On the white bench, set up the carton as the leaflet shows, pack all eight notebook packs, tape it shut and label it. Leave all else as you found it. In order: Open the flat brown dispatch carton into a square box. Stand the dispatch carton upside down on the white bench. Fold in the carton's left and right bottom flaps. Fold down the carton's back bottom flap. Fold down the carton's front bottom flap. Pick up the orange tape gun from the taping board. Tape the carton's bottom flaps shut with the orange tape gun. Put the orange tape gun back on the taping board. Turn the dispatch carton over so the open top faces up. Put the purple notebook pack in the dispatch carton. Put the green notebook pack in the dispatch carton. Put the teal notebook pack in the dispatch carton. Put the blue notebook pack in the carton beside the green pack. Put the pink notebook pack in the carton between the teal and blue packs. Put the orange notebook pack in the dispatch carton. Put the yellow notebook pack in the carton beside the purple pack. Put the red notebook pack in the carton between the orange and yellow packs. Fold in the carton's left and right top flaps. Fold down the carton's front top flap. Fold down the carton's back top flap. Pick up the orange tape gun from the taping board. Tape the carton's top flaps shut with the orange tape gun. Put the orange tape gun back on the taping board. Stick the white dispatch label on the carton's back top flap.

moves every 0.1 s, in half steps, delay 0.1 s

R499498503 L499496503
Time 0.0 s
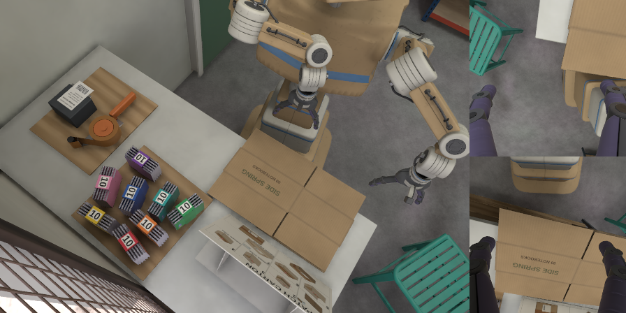C565 R562764410500600500592500460126t500426646i500574647e516680434 L638767345500600500408500540126t500575646i500426647e614675392

L503498501
L514504497497494497500
L536512487492486490500
L563520475490478482500e494540477
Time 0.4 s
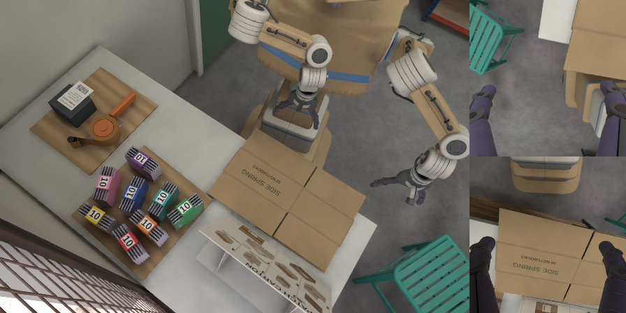C565 R562764410500600500592500460126t500426646i500574647e516680434 L641769344503600498407503535126t500575646i500426647e614676391

L590526466485474476500e491558467
L613526460479470469500e488570466
L635520455471468461500e488584466
L642506452468472456500e489598468
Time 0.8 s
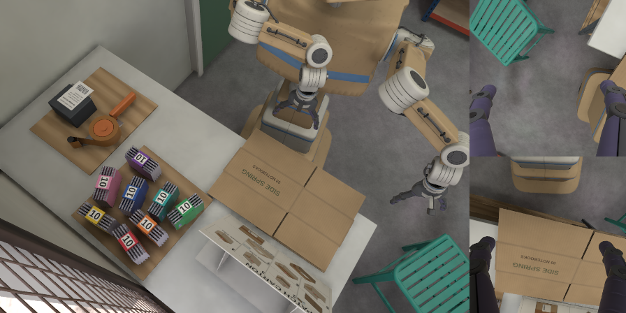C565 R562764410500600500592500460126t500426646i500574647e516680434 L661774336521597489404522517126t500575646i500426647e613685385

L648488445461478450500e488610472
L641468437458488447500e492620477
L618452431457500445500e494628489
L581442423459514449500e496630501
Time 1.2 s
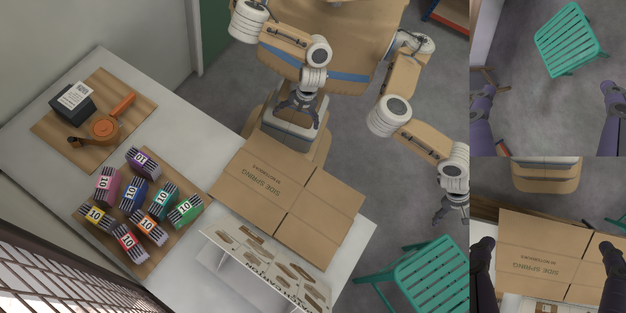C565 R562764410500600500592500460126t500426646i500574647e516680434 L692770323554579471417555494126t500575646i500426647e612706380

L538440416462528452500e498632513
L496448412469540456500e504628522
L454468412478548463500e506624534
L421494422486552471500e511614538
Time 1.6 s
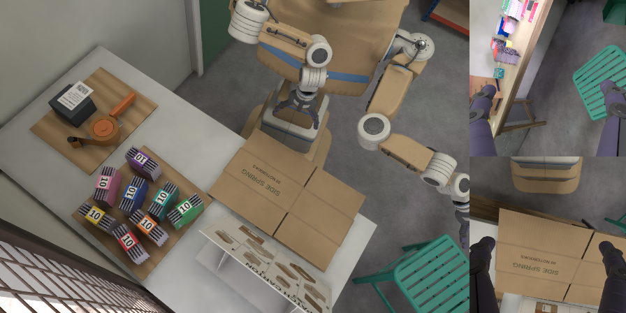C565 R562764410500600500592500460126t500426646i500574647e516680434 L696759302564546439439579495126t500575646i500426647e612738383

L399518436495552479500e513602544
L390536452501550485500e516588545
L393546468507546489500e515572541
L407550484508538493500e515558535
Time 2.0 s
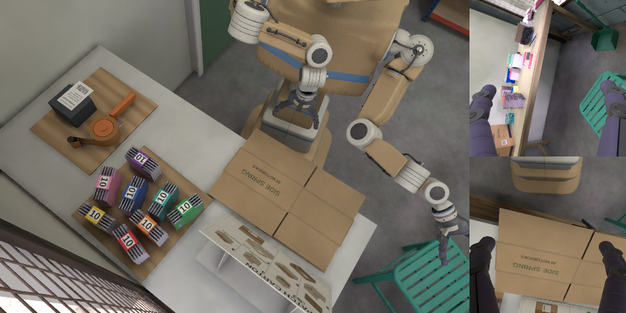C565 R562764410500600500592500460126t500426646i500574647e516680434 L677764291547540421449585512126t500575646i500426647e614752389

L428542496508528497500e512542528
L453528500506518498500e509524518
L475512502502510499500
L492500503
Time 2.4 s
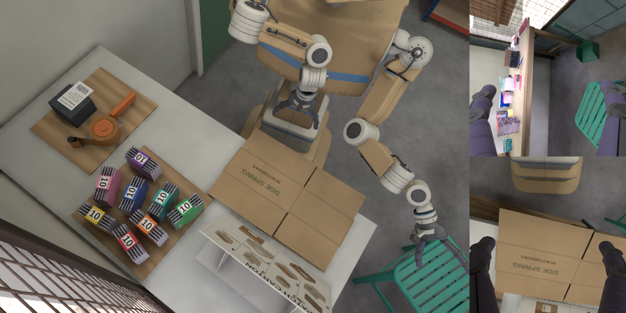C565 R562764410500600500592500460126t500426646i500574647e516680434 L663773289534543416455585525126t500575646i500426647e616762396

L499496503500502500500
hold
Rt500501500i500499500 Lt500499500i500501500
R498498505497490499500t500512500i500488500e499492504 L493498505499506492500t500488500i500512500
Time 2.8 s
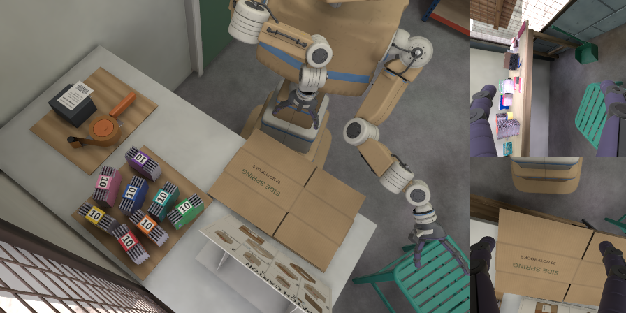C565 R562764410500600500592500460126t500426646i500574647e516680434 L663773289533543416455585526126t500574646i500426647e616762396

R496498506497474499500e495482510 L484500508499514479500
R494498506495464498500t500511499i500489499 L477500508498522471500t500489500i500511500
R493500505495460498500t500507499i500490499 L475500509499524466500t500493499i500510499
R493500505495460498500t500506500i500489500 L475500509499524466500t500494500i500511500
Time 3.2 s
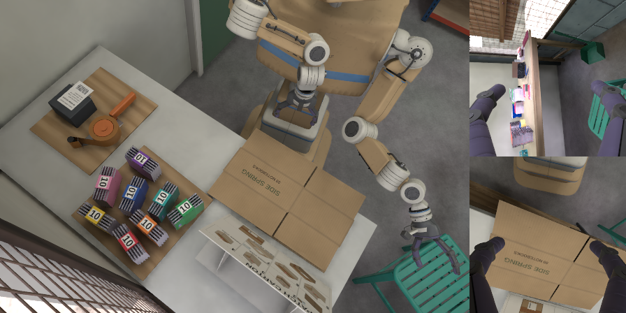C565 R561764410502600498598498482103t500440646i500559647e514677436 L659773290529537412475592530104t500561646i500440647e617767402

R493500505495460498500t500505500i500488500 L475502509499524468500t500495500i500511500
R493500505495460498500t500506500i500488500 L477502508499524466500t500494500i500512500
R493500505496462499500t500507500i500488500 L477500506497524467500t500493500i500512500
R493500505496460499500t500508500i500488500 L477500506498524469500t500492500i500512500
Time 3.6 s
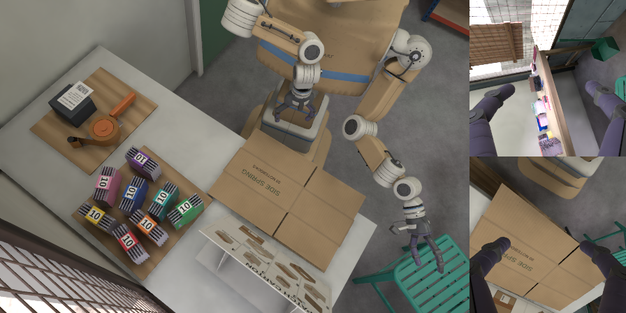C565 R560765410504600495600497508084t500446646i500547647e512677436 L655774291523531408500595532085t500554646i500452647e620772406

R493498505495462498500t500508500i500488500 L477500508498522469500t500492500i500512500
R491498505495462498500t500508500i500488500 L475500509499524466500t500492500i500512500
R491500505495460498500t500508500i500490500 L475500509499524466500t500492500i500511500
R493500505495460498500t500508500i500495500 L477500508499524468500t500492500i500505500
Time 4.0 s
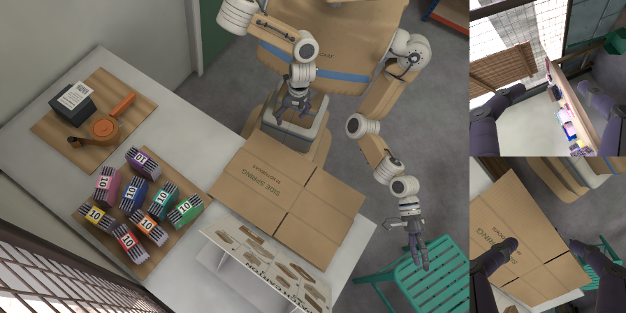C565 R559765411506600493593496536061t500456646i500533647e508676437 L650775292514526404527592529062t500544646i500466647e625777411

R494500506495460498500t500511500i500496500 L477502508499524468500t500489500i500504500
R494500506496462499500t500512500 L477500506498524469500t500488500
R493500505496462499500t500503500i500493499 L477500506497524467500t500497500i500507499
R493500505497460497500t500510498i500481495 L477500508499524466500t500490498i500519495
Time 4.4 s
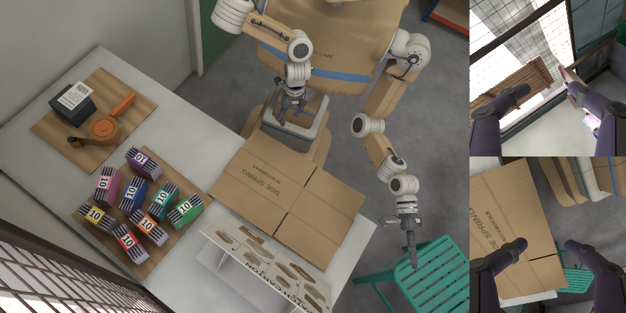C565 R558766411510599492577497564042t500469646i500528647e504675438 L644776293502523403555581520043t500531646i500472647e634781415

R493500505497460497500t500505499i500494499 L477498508499524468500t500495499i500506499
R493500505495460498500t500503500i500505501 L477500508499524468500t500486497i500513496
R493500505495462498500 L477500506498524469500t500501501i500490503e527502497
R493500505496462499500t500498501 L477500506499524466500i500490502e528502494
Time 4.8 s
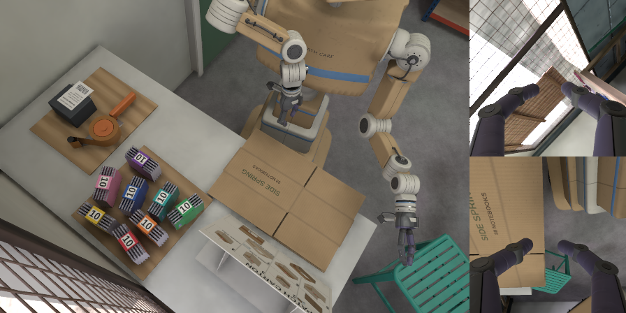C565 R557766412514599493555498584035t500472646i500524646e501676439 L639777294491524403575566509022t500522644i500484644e640782416

R493500505496466499500 L477498508499524468500
R495498504497474499500 L478498510499524468500
L477496514499524468500t500501500
L479496518499524466500
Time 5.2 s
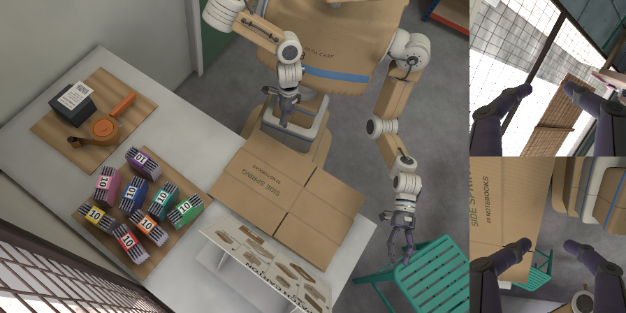C565 R556766412516599494539499592039t500471646i500527647e499676440 L635777295482526405587549497038t500528646i500473646e646783415

L479494520499524466500
L481494524498526471500
L480492528499528473500
L483492531500530477500
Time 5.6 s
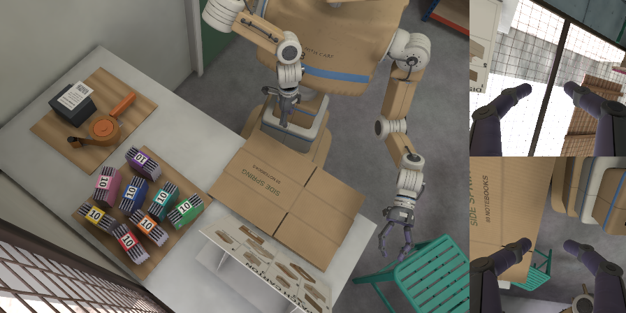C565 R556766412516599494539499592040t500471646i500528647e499676440 L630777299472531409594528480039t500528646i500472646e653782415

R499498503 L484490533500534481500
L485488537501538485500
L485488541502538487500
L486486545502540487500
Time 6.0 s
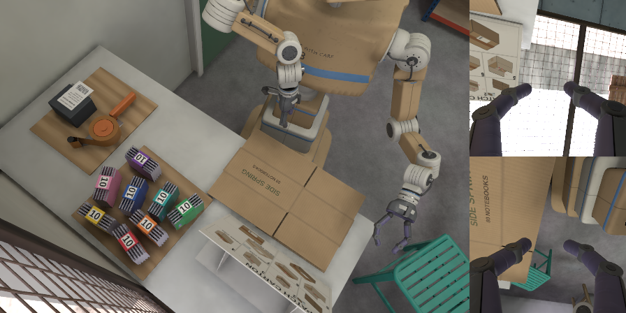C565 R556766412516599494539499592040t500471646i500528647e499676440 L626776307453536419588514455039t500528646i500472646e665778411

L486486550504540486500e545468471
L486484551504540486500e551462471
L487482553502540487500e566454477
L488482555502540487500e578446481
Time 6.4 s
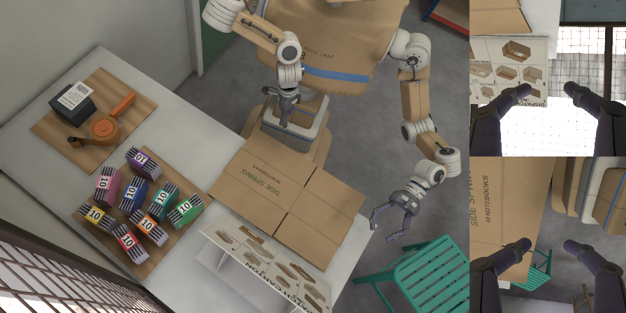C565 R556766412516599494539499592040t500471646i500528647e499676440 L623774316439542433576507435039t500528646i500472646e673774408

L488484555504538486500e572440481
L485484554504538486500e565436479
L485482554502540487500e557432480
L485482554502540487500e550430478
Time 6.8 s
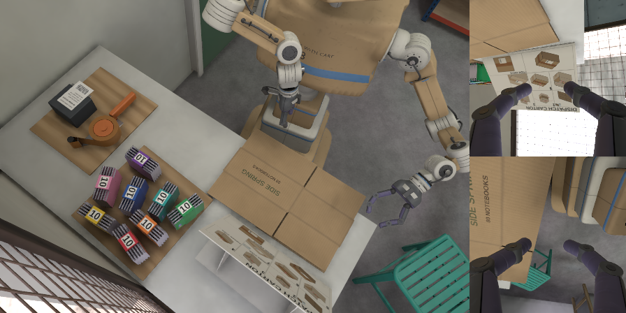C565 R556766412516599494539499592040t500471646i500528647e499676440 L621772328428551452556501417039t500528646i500472646e688762404

L487482553502538487500e541430477
L485482554502538487500e532430476
L485482554502538487500e523430475
L485482554502540487500e512436473
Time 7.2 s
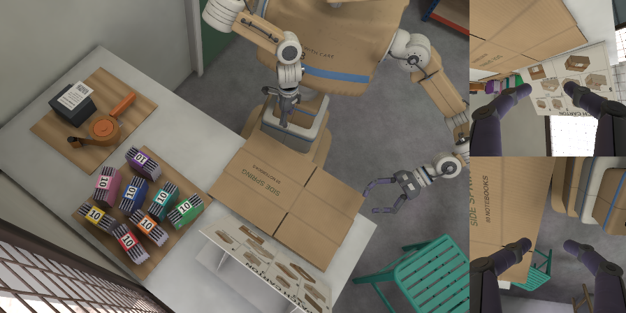C565 R556766412516599494539499592040t500471646i500528647e499676440 L618769339424559473531497405039t500528646i500472646e697748401

L485484552502538487500e502442470
L485484552502538487500e493450468
L483484555502538487500e484460466
L483484555502538487500e477466464
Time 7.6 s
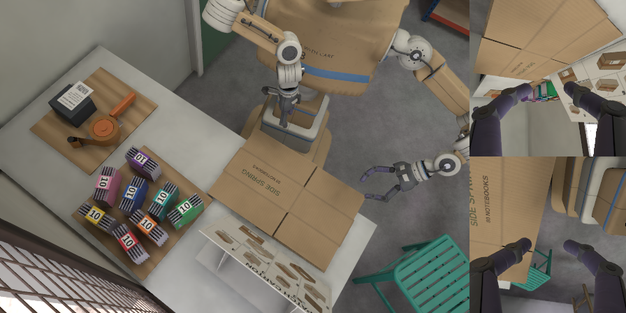C565 R556766412516599494539499592040t500471646i500528647e499676440 L614767352427568497501496400039t500528646i500472646e698734394

L483484555501538485500e472466463
L483484555501538485500e470462462
L483484555503540484500e468452465
L489488542502528489500e478460474
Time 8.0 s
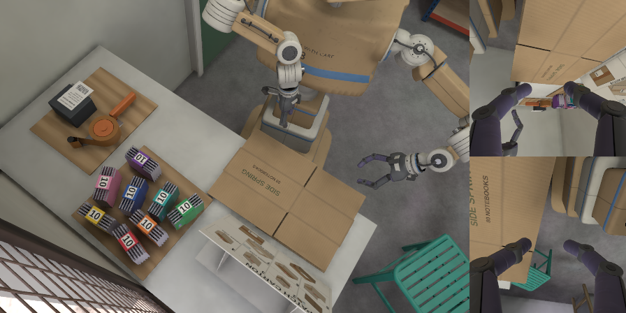C565 R556766412516599494539499592040t500471646i500528647e499676440 L612765362435575514477498403039t500528646i500472646e694728388

L495492521501514496500e489478487
hold
L499496503
hold
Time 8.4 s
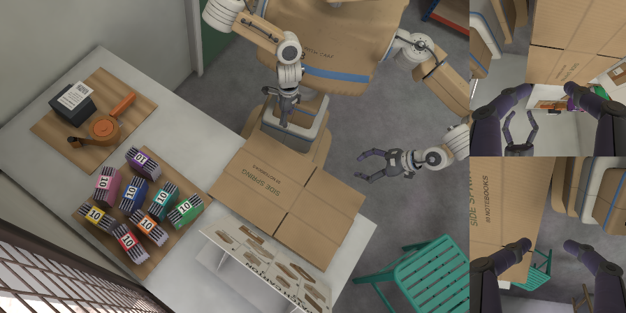C565 R556766412516599494539499592040t500471646i500528647e499676440 L611764366439577521468500405039t500528646i500472646e692722385

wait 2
R498496505 L498494505
L498494507
R498496505
hold
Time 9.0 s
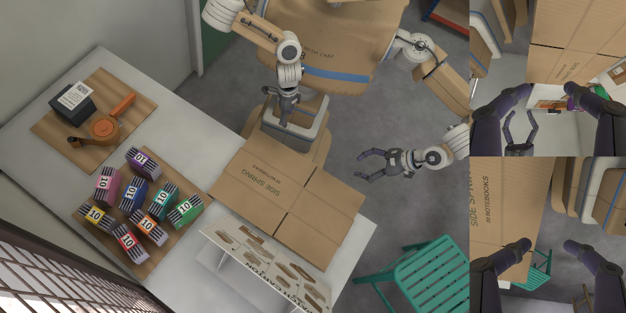C565 R556766412516599494539499592040t500471646i500528647e499676440 L611763366439576521468500405039t500528646i500472646e692722385

hold
hold
B504505496
B510515490
B518527482
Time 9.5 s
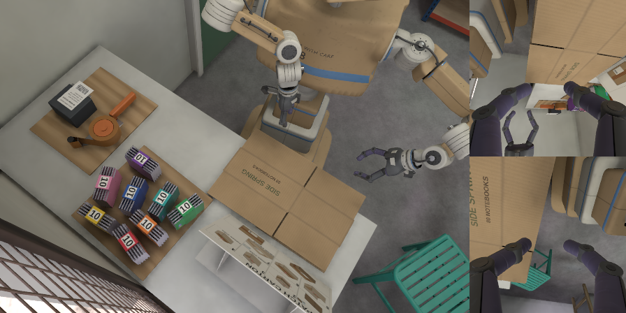C565 R556766412516598493540500592040t500471646i500528647e500675438 L610763365439577521467499406039t500528646i500472646e693722381

R503500497500500500500 B525536475
B532544469
B536549465
B537550464
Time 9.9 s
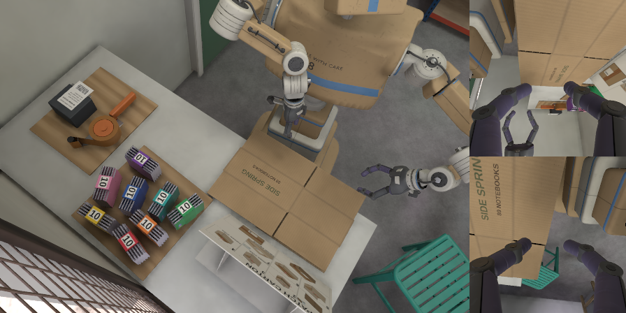C565 R560766399516598492546500589040t500471646i500528647e505676431 L612763349441577525461500408039t500528646i500472646e694723362

B537551463
B534547467
B530542471
B524534476
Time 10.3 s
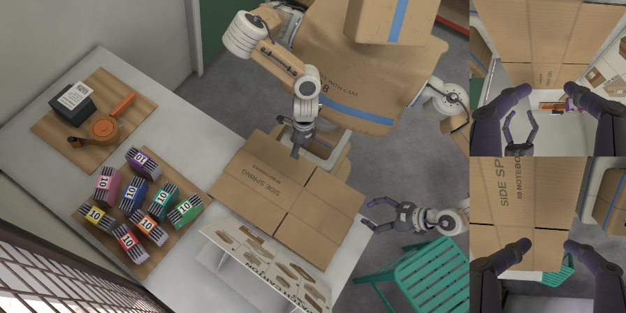C565 R566766377515598491555499583040t500471646i500528647e515676414 L611764322444576532451500413039t500528646i500472646e694722323

B517524483
B508512492
R500496506
L498496507
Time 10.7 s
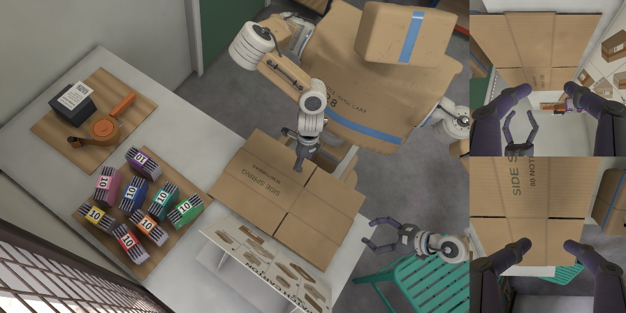C565 R567766369514598490559499581040t500471646i500528647e517675410 L610764312445576534447500415039t500528646i500472646e694722313

hold
hold
hold
hold
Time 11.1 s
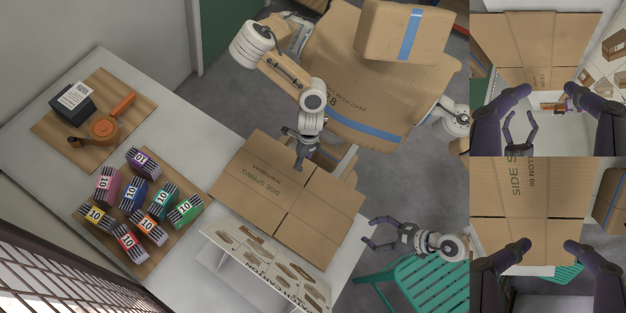C565 R567766370514598490559500581040t500471646i500528647e517675410 L610763313445576534447500415039t500528646i500472646e694723313

hold
R457508522 L501506510491500486500
R415518536 L502516516482502473500
R393522546 L498518520478502468500
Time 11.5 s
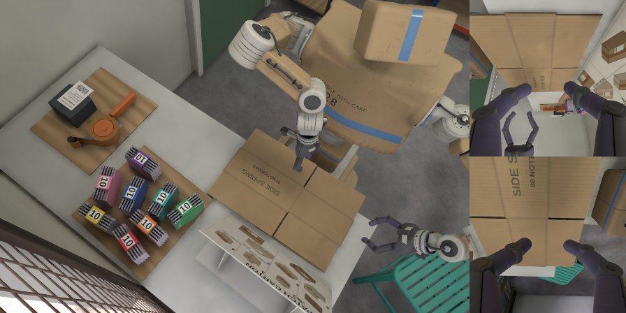C565 R562767372514599490559500581040t500471646i500528647e510677414 L611765313450581531447500415039t500528646i500472646e691720311

R393520546500498500500 L500518519478502468500
R397520545e434514566 L507520519478502468500
R399522544e443516567 L507520519478502468500
R397522545e447520572 L504520518477502466500
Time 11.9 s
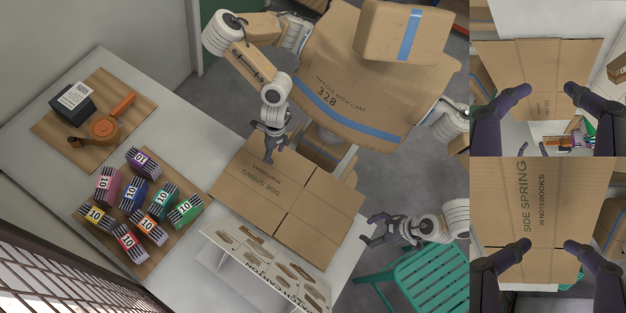C565 R539772381515598490558499581040t500471646i500528647e495680429 L612770316472594517445499416039t500528646i500472646e681708308

R398522547501498502500 L502520518479502465500
R395522546 L502522518479502465500
R399524544 L504526518478502468500e408450505
R412536540 L505544515482502474500e416466508
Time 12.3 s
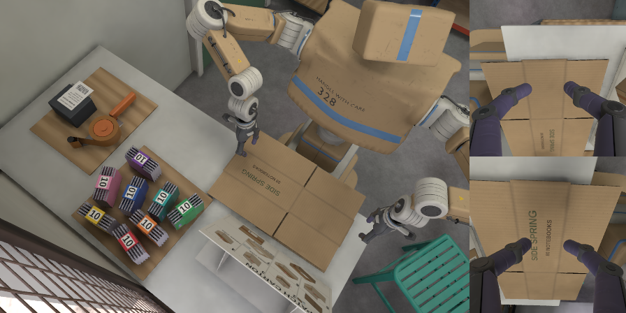C565 R517778390515598490557499582040t500471646i500528647e485686444 L613776319496600503444500417039t500528646i500472646e664697308

R432550530499498503500e472552535 L504562511488502483500e430492506
R463570515e477560508 L504586505495502491500e446510502
R486582507e483562489 L503596501e460526499
R501554502e493540486 L503562501
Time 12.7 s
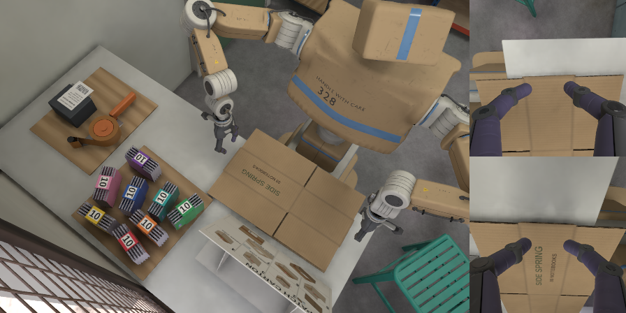C565 R505790395515598490556500583040t500471646i500528647e481697448 L613791321508600495443500418039t500528646i500472646e652698309

hold
hold
R503496501 L503496501
R502502499 L502502499
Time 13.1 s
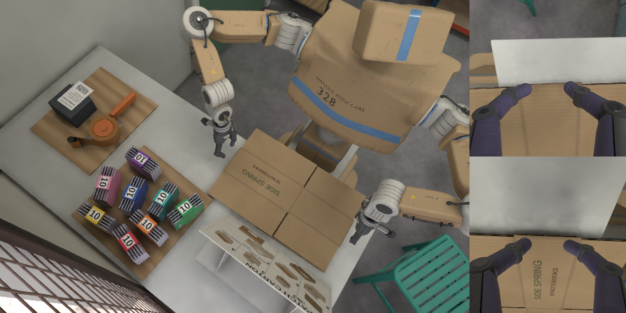C565 R505795395514598490556500583040t500471646i500528647e480699448 L613796321507600495443500418039t500528646i500472646e651699308

R501524497 L501524497
R503546497500502500500 L501546497
R504546499 L501546497
R503534501 L502536499
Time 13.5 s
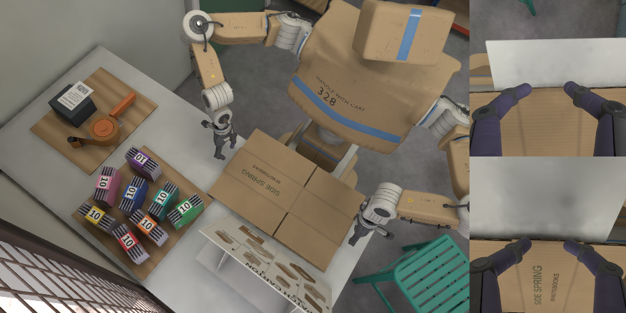C565 R505802395514599490557500582040t500471646i500528647e480704445 L613803320507600495443500418039t500528646i500472646e650705308

R503522501e497528497 L503524501
R503516503e497528499 L503518503
R501508502 L503508501
hold
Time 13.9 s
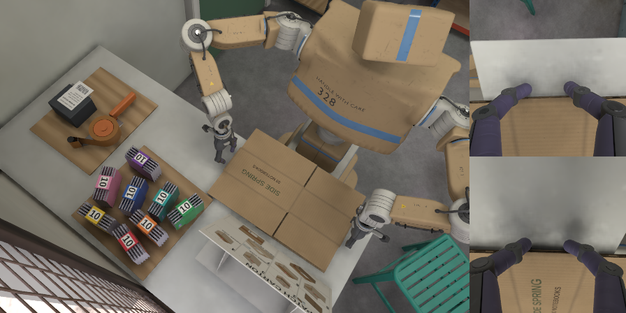C565 R505807395514599490557500582040t500471646i500528647e479708445 L614808320507600495443500418039t500528646i500472646e649708307

hold
hold
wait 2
R506496498 L504500499
hold
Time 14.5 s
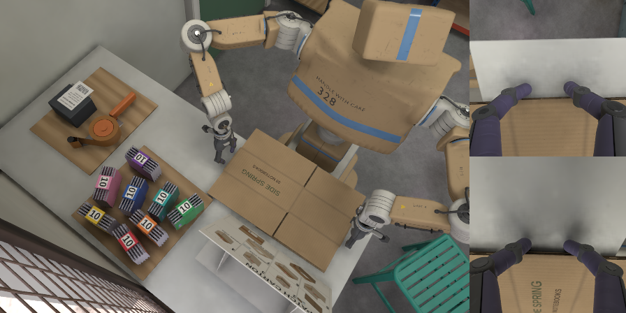C565 R505807395514599490557500582040t500471646i500528647e479709445 L614808320507600495443500418039t500528646i500472646e649708307

Li500500501
hold
Lt500501500
hold
R509498497 L496500506
R520498491 L486498514
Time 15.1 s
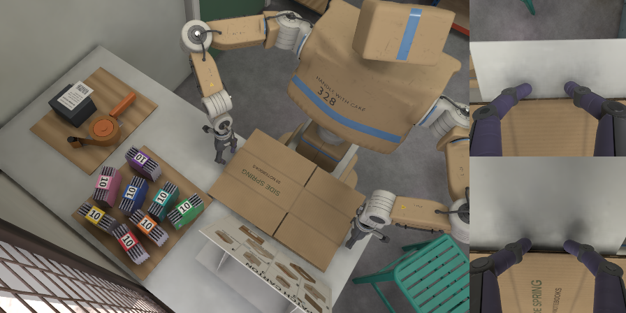C565 R506807394514598490557500582040t500471646i500528647e480709444 L613808320507600495443500418040t500529646i500472647e649708307

R526498489 L479498518i500499500
R524498489 L479498518
R522492490499500498500 L483498517
R523482488 L481498517501500504500
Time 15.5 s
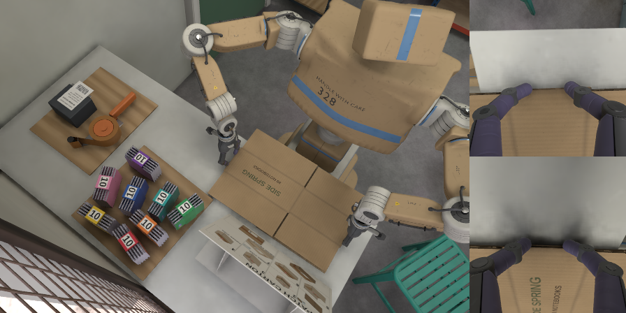C565 R508807393513599491558500582039t500471646i500527646e480709441 L611808321509599494443500418040t500529646i500473646e646708308

R524468485 Lt500499500
R524456483i500502501 L482498515i500498501
R526446482 L484498514503500508500
R526436482 L487498511505500509500i500497501
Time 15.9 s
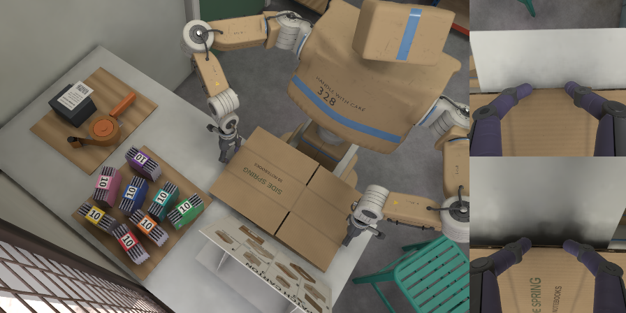C565 R509801393512599492558500582039t500471646i500527646e481706441 L611808322509599494443500418040t500529646i500473646e645708308

R526426484495498493500
R523420488493498492500e507456514 L484498514
R518418491492498490500i500502501e503460527 L477496519505500509500
R515416495491500486500e502466535 L472496523506500511500
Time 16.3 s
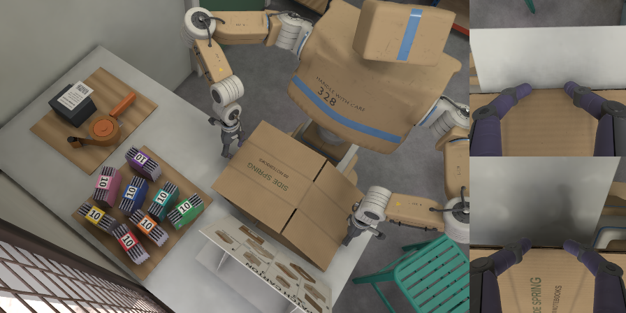C565 R512784391516598489557500582040t500472646i500528647e482696446 L610808323506600496443500418040t500528646i500472647e646708308

R519416493490500484500 L468496524507500514500
R525420491488500483500i500502500 L469496526510502518500
R531424485488500483500 L469496526514502523500t500500501
R539428480487500481500 L469496526518500526500
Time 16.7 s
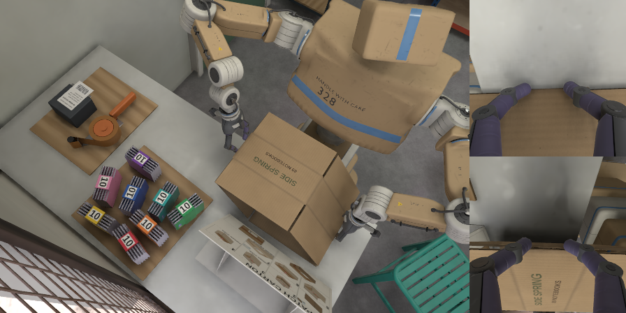C565 R515770389525595482558500581040t500472646i500528647e482692452 L604808327497600502442500418041t500528646i500471647e648709308

R548438473487500481500 L468498524521500529500
R554448468486500479500 L470498523521500531500i500500499e549522493
R561462462486500479500 L470498523522500532500
R564476460484500480500i500499500 L470498523522502532500t500501499i500501499
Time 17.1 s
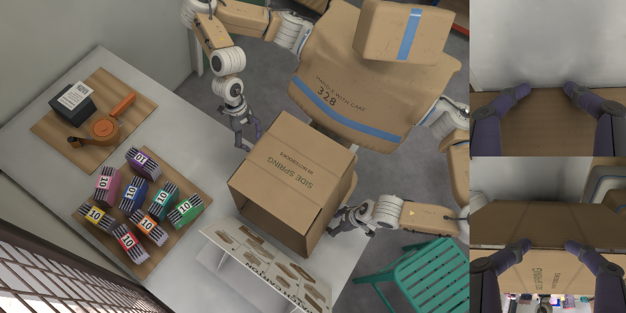C565 R527757382539588472558500581041t500472646i500529647e482690454 L596808332475595518442500418041t500528647i500471647e660714306

R564494460487500481500 L477500519524502532500i500501500
R562504459488500483500 L486500514524500532500
R560514460488502485500 L496500506521500531500
R559522462489502487500e503522461 L503498501518500527500i500501500
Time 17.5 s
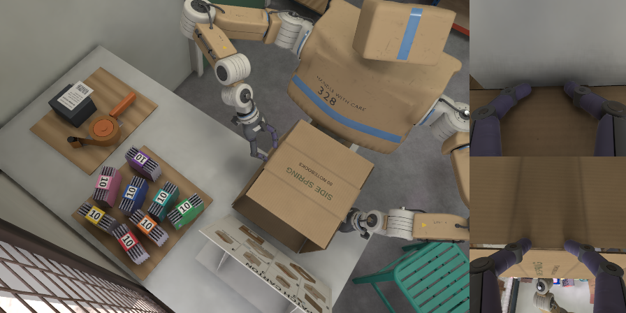C565 R539757374548581466558500581040t500472646i500528647e481694449 L592808335457585531442500419041t500529646i500471646e669720306

R555526464492500488500e506522456 L508498497517500524500
R551524465492500490500e507530453 L509500495516500522500
R546526469e507530453 L509500495514500521500
R542530475497500497500e511524454 L508500497514500521500
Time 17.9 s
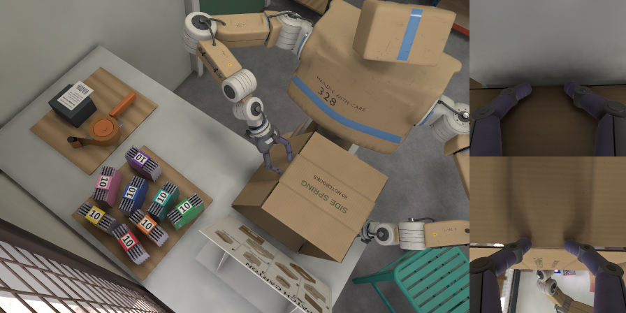C565 R550763366554575461559499581040t500472646i500528647e482699440 L593808334444572541441500419041t500529646i500472647e679726308

R538530476 L508498499513500519500
R534530477 L508500497512500517500t500499500
R527524482 L506498498509500514500
R518516490 L504498499507498508500
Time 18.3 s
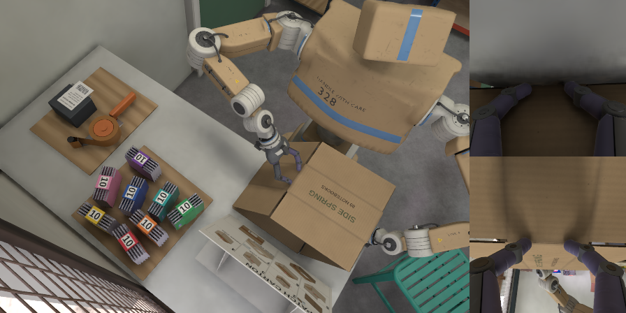C565 R559770359555574461558499581040t500472646i500528647e486704429 L594808333435559547441500419040t500529646i500472647e685730311

R511510496 L503498501504498505500i500501500
R503504501 L501496502502500506500
R474480522492500503500 L503492503496500508500
R444456545487500505500t500495500i500505500 L506490500490500508500t500505500i500495500
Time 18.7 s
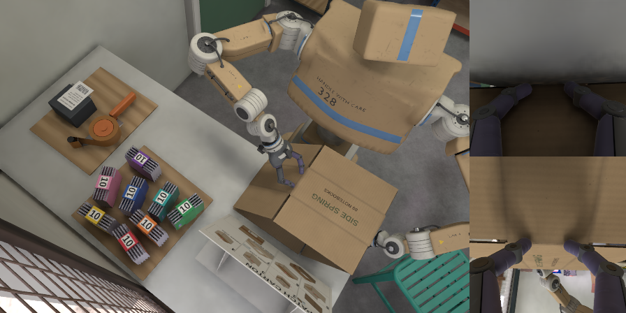C565 R560771359555574461558500581040t500471646i500528646e487705427 L595808333432556548442499419040t500529646i500472647e685731311

R424442561481498507500t500483500i500517500 L509488501484500510500t500519500i500483500
R421450564481498507500t500476500i500527500 L509486501482500510500t500530499i500475500
R417474565477498508500i500521500e478508629 L507482502481498513500t500521500
R416502568474498509500e485528639 L504478501478498516500t500509500
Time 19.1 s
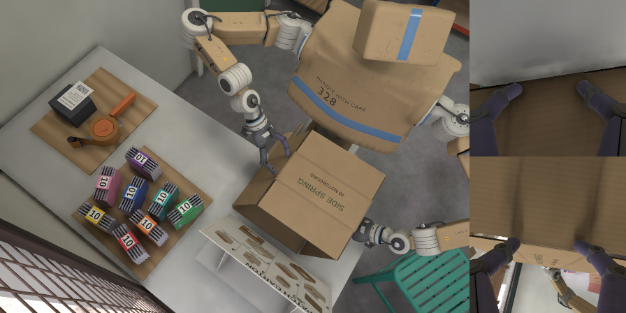C565 R544761370552570451558514580077t500453646i500546647e480702448 L596806333428556542442486419079t500551646i500455647e690730313

R426530560468496511500 L505472502474500518500
R443552548466496512500i500501500 L504466505471500519500
R459562534464496513500 L499464504469500521500t500499500
R469564526462496513500 L499464504469500521500
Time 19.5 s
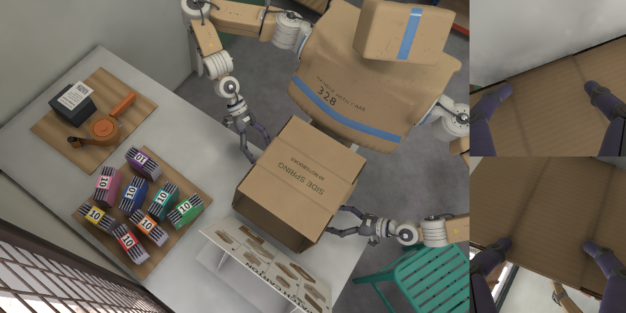C565 R529770381547560435553539575090t500447646i500553647e479714479 L596799333420552529447460425090t500554646i500447647e699728316

R479552520464496517500 L498464507468500524500
R490538514465496521500 L496464508468500524500
R498528507465496521500 L496468508468500524500
R501524504465496521500 L494468508468500524500
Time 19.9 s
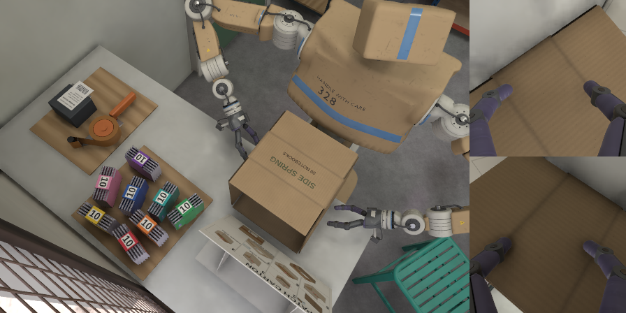C565 R526779384543547423544563563091t500446646i500553647e482721487 L595792334412544518455436437090t500553646i500447647e703729320

R501522504465496521500 L495468510468498524500
R503520503465498521500 L495470510468498524500e506508504
R505518502465498521500 L494474508468500524500
R504514501465498521500 L494480508468500524500
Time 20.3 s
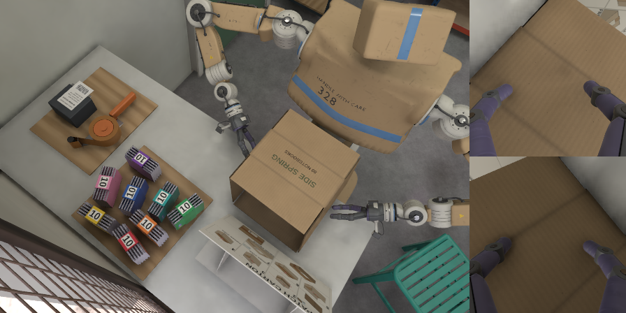C565 R526783384539535415534581548091t500446646i500553647e483725488 L594787335406534510466419452090t500553646i500447647e705730321

R508508499468498522500 L494488508470500523500
R512504498471500521500e498528475 L493496509471500521500
R511500496481500513500 L491498510482500515500
R510498492491500505500 L491498510
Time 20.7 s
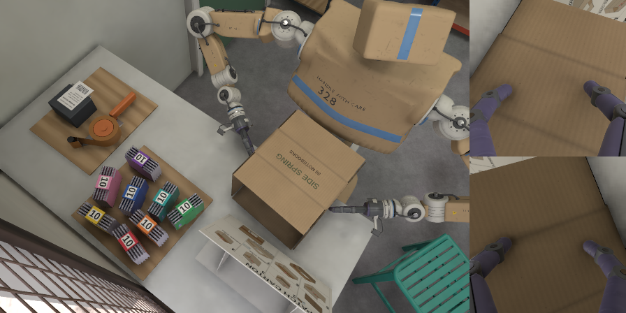C565 R527785383536520409520594529090t500447646i500553647e482732483 L592785336402520504480406471090t500553646i500447646e703736321

R509496495 L494498508499500503500
hold
hold
hold
R496474495506498492500i500499500 L487470505509500495500
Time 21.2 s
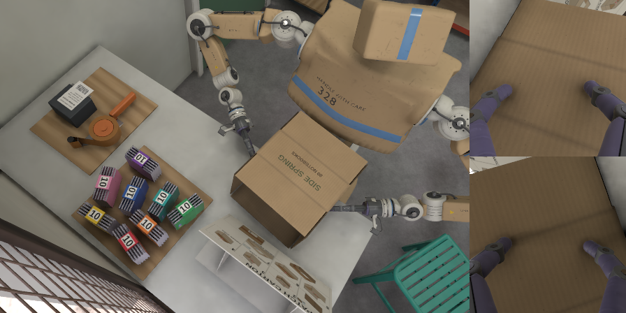C565 R527785383535520409519594528090t500447646i500553646e482732483 L592785336402520503480406473090t500554646i500447646e703736321

R486452490514496485500 L476446504517498488500i500500501
R479448488520496478500 L469438502525498481500
R474454488525496474500 L465442504529498479500i500502501
R472458487527496474500i500498501 L463444503530498477500i500503501
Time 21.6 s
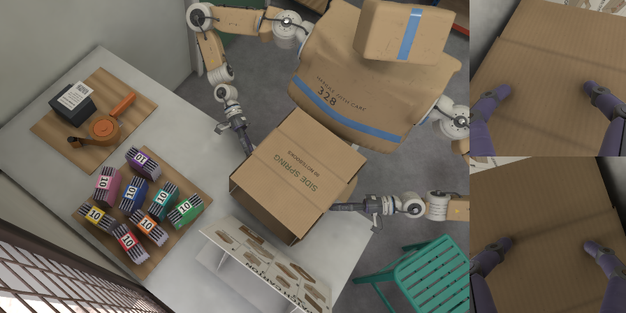C565 R523778382539526412529587539091t500447646i500554646e483724488 L588776336405530505470413461092t500553646i500444646e703728319

R472462487527496474500 L463448503528498477500i500505502
R474466488527496474500 L465452502528496477500i500504501e452450466
R475466490527496474500i500497501 L465454502530496477500t500496500i500509501
R479472495527496475500t500499500 L468460505530496477500t500490500i500517500
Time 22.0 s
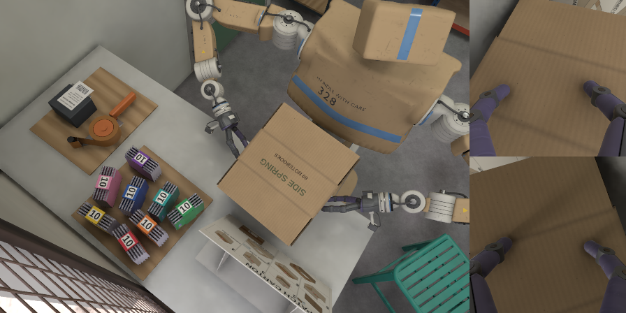C565 R516772380546535418541574554091t500447646i500554646e482720488 L582768336410543510459426446093t500553646i500444646e698721315

R483474500527496475500 L470464511530496477500t500484500i500526500
R487478505529496475500i500497501 L473468514528494477500
R490482508529496475500t500500501 L476472517528494477500t500495500i500513500
R490486508527496475500 L479478518530494477500t500503500i500501500
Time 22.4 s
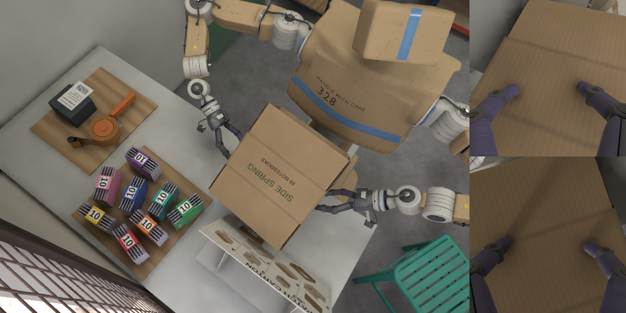C565 R511768381555542428550553568091t500446646i500553646e481717486 L577761337418555517449447432066t500542646i500460646e688711310

R491490510527496475500 L479484518530496477500t500506500i500493501
R491494510527498475500 L479488518531496479500t500507500i500490501
R489496512530498477500 L477490519531496479500t500507500i500488501
R491500512530496477500 L479496518531496479500t500506500i500488501
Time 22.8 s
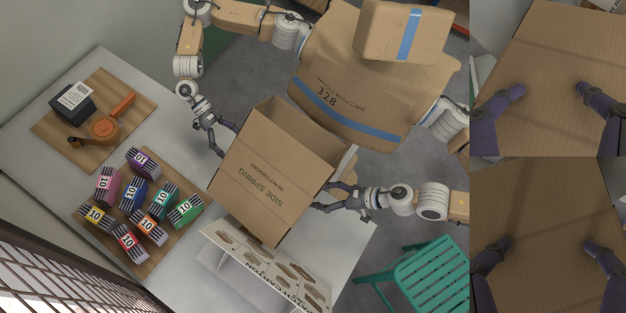C565 R508767384564546438555529578091t500446647i500553646e480716482 L574759340428563528445471422065t500545646i500463646e678705308

R491504512530498477500i500497501 L478500516531494479500i500491501e450484496
R493510511530498477500t500500499e492492454 L478506516530494477500t500505500i500491501e448492497
R495512510530498477500 L479508514528496477500
R501512508530500477500 L484512510531496479500i500496500
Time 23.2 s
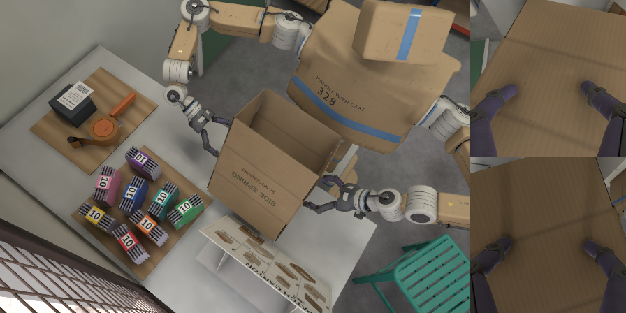C565 R504769387573547450555503583091t500446647i500553646e478714474 L570759343438567540444498417080t500550646i500453646e669702307

R506514506531502479500 L489514506531496479500t500503500
R510516505532502478500 L492516503531496479500
R512516504529502479500 L494516502529496479500
R511508500519502487500i500497501 L496510501519496487500
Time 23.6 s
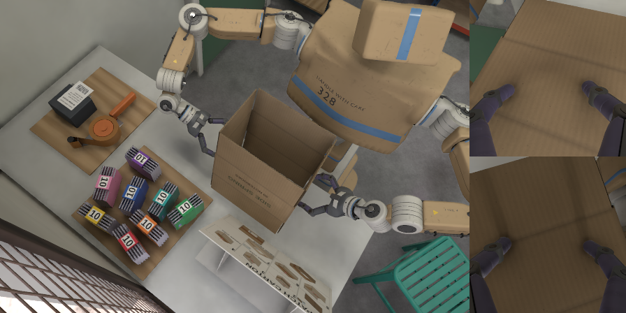C565 R504773389581544461553476582091t500446646i500553647e477714465 L568762344448566554446524419085t500551646i500450646e661705306

R510500499509502495500 L497502503i500499501
hold
Rt500501500
Rt500502501
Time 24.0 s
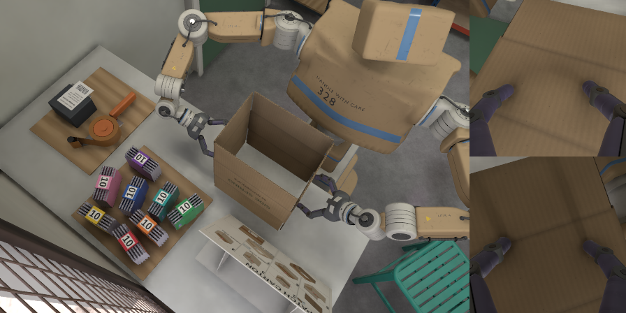C565 R504775390583542465551466579091t500445646i500553647e477715462 L568764344452564560448534422086t500552646i500449646e659707306

R507494495 B500493500
Ri500498501 B500481501
B500467501
B500455502
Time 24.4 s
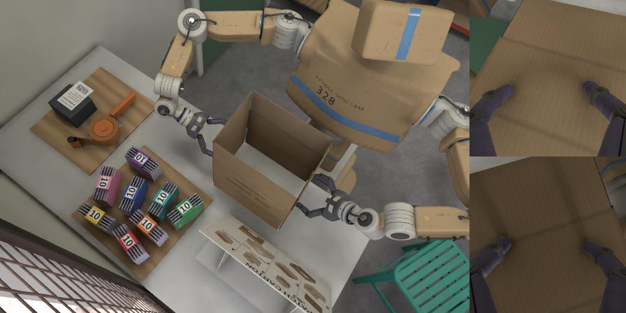C565 R502774391583543465551466579091t500446646i500553647e474715464 L566764345452564560448534422086t500552646i500449646e656707308

Rt500502500 B500445502
B500440502
Rt500502500 B500437502
B500437502
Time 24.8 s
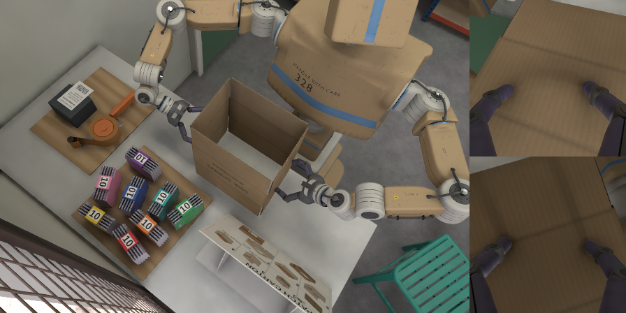C565 R484775404583542465550466580090t500446646i500553647e457715476 L548764358452564559449534421086t500552646i500449646e640707321

B500442502
B500449502
B500459501
B500471501
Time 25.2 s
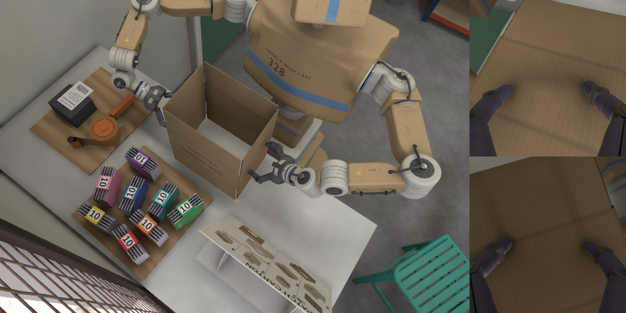C565 R462775419584542466550466580090t500446646i500553647e433715491 L527764374451564559449534421086t500552646i500449646e618707338

B500485500
hold
hold
Ri500497500
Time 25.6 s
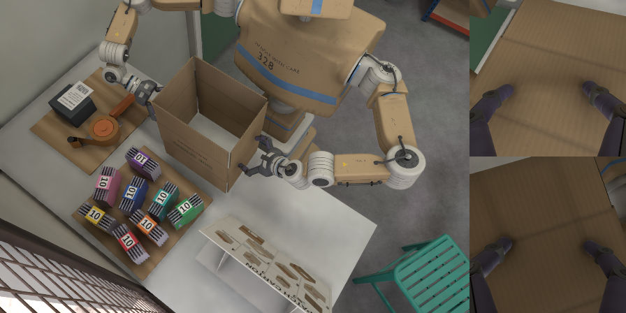C565 R458775422584542466550466580090t500446646i500553647e430715494 L523764377451564559449534421086t500552646i500449646e615707341

hold
hold
hold
Ri500497501
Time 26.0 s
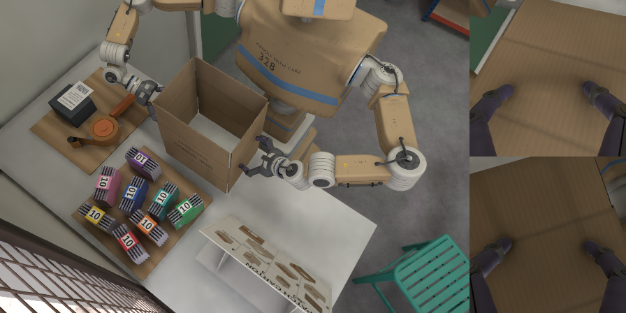C565 R458775422584542465550466580091t500446646i500553646e430715494 L523764377451564559449534421086t500552646i500449646e614707341

hold
Rt500503501
hold
R507496495 L494498502
R501500491t500503500 L489502498
R498504488i500496501 L485508495
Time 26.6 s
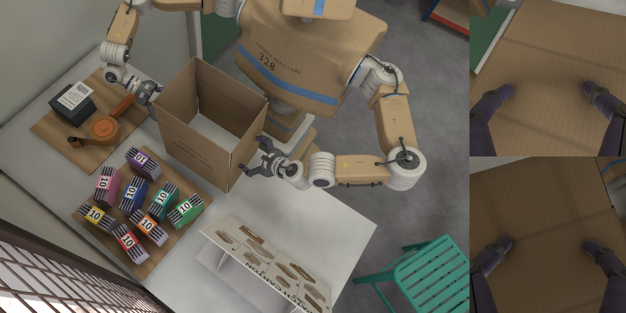C565 R458775422584543465550467580090t500446647i500553646e430715494 L523764377451564559449534421086t500552646i500449646e614707341

R498506488 L485512495
R503508490 L491512499
R506508494 L494512502
R506506500t500502500 L501510502
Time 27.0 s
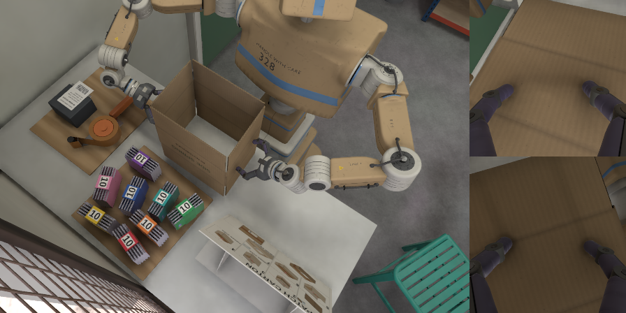C565 R456778420584542466550466580090t500447646i500554647e431716490 L521767375451564559449534421086t500552646i500449646e612708341

R494502508 L511506494
R484498514 L523500486
R475496519i500499500 L531498480t500501500i500499500
R477496519t500499500i500502499 L529498481
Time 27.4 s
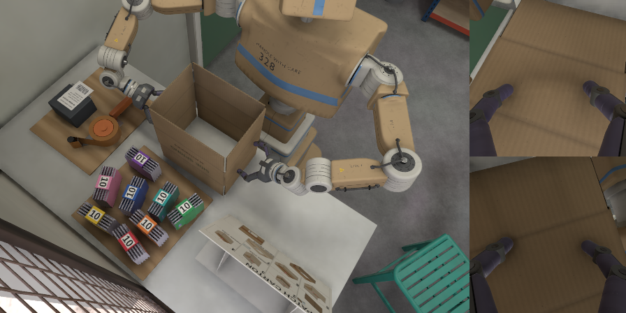C565 R453779422584542465550466580085t500448646i500550647e431716490 L523768373450564558450534420088t500553646i500448647e615709340

R488496513500500500500t500498500i500503499 L519498487
hold
hold
hold
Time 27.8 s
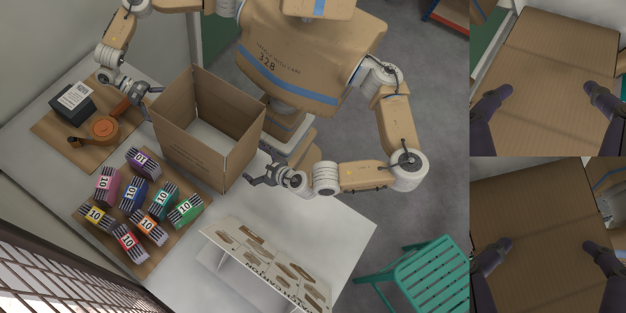C565 R451779424584542465550466580090t500447646i500553646e431716489 L526768371450564558450534420089t500553646i500448647e617709340

R503494501 L503496501
R503490501e502494493 L503490501e494498500
R503480501e502486493 L503482501e496494499
R503470501e502476493 L503472501e496486499
R503462501e502468493 L503462501e494480502
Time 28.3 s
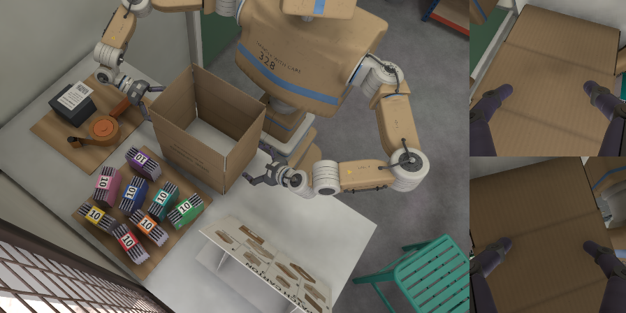C565 R451777424584542465550466580090t500447646i500553646e431714490 L526767371450564558450534420089t500553646i500448647e617708340

R504452501e502460493 L503452501e494474502
R504444501e502454495 L503446501e494468502
R503450501e502458493 L503452503e494466502
R503456501e502462493 L503456501e494466502
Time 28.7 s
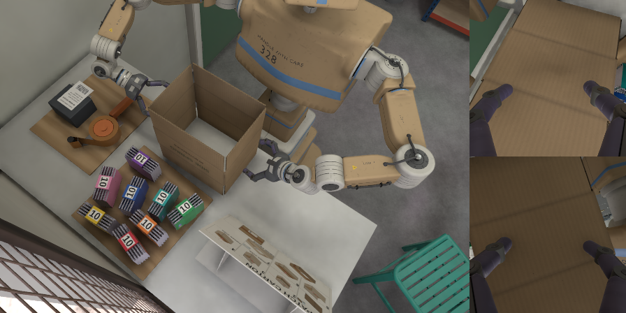C565 R451768424584542465550466579090t500447646i500553646e431705490 L526758371450564558450534420089t500553646i500448647e617703341

R503462501e501466491 L503462501e494470500
R503460501e501464491 L503460501e494470500
R504458501e501462491 L503458501e494468500
R504454501e502458493 L503454501e494464502
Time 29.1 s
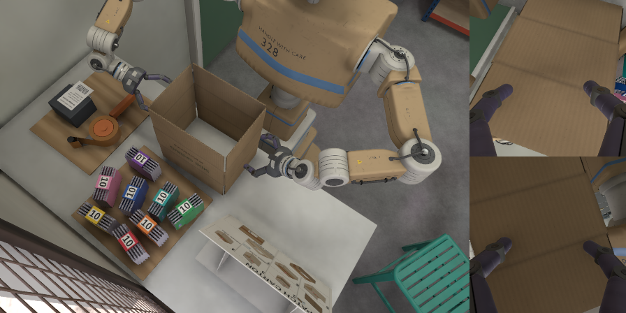C565 R451758424584542465550466579090t500447646i500553646e431695490 L526748371450564558450534420089t500553646i500448647e617694341

R503456501e502460493 L503458503e494464500
R503460501e501464491 L503460503e494466500
R503458501e501464491 L503458501e494466500
R504458501e502462493 L502458499e494466500
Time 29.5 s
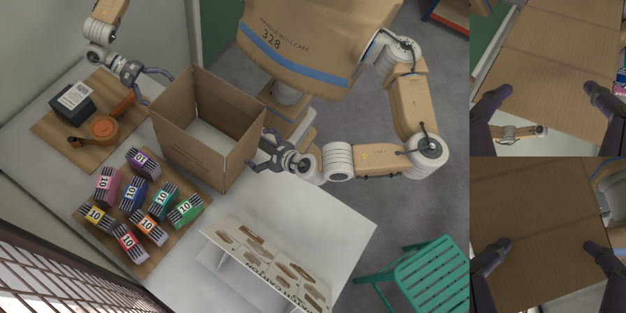C565 R451750424584542465550466580090t500447646i500553646e431686490 L526739371450564558450534420089t500553646i500448647e617686341

R504458501e502462493 L503462501e494466500
R503456501e502462493 L503458503e494464500
R503460501e501466491 L503460501e494468500
R504462501e501466491 L504462501e494470500
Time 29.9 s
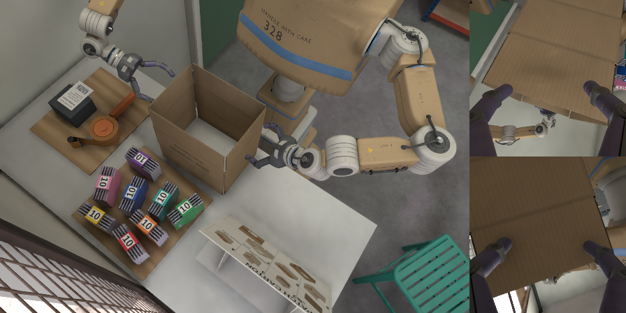C565 R451742424584542465550466580090t500447646i500553646e431680490 L526732371450564558450534420089t500553646i500448647e617681341

R504460501e501464491 L503460501e494466500
R504456501e502460493 L503456501e494464500
R503456503e502460493 L503458503e492464501
R503454503e502460493 L503456503e492464501
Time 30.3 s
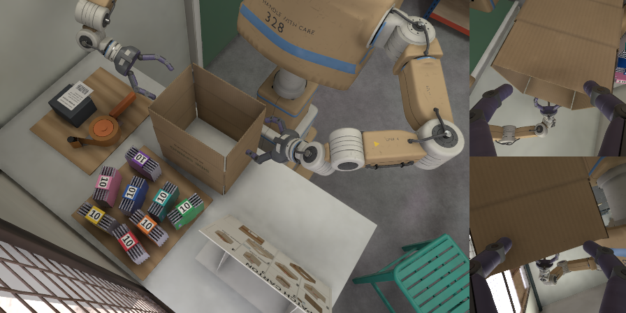C565 R451734424584542465550466579090t500447646i500553646e432672490 L526724371450564558450534420089t500553646i500448647e617674341

R503454501e501460491 L503454501e492464501
R504456501e501460491 L504456501e492464501
R504456501e501460491 L504458501e492464501
R504458501e501462491 L503460501e492466501
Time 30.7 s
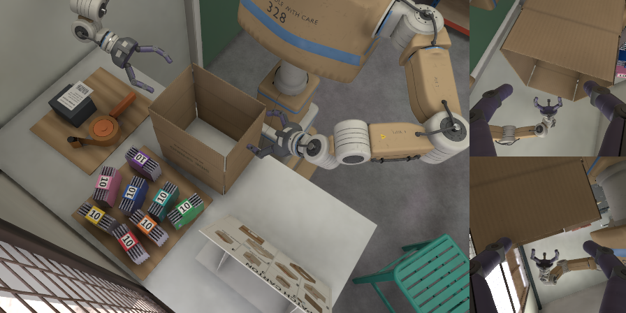C565 R451725424584542465550466579090t500447646i500553646e432661490 L526714371450564558450534420089t500553646i500448647e616665342

R503468501e502468489 L503468503e492472501
R503478501e500478489 L503478503e492484501
L503488501e492496501
L504496501
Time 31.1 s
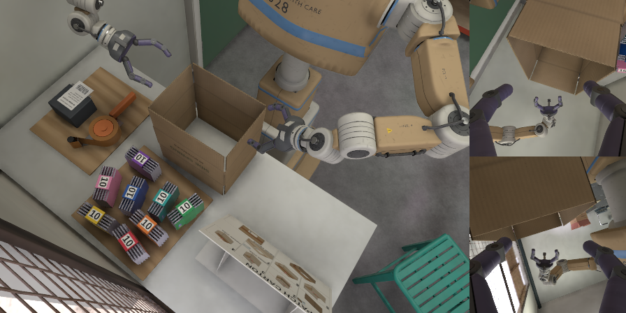C565 R451719424584542465550466580090t500447646i500553646e432656489 L526709371450564558450534420089t500553646i500448647e616661342

hold
hold
hold
R511496500510512505500t500491500i500508500 L507524513486502507500t500490500i500509500
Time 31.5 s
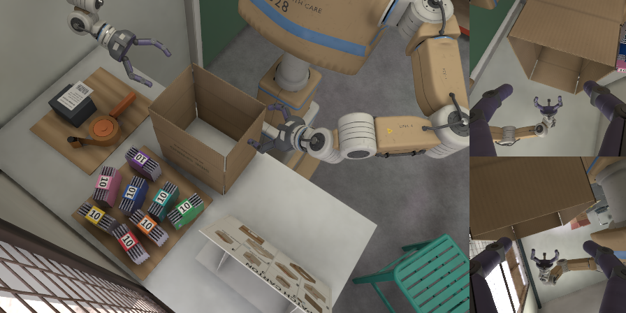C565 R451719424584542465550466580090t500447646i500553646e432656489 L526709371450564558450534420089t500553646i500448647e616661342

R516496498520522510500t500483500i500518500 L511552524471506514500t500487500i500512500
R521496499524528513500 L514564533466506518500i500512500
R521496499524528515500t500491500 L513564531469504520500t500494500i500512500
R520498497524528515500t500496500 L506572528474504516500t500497500i500512500
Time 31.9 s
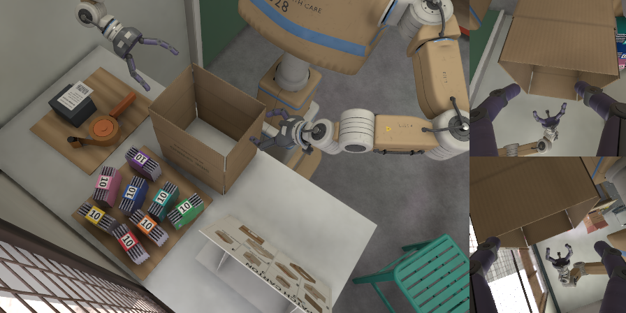C565 R453720424574553459564460566122t500431646i500569647e431655498 L527720375446569547445513417066t500541646i500459647e620666342

R518498496524528513500 L497576522481502511500t500497500i500506500
R517498494526528512500 L495556515t500491500i500505500
R518498496526528512500 L498528507496500501500t500495500i500504500
R520498495524526513500 L501508502t500495500
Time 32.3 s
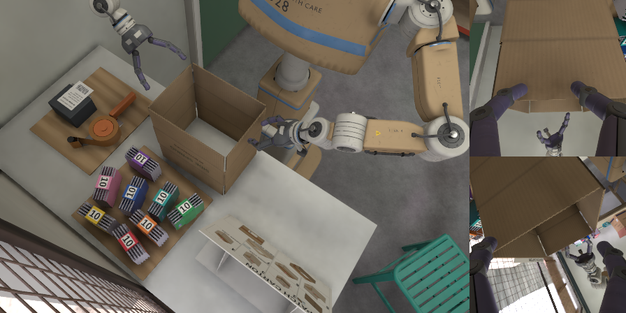C565 R456720422558569456581457540126t500428646i500571646e432653506 L526734379442571540443500418049t500534646i500468647e621675344

R520498497524526513500 Lt500497499i500505499
R521498495524528513500 Lt500490498i500514497
R521498495526528512500 Lt500498500i500499500
R520498495526528512500 Li500497501
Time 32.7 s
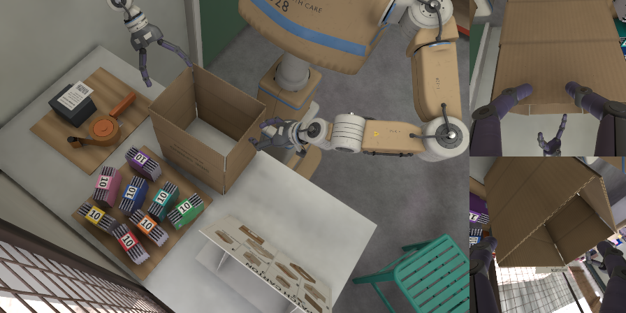C565 R459721421543581459590460516126t500428646i500571646e432651504 L526734379442571540443500418034t500527645i500477645e621675345

R520498495526528512500
R520500495524528513500
R520500495524528515500
R520500495526526512500
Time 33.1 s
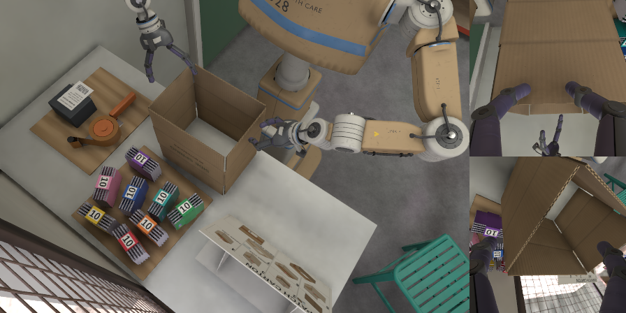C565 R462722420529589466594467493126t500428646i500571646e432648498 L526734379442571540443500418043t500530646i500471647e621675345

R521498495526526512500
R520500495526528512500
R520500495524528513500e522472418
R519500493524528513500e528470416
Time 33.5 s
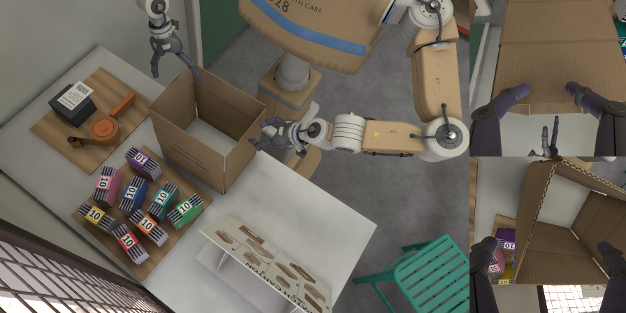C565 R465723419515597479593479469126t500428646i500571646e433644484 L526734379442571540443500418043t500530646i500471647e621675345

R519500493526528512500e534466416
R520504495526528512500e545460412
R519510493524526513500e549462417
R524538489516518509500e537498430
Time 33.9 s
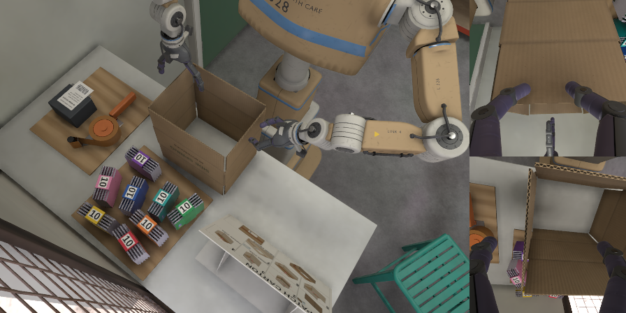C565 R469724418503600495586495449126t500428646i500571646e440636467 L526734379442571540443500418043t500530646i500471647e621675344

R529560486e527532439 L498498505
R529546486503502501500 L479498518
R527514486 L458500532
R530498483 L450508539
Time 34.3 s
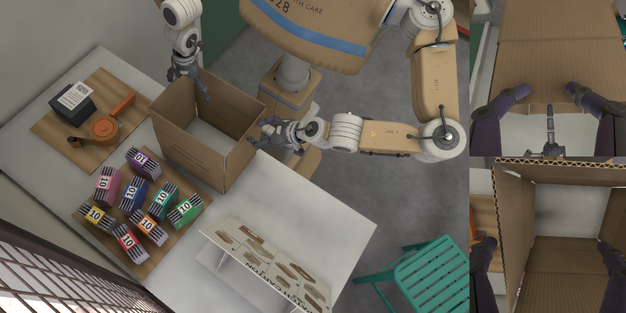C565 R475733414500600501583501444126t500428646i500571646e447639453 L522734382442571540443500418043t500530646i500470647e616676345

R534498482 L450518539
R537504478t500502500 L453528536i500499500
R538508476t500504501 L458536532
R543516472 L465548527
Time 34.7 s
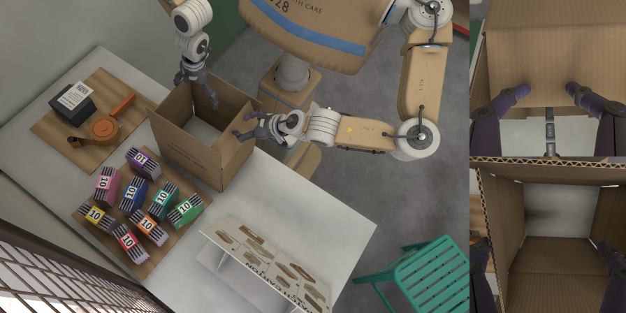C565 R481734410500600501583501444126t500423644i500571646e452640447 L512740389442571541443500418043t500530646i500471646e606681348

R545524471t500508502 L474554522
R546534473t500509502 L483558517
R543542476t500509503 L489556512
R535550479t500509503 L496542506t500501500
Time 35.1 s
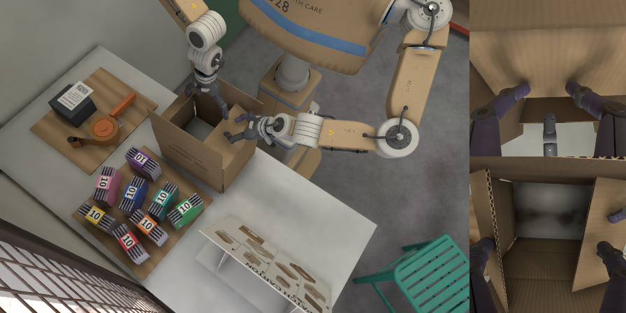C565 R490741404499600501583501444126t500426645i500571646e460646439 L507751392442571541443500418043t500530646i500470646e600688352

R526556484t500508503 L499524504i500499500
R518560491t500508503
R511558496 L508500497
R506538500 L535478479497500497500i500499501e525476481
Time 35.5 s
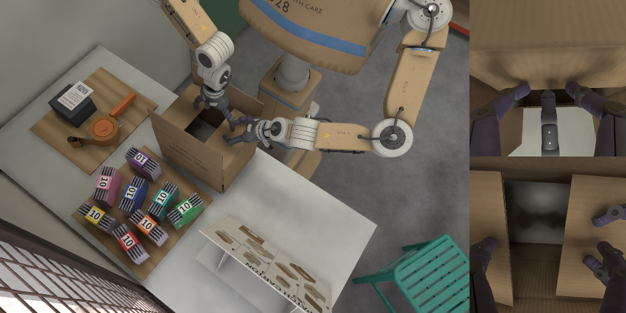C565 R494753401499600501583501444125t500430646i500571646e464655435 L507754392442571540443500418044t500530646i500470646e600689353

R501514502 L561456457495500493500t500508501i500492501e549454466
L561436451496496495500t500511500i500489500
Ri500499501 L543424453498492494500
Rt500503501 L511412460499486496500
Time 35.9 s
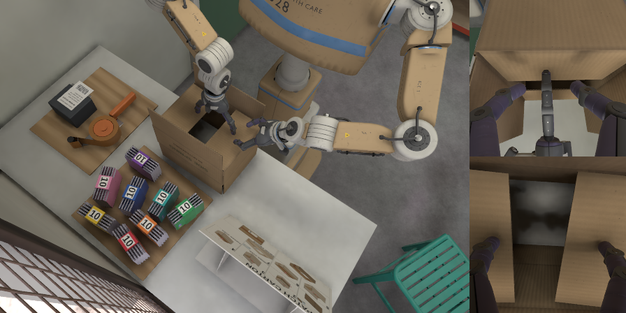C565 R494755401500600500583500444125t500431647i500572646e464656435 L518743383443574536446500416062t500540646i500461647e611680346

Rt500502501i500498501 L483402464499480498500i500498500
R499502504 L460410465499480498500
Rt500501501i500498501 L444424467499480498500
Rt500501500 L424456465499482498500
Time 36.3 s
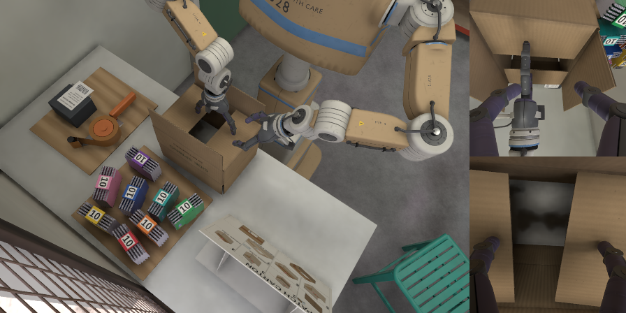C565 R494755401500600500583500444124t500431647i500572646e464656435 L513726375440575529457500410066t500542646i500459647e609672344

L409482464499484498500
Rt500500499 L398496464499486498500
L396498465497486499500
Rt500499500i500498501 L394498463497484499500
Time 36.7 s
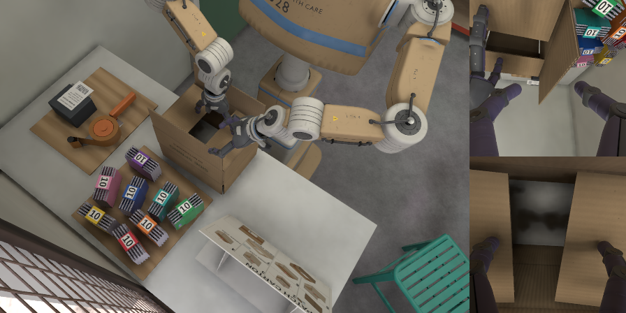C565 R494755401500600500583500444125t500430646i500571647e464656435 L494723367438576523467501406066t500542646i500459647e594667347

L397500466497484499500
L408514480497486499500
Rt500499500 L418526497497488499500
L447540525
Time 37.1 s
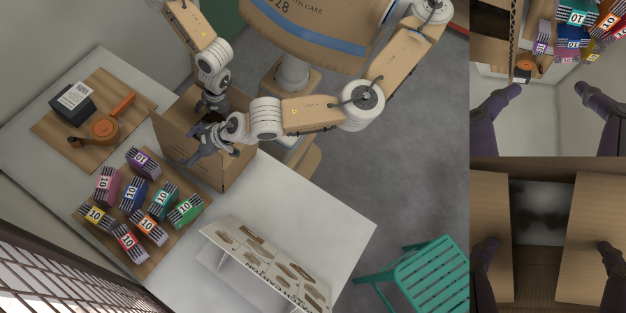C565 R494755401500600500583500444125t500430647i500571647e464656435 L473725361438577516476502403066t500542646i500459647e572663359

L475546549
Rt500498499 L508536559
L528518554
Ri500497500 L525508536
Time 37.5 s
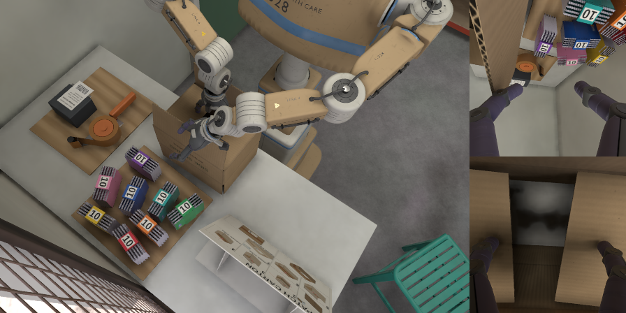C565 R494755401501600500583500444126t500429646i500572647e464656435 L469732370438577514479501402064t500542646i500462647e566668366

Li500496500
Rt500499500 L507502508498502501500i500494500
hold
Li500493499
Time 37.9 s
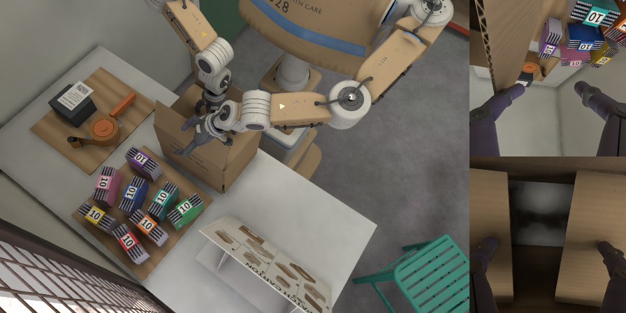C565 R494755401501600500583500444126t500428646i500571646e464656435 L470733372437577514479501402062t500542646i500463647e569670363

L507504508i500492499
L517518524
Ri500497502 L527532539i500492500
L529548541i500493500e518532496
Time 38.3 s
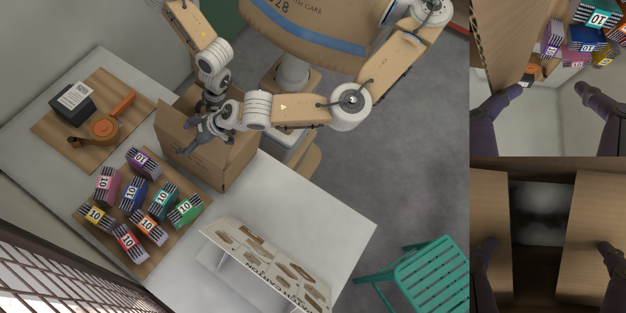C565 R494755401501600500583500444126t500428646i500571646e464656435 L472735375437577514479501402065t500542646i500460646e570671363

L525558534500500500500
L516564522512500498500i500495500
L512568515523502494500
L509562507531502491500i500497501
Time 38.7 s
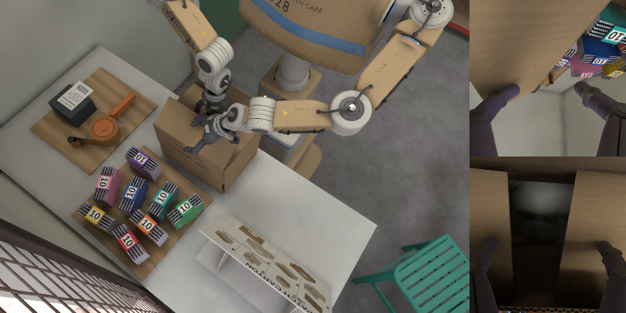C565 R494755401501600500583500444126t500428646i500571647e464656435 L476746381438576519479507403069t500542646i500456646e573678363

R499494503i500498501 L506556506533500492500i500499501
R506460500 L504534505521500495500
R515420499t500506500i500494500 L504514505i500502501
R517398511t500513500i500490499 Li500503501
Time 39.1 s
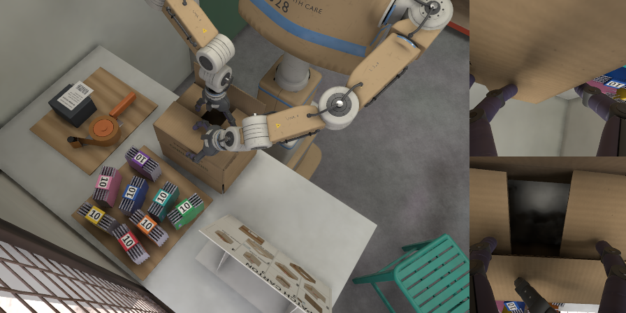C565 R495750401500600500583500444125t500428646i500569648e464654435 L476755381442574534479527406071t500542646i500454646e569682369

R514392523i500491499e495422515 Li500504501
R510398535t500509500i500491499e493412524 Li500505501
R510406545t500506500i500489500e489422529 Li500505501
R514434565t500505500i500489500e483446531 Li500506501
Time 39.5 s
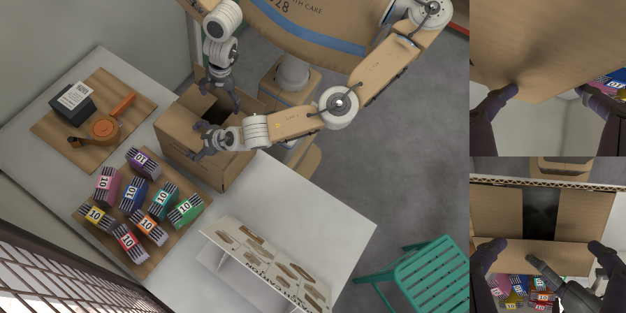C565 R498729405500600499583500444099t500442646i500558647e463639438 L476755382442574534479527406070t500542646i500455647e568682369

R522464581t500505500i500488500e487456528 Li500506500
R529490594t500507500i500489500e490472520 Li500507500
R528506590t500508500i500488500e493494509 Li500507500
R513536555t500508500i500488500e492522496 Li500507500
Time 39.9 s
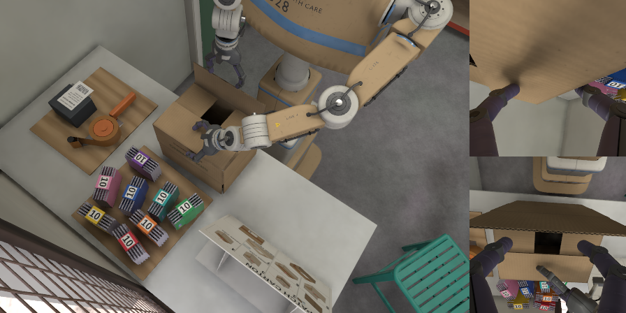C565 R503723424500600500583500444075t500450646i500542647e460629444 L476755382442574534479527406068t500542646i500457647e568682369

R495556510t500508500i500489500e492544488 Li500507500
R480544473t500508500i500495500
R469522456t500507500i500496500 Li500507500
R466514453t500511500
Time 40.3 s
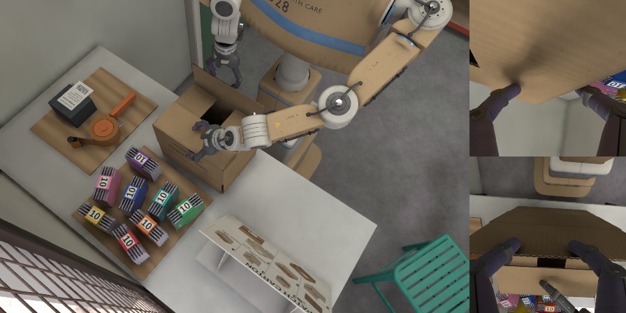C565 R500732423500600501583500444059t500458646i500533647e459635443 L476755382442574534479527406066t500542646i500459647e568683369

R469522454t500509499i500485497
R473532454t500519496i500470490
R475542458t500526492i500462484 Lt500497500i500501500
R478550463t500502501i500510503 Lt500496500i500499500
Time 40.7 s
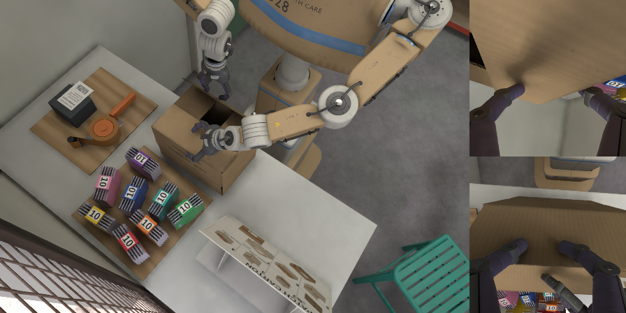C565 R493738413500600502582501443016t500475643i500508639e458641441 L476755382441574534479527406064t500544646i500463647e568682369

R483556470t500493503i500523507
R488560477t500485505i500528509 Lt500495500i500498500
R488556485t500486503 L506500504496500501500
R497522497t500489502i500508501 L505482502486502503500i500499500
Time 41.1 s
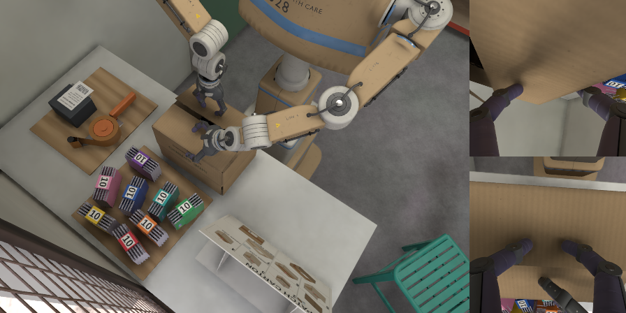C565 R489750407500600501583501444041t500470646i500528646e459650439 L476755381441574533480526406065t500542646i500461647e569683369

R505482507i500506501 L503464501474502505500i500499500
R512458515i500505501 L502452499466500506500i500499500
R514452521i500501501 L502450499467500508500t500501500i500499500
R518448526t500499501i500499500 L501450497477500506500t500502500
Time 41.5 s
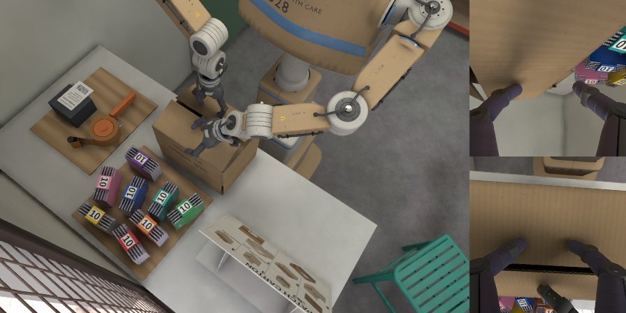C565 R490745408500600500583500444053t500464647i500533647e459647440 L476747381439576520479508403063t500539646i500460646e572681364

R513446531t500503500i500496500 L499450496t500506500i500494500
R482454540t500506499 L503454503496496501500t500518500i500479500
R446466551t500503499i500499500 L509458514498492501500t500528500i500468499
R423474559t500508498i500490498 L518468527500488500500t500525501i500474500
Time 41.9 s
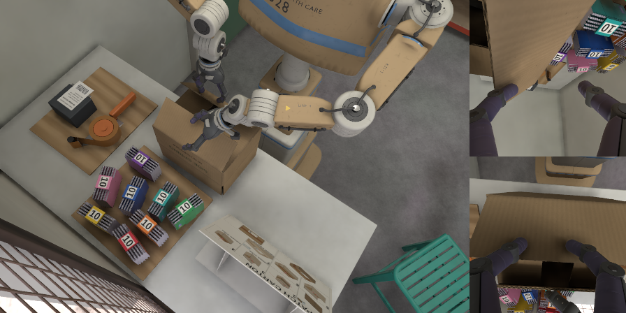C565 R489736415500600500583500444046t500467647i500530647e455641444 L476738380437576512481500402085t500551646i500450647e573676361

R415478564t500513497i500481495e438480588 L522474539501486502500t500514500i500476497
R410478564t500515496i500478493 L525476542501484502500t500507500i500487498
R411480561t500497501i500506501 L529476541501484502500t500505499i500497500
R414488558 L529478541501484502500t500503499i500504501
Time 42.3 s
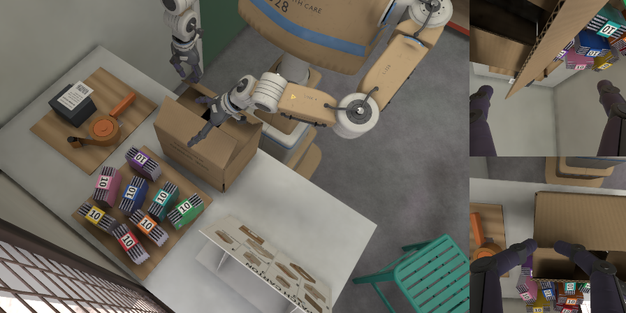C565 R470732428500600500583500444015t500480643i500512642e442637462 L480733388435576506491500400126t500572647i500421645e575676360

R416498555499500503500 L529476541501484502500
R421520547490502508500 L527476539501484502500t500499500
R425540539480502516500e477532585 L526476537499484503500i500501500
R428560532475502519500e481556585 L523478534499486503500e478490516
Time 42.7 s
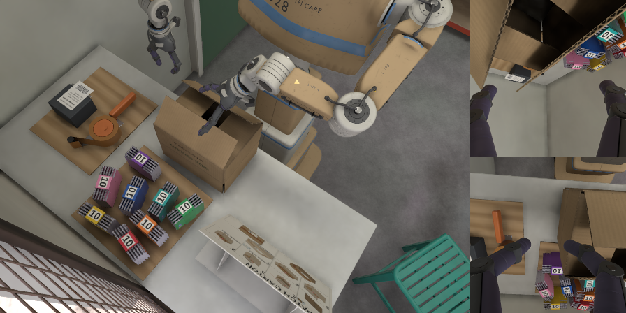C565 R450735439496600493582499443041t500471646i500528646e433641487 L486728396433574497504500400126t500574646i500427646e573677361

R433572528471500521500e486574588 L520482527500490500500
R435580525470500523500e495578595 L514490514500494500500
R435582525470502523500e505576598
R436578523471502521500 L504496501
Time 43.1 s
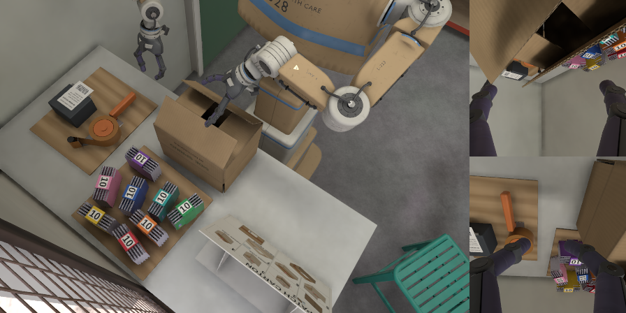C565 R435752444482595473582499443042t500470646i500528646e432656506 L488726400433574493510500400126t500574646i500427646e571676363

R433580526469502521500
R431580527470502523500
R429580527468502524500e518558532
R430578525468502522500e515568507
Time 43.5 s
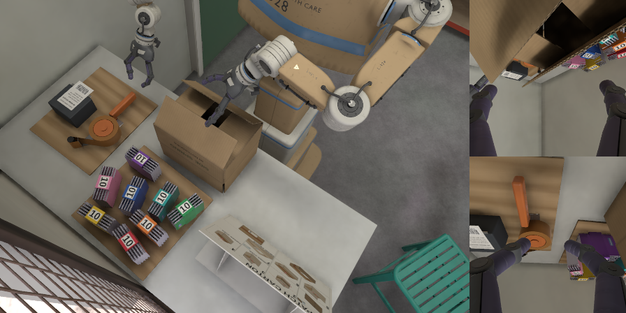C565 R420769449469584456582500442042t500470646i500529646e436667518 L488726400433574494509500400126t500574646i500427646e571676363

R431580527468502522500
R432582524468502524500
R440576521471500521500
R468546511479500514500
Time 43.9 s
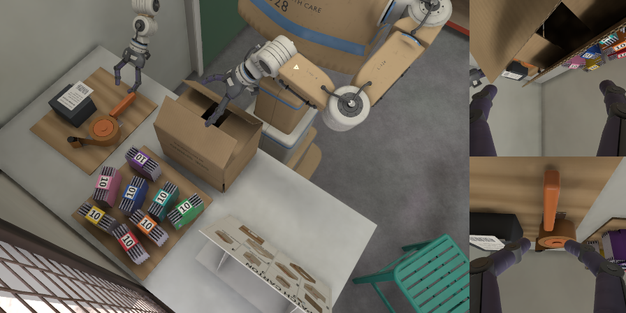C565 R406784454458570443581501441042t500470646i500529646e438679515 L488726400433574494509500400126t500574646i500427646e571676363

hold
hold
hold
L503498501
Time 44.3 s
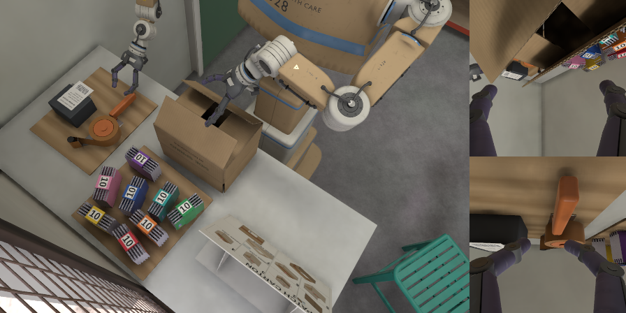C565 R403788455455564438581500441042t500470646i500529646e441689512 L488726400433574494509500400126t500574646i500427646e571676363

hold
R504498499
R505498496
hold
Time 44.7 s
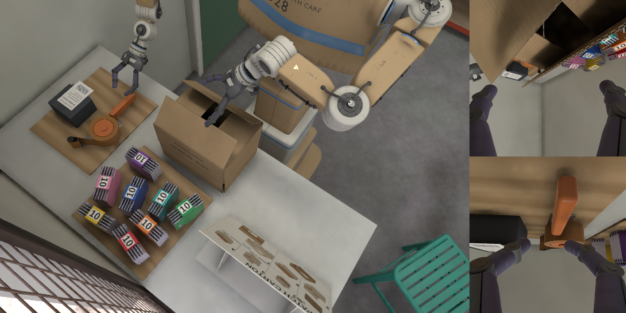C565 R403788454455564438581500441042t500470646i500529646e442689511 L488726400433574494509500400126t500574646i500427646e571676363

R504496499
hold
hold
R506516481 L513524502500496500500
R506536462500498500500 L522552503501490502500
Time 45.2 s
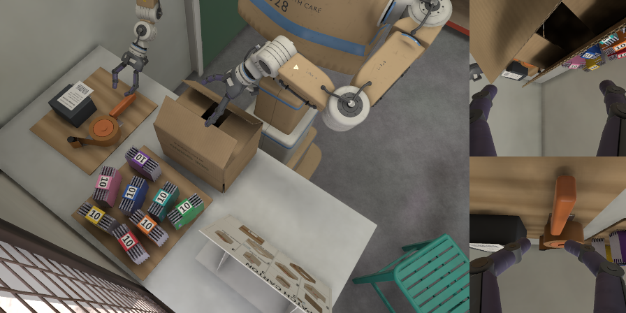C565 R403790453455564438581500441042t500470646i500529646e442691510 L488727400433574493510500401126t500574646i500427646e571677363

R502542457 L523570505501482502500
R494538466 L515568505499478503500
R488538477 L510554509499478503500
R486536479t500505500i500496500 L510544511499482503500
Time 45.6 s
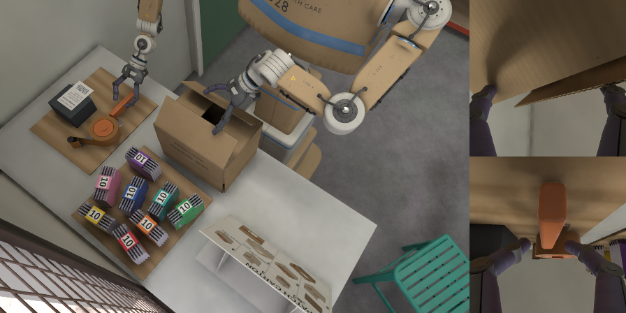C565 R402799445456564437581500442042t500470646i500529646e448702501 L491741401434573483524500403126t500573646i500427646e573687367

R494520489 L508544510499486503500
Rt500505500i500495500 L507550508501490502500
R502496499t500505500i500496500 L506550504
Rt500505500i500496500 L505542502500498500500t500501500i500500501
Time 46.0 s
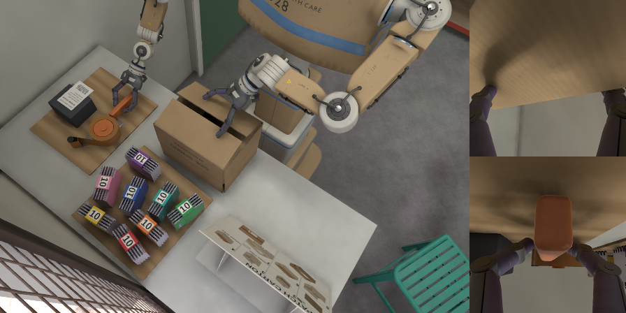C565 R401802443456564438581500442031t500476646i500524646e452706498 L492750403434572478532501405126t500573646i500427646e573690370

Rt500505500i500496500 L504530501
Rt500505500i500496500 L505520502
Rt500505500i500496500 Lt500501499
Rt500505500i500496500
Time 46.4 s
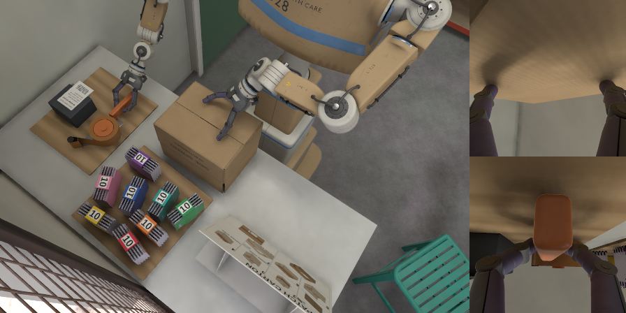C565 R401802443456564438581500442022t500482646i500520646e452706498 L492753403434571477533501405126t500574646i500428647e572690370

Rt500501500i500500501
Rt500509496i500486495 Li500499499
Rt500518491i500473487
Rt500525487i500464480 Li500499499
R503494501
Ri500465481 Lt500500501
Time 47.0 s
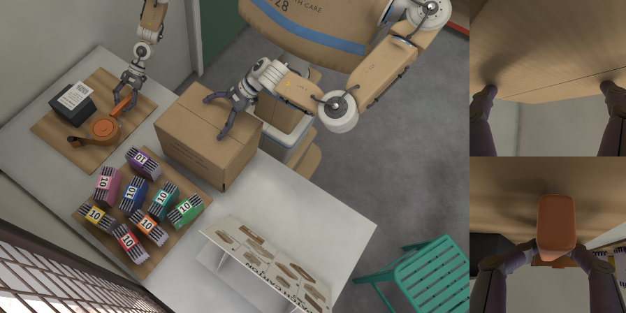C565 R401802443456564438581500442016t500485645i500518646e452706498 L492753403434571477533500405126t500574645i500428647e572690370

R501494502
Li500498500
hold
hold
R501458496 Li500498499
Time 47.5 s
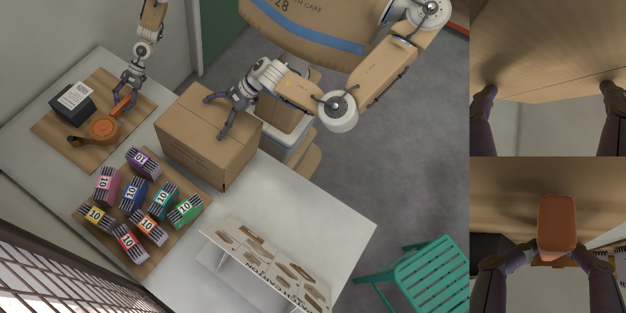C565 R401802444456564438581500442015t500486645i500518646e452706498 L492753403434571477533500406126t500574646i500428647e572690370

R498422494
R495404491e437406533
R493404487e453414529
R493404486e464422530
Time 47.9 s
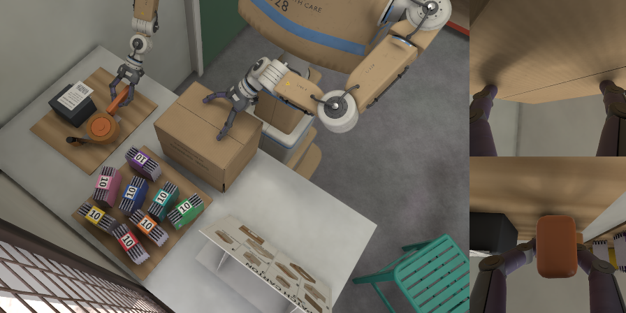C565 R400790443455565438581500441015t500486645i500518646e442693503 L492753403434571477533500406126t500574646i500428647e572690370

R490404482 Li500497499
R486408477500500500500
R484412472503500497500
R484426472515498488500 Lt500500499
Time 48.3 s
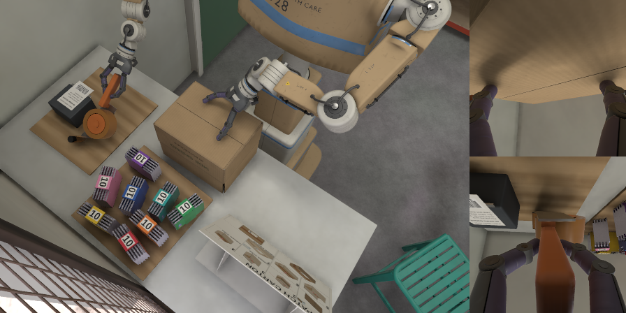C565 R397770438455566439581501441015t500486645i500518646e435674511 L492753403434571477533500406126t500574646i500427647e572690370

R480434469525498481500
R481448471530500477500
R482458474532502476500
R483466476532500476500
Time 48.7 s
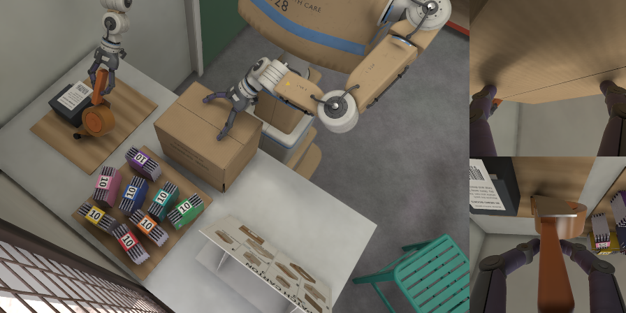C565 R393759433466581452582500442015t500486645i500518646e432665505 L492753403434571477533500406126t500574645i500426646e572690370

R485468476532500476500i500464480
R493460479531502479500 Lt500499501
R502444487527502480500
R517420500520502484500e502450453 Li500499499
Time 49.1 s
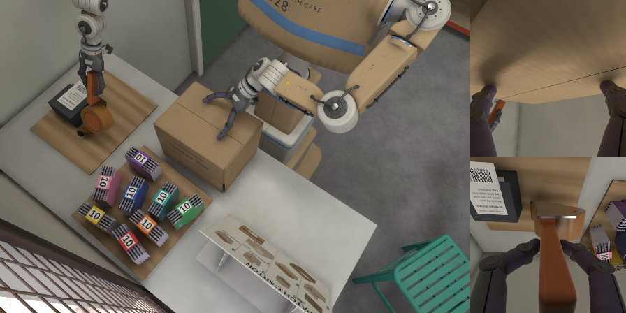C565 R390754429479593470582500442015t500486645i500518646e432661491 L492753403434571477533500406126t500574645i500426646e572690370

R532398512515500488500e502436487
R538386518514500491500
R542386517514500491500 Li500499500
R551398505509500488500
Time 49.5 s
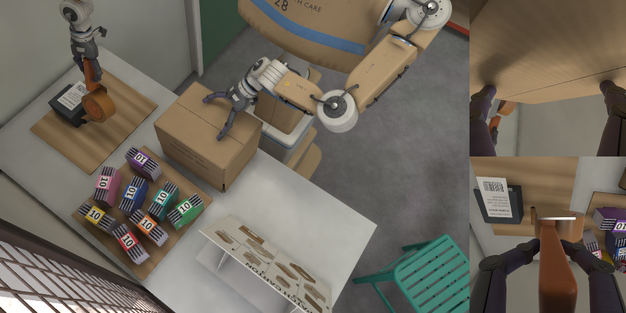C565 R395735431487597482581500442015t500486645i500518646e432649487 L492753403434571477533500406126t500574646i500426646e572690371

R562402489505500483500e512446485
R572412475501498478500e515446478
R579418466498498477500e519446474
R586420461496498476500e520446478 Lt500499501
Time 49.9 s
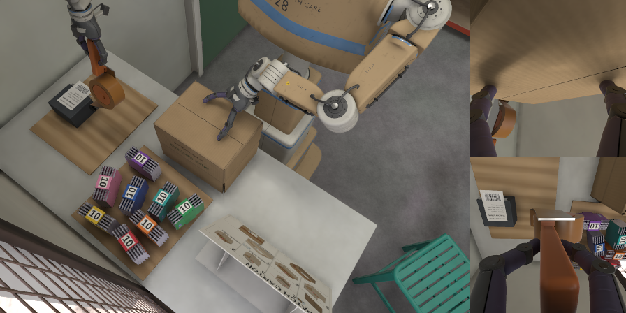C565 R409714429500599486581492443015t500486645i500518646e435635485 L492753403434571477533500406126t500574646i500426646e572690370

R586422461496498476500e522448479 Li500500501
R584422462494498477500t500522490i500463479e522452479
R583424460494498477500e522458477
R583422460496498476500e525458476
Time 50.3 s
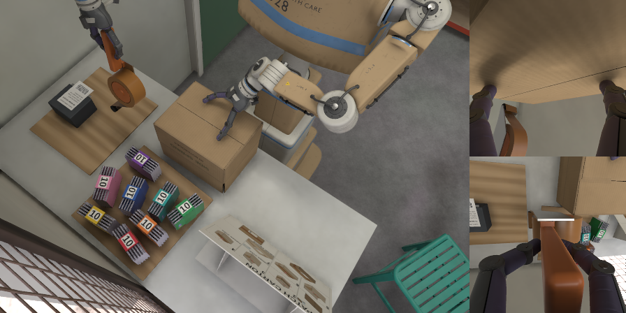C565 R424701422513598483580480444015t500486645i500518646e438627483 L492753403434571477533500406126t500573646i500426647e572690371

R585422459496498476500e525462476
R586422461494498477500e526466478 Lt500499500i500500499
R586424461494498477500e526468478
R585434457496498478500e524476472
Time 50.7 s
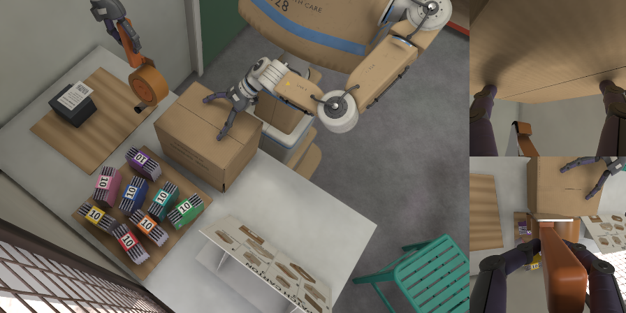C565 R441685414528594480576466445015t500486645i500518647e443618479 L492753403434571477533500406126t500574646i500427647e572690371

R588444450497500484500e521484465
R591466440500500494500e523494456
R595482432502500499500e529496443
R596490430501500504500e536496434
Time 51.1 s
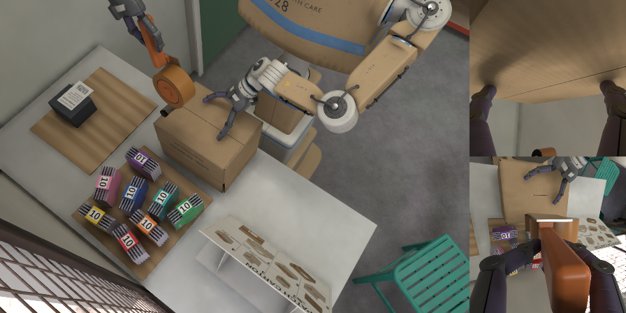C565 R461674402537591480573459446015t500486645i500518647e450614469 L492753403434571477533500406126t500574646i500427646e572690371

R596490430501500504500e546496431
R596492430501500504500e557496427
R597494432501500504500e563498427 Li500501501
R598508446501500502500i500462477e549510440
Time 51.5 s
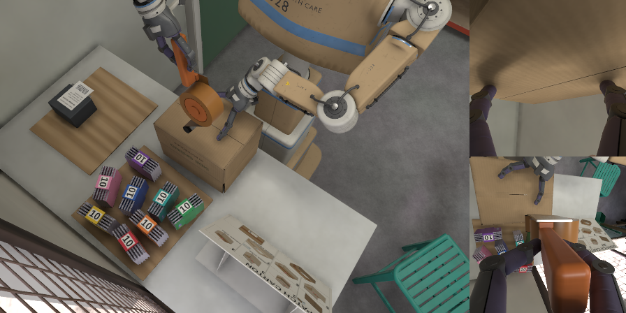C565 R478674389534592483575462445015t500486645i500518647e459612458 L492753403434571477533500406126t500574646i500426646e572690371

R600524460e534520452
R601538473e520528461 Li500502501
R603544479
R601546479497500499500
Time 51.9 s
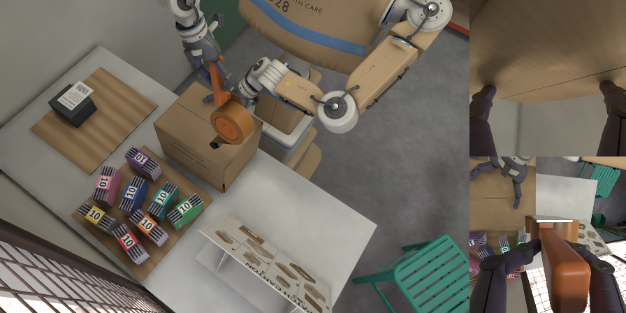C565 R499679379532593484575464445015t500486645i500518647e468616447 L492753403434571477533500406126t500574646i500426647e572691371

R595544481
R564526488
R523506498
L504510501i500503501
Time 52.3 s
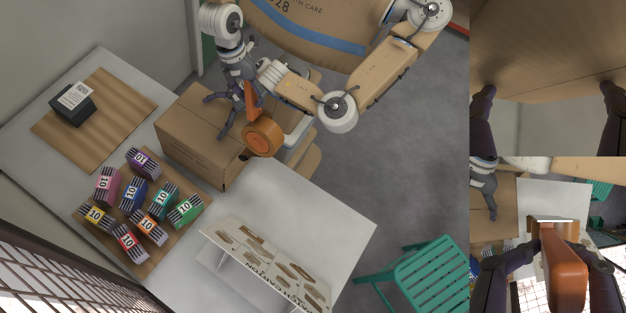C565 R517688375532593484575465445015t500486645i500518647e474621439 L492753403434571477533500406126t500573646i500426647e572690371

hold
hold
hold
Lt500498501
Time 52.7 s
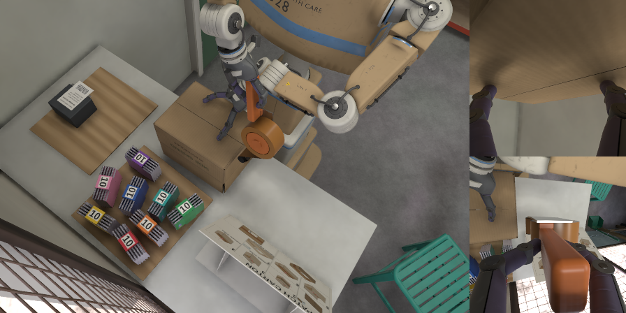C565 R517688375533593484575464445015t500486645i500518647e474621439 L492753403434571477533500405126t500574646i500426647e572690371

R501496502 Li500503501
hold
R501496502497500499500
Li500504501
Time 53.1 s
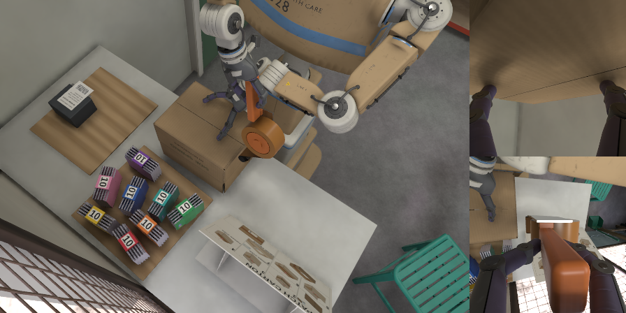C565 R517688375533593484575464445015t500486645i500518647e474622439 L492753403434571477533500405126t500574646i500426646e572690371

hold
R503516508501498497500t500521490 Lt500498500
R508550516505496496500
R511576524508494493500
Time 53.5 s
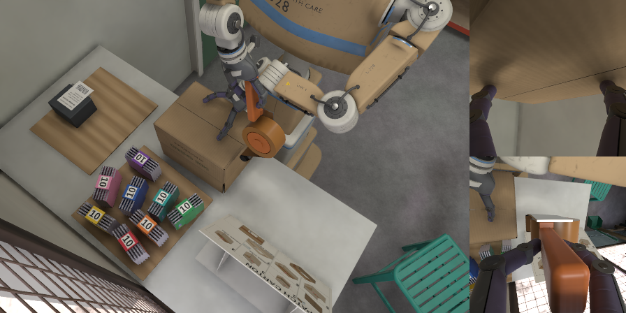C565 R517690376533593484575463445015t500486645i500518647e473623439 L492753403434571477533500406126t500574646i500426646e572690371

R513582529508494493500 Lt500498501
R504566528506494492500
R488536526499496492500e466526512 Li500505502
R480514522499498496500
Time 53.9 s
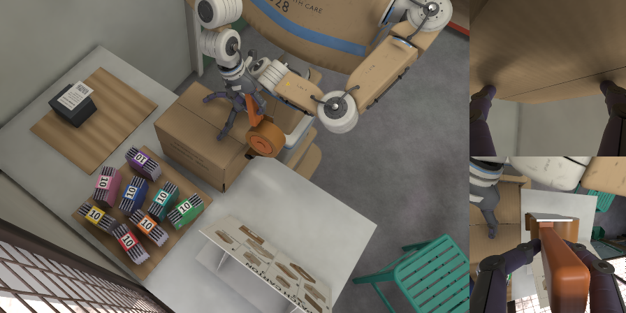C565 R519706381538592491576463446015t500486645i500518647e468633437 L492753403434571477533500405126t500574646i500426646e572690371

R479502520502500506500
R486498514509500514500 Li500505502
R493496509517498524500 Lt500497501
R495496504521498531500 Li500505502
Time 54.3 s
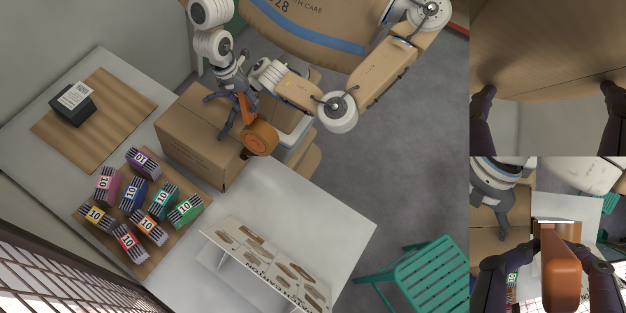C565 R515709385535593493577467446015t500486645i500518646e466633438 L492753403434571477532500405126t500574646i500427646e572690371

R498496505523498534500
R498496505518498527500t500524488i500466480 Lt500497502
hold
hold
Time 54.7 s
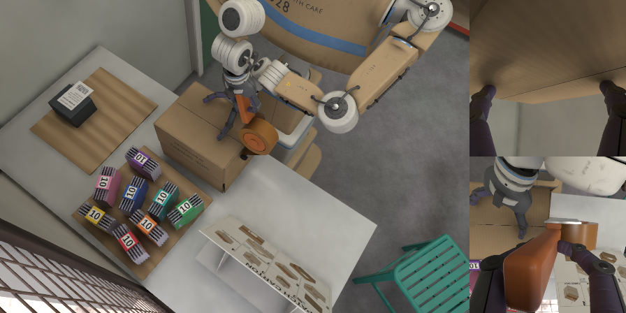C565 R514709385516598507583490445016t500485646i500517645e483628432 L492753403434571477533500405126t500573646i500426646e572691371

Li500506503
Lt500499500
R494492508
R492482507504502505500 Li500506502
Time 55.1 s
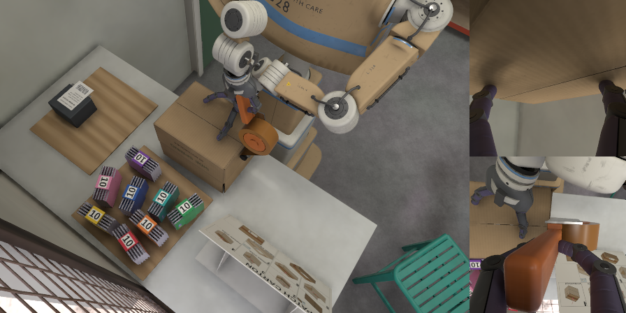C565 R514708385516598507583490445016t500485646i500518644e484628432 L492753403434571477532500405126t500573647i500427647e572690371

R490474508503502503500 Lt500499500
R488472508503502501500
R489472510504500501500 Lt500499500
R489474510
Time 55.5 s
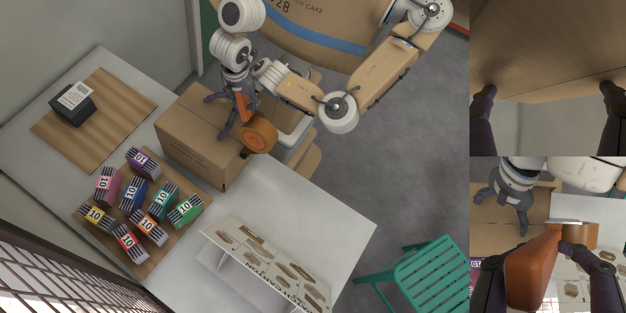C565 R513704385518598507582489444016t500485646i500517644e483626433 L492753403434571478532500405126t500573646i500427647e572690371

R486478515503500503500e510478505
R481484519501502502500e488478515 Lt500499501
R476490523499502498500e473486518
R473494525499500496500e466494518
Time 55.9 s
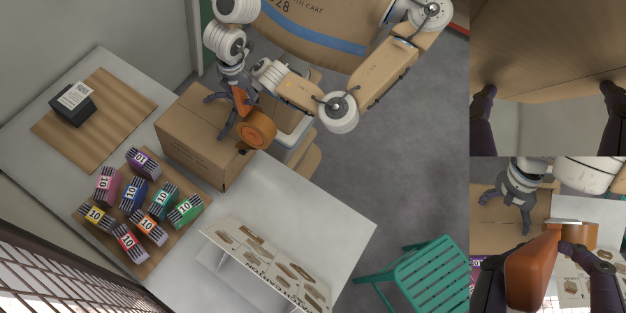C565 R511700386520598506582487444016t500485646i500517644e480622436 L492753403433571478532500405126t500574646i500427647e572690371

R473498525499500498500 Li500506501
R475502524499500498500
R476502521499500498500t500524487i500466482
R478502521499500498500
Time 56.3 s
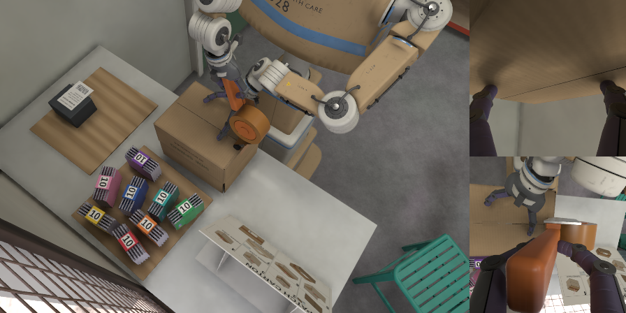C565 R505700391524597503581482444015t500485646i500517644e469622442 L492753403434571478532500405126t500574646i500428646e572690370

R484502516 L504498499i500505502
L504478499e501498497
R501500504 L507462502506496498500e503506503
L512460509514492493500i500499500
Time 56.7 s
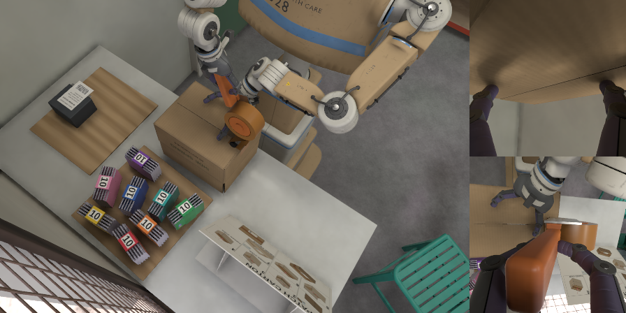C565 R501700393526597503581480444015t500485646i500517644e466622444 L492752403434572478532500405126t500573647i500430647e572691370

R504500505 L516470516524488489500t500500499i500496499
L519478517529486487500
L521482516531484485500i500497499e491510522
Ri500466483 L521482516531484485500t500501500e479482507
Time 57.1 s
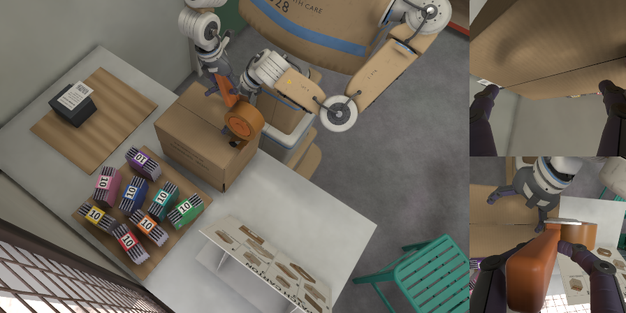C565 R502700393526597503581480444015t500485646i500517644e466622444 L495746405440579485539513409126t500573646i500429647e573696375

L523480517531484485500e476458487
L524482515530484483500e481448475
L526482514530484483500t500503499e488452472
L524482515531484485500t500501500e498466475
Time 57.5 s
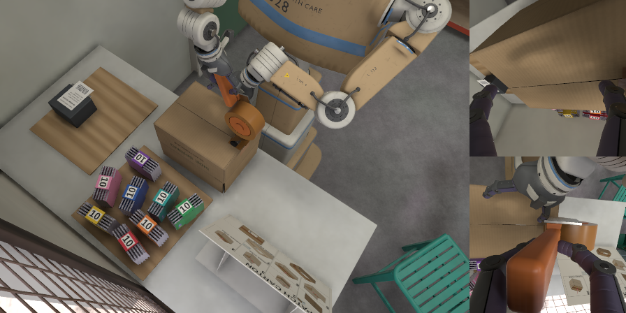C565 R501700393526596503581480444015t500485646i500517644e466622444 L500743409452588499553529420126t500573646i500427647e569688372

L537484497528484488500e518472460
L559490469521484493500e546470437
L575500448513484495500e566468424
L576506445509484497500e574468427
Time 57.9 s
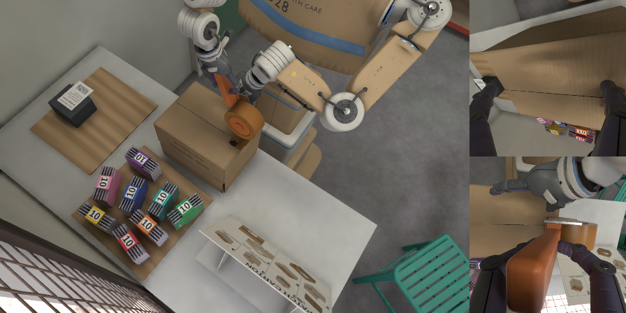C565 R501700393526597503581480444015t500485646i500517644e466622444 L507741408457590509563537432126t500574646i500427647e573684365

L556522461508490499500e566480447
Rt500525486i500467484 L526544484506496500500e543508478
L502560499506500500500
L493564505e524554513
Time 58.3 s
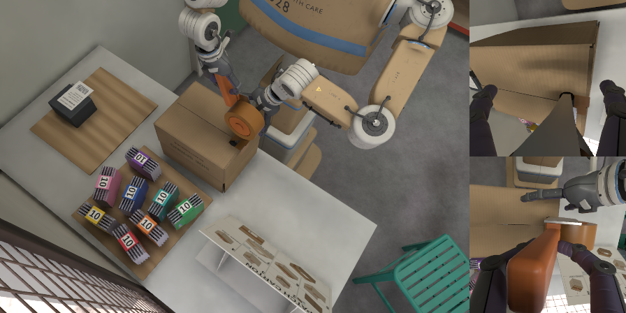C565 R502700393525597503581481444015t500485646i500517644e466622444 L519746399457590511569540440126t500574646i500427647e585681355

L494562506504502501500
L496552506
L498538505
L499528504
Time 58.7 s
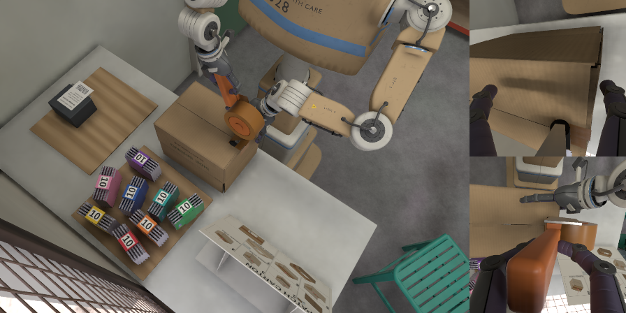C565 R502700393525597503581481444015t500485646i500517644e466622444 L517759400458589514568542440126t500574646i500427647e589690358

L499516504
hold
Li500504502
L499504504i500506503
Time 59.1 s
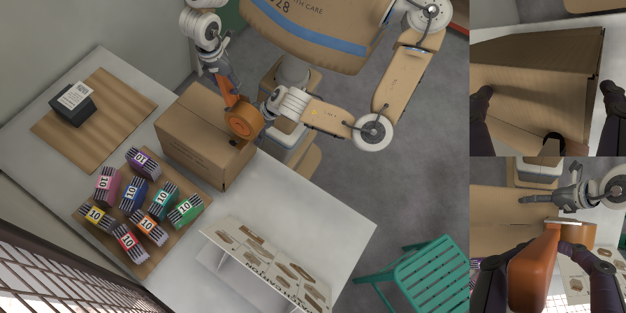C565 R502700393525597503581481444015t500485646i500517644e466622444 L517762400456589515568544441126t500574646i500423645e591693358

hold
R486502509500498500500 Li500508504
R462504518502498495500
R442504529504498492500i500467485 Li500509504
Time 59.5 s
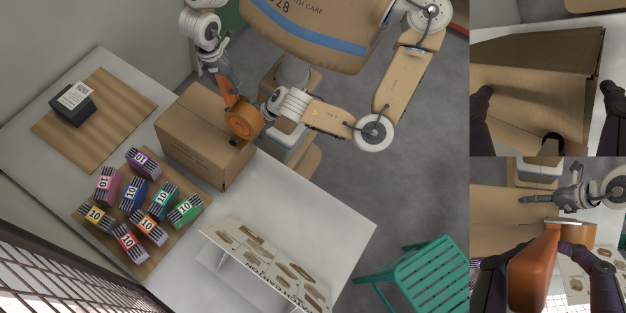C565 R501700393525597503581481445015t500485646i500517644e465622444 L517763400456588515567544441126t500574646i500423645e592693358

R437504539501498496500 Li500510504
R441504544499500496500 Li500511504
R442504546499500496500 Li500512504
R443504543497500499500e466498542 Li500513504
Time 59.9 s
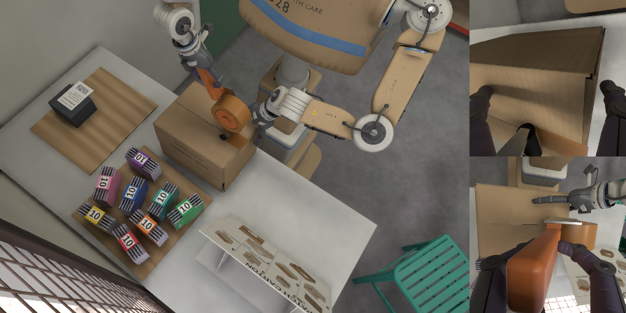C565 R489700400531595503580476445015t500485646i500517644e456623452 L517762400456588515567544441126t500574646i500423645e592693358

R443502543497500499500 Li500513504
R445502543499500498500
R445504543499500498500 Li500513505
R444504541499500498500 Li500514505
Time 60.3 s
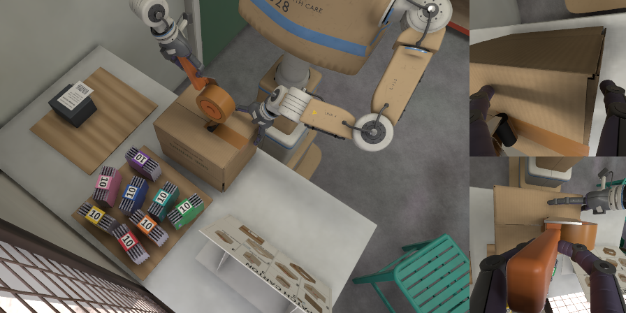C565 R476701409534594501579471446016t500485646i500517644e446624465 L516762401455588515567544441126t500574646i500424645e592693358

R445502543499500498500
R445502543497500499500 Li500515505
R445504543t500526485i500468486
R446504540500498500500 Li500516505
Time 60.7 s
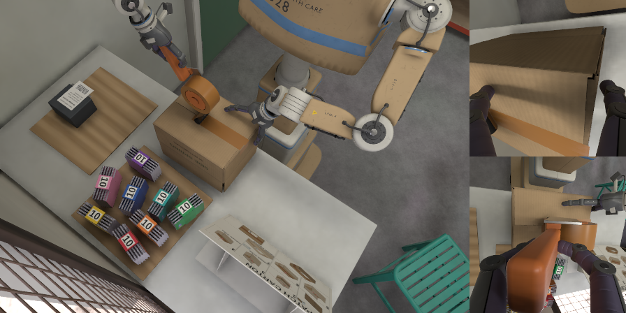C565 R464702417537593498578468447016t500485646i500517644e441626475 L516762401455588515567544441126t500574646i500425645e592693358

R448502540499500498500e495496523
R446502540499500498500 Li500516506
R446502540497500499500 Li500517506
R446502540
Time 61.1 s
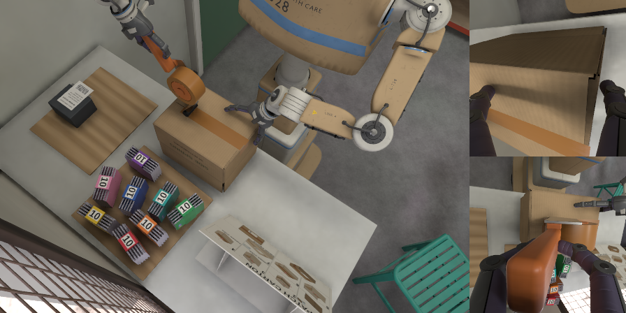C565 R454703425540592497577465447016t500485646i500517644e439625480 L516762401455588516567545441126t500574646i500425646e592693358

R446502540500500500500
R456500532495500493500 Li500517505
R472496523490502482500 Li500517505
R484494516485504476500 Li500518505
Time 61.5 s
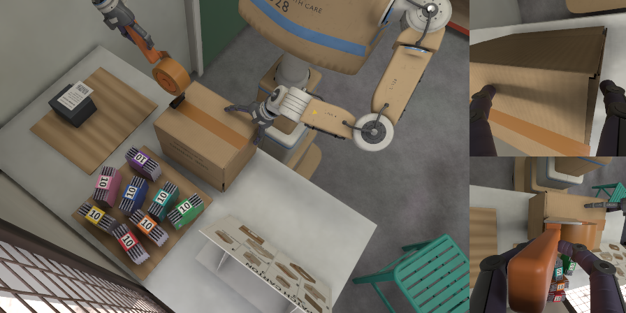C565 R442703433545589493575458449015t500485646i500517645e437628486 L516762401455588516567545441126t500574646i500426646e592693358

R489492512481504471500
R489492510482504473500t500523487i500464482
R487492511482504474500
R484500516487502481500
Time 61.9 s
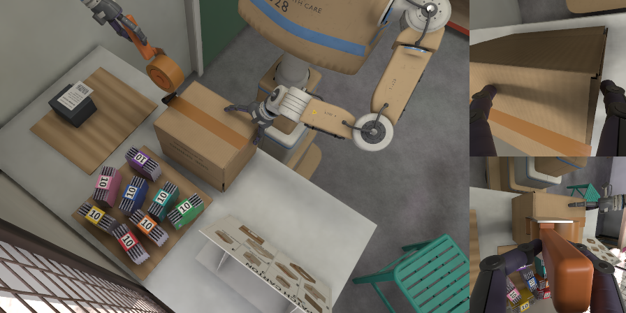C565 R439703435560578483564440453015t500487644i500519647e436631488 L516762401455588516567545441126t500574646i500427647e592693358

R479510520492500488500
R483522517i500463480
R494532508499500496500
R506528500495502493500
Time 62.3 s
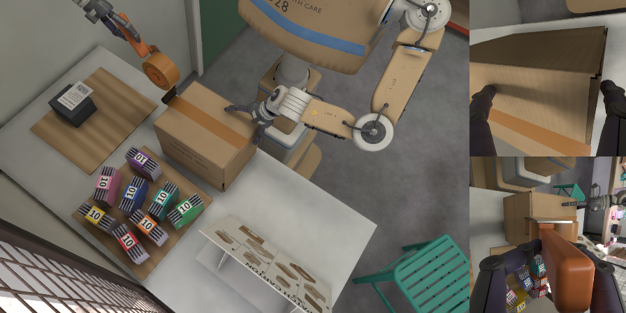C565 R434706438567571478558431456015t500487644i500519647e435636485 L516762401455588516567545441126t500574646i500427646e592693358

R510516499492502488500
R510506499488502483500 Li500518505
R511502496487502481500
R513500495488502483500
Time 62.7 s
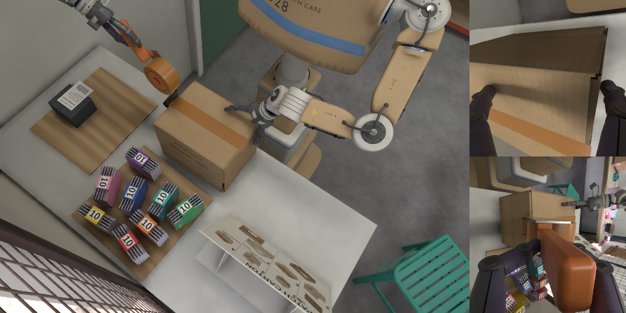C565 R434710438571566474553426458015t500485645i500517647e434639485 L516762401455588516567545441126t500574646i500427646e592693358

R513498495489500487500i500468481 Lt500499500
R514498497492500488500
Lt500498500i500516505
R513498495
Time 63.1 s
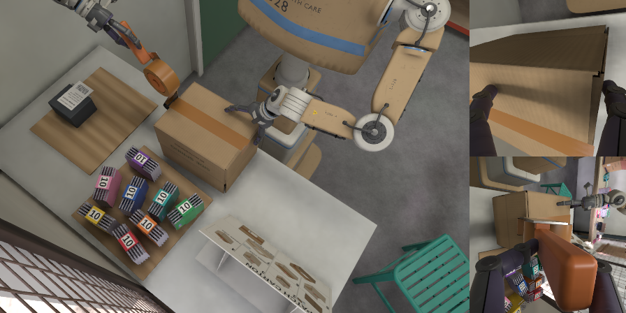C565 R435712438574562472549423460016t500483645i500515647e433642485 L516762401455588516567545441126t500575646i500428647e593693358

R513502495
R514508497 Lt500498501i500515505
R514512497
R512508498 Lt500497501
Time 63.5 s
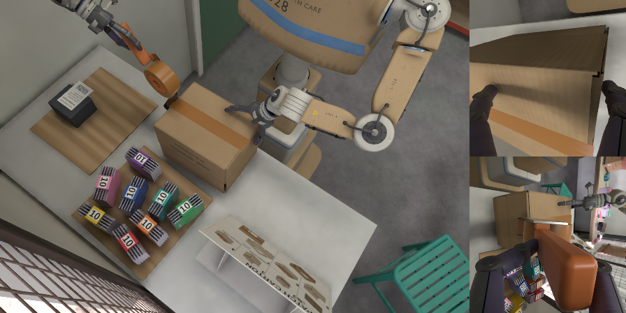C565 R435714438574562472550423460016t500483645i500515647e433644485 L516762401455588516567545441126t500574646i500428647e593693358

hold
hold
hold
R515500495
R517504494
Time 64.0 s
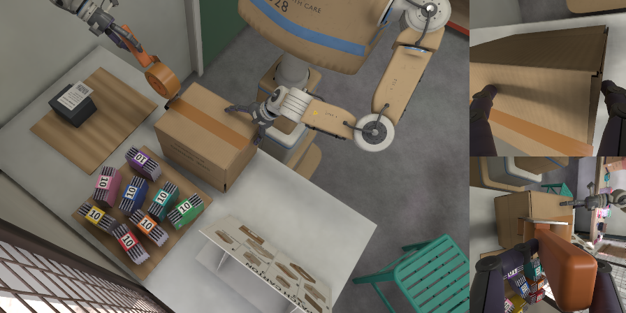C565 R435715438574562472550423460016t500483645i500515647e433644484 L516762400455588516567545441126t500574646i500427647e593693358

hold
R516500497 Li500515504
Lt500497502i500514504
hold
R515496495495500491500t500526489i500468481 L505506502t500496502
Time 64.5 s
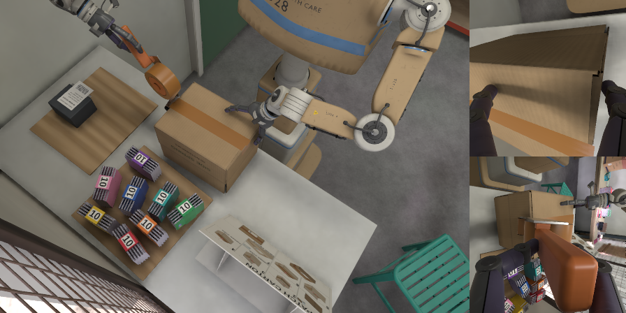C565 R435716438574562472549423460015t500484644i500515647e433645484 L516762401455588516567545442126t500575646i500428647e593693358

R507480495501498504500 L510488499
R499466496508496516500 L513464493496500495500i500513504
R488472496507498525500 L514436491
R478494497502504531500i500465479 L513418495t500500499i500505499
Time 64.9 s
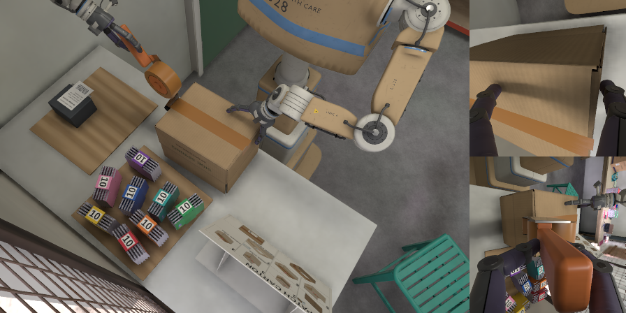C565 R433712437568570477557430457015t500485645i500517647e434639485 L518757399456589515568544441117t500572647i500438650e592689356

R470518498497508533500 L509412497497500499500t500502499i500503497e476438481
R464532496493510534500e489526542 L507414495496504501500t500503499i500501496e481422475
R463540492491510535500 L509442488493512511500i500504497e510448475
R463540492489510536500 L511474483488522521500t500492501i500502500
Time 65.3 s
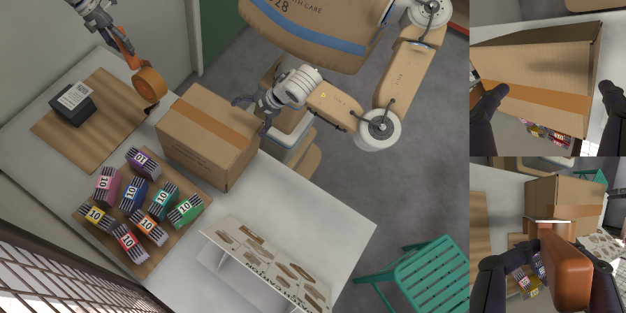C565 R425718435547584472570445455015t500486645i500517647e432642494 L519740398455588514566543439114t500573646i500443647e590677351

R466538489490510538500 L514494480488526526500t500478503i500521501e567532487
R466538489490512538500 L514502478486526526500t500489500i500502500e575538490
R463540492490512538500 L512504479486526526500t500491498
R463540492489510536500 L509504482486526526500t500496498
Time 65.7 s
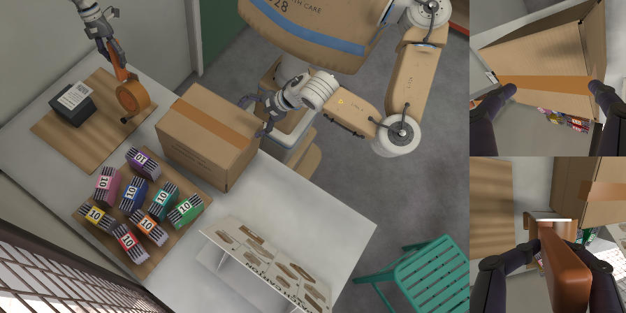C565 R417727433524591466579461452015t500486645i500518647e432646501 L521740394444582515549547426086t500558648i500454648e601682349

R461542492490512538500t500522489i500463478 L508504480487526528500t500495501i500513499
R462540490488512538500 L511504477487526528500t500502500i500499500
R464540489490512538500 L511502477487526528500t500499499
R464542489491510539500 L511504477487528528500
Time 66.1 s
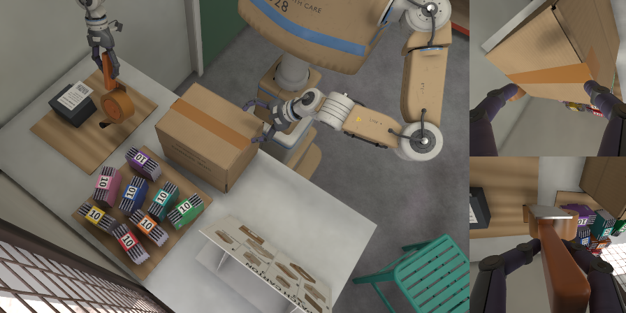C565 R408736431498591459582479448015t500486645i500518647e432650506 L521740390433572519526546415083t500555647i500455647e617687349

R467542490490510538500 L510504480486528526500
R466544493489508534500 L510504480486526526500i500498499
R467542497490506525500 L510504480487526528500
R468540499492502513500 L510504480487526528500
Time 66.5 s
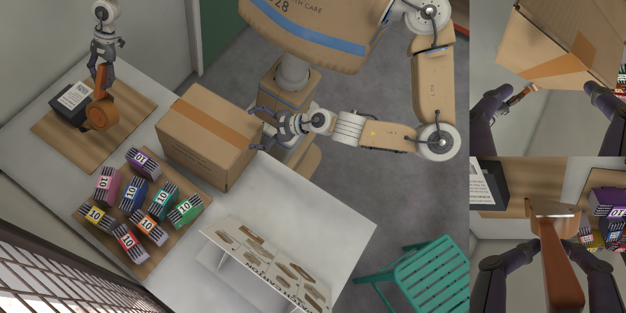C565 R399747429472585455582497442015t500486645i500518647e432656506 L523741385425561526500539408089t500553646i500448647e629689351

R470540498492500507500 L510504480487526528500
R473538501491500505500 L509504478486526526500
R484538510488498508500 L510504480486526526500
R500538523486498509500 L510504480486526526500
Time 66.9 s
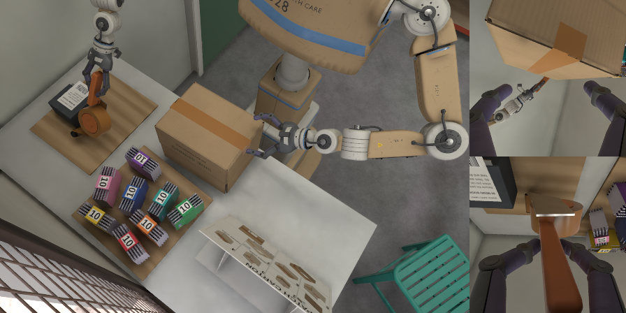C565 R391757428465580451581499441015t500486645i500518647e432664503 L524742380420547537473526407090t500553646i500447646e634690352

R520538539483496512500e511542536 L510504480486526526500
R535538551483492512500e514542546 L507502478486526526500
R536544555488488508500 L508502480488526526500
R534552547495484504500 L505504479488524526500
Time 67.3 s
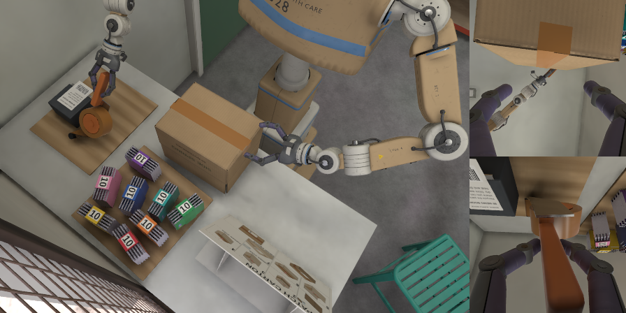C565 R395766437462572442583500445015t500486645i500518647e435671511 L526743376420536548452509413090t500553646i500447646e631690352

R528560537498480501500 L504502486491516516500
R519568525497478499500t500521490i500463477 L502500495
R512580515499480498500t500523489i500465480 L502498499500502500500
R504594501502482493500
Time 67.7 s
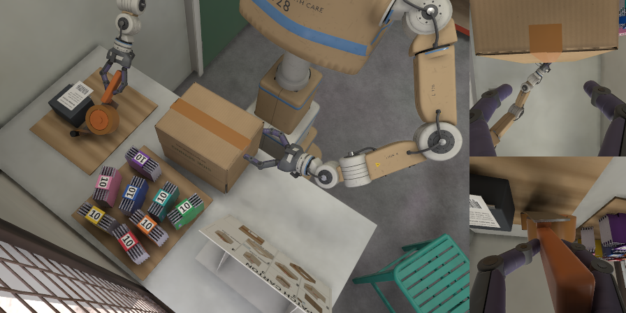C565 R400774444466569436589502454015t500485644i500517646e436677512 L527744374422531554443500418090t500553646i500447646e629690351

R496602489 L490500497
R495590479
R500558494t500519491i500462478
R507538502
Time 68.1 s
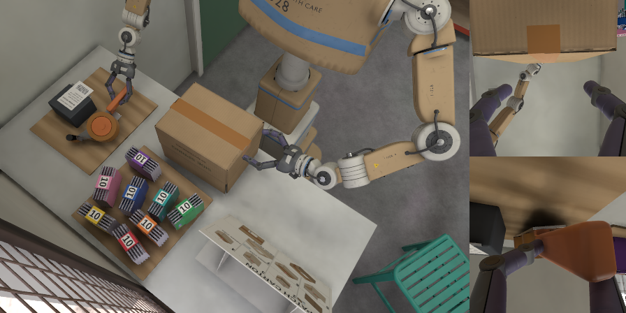C565 R399793443472569434592501461015t500489643i500521648e443694503 L525744373422531554443501418090t500553646i500447646e628690351

R510530503
R508530499504498499500t500514494i500469485
R506520498t500505498i500489496
Rt500499500i500501500
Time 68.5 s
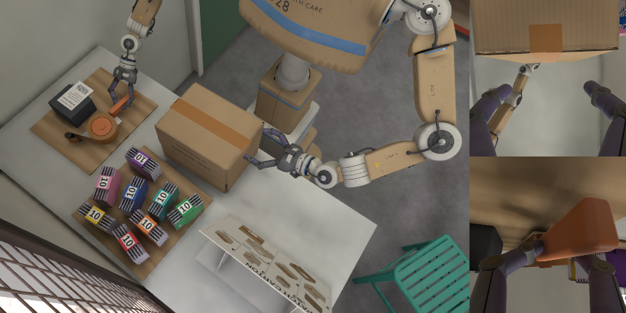C565 R400801444472570434592500461016t500488643i500521648e452706498 L526744374422531554443500418090t500553646i500447646e629690351

Rt500497500i500503500
R505498496t500496500i500505500
Rt500485501i500510498
Rt500481502i500508499
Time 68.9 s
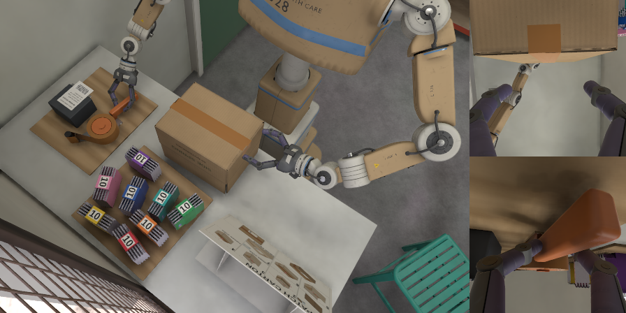C565 R400802444473571435592500462024t500484644i500525648e453707497 L526744374422531554443500418090t500553646i500447646e629690351

Rt500485502i500505499
Rt500495501i500501500
Ri500499500
hold
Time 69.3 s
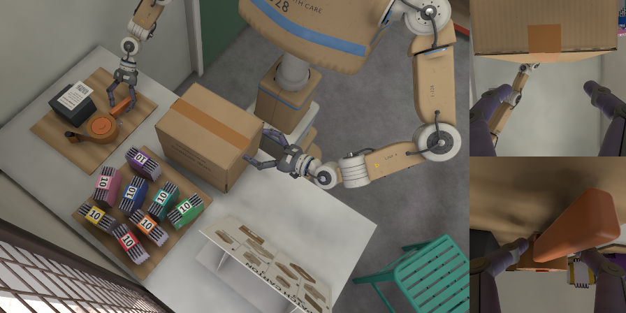C565 R400802444473571435592500462046t500469646i500531647e453707497 L526744374422531554443500418090t500553646i500447646e629690351

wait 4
R504494501
hold
hold
hold
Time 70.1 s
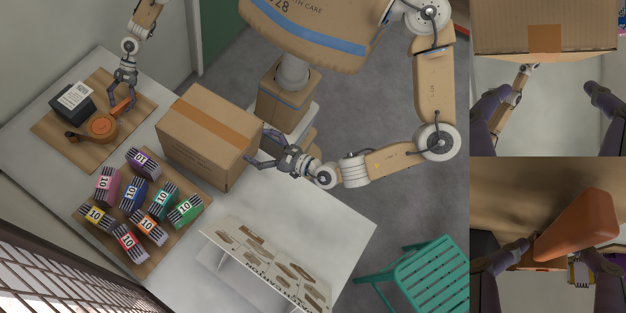C565 R400802444473571435592500462045t500469646i500530647e452706497 L526744374422531554443500418090t500553646i500447646e629690351

R512474511
R522452526
R526440537t500498500i500502499
R531436534497496499500t500486500i500514499
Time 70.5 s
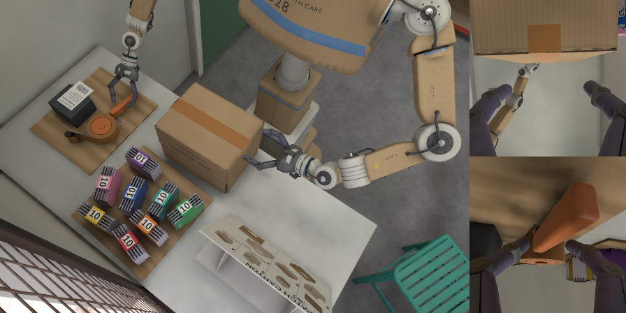C565 R403795448472571435592500461045t500469646i500530647e443694505 L526744374422531554443500418090t500553646i500447646e629690351

R537432527496490499500t500478500i500523500e476434559
R541436509493480498500i500520500e488452549
R541446490489470498500t500489500
R541454479486464496500 L503498501
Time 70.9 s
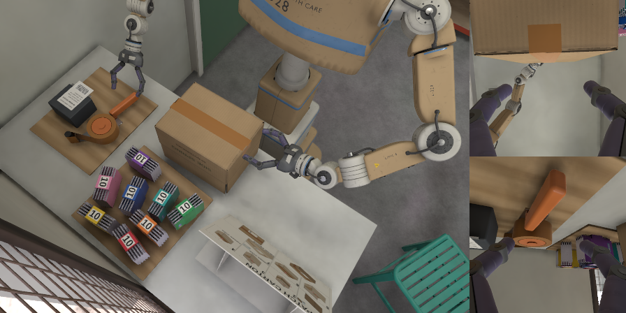C565 R410783451479569430595498470085t500449646i500550647e440684514 L526744374422531554443500418090t500553646i500447646e629690351

R541458477485464495500
R540456475485464495500
R540458475486464496500
R540458475488464496500
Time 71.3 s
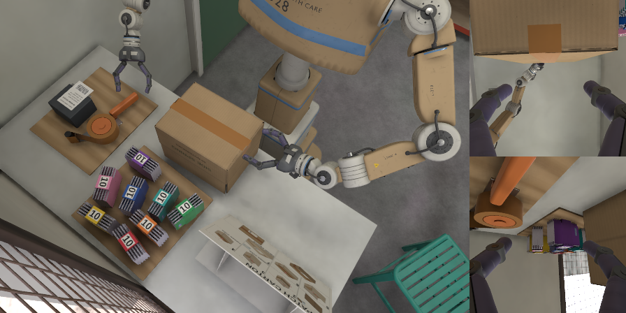C565 R419775445501562421600494496090t500447646i500553647e439680515 L526744374422531554443500418090t500553646i500447646e629690352

R540458475488464496500
R542458475486464496500
R542458475486464496500
R541458473485464495500
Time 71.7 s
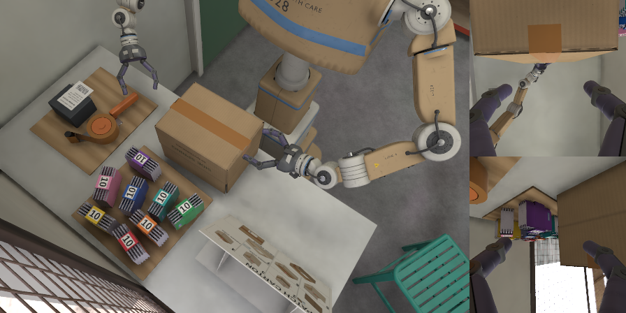C565 R429766439526553419596492525090t500447646i500553647e437678513 L526744374422531554443500418090t500553646i500447646e629690352

R539458473487464494500
R542460475488464496500
R541458473486464496500
R541458473486464496500
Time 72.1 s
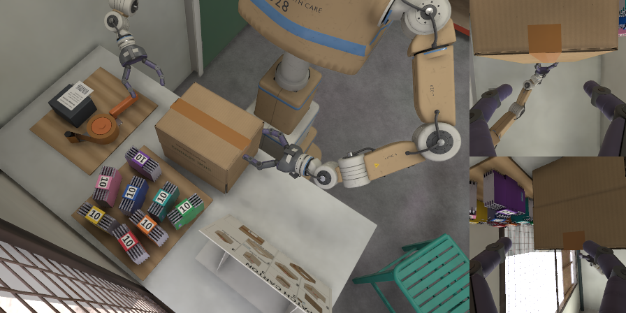C565 R436759435545545423588492547090t500447646i500553647e436678510 L526744374422531554443500418090t500553646i500447646e629690352

R541458473486464496500
R543458472486464496500
R543458472488464496500
R543458472488464496500
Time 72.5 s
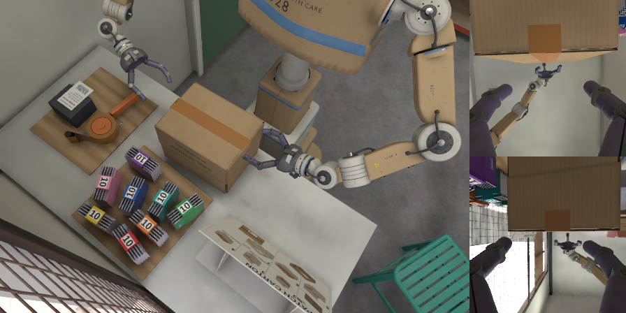C565 R445750429565537433573496569090t500447646i500553647e435678503 L526744374422531554443500418090t500553646i500447646e629690352

R541460473488466496500
R529468481490476497500
R516484492496488499500
hold
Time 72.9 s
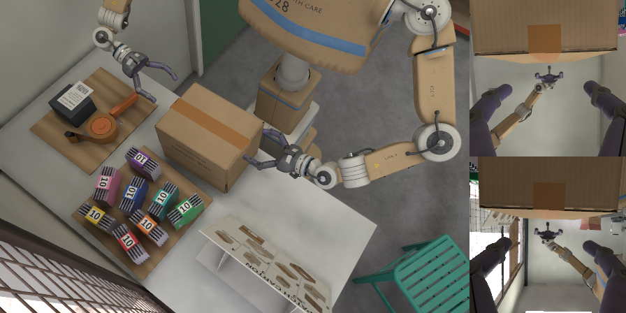C565 R452744424578531446557500582090t500447646i500553647e435678494 L526744374422531554443500418090t500553646i500447646e629690352

R503496503
hold
hold
R502502499e502514495 L503502501e496508501
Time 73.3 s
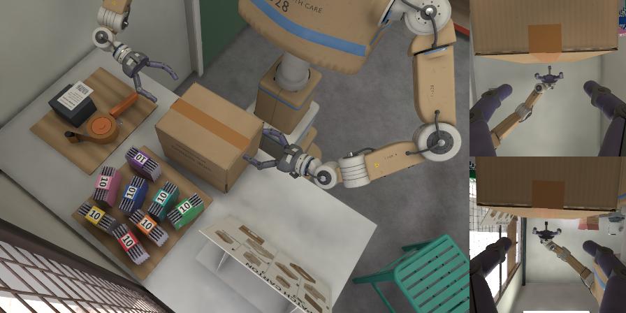C565 R452744425579531446556500583090t500447646i500553647e435678494 L526744374422531554443500418090t500553646i500447646e629690352

R503514501e502526495 L503514501e499524503
R504530501e502536499 L503532501e499542504
R504544501e502546499 L503546501e498554505
R503552501e503556497 L503554501e494560508
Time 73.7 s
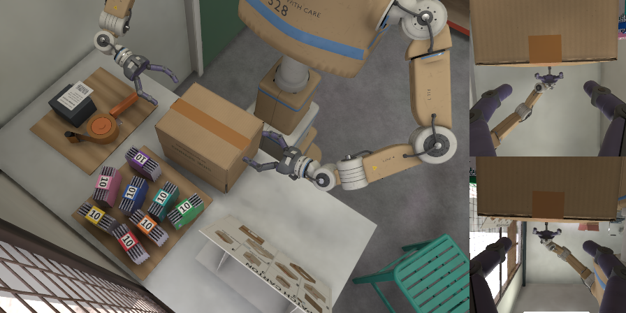C565 R452750424579531446556500583090t500447646i500553647e435685493 L526751374422531554443500418090t500553646i500447646e629698352

R503550501e503554497 L503548501e494556506
R503542501e501548497 L503544501e497550503
R503538501e500544500 L503540501e498548501
R503542501e500546500 L503544501e497552503
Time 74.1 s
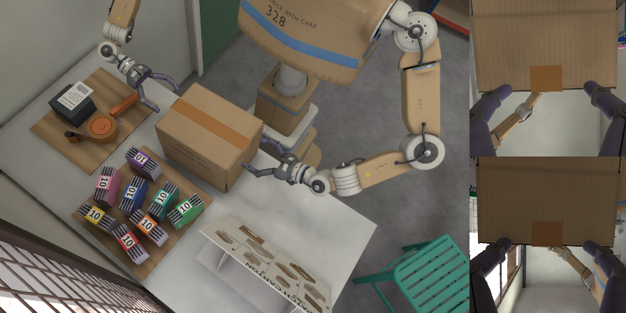C565 R452761424579531446557500583090t500447646i500553647e435695493 L526761374422531554443500418090t500553646i500447646e629709353

R503542501e500546500 L503542501e497550503
R503542503e499548498 L503542501e497552503
R503534501500500500500e498538501 L503534501e501548502
R504522501e497528503 L503522501e503538501
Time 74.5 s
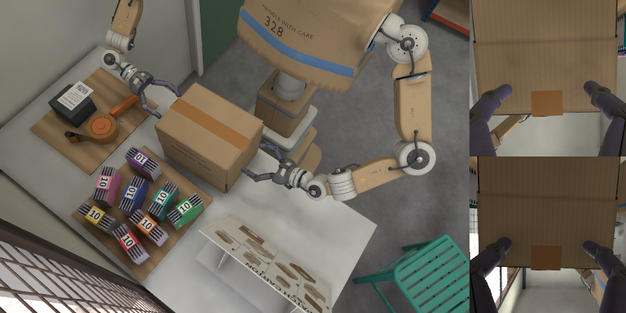C565 R452769425579531446556500583090t500447646i500553647e435702494 L526769374422531554443500418090t500553646i500447646e629717354

L503506501
hold
hold
hold
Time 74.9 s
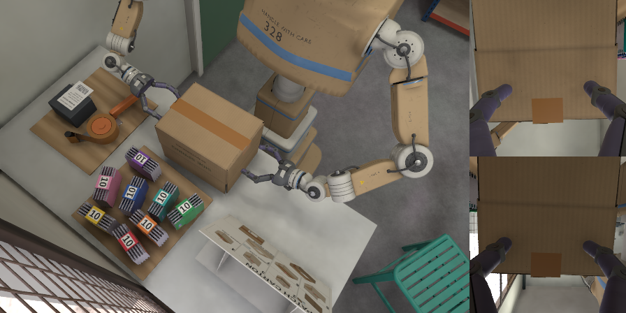C565 R452771424579531446557500582090t500447646i500553647e435704495 L526771374422531554443500418090t500553646i500447646e630722354

hold
R518498491 L489498510501498502500
R532498482 L477498519
R532496482 L477498519
R519492489 L485494512
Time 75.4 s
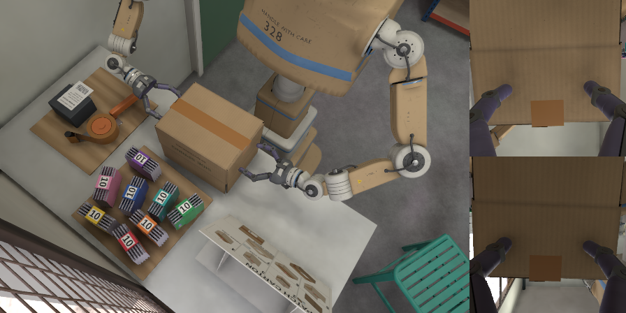C565 R455771423579531446557500582090t500447646i500553647e434704494 L523771376421531554444500417090t500553646i500447646e628723355

R507478491505500490500 L494480502512500498500
R507464489512502479500 L495464498525498498500i500502501
R507464485517502471500 L495462493533496497500
R507468483518504466500 L495468491537496497500
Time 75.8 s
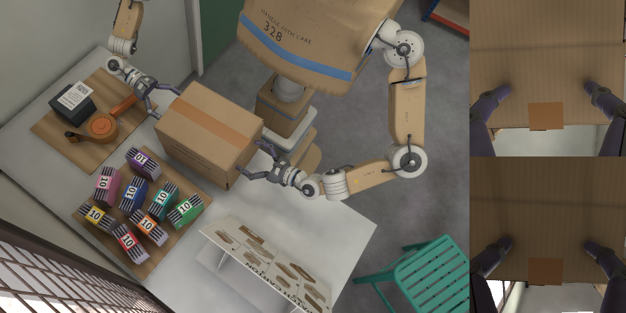C565 R456768421581527447556492582091t500446646i500554646e434704493 L522768376422527556444508418092t500554646i500445646e627723354

R509476482519506464500i500498501 L496474489541494496500i500504502
R510480481518508466500 L498478488540492494500
R512484481518508466500 L502484489538492495500i500505502
R514488480520508465500i500498502 L502488487538492495500
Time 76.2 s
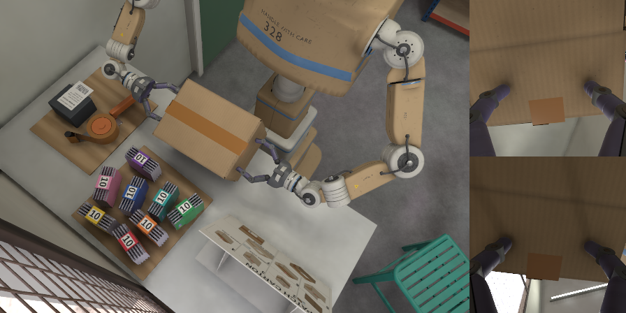C565 R456762418584514448554468578091t500446646i500554646e436709491 L522762373421514560447532422093t500554646i500444646e625725355

R516494479521510465500 L504492486538490493500i500506501
R516496479520512467500 L504496486537488491500
R516500479521512469500i500498501 L504502486539488490500i500506501
R515504482523512470500 L502506489536488489500
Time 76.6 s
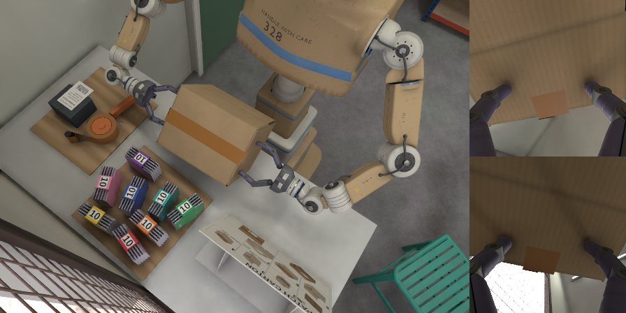C565 R458761414583501445547445569091t500446646i500553647e440716489 L523761369418501558452555431091t500554646i500446646e624728358

R517506483523512470500 L505508490536488487500
R520508484523514470500t500501500 L507508491536486487500
R523506488523514470500 L509508495535484485500
R524506489526514472500t500502500 L509506497535484485500
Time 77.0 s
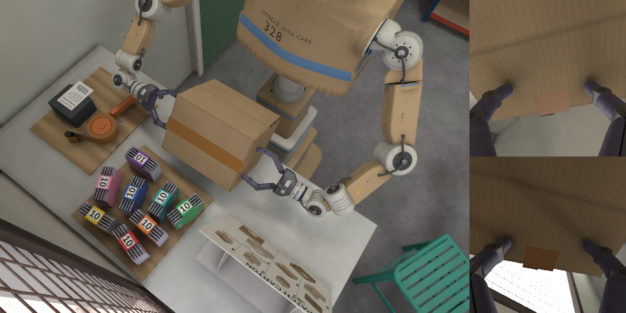C565 R459762411578494438538425555090t500445646i500552647e443721490 L525763366414493551461575446089t500554646i500448646e625732361

R524506489526516472500 L509506497534484484500i500503501
R523506488525516474500i500500501 L508508497532486482500
R524508489527516475500t500502500i500501500 L508510499532484482500
R524508489527516475500 L510510499532484482500
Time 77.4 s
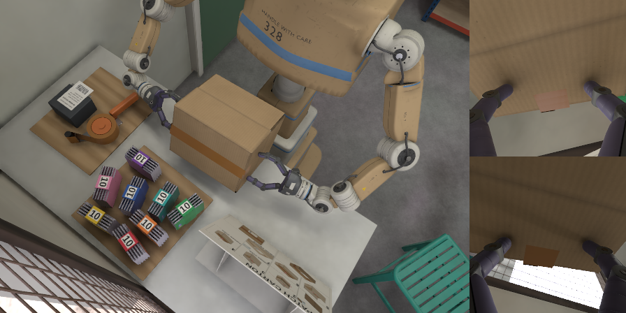C565 R463765409569491428523409534090t500446646i500552647e446726499 L528765363409490540476591467089t500554646i500448646e632738369

R524506489527516475500t500502500 L510508499531484480500i500502501
R523506488528516477500 L509508497531484479500
R526504489530516477500 L509508497530484477500
R526504489529516479500 L510506499528484477500
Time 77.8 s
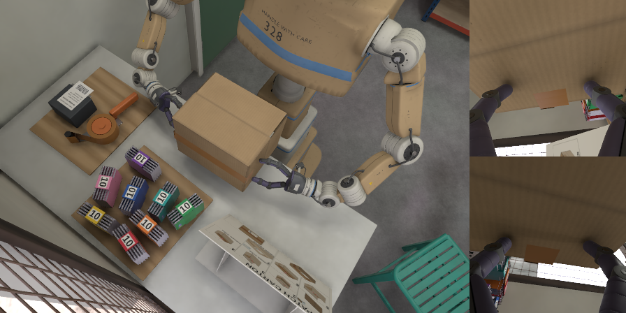C565 R465767407559495419509401513090t500446646i500553646e449729506 L531767361404494528490599487090t500554646i500447646e638741375

R524504489531514479500t500502501 L508506499530486477500i500503502
R523506488531510479500 L508508497529490475500i500503502
R523506488532508478500 L509508497529494475500
R524504485533506480500 L509506497529494475500
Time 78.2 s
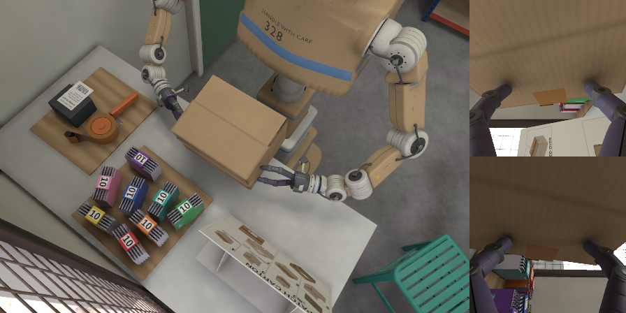C565 R468769405552503415495400494090t500446646i500553646e451730511 L533769360402503519504600507091t500554646i500446647e643741379

R525504487535506479500 L509506497530494472500
R525504487535506479500 L509506497530496472500
R525504487533506480500i500500501 L508508497529498473500
R523504486533506480500 L508508497529498473500t500500501
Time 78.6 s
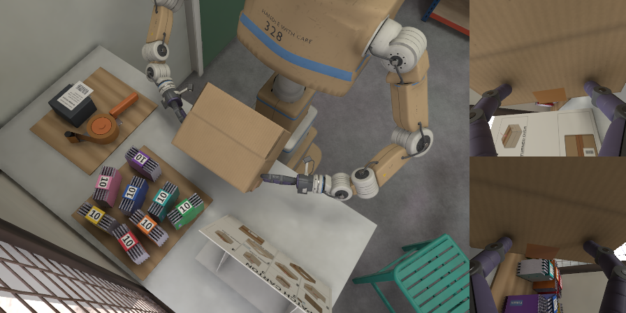C565 R472771403548518414477408468090t500447646i500553646e451729512 L536771357403517517522592533091t500554646i500446647e646740379

R523506486533504480500 L508508497529498473500i500504500
R525508487534504482500t500502500 L508508497527498474500
R526508489534504482500 L508510499526498472500i500504500
R526510489535504479500 L511510502528498471500t500498500
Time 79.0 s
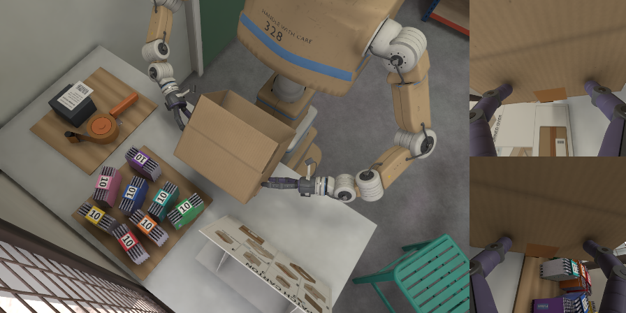C565 R475774401548531418464422449090t500447646i500553647e450729510 L539774355407530518536578552091t500555646i500448647e646738376

R529510492535504479500 L514512504529498473500
R530510494534502482500 L515512505529500473500
R531512498534502482500i500501500 L515514507528500471500
R533516497535502479500 L516518509528500471500t500498500
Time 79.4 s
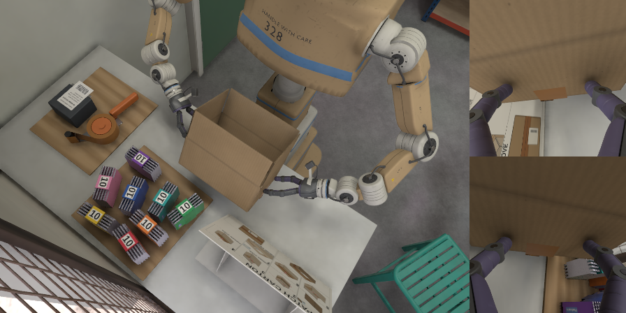C565 R479777400550544426452442434090t500447646i500553647e449729505 L543777354413544524547557567090t500554646i500448647e645735371

R533520497535502479500t500501500 L518522509528500471500t500498500
R530526496536502481500 L516526509527502474500i500503501
R527532499537502485500 L512532511523500470500t500498500
R525536500536504489500 L509536514520500467500t500498500i500503500
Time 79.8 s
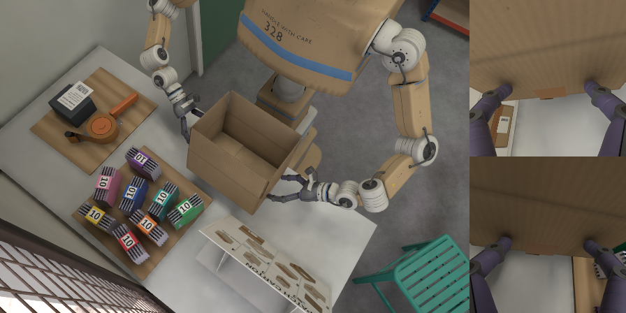C565 R483782401555553435445464424090t500447646i500553647e449730499 L547782354421553531554535576090t500554646i500447647e642733367

R520536502533504497500 L503538514512500468500
R515538501530502502500 L499538515507500472500
R513532500520502503500 L496532514501500478500e474494486
R510526499510502505500 L497526510497500486500i500503501e483492487
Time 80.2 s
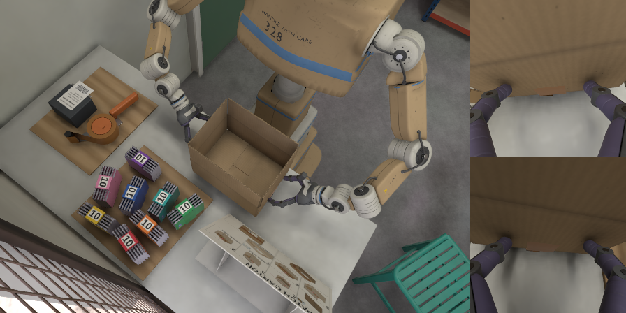C565 R485791402554566448442485420090t500447646i500553647e449730491 L549791355434566535557515581090t500553646i500447646e635732364

R503510501504500505500 L501510504
R496498506 L508498499
R489490510 L513492493t500501500
R487490511t500499500 L516490490i500499500
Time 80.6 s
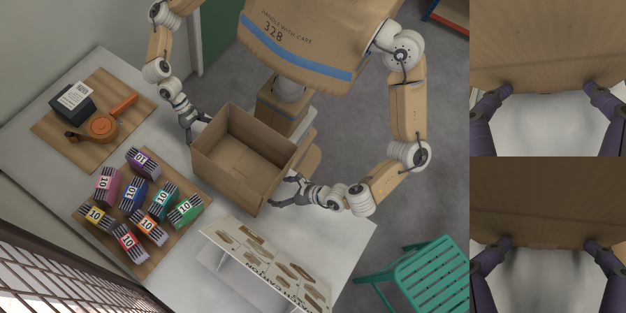C565 R485795402552570452442487419090t500447646i500554647e450731489 L550795356438570534558512581087t500552646i500449647e635731363

R492494507
Ri500499500 Li500498499
R499498503
Li500499500
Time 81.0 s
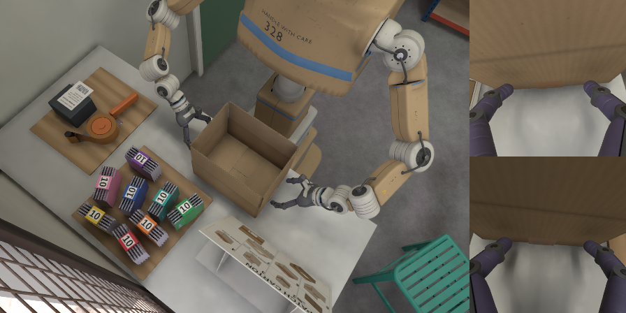C565 R483794404552570452442488419090t500447646i500553647e449730490 L552794354438570535558512580089t500553646i500448646e636730362

Li500499500
hold
hold
R499498504
hold
R501498502
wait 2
R484456514 L513452493e518476485
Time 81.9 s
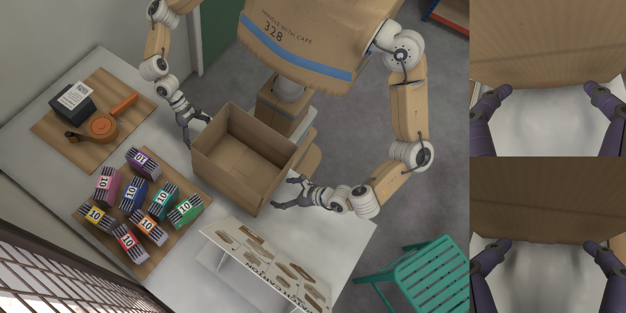C565 R483794404552570452442488419090t500447646i500553647e449730490 L552794354438570535558512580090t500553646i500447647e636730362

R469418526t500506500i500495500 L524410485499502498500t500505500i500495500e536448470
R466410529501492504500t500512500i500489500 L528402484497508499500e533432461
R476428521503480509500i500488500 L521422488495516498500e512434462
R482444515505472513500t500508500i500488500e472450463 L514444491490526497500e489440462
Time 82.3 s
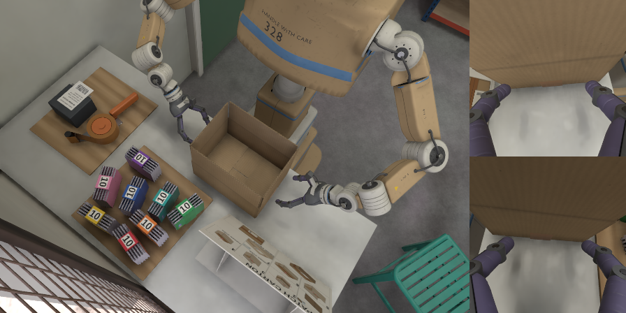C565 R478780408552572454445487417076t500455646i500547647e442721493 L556779351440571535561513578098t500557646i500443647e642718355

R487454511508468516500i500495500e472442451 L511462494488534496500e471444461
R489460510509464518500t500503500i500496500e474436444 L509470497485538495500e464448464
R491462510507464519500t500499500i500493499e480434443 L508470497485538495500e461448467
R493462509507464519500t500507499i500482497e485432446 L506470498485536495500e458448470
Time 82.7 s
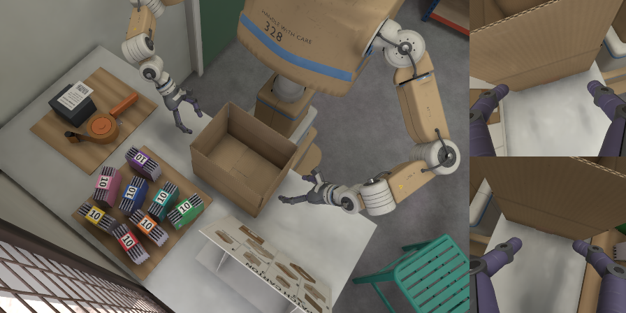C565 R475772410552579468465486408063t500460646i500539647e438712486 L558772350450576541576517563099t500558646i500442647e638709350

R493462509507464519500t500505499i500494499e491432444 L508472499485536495500e457448475
R493460509507464519500t500502500i500504501e495430444 L508472499485538493500e454446478
R493462509509466518500e500430447 L508472497485536493500e453446481
R493462511509466518500i500507501e507428447 L506470498485536495500e459444485
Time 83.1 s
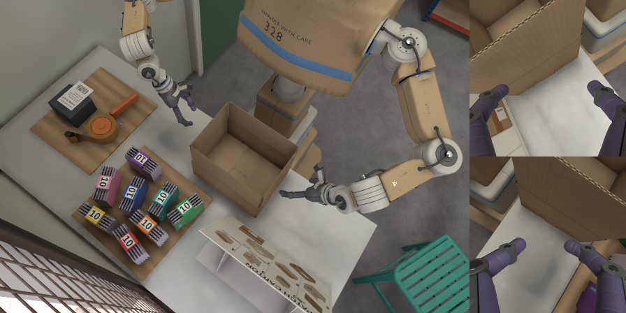C565 R473764412546588486495487401052t500464646i500532646e436694474 L560766349466583544592519535099t500558646i500442647e629696343

R493462511507464519500e512428449 L508470499485538495500e457442487
R493462511507464519500t500499500e515428452 L508472499485538493500e453442493
R491464512507464519500e517428454 L506472500485538493500e451444494
R486472515507466519500e522432460 L506472500485536495500e459444498
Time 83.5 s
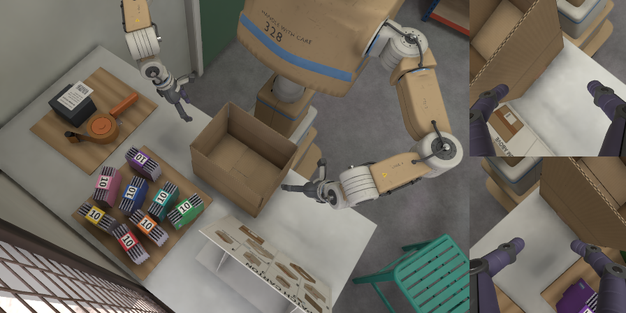C565 R471758414537593499518492402058t500463646i500537647e437683467 L562761348480588542598518511099t500558646i500442647e623687342

R479478520507466519500e523436469 L506472500485536495500e460440499
R474486528501464515500e512448492 L509472501485536495500e460442506
R469494532493464511500e501456515 L507472502485536495500e458442508
R461504539487464507500e492466531 L503472503485536493500e458442513
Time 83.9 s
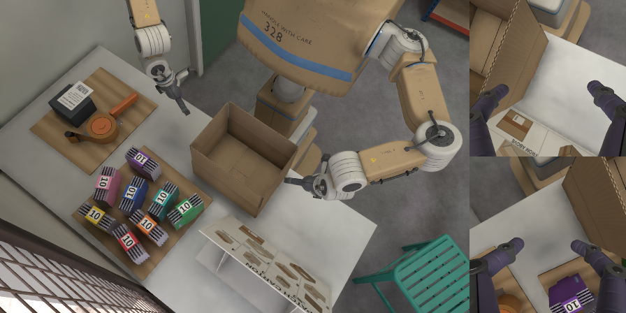C565 R465753419522597510546499411058t500462646i500537647e440668464 L564755347495594535597513479099t500558646i500442647e615671342

R454510544487462507500 L501474504483536493500e455444516
R449514548487462507500 L498476505485536495500e457458515
R449516548487462507500 L493478505485538495500e458474513
R449518548487464507500 L491480505486538496500
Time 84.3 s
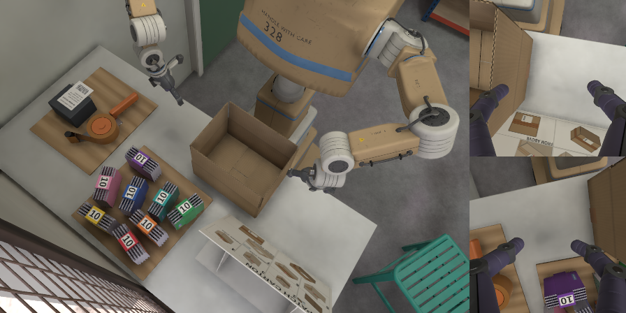C565 R456755426516598507566494425058t500462646i500537647e438665471 L564751347506597525590506457099t500558646i500442647e609663344

R449518548487464507500 L487482507489538500500
R449516548487462507500 L482482510493538505500
R451516547488462508500 L479484512494538508500
R449518548488462508500 L474486511495540510500
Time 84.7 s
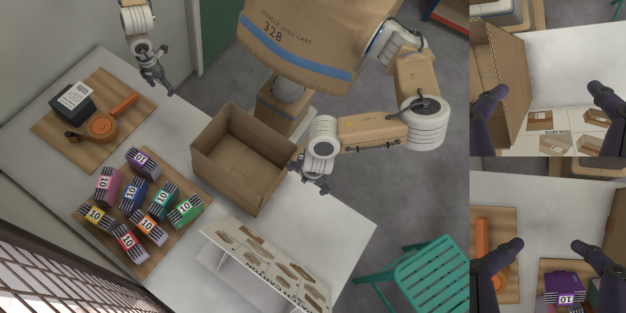C565 R445760436511599501584491446058t500462646i500537647e434667484 L561748348512598515575501434099t500558646i500442647e603659347

R448518546488462508500 L471488513497538510500
R450516545487462507500 L467490514496538508500
R448516546487462507500e497532565 L465490515497538510500
R449516548487462507500 L463490515497540510500
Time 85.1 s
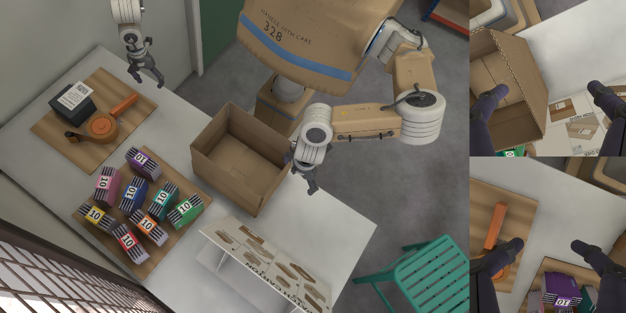C565 R434764445507600494596492472058t500462646i500537647e432671498 L555745350509599509553503415099t500558646i500442647e599657348

R451518547488464508500 L463490515497538510500
R450516545486462509500e507528557 L462490513497538510500
R450516545488462508500 L464492513497538510500
R450516545487464507500 L465492515497538510500
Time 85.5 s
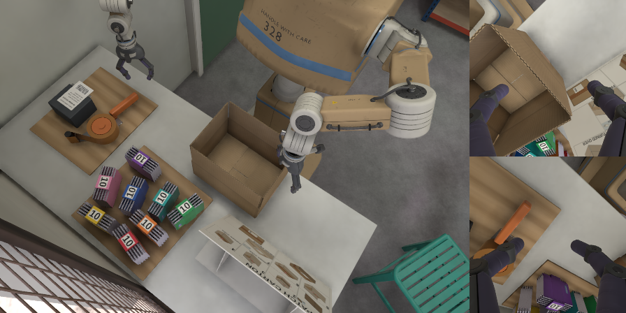C565 R421769456505599486600496503058t500462646i500537647e434678514 L545744353504600505523504403099t500558646i500442647e593655352

R455514541487468507500 L463490515497538510500e476488515
R473508526493480505500 L462490513497538510500e476486517
R493500511497492503500 L462490513497538510500
R504496501501498502500 L464492513497538510500
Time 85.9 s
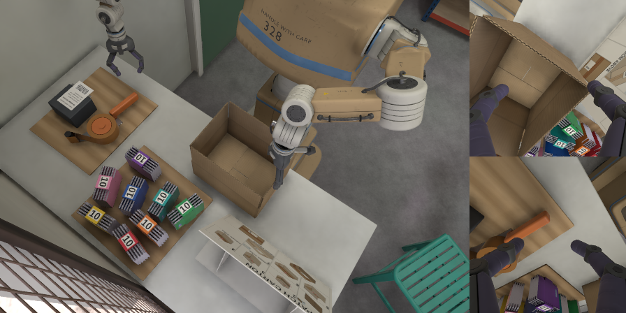C565 R413772462505598480598499521058t500462646i500537647e435680519 L537742355499600502498502400099t500558646i500442647e590653354

L464492513498540511500
L465492515498538511500
L465490515497538510500
L463490515495538510500
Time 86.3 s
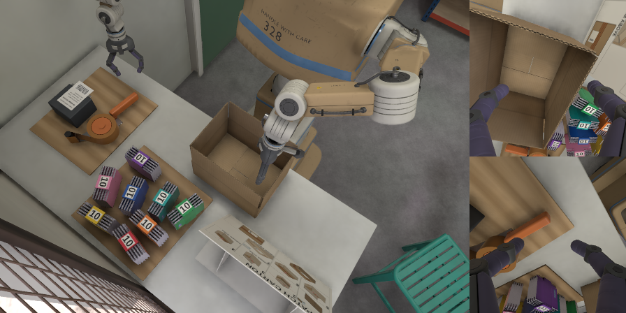C565 R413772462505598480598500522058t500462646i500537647e435680519 L528741358492600502467499406099t500558646i500442647e585651357

L462490513495538510500
L462492513497540510500
L464492513497538510500
L465492515498538511500
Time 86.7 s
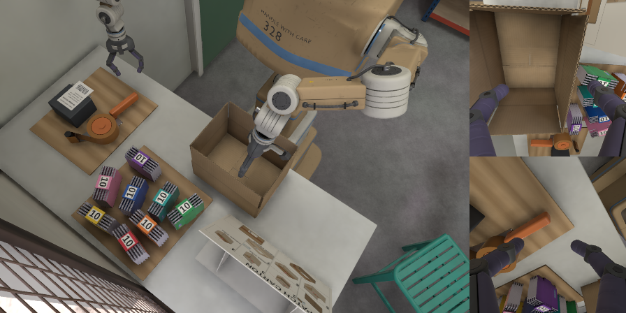C565 R413772462505598480598500521058t500462646i500537647e435680519 L520740361487599502445494417099t500558646i500442647e582651359

L465490515498538511500
L463490515497538510500
L462490513497540510500
L462490513497540510500
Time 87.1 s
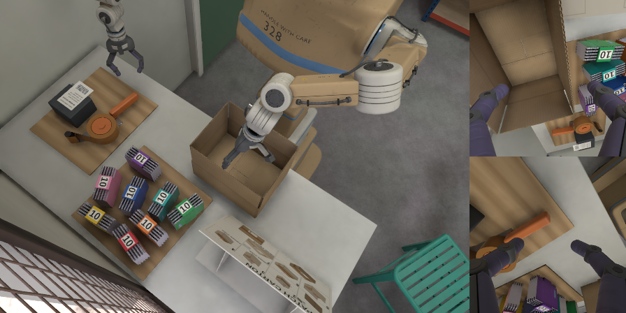C565 R413772462505598480598500522058t500462646i500537647e435680519 L511738364481598505424488436099t500558646i500442647e579651362

L468492511497536510500
L480494509498522507500
hold
hold
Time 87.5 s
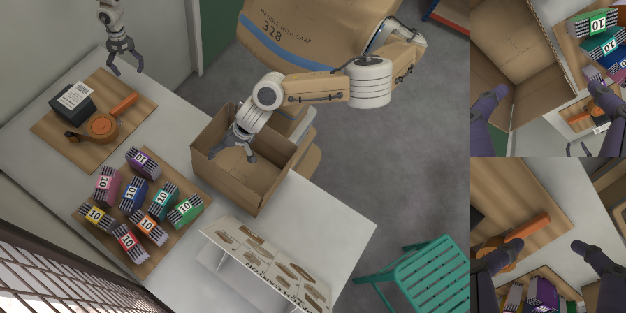C565 R413772462505598480598500522058t500462646i500537647e435680519 L504737366477597508412483456099t500558646i500442647e575651364

hold
hold
hold
R504496499 L506498498
hold
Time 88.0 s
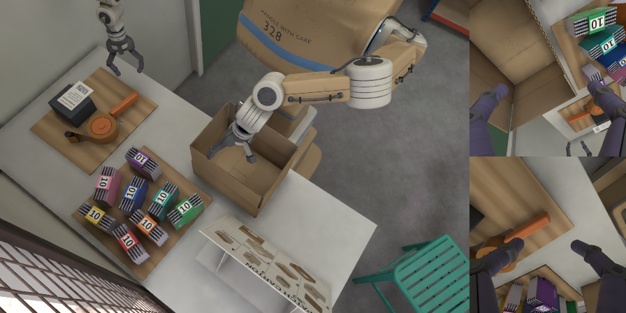C565 R413772462505598480598500521058t500462646i500537647e435680519 L504737366477597508412483456099t500558646i500442647e575651364

hold
hold
hold
B499498506
B498496517
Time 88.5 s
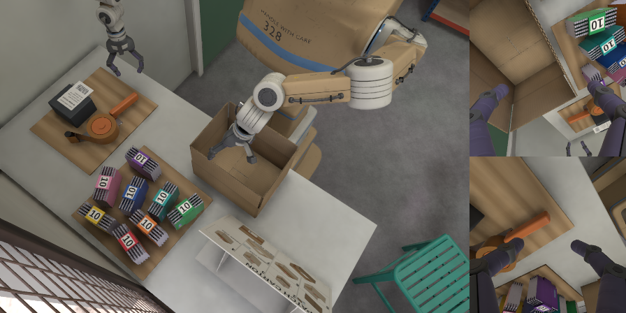C565 R413772462505598480598500522058t500462646i500537647e434680519 L504737366477597508412483456099t500558646i500442647e576651364

B497492529
B495489540
B494486552
B493484560
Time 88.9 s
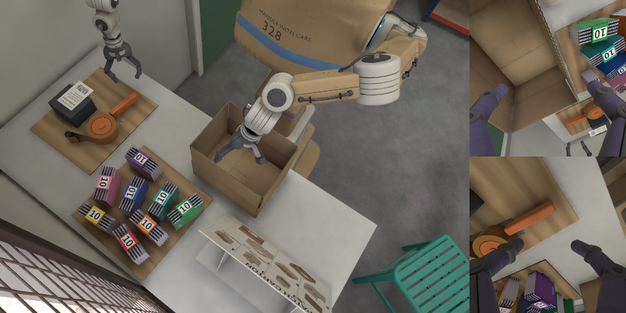C565 R412771453506598481596500529058t500462646i500537647e429680512 L510737364476597506416483449099t500558646i500442647e581651368

B492482569
B492480575
B492479578
B491479579
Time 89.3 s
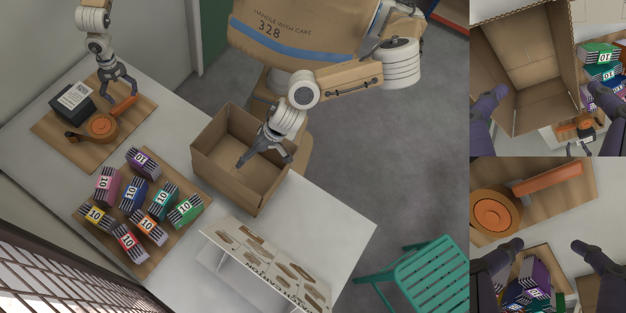C565 R412771427510598483587500550058t500462646i500537647e414680484 L527737362475597501429482432099t500558646i500442647e597651383

B491479579
B492479577
B492480575
B493482568
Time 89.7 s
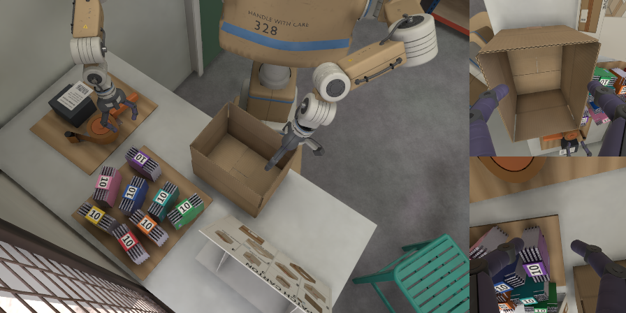C565 R417771404514598485575500566058t500462646i500537647e408680464 L543737364476597496444482419099t500558646i500442647e606651396

B493484560
B494486552
B495490541
B497493529
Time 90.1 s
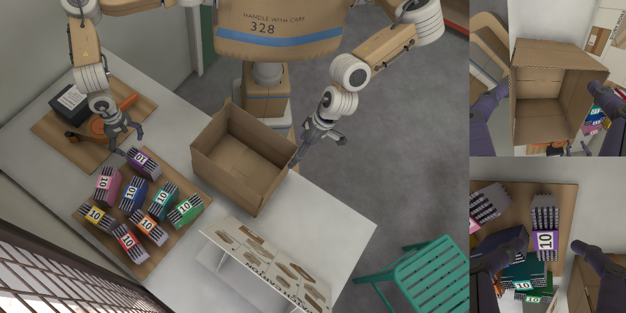C565 R425772385516598488562500578058t500462646i500537647e406680442 L556737367477597492460483410099t500558646i500442647e613651411

B498496516
hold
hold
hold
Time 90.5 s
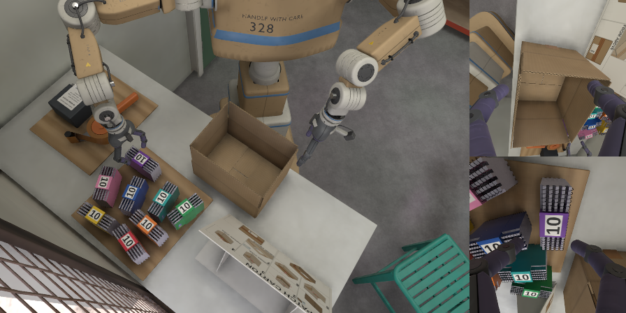C565 R428772379517598489557500582058t500462646i500537647e406680435 L561737369477597490465483408099t500558646i500442647e615651416

hold
R507526508
R511554513t500506500i500494500
R509564514t500512500i500488500
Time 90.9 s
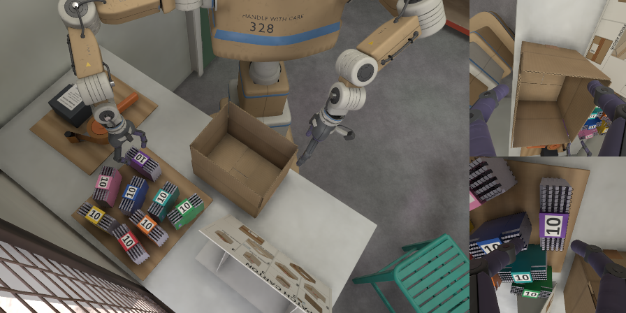C565 R429773379517598489558500582058t500462646i500537647e406681435 L561737369477597490465483408099t500558646i500442647e614651416

R505554509497500499500t500509500i500492500
R503534503t500504499i500494499
R501520504t500507498i500488497
R501508504t500511497i500483495
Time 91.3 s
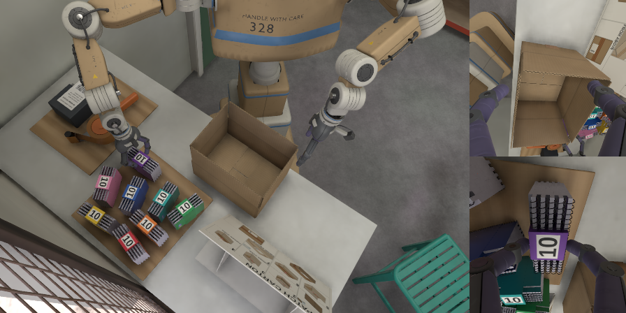C565 R430786381517598488557500582042t500470646i500529647e407684433 L560737369477597490465483408099t500558646i500442647e614651416

R501502504
Rt500511498
Ri500485497
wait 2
R505460502
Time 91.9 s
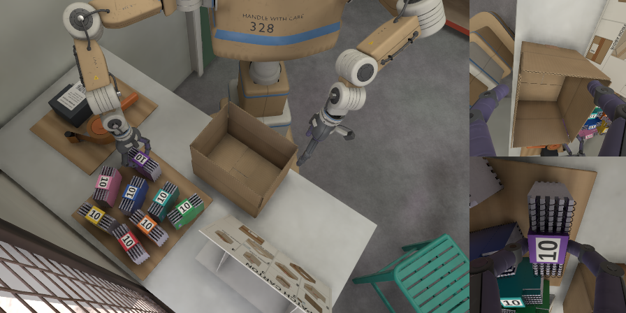C565 R430786381517598488558500582039t500472645i500528646e407685433 L561737369477597490465483408099t500558646i500442647e614651416

R511418500
R527390497498500501500
R541384496497500503500
R549386493497500503500
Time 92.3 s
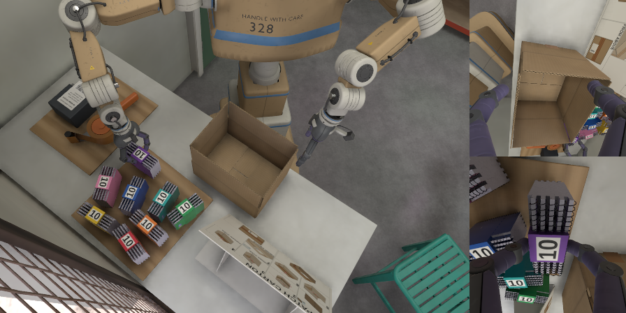C565 R432774380517598487558501582040t500472646i500528647e406681436 L560737369478597490465483408099t500558646i500442647e614651416

R550386491497500503500
R548390492497500503500
R550388491497502503500e517452475
R550392491e524434472
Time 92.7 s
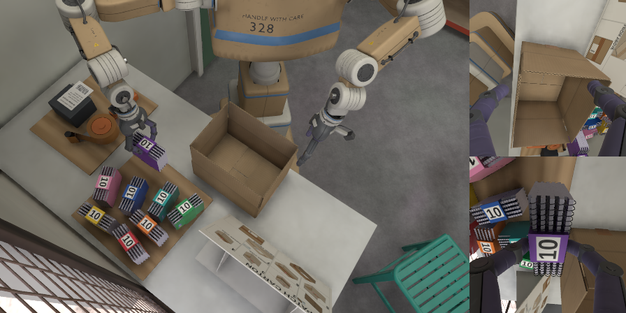C565 R441751378514598484558505581040t500472646i500528647e406676435 L561737369477597490465483408099t500558646i500442647e614651416

R554394491497500503500e529422475
R562412489497500503500e537422472
R574430487497500503500e545430465
R590460483496502501500e554446453
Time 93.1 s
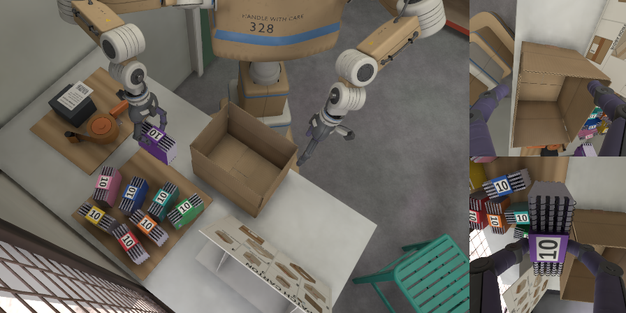C565 R452732375512598482558508581040t500472646i500528647e412661430 L560737369477597490465483408099t500558646i500442647e614651416

R603480480496502501500e565458443
R611492478496500501500e575466435
R611494478496500501500e580472438
R615496478496500501500e589476439
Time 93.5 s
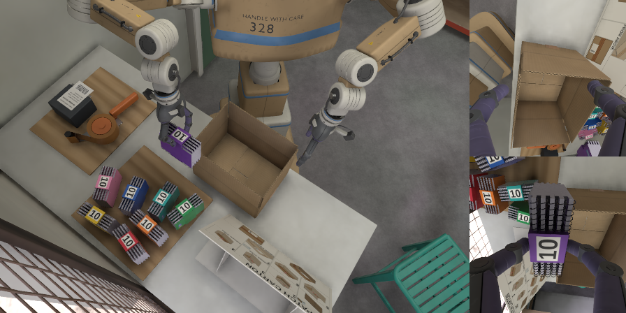C565 R472727371510597480559511580040t500472646i500528647e425651420 L561737369478597490465483408099t500558646i500442647e614651416

R613498479496500501500e596484443
R613496479494500502500e601488449
R611496478494502502500e602492458
R611496478e608494464
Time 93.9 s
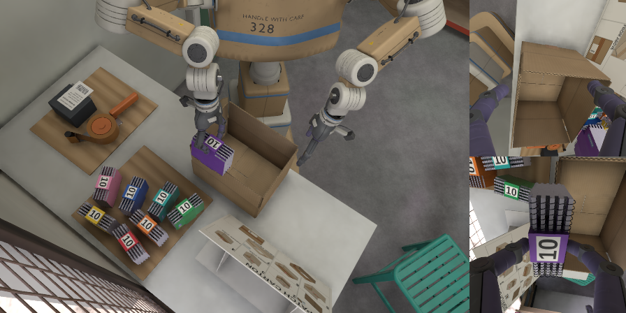C565 R496727366508597477559514580040t500472646i500528647e445647408 L561737369477597490465483408099t500558646i500442647e614651416

R607502479494500502500e607500473
R588522486492500503500
R567548491489500506500
R541576496488500508500
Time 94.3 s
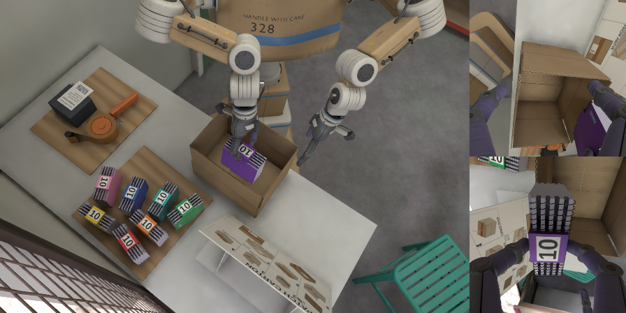C565 R517729361506596474559518579040t500472646i500528647e467647402 L561737369477597490465483408099t500558646i500442647e614651416

R522598501486500509500
R512610504484500510500
R510606505484500510500
R506600504487500507500
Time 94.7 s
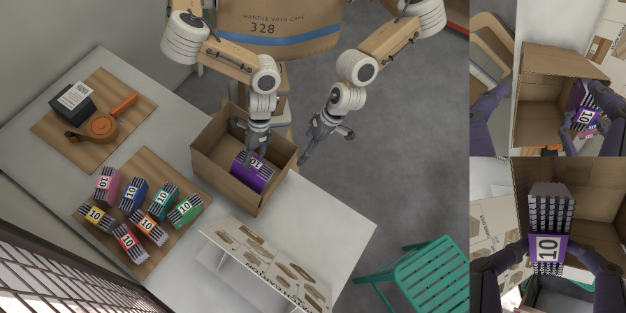C565 R524749360499594466558528577040t500472646i500528647e479658397 L561737369477597490465483408099t500558646i500442647e614651416

R499594504
R494586500
R494584500
R496576499
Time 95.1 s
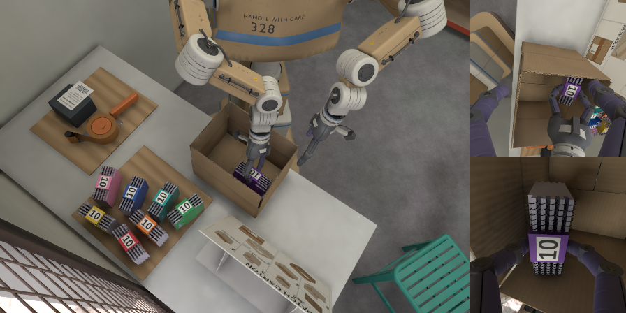C565 R525770360497592461557534575040t500472646i500528647e485673394 L561737369477597490465482408099t500558646i500442647e614651416

R496568501
R496548499498500501500
R496532501t500508498i500488497
Rt500503499i500496499
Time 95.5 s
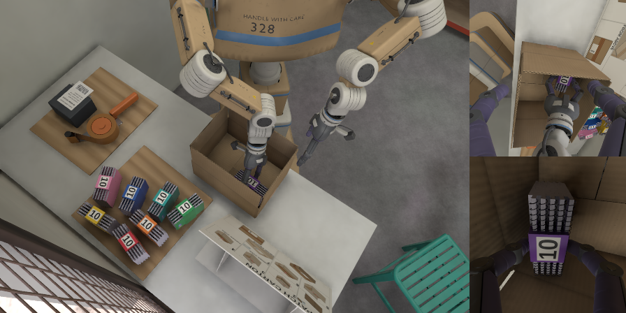C565 R524786359496592461557534575040t500472646i500528647e487685394 L561737369477597490465482408099t500558646i500442647e614651416

R498504505t500499500i500502500
Rt500498500i500504501
Rt500497500i500505500
hold
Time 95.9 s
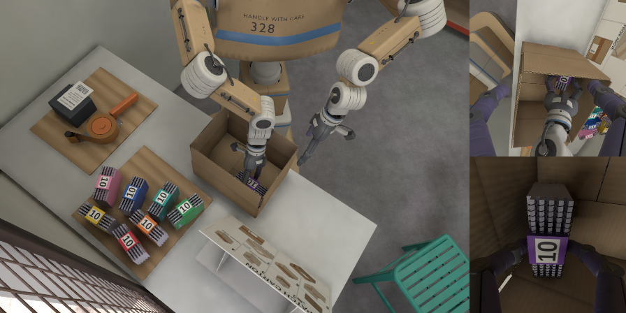C565 R524787359496592460557535575043t500470646i500530646e487686394 L561737369477597490465482408099t500558646i500442647e614651416

Rt500498500
Ri500501500
hold
hold
R505474507
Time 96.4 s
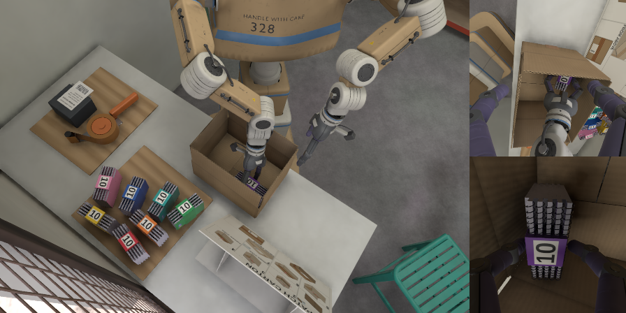C565 R524787359496592461557534575050t500467646i500533646e487686394 L561737369477597490465482408099t500558646i500442647e614651416

R507450513502500499500t500495500i500505500
R501426515507500495500
R492410513514500491500i500504500
R483398512519500487500
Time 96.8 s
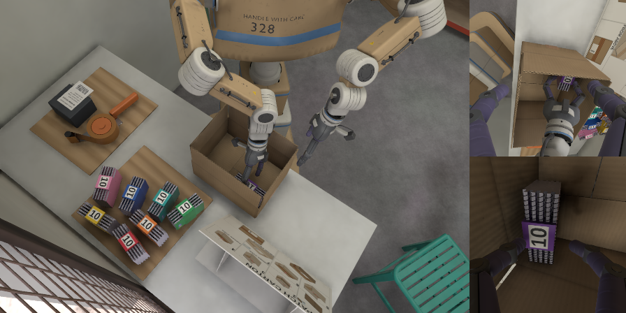C565 R525776361499593463557531576057t500463646i500536646e482676393 L561737369477597490465482408099t500558646i500442647e614651416

R476396511522500484500
R472404506521496488500
R466422499517490494500
R459448487512480504500
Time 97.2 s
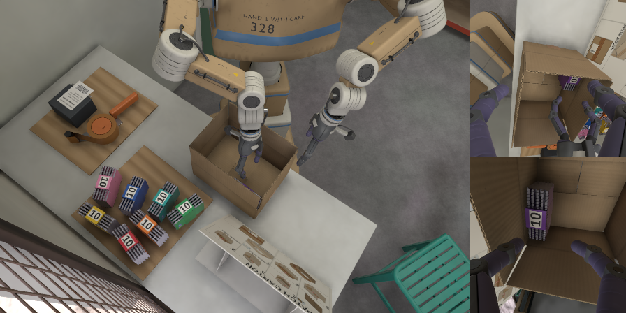C565 R521758363507597475559516579059t500462646i500537646e470666394 L561737369477597490465483408099t500558646i500442647e614651416

R452470477506470511500
R446482473503466516500
R446484473503466516500e500480506
R446484473503466516500
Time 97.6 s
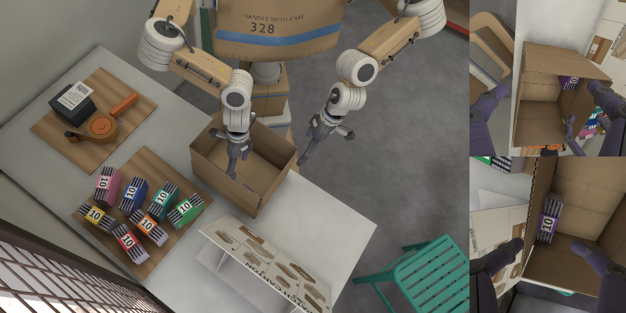C565 R510750358505598483539514591059t500462646i500537646e464659397 L561737369477597490465483408099t500558646i500442647e614651416

R446486473502466516500
R447490476502466516500
R450496478502466516500
R454508478502466516500e508516493
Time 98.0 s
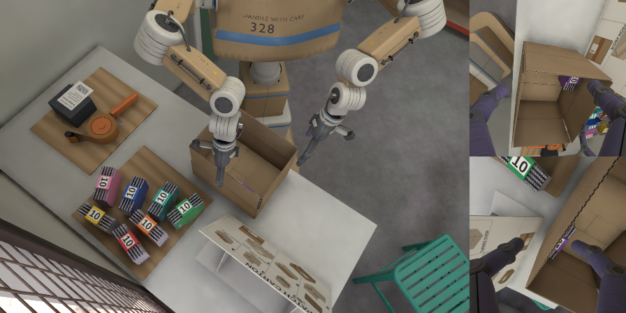C565 R499748352499599485516515598059t500462646i500537646e463657397 L561737369477597490465483408099t500558646i500442647e614651416

R458522479502466516500e509530488
R462536482502468516500e510540486
R462542482502466516500e512540487
R462544484502466516500e512544487
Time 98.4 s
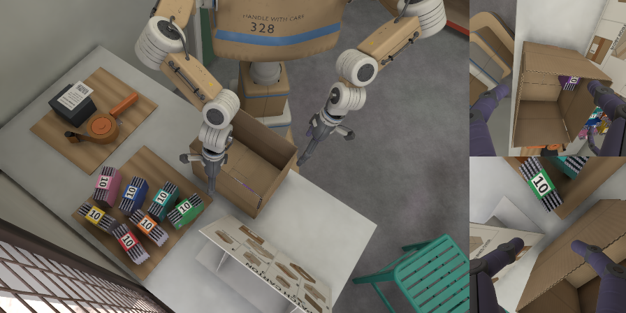C565 R490753347491599486490514599059t500462646i500537646e464662396 L561737369477597490465482408099t500558646i500442647e614651416

R465542485502466516500e507540491
R465542485501466515500e509542490
R464544483501466515500e510542492
R462546484502466516500e510550492
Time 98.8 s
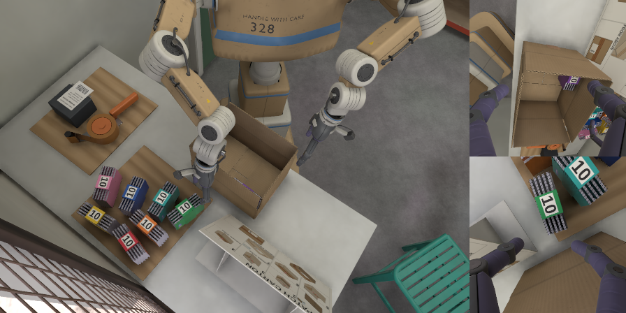C565 R482763343484597484465509593059t500462646i500537646e465670394 L561737369477597490465482408099t500558646i500442647e614651416

R464544483500466517500e506552494
R463544485502466516500e505550496 Le495502498
R466540487501468515500e505546496
R478524493499480509500
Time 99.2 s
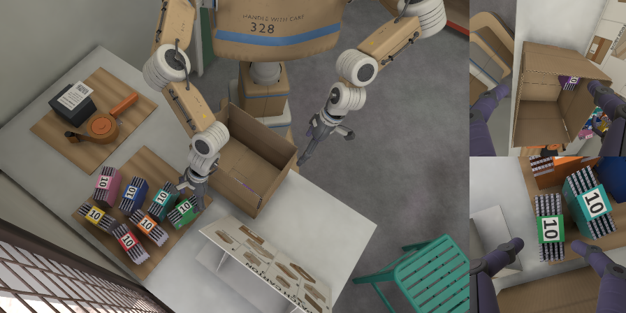C565 R473773339477595481443502582059t500462646i500537646e465679393 L561737369477597490465483408099t500558646i500442647e614651416

R494506500499492503500
hold
hold
hold
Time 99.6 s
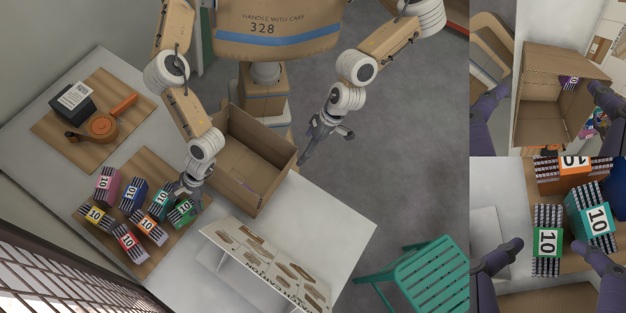C565 R470777337475595479435500576059t500462646i500537646e465682393 L561737369477597490465483408099t500558646i500442647e614651416

hold
R502518506
R502540506498502501500t500506500i500494500
R502544506t500512500i500488500
R502534506t500509500i500492500
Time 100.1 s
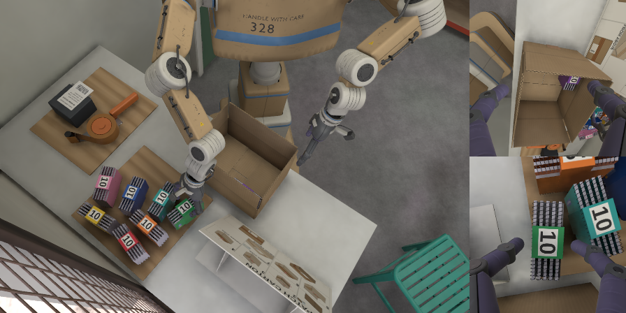C565 R471781337475595479435500576057t500463646i500537646e466685393 L561737369477597490465483408099t500558646i500442647e614651416

R501520504500500500500t500504499i500494499
R501508504t500506498i500489497e509524501
Rt500510497i500483495e504524501
Ri500484496
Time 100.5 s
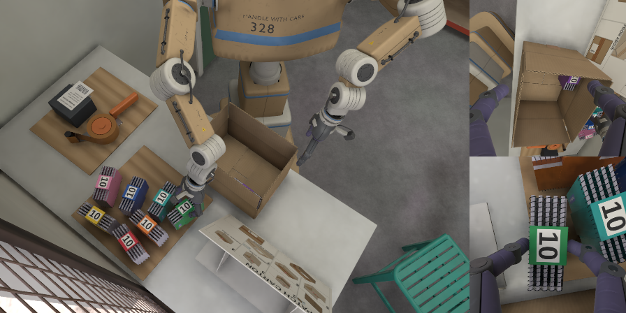C565 R471786337475594479436500576042t500471645i500529646e467690393 L561737369477597490465482408099t500558646i500442647e614651416

Rt500510498
hold
hold
R502460506500502500500
R505422509498508501500
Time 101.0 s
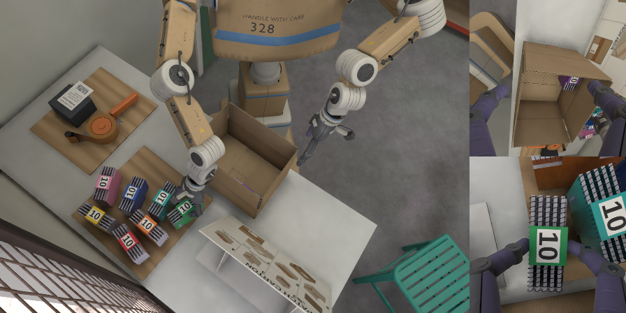C565 R471786338475594479436500577040t500472645i500528646e466690393 L561737369477597490465483408099t500558646i500442647e614651416

R509404514496520499500
R514406523496532499500
R520412527496538501500e523450498
R522416526496540501500e536446500
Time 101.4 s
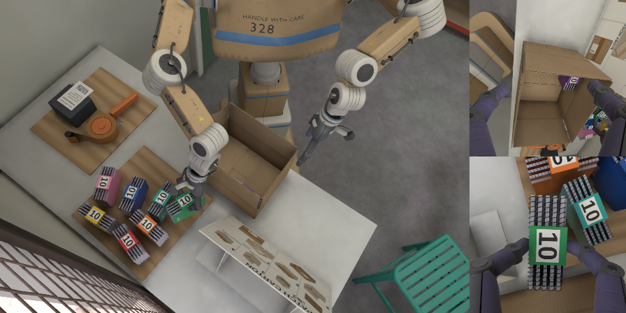C565 R472770340473594480446502584040t500472646i500528646e464681393 L560737369477597490465483408099t500558646i500442647e614651416

R519416525496540501500e537442504
R518416526496540499500e538442506
R518418526496538499500e539442509
R518416527496540501500e543442514
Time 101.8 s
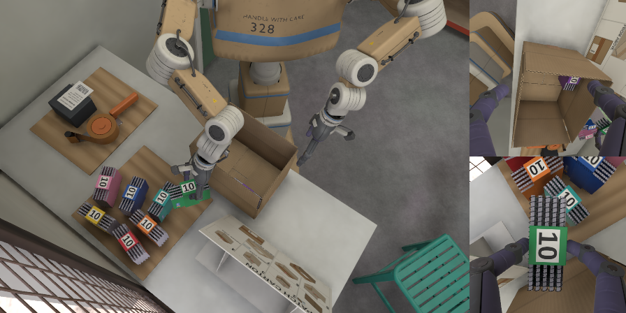C565 R476754344468593485472505596040t500472646i500528646e469669394 L561737369477597490465483408099t500558646i500442647e614651416

R520418527496540501500e548450515
R520418527494540500500e548450517
R521428531496538499500e548452521
R525436536496538501500e548458523
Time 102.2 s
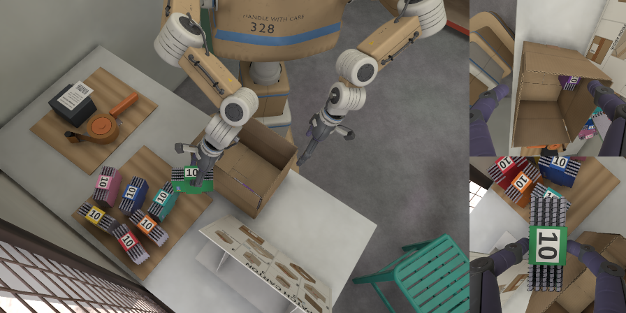C565 R480738349464593491500509600040t500472646i500528646e476656397 L561737369477597490465483408099t500558646i500442647e614651416

R532452544496538501500e545470520
R537466551496540499500e538474518
R542482559496540499500e531480517
R547492566494538500500e528482513
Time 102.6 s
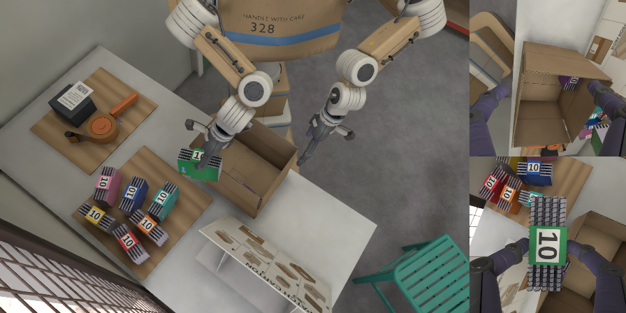C565 R486728357463593498527513595040t500472646i500528646e483647402 L561737369477597490465483408099t500558646i500442647e614651416

R550498569496538499500e528486513
R547504566496538499500e528488513
R540524558494532502500e524496508
R527550546491522505500e520512497
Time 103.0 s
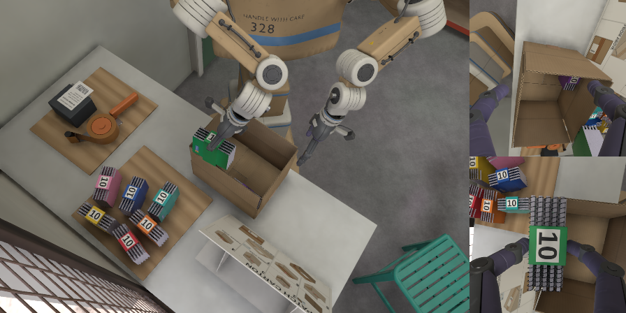C565 R497728372463593505555517582040t500472646i500528646e488643406 L561737369477597490465483408099t500558646i500442647e614651416

R511580532487512507500e517534483
R501600521488504508500
R498608518486500509500
R500606517486500509500
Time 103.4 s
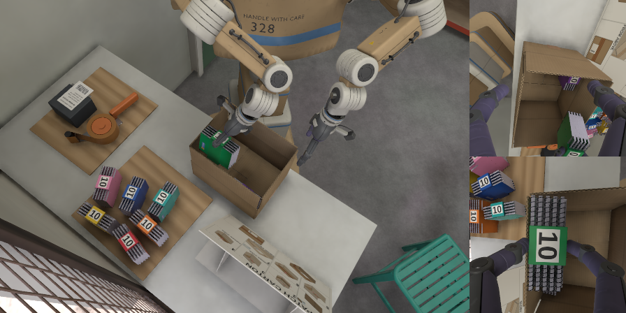C565 R499743377459591501559526576040t500472646i500528646e491649403 L561737369477597490465483408099t500558646i500442647e614651416

R498600513489500506500
R498592507
R496584501498500501500
R497582499e511578490
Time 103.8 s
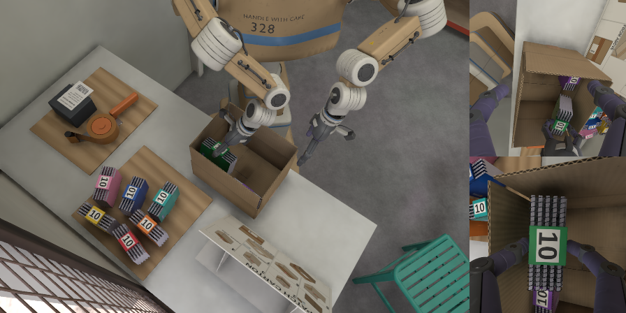C565 R499768379454589495558534574040t500472646i500528646e496669398 L561737369477597490465482408099t500558646i500442647e614651416

R499576498e505578490
R498566501e506570494
R498546501e504552499
R499530503t500508498i500489498
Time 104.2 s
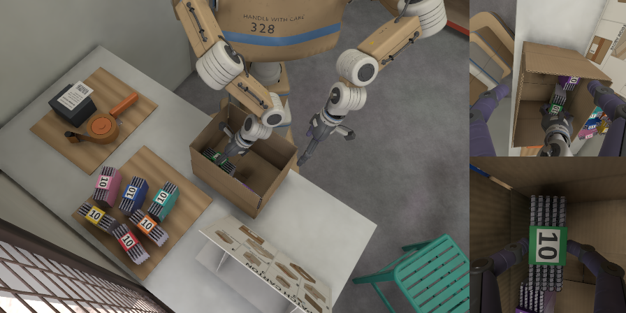C565 R498782378454589496558534574040t500472646i500528646e497680397 L561737369477597490465482408099t500558646i500442647e614651416

R499512503t500503499i500496499
Rt500499500i500501500
Rt500497500i500504500
hold
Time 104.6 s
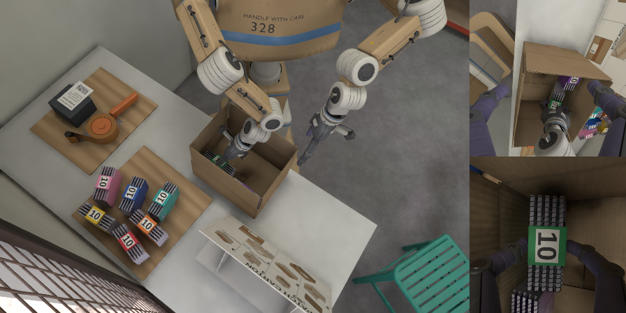C565 R498786378454589495558534574042t500470646i500529646e497685397 L561737369477597490465482408099t500558646i500442647e614651416

hold
Ri500501500
hold
hold
R503474508
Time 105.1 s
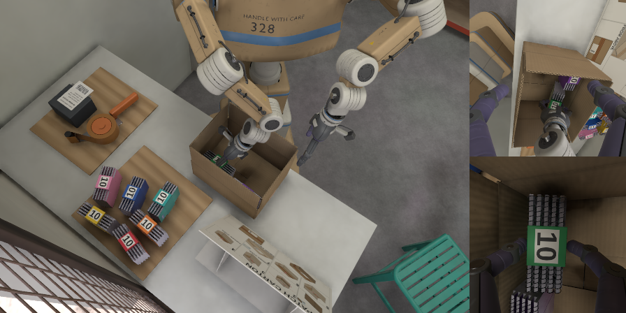C565 R498787378454589495558534574047t500468646i500531646e497685397 L561737369477597490465483408099t500558646i500442647e614651416

R505448513t500495500i500505500
R500422513507498495500i500505501
R494406506515500488500t500495500i500505501
R489392504520500484500
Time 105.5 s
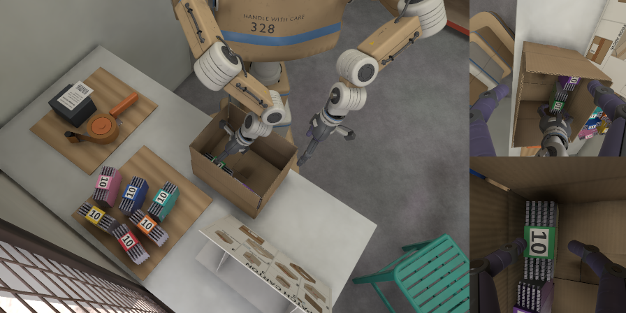C565 R499775380457590497558530575055t500464646i500535646e491673395 L561737369477597490465482408099t500558646i500442647e614651416

R484394502522498484500
R480408497521492486500i500501500
R475426490518486490500
R469454483511476494500
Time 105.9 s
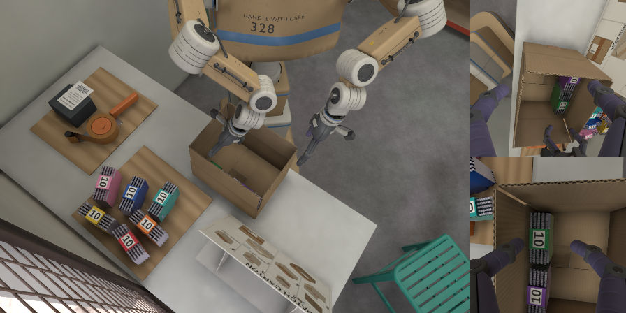C565 R496757379466594508559515580058t500463646i500537646e481661396 L561737369477597490465483408099t500558646i500442647e614651416

R462474477506466500500e486474509
R459484474503462501500
R460486472501462502500
R460486472503462501500
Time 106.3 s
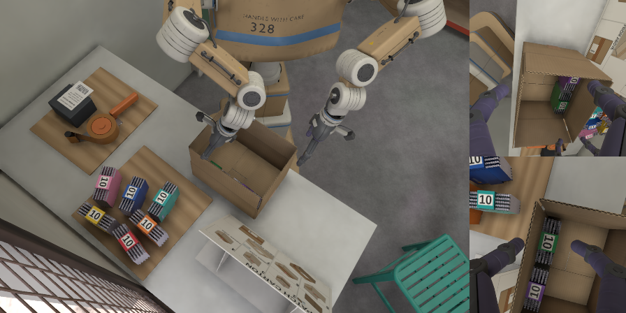C565 R488750374466594504537509593058t500462646i500537646e475654398 L561737369477597490465483408099t500558646i500442647e614651416

R459488474503462501500
R459490474501462502500
R460492476501462502500
R462498475503462501500
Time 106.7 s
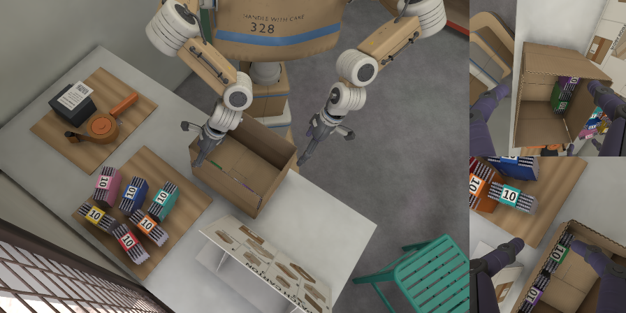C565 R479749367465594497510507599058t500462646i500537646e469651400 L561737369477597490465483408099t500558646i500442647e614651416

R466508476502462499500e467512497
R469520477502462499500e463526492
R470528481503462501500e461534491
R471532483501462502500e463536492
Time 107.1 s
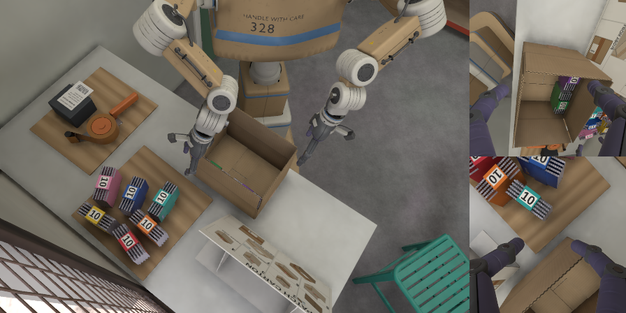C565 R472751362467594490486505599058t500462646i500537646e464653399 L561737369477597490465482408099t500558646i500442647e614651416

R471532483500464500500e460536495
R471532483502462499500e458540496
R472532480503462501500e461542497
R470534481501462502500e462538501
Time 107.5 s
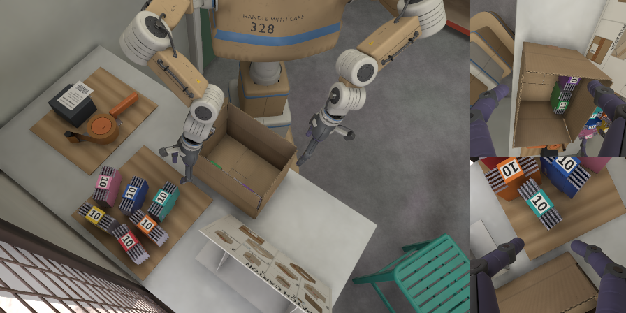C565 R466758357470594483460504591058t500462646i500537646e455660398 L561737369477597490465482408099t500558646i500442647e614651416

R470534481500462500500e461538503
R472532482502462499500e460538506
R472532482502462499500e462540507
R470532481501462502500e465542508
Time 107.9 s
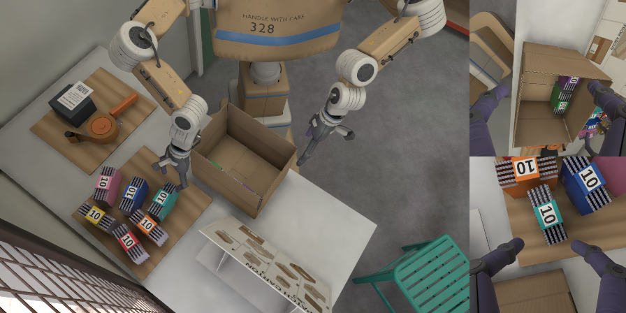C565 R459767352476594477434502575058t500462646i500537646e444670399 L560737369477597490465482408099t500558646i500442647e614651416

R470534481501462502500e467540509
R472534480502460499500e470536511
R472530482502464499500e474532511
R484516491500478500500e484522508
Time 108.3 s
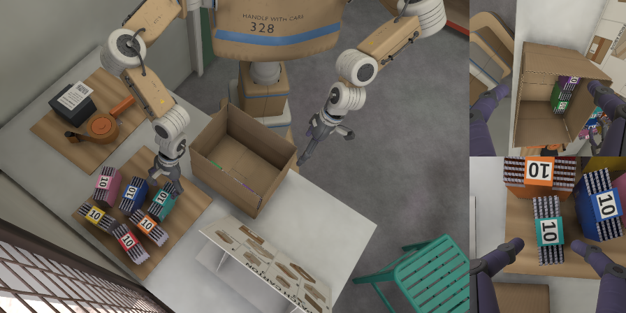C565 R453775347483595473416500554058t500462646i500537646e437677402 L560737369477597490465483408099t500558646i500442647e614651416

Re494514502
hold
R501498504
R501500502
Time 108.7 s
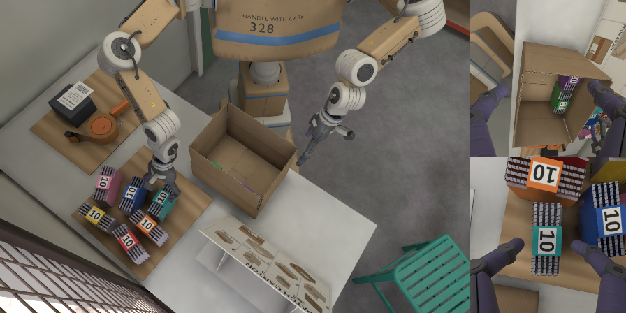C565 R451776346485595472412500548058t500462646i500537646e436678402 L561737369477597490465483408099t500558646i500442647e614651416

R503520503
R505538502498500501500t500506500i500494500e511538494 Le495504498
R503542503t500512500i500488500e509542495
R501534504t500508500i500492500
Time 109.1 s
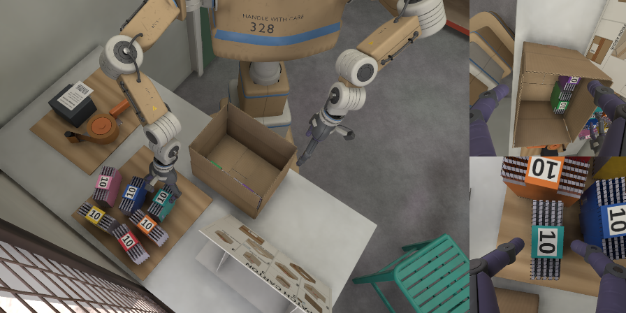C565 R451781346485595472412500548057t500463646i500536646e436682402 L561737369477597490465483408099t500558646i500442647e614651416

R501520504t500503500i500494499
R501510504t500505499i500489498
Rt500510498i500484496
hold
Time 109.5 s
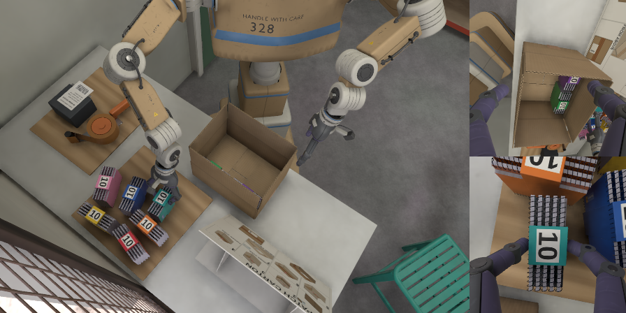C565 R451786346484594471412500548042t500470646i500529646e437686402 L561737369477597490465483408099t500558646i500442647e614651416

Rt500512497i500484496
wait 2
R501458504
R502416506
R506392506500506500500
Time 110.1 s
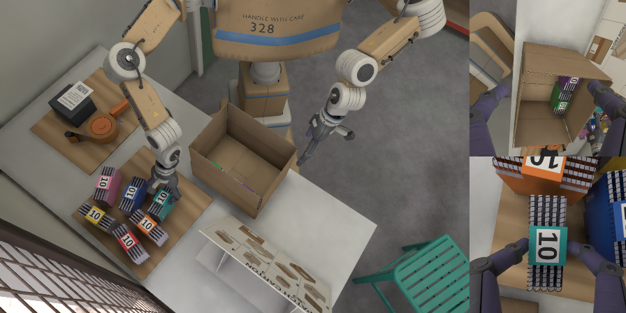C565 R451782346485594471412500548040t500472646i500528646e435682403 L560737369477597490465483408099t500558646i500442647e614651416

R512394511503514501500
R520400514503526501500
R528408518505534502500
R531412521505538502500e548442485
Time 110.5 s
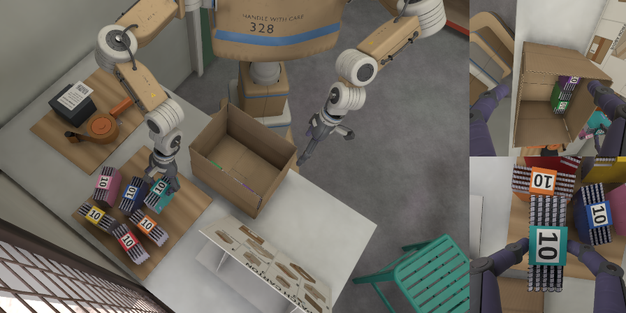C565 R454762348481595474419500559040t500472646i500528646e437671403 L561737369477597490465483408099t500558646i500442647e614651416

R531412521505540502500e559434486
R528412524505542502500e559432492
R530412523504542501500e563432497
R530414523504540501500e566434500
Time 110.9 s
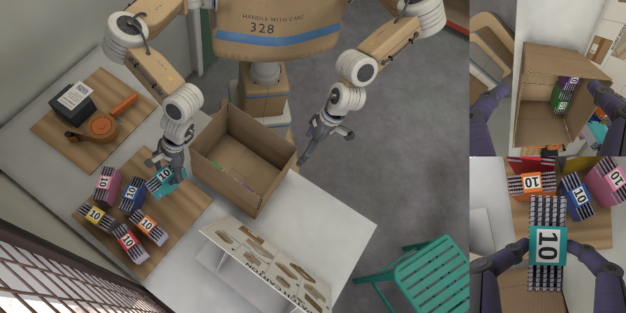C565 R459745352474595484439497579040t500472646i500528646e447657402 L561737369477597490465483408099t500558646i500442647e614651416

R532420525507540502500e569442503
R537430527505540502500e572450504
R544444533505540502500e570460507
R551462541505540502500e568468506
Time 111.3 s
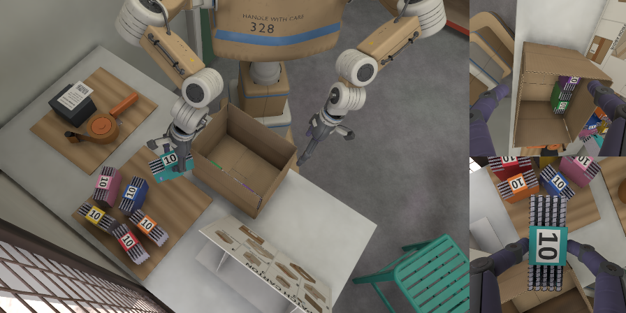C565 R465732357471596494461494592040t500472646i500528646e457648403 L560737369477597490465483408099t500558646i500442647e614651416

R560476549504540501500e565476504
R565488551504538501500e561484504
R569496556506540500500e559488505
R569498556506540500500e554490504
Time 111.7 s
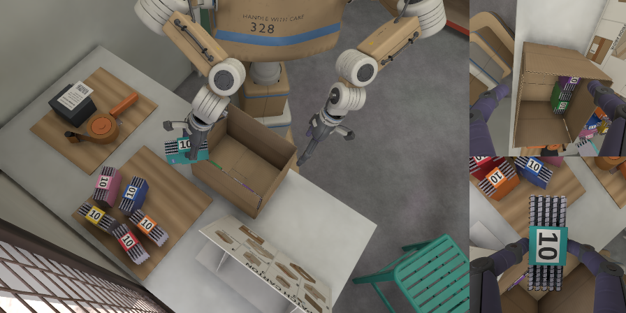C565 R477727366470595505488491599040t500472646i500528646e468642405 L561737369477597490465483408099t500558646i500442647e614651416

R568498554504540501500e549494506
R567498557504540501500e544498504
R567498557506538500500e537500504
R567498557506538500500e532502501
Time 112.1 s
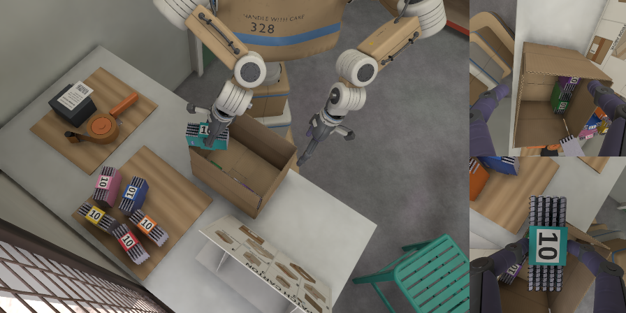C565 R491727377472595517517488598040t500472646i500528646e478639407 L561737369477597490465483408099t500558646i500442647e614651416

R568498554504540501500e525510498
R568498554504540501500e520512495
R564502556506540500500e515512495
R551520548508534497500e505522485
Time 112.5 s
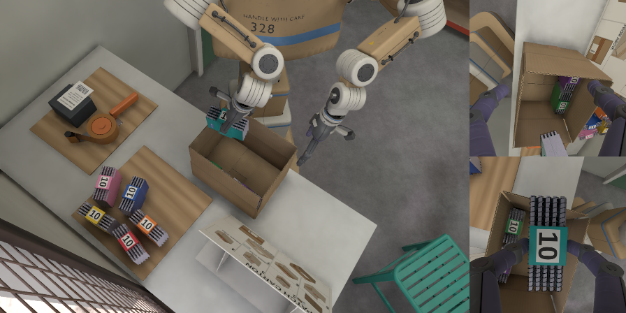C565 R505727388478594527544485589040t500472646i500528646e482640407 L561737369477597490465483408099t500558646i500442647e614651416

R534544535509524495500
R513576519512514492500
R493598505513504489500
R484610502515500488500
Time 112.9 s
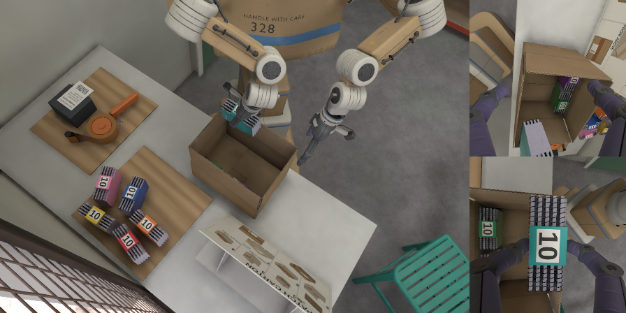C565 R513739396487592538559477578040t500472646i500528646e480652399 L561737369477597490465482408099t500558646i500442647e614651416

R484610502513500489500
R491602503508500493500
R495594504502500495500
R499586504501500497500e510576486
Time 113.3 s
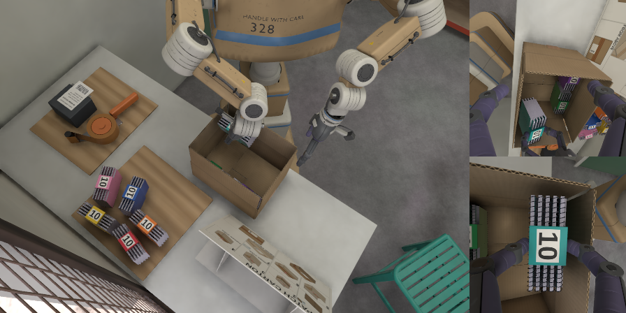C565 R511763396492589545557466575040t500472646i500528646e479669394 L561737369477597490465482408099t500558646i500442647e614651416

R502584506e516580492
R504580505e521574499
R502570506e519566500
R502548506e512550504
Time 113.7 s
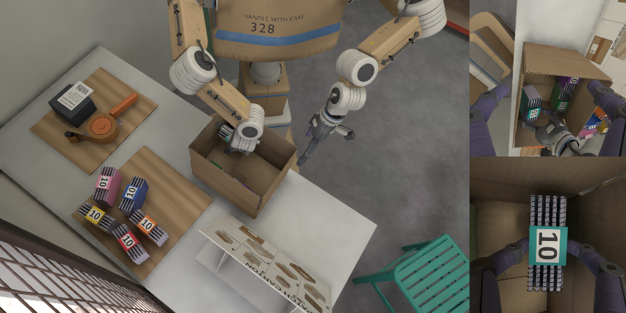C565 R511779396493588546556465575040t500472646i500528646e482681393 L561737369477597490465482408099t500558646i500442647e614651416

R502530506t500508498i500488497e510532505
R501512504t500503499i500496499e508512504
Rt500499500i500501500
Rt500496500i500502500
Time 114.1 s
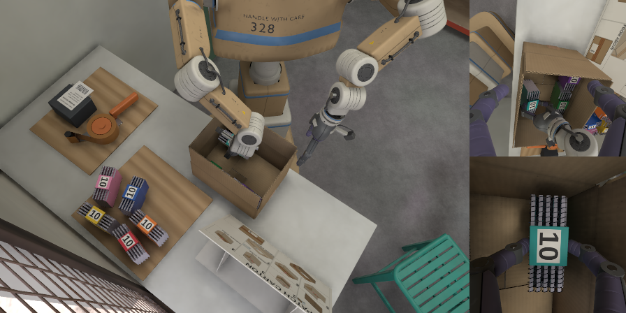C565 R511787397493589546557466575040t500472645i500529646e483688393 L561737369477597490465482408099t500558646i500442647e614651416

Rt500495500i500502500
hold
Rt500498500
hold
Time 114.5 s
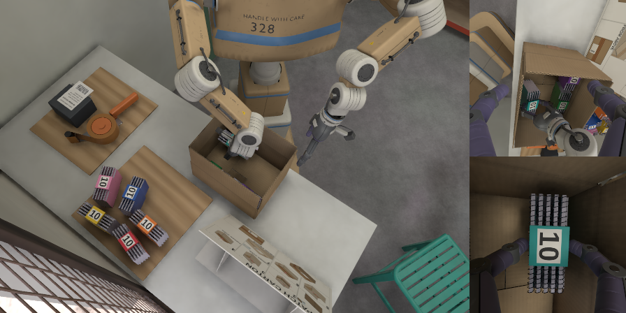C565 R511787397493589546556466575047t500468645i500532646e483688393 L561737369477597490465483408099t500558646i500442647e614651416

hold
R494474496
R488448489498500501500t500495500i500505500
R481424483491500505500
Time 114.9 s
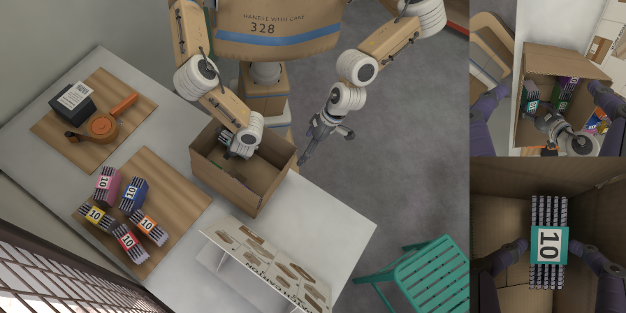C565 R510784396493589545557466575049t500467645i500532646e483687393 L561737369477597490465483408099t500558646i500442647e614651416

R476408481485502512500
R474396481482502515500
R471398483482500515500t500499501
R465406479482494515500e495418517
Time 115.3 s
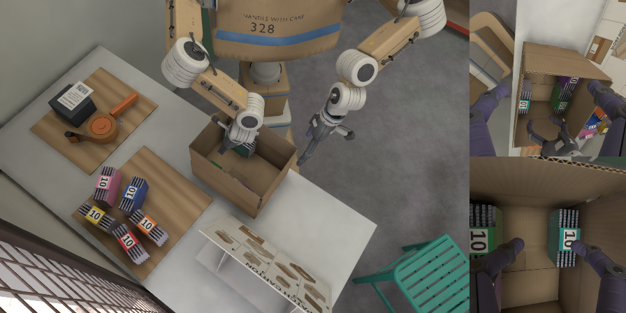C565 R505765391487593535559479578058t500463645i500537646e477673393 L561737369477597490465483408099t500558646i500442647e614651416

R462424477485488512500e505422521
R454450478492476507500e502444518
R447472476494466502500e489466512
R443486476498462501500e483484506
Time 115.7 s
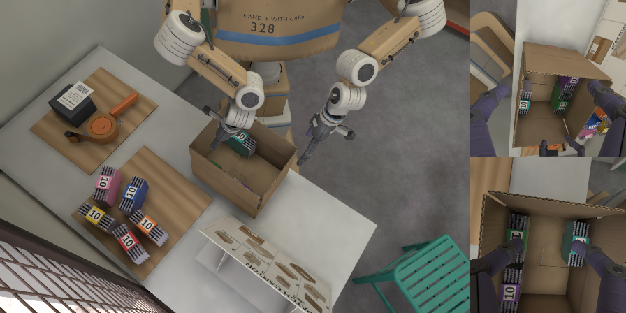C565 R495751385477595523547490588058t500462646i500537646e474655397 L561737369477597490465483408099t500558646i500442647e614651416

R440490475498460501500e479488505
R440490475498460501500
R440488475496460499500
R443488476496462499500
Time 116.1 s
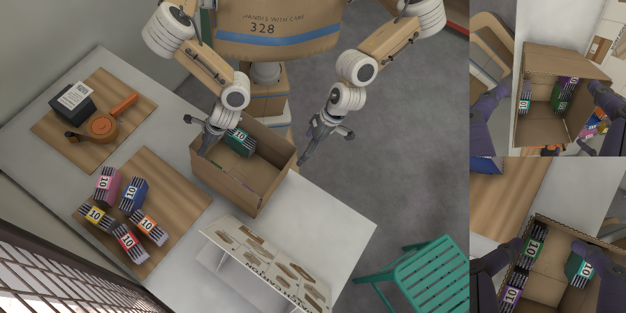C565 R483750379472595515523491597058t500462646i500537646e469653399 L561737369477597490465483408099t500558646i500442647e614651416

R443488478498462501500
R443490476498462501500
R445492475496462499500e458502506
R445500477496460499500e450514503
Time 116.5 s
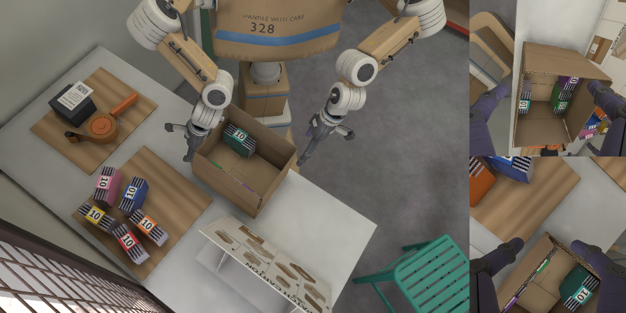C565 R471748373470595505495493600058t500462646i500537646e462649401 L561737369477597490465483408099t500558646i500442647e614651416

R446510479498460501500e455518503
R448522478498460501500e454528501
R452528479496462499500e448538502
R453532481496462499500e446542504
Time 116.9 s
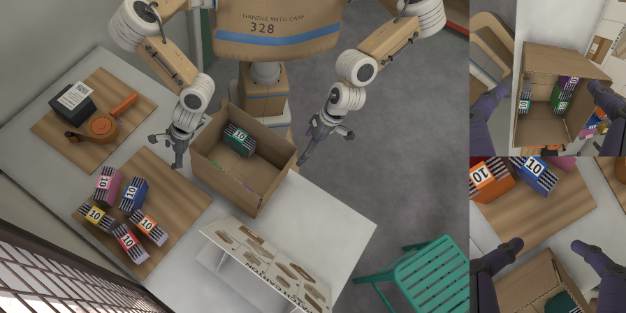C565 R460752367471596495467495594058t500462646i500537646e451653402 L560737369477597490465483408099t500558646i500442647e614651416

R451534481496460499500e446542509
R453532481496462499500e446548510
R452532479496462499500e444550516
R450534479496460501500e445554519
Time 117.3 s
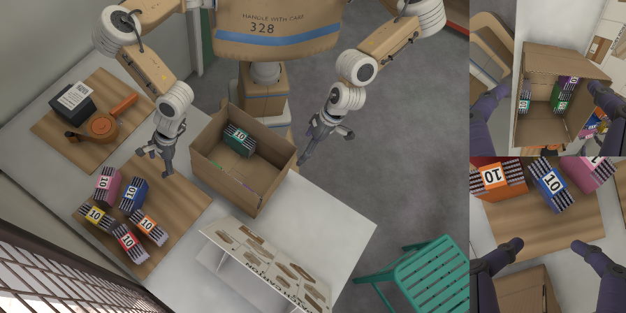C565 R449759362474596485443497582058t500462646i500537646e438661404 L560737369477597490465482408099t500558646i500442647e614651416

R450534479496460501500e445552526
R450532479496460499500e449550529
R450532479497460499500e454546531
R450532479497460499500e461546529
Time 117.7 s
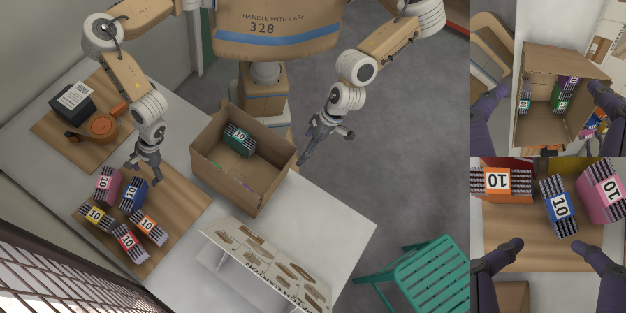C565 R437768356481595476420499559058t500462646i500537646e424674411 L560737369477597490465482408099t500558646i500442647e614651416

R450532479496460499500e467542527
R453530481496462499500e479528518
R453530481496462499500
R471516489496476499500
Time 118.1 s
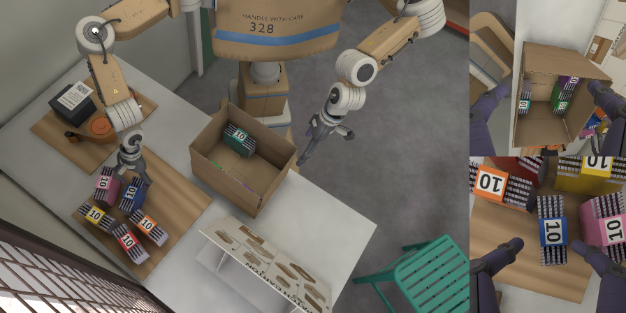C565 R428775352488595471408500538058t500462646i500537646e419680416 L560737369477597490465483408099t500558646i500442647e614651416

R490504497498490501500
hold
hold
hold
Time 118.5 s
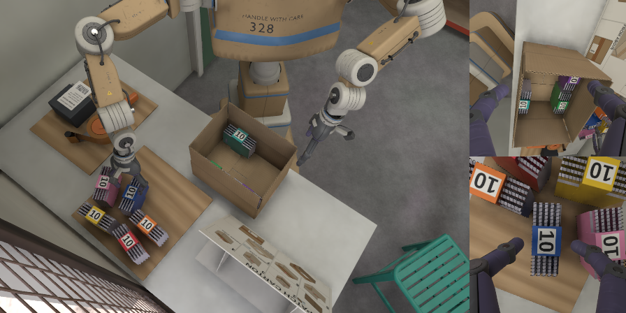C565 R425777350490595469405500531058t500462646i500537646e418681417 L561737369477597490465483408099t500558646i500442647e614651416

hold
R503520503
R506540504t500506500i500494500
R505544502t500512500i500488500
R503532503t500506500i500496500
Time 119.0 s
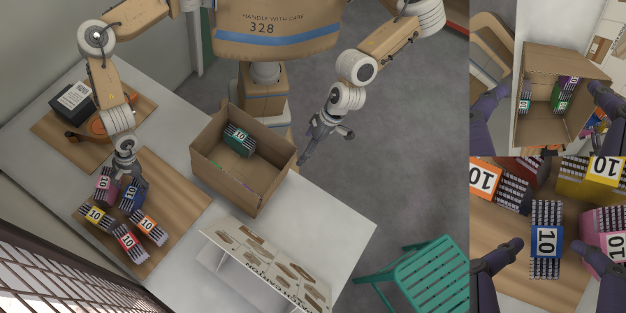C565 R426782351490595470405500531054t500465646i500535646e420685415 L560737369477597490465483408099t500558646i500442647e614651416

R503518503t500504499i500493499
R503508503t500507498i500488498
R503502503t500512497i500482496
Ri500484496
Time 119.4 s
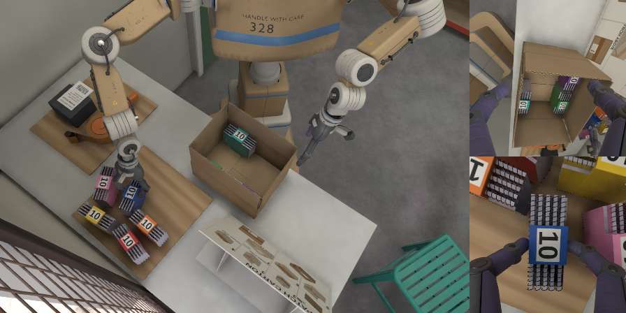C565 R426786350490595469405500531042t500471646i500529646e420686415 L560737369477597490465483408099t500558646i500442647e614651416

Rt500512497i500484496
Rt500511497
hold
hold
R499456504
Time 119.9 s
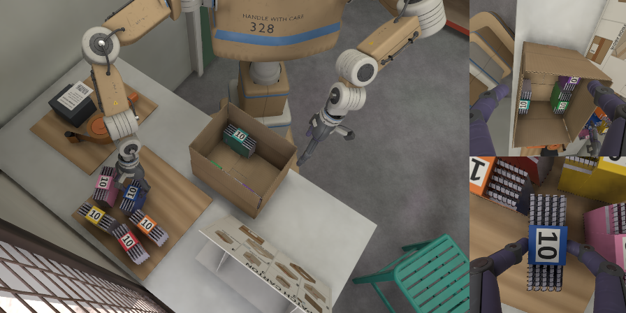C565 R426787350490595469405500531040t500471646i500528646e420686415 L561737369477597490465483408099t500558646i500442647e614651416

R499414504
R503390501
R505388502500502500500
R513396506498510501500
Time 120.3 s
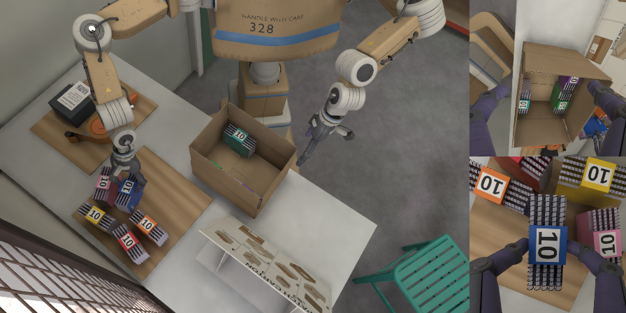C565 R426771351490595469405500531040t500471646i500528646e417680418 L560737369477597490465483408099t500558646i500442647e614651416

R525410510498518501500
R536426517497528499500
R545436518497536499500
R552440522497540499500
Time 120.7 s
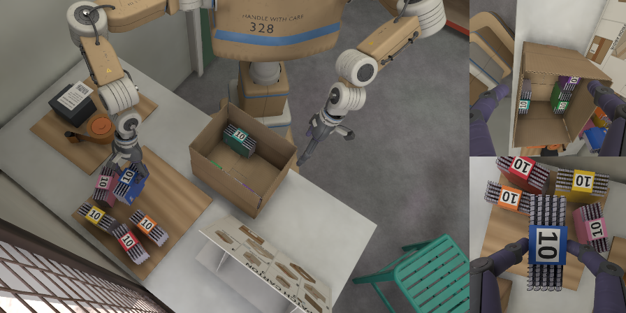C565 R431755353486594469411502545040t500472646i500528646e416673420 L561737369477597490465483408099t500558646i500442647e614651416

R554442521500540500500e540454469
R552442522498540501500e548444468
R550442522498542501500e553438471
R552444522497542499500e557438476
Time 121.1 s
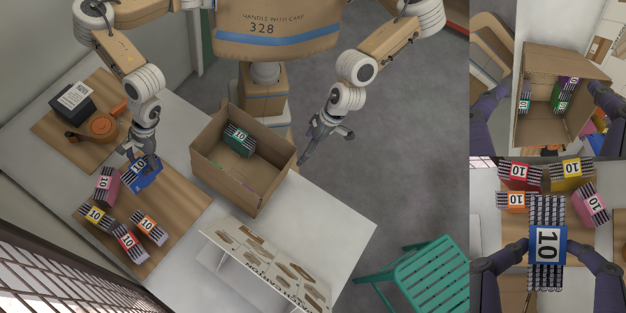C565 R441744357478594473427503568040t500471646i500528646e423664415 L561737369477597490465483408099t500558646i500442647e614651416

R552444522497540499500e562436478
R550448522500540500500e566438483
R553448524497540499500e571440485
R555456525497540499500e573446489
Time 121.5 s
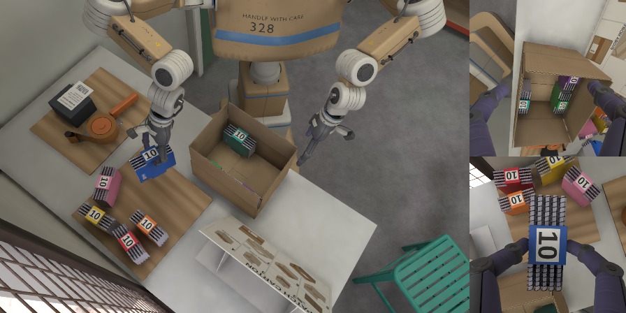C565 R451733361471593479450504587040t500472646i500528646e435651411 L560737369477597490465483408099t500558646i500442647e614651416

R558464526497540499500e578452492
R560474525499540498500e580460491
R564484526499540498500e577474490
R567490527497540499500e577480490
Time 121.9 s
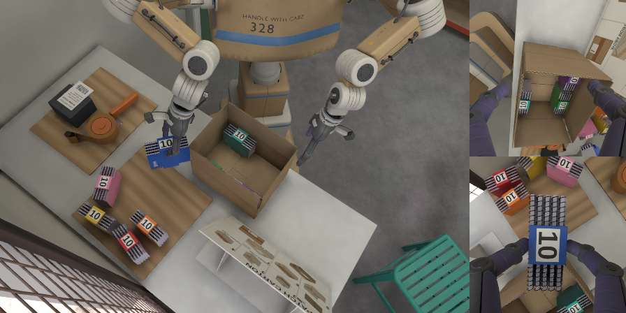C565 R465727367467593487481507598040t500471646i500528646e453639410 L561737369477597490465483408099t500558646i500442647e614651416

R568496529497540499500e573488489
R568496529497540499500e571490492
R568498531497540499500e569498492
R568498531497540499500e566502494
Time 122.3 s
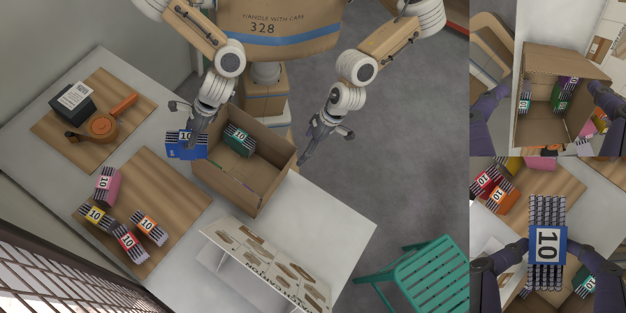C565 R477727372465593494506509599040t500472646i500528646e464637409 L561737369477597490465483408099t500558646i500442647e614651416

R568498529497540499500e565502498
R568496529497540499500e561506498
R568496529497540499500e556512495
R568498529497540499500e555510500
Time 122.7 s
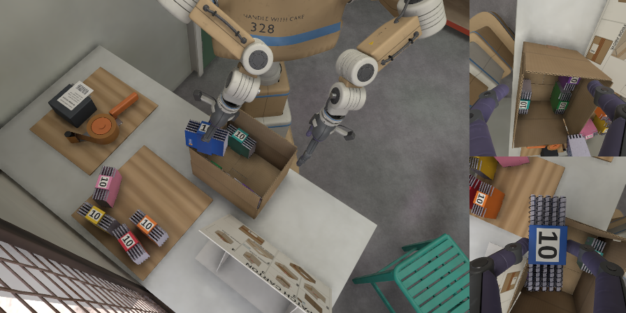C565 R491727378464593503534510593040t500472646i500528646e477637409 L561737369477597490465483408099t500558646i500442647e614651416

R563502529497538499500e552508503
R554516527496534499500
R542538523496526499500
R519570519492514503500
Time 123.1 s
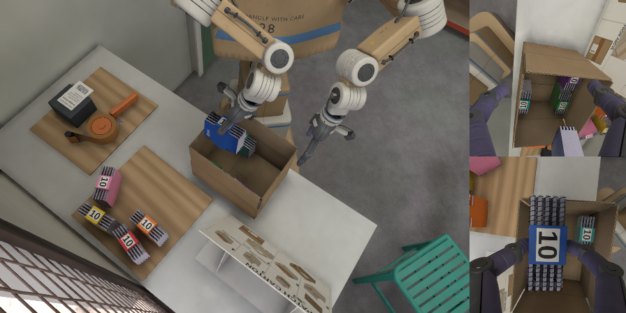C565 R505732383466594509559513580040t500471646i500528646e488641407 L561737369477597490465482408099t500558646i500442647e614651416

R501596515491504505500
R494608513492500507500
R494610513491500505500
R495604510493500505500
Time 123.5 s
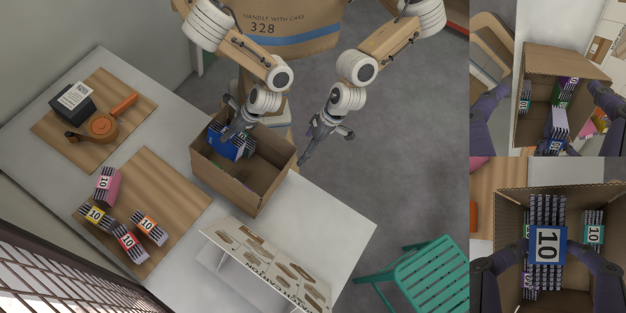C565 R504751385462592506560519578040t500471646i500528646e491651402 L561737369477597490465483408099t500558646i500442647e614651416

R496594506494500502500
R496588501
R498584501e508578487
R498578501e505580490
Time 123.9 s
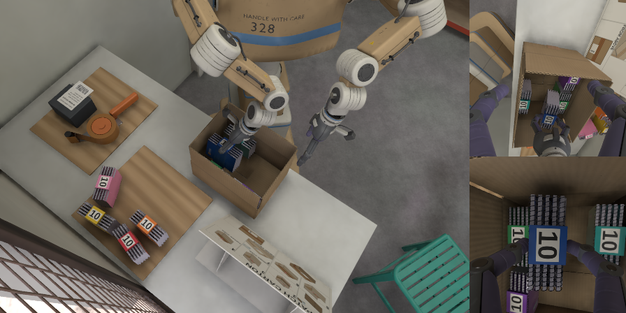C565 R504774386461592503560523577040t500471646i500528646e495671397 L561737369477597490465482408099t500558646i500442647e614651416

R498570501e504574492
R497552499e505556496
R498530501t500508498i500488497e502536499
R499512503t500503499i500496499e500518500
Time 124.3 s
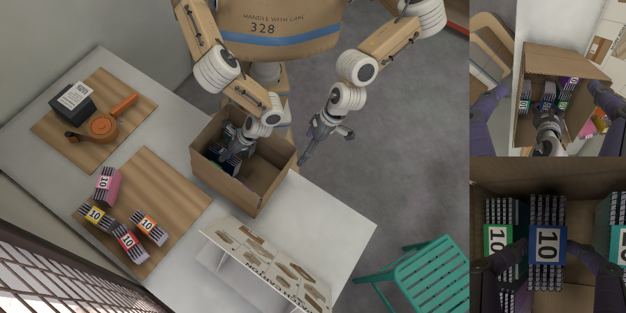C565 R503786385461592503560523577040t500471646i500528646e495682396 L561737369477597490465482408099t500558646i500442647e614651416

Rt500499500i500501500
Rt500497500i500504500
Ri500504500
Rt500498500
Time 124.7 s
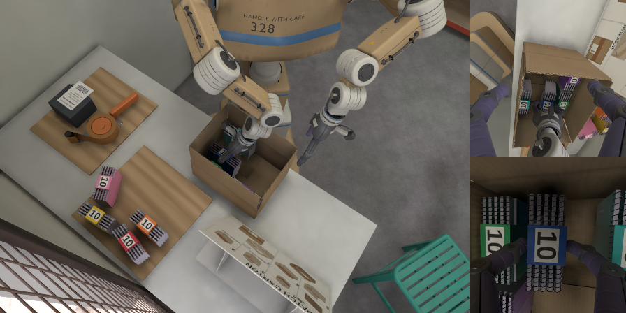C565 R503787385461592503559523577046t500468646i500530646e495684396 L561737369477597490465483408099t500558646i500442647e614651416

hold
hold
hold
R502472506
R503446509t500496500i500505501
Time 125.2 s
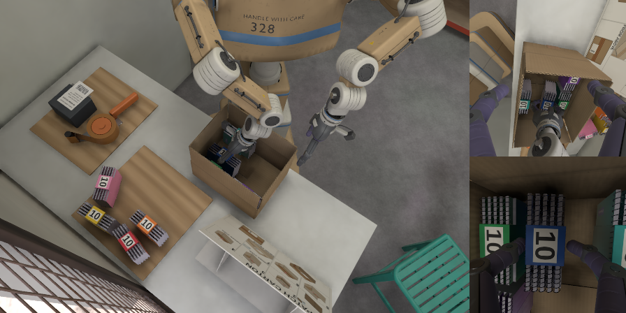C565 R503787385461592503559523577048t500467646i500531646e495682396 L561737369477597490465482408099t500558646i500442647e614651416

R494420502505500496500t500495500i500506501
R481406490511500494500
R472396482514500491500
R468396482514500491500e448418508
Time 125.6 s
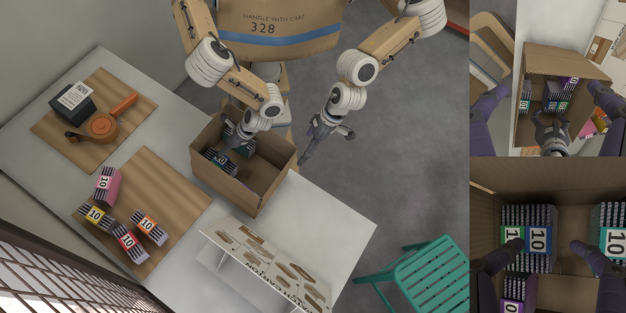C565 R502772385463593505560519578057t500463646i500536647e489672395 L561737369477597490465482408099t500558646i500442647e614651416

R462408482514494491500e461420516
R456426484511486494500
R446452485508474497500
R438474488504466501500
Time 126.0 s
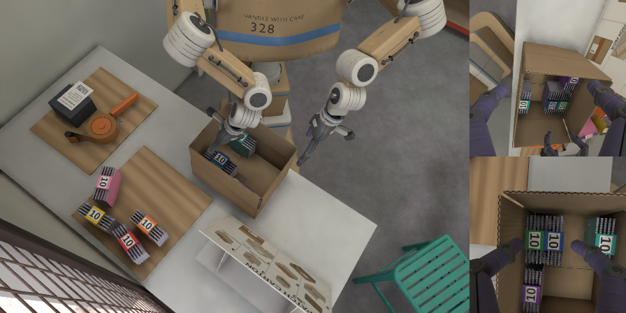C565 R495754381469594512557508582059t500462646i500537647e479656397 L561737369477597490465483408099t500558646i500442647e614651416

R437486489503462501500
R435486489501460502500
R435486489501460502500
R435486489501460502500
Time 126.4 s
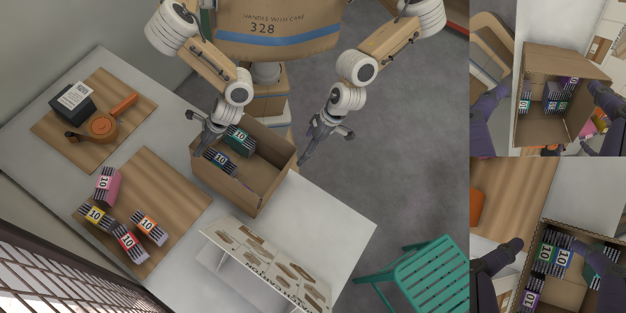C565 R480750377467594505530506595059t500462646i500537647e467650400 L561737369477597490465483408099t500558646i500442647e614651416

R435488489501462502500
R437490490501462502500e445498511
R439496490501462502500e439510509
R437504489501460502500e433520509
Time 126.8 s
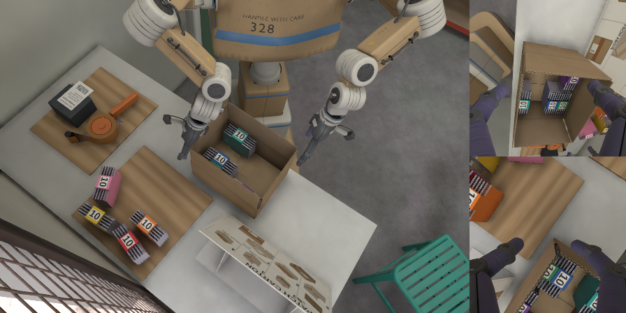C565 R468748374466594497506505600059t500462646i500537647e458648402 L561737369477597490465483408099t500558646i500442647e614651416

R439512490501460502500e438522511
R442520491501460502500e439526513
R442524491501460502500e431538516
R441524489500462500500e426548520
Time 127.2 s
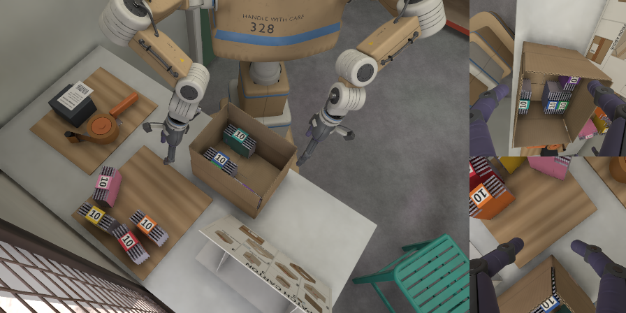C565 R453752371468594487473504596059t500462646i500537647e440654406 L560737369477597490465483408099t500558646i500442647e614651416

R439524490500462500500e425552527
R439524490501460502500e432548530
R442526491501460502500e438548535
R442526491501460502500e438550541
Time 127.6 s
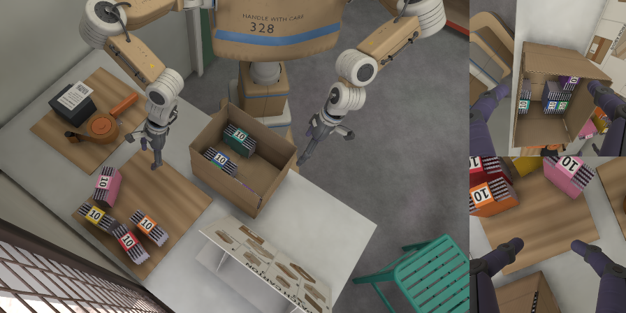C565 R440758368472594480448503585059t500462646i500537647e425664413 L560737369477597490465482408099t500558646i500442647e614651416

R441524489501460502500e443552543
R441524489500460500500e447552548
R439524490500460500500e455546548
R441522489500460500500e465540540
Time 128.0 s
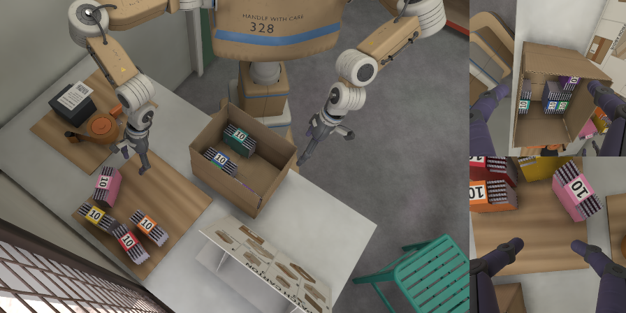C565 R429763365478594475428502570059t500462646i500537647e416672421 L561737369477597490465483408099t500558646i500442647e614651416

R441524489501458502500e472538535
R441524489499460503500
R443524488498460501500
R441522489500460500500
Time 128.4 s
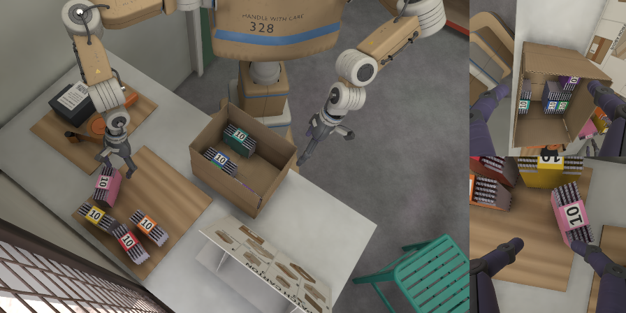C565 R415770362486594470410501544059t500462646i500537647e409680430 L560737369477597490465483408099t500558646i500442647e614651416

R440524492501460502500
R447522489501464502500
R466512495500476500500
R489502500498490501500
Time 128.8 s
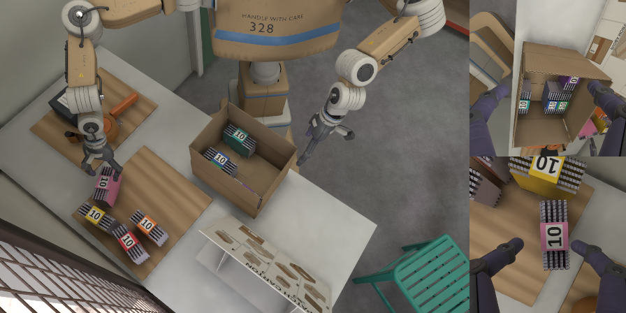C565 R403775359494595469402500519059t500462646i500537647e409682430 L560737369477597490465483408099t500558646i500442647e614651416

hold
hold
hold
hold
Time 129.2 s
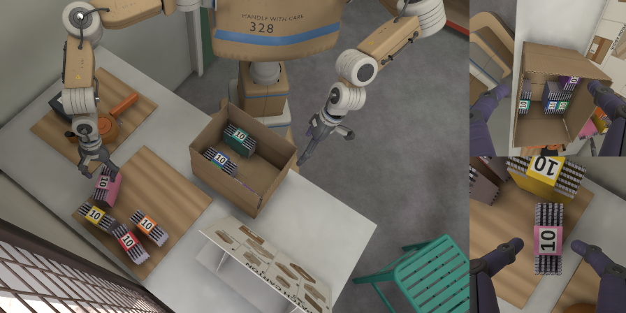C565 R402775359495595468401500517059t500462646i500537647e408682431 L561737369477597490465483408099t500558646i500442647e614651416

R503494501
R504494501
hold
R503496503
hold
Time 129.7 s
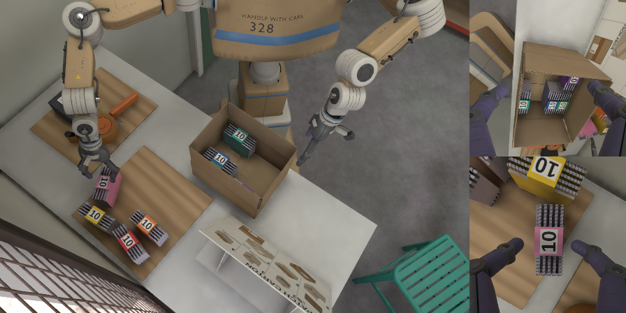C565 R402775359495595468401500517059t500462646i500537647e408682431 L560737369477597490465483408099t500558646i500442647e614651416

hold
R499520504
R499542504500498500500t500506500i500494500
R499544504t500512500i500488500
R501534504t500512500
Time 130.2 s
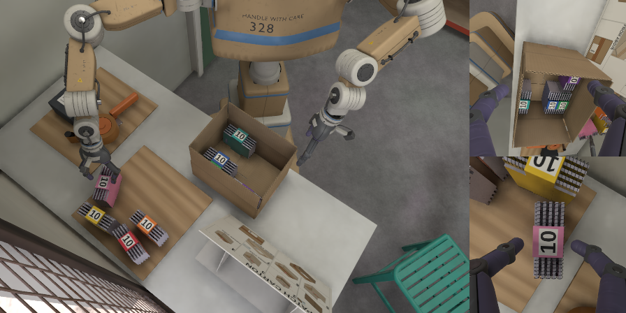C565 R402780359495595468401500516057t500463646i500536647e409684429 L561737369477597490465483408099t500558646i500442647e614651416

R501518504t500503500i500495499
R501510504t500506498i500490497
Rt500510497i500483495
Rt500511497
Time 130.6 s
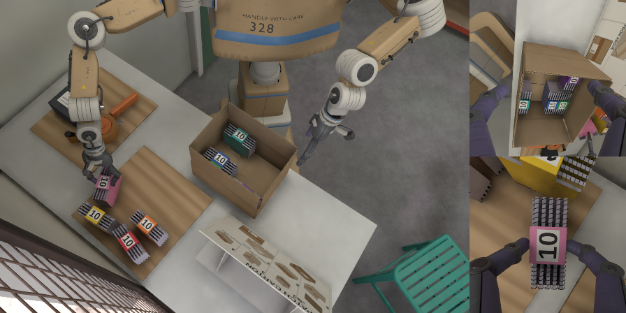C565 R402785359495594468401500516042t500470646i500529646e410687428 L561737369477597490465482408099t500558646i500442647e614651416

R503500503
Rt500511498
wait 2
R508462506500504500500
R516426509500508500500
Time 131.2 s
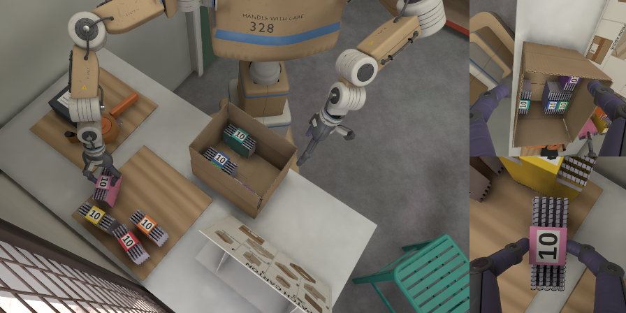C565 R402785359495594468401500516039t500472646i500528646e410687427 L561737369477597490465483408099t500558646i500442647e614651416

R536412511500520500500
R555420517502532499500
R566424519500538500500
R566430519501540502500
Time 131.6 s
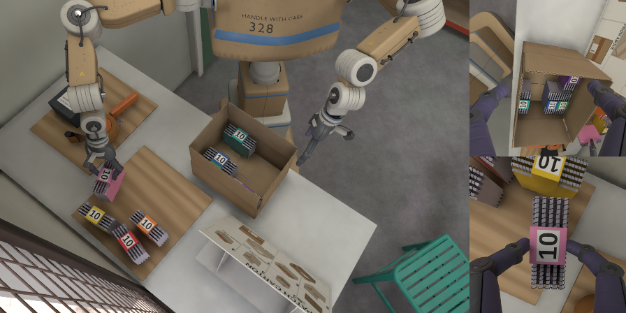C565 R410770361490595469405501532040t500472646i500528646e408680432 L560737369477597490465483408099t500558646i500442647e615651416

R566432519501540502500e519466470
R566432519500540500500e525464462
R566430519500540500500e528462460
R566430519502542499500e538452452
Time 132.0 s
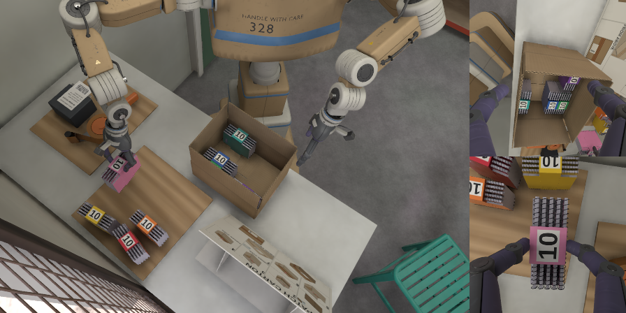C565 R421759365483595472416500554040t500472646i500528646e410676429 L561737369477597490465483408099t500558646i500442647e614651416

R565432517502540499500e547440452
R565432517500540500500e555432453
R564432520501540502500e561428457
R565430522501542502500e570422463
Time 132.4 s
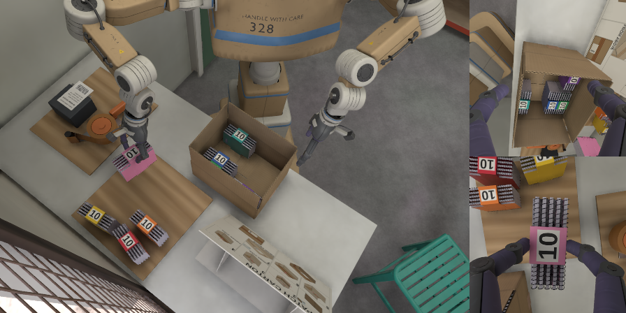C565 R434746368476595478435501576040t500472646i500528646e418665420 L561737369477597490465483408099t500558646i500442647e614651416

R563432522501540502500e573422472
R565434522500540500500e577426479
R569442520502540499500e581434482
R571452521502540499500e583442483
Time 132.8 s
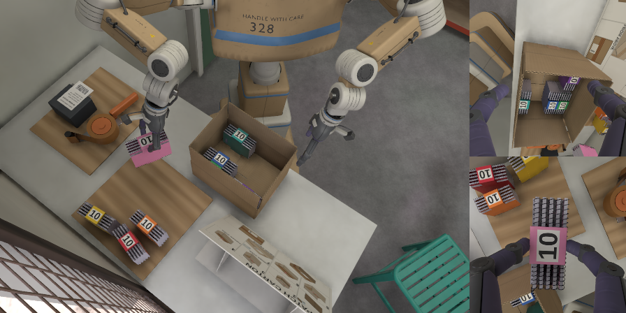C565 R449732373470595487462500593040t500472646i500528646e436645414 L561737369477597490465483408099t500558646i500442647e614651416

R576464522500540500500e586450486
R581476524500540500500e591458487
R583488526500540500500e589470488
R585492525500540500500e584482485
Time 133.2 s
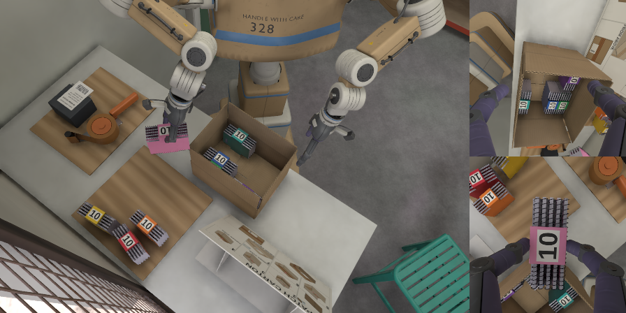C565 R462727377467594496487500599040t500472646i500528646e449638412 L561737369478597490465483408099t500558646i500442647e614651416

R585496525501540497500e574498482
R588498526501540497500e573502485
R588498526500540500500e574502489
R585496525500538500500e569506491
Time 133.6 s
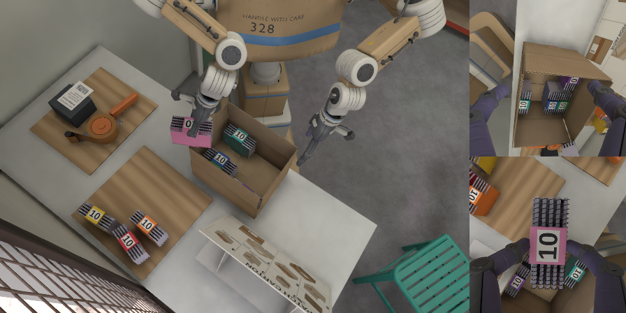C565 R482727382468595506520500598040t500472646i500528646e469635409 L560737369478597490465483408099t500558646i500442647e614651416

R583496526499538498500e563510493
R583498526499540498500e563508497
R581500526500540500500e560512496
R575506526500536500500e552522490
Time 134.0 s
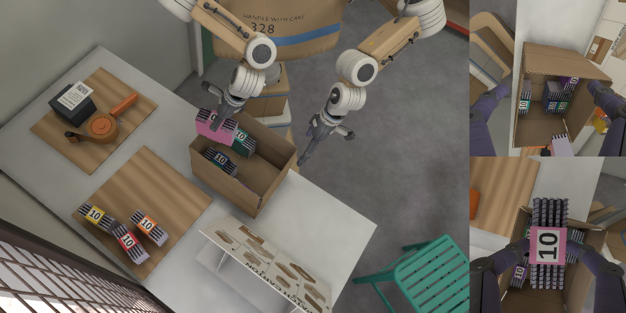C565 R498727387471595514543500590040t500472646i500528646e479636409 L561737369477597490465483408099t500558646i500442647e614651416

R552536520499526498500e531538479
R524570515501514497500e512552468
R504594511e503562461
R493602509e498574458
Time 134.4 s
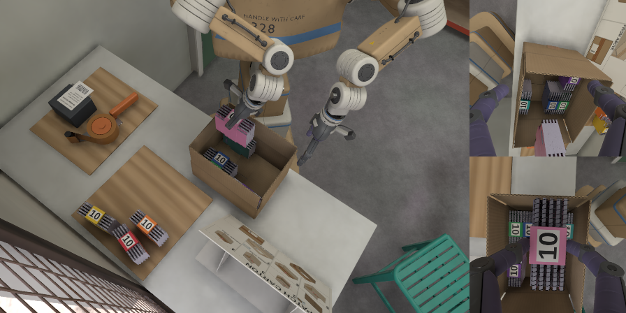C565 R510735391474595519560500580040t500472646i500528646e486643405 L561737369477597490465482408099t500558646i500442647e614651416

R491604510e499578462
R493598509e503572471
R496572506
R498554505498500501500
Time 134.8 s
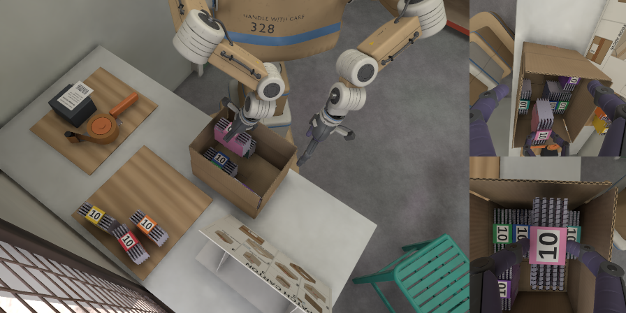C565 R508759392474594520560499580040t500472646i500528646e486661397 L561737369477597490465482408099t500558646i500442647e614651416

R501544502
R501548502
R501552502e505556490
R499556503
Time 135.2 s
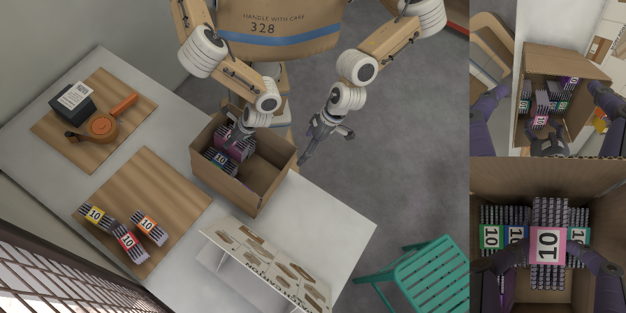C565 R508769392474594520560500580040t500472646i500528646e488667395 L561737369477597490465482408099t500558646i500442647e614651416

R499556503
R501552502t500508498i500488498
R499532504t500503499i500496499
Rt500499500i500501500
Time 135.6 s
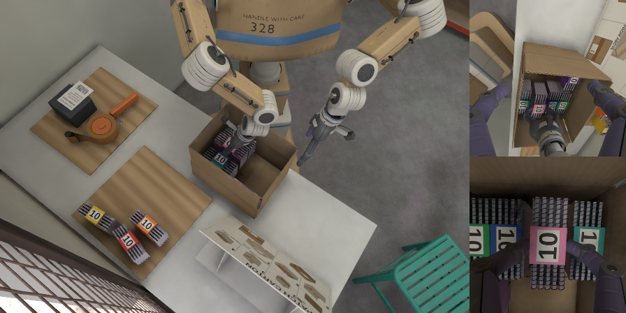C565 R508781392474594520560500580040t500472646i500528646e489678394 L561737369477597490465483408099t500558646i500442647e614651416

R501496502t500496500i500503500
Rt500496500i500504500
hold
hold
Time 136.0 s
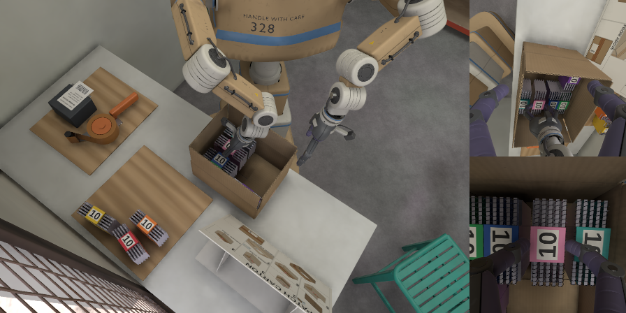C565 R508783392474595519560500580043t500470646i500529646e489679394 L561737369477597490465482408099t500558646i500442647e614651416

Rt500497500i500504500
Ri500505500
Rt500496501
Rt500496501i500506500
hold
Rt500496500i500507500
Rt500495501
Ri500508501
Rt500495501
Ri500509501
Rt500494500
Ri500510502
R498498505t500494501
Rt500494501i500511502
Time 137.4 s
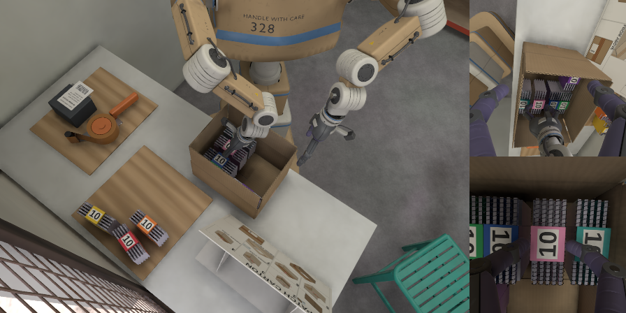C565 R508783392474595519560500580045t500468645i500530646e489679394 L561737369477597490465483408099t500558646i500442647e614651416

hold
Rt500494501i500512501
Rt500493501
Ri500513501
R498486505
R498464505i500514501
R493440498t500489500i500517500
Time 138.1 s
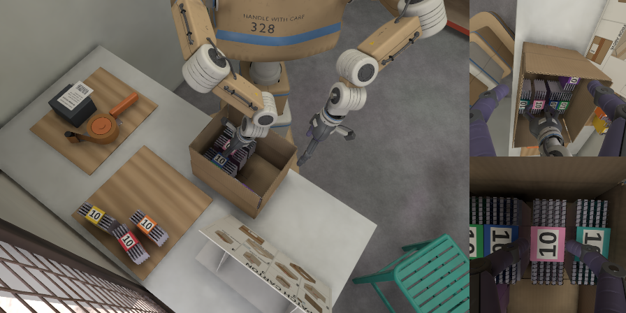C565 R508782392474595519560500580050t500466646i500533646e489679394 L561737369477597490465483408099t500558646i500442647e614651416

R484424491t500496500i500503500
R478410485t500501500i500496500
R470404481t500504500i500492500
R458408479499502498500
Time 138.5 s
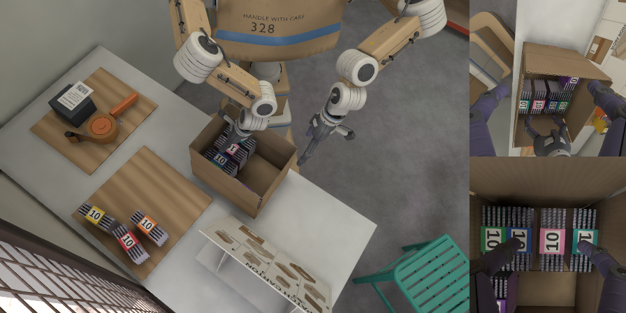C565 R505768390474595519560500580069t500459646i500544647e483668395 L561737369477597490465483408099t500558646i500442647e614651416

R443424478497504497500
R424446476494506494500
R409468477491508493500
R398480477488510489500
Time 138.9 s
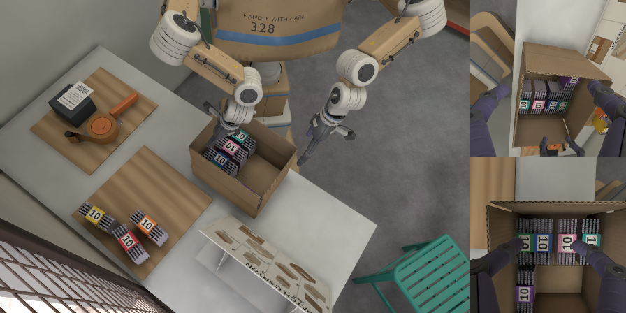C565 R494752385478596517562501578060t500462646i500538647e469656397 L561737369477597490465482408099t500558646i500442647e614651416

R395484478488512489500
R396484477488512489500
R398486477486510490500
R401494478486510490500e416504545
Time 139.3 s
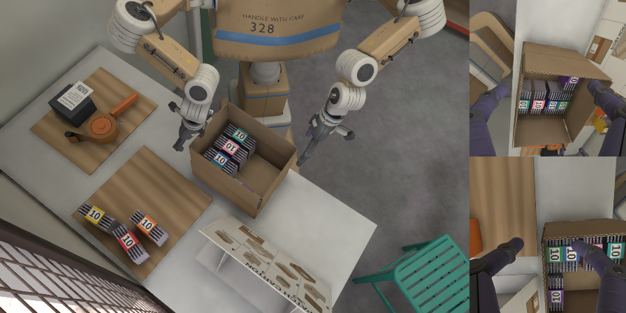C565 R472749379487599510568501573060t500462646i500538647e445654404 L560737369477597490465483408099t500558646i500442647e614651416

R403510477486510490500e420524543
R403526477486510490500e421546541
R406536480486510490500e429560538
R405540478486512490500e439556538
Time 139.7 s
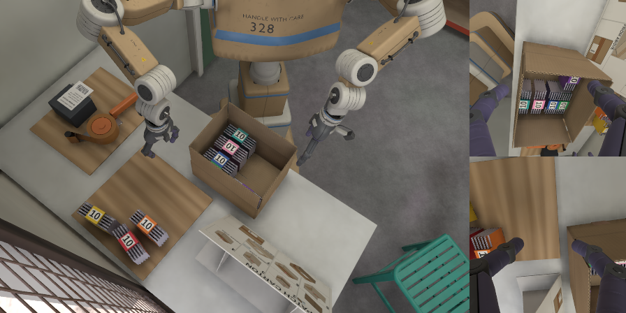C565 R449752373497600500574502567060t500462646i500538647e423662416 L560737369477597490465482408099t500558646i500442647e614651416

R407542478486512490500e446560540
R407542478486512490500e456562537
R408540480486510490500e466556531
R405542478486510490500e476544523
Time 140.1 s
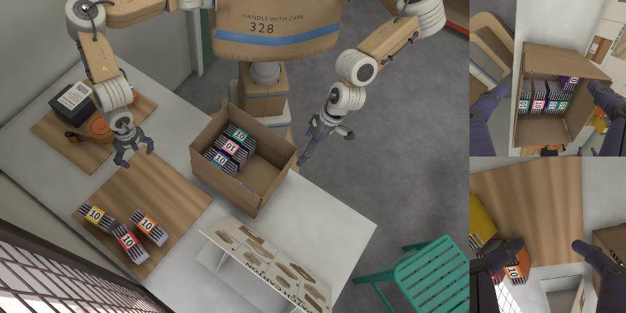C565 R429762367505599491580502560060t500462646i500538647e413674424 L560737369477597490465482408099t500558646i500442647e614651416

R407542478485512488500
R410542479483512489500
R409540477484512491500
R428530483487508492500
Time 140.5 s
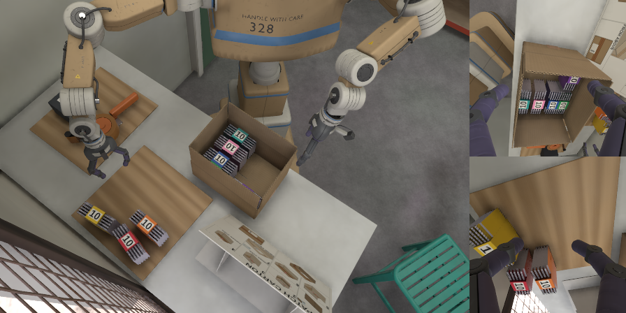C565 R411770363512598482584500555060t500462646i500538647e411680426 L560737369477597490465482408099t500558646i500442647e614651416

R465512491
hold
hold
R505496502
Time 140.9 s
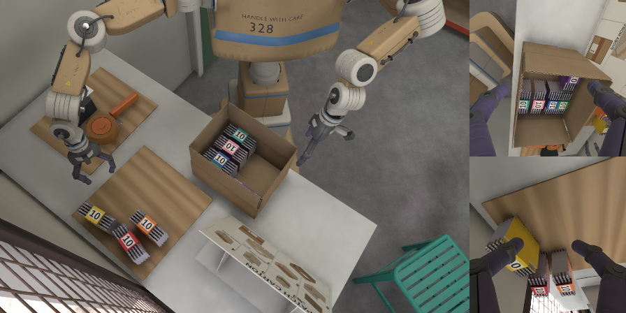C565 R401774360514596476586500552060t500462646i500538647e412683425 L561737369477597490465483408099t500558646i500442647e615651416

B499499505
B498497517
B496494533
B494490548
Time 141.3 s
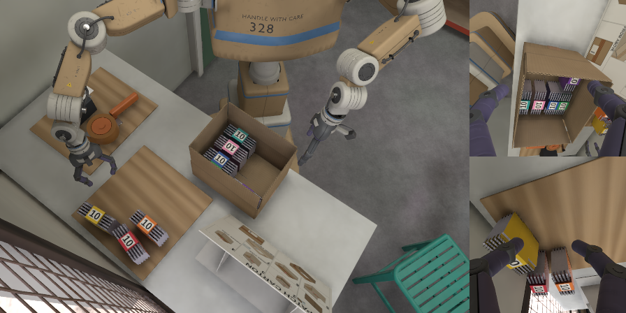C565 R404775357515596476585500553060t500462646i500538647e412683423 L562737370478597490467483407099t500558646i500442647e615651418

B493487562
B493487567
B493487567
B493488564
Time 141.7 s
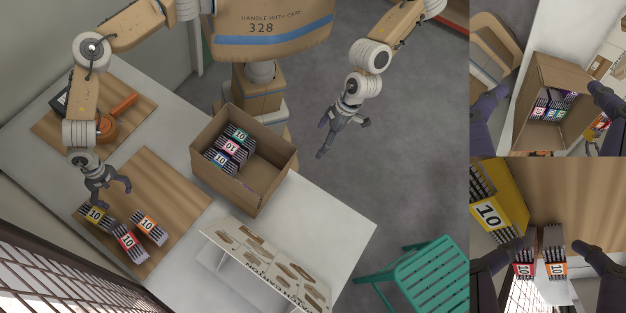C565 R420775339519596479575500566060t500462646i500538647e418683404 L574737377480597486482482403099t500558646i500442647e619651432

B493490553
B495492538
B497495522
hold
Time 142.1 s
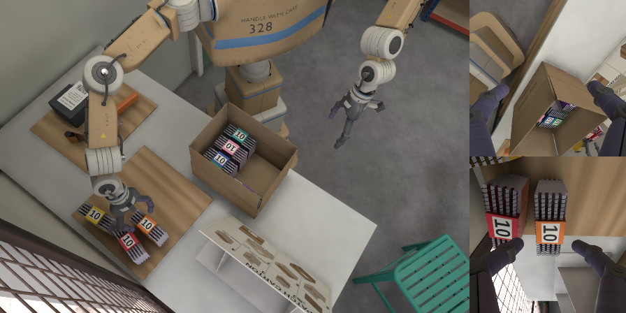C565 R440774323521596482563500578060t500462646i500538647e428683386 L586737386482597483498482402099t500558646i500442647e621651448

hold
hold
hold
hold
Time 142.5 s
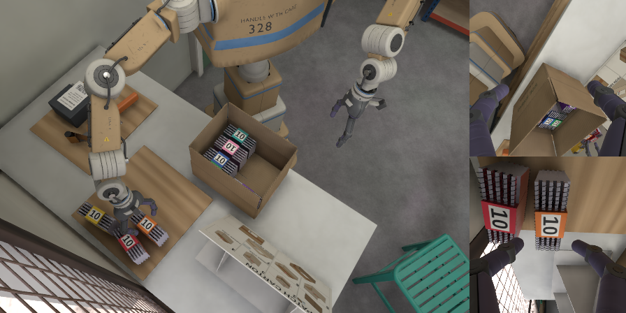C565 R441775322522596483562500578060t500462646i500538647e428683386 L586737386482597483499483402099t500558646i500442647e621651448

R501522508
R500546513500502500500t500506500i500494500
R501550510t500512500i500488500
R502540506t500512500i500488500
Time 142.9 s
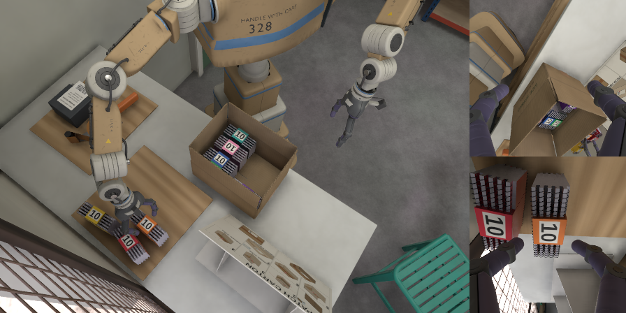C565 R440780323522596483563500578058t500463646i500537647e428686386 L586737386482597483499483402099t500558646i500442647e621651448

R502524506t500504499i500494499
R502512506t500507498i500490497
R501506504t500511496i500484495
Rt500512497
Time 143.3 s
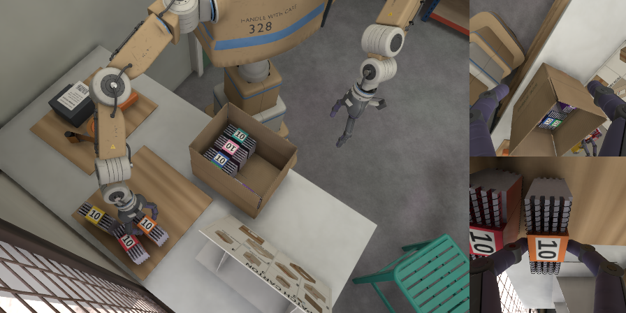C565 R441786323522596482563500578042t500470646i500529646e429689386 L586737386482597483499483402099t500558646i500442647e621651448

Ri500484496
hold
hold
R507458508
R515420514
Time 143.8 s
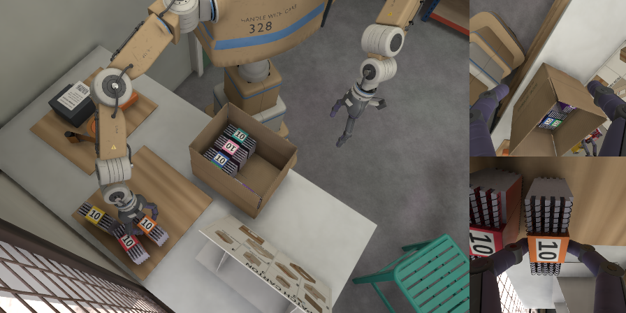C565 R441786323522596483563500578040t500472645i500528646e429688386 L586737386482597483499483402099t500558646i500442647e620651448

R539400526502498499500
R559402541503498497500
R572404547505498496500
R571410545
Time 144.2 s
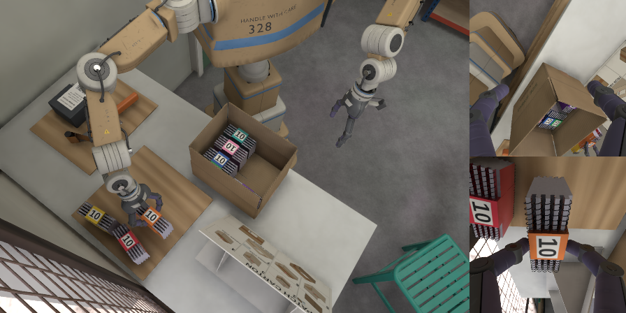C565 R448770328522596483563499578040t500472646i500528646e423681390 L586737386482597483499483402099t500558646i500442647e621651448

R573412544505500496500
R574410546505500496500
R574408546505498496500e511470494
R574410546e518464490
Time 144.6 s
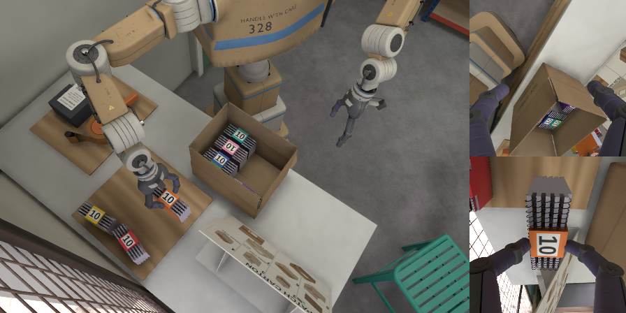C565 R462753336524596486563496578040t500472646i500528646e420677393 L586737386482597483499483402099t500558646i500442647e621651448

R574412546505498496500e520454491
R574414548505498496500e525446491
R577422549505498496500e528446490
R579436550e532448489
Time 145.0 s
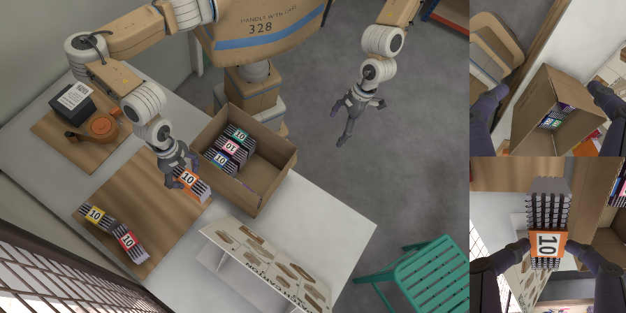C565 R477736345526596488562493578040t500472646i500528646e422668392 L586737386482597483499483402099t500558646i500442647e621652448

R585458555505498496500e537458485
R593476560505498496500e542468481
R598488561505500496500e548478474
R599494563505500496500e556476474
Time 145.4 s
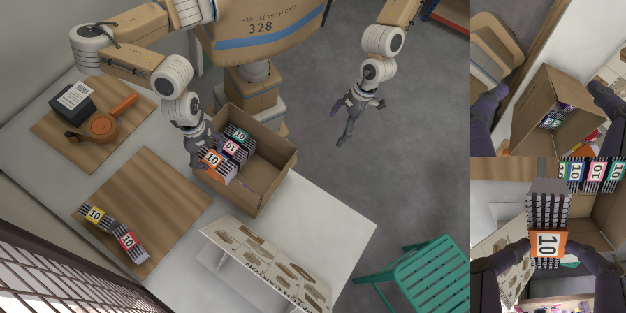C565 R495727356528596491561489578040t500472646i500528646e429659390 L586737386482597483499483402099t500558646i500442647e620651448

R601496564505498496500e565474473
R604498565505498496500e573478472
R601498564504498494500e579486472
R598500561e580492474
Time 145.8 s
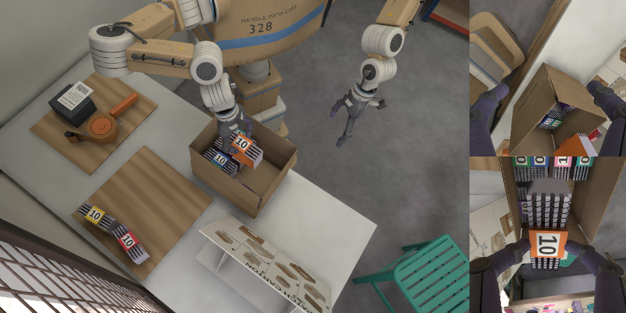C565 R518727370530595494561486578040t500472646i500528646e447653383 L586737386482597483499483402099t500558646i500442647e620651448

R586516550504498494500e572506475
R566538536508500493500e553524477
R535568515511500490500e524550477
R511596496513500489500e498572475
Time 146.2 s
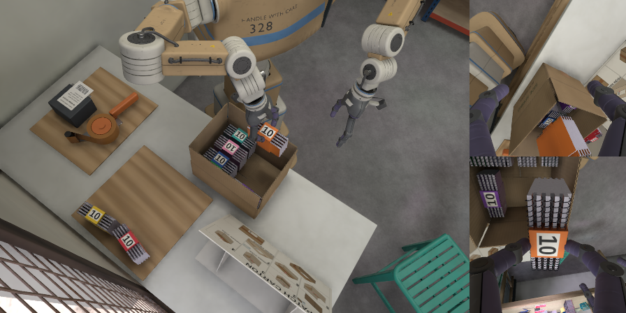C565 R535733379533594499560480578040t500472646i500528646e459657378 L586737386482597483499483402099t500558646i500442647e620651448

R502610487514500486500
R499614485512500487500
R499604490507500491500
R499598496504500494500
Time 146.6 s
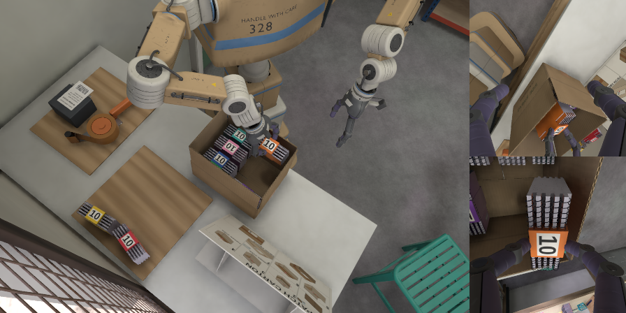C565 R536754378540591508557469576040t500472646i500528646e457671375 L586737386482597483499483402099t500558646i500442647e620651448

R501592502
R499586503e518552496
R499582503
R499574503
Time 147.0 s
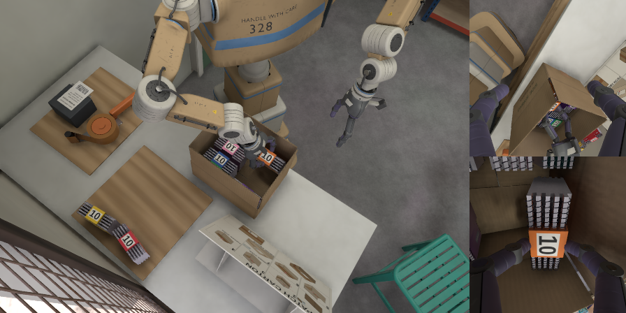C565 R537774377542590510557465575040t500472646i500528646e459684373 L586737386482597483499482402099t500558646i500442647e620651448

R499554504
R499532503t500508498i500488497
R497516503t500502500i500496500
Rt500497501i500499500
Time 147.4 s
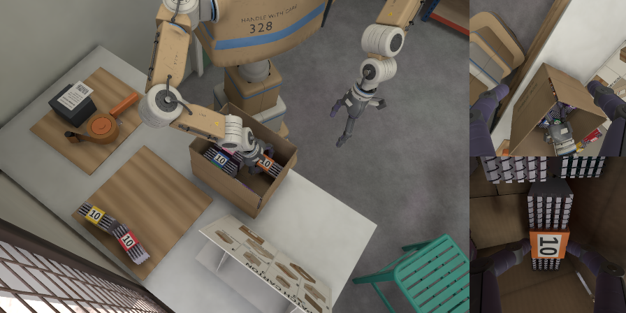C565 R537785377543590509556465575040t500474645i500530646e461691374 L586737386482597483499482402099t500558646i500442647e620651448

R497510503t500495501i500501501
Rt500495500i500502500
hold
hold
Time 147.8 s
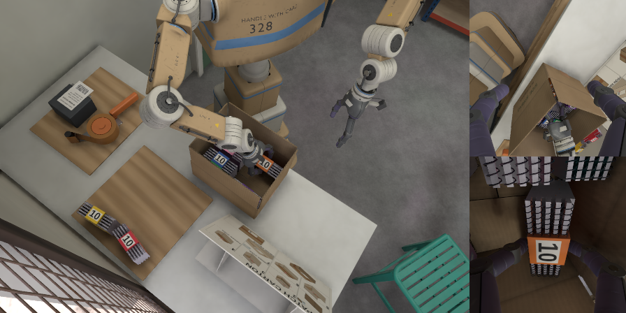C565 R537787377542590509557466575045t500469646i500531647e461692374 L586737386482597483499483402099t500558646i500442647e620651448

hold
hold
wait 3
R503496503
hold
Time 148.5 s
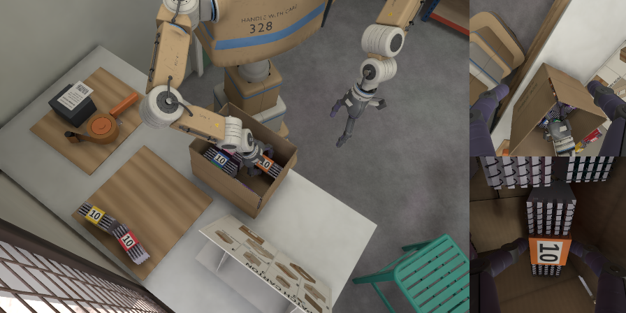C565 R537787378542590509557466575049t500467646i500532646e461692374 L586737386482597483499483402099t500558646i500442647e620651448

hold
hold
R494474494
R487448488t500495500i500505500
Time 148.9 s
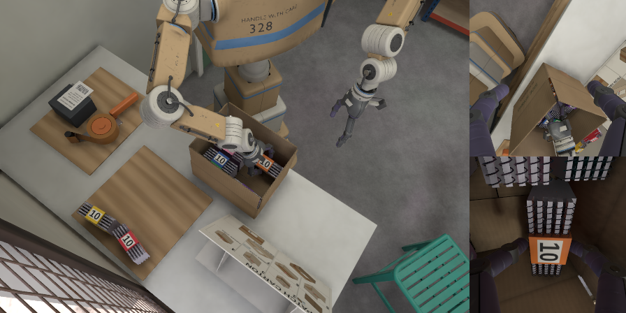C565 R537786378542590509557466575049t500467646i500532646e461692374 L586737386482597483499483402099t500558646i500442647e620651448

R477422489494500506500
R469408490486500514500e485426499
R465398491480500516500e489416504
R461396491481500517500
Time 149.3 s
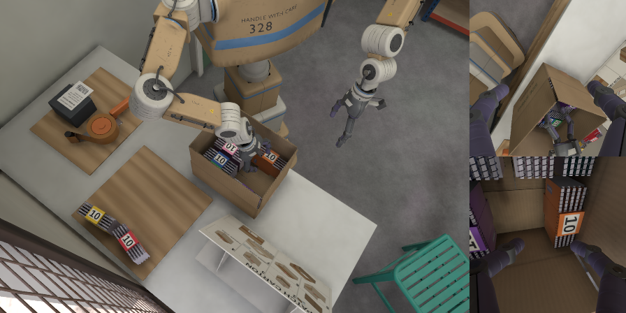C565 R531770374537593503558474577058t500463646i500537646e457681374 L586737386482597483499483402099t500558646i500442647e620651448

R451406488483500517500
R436422482484500516500
R417450476489498512500
R400468470494498508500
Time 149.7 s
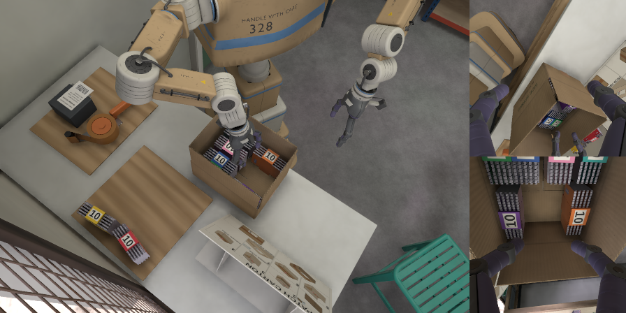C565 R519752370528596491560490579058t500462646i500537646e451667377 L586737386482597483499483402099t500558646i500442647e620651448

R393482468498498507500
R393484468498496507500e423504540
R396484469498496507500
R396486469498498507500
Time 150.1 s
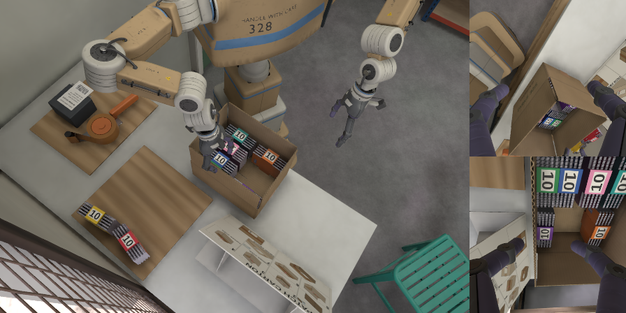C565 R497749363524596490559494581058t500462646i500537646e433667385 L586737386482597483499483402099t500558646i500442647e620651448

R393498468496498508500
R396512469496496508500
R398524468496496508500
R398532468496498508500
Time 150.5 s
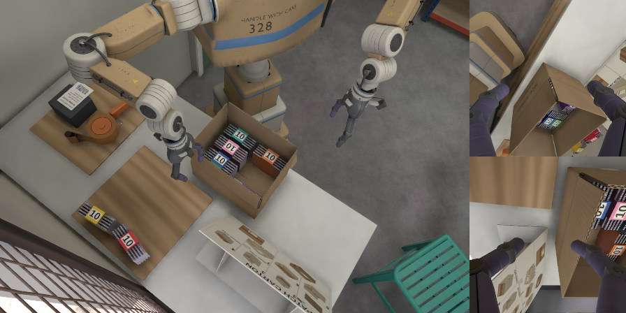C565 R472751354520597489557497582058t500462646i500537646e418674396 L586737386482597483499483402099t500558646i500442647e620651448

R398534468497498510500
R398534468497498510500
R398532468496498508500
R396534469496498508500
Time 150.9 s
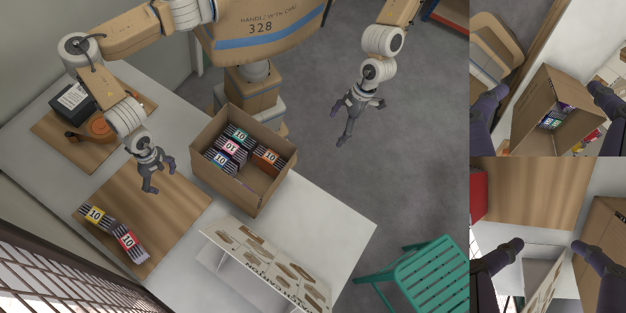C565 R453758348516598488555501583058t500462646i500537646e414678400 L586737386482597483499483402099t500558646i500442647e621651448

R398532468496498508500
R397532466496498508500
R399532468494498508500
R399532468494498508500
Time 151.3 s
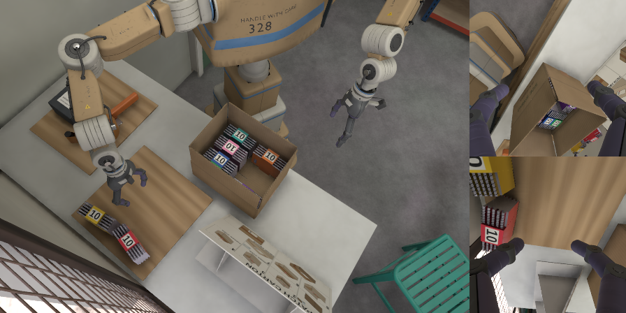C565 R428767340512598487553504584058t500462646i500537646e413681401 L586737386482597483499482402099t500558646i500442647e621651448

R399532468496498508500
R399534468496498508500
R406532469496498508500e558534443
R409530471496498506500e577562437
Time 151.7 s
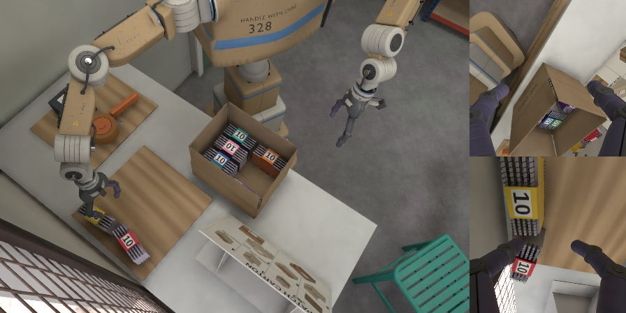C565 R409773334509599486552507585058t500462646i500537646e418682395 L586737386482597483499482402099t500558646i500442647e621651448

R440518479496498506500e567564455
Re538540476
R498498501
R504496505498500501500
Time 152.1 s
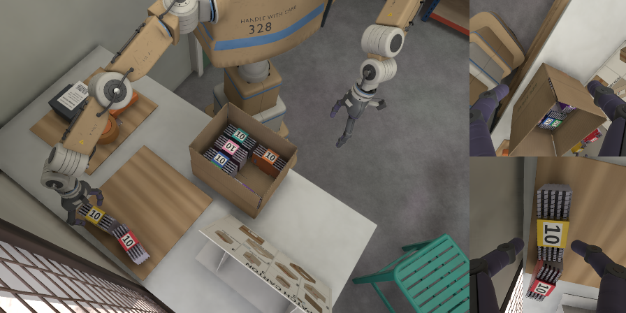C565 R398777330507599484551510586058t500462646i500537646e429692386 L586737386482597483499483402099t500558646i500442647e621651448

hold
R506510506
R508532510498498501500t500501500i500499500
R508542510t500512500i500488500
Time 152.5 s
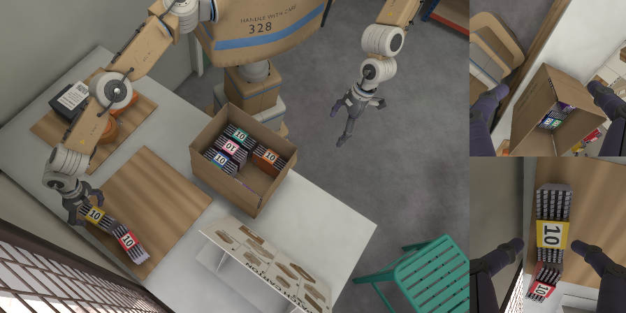C565 R399781330507598484550511586058t500462646i500537646e428694387 L586737386482597483499483402099t500558646i500442647e621651448

R505536509
R505524507t500501500i500498500
R504512505t500503500i500494499
R504506505t500508498i500489497
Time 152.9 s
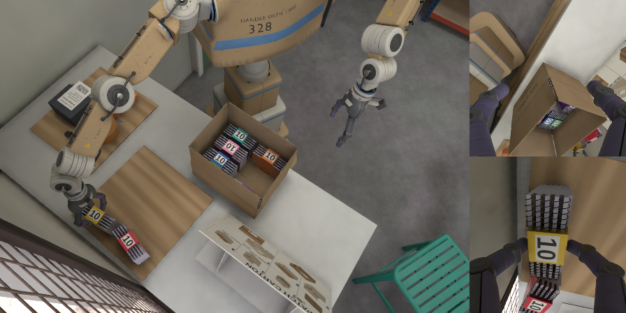C565 R399787331507598484550511586045t500469646i500530646e429698387 L586737386482597483499483402099t500558646i500442647e621651448

Rt500512497i500483495
Ri500485496
Rt500511497i500484496
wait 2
R502454506i500485497
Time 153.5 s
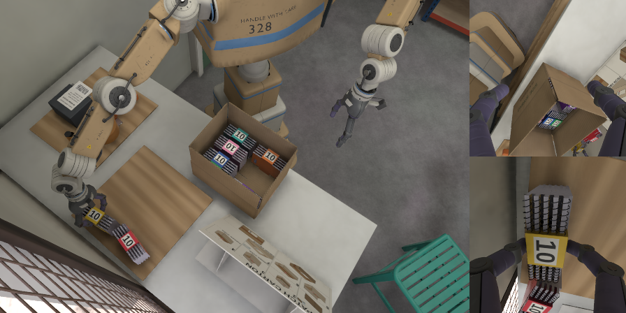C565 R399787330507598484550511586040t500471645i500527646e430699387 L586737386482597483499483402099t500558646i500442647e621651448

R502414506
R505392507
R508390510
R524400515500502500500
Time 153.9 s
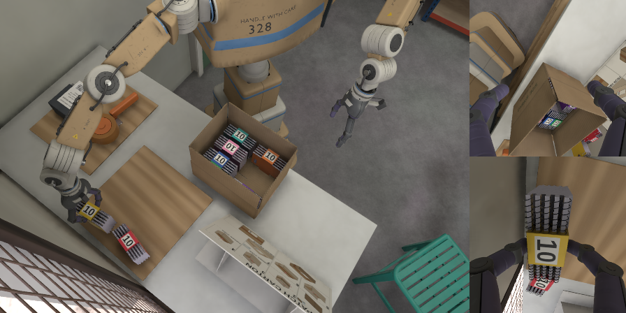C565 R399769330507598483550511586040t500471645i500528647e425685388 L586737386482597483499483402099t500558646i500442647e621651448

R543414521
R569430528
R590440532500502500500
R585452529499502503500
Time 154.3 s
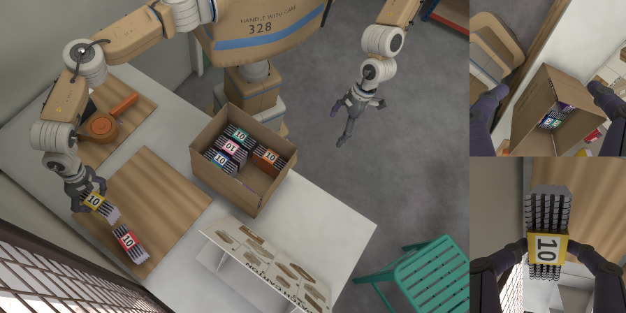C565 R412755334506598483551512585040t500471645i500528647e414679399 L586737386482597483499483402099t500558646i500442647e621651448

R572462523
R565466522500500500500
R567466521499502498500
R570464524497502499500
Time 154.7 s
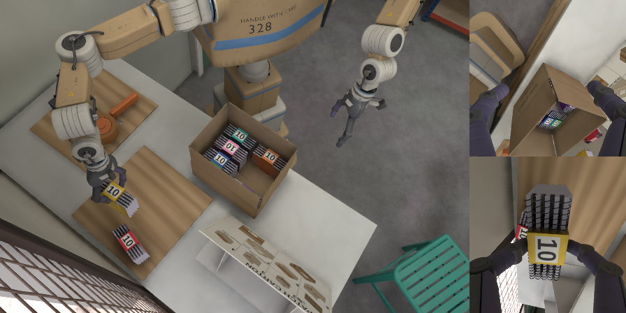C565 R424749338504598482551514585040t500471645i500528647e412679402 L586737386482597483499483402099t500558646i500442647e621652448

R573462525
R582456528498502501500
R594452531
R599450533498504501500
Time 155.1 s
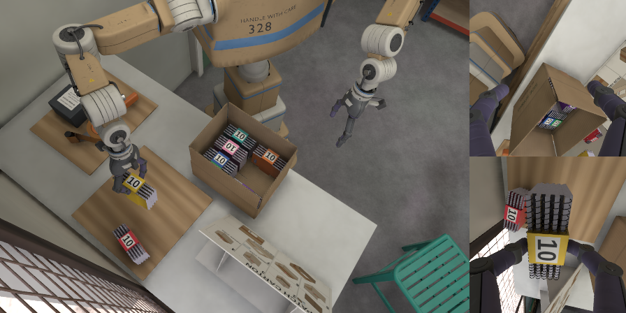C565 R443741343503598480553516583040t500471645i500528647e413671402 L586737386482597483499483402099t500558646i500442647e621651448

R601448532e536436477
R601450532499502498500e544432476
R605450533499502498500
R605458533498502501500
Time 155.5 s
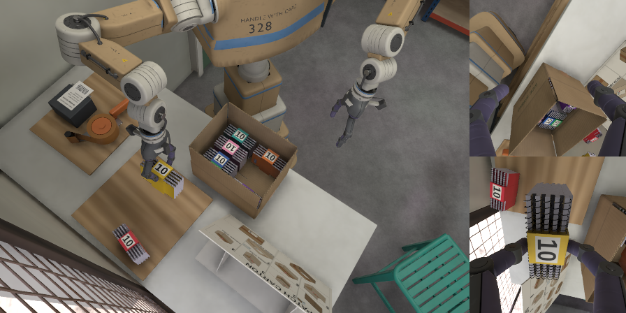C565 R463732350501598478555517582040t500471645i500528647e421658397 L586737386482597483499483402099t500558646i500442647e621651448

R609466532498502501500
R609480532
R612488535499502498500e589454469
R614494534497502499500e598458472
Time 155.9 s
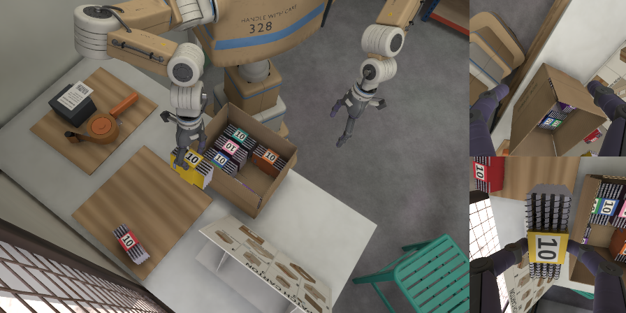C565 R482728355500597477556519581040t500471645i500528647e433649393 L586737386482597483499483402099t500558646i500442647e620651448

R612496535e604466476
R613498537499502498500t500510498i500484495e605474480
R613496537499502498500
R610498535498502501500
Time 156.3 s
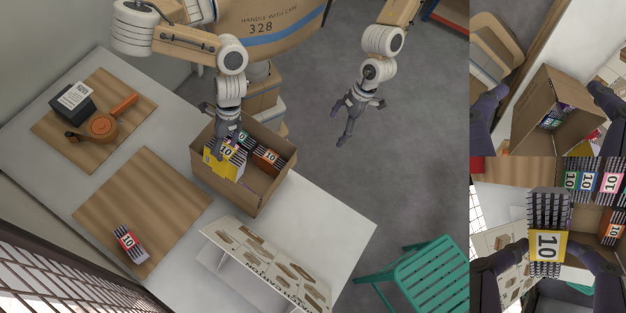C565 R505728362499597475558521579040t500471646i500528647e454641388 L586737386482597483499483402099t500558646i500442647e620651448

R608500534498502501500
R591522529496502501500
R565548522494500502500
R540578511492500503500e578542487
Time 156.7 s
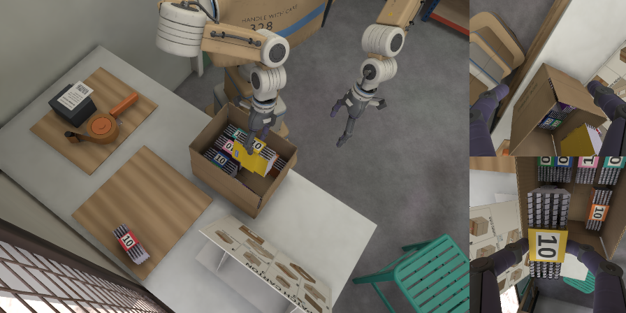C565 R527733368496596473558524577040t500471646i500528646e481642386 L586737386482597483499483402099t500558646i500442647e620651448

R523596505491500505500
R511604502489500506500
R510606503489500506500
R504600501
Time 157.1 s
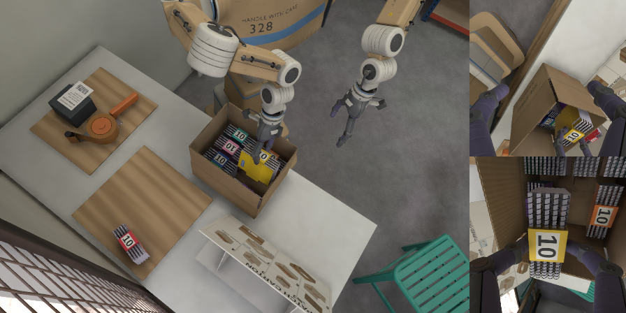C565 R530752368492594468558530576040t500471646i500528646e493651384 L586737386482597483499483402099t500558646i500442647e620651448

R499590498496500501500e526582482
R494586496e510582481
R492584496e503582484
R492576494e495578487
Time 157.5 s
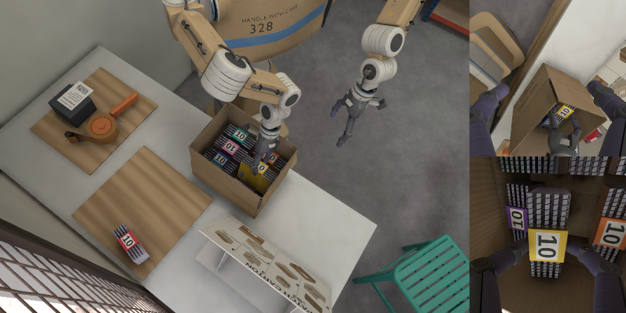C565 R531772367491594466557533575040t500471646i500528646e500668380 L586737386482597483499482402099t500558646i500442647e620651448

R492570496e499572490
R495548498e499548498
R496532501t500508498i500487496e497538499
R497514503t500503499i500495499
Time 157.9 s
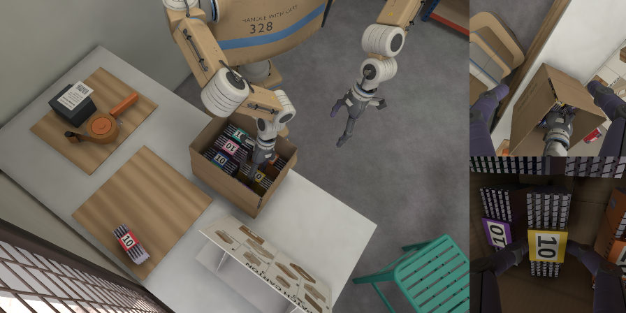C565 R530786366491593466557533575039t500471646i500526646e500682379 L586737386482597483499482402099t500558646i500442647e620651448

Rt500501500i500503501
Rt500499500i500506502
Rt500498500i500506501
hold
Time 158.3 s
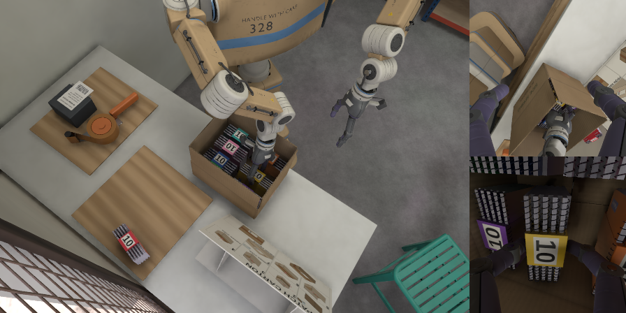C565 R530787366491593466557533575046t500468646i500530647e500684379 L586737386482597483499483402099t500558646i500442647e620651448

hold
hold
hold
hold
R503472508
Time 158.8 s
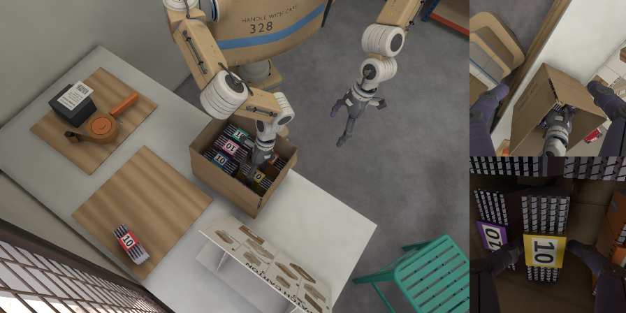C565 R529787366491594466557533575049t500466646i500532647e500684379 L586737386482597483499483402099t500558646i500442647e620651448

R502446512t500496500i500506500
R491422503506500494500
R476408492515500488500
R466398482522500484500i500502500
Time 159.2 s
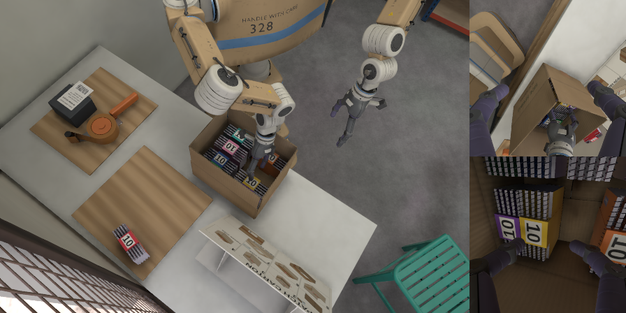C565 R528773366495595470558527577057t500463646i500537647e491674376 L587737386482597483499482402099t500558646i500442647e620651448

R458396479524500483500e383430493
R451404475520500484500
R441418470516500486500
R427442460509504488500
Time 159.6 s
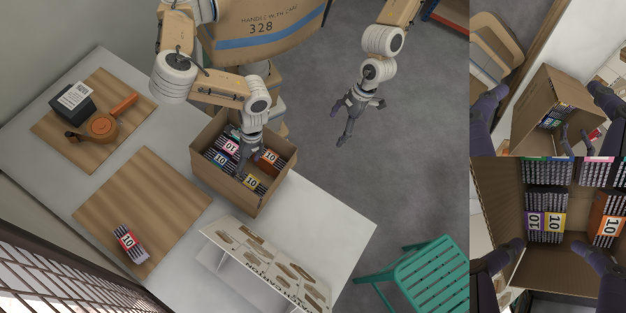C565 R520756362506598483560510579058t500462646i500537647e472663375 L586737386482597483499483402099t500558646i500442647e620651448

R411464453499506492500
R402476450496506495500
R402484450496506495500
R404498449496506495500e421520528
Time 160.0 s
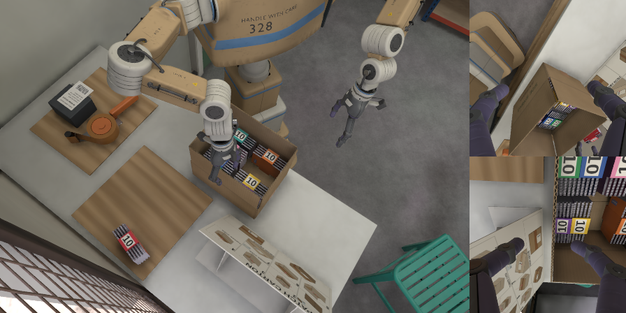C565 R501749351511598483564506577058t500462646i500537647e448662379 L586737386482597483499483402099t500558646i500442647e620651448

R407516452495508493500e430526529
R409528454494508494500e439542526
R407534452494506494500
R407536452494506496500
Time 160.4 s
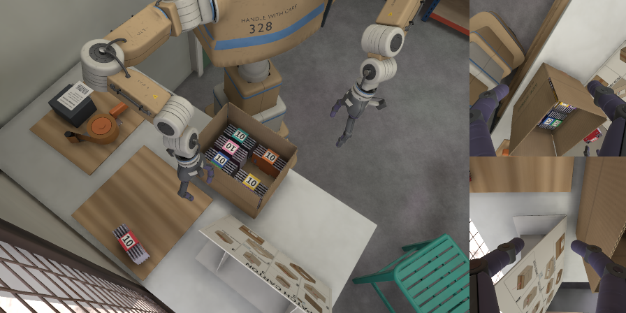C565 R481753340516597480568504574058t500462646i500537647e431668386 L586737386482597483499483402099t500558646i500442647e620651448

R406536450496506495500
R409534452495506493500
R407536452494506494500
R407536452494508494500
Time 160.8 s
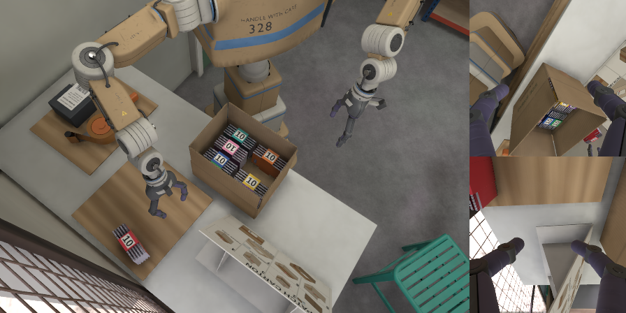C565 R459762328520595477571502570058t500462646i500537647e422677391 L586737386482597483499482402099t500558646i500442647e621651448

R409534452494508494500
R408534450494506494500
R411534451494506494500
R416532455496506495500
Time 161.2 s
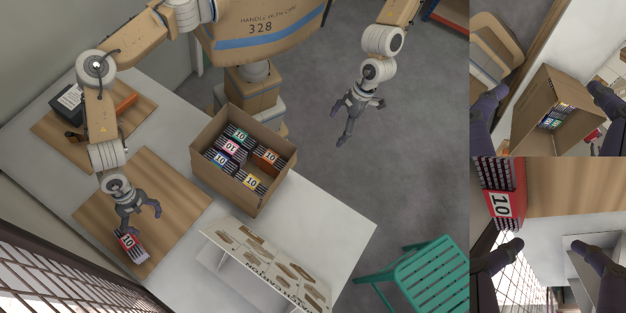C565 R441769318523594473574501567058t500462646i500537647e423680390 L586737386482597483499482402099t500558646i500442647e621651448

R425530461496506495500
R445520471495504498500
R476506487e538542482
hold
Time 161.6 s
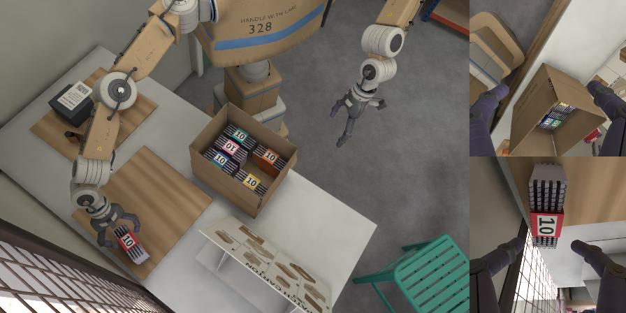C565 R427775310525592471576500565058t500462646i500537647e433690384 L586737386482597483499483402099t500558646i500442647e621651448

R504496505
hold
hold
R505520509499502498500
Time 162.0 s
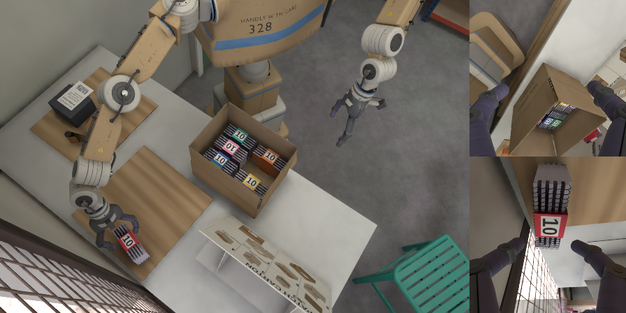C565 R427776310525592470576501565058t500462646i500537647e434692383 L586737386482597483499482402099t500558646i500442647e621651448

R508540510t500506500i500494500
R506544511500502500500t500512500i500488500
R505530507t500502500i500498500
R502518506t500504499i500493499
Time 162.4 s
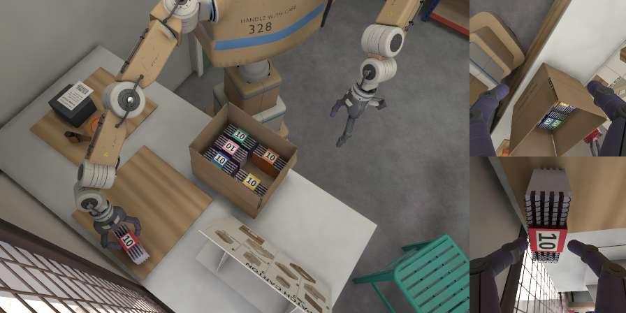C565 R428784310525592470577500564045t500469646i500531647e436697383 L586737386482597483499483402099t500558646i500442647e621651448

R502508506t500507498i500489497
R503500508t500513497i500482495
R503496508i500484496
Rt500511498i500484496
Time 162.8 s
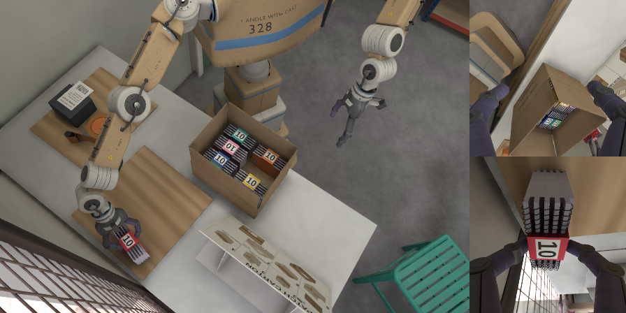C565 R428786310525592470577500564040t500471645i500528646e439702383 L586737386482597483499483402099t500558646i500442647e621651448

hold
R502496506
hold
hold
R510458509
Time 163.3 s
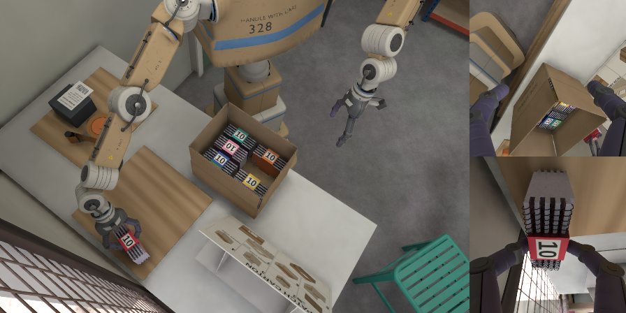C565 R427786310525592470577500564040t500472646i500528646e439702383 L586737386482597483499483402099t500558646i500442647e620651448

R521422518
R546408535500498500500
R569414550502494499500
R579420555502492499500
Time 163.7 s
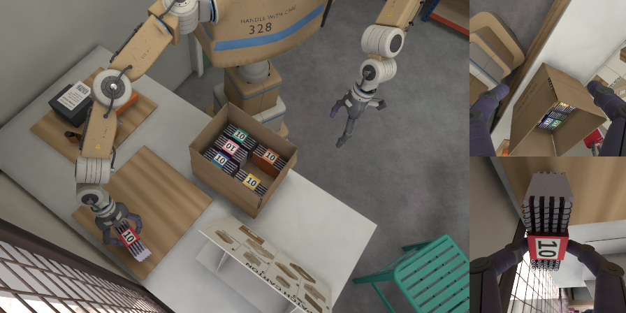C565 R432775313525592470577500564040t500471646i500528646e427688387 L586737385482597483499483402099t500558646i500442647e621651448

R583426554499494498500
R584428553499494498500
R584426553502494499500
R582428552502494499500e496480508
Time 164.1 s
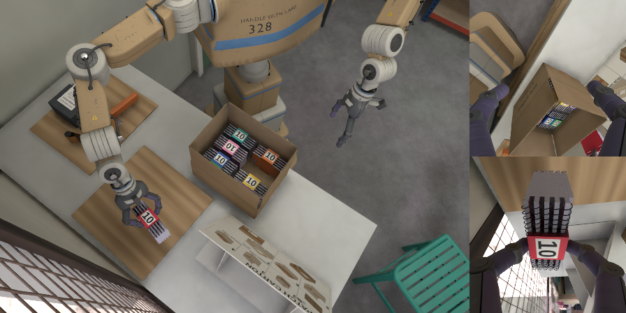C565 R448760323526592470574501567040t500471646i500528646e417682396 L586737386482597483499483402099t500558646i500442647e621651448

R583428554501494497500e501480502
R583428554501494497500e505480496
R584426553502494499500e512476487
R584426553502494499500
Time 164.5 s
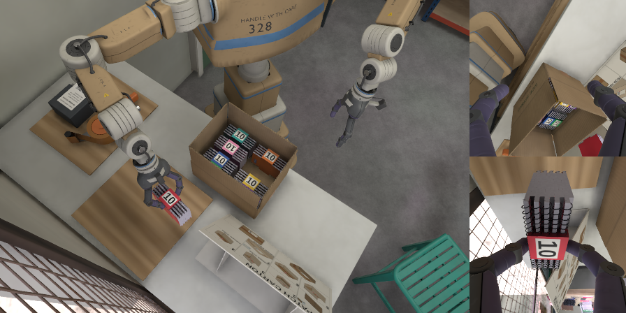C565 R465746334527592471572501570040t500471646i500528646e415678398 L586737386482597483499483402099t500558646i500442647e621651448

R584428553502494499500
R584434553502494499500
R588440556502494499500e536452475
R593454558501492497500e543442476
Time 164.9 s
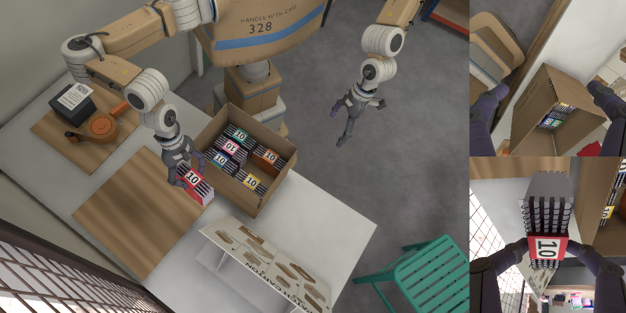C565 R481733344528592472569501572040t500471646i500528646e420673394 L586737386482597483499483402099t500558646i500442647e620651448

R595468560e549440476
R594486562502494499500e556452472
R599494565502494499500e571458466
R599498563502494499500e580460468
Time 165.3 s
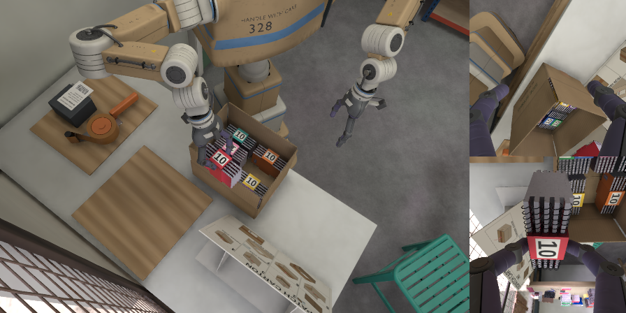C565 R501727356529592474566501575040t500471646i500528646e430661389 L586737386482597483499483402099t500558646i500442647e620651448

R599498565502494499500
R599498565502494499500
R591506559499494498500
R570534543
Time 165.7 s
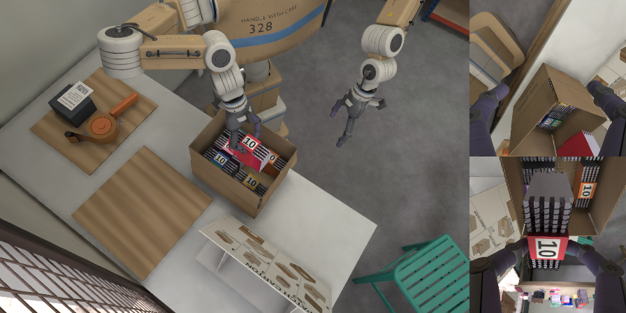C565 R524727370530592475563500578040t500471646i500528646e453652382 L586737386482597483499483402099t500558646i500442647e620651448

R545566524
R522590507502498499500
R510602499
R507608495
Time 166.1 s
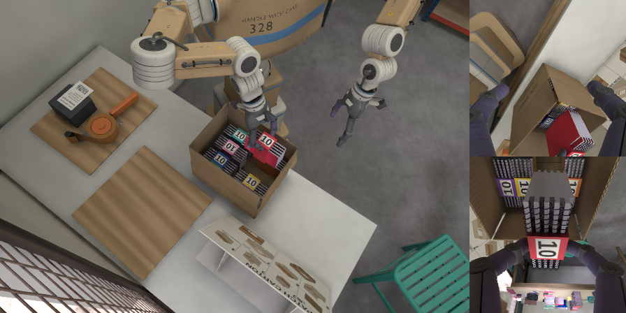C565 R533743374531592476561500579040t500471646i500528646e464662376 L586737386482597483499483402099t500558646i500442647e620651448

R505600496
R502576499
R498556501
R496548501
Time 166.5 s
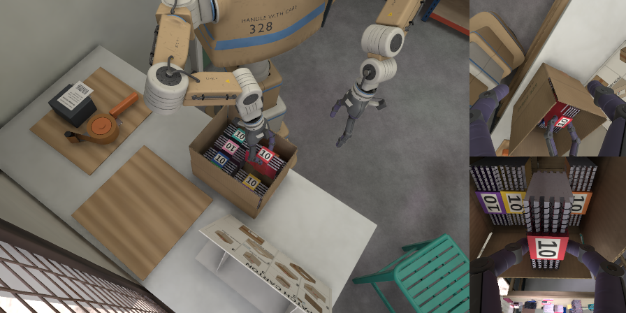C565 R534761373531592477561499579040t500471646i500528646e467673373 L586737386482597483499483402099t500558646i500442647e620651448

R498548501
R499552503
R499556503e506538500
R499556503
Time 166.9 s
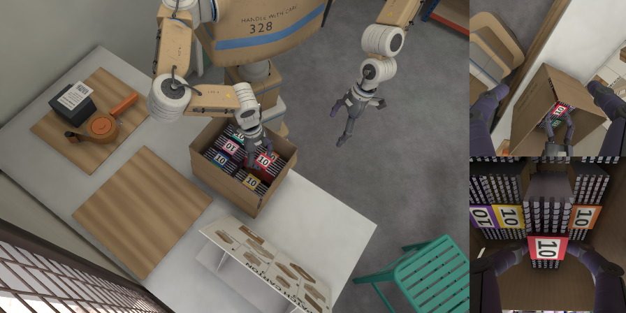C565 R534774373531592477561500579040t500471646i500528646e468684373 L586737386482597483499483402099t500558646i500442647e620651448

R501552502t500508498i500489498
R499532504t500503499i500496499
R499510504t500499500i500501500
Rt500497500i500503500
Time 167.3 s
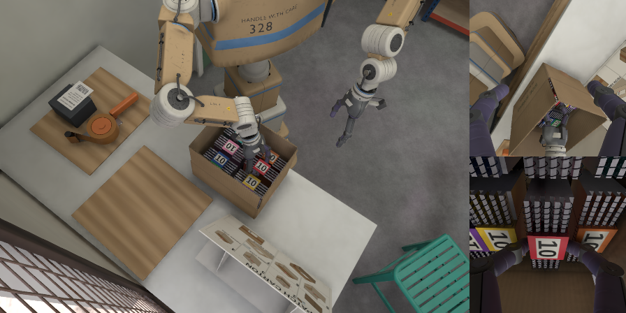C565 R533783373531592476561500579041t500471646i500528646e468689373 L586737386482597483499483402099t500558646i500442647e620651448

Rt500497500i500503500
Ri500503500
hold
Rt500498500i500504500
Ri500505500
Rt500497500
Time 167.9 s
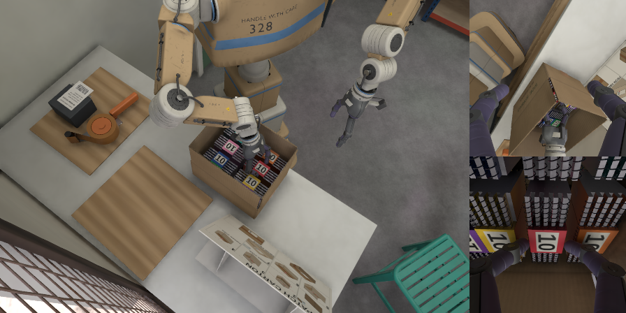C565 R533783373531592476561500579045t500468645i500529645e468689373 L586737386482597483499483402099t500558646i500442647e620651448

Ri500506500
Ri500506501
Rt500496500i500507501
hold
Rt500496501i500508502
R501492504t500496501 L503500508501498502500t500491500i500506500
R501468504i500508501 L506508523501492515500t500485500i500512500
R501442502t500490501i500514501 L509516543501486527500i500512500
R502430499503506503500t500483500i500519499 L513522555502482535500t500493500i500512500
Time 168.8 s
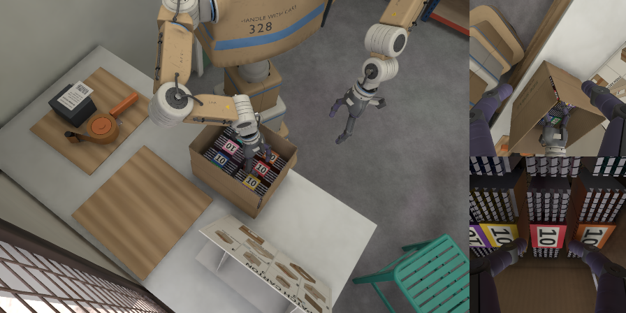C565 R533777373531592476561500579057t500464646i500537647e467685373 L587739390474595482506483402077t500546646i500452647e629654451

R502432493508514506500t500473500i500525500 L511524555503482537500i500512500
R498440488514522510500t500480500i500521500 L510524554504482537500t500499500i500512500
R496442482518528515500t500487500e531446504 L510524554504480535500t500496500i500512500
R497446480519530517500 L510524554504482535500t500492500i500505500
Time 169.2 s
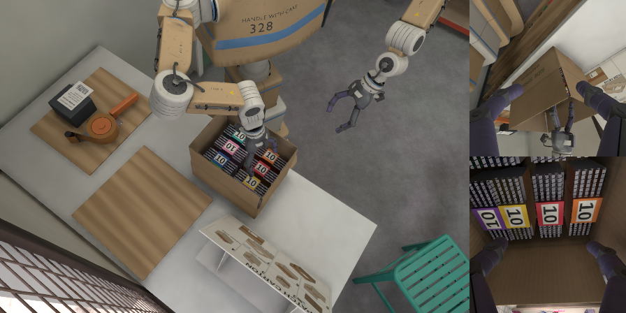C565 R533766371524595480570497571104t500440647i500560647e468678373 L588744399456587480521488403064t500544646i500463647e644661459

R496444478519532517500 L511524555504482535500t500489500i500505500
R496446478521532516500 L509524554504482535500t500497499i500505499
R497446480521530516500e538458512 L507520549502484531500t500490498i500519496
R495446480521532516500e546448517 L504512530501490521500t500497499i500504499
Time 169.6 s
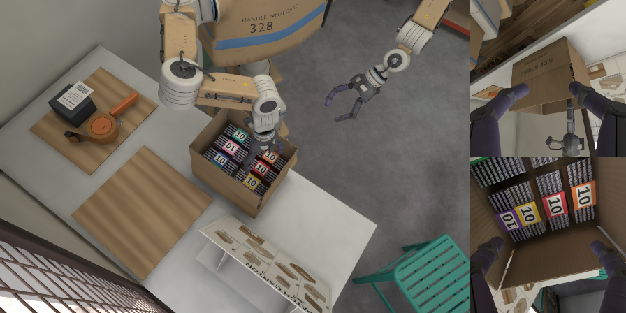C565 R532755366509599490585497553109t500437647i500563647e475668374 L590749410439575474536497407048t500535646i500470646e658673472

R495448480518530515500e545448520 Lt500486498i500515496
R495466487512518509500e533468514 Lt500500501i500491502
R496486495 Li500492502
hold
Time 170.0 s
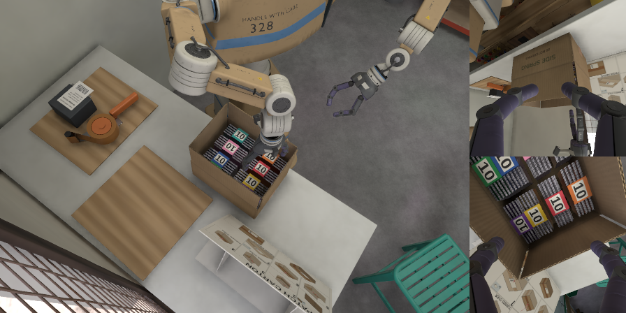C565 R532747363500600500592500538110t500437647i500563647e482659377 L591750412435571473538500408032t500526645i500478645e661678478

hold
R497498503
hold
L496498501
hold
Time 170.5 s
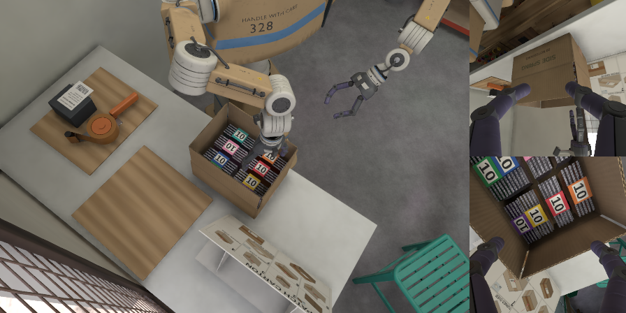C565 R531747363500600500592500538110t500437647i500563647e482658377 L590750412435571473538500408043t500530646i500471647e661678478

hold
hold
B501501498
B502503492
B504507482
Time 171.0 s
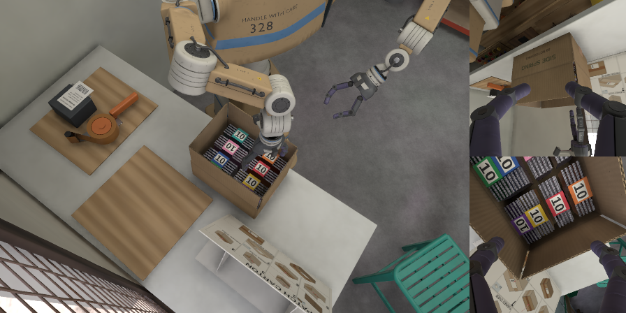C565 R531747363500600500592500538110t500437647i500563647e482658378 L590750412435571473538500407043t500530646i500470647e661678477

B507512472
B510515463
B513519454
B515522447
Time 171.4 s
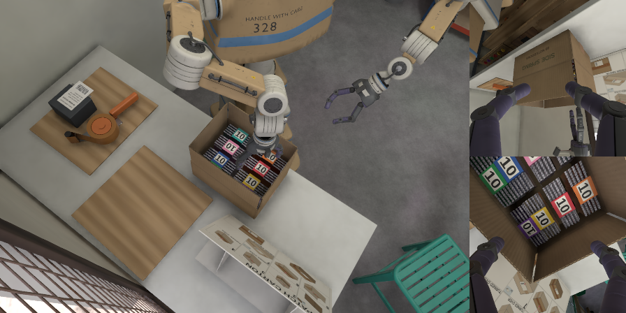C565 R527747362500600500595500530110t500437647i500563647e479659381 L590750406433571479530500404043t500530646i500470647e666678467

B518525438
B519526433
B521529427
B522531421
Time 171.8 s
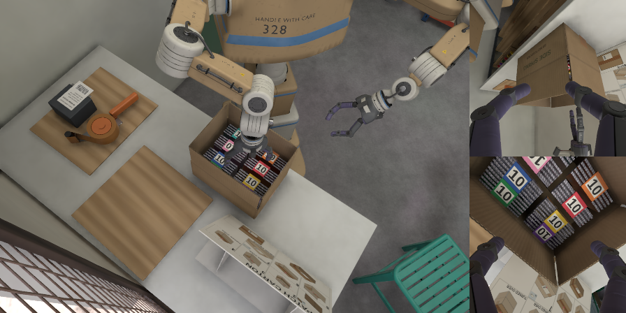C565 R517747363500600500599500512110t500437647i500563647e475659389 L588750394430571492511500401043t500530646i500470647e673678442

B523532419
L499498503 B524533416
B524533417
B524533415
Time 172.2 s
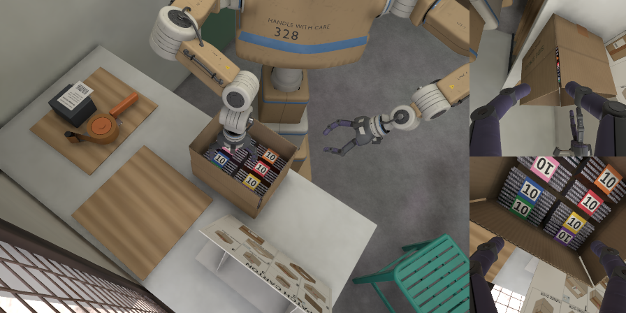C565 R504747367500600500599500485110t500437647i500563647e470659405 L580750378430571511484500401043t500530646i500470647e675678397

B523532419
B523532419
B522530425
B520527431
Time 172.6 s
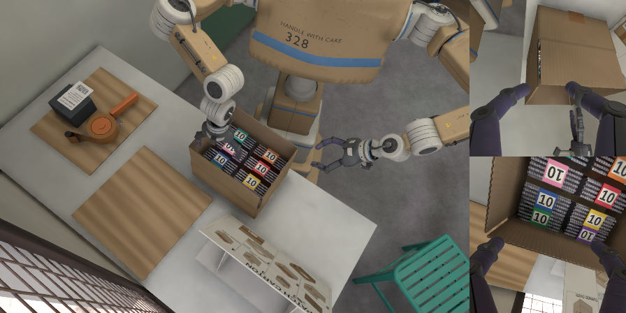C565 R495747372500600500593500464110t500437647i500563647e469659415 L572750367434571525464500407043t500530646i500470647e670678370

B518525436
B516523442
B514521450
B512517458
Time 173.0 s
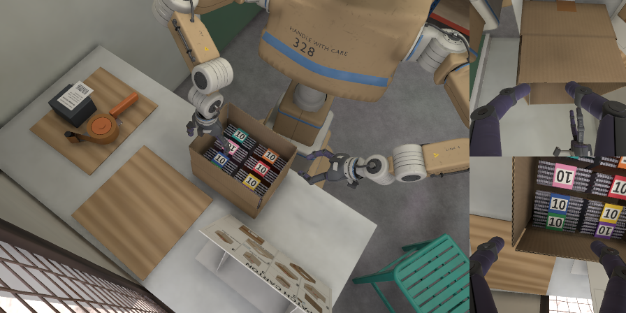C565 R488747378500600500586500448110t500437647i500563647e471658426 L563750359440571537448500415043t500530646i500470647e659678343

B509513466
B506510476
B503506487
hold
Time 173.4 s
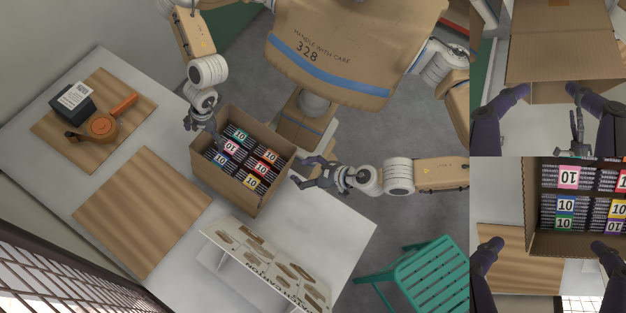C565 R485747381500600500581500441110t500437647i500563647e472658431 L558750356443571542441500420043t500530646i500470647e651678330

hold
hold
hold
hold
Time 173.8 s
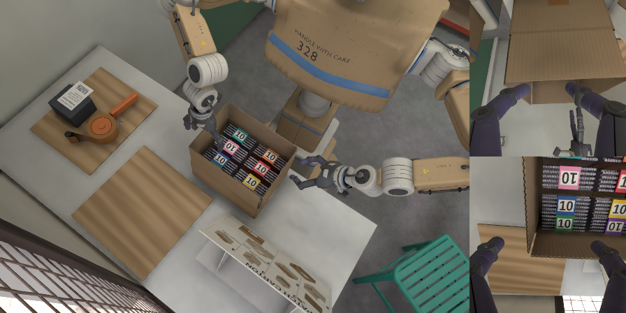C565 R485747381500600500580500440110t500437647i500563647e473658431 L558750356443571542440500420043t500530646i500470647e650678329

hold
R492538494500502500500 L483536506500502500500
R481574483500504500500 L469570509500504500500
R466572459 L474558505
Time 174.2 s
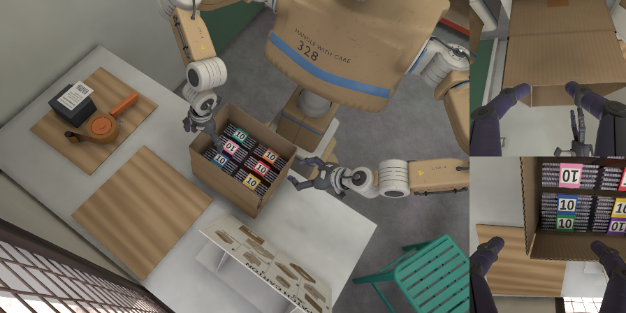C565 R484752380500600500580500440110t500437647i500563647e473660430 L556755357444571543439500420043t500530646i500470647e649679329

R458542443 L490522501
R472516457
R486506479
R492504490
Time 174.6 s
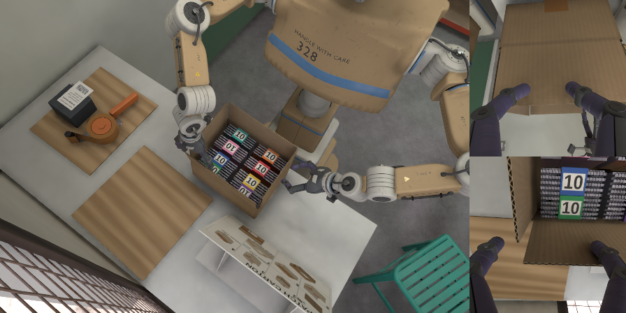C565 R478761371501600500580499439109t500437647i500562647e478669422 L554760357444571543439500421043t500530646i500470647e644684329

R497504497
R519502525
R543500557i500501499
R557496577e463484541
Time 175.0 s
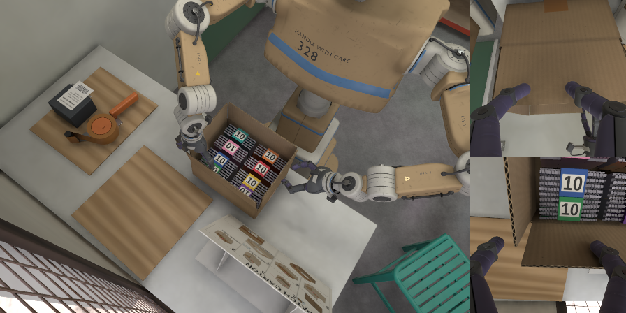C565 R480762373501600500580499440109t500437647i500563647e477670423 L553760356444571543439500421043t500530646i500470647e644684329

R564494585i500501500e469484539
R566494589
R564494585
R564494584i500499500
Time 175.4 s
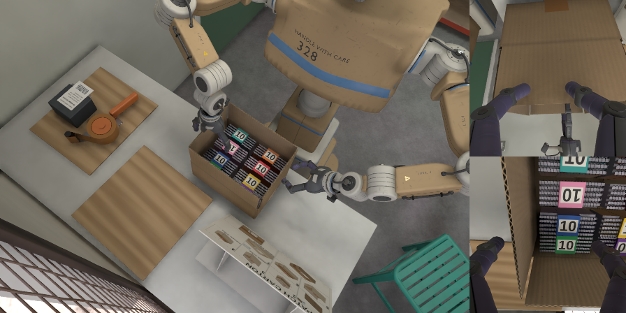C565 R494761392500600499579500439111t500437647i500564647e468667433 L553760357444571543439500421043t500530646i500470647e644684329

R564496584
R564496585e498496505
R564496585e505492496
R559496577
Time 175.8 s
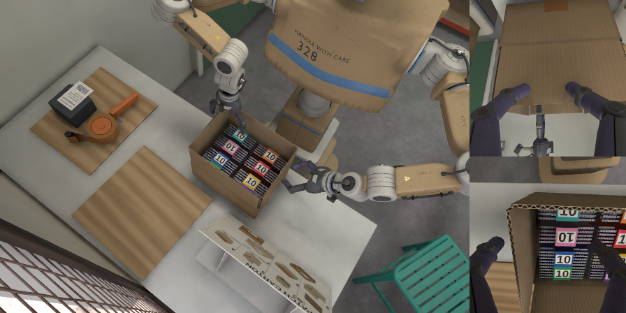C565 R505761407500600499579500439109t500437647i500563647e467667435 L553760357444571543439500421043t500530646i500470647e644684329

R551496567
R532498542
R518502521
R506502506
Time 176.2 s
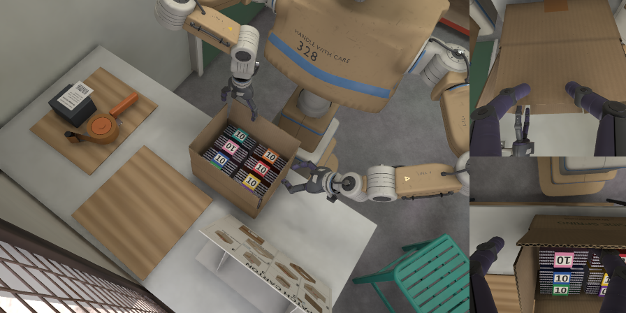C565 R514761418500600499579500438109t500437647i500562647e470666432 L553760357444571543439500421043t500530646i500470647e644684329

R496500495502498499500i500501500
R474496463 L501496504
R449492429
R436488410i500502500
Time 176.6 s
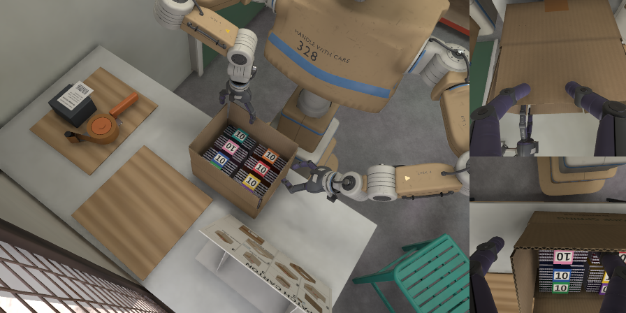C565 R511761413500600500579500438109t500437647i500562647e469666432 L553760357444571543439500421043t500530646i500470647e644684329

R434488411i500501500e504494499
R459492444
R484494478
Ri500499500
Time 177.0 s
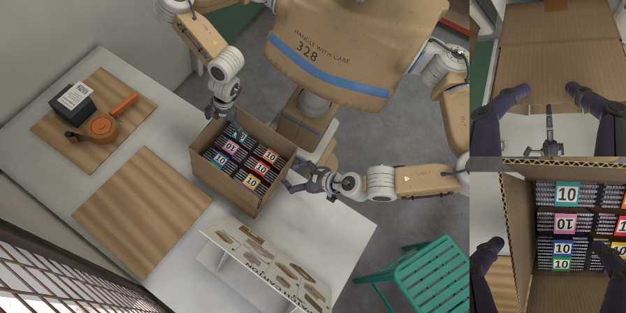C565 R500760398500600501579500439110t500437647i500564647e468666433 L553760357444571543439500421043t500530646i500470647e644684329

hold
hold
hold
R499498503
hold
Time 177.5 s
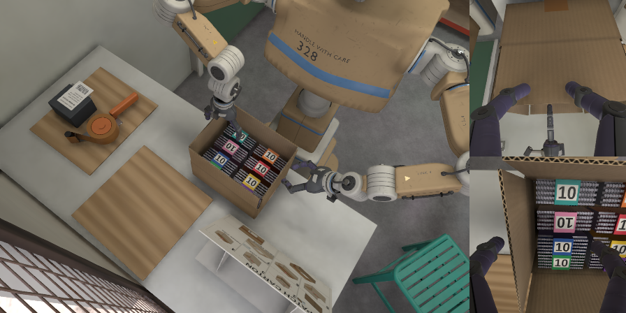C565 R500760398500600500579500439109t500437647i500563647e468666434 L553760357444571543439500421043t500530646i500470647e644684329

hold
hold
R511496496 L481498517
R523496488 L460500531
R529498481 L450508539
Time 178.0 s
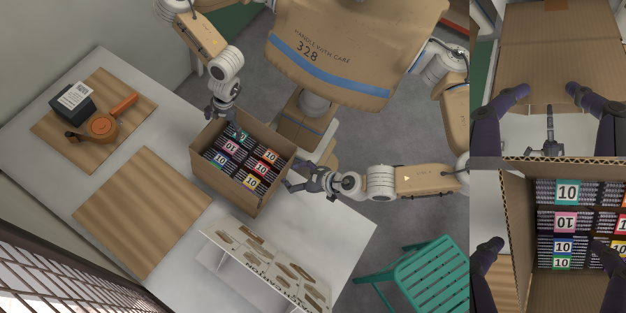C565 R501759397500600500579500439109t500437647i500563647e469665433 L552760358444571543439500421043t500530646i500470647e642685329

R531500479 L453516540
R532502478 L456526539
R534508477t500501500 L460536537t500501501
R537516474t500503500 L465546534t500501501e448530514
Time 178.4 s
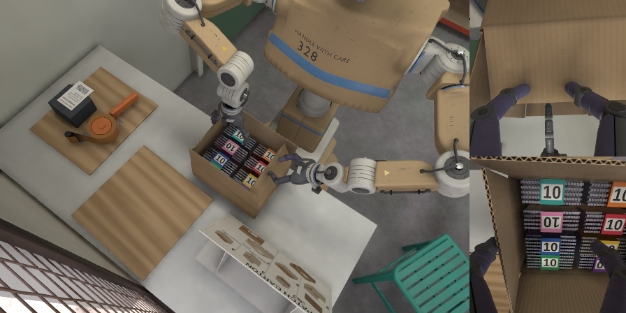C565 R507760393500600500579500439112t500434646i500563647e474666427 L542763365444571543439500421043t500530645i500470647e632688330

R541524471t500505501 L473554526t500501501
R541534471t500507501 L483556519
R537542472t500508502 L491556512
R532550476t500508502 L496544508
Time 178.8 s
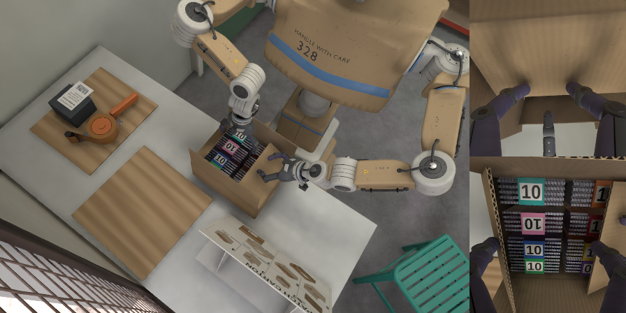C565 R515766386499600501579501439113t500434645i500563647e483672418 L535775370444571543439499421044t500531646i500470647e623697333

R526554482 L499530504
R518558490t500506501e517540483 L501516504
R510558492t500505501e516536486 L508504497
R505538496e508526493 L532480478499500496500
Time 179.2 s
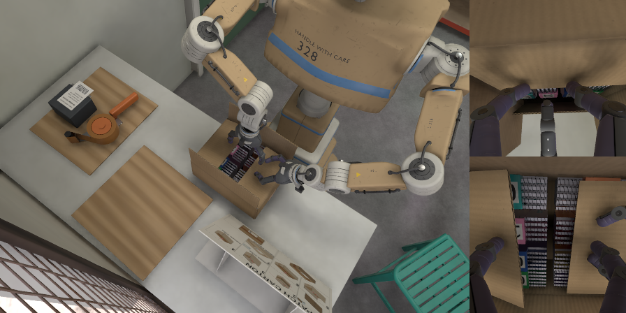C565 R520777383499600501579501439108t500438646i500563647e488680413 L535780371444570543439500421044t500531646i500470646e622700334

L559456456495500493500t500506500i500493500
Rt500503501i500501500 L559436450495496493500t500511499i500488500
Rt500502501 L541424449496492495500
L509414459499486496500i500493500
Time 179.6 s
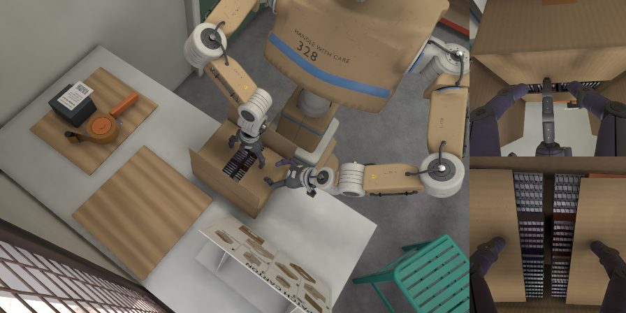C565 R520780382500600500579500439108t500438646i500562647e488681413 L545771362445574540441500419059t500538646i500463647e633689330

L481402464499482498500
Rt500502500 L460410470499480498500
Rt500501500 L447426470499480498500e468458507
Ri500502500 L425454469499482498500e441476512
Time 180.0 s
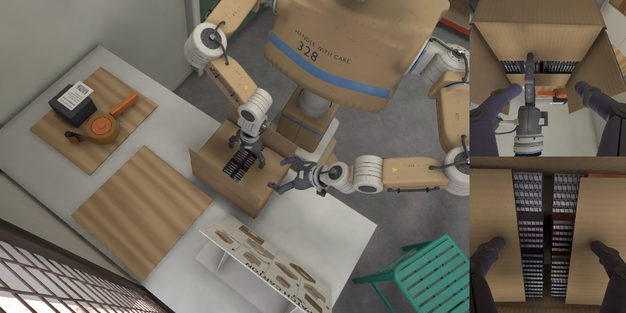C565 R520780382500600500579500439108t500438647i500562647e488681413 L541755355442574533450500413067t500542646i500459647e634681329

L408480467499484498500e419492518
L397496466499484498500e406504527
Rt500501500 L394500465497484499500e400510535
Rt500500499 L396500465497484499500e397512551
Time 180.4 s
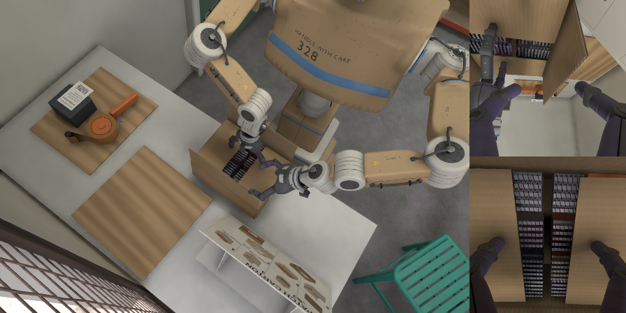C565 R520780382500600500579500439108t500438646i500563647e488681413 L523749347440575526461501408067t500542646i500459647e619678333

R501500504t500499500 L397502466497486499500
L409514481497488499500
L425528503498490501500
L452542532
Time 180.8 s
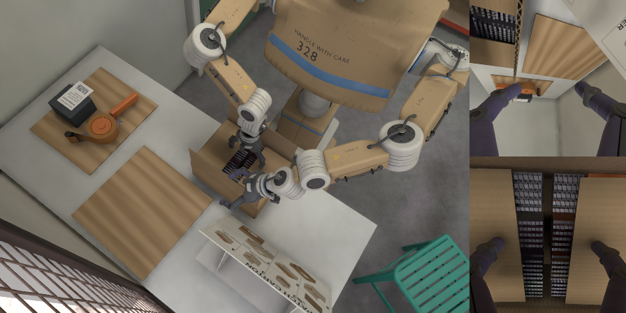C565 R520780382500600500579500439109t500438646i500563647e488681413 L502750340439577520470501405067t500542646i500459647e598681345

Rt500499500 L482546551496496501500
L512536557
Rt500498500 L534522554
L540526554
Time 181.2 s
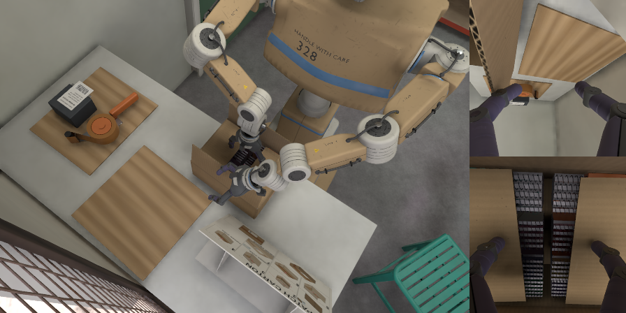C565 R520780382500600500579500439109t500438646i500563647e488681413 L497759349438577517473500404064t500542646i500461647e595687348

L540536552
L534548541i500496500
Rt500498499 L526556531502502499500i500495500
L518564521511502496500i500495500
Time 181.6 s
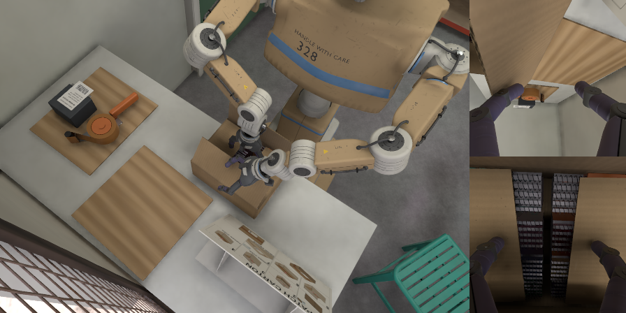C565 R521780382500600500579500439110t500437646i500563647e488681413 L503765357438576517474500404064t500542646i500462647e599690345

L513566512523502492500
L509564507532500489500i500495501
R503494503 L506558506533500491500
R516462497 L506534504520500495500
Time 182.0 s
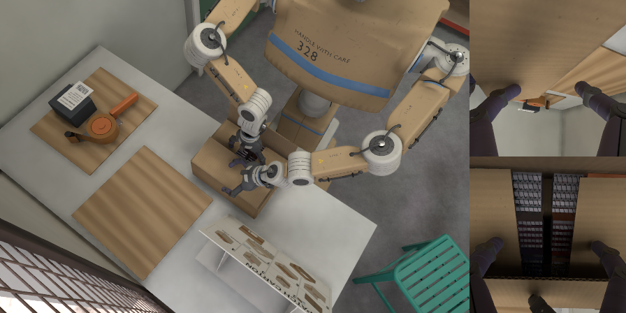C565 R521780382500600500579500439111t500436646i500563647e488681413 L505778360442575532474520406068t500542646i500457646e596702350

R527424493t500507501i500495500 Li500499501
R526400501t500513501i500488500
R519398519e501432510
R512402534t500508500i500488500e497414522 Li500500501
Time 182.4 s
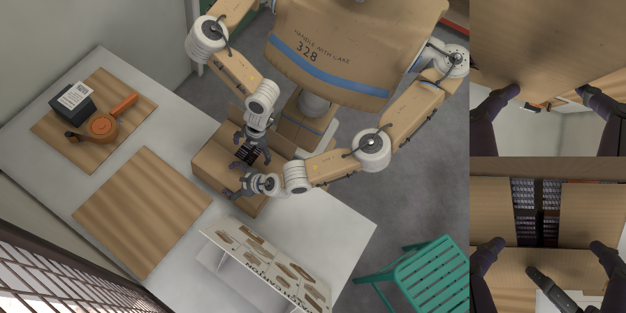C565 R525768381500600499579500439101t500441646i500559647e489673413 L506781360443573537474527407068t500542646i500457647e595703352

R510412539i500488500e498424524
R506444528t500503500i500488500e496456518
Rt500505500i500488500 Li500499500
Rt500508500i500488500 Li500500499
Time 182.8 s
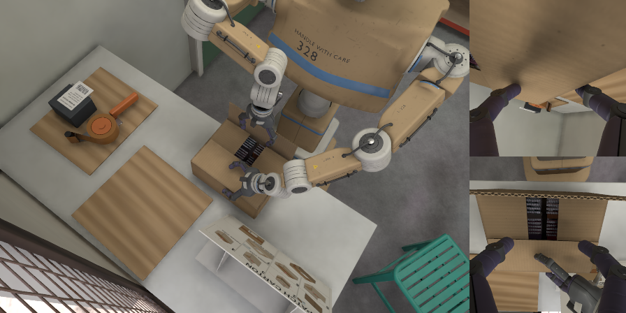C565 R527751387500600499579500439079t500449646i500545647e488659418 L506781360443574537474526407067t500542646i500458647e595703352

Rt500509500i500490500
Rt500508500i500495500 L503502503
R507496514t500508500i500496500
R524490544t500502499i500496499 Li500501501
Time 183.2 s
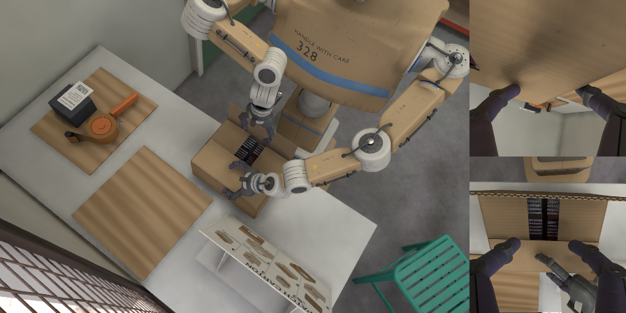C565 R527751387500600500579500439057t500460646i500533647e488658418 L505781360443574537474526407068t500542646i500458646e595703352

R536486572t500512498i500479495
R543494585t500505500i500499500 Li500502501
R534514573t500505500
R515542535t500500501 Li500502501
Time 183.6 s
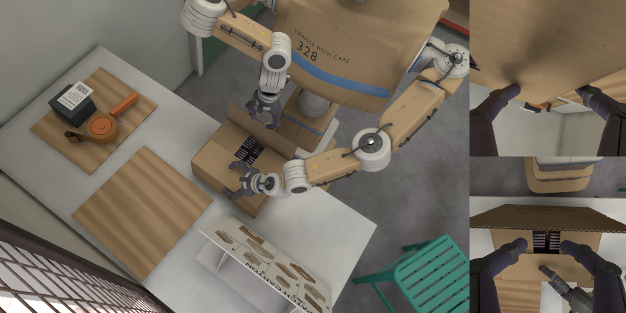C565 R533749399500600499579500439036t500469645i500521644e488657418 L506781360443574537474526407067t500542646i500458646e595703352

R493554498
R474538469
R464518458i500501500e481514507
R462516454e487506507
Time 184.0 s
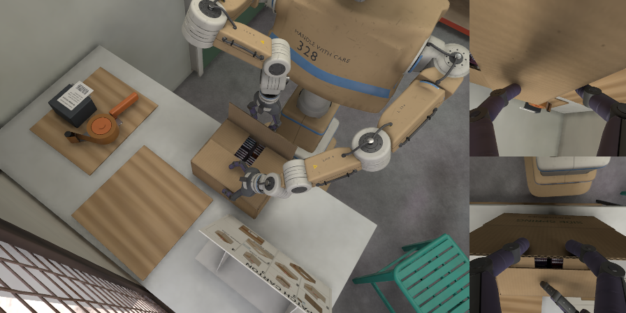C565 R532758401500600500579500439045t500469646i500530647e488664416 L506781360443574537474527407067t500542646i500458647e595704352

R465524455i500501500e490518501 Li500503500
R466536459e493526498
R470544462e494532496
R474554469t500499500
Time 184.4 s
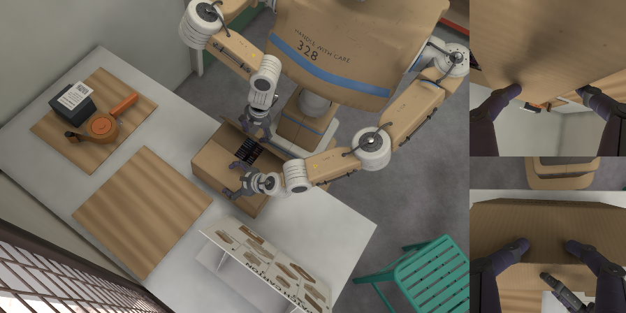C565 R525763392500600501579500439045t500469646i500530646e486667417 L506781361443574537474526407066t500542646i500459647e595704352

R481558475i500501501
R485562482
R490550489i500502501 L503496501494500500500
R497512499 L503478501482500504500
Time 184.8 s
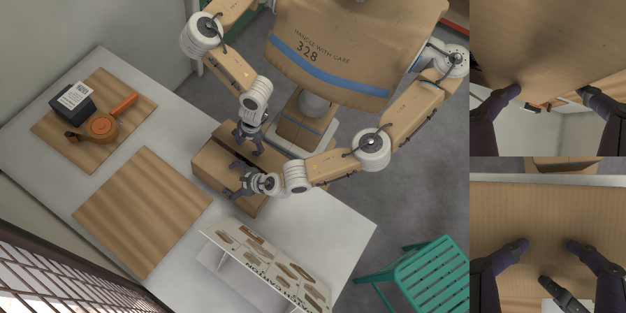C565 R521775386500600500579500439045t500469646i500530646e486676415 L506781361443574537474526407067t500542646i500459647e595704352

R505476507 L500460500471500508500
R511456513 L499452498467500509500
R516448520 L499448498469500509500e510454480
R519446525 L501448496480500505500
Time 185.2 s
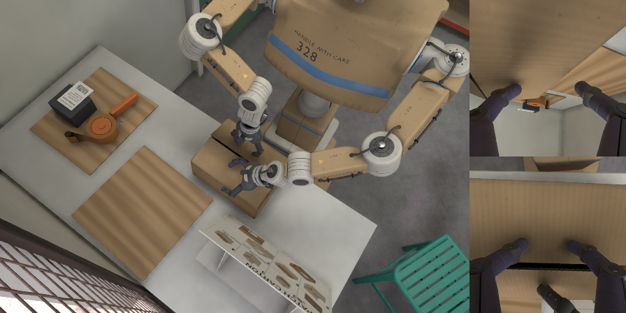C565 R521773386500600500579500439046t500468646i500531647e485675415 L505774360440576525473510404066t500542646i500459647e599698346

R511446532t500501500i500498500 L501448496490500501500t500508501i500492500
R480456545t500507499i500489498e467462533 L506454504496496501500t500519501i500477500
R444468558t500514496i500479494 L513462519499492503500t500531500i500467499
R422474566t500501500i500499500 L520470531501488502500t500521501i500471499
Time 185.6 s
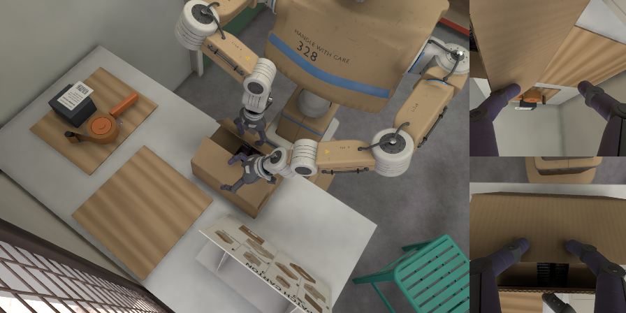C565 R519762394500600499579500439038t500472646i500526646e479665423 L505764359437576516475500403089t500554647i500449648e602689343

R416478568t500496501i500506501 L524476538500486500500t500513499i500478497
R416480568i500511503 L527476539501484502500t500504499i500492498
R413480567 L530476538501484502500i500501500
R413484565e447490602 L530476538501484502500
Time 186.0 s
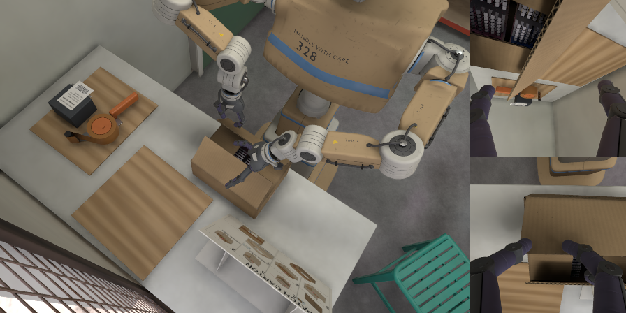C565 R501758408500600499579499439040t500471646i500527646e464663442 L510759367435575509486500401126t500573646i500424646e605687340

R413494560499500503500 L530476538501484502500
R414506556491502510500 L529476539501484502500
R412518552484502516500 L527478535501484502500
R411528548479502520500 L524480532501486502500
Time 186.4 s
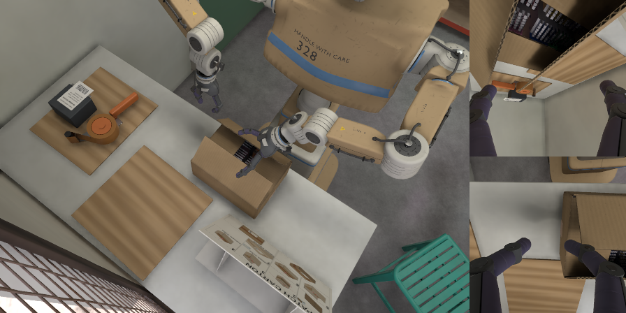C565 R482758420497600495579499438041t500471646i500529647e455666465 L515754374433575501498500400126t500574646i500427646e604685341

R410536547478504521500 L519484525501490502500
R413538541476504521500
R413536541476502521500 L505496502
R411538542476502521500
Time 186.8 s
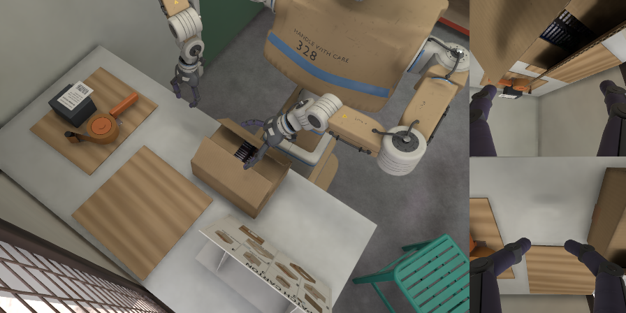C565 R465765428485597481578499437041t500471646i500529647e453675484 L518752378433574498504500400126t500574646i500427646e603684341

R410538545476504523500
R408538545476504523500
R407538543476504521500e543522580
R405538544476504521500e531506553
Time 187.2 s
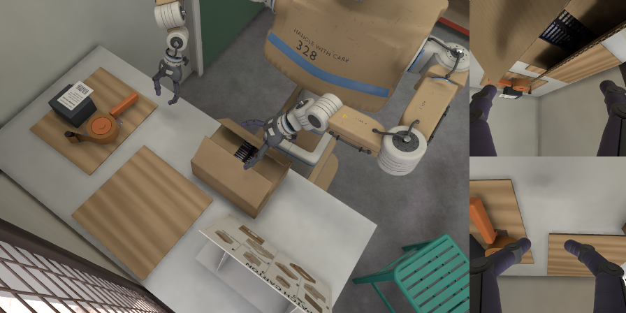C565 R446774436471590466577500436041t500471646i500529647e461686510 L518752378433574498504500400126t500574646i500427646e603684341

R403536545476504523500e512496523
R403536543475504524500e497500497
R407536542474502522500e484512472
R405538542474502522500e475530454
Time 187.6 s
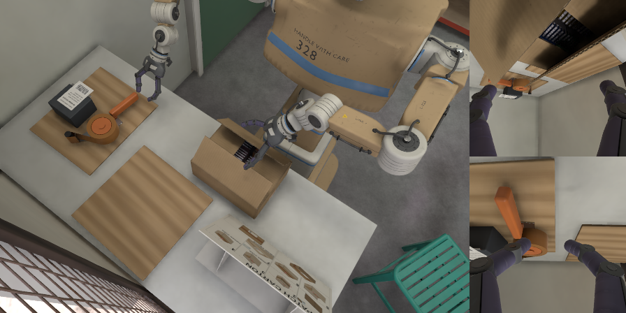C565 R425782446458578454574501433041t500471646i500529647e464686517 L518752378433574498504500400126t500574646i500427646e603684341

R419532535478500521500e477542447
R457516517486500514500e485534465
hold
R504496494
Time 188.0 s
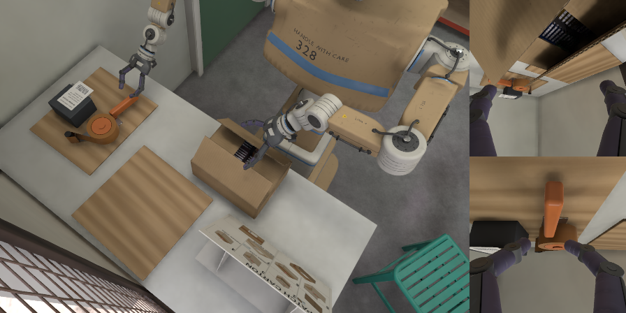C565 R408789453449565444574500433041t500471646i500529647e461692509 L518752378433574498504500400126t500574646i500427646e603684341

hold
hold
hold
R504496499 L505498502
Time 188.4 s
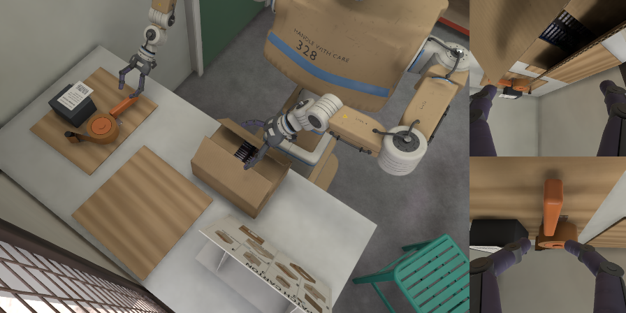C565 R409789453448564444574500433041t500471646i500529647e461692509 L518752378433574498504500400126t500574646i500427646e603684341

R506496498
hold
hold
hold
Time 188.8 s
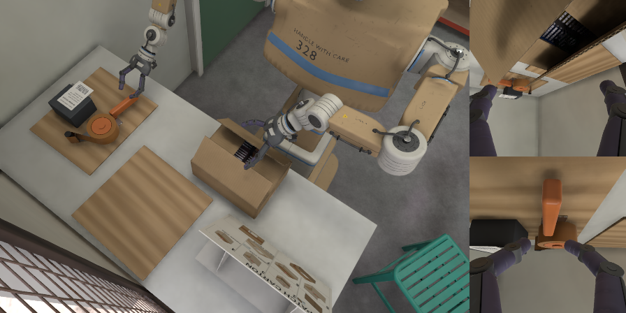C565 R409789452448564444574500433041t500471646i500529647e461692509 L519752378433574498504500400126t500574646i500427646e603684341

R489516487 L504528501498492501500
R477534472 L504558501498484501500e481538517
R476542468e493548456 L505572502499480503500
R481538475e497548461 L509566507499476504500
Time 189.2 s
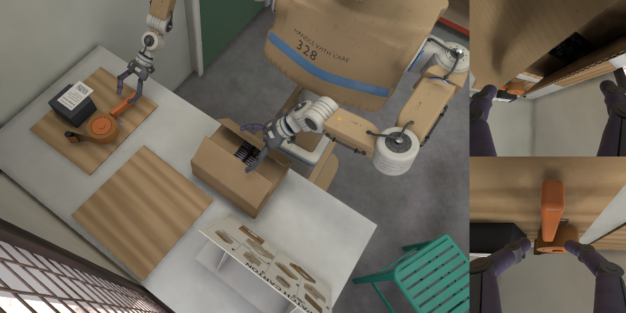C565 R405794448449564443574500433041t500471646i500529647e459696504 L519760378433574492511500401126t500574646i500427646e601688343

R488536483 L512548509499478504500
R487532481t500504500i500495500 L510538511499484503500
R492518488 L509542507500488500500
Rt500504500i500495500 L506550506500492500500i500501501
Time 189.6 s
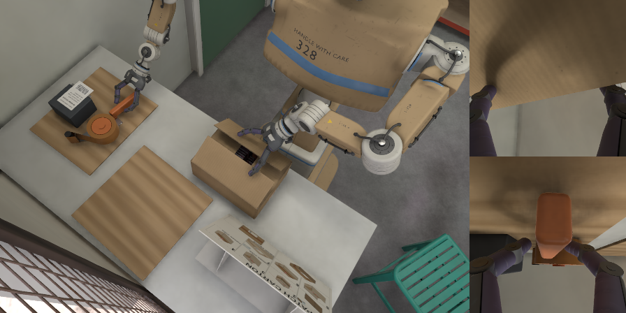C565 R402802444448564443574500433038t500473646i500527647e459705496 L520770380433572483524500403126t500573646i500426646e598698347

R503496501500500500500t500504500i500495500 L506548506500494500500
Rt500504500i500495500 L506542504
Rt500504500i500495500 L505532502
Rt500504500i500495500 L504520501
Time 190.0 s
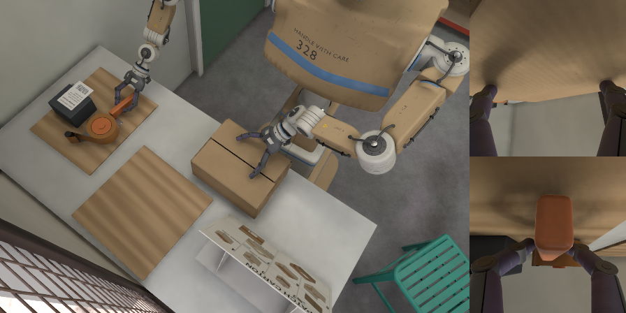C565 R402802444449564443574500433027t500478646i500521647e459706496 L520779380433572480529501404126t500573646i500427647e598704349

R502496499t500504500i500495500
Rt500504500i500499500 Lt500500501
R502496499t500504500i500500499
Rt500504500 Li500499499
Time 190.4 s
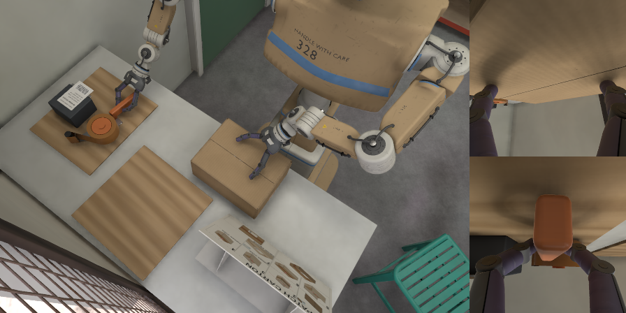C565 R402802444449564443574500433020t500482646i500519647e459706495 L520779381433571480529500404126t500574646i500428647e598705350

Rt500504498i500491497 L504510501499502498500
Rt500513495i500476491
Rt500521489i500464482
R501494502t500523488i500463480 Li500498500
Rt500524488
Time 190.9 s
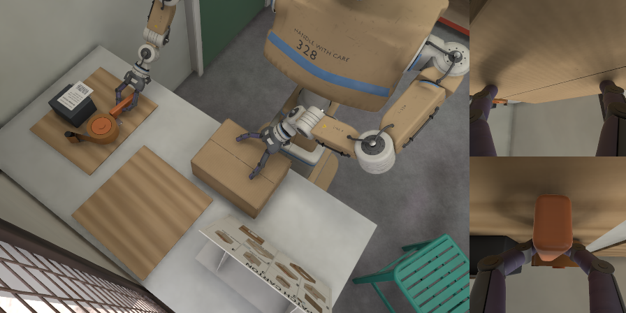C565 R402802444449564443574500433016t500484646i500517646e459706495 L520779381433571480529500404126t500574647i500428647e598705350

Ri500465481 Lt500499499
hold
hold
R501460497 Li500498499
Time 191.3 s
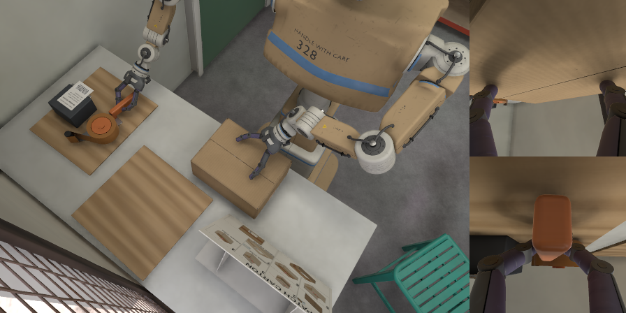C565 R401802444449564443574500433015t500484645i500516646e459706495 L520779380433571480529500404126t500574645i500427647e598705350

R498424494
R495406491
R492402490 Lt500499501i500498499
R491404486
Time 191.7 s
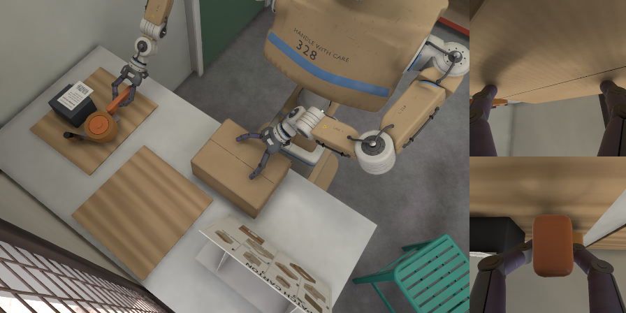C565 R400788443448565444574500433015t500485645i500517646e459693504 L520779380433571480529500404126t500574645i500427647e598705350

R488406483
R484410480499500498500
R479414478502500495500 Li500497499
R478424474512500487500
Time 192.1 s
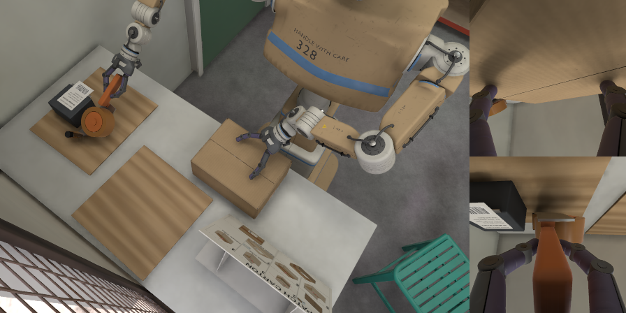C565 R398772440449565444574500433015t500485645i500517646e461687510 L520779380433571480529500404126t500574646i500427646e598705350

R478436474522500479500
R479450476527500475500
R479458478529502473500
R481468477529502473500 Lt500498501
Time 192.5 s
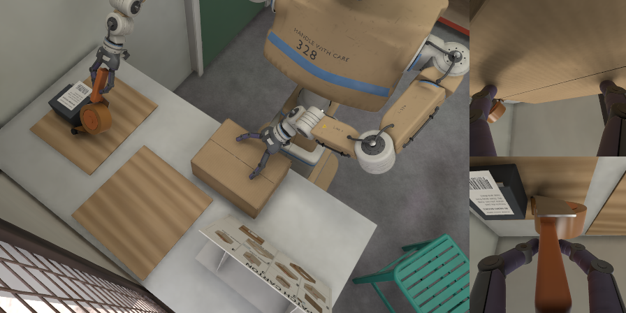C565 R392759435460581456574500433015t500485645i500517646e456685500 L520779380433571480529500404126t500574646i500427646e598705350

R485472476529500473500e470478360
R493470481524500479500 Le493498505
R498466488521500482500
R508452497518500485500e509466363 Li500498500
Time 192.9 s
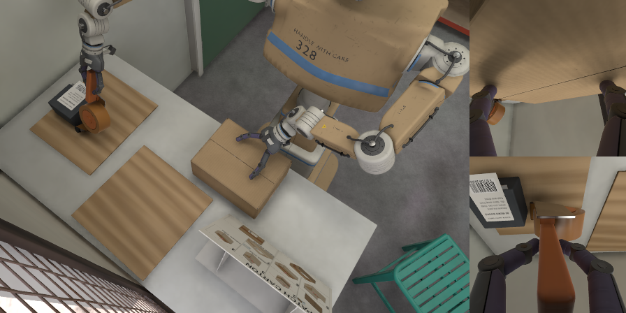C565 R389755431475592471574499433015t500485645i500517646e452681480 L520779380433571480529500404126t500574646i500427646e597704350

R520416503513500489500e516446407
R532392512512500492500e515432452
R540386522514502491500e519428464
R545392518512502492500e522430473
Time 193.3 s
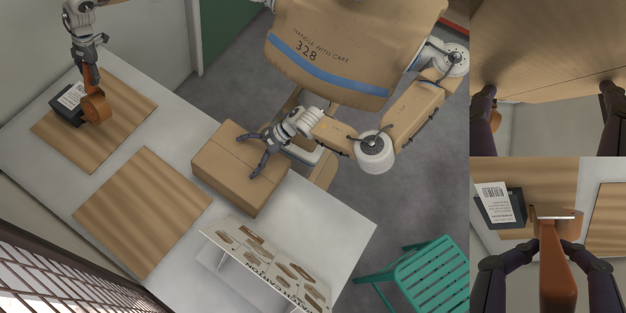C565 R392741432485597481574498433015t500485645i500517647e454671462 L520779380433571479529500404126t500573646i500426647e597704350

R556408502509500488500e522432490
R572428483504498486500e519438510
R587452465501496485500i500463479e516450526
R598466453498496484500e514460529
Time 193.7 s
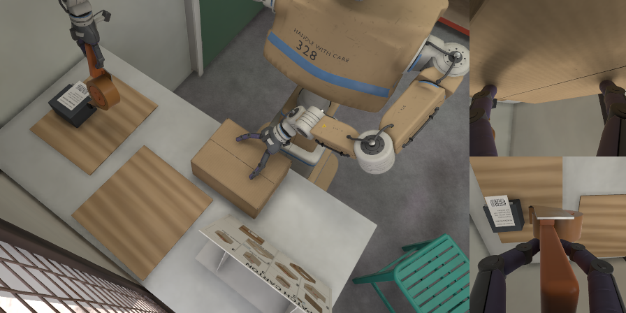C565 R403722432493599486574496433015t500485645i500517647e459656461 L520779380433571480529500404126t500573646i500427647e597704350

R601472449496496482500e513468519
R600472446496496482500e513476508 Li500499499
R601472443496496482500e513478500
R601472443494496483500e513476495
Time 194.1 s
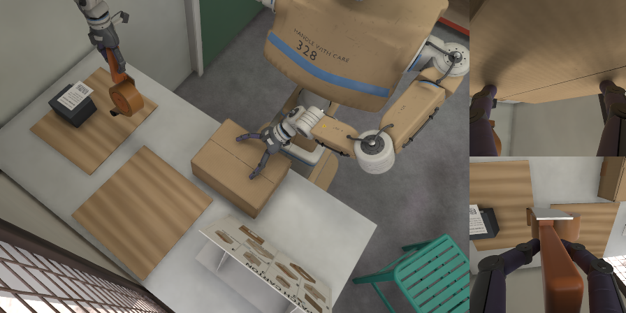C565 R423716421504599485575487435015t500485645i500517647e461648467 L520779380433571480529500404126t500574646i500427647e597704350

R599470444493494481500e517474494
R601470445495494480500e517478488
R601472445495496480500e509488484
R601472443493496481500e505496483
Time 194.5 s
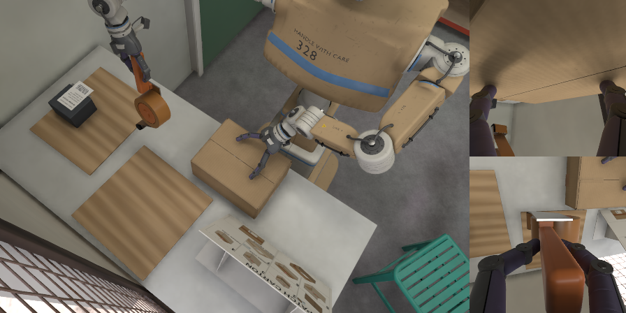C565 R443711410517597482574476438015t500485645i500517647e464643467 L520779380433571480529500404126t500574646i500427646e597704350

R598472442493496481500e509492482
R599472444493496481500e510492480
R601470443493496481500e507498476
R600472441494496483500e506504468
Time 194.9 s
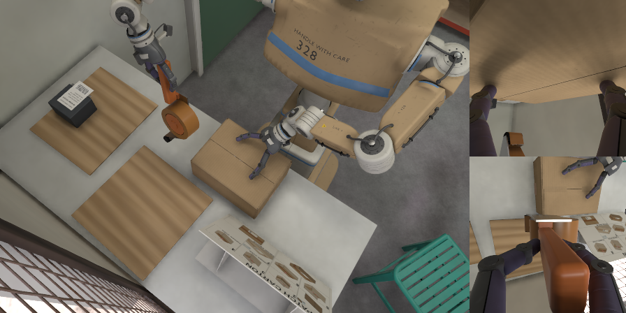C565 R464705398529594480572465440015t500486645i500517647e466641464 L520779380433571479529500404126t500574646i500426646e597704350

R597476438495496485500e507504459
R597482434499496490500e515502448 Li500500501
R594486431501498496500e526498436
R594490424501500502500t500521489i500462477e538496427
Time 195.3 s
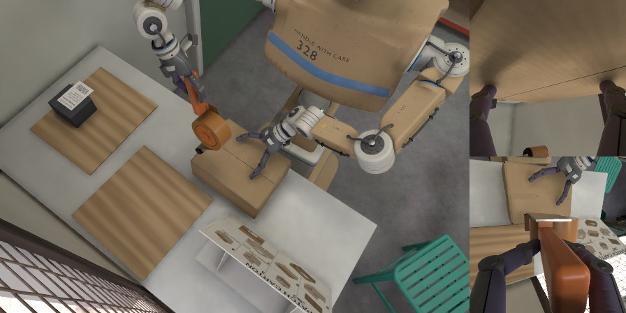C565 R486701384537591480570458443015t500486645i500517647e471640452 L520779380433571480529500404126t500574646i500426647e597704350

R592492425501500504500e547494424
R592492425501500504500e559494420
R595492426501500504500e569496418 Li500501499
R593498433501500502500e570502427
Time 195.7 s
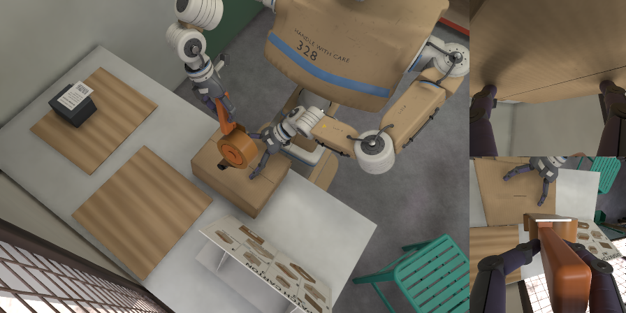C565 R505700368534592483572462442015t500486644i500517647e483638436 L520779380433571480529500404126t500574646i500427647e597704350

R596514447501500502500e558514437
R599530461e540524450
R601540468e531528457
R603546472e531532457
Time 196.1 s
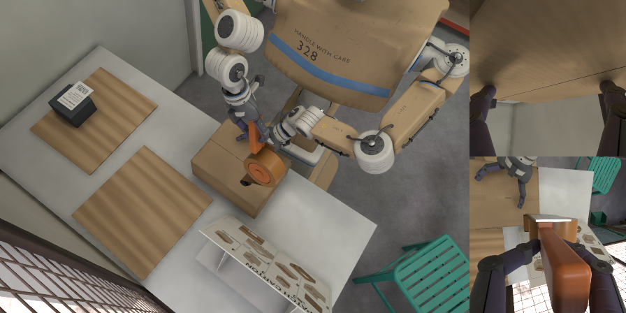C565 R525704357532593484573465441015t500486644i500517647e494642424 L520779380433571479529500404126t500574646i500426646e597704351

R601548475e538534457
R586540480 Li500502501
R548520492
R515502499 Li500502502
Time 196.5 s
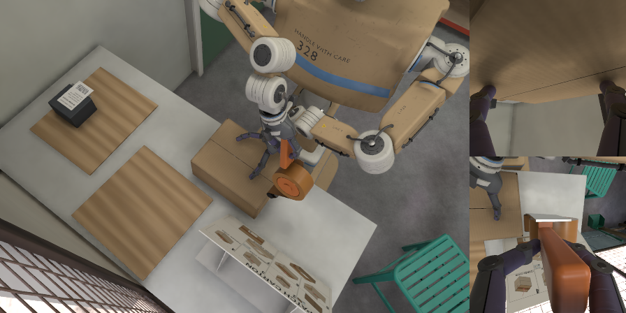C565 R544714352532593484573465441015t500486644i500517647e502647417 L520779380433571479529500404126t500574646i500426646e597704351

hold
Li500503502
hold
R501496502497500499500
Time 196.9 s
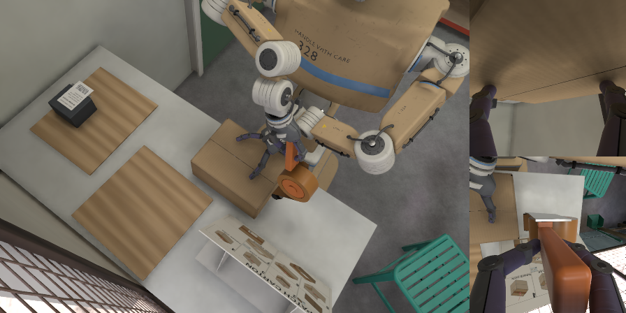C565 R544714352533593484573464441015t500486644i500517647e501647417 L520779380433571480529500404126t500574646i500426647e597704350

R499496503 Li500503501
Rt500520491
hold
hold
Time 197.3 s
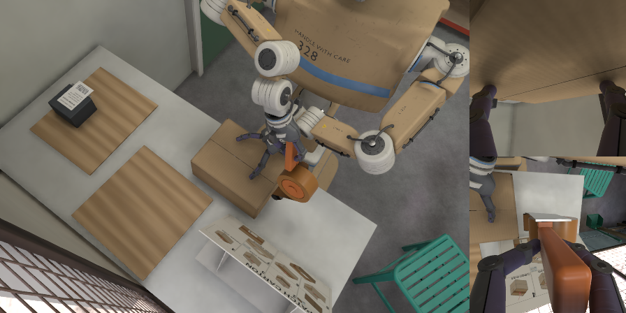C565 R544714352533593483572464441015t500485644i500517647e501647417 L520779380433571480529500404126t500574646i500426647e597704350

R507532513501498497500 Li500503501
R511570519502496495500
R512586523502496495500
R511578524502496495500 Li500504501
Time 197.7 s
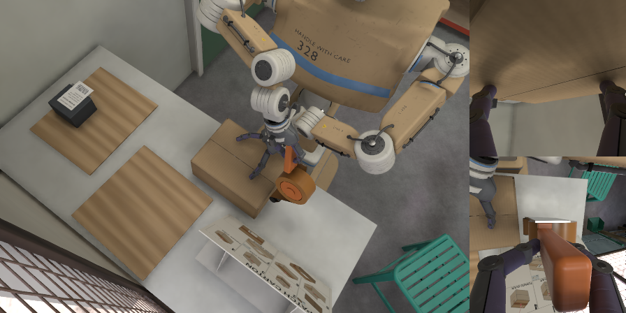C565 R546724354535593485573464442015t500485645i500517647e498652416 L520779380433571480529500404126t500574646i500426647e597704350

R499550526500498494500
R485524524498498494500
R478506521500498500500
R481500517506498511500 Li500504502
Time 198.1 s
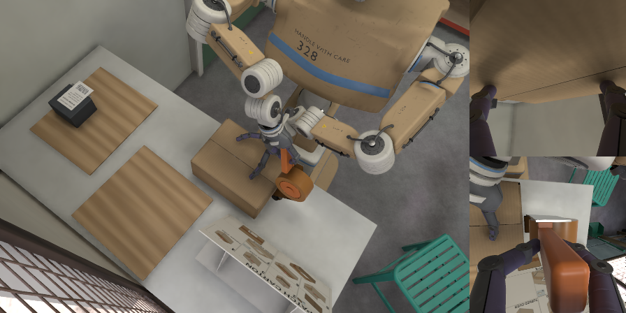C565 R544735359537592487573462443015t500485645i500517647e490660416 L520779380433571480529500404126t500574646i500427646e597704350

R489496512514498521500e552470484 Lt500498501
R494496508520498527500e587466471
R498496505523500530500t500523489i500464478e608474468
R498496505521500531500
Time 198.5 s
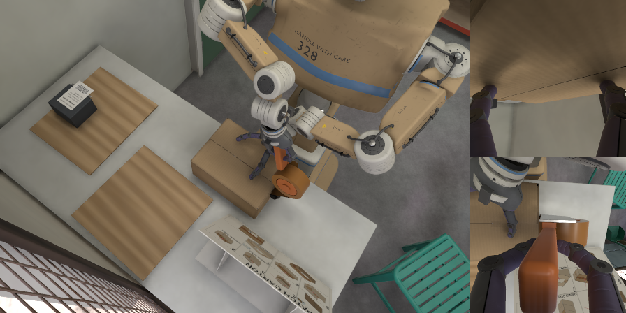C565 R541735361521598500579483441015t500482646i500514645e505654412 L520779380433571480529500404126t500574646i500427647e597704350

R498494505511500519500t500525487i500467481
hold
hold
hold
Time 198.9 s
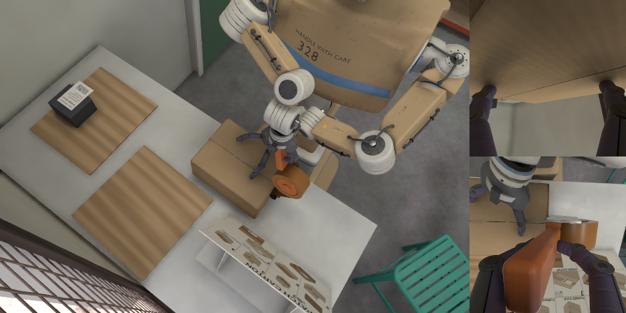C565 R542735361515599503580490440016t500484646i500516645e511653410 L520779380433571480529500404126t500573646i500426647e597704351

R492488507504502505500 Lt500499500i500505501
R489478506503502503500
R489472506503502501500
R489472506503502501500 Li500505502
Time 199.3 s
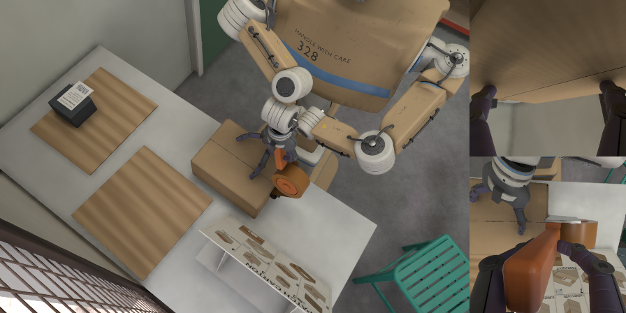C565 R541732361516599503579489440016t500484646i500516645e511653411 L520779380433571480529500404126t500574646i500426646e597704350

R488472508
R487474511503502503500
R484478516503502501500
R480486522499502498500
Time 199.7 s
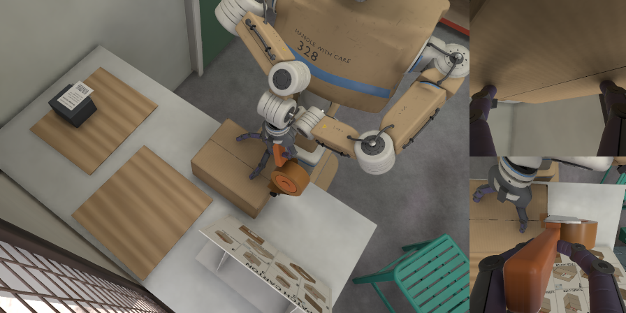C565 R539726361519598502578487439016t500484646i500516645e508649413 L520779380433571480528500404126t500574646i500427646e597704350

R475492526499502496500 Li500506502
R473496525499500498500 Lt500498501
R475500524499500498500
R477502525499500498500t500524487i500466483
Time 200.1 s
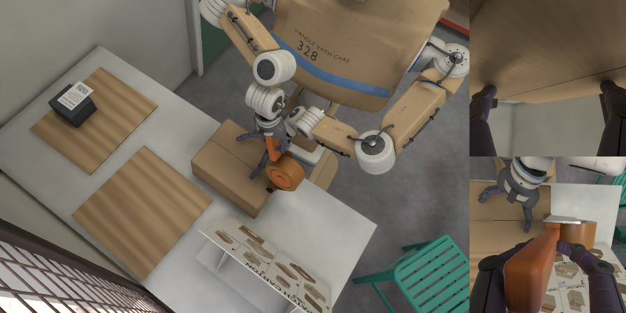C565 R534725365523597499577482439015t500483646i500515644e497649417 L520779381433571480528500404126t500574646i500427646e597704350

R477504525500500500500 Lt500497501
R478504523500500500500 L504506501
R486502515500500500500 L504486501i500505503
L504468501501498497500
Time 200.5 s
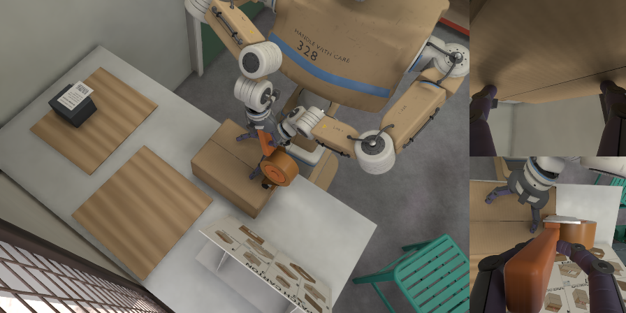C565 R530726369524597498577479440015t500483646i500516644e491649420 L520779381433571480528500404126t500574646i500427646e597704350

L508458506511494494500t500499501i500502501
L516466509519490489500t500501500i500497499
L520474514527486486500t500502499i500496498
Rt500525487i500467484 L521480516528486484500
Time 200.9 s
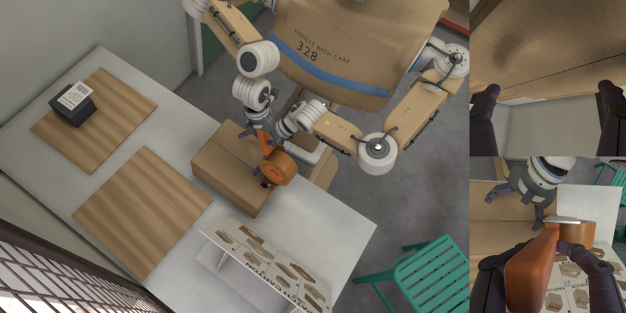C565 R530726369524597498577479440016t500483646i500515644e490649421 L523773382438577484533508406126t500572647i500430648e598704349

L522482515530484483500e499486496
L522482515530484483500
L522482515530484483500
L522482514530484483500
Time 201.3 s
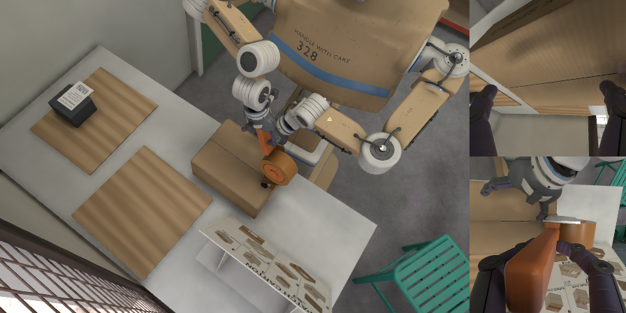C565 R530726369524597498577479440016t500484646i500516645e490649421 L527770385448586496545523414126t500573646i500427647e598702348

L524482513533484484500
L528484507531484485500
L548490481524484489500e543490466
L569496454515484495500e567482451
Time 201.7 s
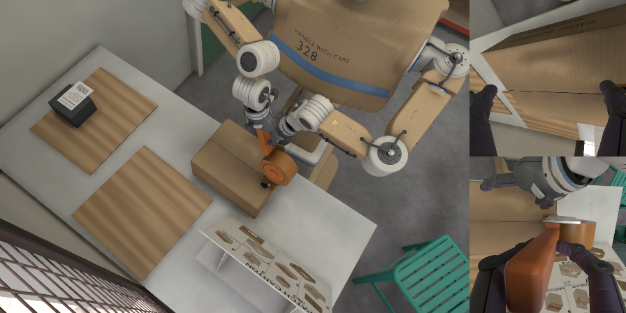C565 R530726369524597498577479440016t500484646i500516645e490649421 L533767387458590510558535426126t500573646i500427647e601701346

Rt500525486i500468485 L574502444509484497500
L565512449508486497500
L536534470508492499500
L508554493506498500500
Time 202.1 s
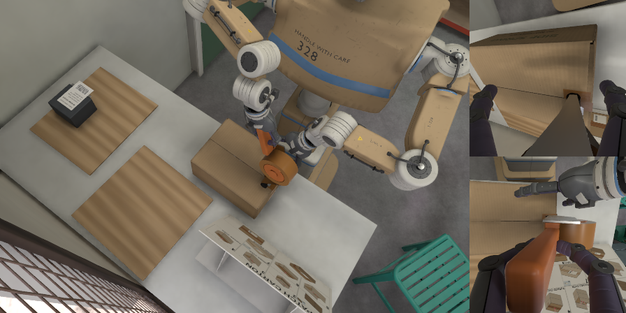C565 R530726369524597498577480440016t500484646i500516645e490649421 L547770376458590512566540437126t500574646i500427647e618702336

L495564504504502499500
L493564509504502501500
L494554508
L498544505
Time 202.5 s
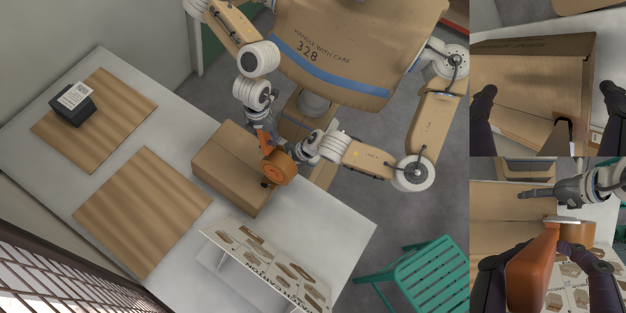C565 R530726369524597498577480440016t500484646i500516645e490649421 L546782376458590516566542437126t500574646i500427647e620709338

L499532504500500500500
L499522503
L499512503
Rt500526486i500468486
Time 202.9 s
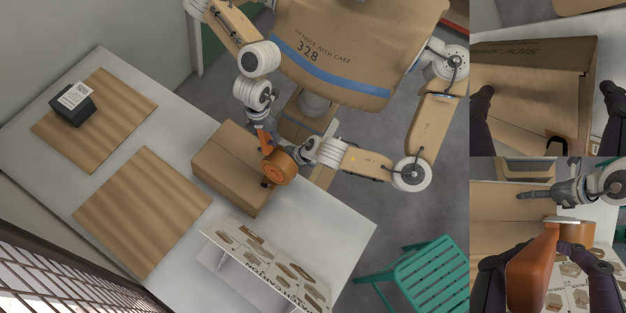C565 R530725369524597498577480440016t500484646i500516645e490649421 L546788376457589517565543438126t500574646i500423645e622714340

Li500505502
Li500506502
R494504506 Li500507503
R474504516501498497500 L499504504i500507503
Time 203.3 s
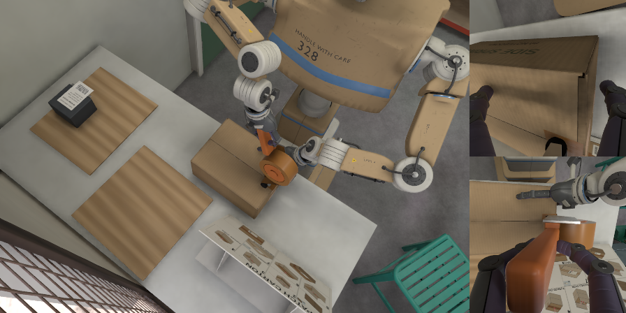C565 R530726369524597498577480440016t500484646i500516645e490649421 L545788377457589517565544438126t500574646i500424645e622715340

R451502528502498495500 Li500508503
R438502541501498496500 Li500509504
R440504547499500496500e448502544
R443504550497500497500e450502550 Li500510504
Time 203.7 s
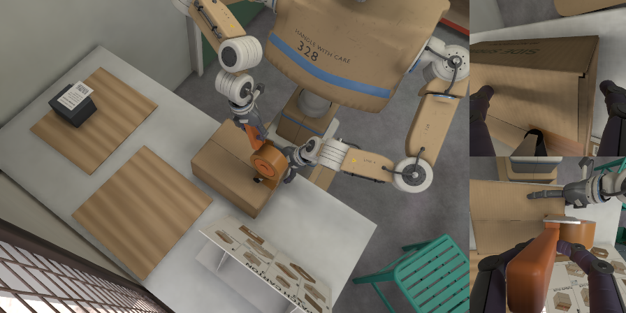C565 R520726374528596498577476441016t500484646i500516645e482650426 L545788377457588517565544438126t500574646i500424645e622715340

R445504547497500499500e455504548 Li500510504
R445504547499500498500t500526485i500469486e458508549 Li500510504
R443504548499500496500e460508550 Li500511504
R445504547
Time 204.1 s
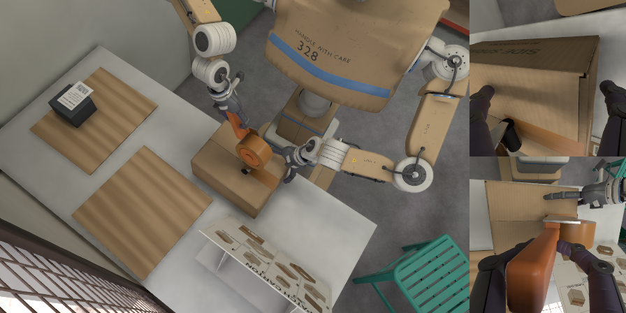C565 R507727385532595495576472441016t500484646i500516645e469652441 L545788377456588517565544438126t500574646i500425645e623715340

R445502547499500498500 Li500512505
R445504547499500498500
R445504547497500499500 Li500512505
R445504547497500499500
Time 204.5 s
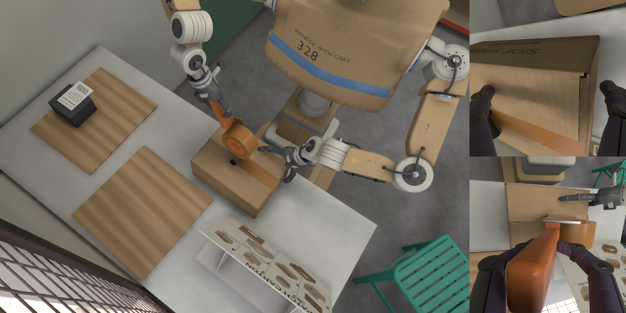C565 R497728393534594493575468442016t500484646i500516645e463654451 L545788377456588517565544438126t500574646i500425646e623715340

R446504545499498498500 Li500513504
R446502545499498498500
R446502545499500498500e491502541 Li500513504
R446502547497500499500
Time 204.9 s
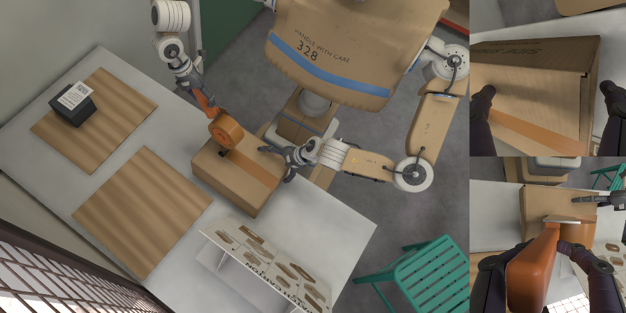C565 R485728402538592491574464443016t500484646i500516645e458656462 L545788377456588518565545438126t500574646i500426646e623715340

R448502544497500499500
R449502541497500499500
R452500538496500495500 Li500513504
R468498528490502484500t500527484i500469487
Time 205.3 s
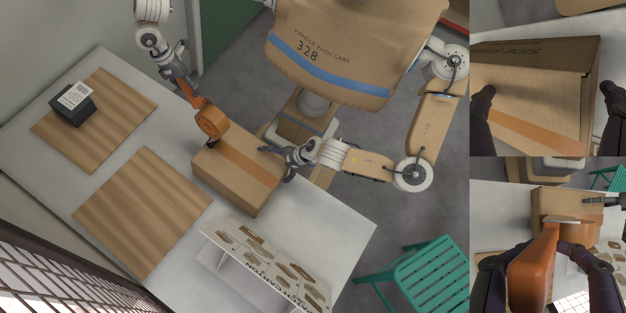C565 R473729412541590487572459444016t500484646i500516645e456659474 L545788377456588518565545438126t500574646i500426646e623715340

R481494517482502474500
R488492513479502471500 Li500513505
R489490510477502472500t500523487i500464482
R484494514481502475500
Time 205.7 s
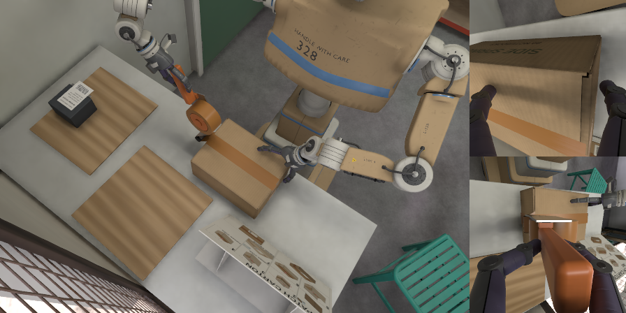C565 R470728414556580477563441449015t500486644i500518648e455664480 L545788377456588518565544438126t500574646i500426646e623715340

R479502518487502481500 Li500514505
R479516518
R486526515496500495500
R496526508495500493500
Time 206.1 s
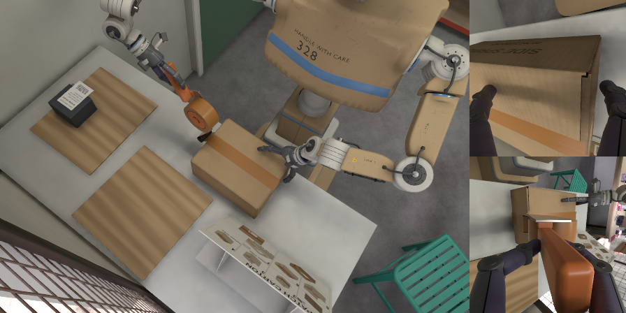C565 R465731417563572471556431453015t500486644i500518648e454668483 L545788377456588518565545438126t500574646i500427647e623715340

R503524501492500490500
R506514498490500489500
R508506497488502485500 Li500514504
R511500496488502483500
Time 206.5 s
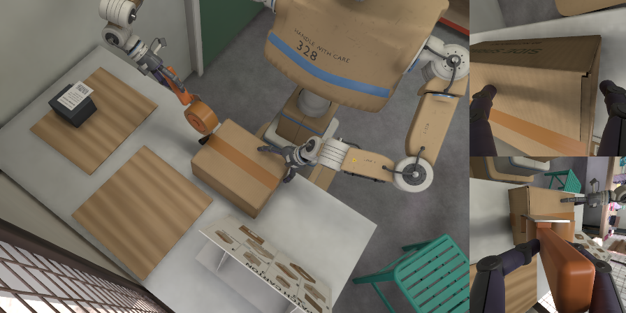C565 R465736418568566467551426456015t500484644i500516648e453671483 L545788377456588518565545438126t500574646i500427647e623715340

R513500495488500483500
R511498494488500485500i500470483
R511496494
R513498495
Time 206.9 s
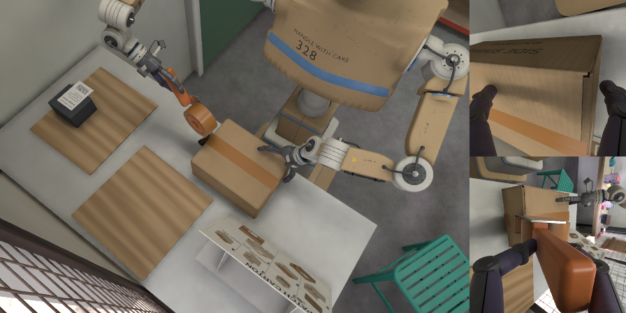C565 R465737417571562465547422458016t500481644i500513647e453673483 L545788377456588518564545438126t500574646i500427647e623715339

R513500495490500491500
R512504498
R512508498
R511512496
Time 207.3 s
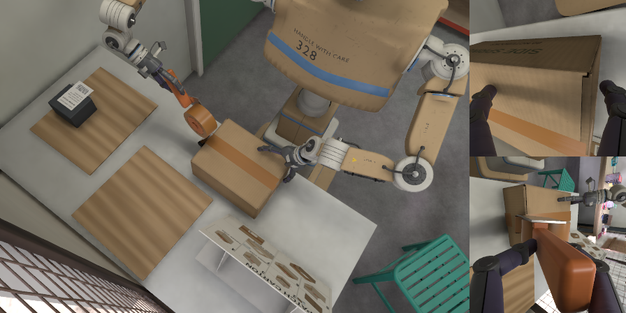C565 R465739417570562465548423458015t500481644i500513647e453674483 L545788377456588518565545438126t500574646i500427646e623715339

R513510495
R513506495
Rt500526489i500467478
hold
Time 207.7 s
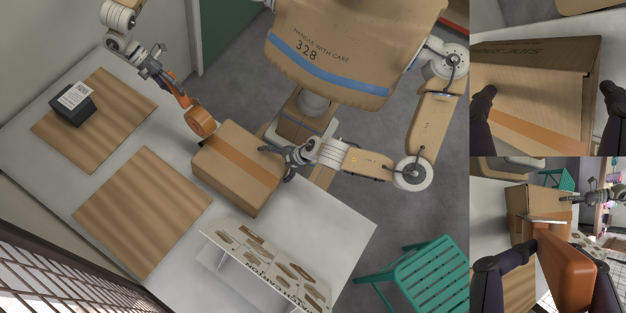C565 R465741417570562465548423458015t500482644i500514647e453675483 L545788377456588517565544438126t500574646i500427646e623715339

hold
R508484499501498502500 L508486497
R499468504509498514500 L511462494i500513504
R480466509508502523500 L512438492i500510504
R457478517504504528500t500523490 L512420498t500494500i500504499
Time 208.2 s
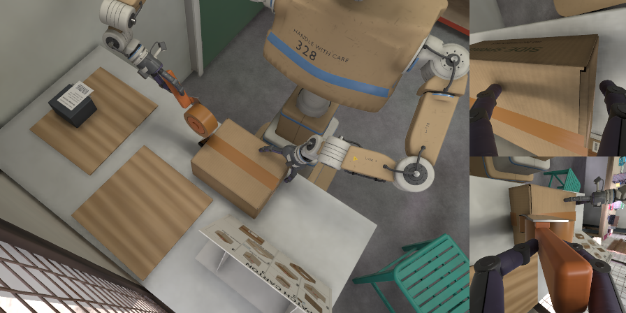C565 R464738417566568468553428455015t500483644i500515647e453672483 L546785376457589517565543438121t500574646i500436649e623713338

R437492520499506532500 L508410499497502499500t500487500i500504497
R426502518496508536500 L506412498498506501500t500487500i500501496
R422508515494508536500 L504440499495518504500t500489500i500504497
R424508512492508537500 L505470496490528508500t500492500i500507499
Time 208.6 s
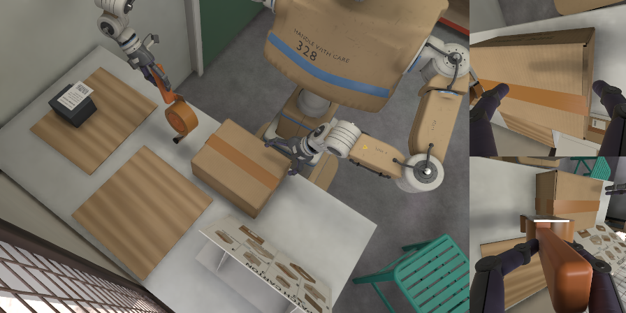C565 R449738421544583466567444452015t500484644i500515647e454669487 L547766375458589516563542435102t500561646i500442648e622701335

R422510513492508539500 L505486496486534509500t500493500i500510500
R422508515492508539500 L505492496486536509500t500493500i500512500
R422508515494510538500 L504496499488536508500t500493500i500511500
R422508515494510538500 L503496497489534510500t500493500i500511500
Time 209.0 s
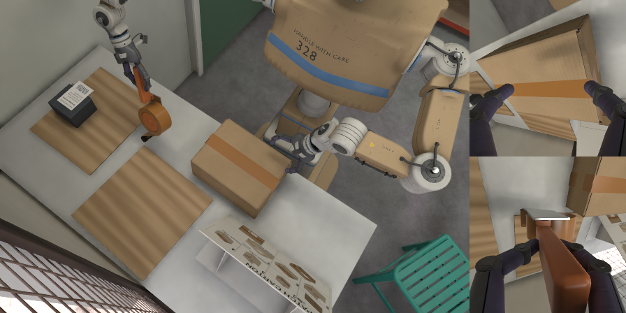C565 R432741423519590460578461450015t500484644i500516647e455671493 L547764374457588519543538418082t500552646i500453647e624699334

R422510513492510539500i500464477 L505496496487534511500t500493500i500512500
R422510513491510539500 L505494496487536511500t500493500i500512500
R420508513492508539500 L504494499487536511500t500492500i500512500
R422508513492508539500 L503494497486534509500t500492500i500512500
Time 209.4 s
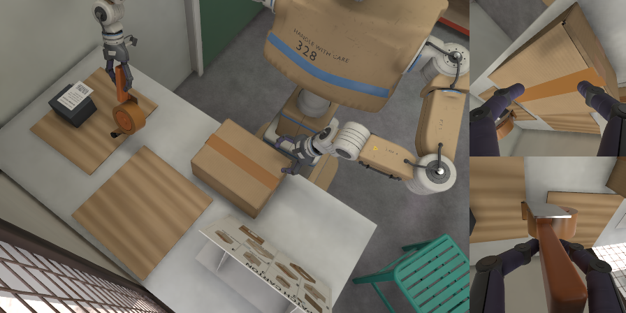C565 R414745426493589456582480446015t500484644i500516647e456675498 L547763374455587522517533407060t500543646i500466647e626699333

R427512511492508537500 L505496496486534509500t500489500i500506500
R438518509492508532500 L505496496489534510500t500488500i500506500
R447524506493506524500 L505496496489536510500t500488500
R458530502492502513500 L503494497487536511500t500498499i500507498
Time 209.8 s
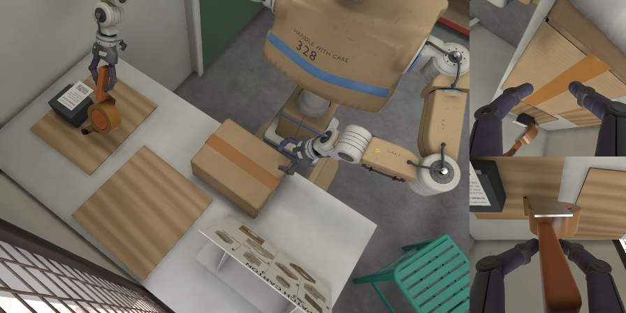C565 R400748428472584454582496443015t500484644i500515647e456678500 L548763373455586525495525403041t500532646i500474647e628698332

R466534499492500507500 L503494497487534511500t500490497i500518494
R473536501492500507500 L503494497486534509500t500496499i500505498
R488536513486500509500 L505494496486534509500t500489498i500511497
R506536528483498512500 L504494499487534511500t500501502i500490503e499488498
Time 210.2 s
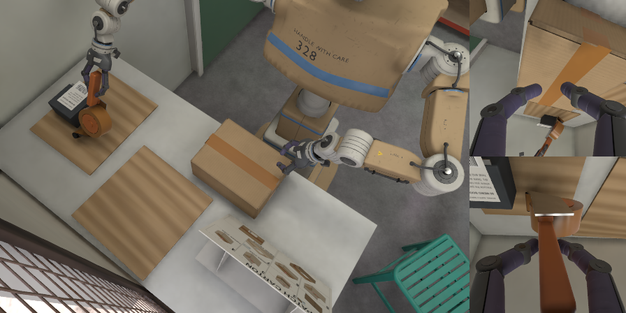C565 R391757428467581451582498442015t500483645i500515647e455680497 L548762372456585528469515406019t500522644i500487643e629697332

R526536544483496512500 L504494499489536510500
R537540551484492510500t500523489i500465480 L503496497488534508500
R534548549489488506500 L501496497490526508500
R531554546494484502500 L501496497493516505500
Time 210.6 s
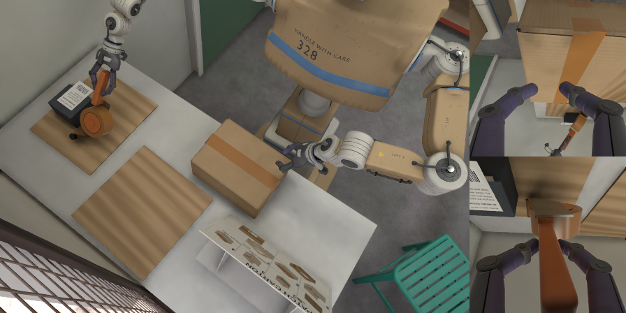C565 R395765436463572442584499445015t500484644i500516646e459685507 L548761372457585531445503416027t500523646i500479646e628694331

R522562532498482501500
R514568521498480501500e485526463 L502498499500502500500e499500503
R510572511500482500500e483544453 Le502500499
R512586504501484496500e484564442
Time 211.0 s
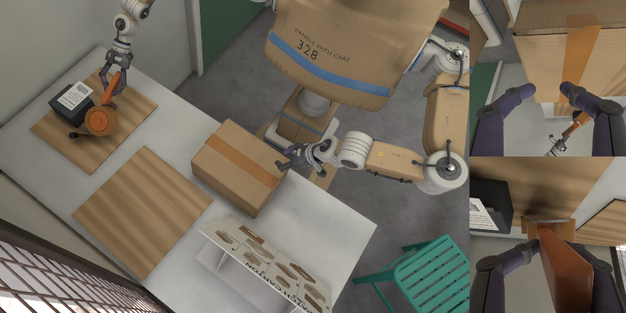C565 R399776443468570436589500455015t500485644i500516647e459688507 L548761372458585532439500421029t500523646i500477646e628694331

R505582490
R504568494t500520491i500462477
R506550500
R507538502
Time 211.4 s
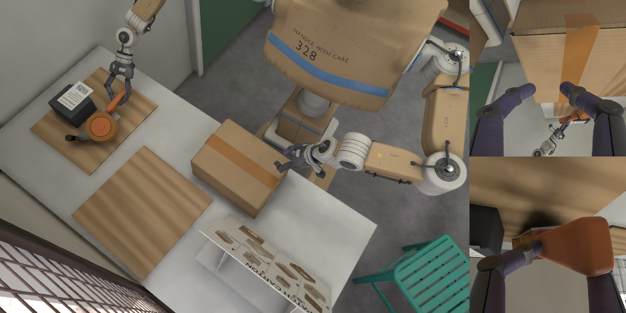C565 R399793443473570434592499462015t500487643i500519648e458701497 L548761371458585532439500421029t500523646i500477646e628694331

R506532500
R505532496502498499500t500514494i500469484
R504520494t500505498i500489496
R505506496t500499500i500501500
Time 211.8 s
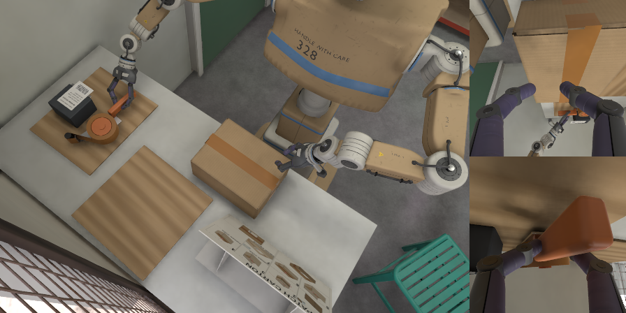C565 R400800444473570434592499462016t500486643i500518648e460711493 L548761372458585532439500421029t500523646i500477646e628694331

Rt500498500i500504500 L503498501
Rt500496500i500505500
Rt500484501i500514498
Rt500481502i500511498
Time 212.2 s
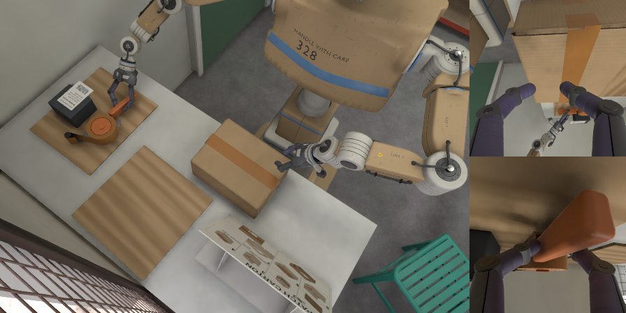C565 R400802444474571434593499462024t500482644i500523648e460712492 L548761371458585532439500421029t500523646i500477646e628694331

Rt500489502i500507499
Rt500498501i500501499
hold
Ri500498500
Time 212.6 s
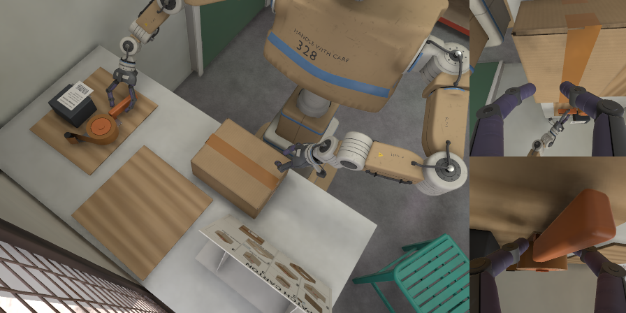C565 R400802444474571434593499462046t500469646i500531646e460712492 L548761371458585532439500421029t500523646i500477646e628694331

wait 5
R504494501
R506494500
R506494500
hold
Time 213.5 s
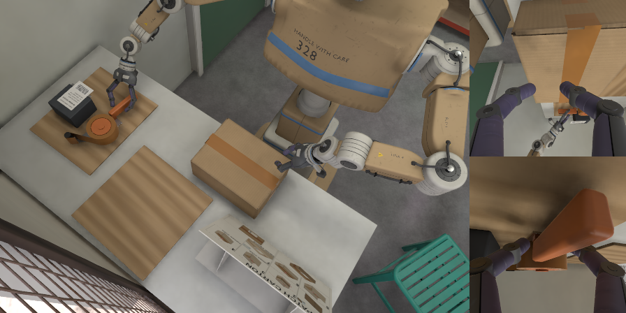C565 R400802444474571434593499462044t500469646i500530647e460711492 L548761371458585532439500421029t500523646i500477646e628694331

hold
R515456518
R527424535497502499500t500504500i500495500
R522434539490510495500
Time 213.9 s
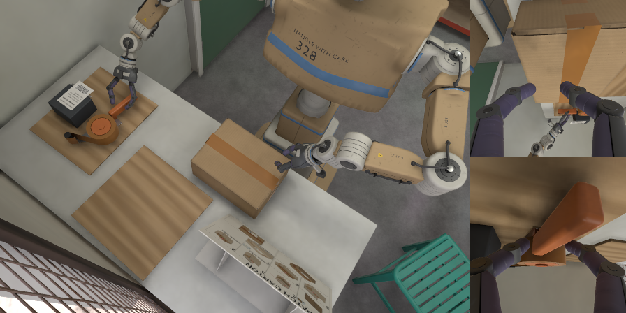C565 R401796446473571434592499462044t500470646i500530647e459707495 L548761371458585532439500421029t500523646i500477646e628694331

R507466525482518491500t500504500i500495500
R491486518477524489500t500504500i500495500
R485492512475526490500t500504500i500495500
R485494512475528490500t500504500
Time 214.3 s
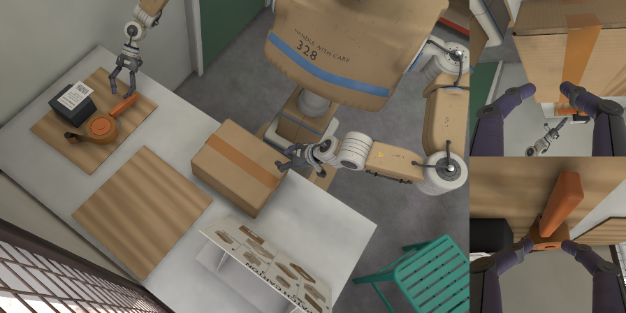C565 R402790451468564430586488450032t500475646i500524647e460700503 L548761371458585532439500421029t500523646i500477646e628694331

R487496511473528490500t500505499i500491498
R486496514473530490500t500502500i500499500
R486496514475528490500i500501500
R485496512475528490500t500499501
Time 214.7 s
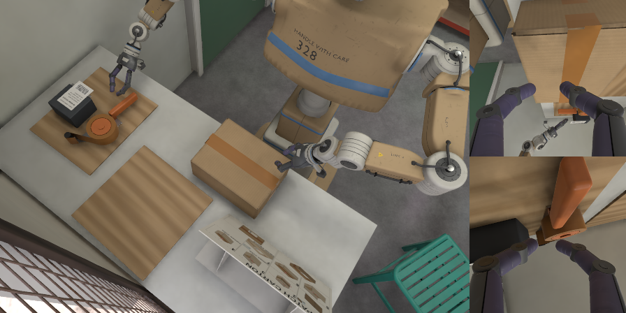C565 R397790454457552427571469436023t500479645i500519646e463710502 L548761371458585532439500421029t500523646i500477646e628694331

R485496512475530490500
R485496512475530490500
R485494512473528490500
R487496511473528490500
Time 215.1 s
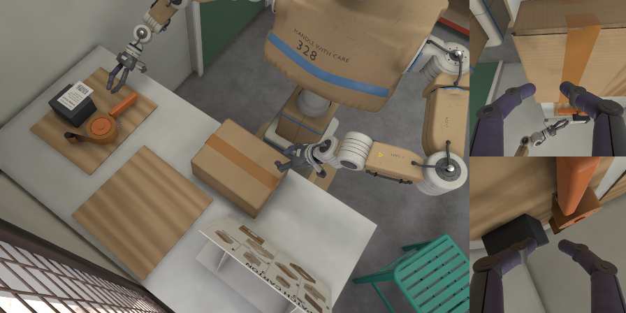C565 R393790456447544428556454431026t500478646i500521646e466715502 L548761371458585532439500421029t500523646i500477646e628694331

R487496511475530490500
R484496510475530490500
R484496510475528490500
R485496512475528490500
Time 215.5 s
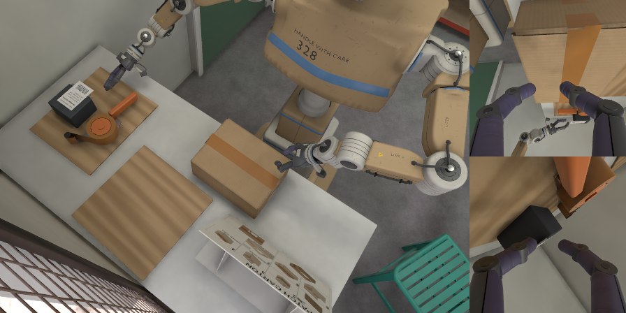C565 R389789458436536432537437432026t500478646i500521646e469721502 L548761371458585532439500421029t500523646i500477646e628694331

R485494512475528490500
R486494509475528490500
R484494510475528490500
R484496510475528490500
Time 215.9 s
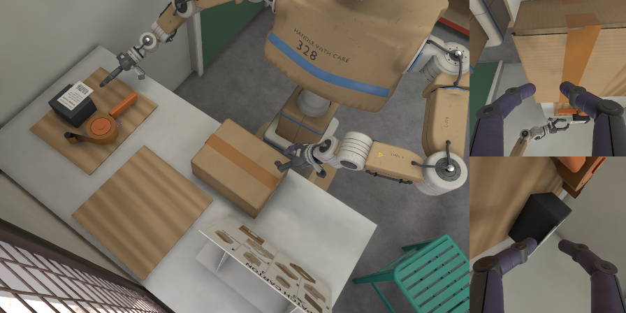C565 R385789461424529442516421440026t500478646i500521646e471725501 L548761371458585532439500421029t500523646i500477646e628694331

R486496509475528490500
R486494509475530490500
R485494512475530490500
R485494512475528490500
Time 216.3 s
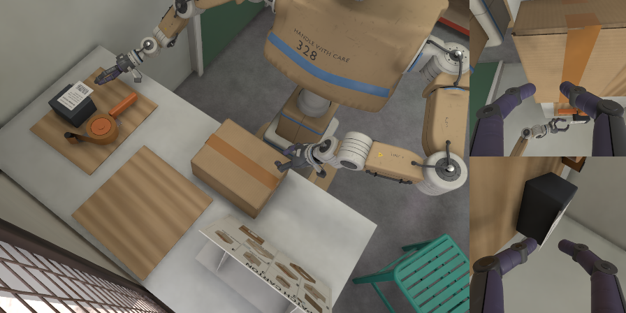C565 R381789463416526452500412452026t500478646i500521646e472725501 L548761371458585532439500421029t500523646i500477646e628694331

R484494510474528488500e492498490
R484494510475528490500e492494488
R486492509478526491500e495498491
R493496505485516493500e498500494
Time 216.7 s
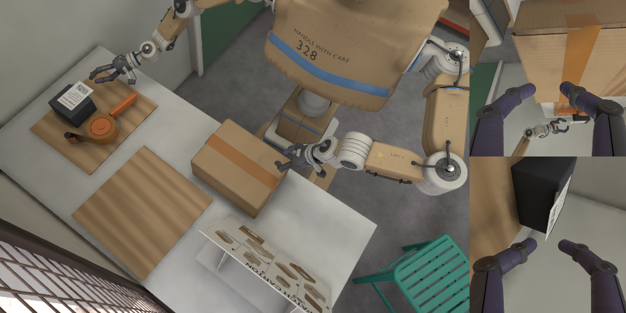C565 R377788465410526465485406470026t500478646i500521646e470725499 L548761371458585532439500421029t500523646i500477646e628694331

R499494503
R503496501500502500500
hold
hold
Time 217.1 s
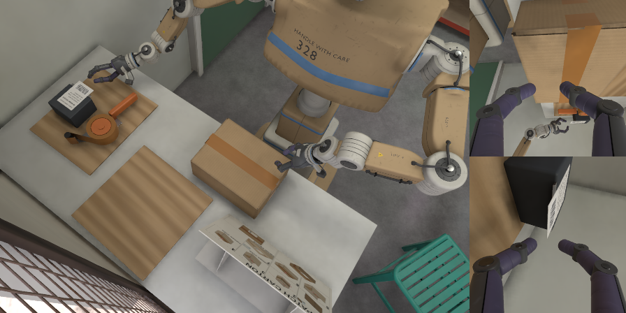C565 R376788466409526469481405475026t500478646i500521646e470724499 L548761371458585532439500421029t500523646i500477646e628694331

R488504485501498502500
R477512470501496502500
R474510463
R475496464501500502500
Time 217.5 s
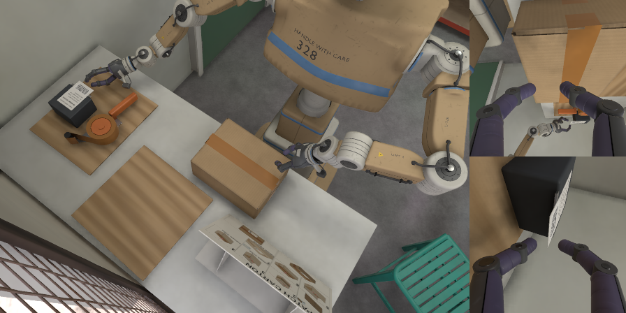C565 R373791462409526467482405475026t500478646i500521646e472729493 L548761371458585532439500421029t500523646i500477646e628694331

R488496479
R501500496500500500500e509514461
Re504504482
Rt500501500i500499500
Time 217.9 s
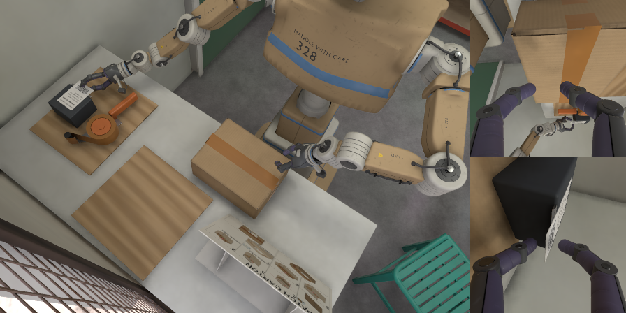C565 R370791458409525467482405475026t500478646i500521646e475735480 L548761371458585532439500421029t500523646i500477646e628694331

Rt500505500i500495500
Rt500505500
Rt500505500i500495500
Rt500505500i500495500
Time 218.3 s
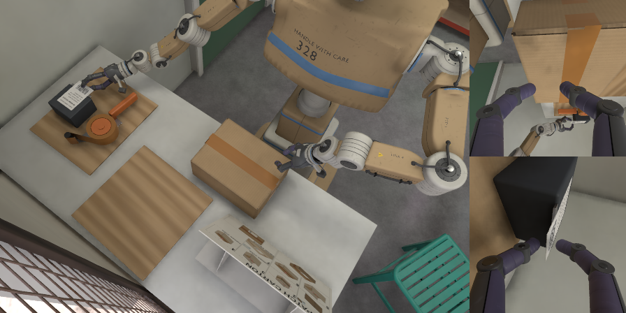C565 R370791458409526467482405475018t500483646i500517646e475735479 L548761371458585532439500421029t500523646i500477646e628694331

Rt500505500i500495500
Rt500505500i500495500
Rt500505500i500495500
Rt500505500i500495500
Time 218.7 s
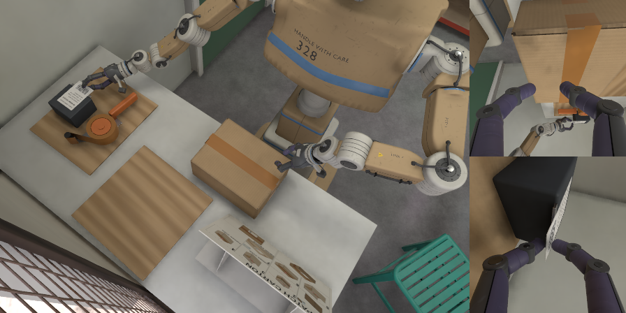C565 R370791458409525467482405475005t500489646i500511647e475735479 L548761371458585532439500421029t500523646i500477646e628694331

Rt500505500i500495500
Rt500505500i500495500
Rt500501499i500498499
Rt500510495i500484492
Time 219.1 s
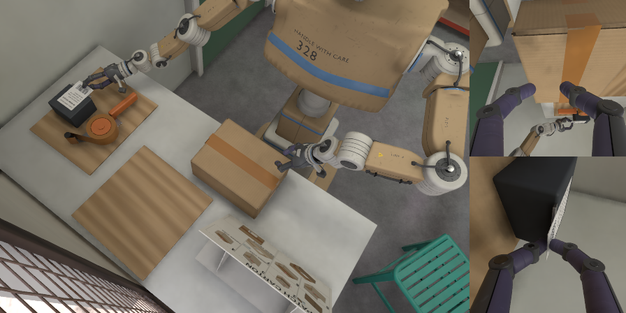C565 R370791458409525467483405475000t500493647i500509647e475735479 L548761371458585532439500421029t500523646i500477646e628694331

R504494499t500519488i500472482
Rt500524485i500466477
hold
hold
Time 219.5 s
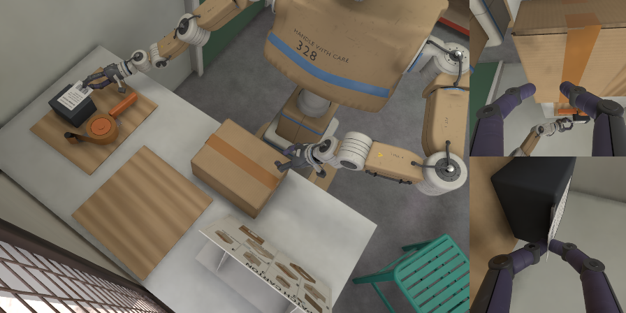C565 R369791458409525467483405475000t500495645i500507646e475735479 L548761371458585532439500421029t500523646i500477646e628694331

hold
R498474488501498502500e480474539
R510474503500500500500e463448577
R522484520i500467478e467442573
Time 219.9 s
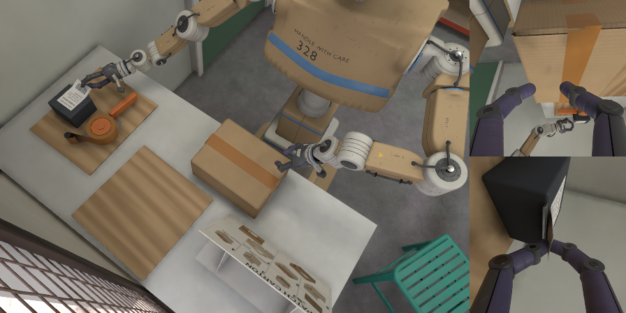C565 R369788457409524466484405475000t500496644i500506645e474734482 L548761371458585532439500421029t500523646i500477646e628694331

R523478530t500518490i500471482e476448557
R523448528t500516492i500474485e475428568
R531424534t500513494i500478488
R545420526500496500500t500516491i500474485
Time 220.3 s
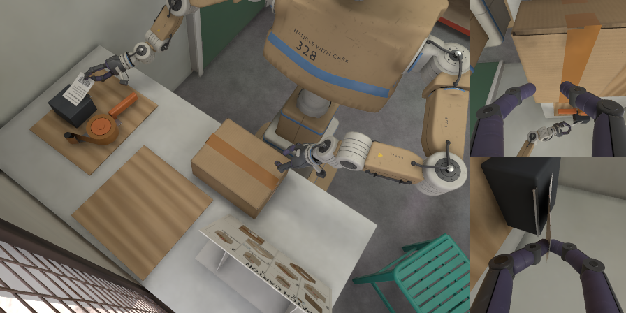C565 R373782463409525468482405475000t500496644i500506645e467720498 L548761371458585532439500421029t500523646i500477646e628694331

R557430512500490500500t500518489i500471482
R574450487503480501500t500521487i500468479
R587470465503472501500t500522486i500467478
R596478453503468501500
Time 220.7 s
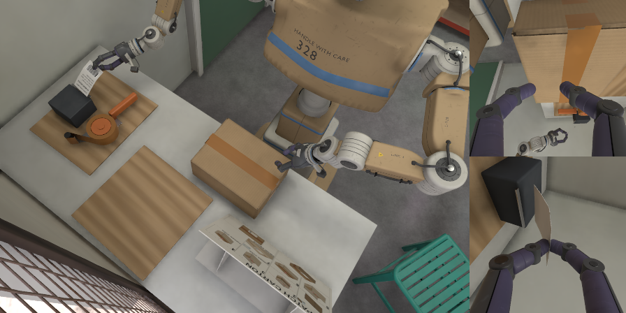C565 R386770464412527460484405472000t500496644i500506645e463703509 L548761371458585532439500421029t500523646i500477646e628694331

R599480450503466501500t500521487
R600482448503466503500
R598482448501466504500
R600482448501466504500
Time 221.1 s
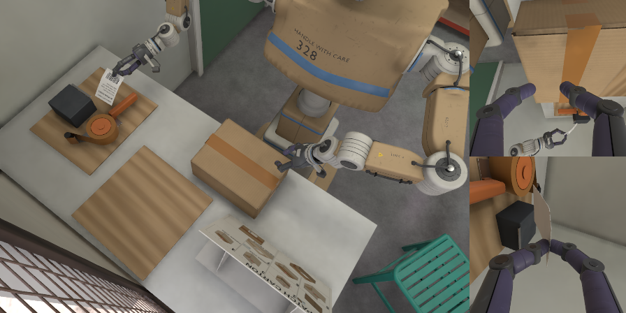C565 R409767452425528440492406466000t500496644i500506645e464697513 L548761371458585532439500421029t500523646i500477646e628694331

R598482448503466501500
R600482448503466501500
R598482448501466502500
R600484448501466504500
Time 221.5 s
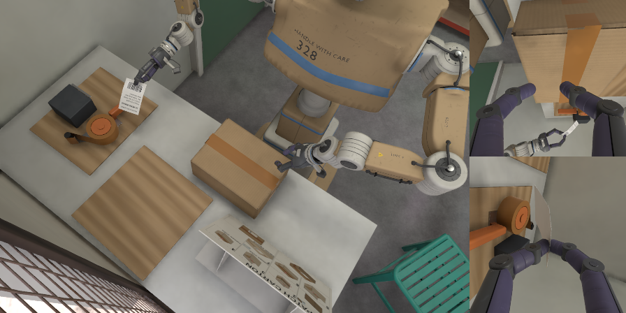C565 R427764443438529428499407464000t500496644i500506645e464696513 L548761371458585532439500421029t500523646i500477646e628694331

R598484448503466503500
R600482448503466501500
R598482448503468501500
R598484448503466501500
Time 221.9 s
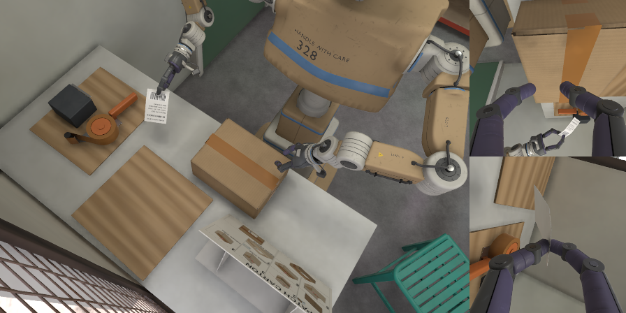C565 R448762432455531416508408462000t500496644i500506645e464695514 L548761371458585532439500421029t500523646i500477646e628694331

R598482448501466502500
R598482448501466502500
R600482448503466501500
R598484448503466501500
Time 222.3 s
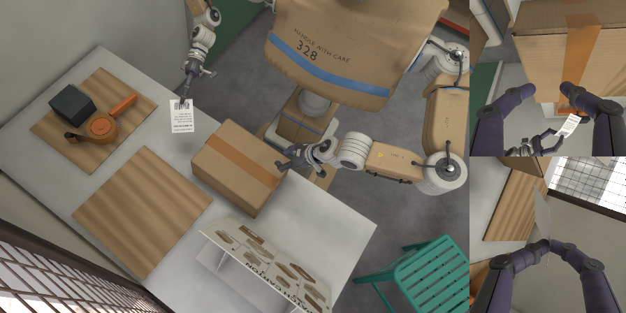C565 R468759421474532409517409463000t500496644i500506645e464696513 L548761371458585532439500421029t500523646i500477646e628694331

R600482448502466499500
R598482448502468499500
R600484448503468501500e492526477
R598484448503466501500
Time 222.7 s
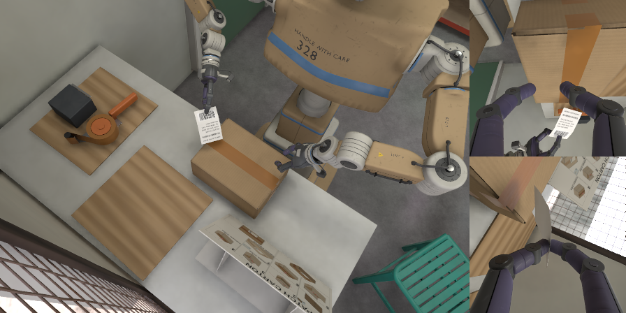C565 R489756411495534406525409466000t500496644i500506645e464700512 L548761371458585532439500421029t500523646i500477646e628694331

R596484449503468501500
R598484448504468501500
R593488450504468501500
R577504460503474501500
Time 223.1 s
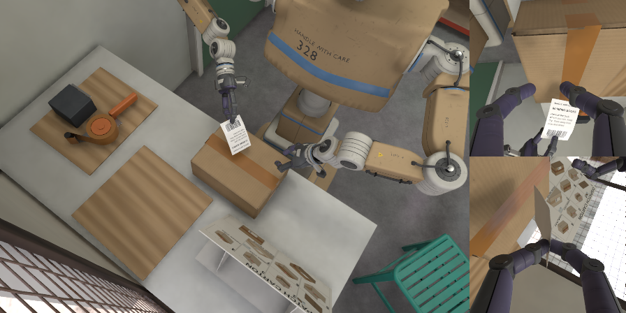C565 R509753400516537408533410470000t500496644i500506645e463708505 L548761371458585532439500421029t500523646i500477646e628694331

R554522472503482501500
R531544487503490501500t500519489i500471482
R513554495503496501500t500520488i500469480
R504536501t500515492i500476487
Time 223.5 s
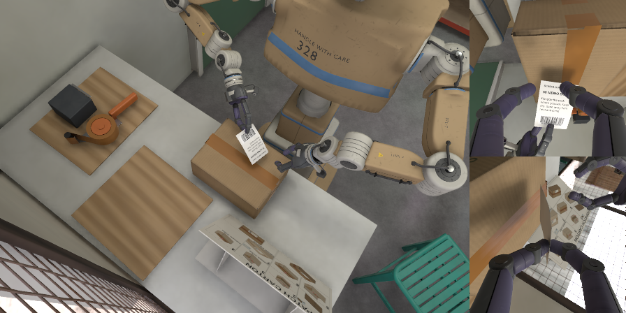C565 R519762395526538411537411472000t500496644i500506645e465718497 L548761371458585532439500421029t500523646i500477646e628694331

R503512501t500509496i500485493
R503500501501500502500
hold
hold
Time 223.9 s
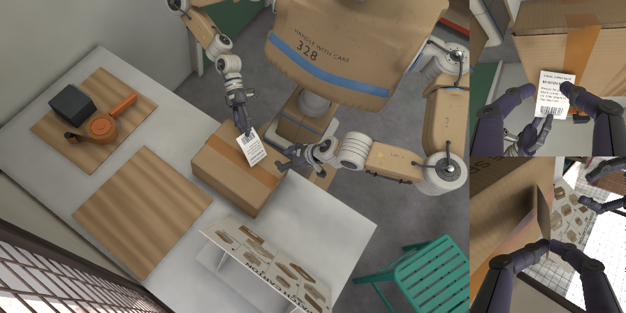C565 R519764395525539411537412472000t500495645i500507646e465719497 L548761371458585532439500421029t500523646i500477646e628694331

hold
hold
R501498502
hold
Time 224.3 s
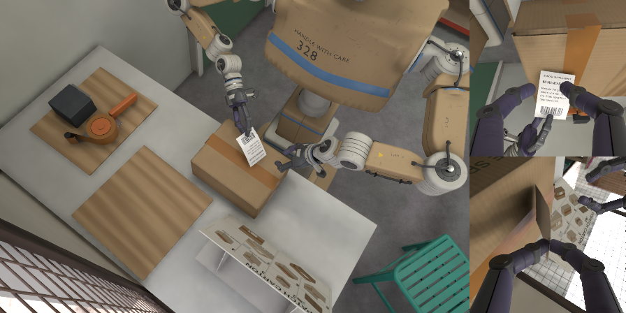C565 R519763395525539412537412472000t500495645i500507646e465719497 L548761371458585532439500421029t500523646i500477646e628694331

hold
hold
R502496499501494497500
R502496499505488496500
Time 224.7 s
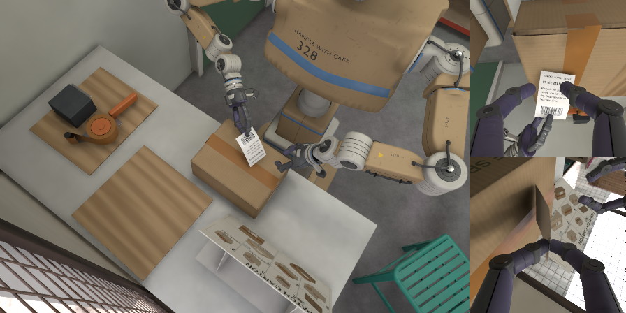C565 R519763395527539412537411472000t500495645i500507646e465718497 L548761371458585532439500421029t500523646i500477646e628694331

R500496500507484495500
R500496500507484495500
R500496500507484495500
R500496500507486495500
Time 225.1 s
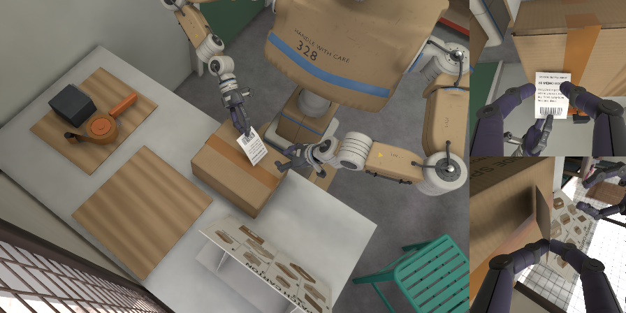C565 R519763395538542418537412472000t500495645i500507646e462713495 L548761371458585532439500421029t500523646i500477646e628694331

hold
hold
hold
R501510502501500502500 L483508517
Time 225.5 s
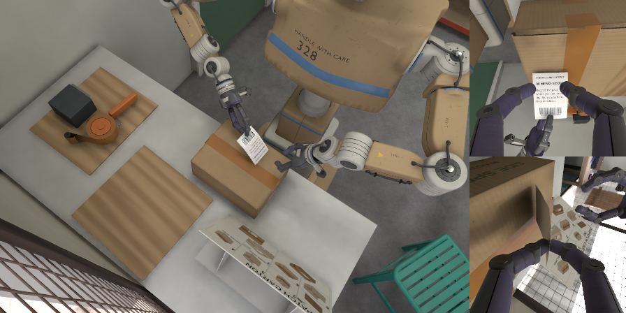C565 R519763395541543420537412472000t500495645i500507646e461711494 L548761371458585532439500421029t500523646i500477646e628694331

R499522504503500503500 L463518532
R498528505504500505500 L455526539
R499528504505500509500 L460528536
R499526504512500515500 L468534528499500503500
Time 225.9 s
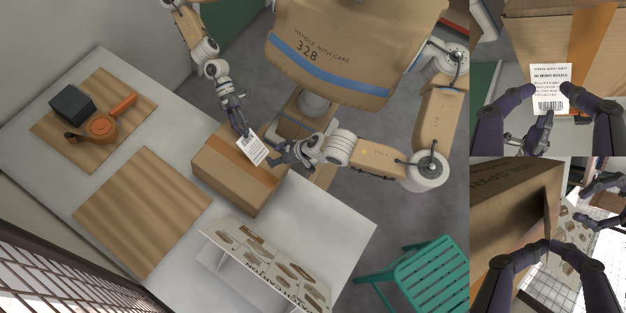C565 R518768395540546421539413470000t500495645i500507646e461713494 L540766377459585532439500421029t500523646i500477646e620697334

R499524504519500523500 L476540523
R501518502520500527500 L483540517
R501516502519500525500t500511494i500483491 L488538513501500502500
R501508502512500517500t500510495i500485493 L494534506
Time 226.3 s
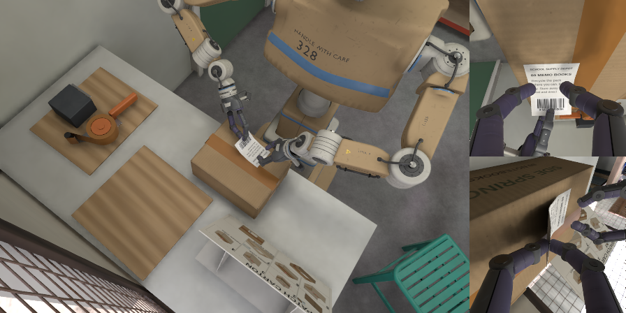C565 R517774396532561427552425460000t500495645i500507646e461714490 L535774382458585532439500421029t500523646i500477646e614702338

L501526502
L503514501
Rt500508496i500488494
Rt500503499i500496499
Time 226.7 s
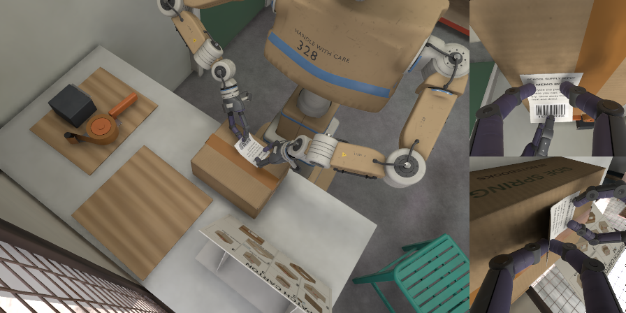C565 R517775396528565429556429457000t500495645i500507646e461715488 L534778382457584533439499421029t500523646i500477646e613706340

Rt500499500i500501500 L503506501t500501500
Rt500497500i500503500
Rt500495500i500505500 Li500500501
Rt500485500i500514500
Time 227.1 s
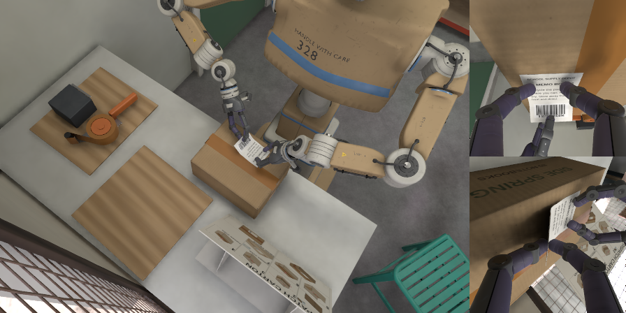C565 R517775396528565429556429457001t500492645i500509646e461714488 L534778382457584533439499421029t500523646i500477646e613706340

Rt500483500i500511500
Rt500484500 Lt500496499i500505499
R501498502t500489500 Lt500493498i500510497
Lt500492498
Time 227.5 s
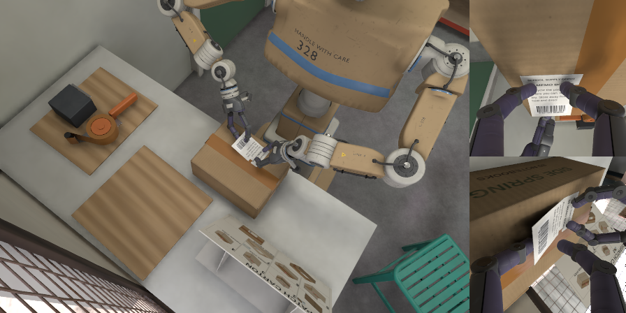C565 R517775396529565429556429458029t500475645i500520646e461715488 L534779382457584533439499421024t500521645i500481645e613706340

Rt500497500 Lt500495499i500506499
Rt500498501 Lt500505502i500492503
Rt500499501 Lt500508502
Rt500500501 Lt500509503
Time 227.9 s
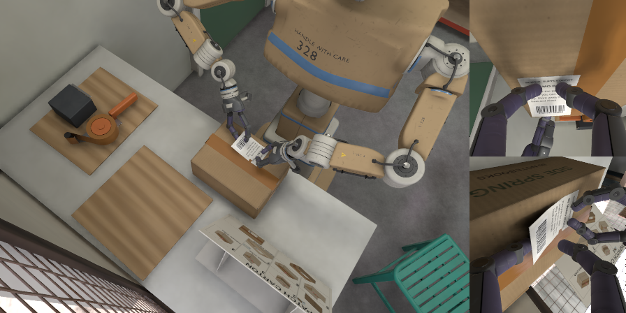C565 R517775396528565429556429457030t500474645i500520646e461715488 L534779382457584532439499421017t500518644i500484645e613706340

Rt500501501 L504504501i500492502
Rt500502501 Lt500508502i500491502
Rt500502501 Lt500508502i500491502
Rt500503500 Li500491502
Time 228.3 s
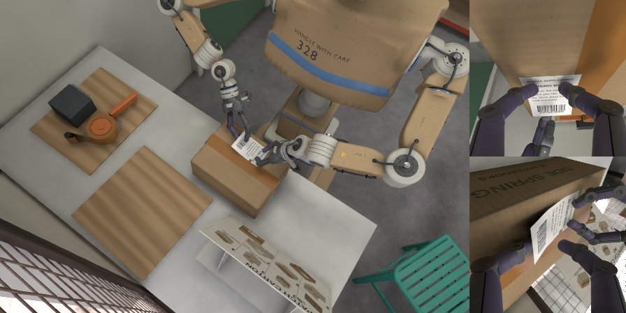C565 R517775396528565429556429457028t500476646i500520646e461714488 L534779382457584533439499421026t500523645i500480645e613706340

Lt500507503i500491503
hold
Rt500501500 Li500492503
hold
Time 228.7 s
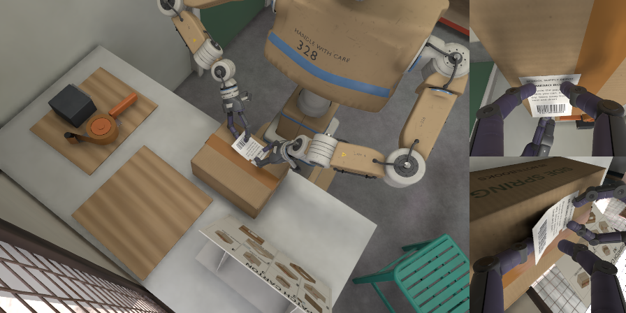C565 R517775396528565429556429457026t500478646i500520646e461714488 L534778382457584533439499421030t500524646i500478646e613706340

Li500492502
Lt500506501
hold
hold
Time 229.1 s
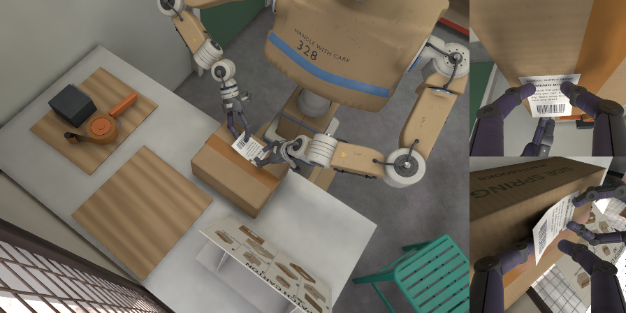C565 R517775396528565429556429457025t500479646i500520646e461714488 L534778382457584533439499421031t500524647i500477646e613706340

R497494516
R485488529 L504504501t500504501
R457476528 L503496503
R426468520 L498486507i500493502
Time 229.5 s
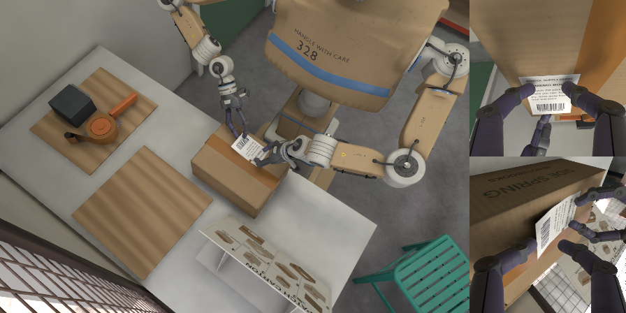C565 R514773400529565429556429457025t500479646i500520646e460712491 L534778382457584533439499421033t500526647i500476647e613706340

R408462509 L476486523504500505500t500500499
R408464503 L458494536508500510500t500496499i500503500
R441476502 L466508531507500508500t500495499i500506499
R479490501 L486516514i500506498
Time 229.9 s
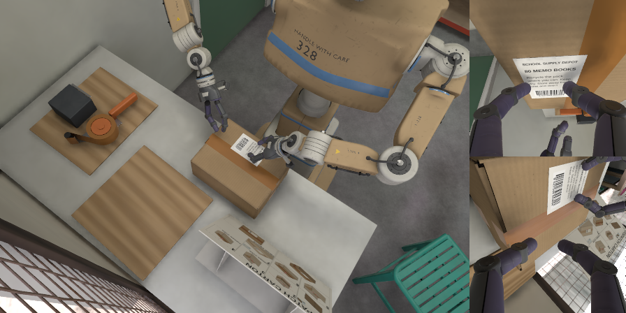C565 R495767401528565429556429457025t500479646i500520646e458699499 L528777387454582536439500421038t500526646i500472648e610707342

L499512504
L504506499
L502496499i500503500
L497486503500500500500
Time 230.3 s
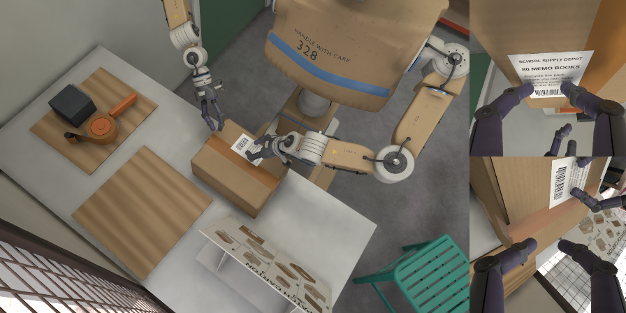C565 R494766402528565429556429457025t500479646i500520646e458698500 L526778389453581536439500421032t500524646i500475647e609709343

R503496501 L472486523505500507500e479496512
L453494540508500510500
L463508534505500509500i500499500
L484516516i500499500
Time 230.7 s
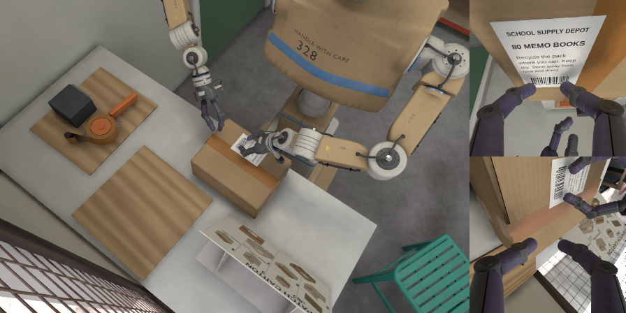C565 R494766402529565429556429457025t500479646i500520646e458698500 L519777394450577539438500421029t500524646i500478647e605709346

L501512504
hold
hold
hold
R469480520t500488500i500512501 L508488497
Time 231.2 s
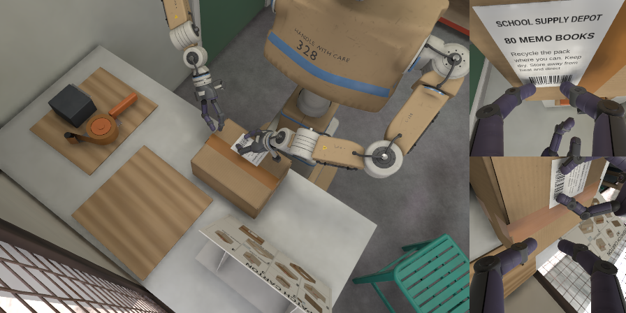C565 R494766402528565429556429457025t500479646i500520646e458698500 L518779395449576539439499421029t500523646i500478646e604711348

R437462539t500483500i500518501 L514468493t500507500i500493501
R422452549i500516500 L535446485t500516500i500483501
R427456547 L558438479t500514500i500485500
R442462535 L573436472i500490500
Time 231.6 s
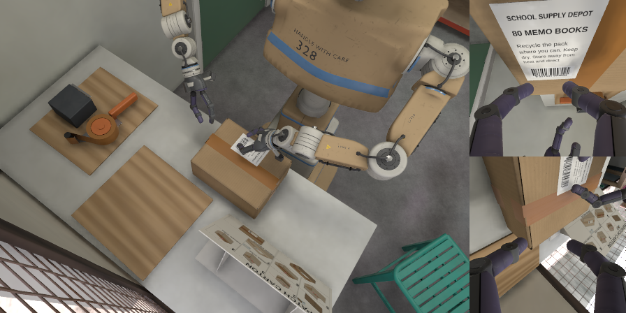C565 R483760408528565429556429457053t500464646i500534647e459689507 L521773393449577539439499421042t500530646i500472647e606708344

R461474522 L577436471
R481486511 L579436470502500499500
R494494506 L575438471
L550460485
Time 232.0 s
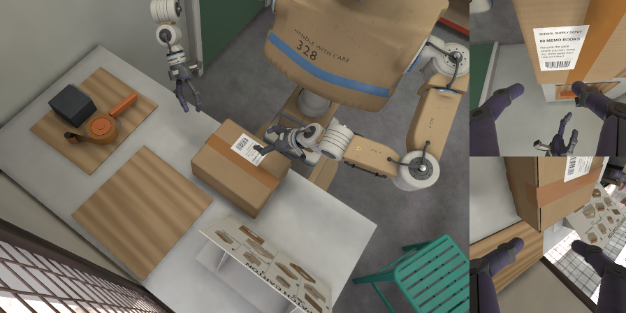C565 R474755413528565429556429457059t500462646i500538646e462682512 L536760387449577539439499421060t500538646i500462647e620701335

L520484495
hold
hold
L504498501
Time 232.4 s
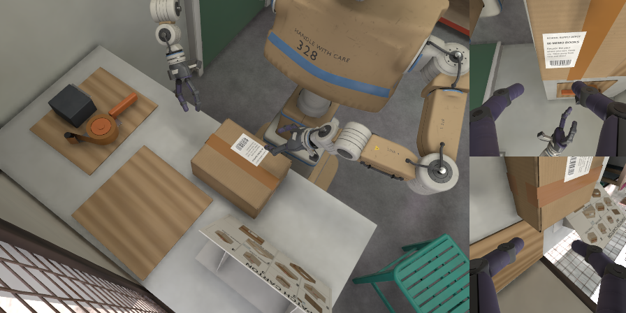C565 R474755414529565429556429457059t500462646i500538646e462682513 L542755385449577539439500421060t500538646i500462647e626698333

hold
hold
hold
hold
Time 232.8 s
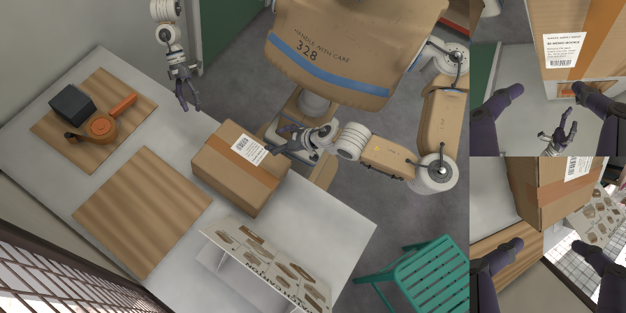C565 R474755413528565429556429457059t500462646i500538646e462682512 L542755385449577539439500421060t500538646i500462647e626698333

hold
hold
hold
hold
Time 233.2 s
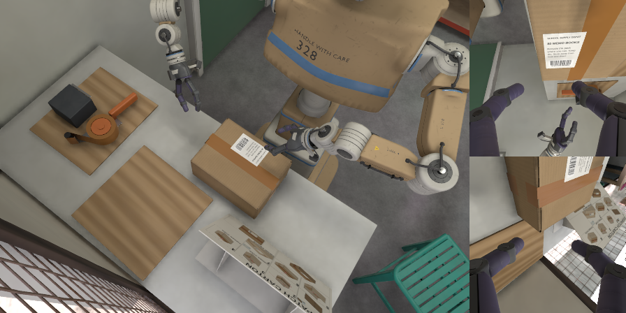C565 R474755413528565429556429457059t500462646i500538646e462682512 L542755385449577539439500421060t500538646i500462647e626698333

hold
hold
hold
hold
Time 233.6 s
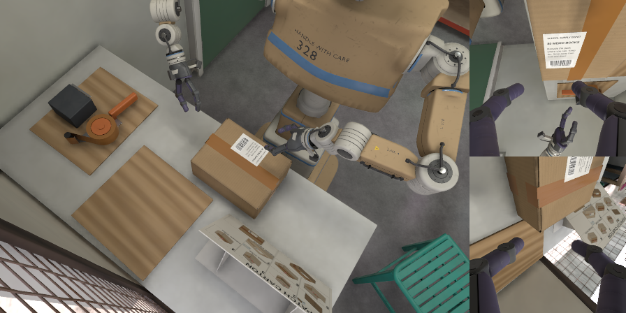C565 R474755413528565429556429457059t500462646i500538646e462682512 L542755385449577539439500421060t500538646i500462647e626698333

done
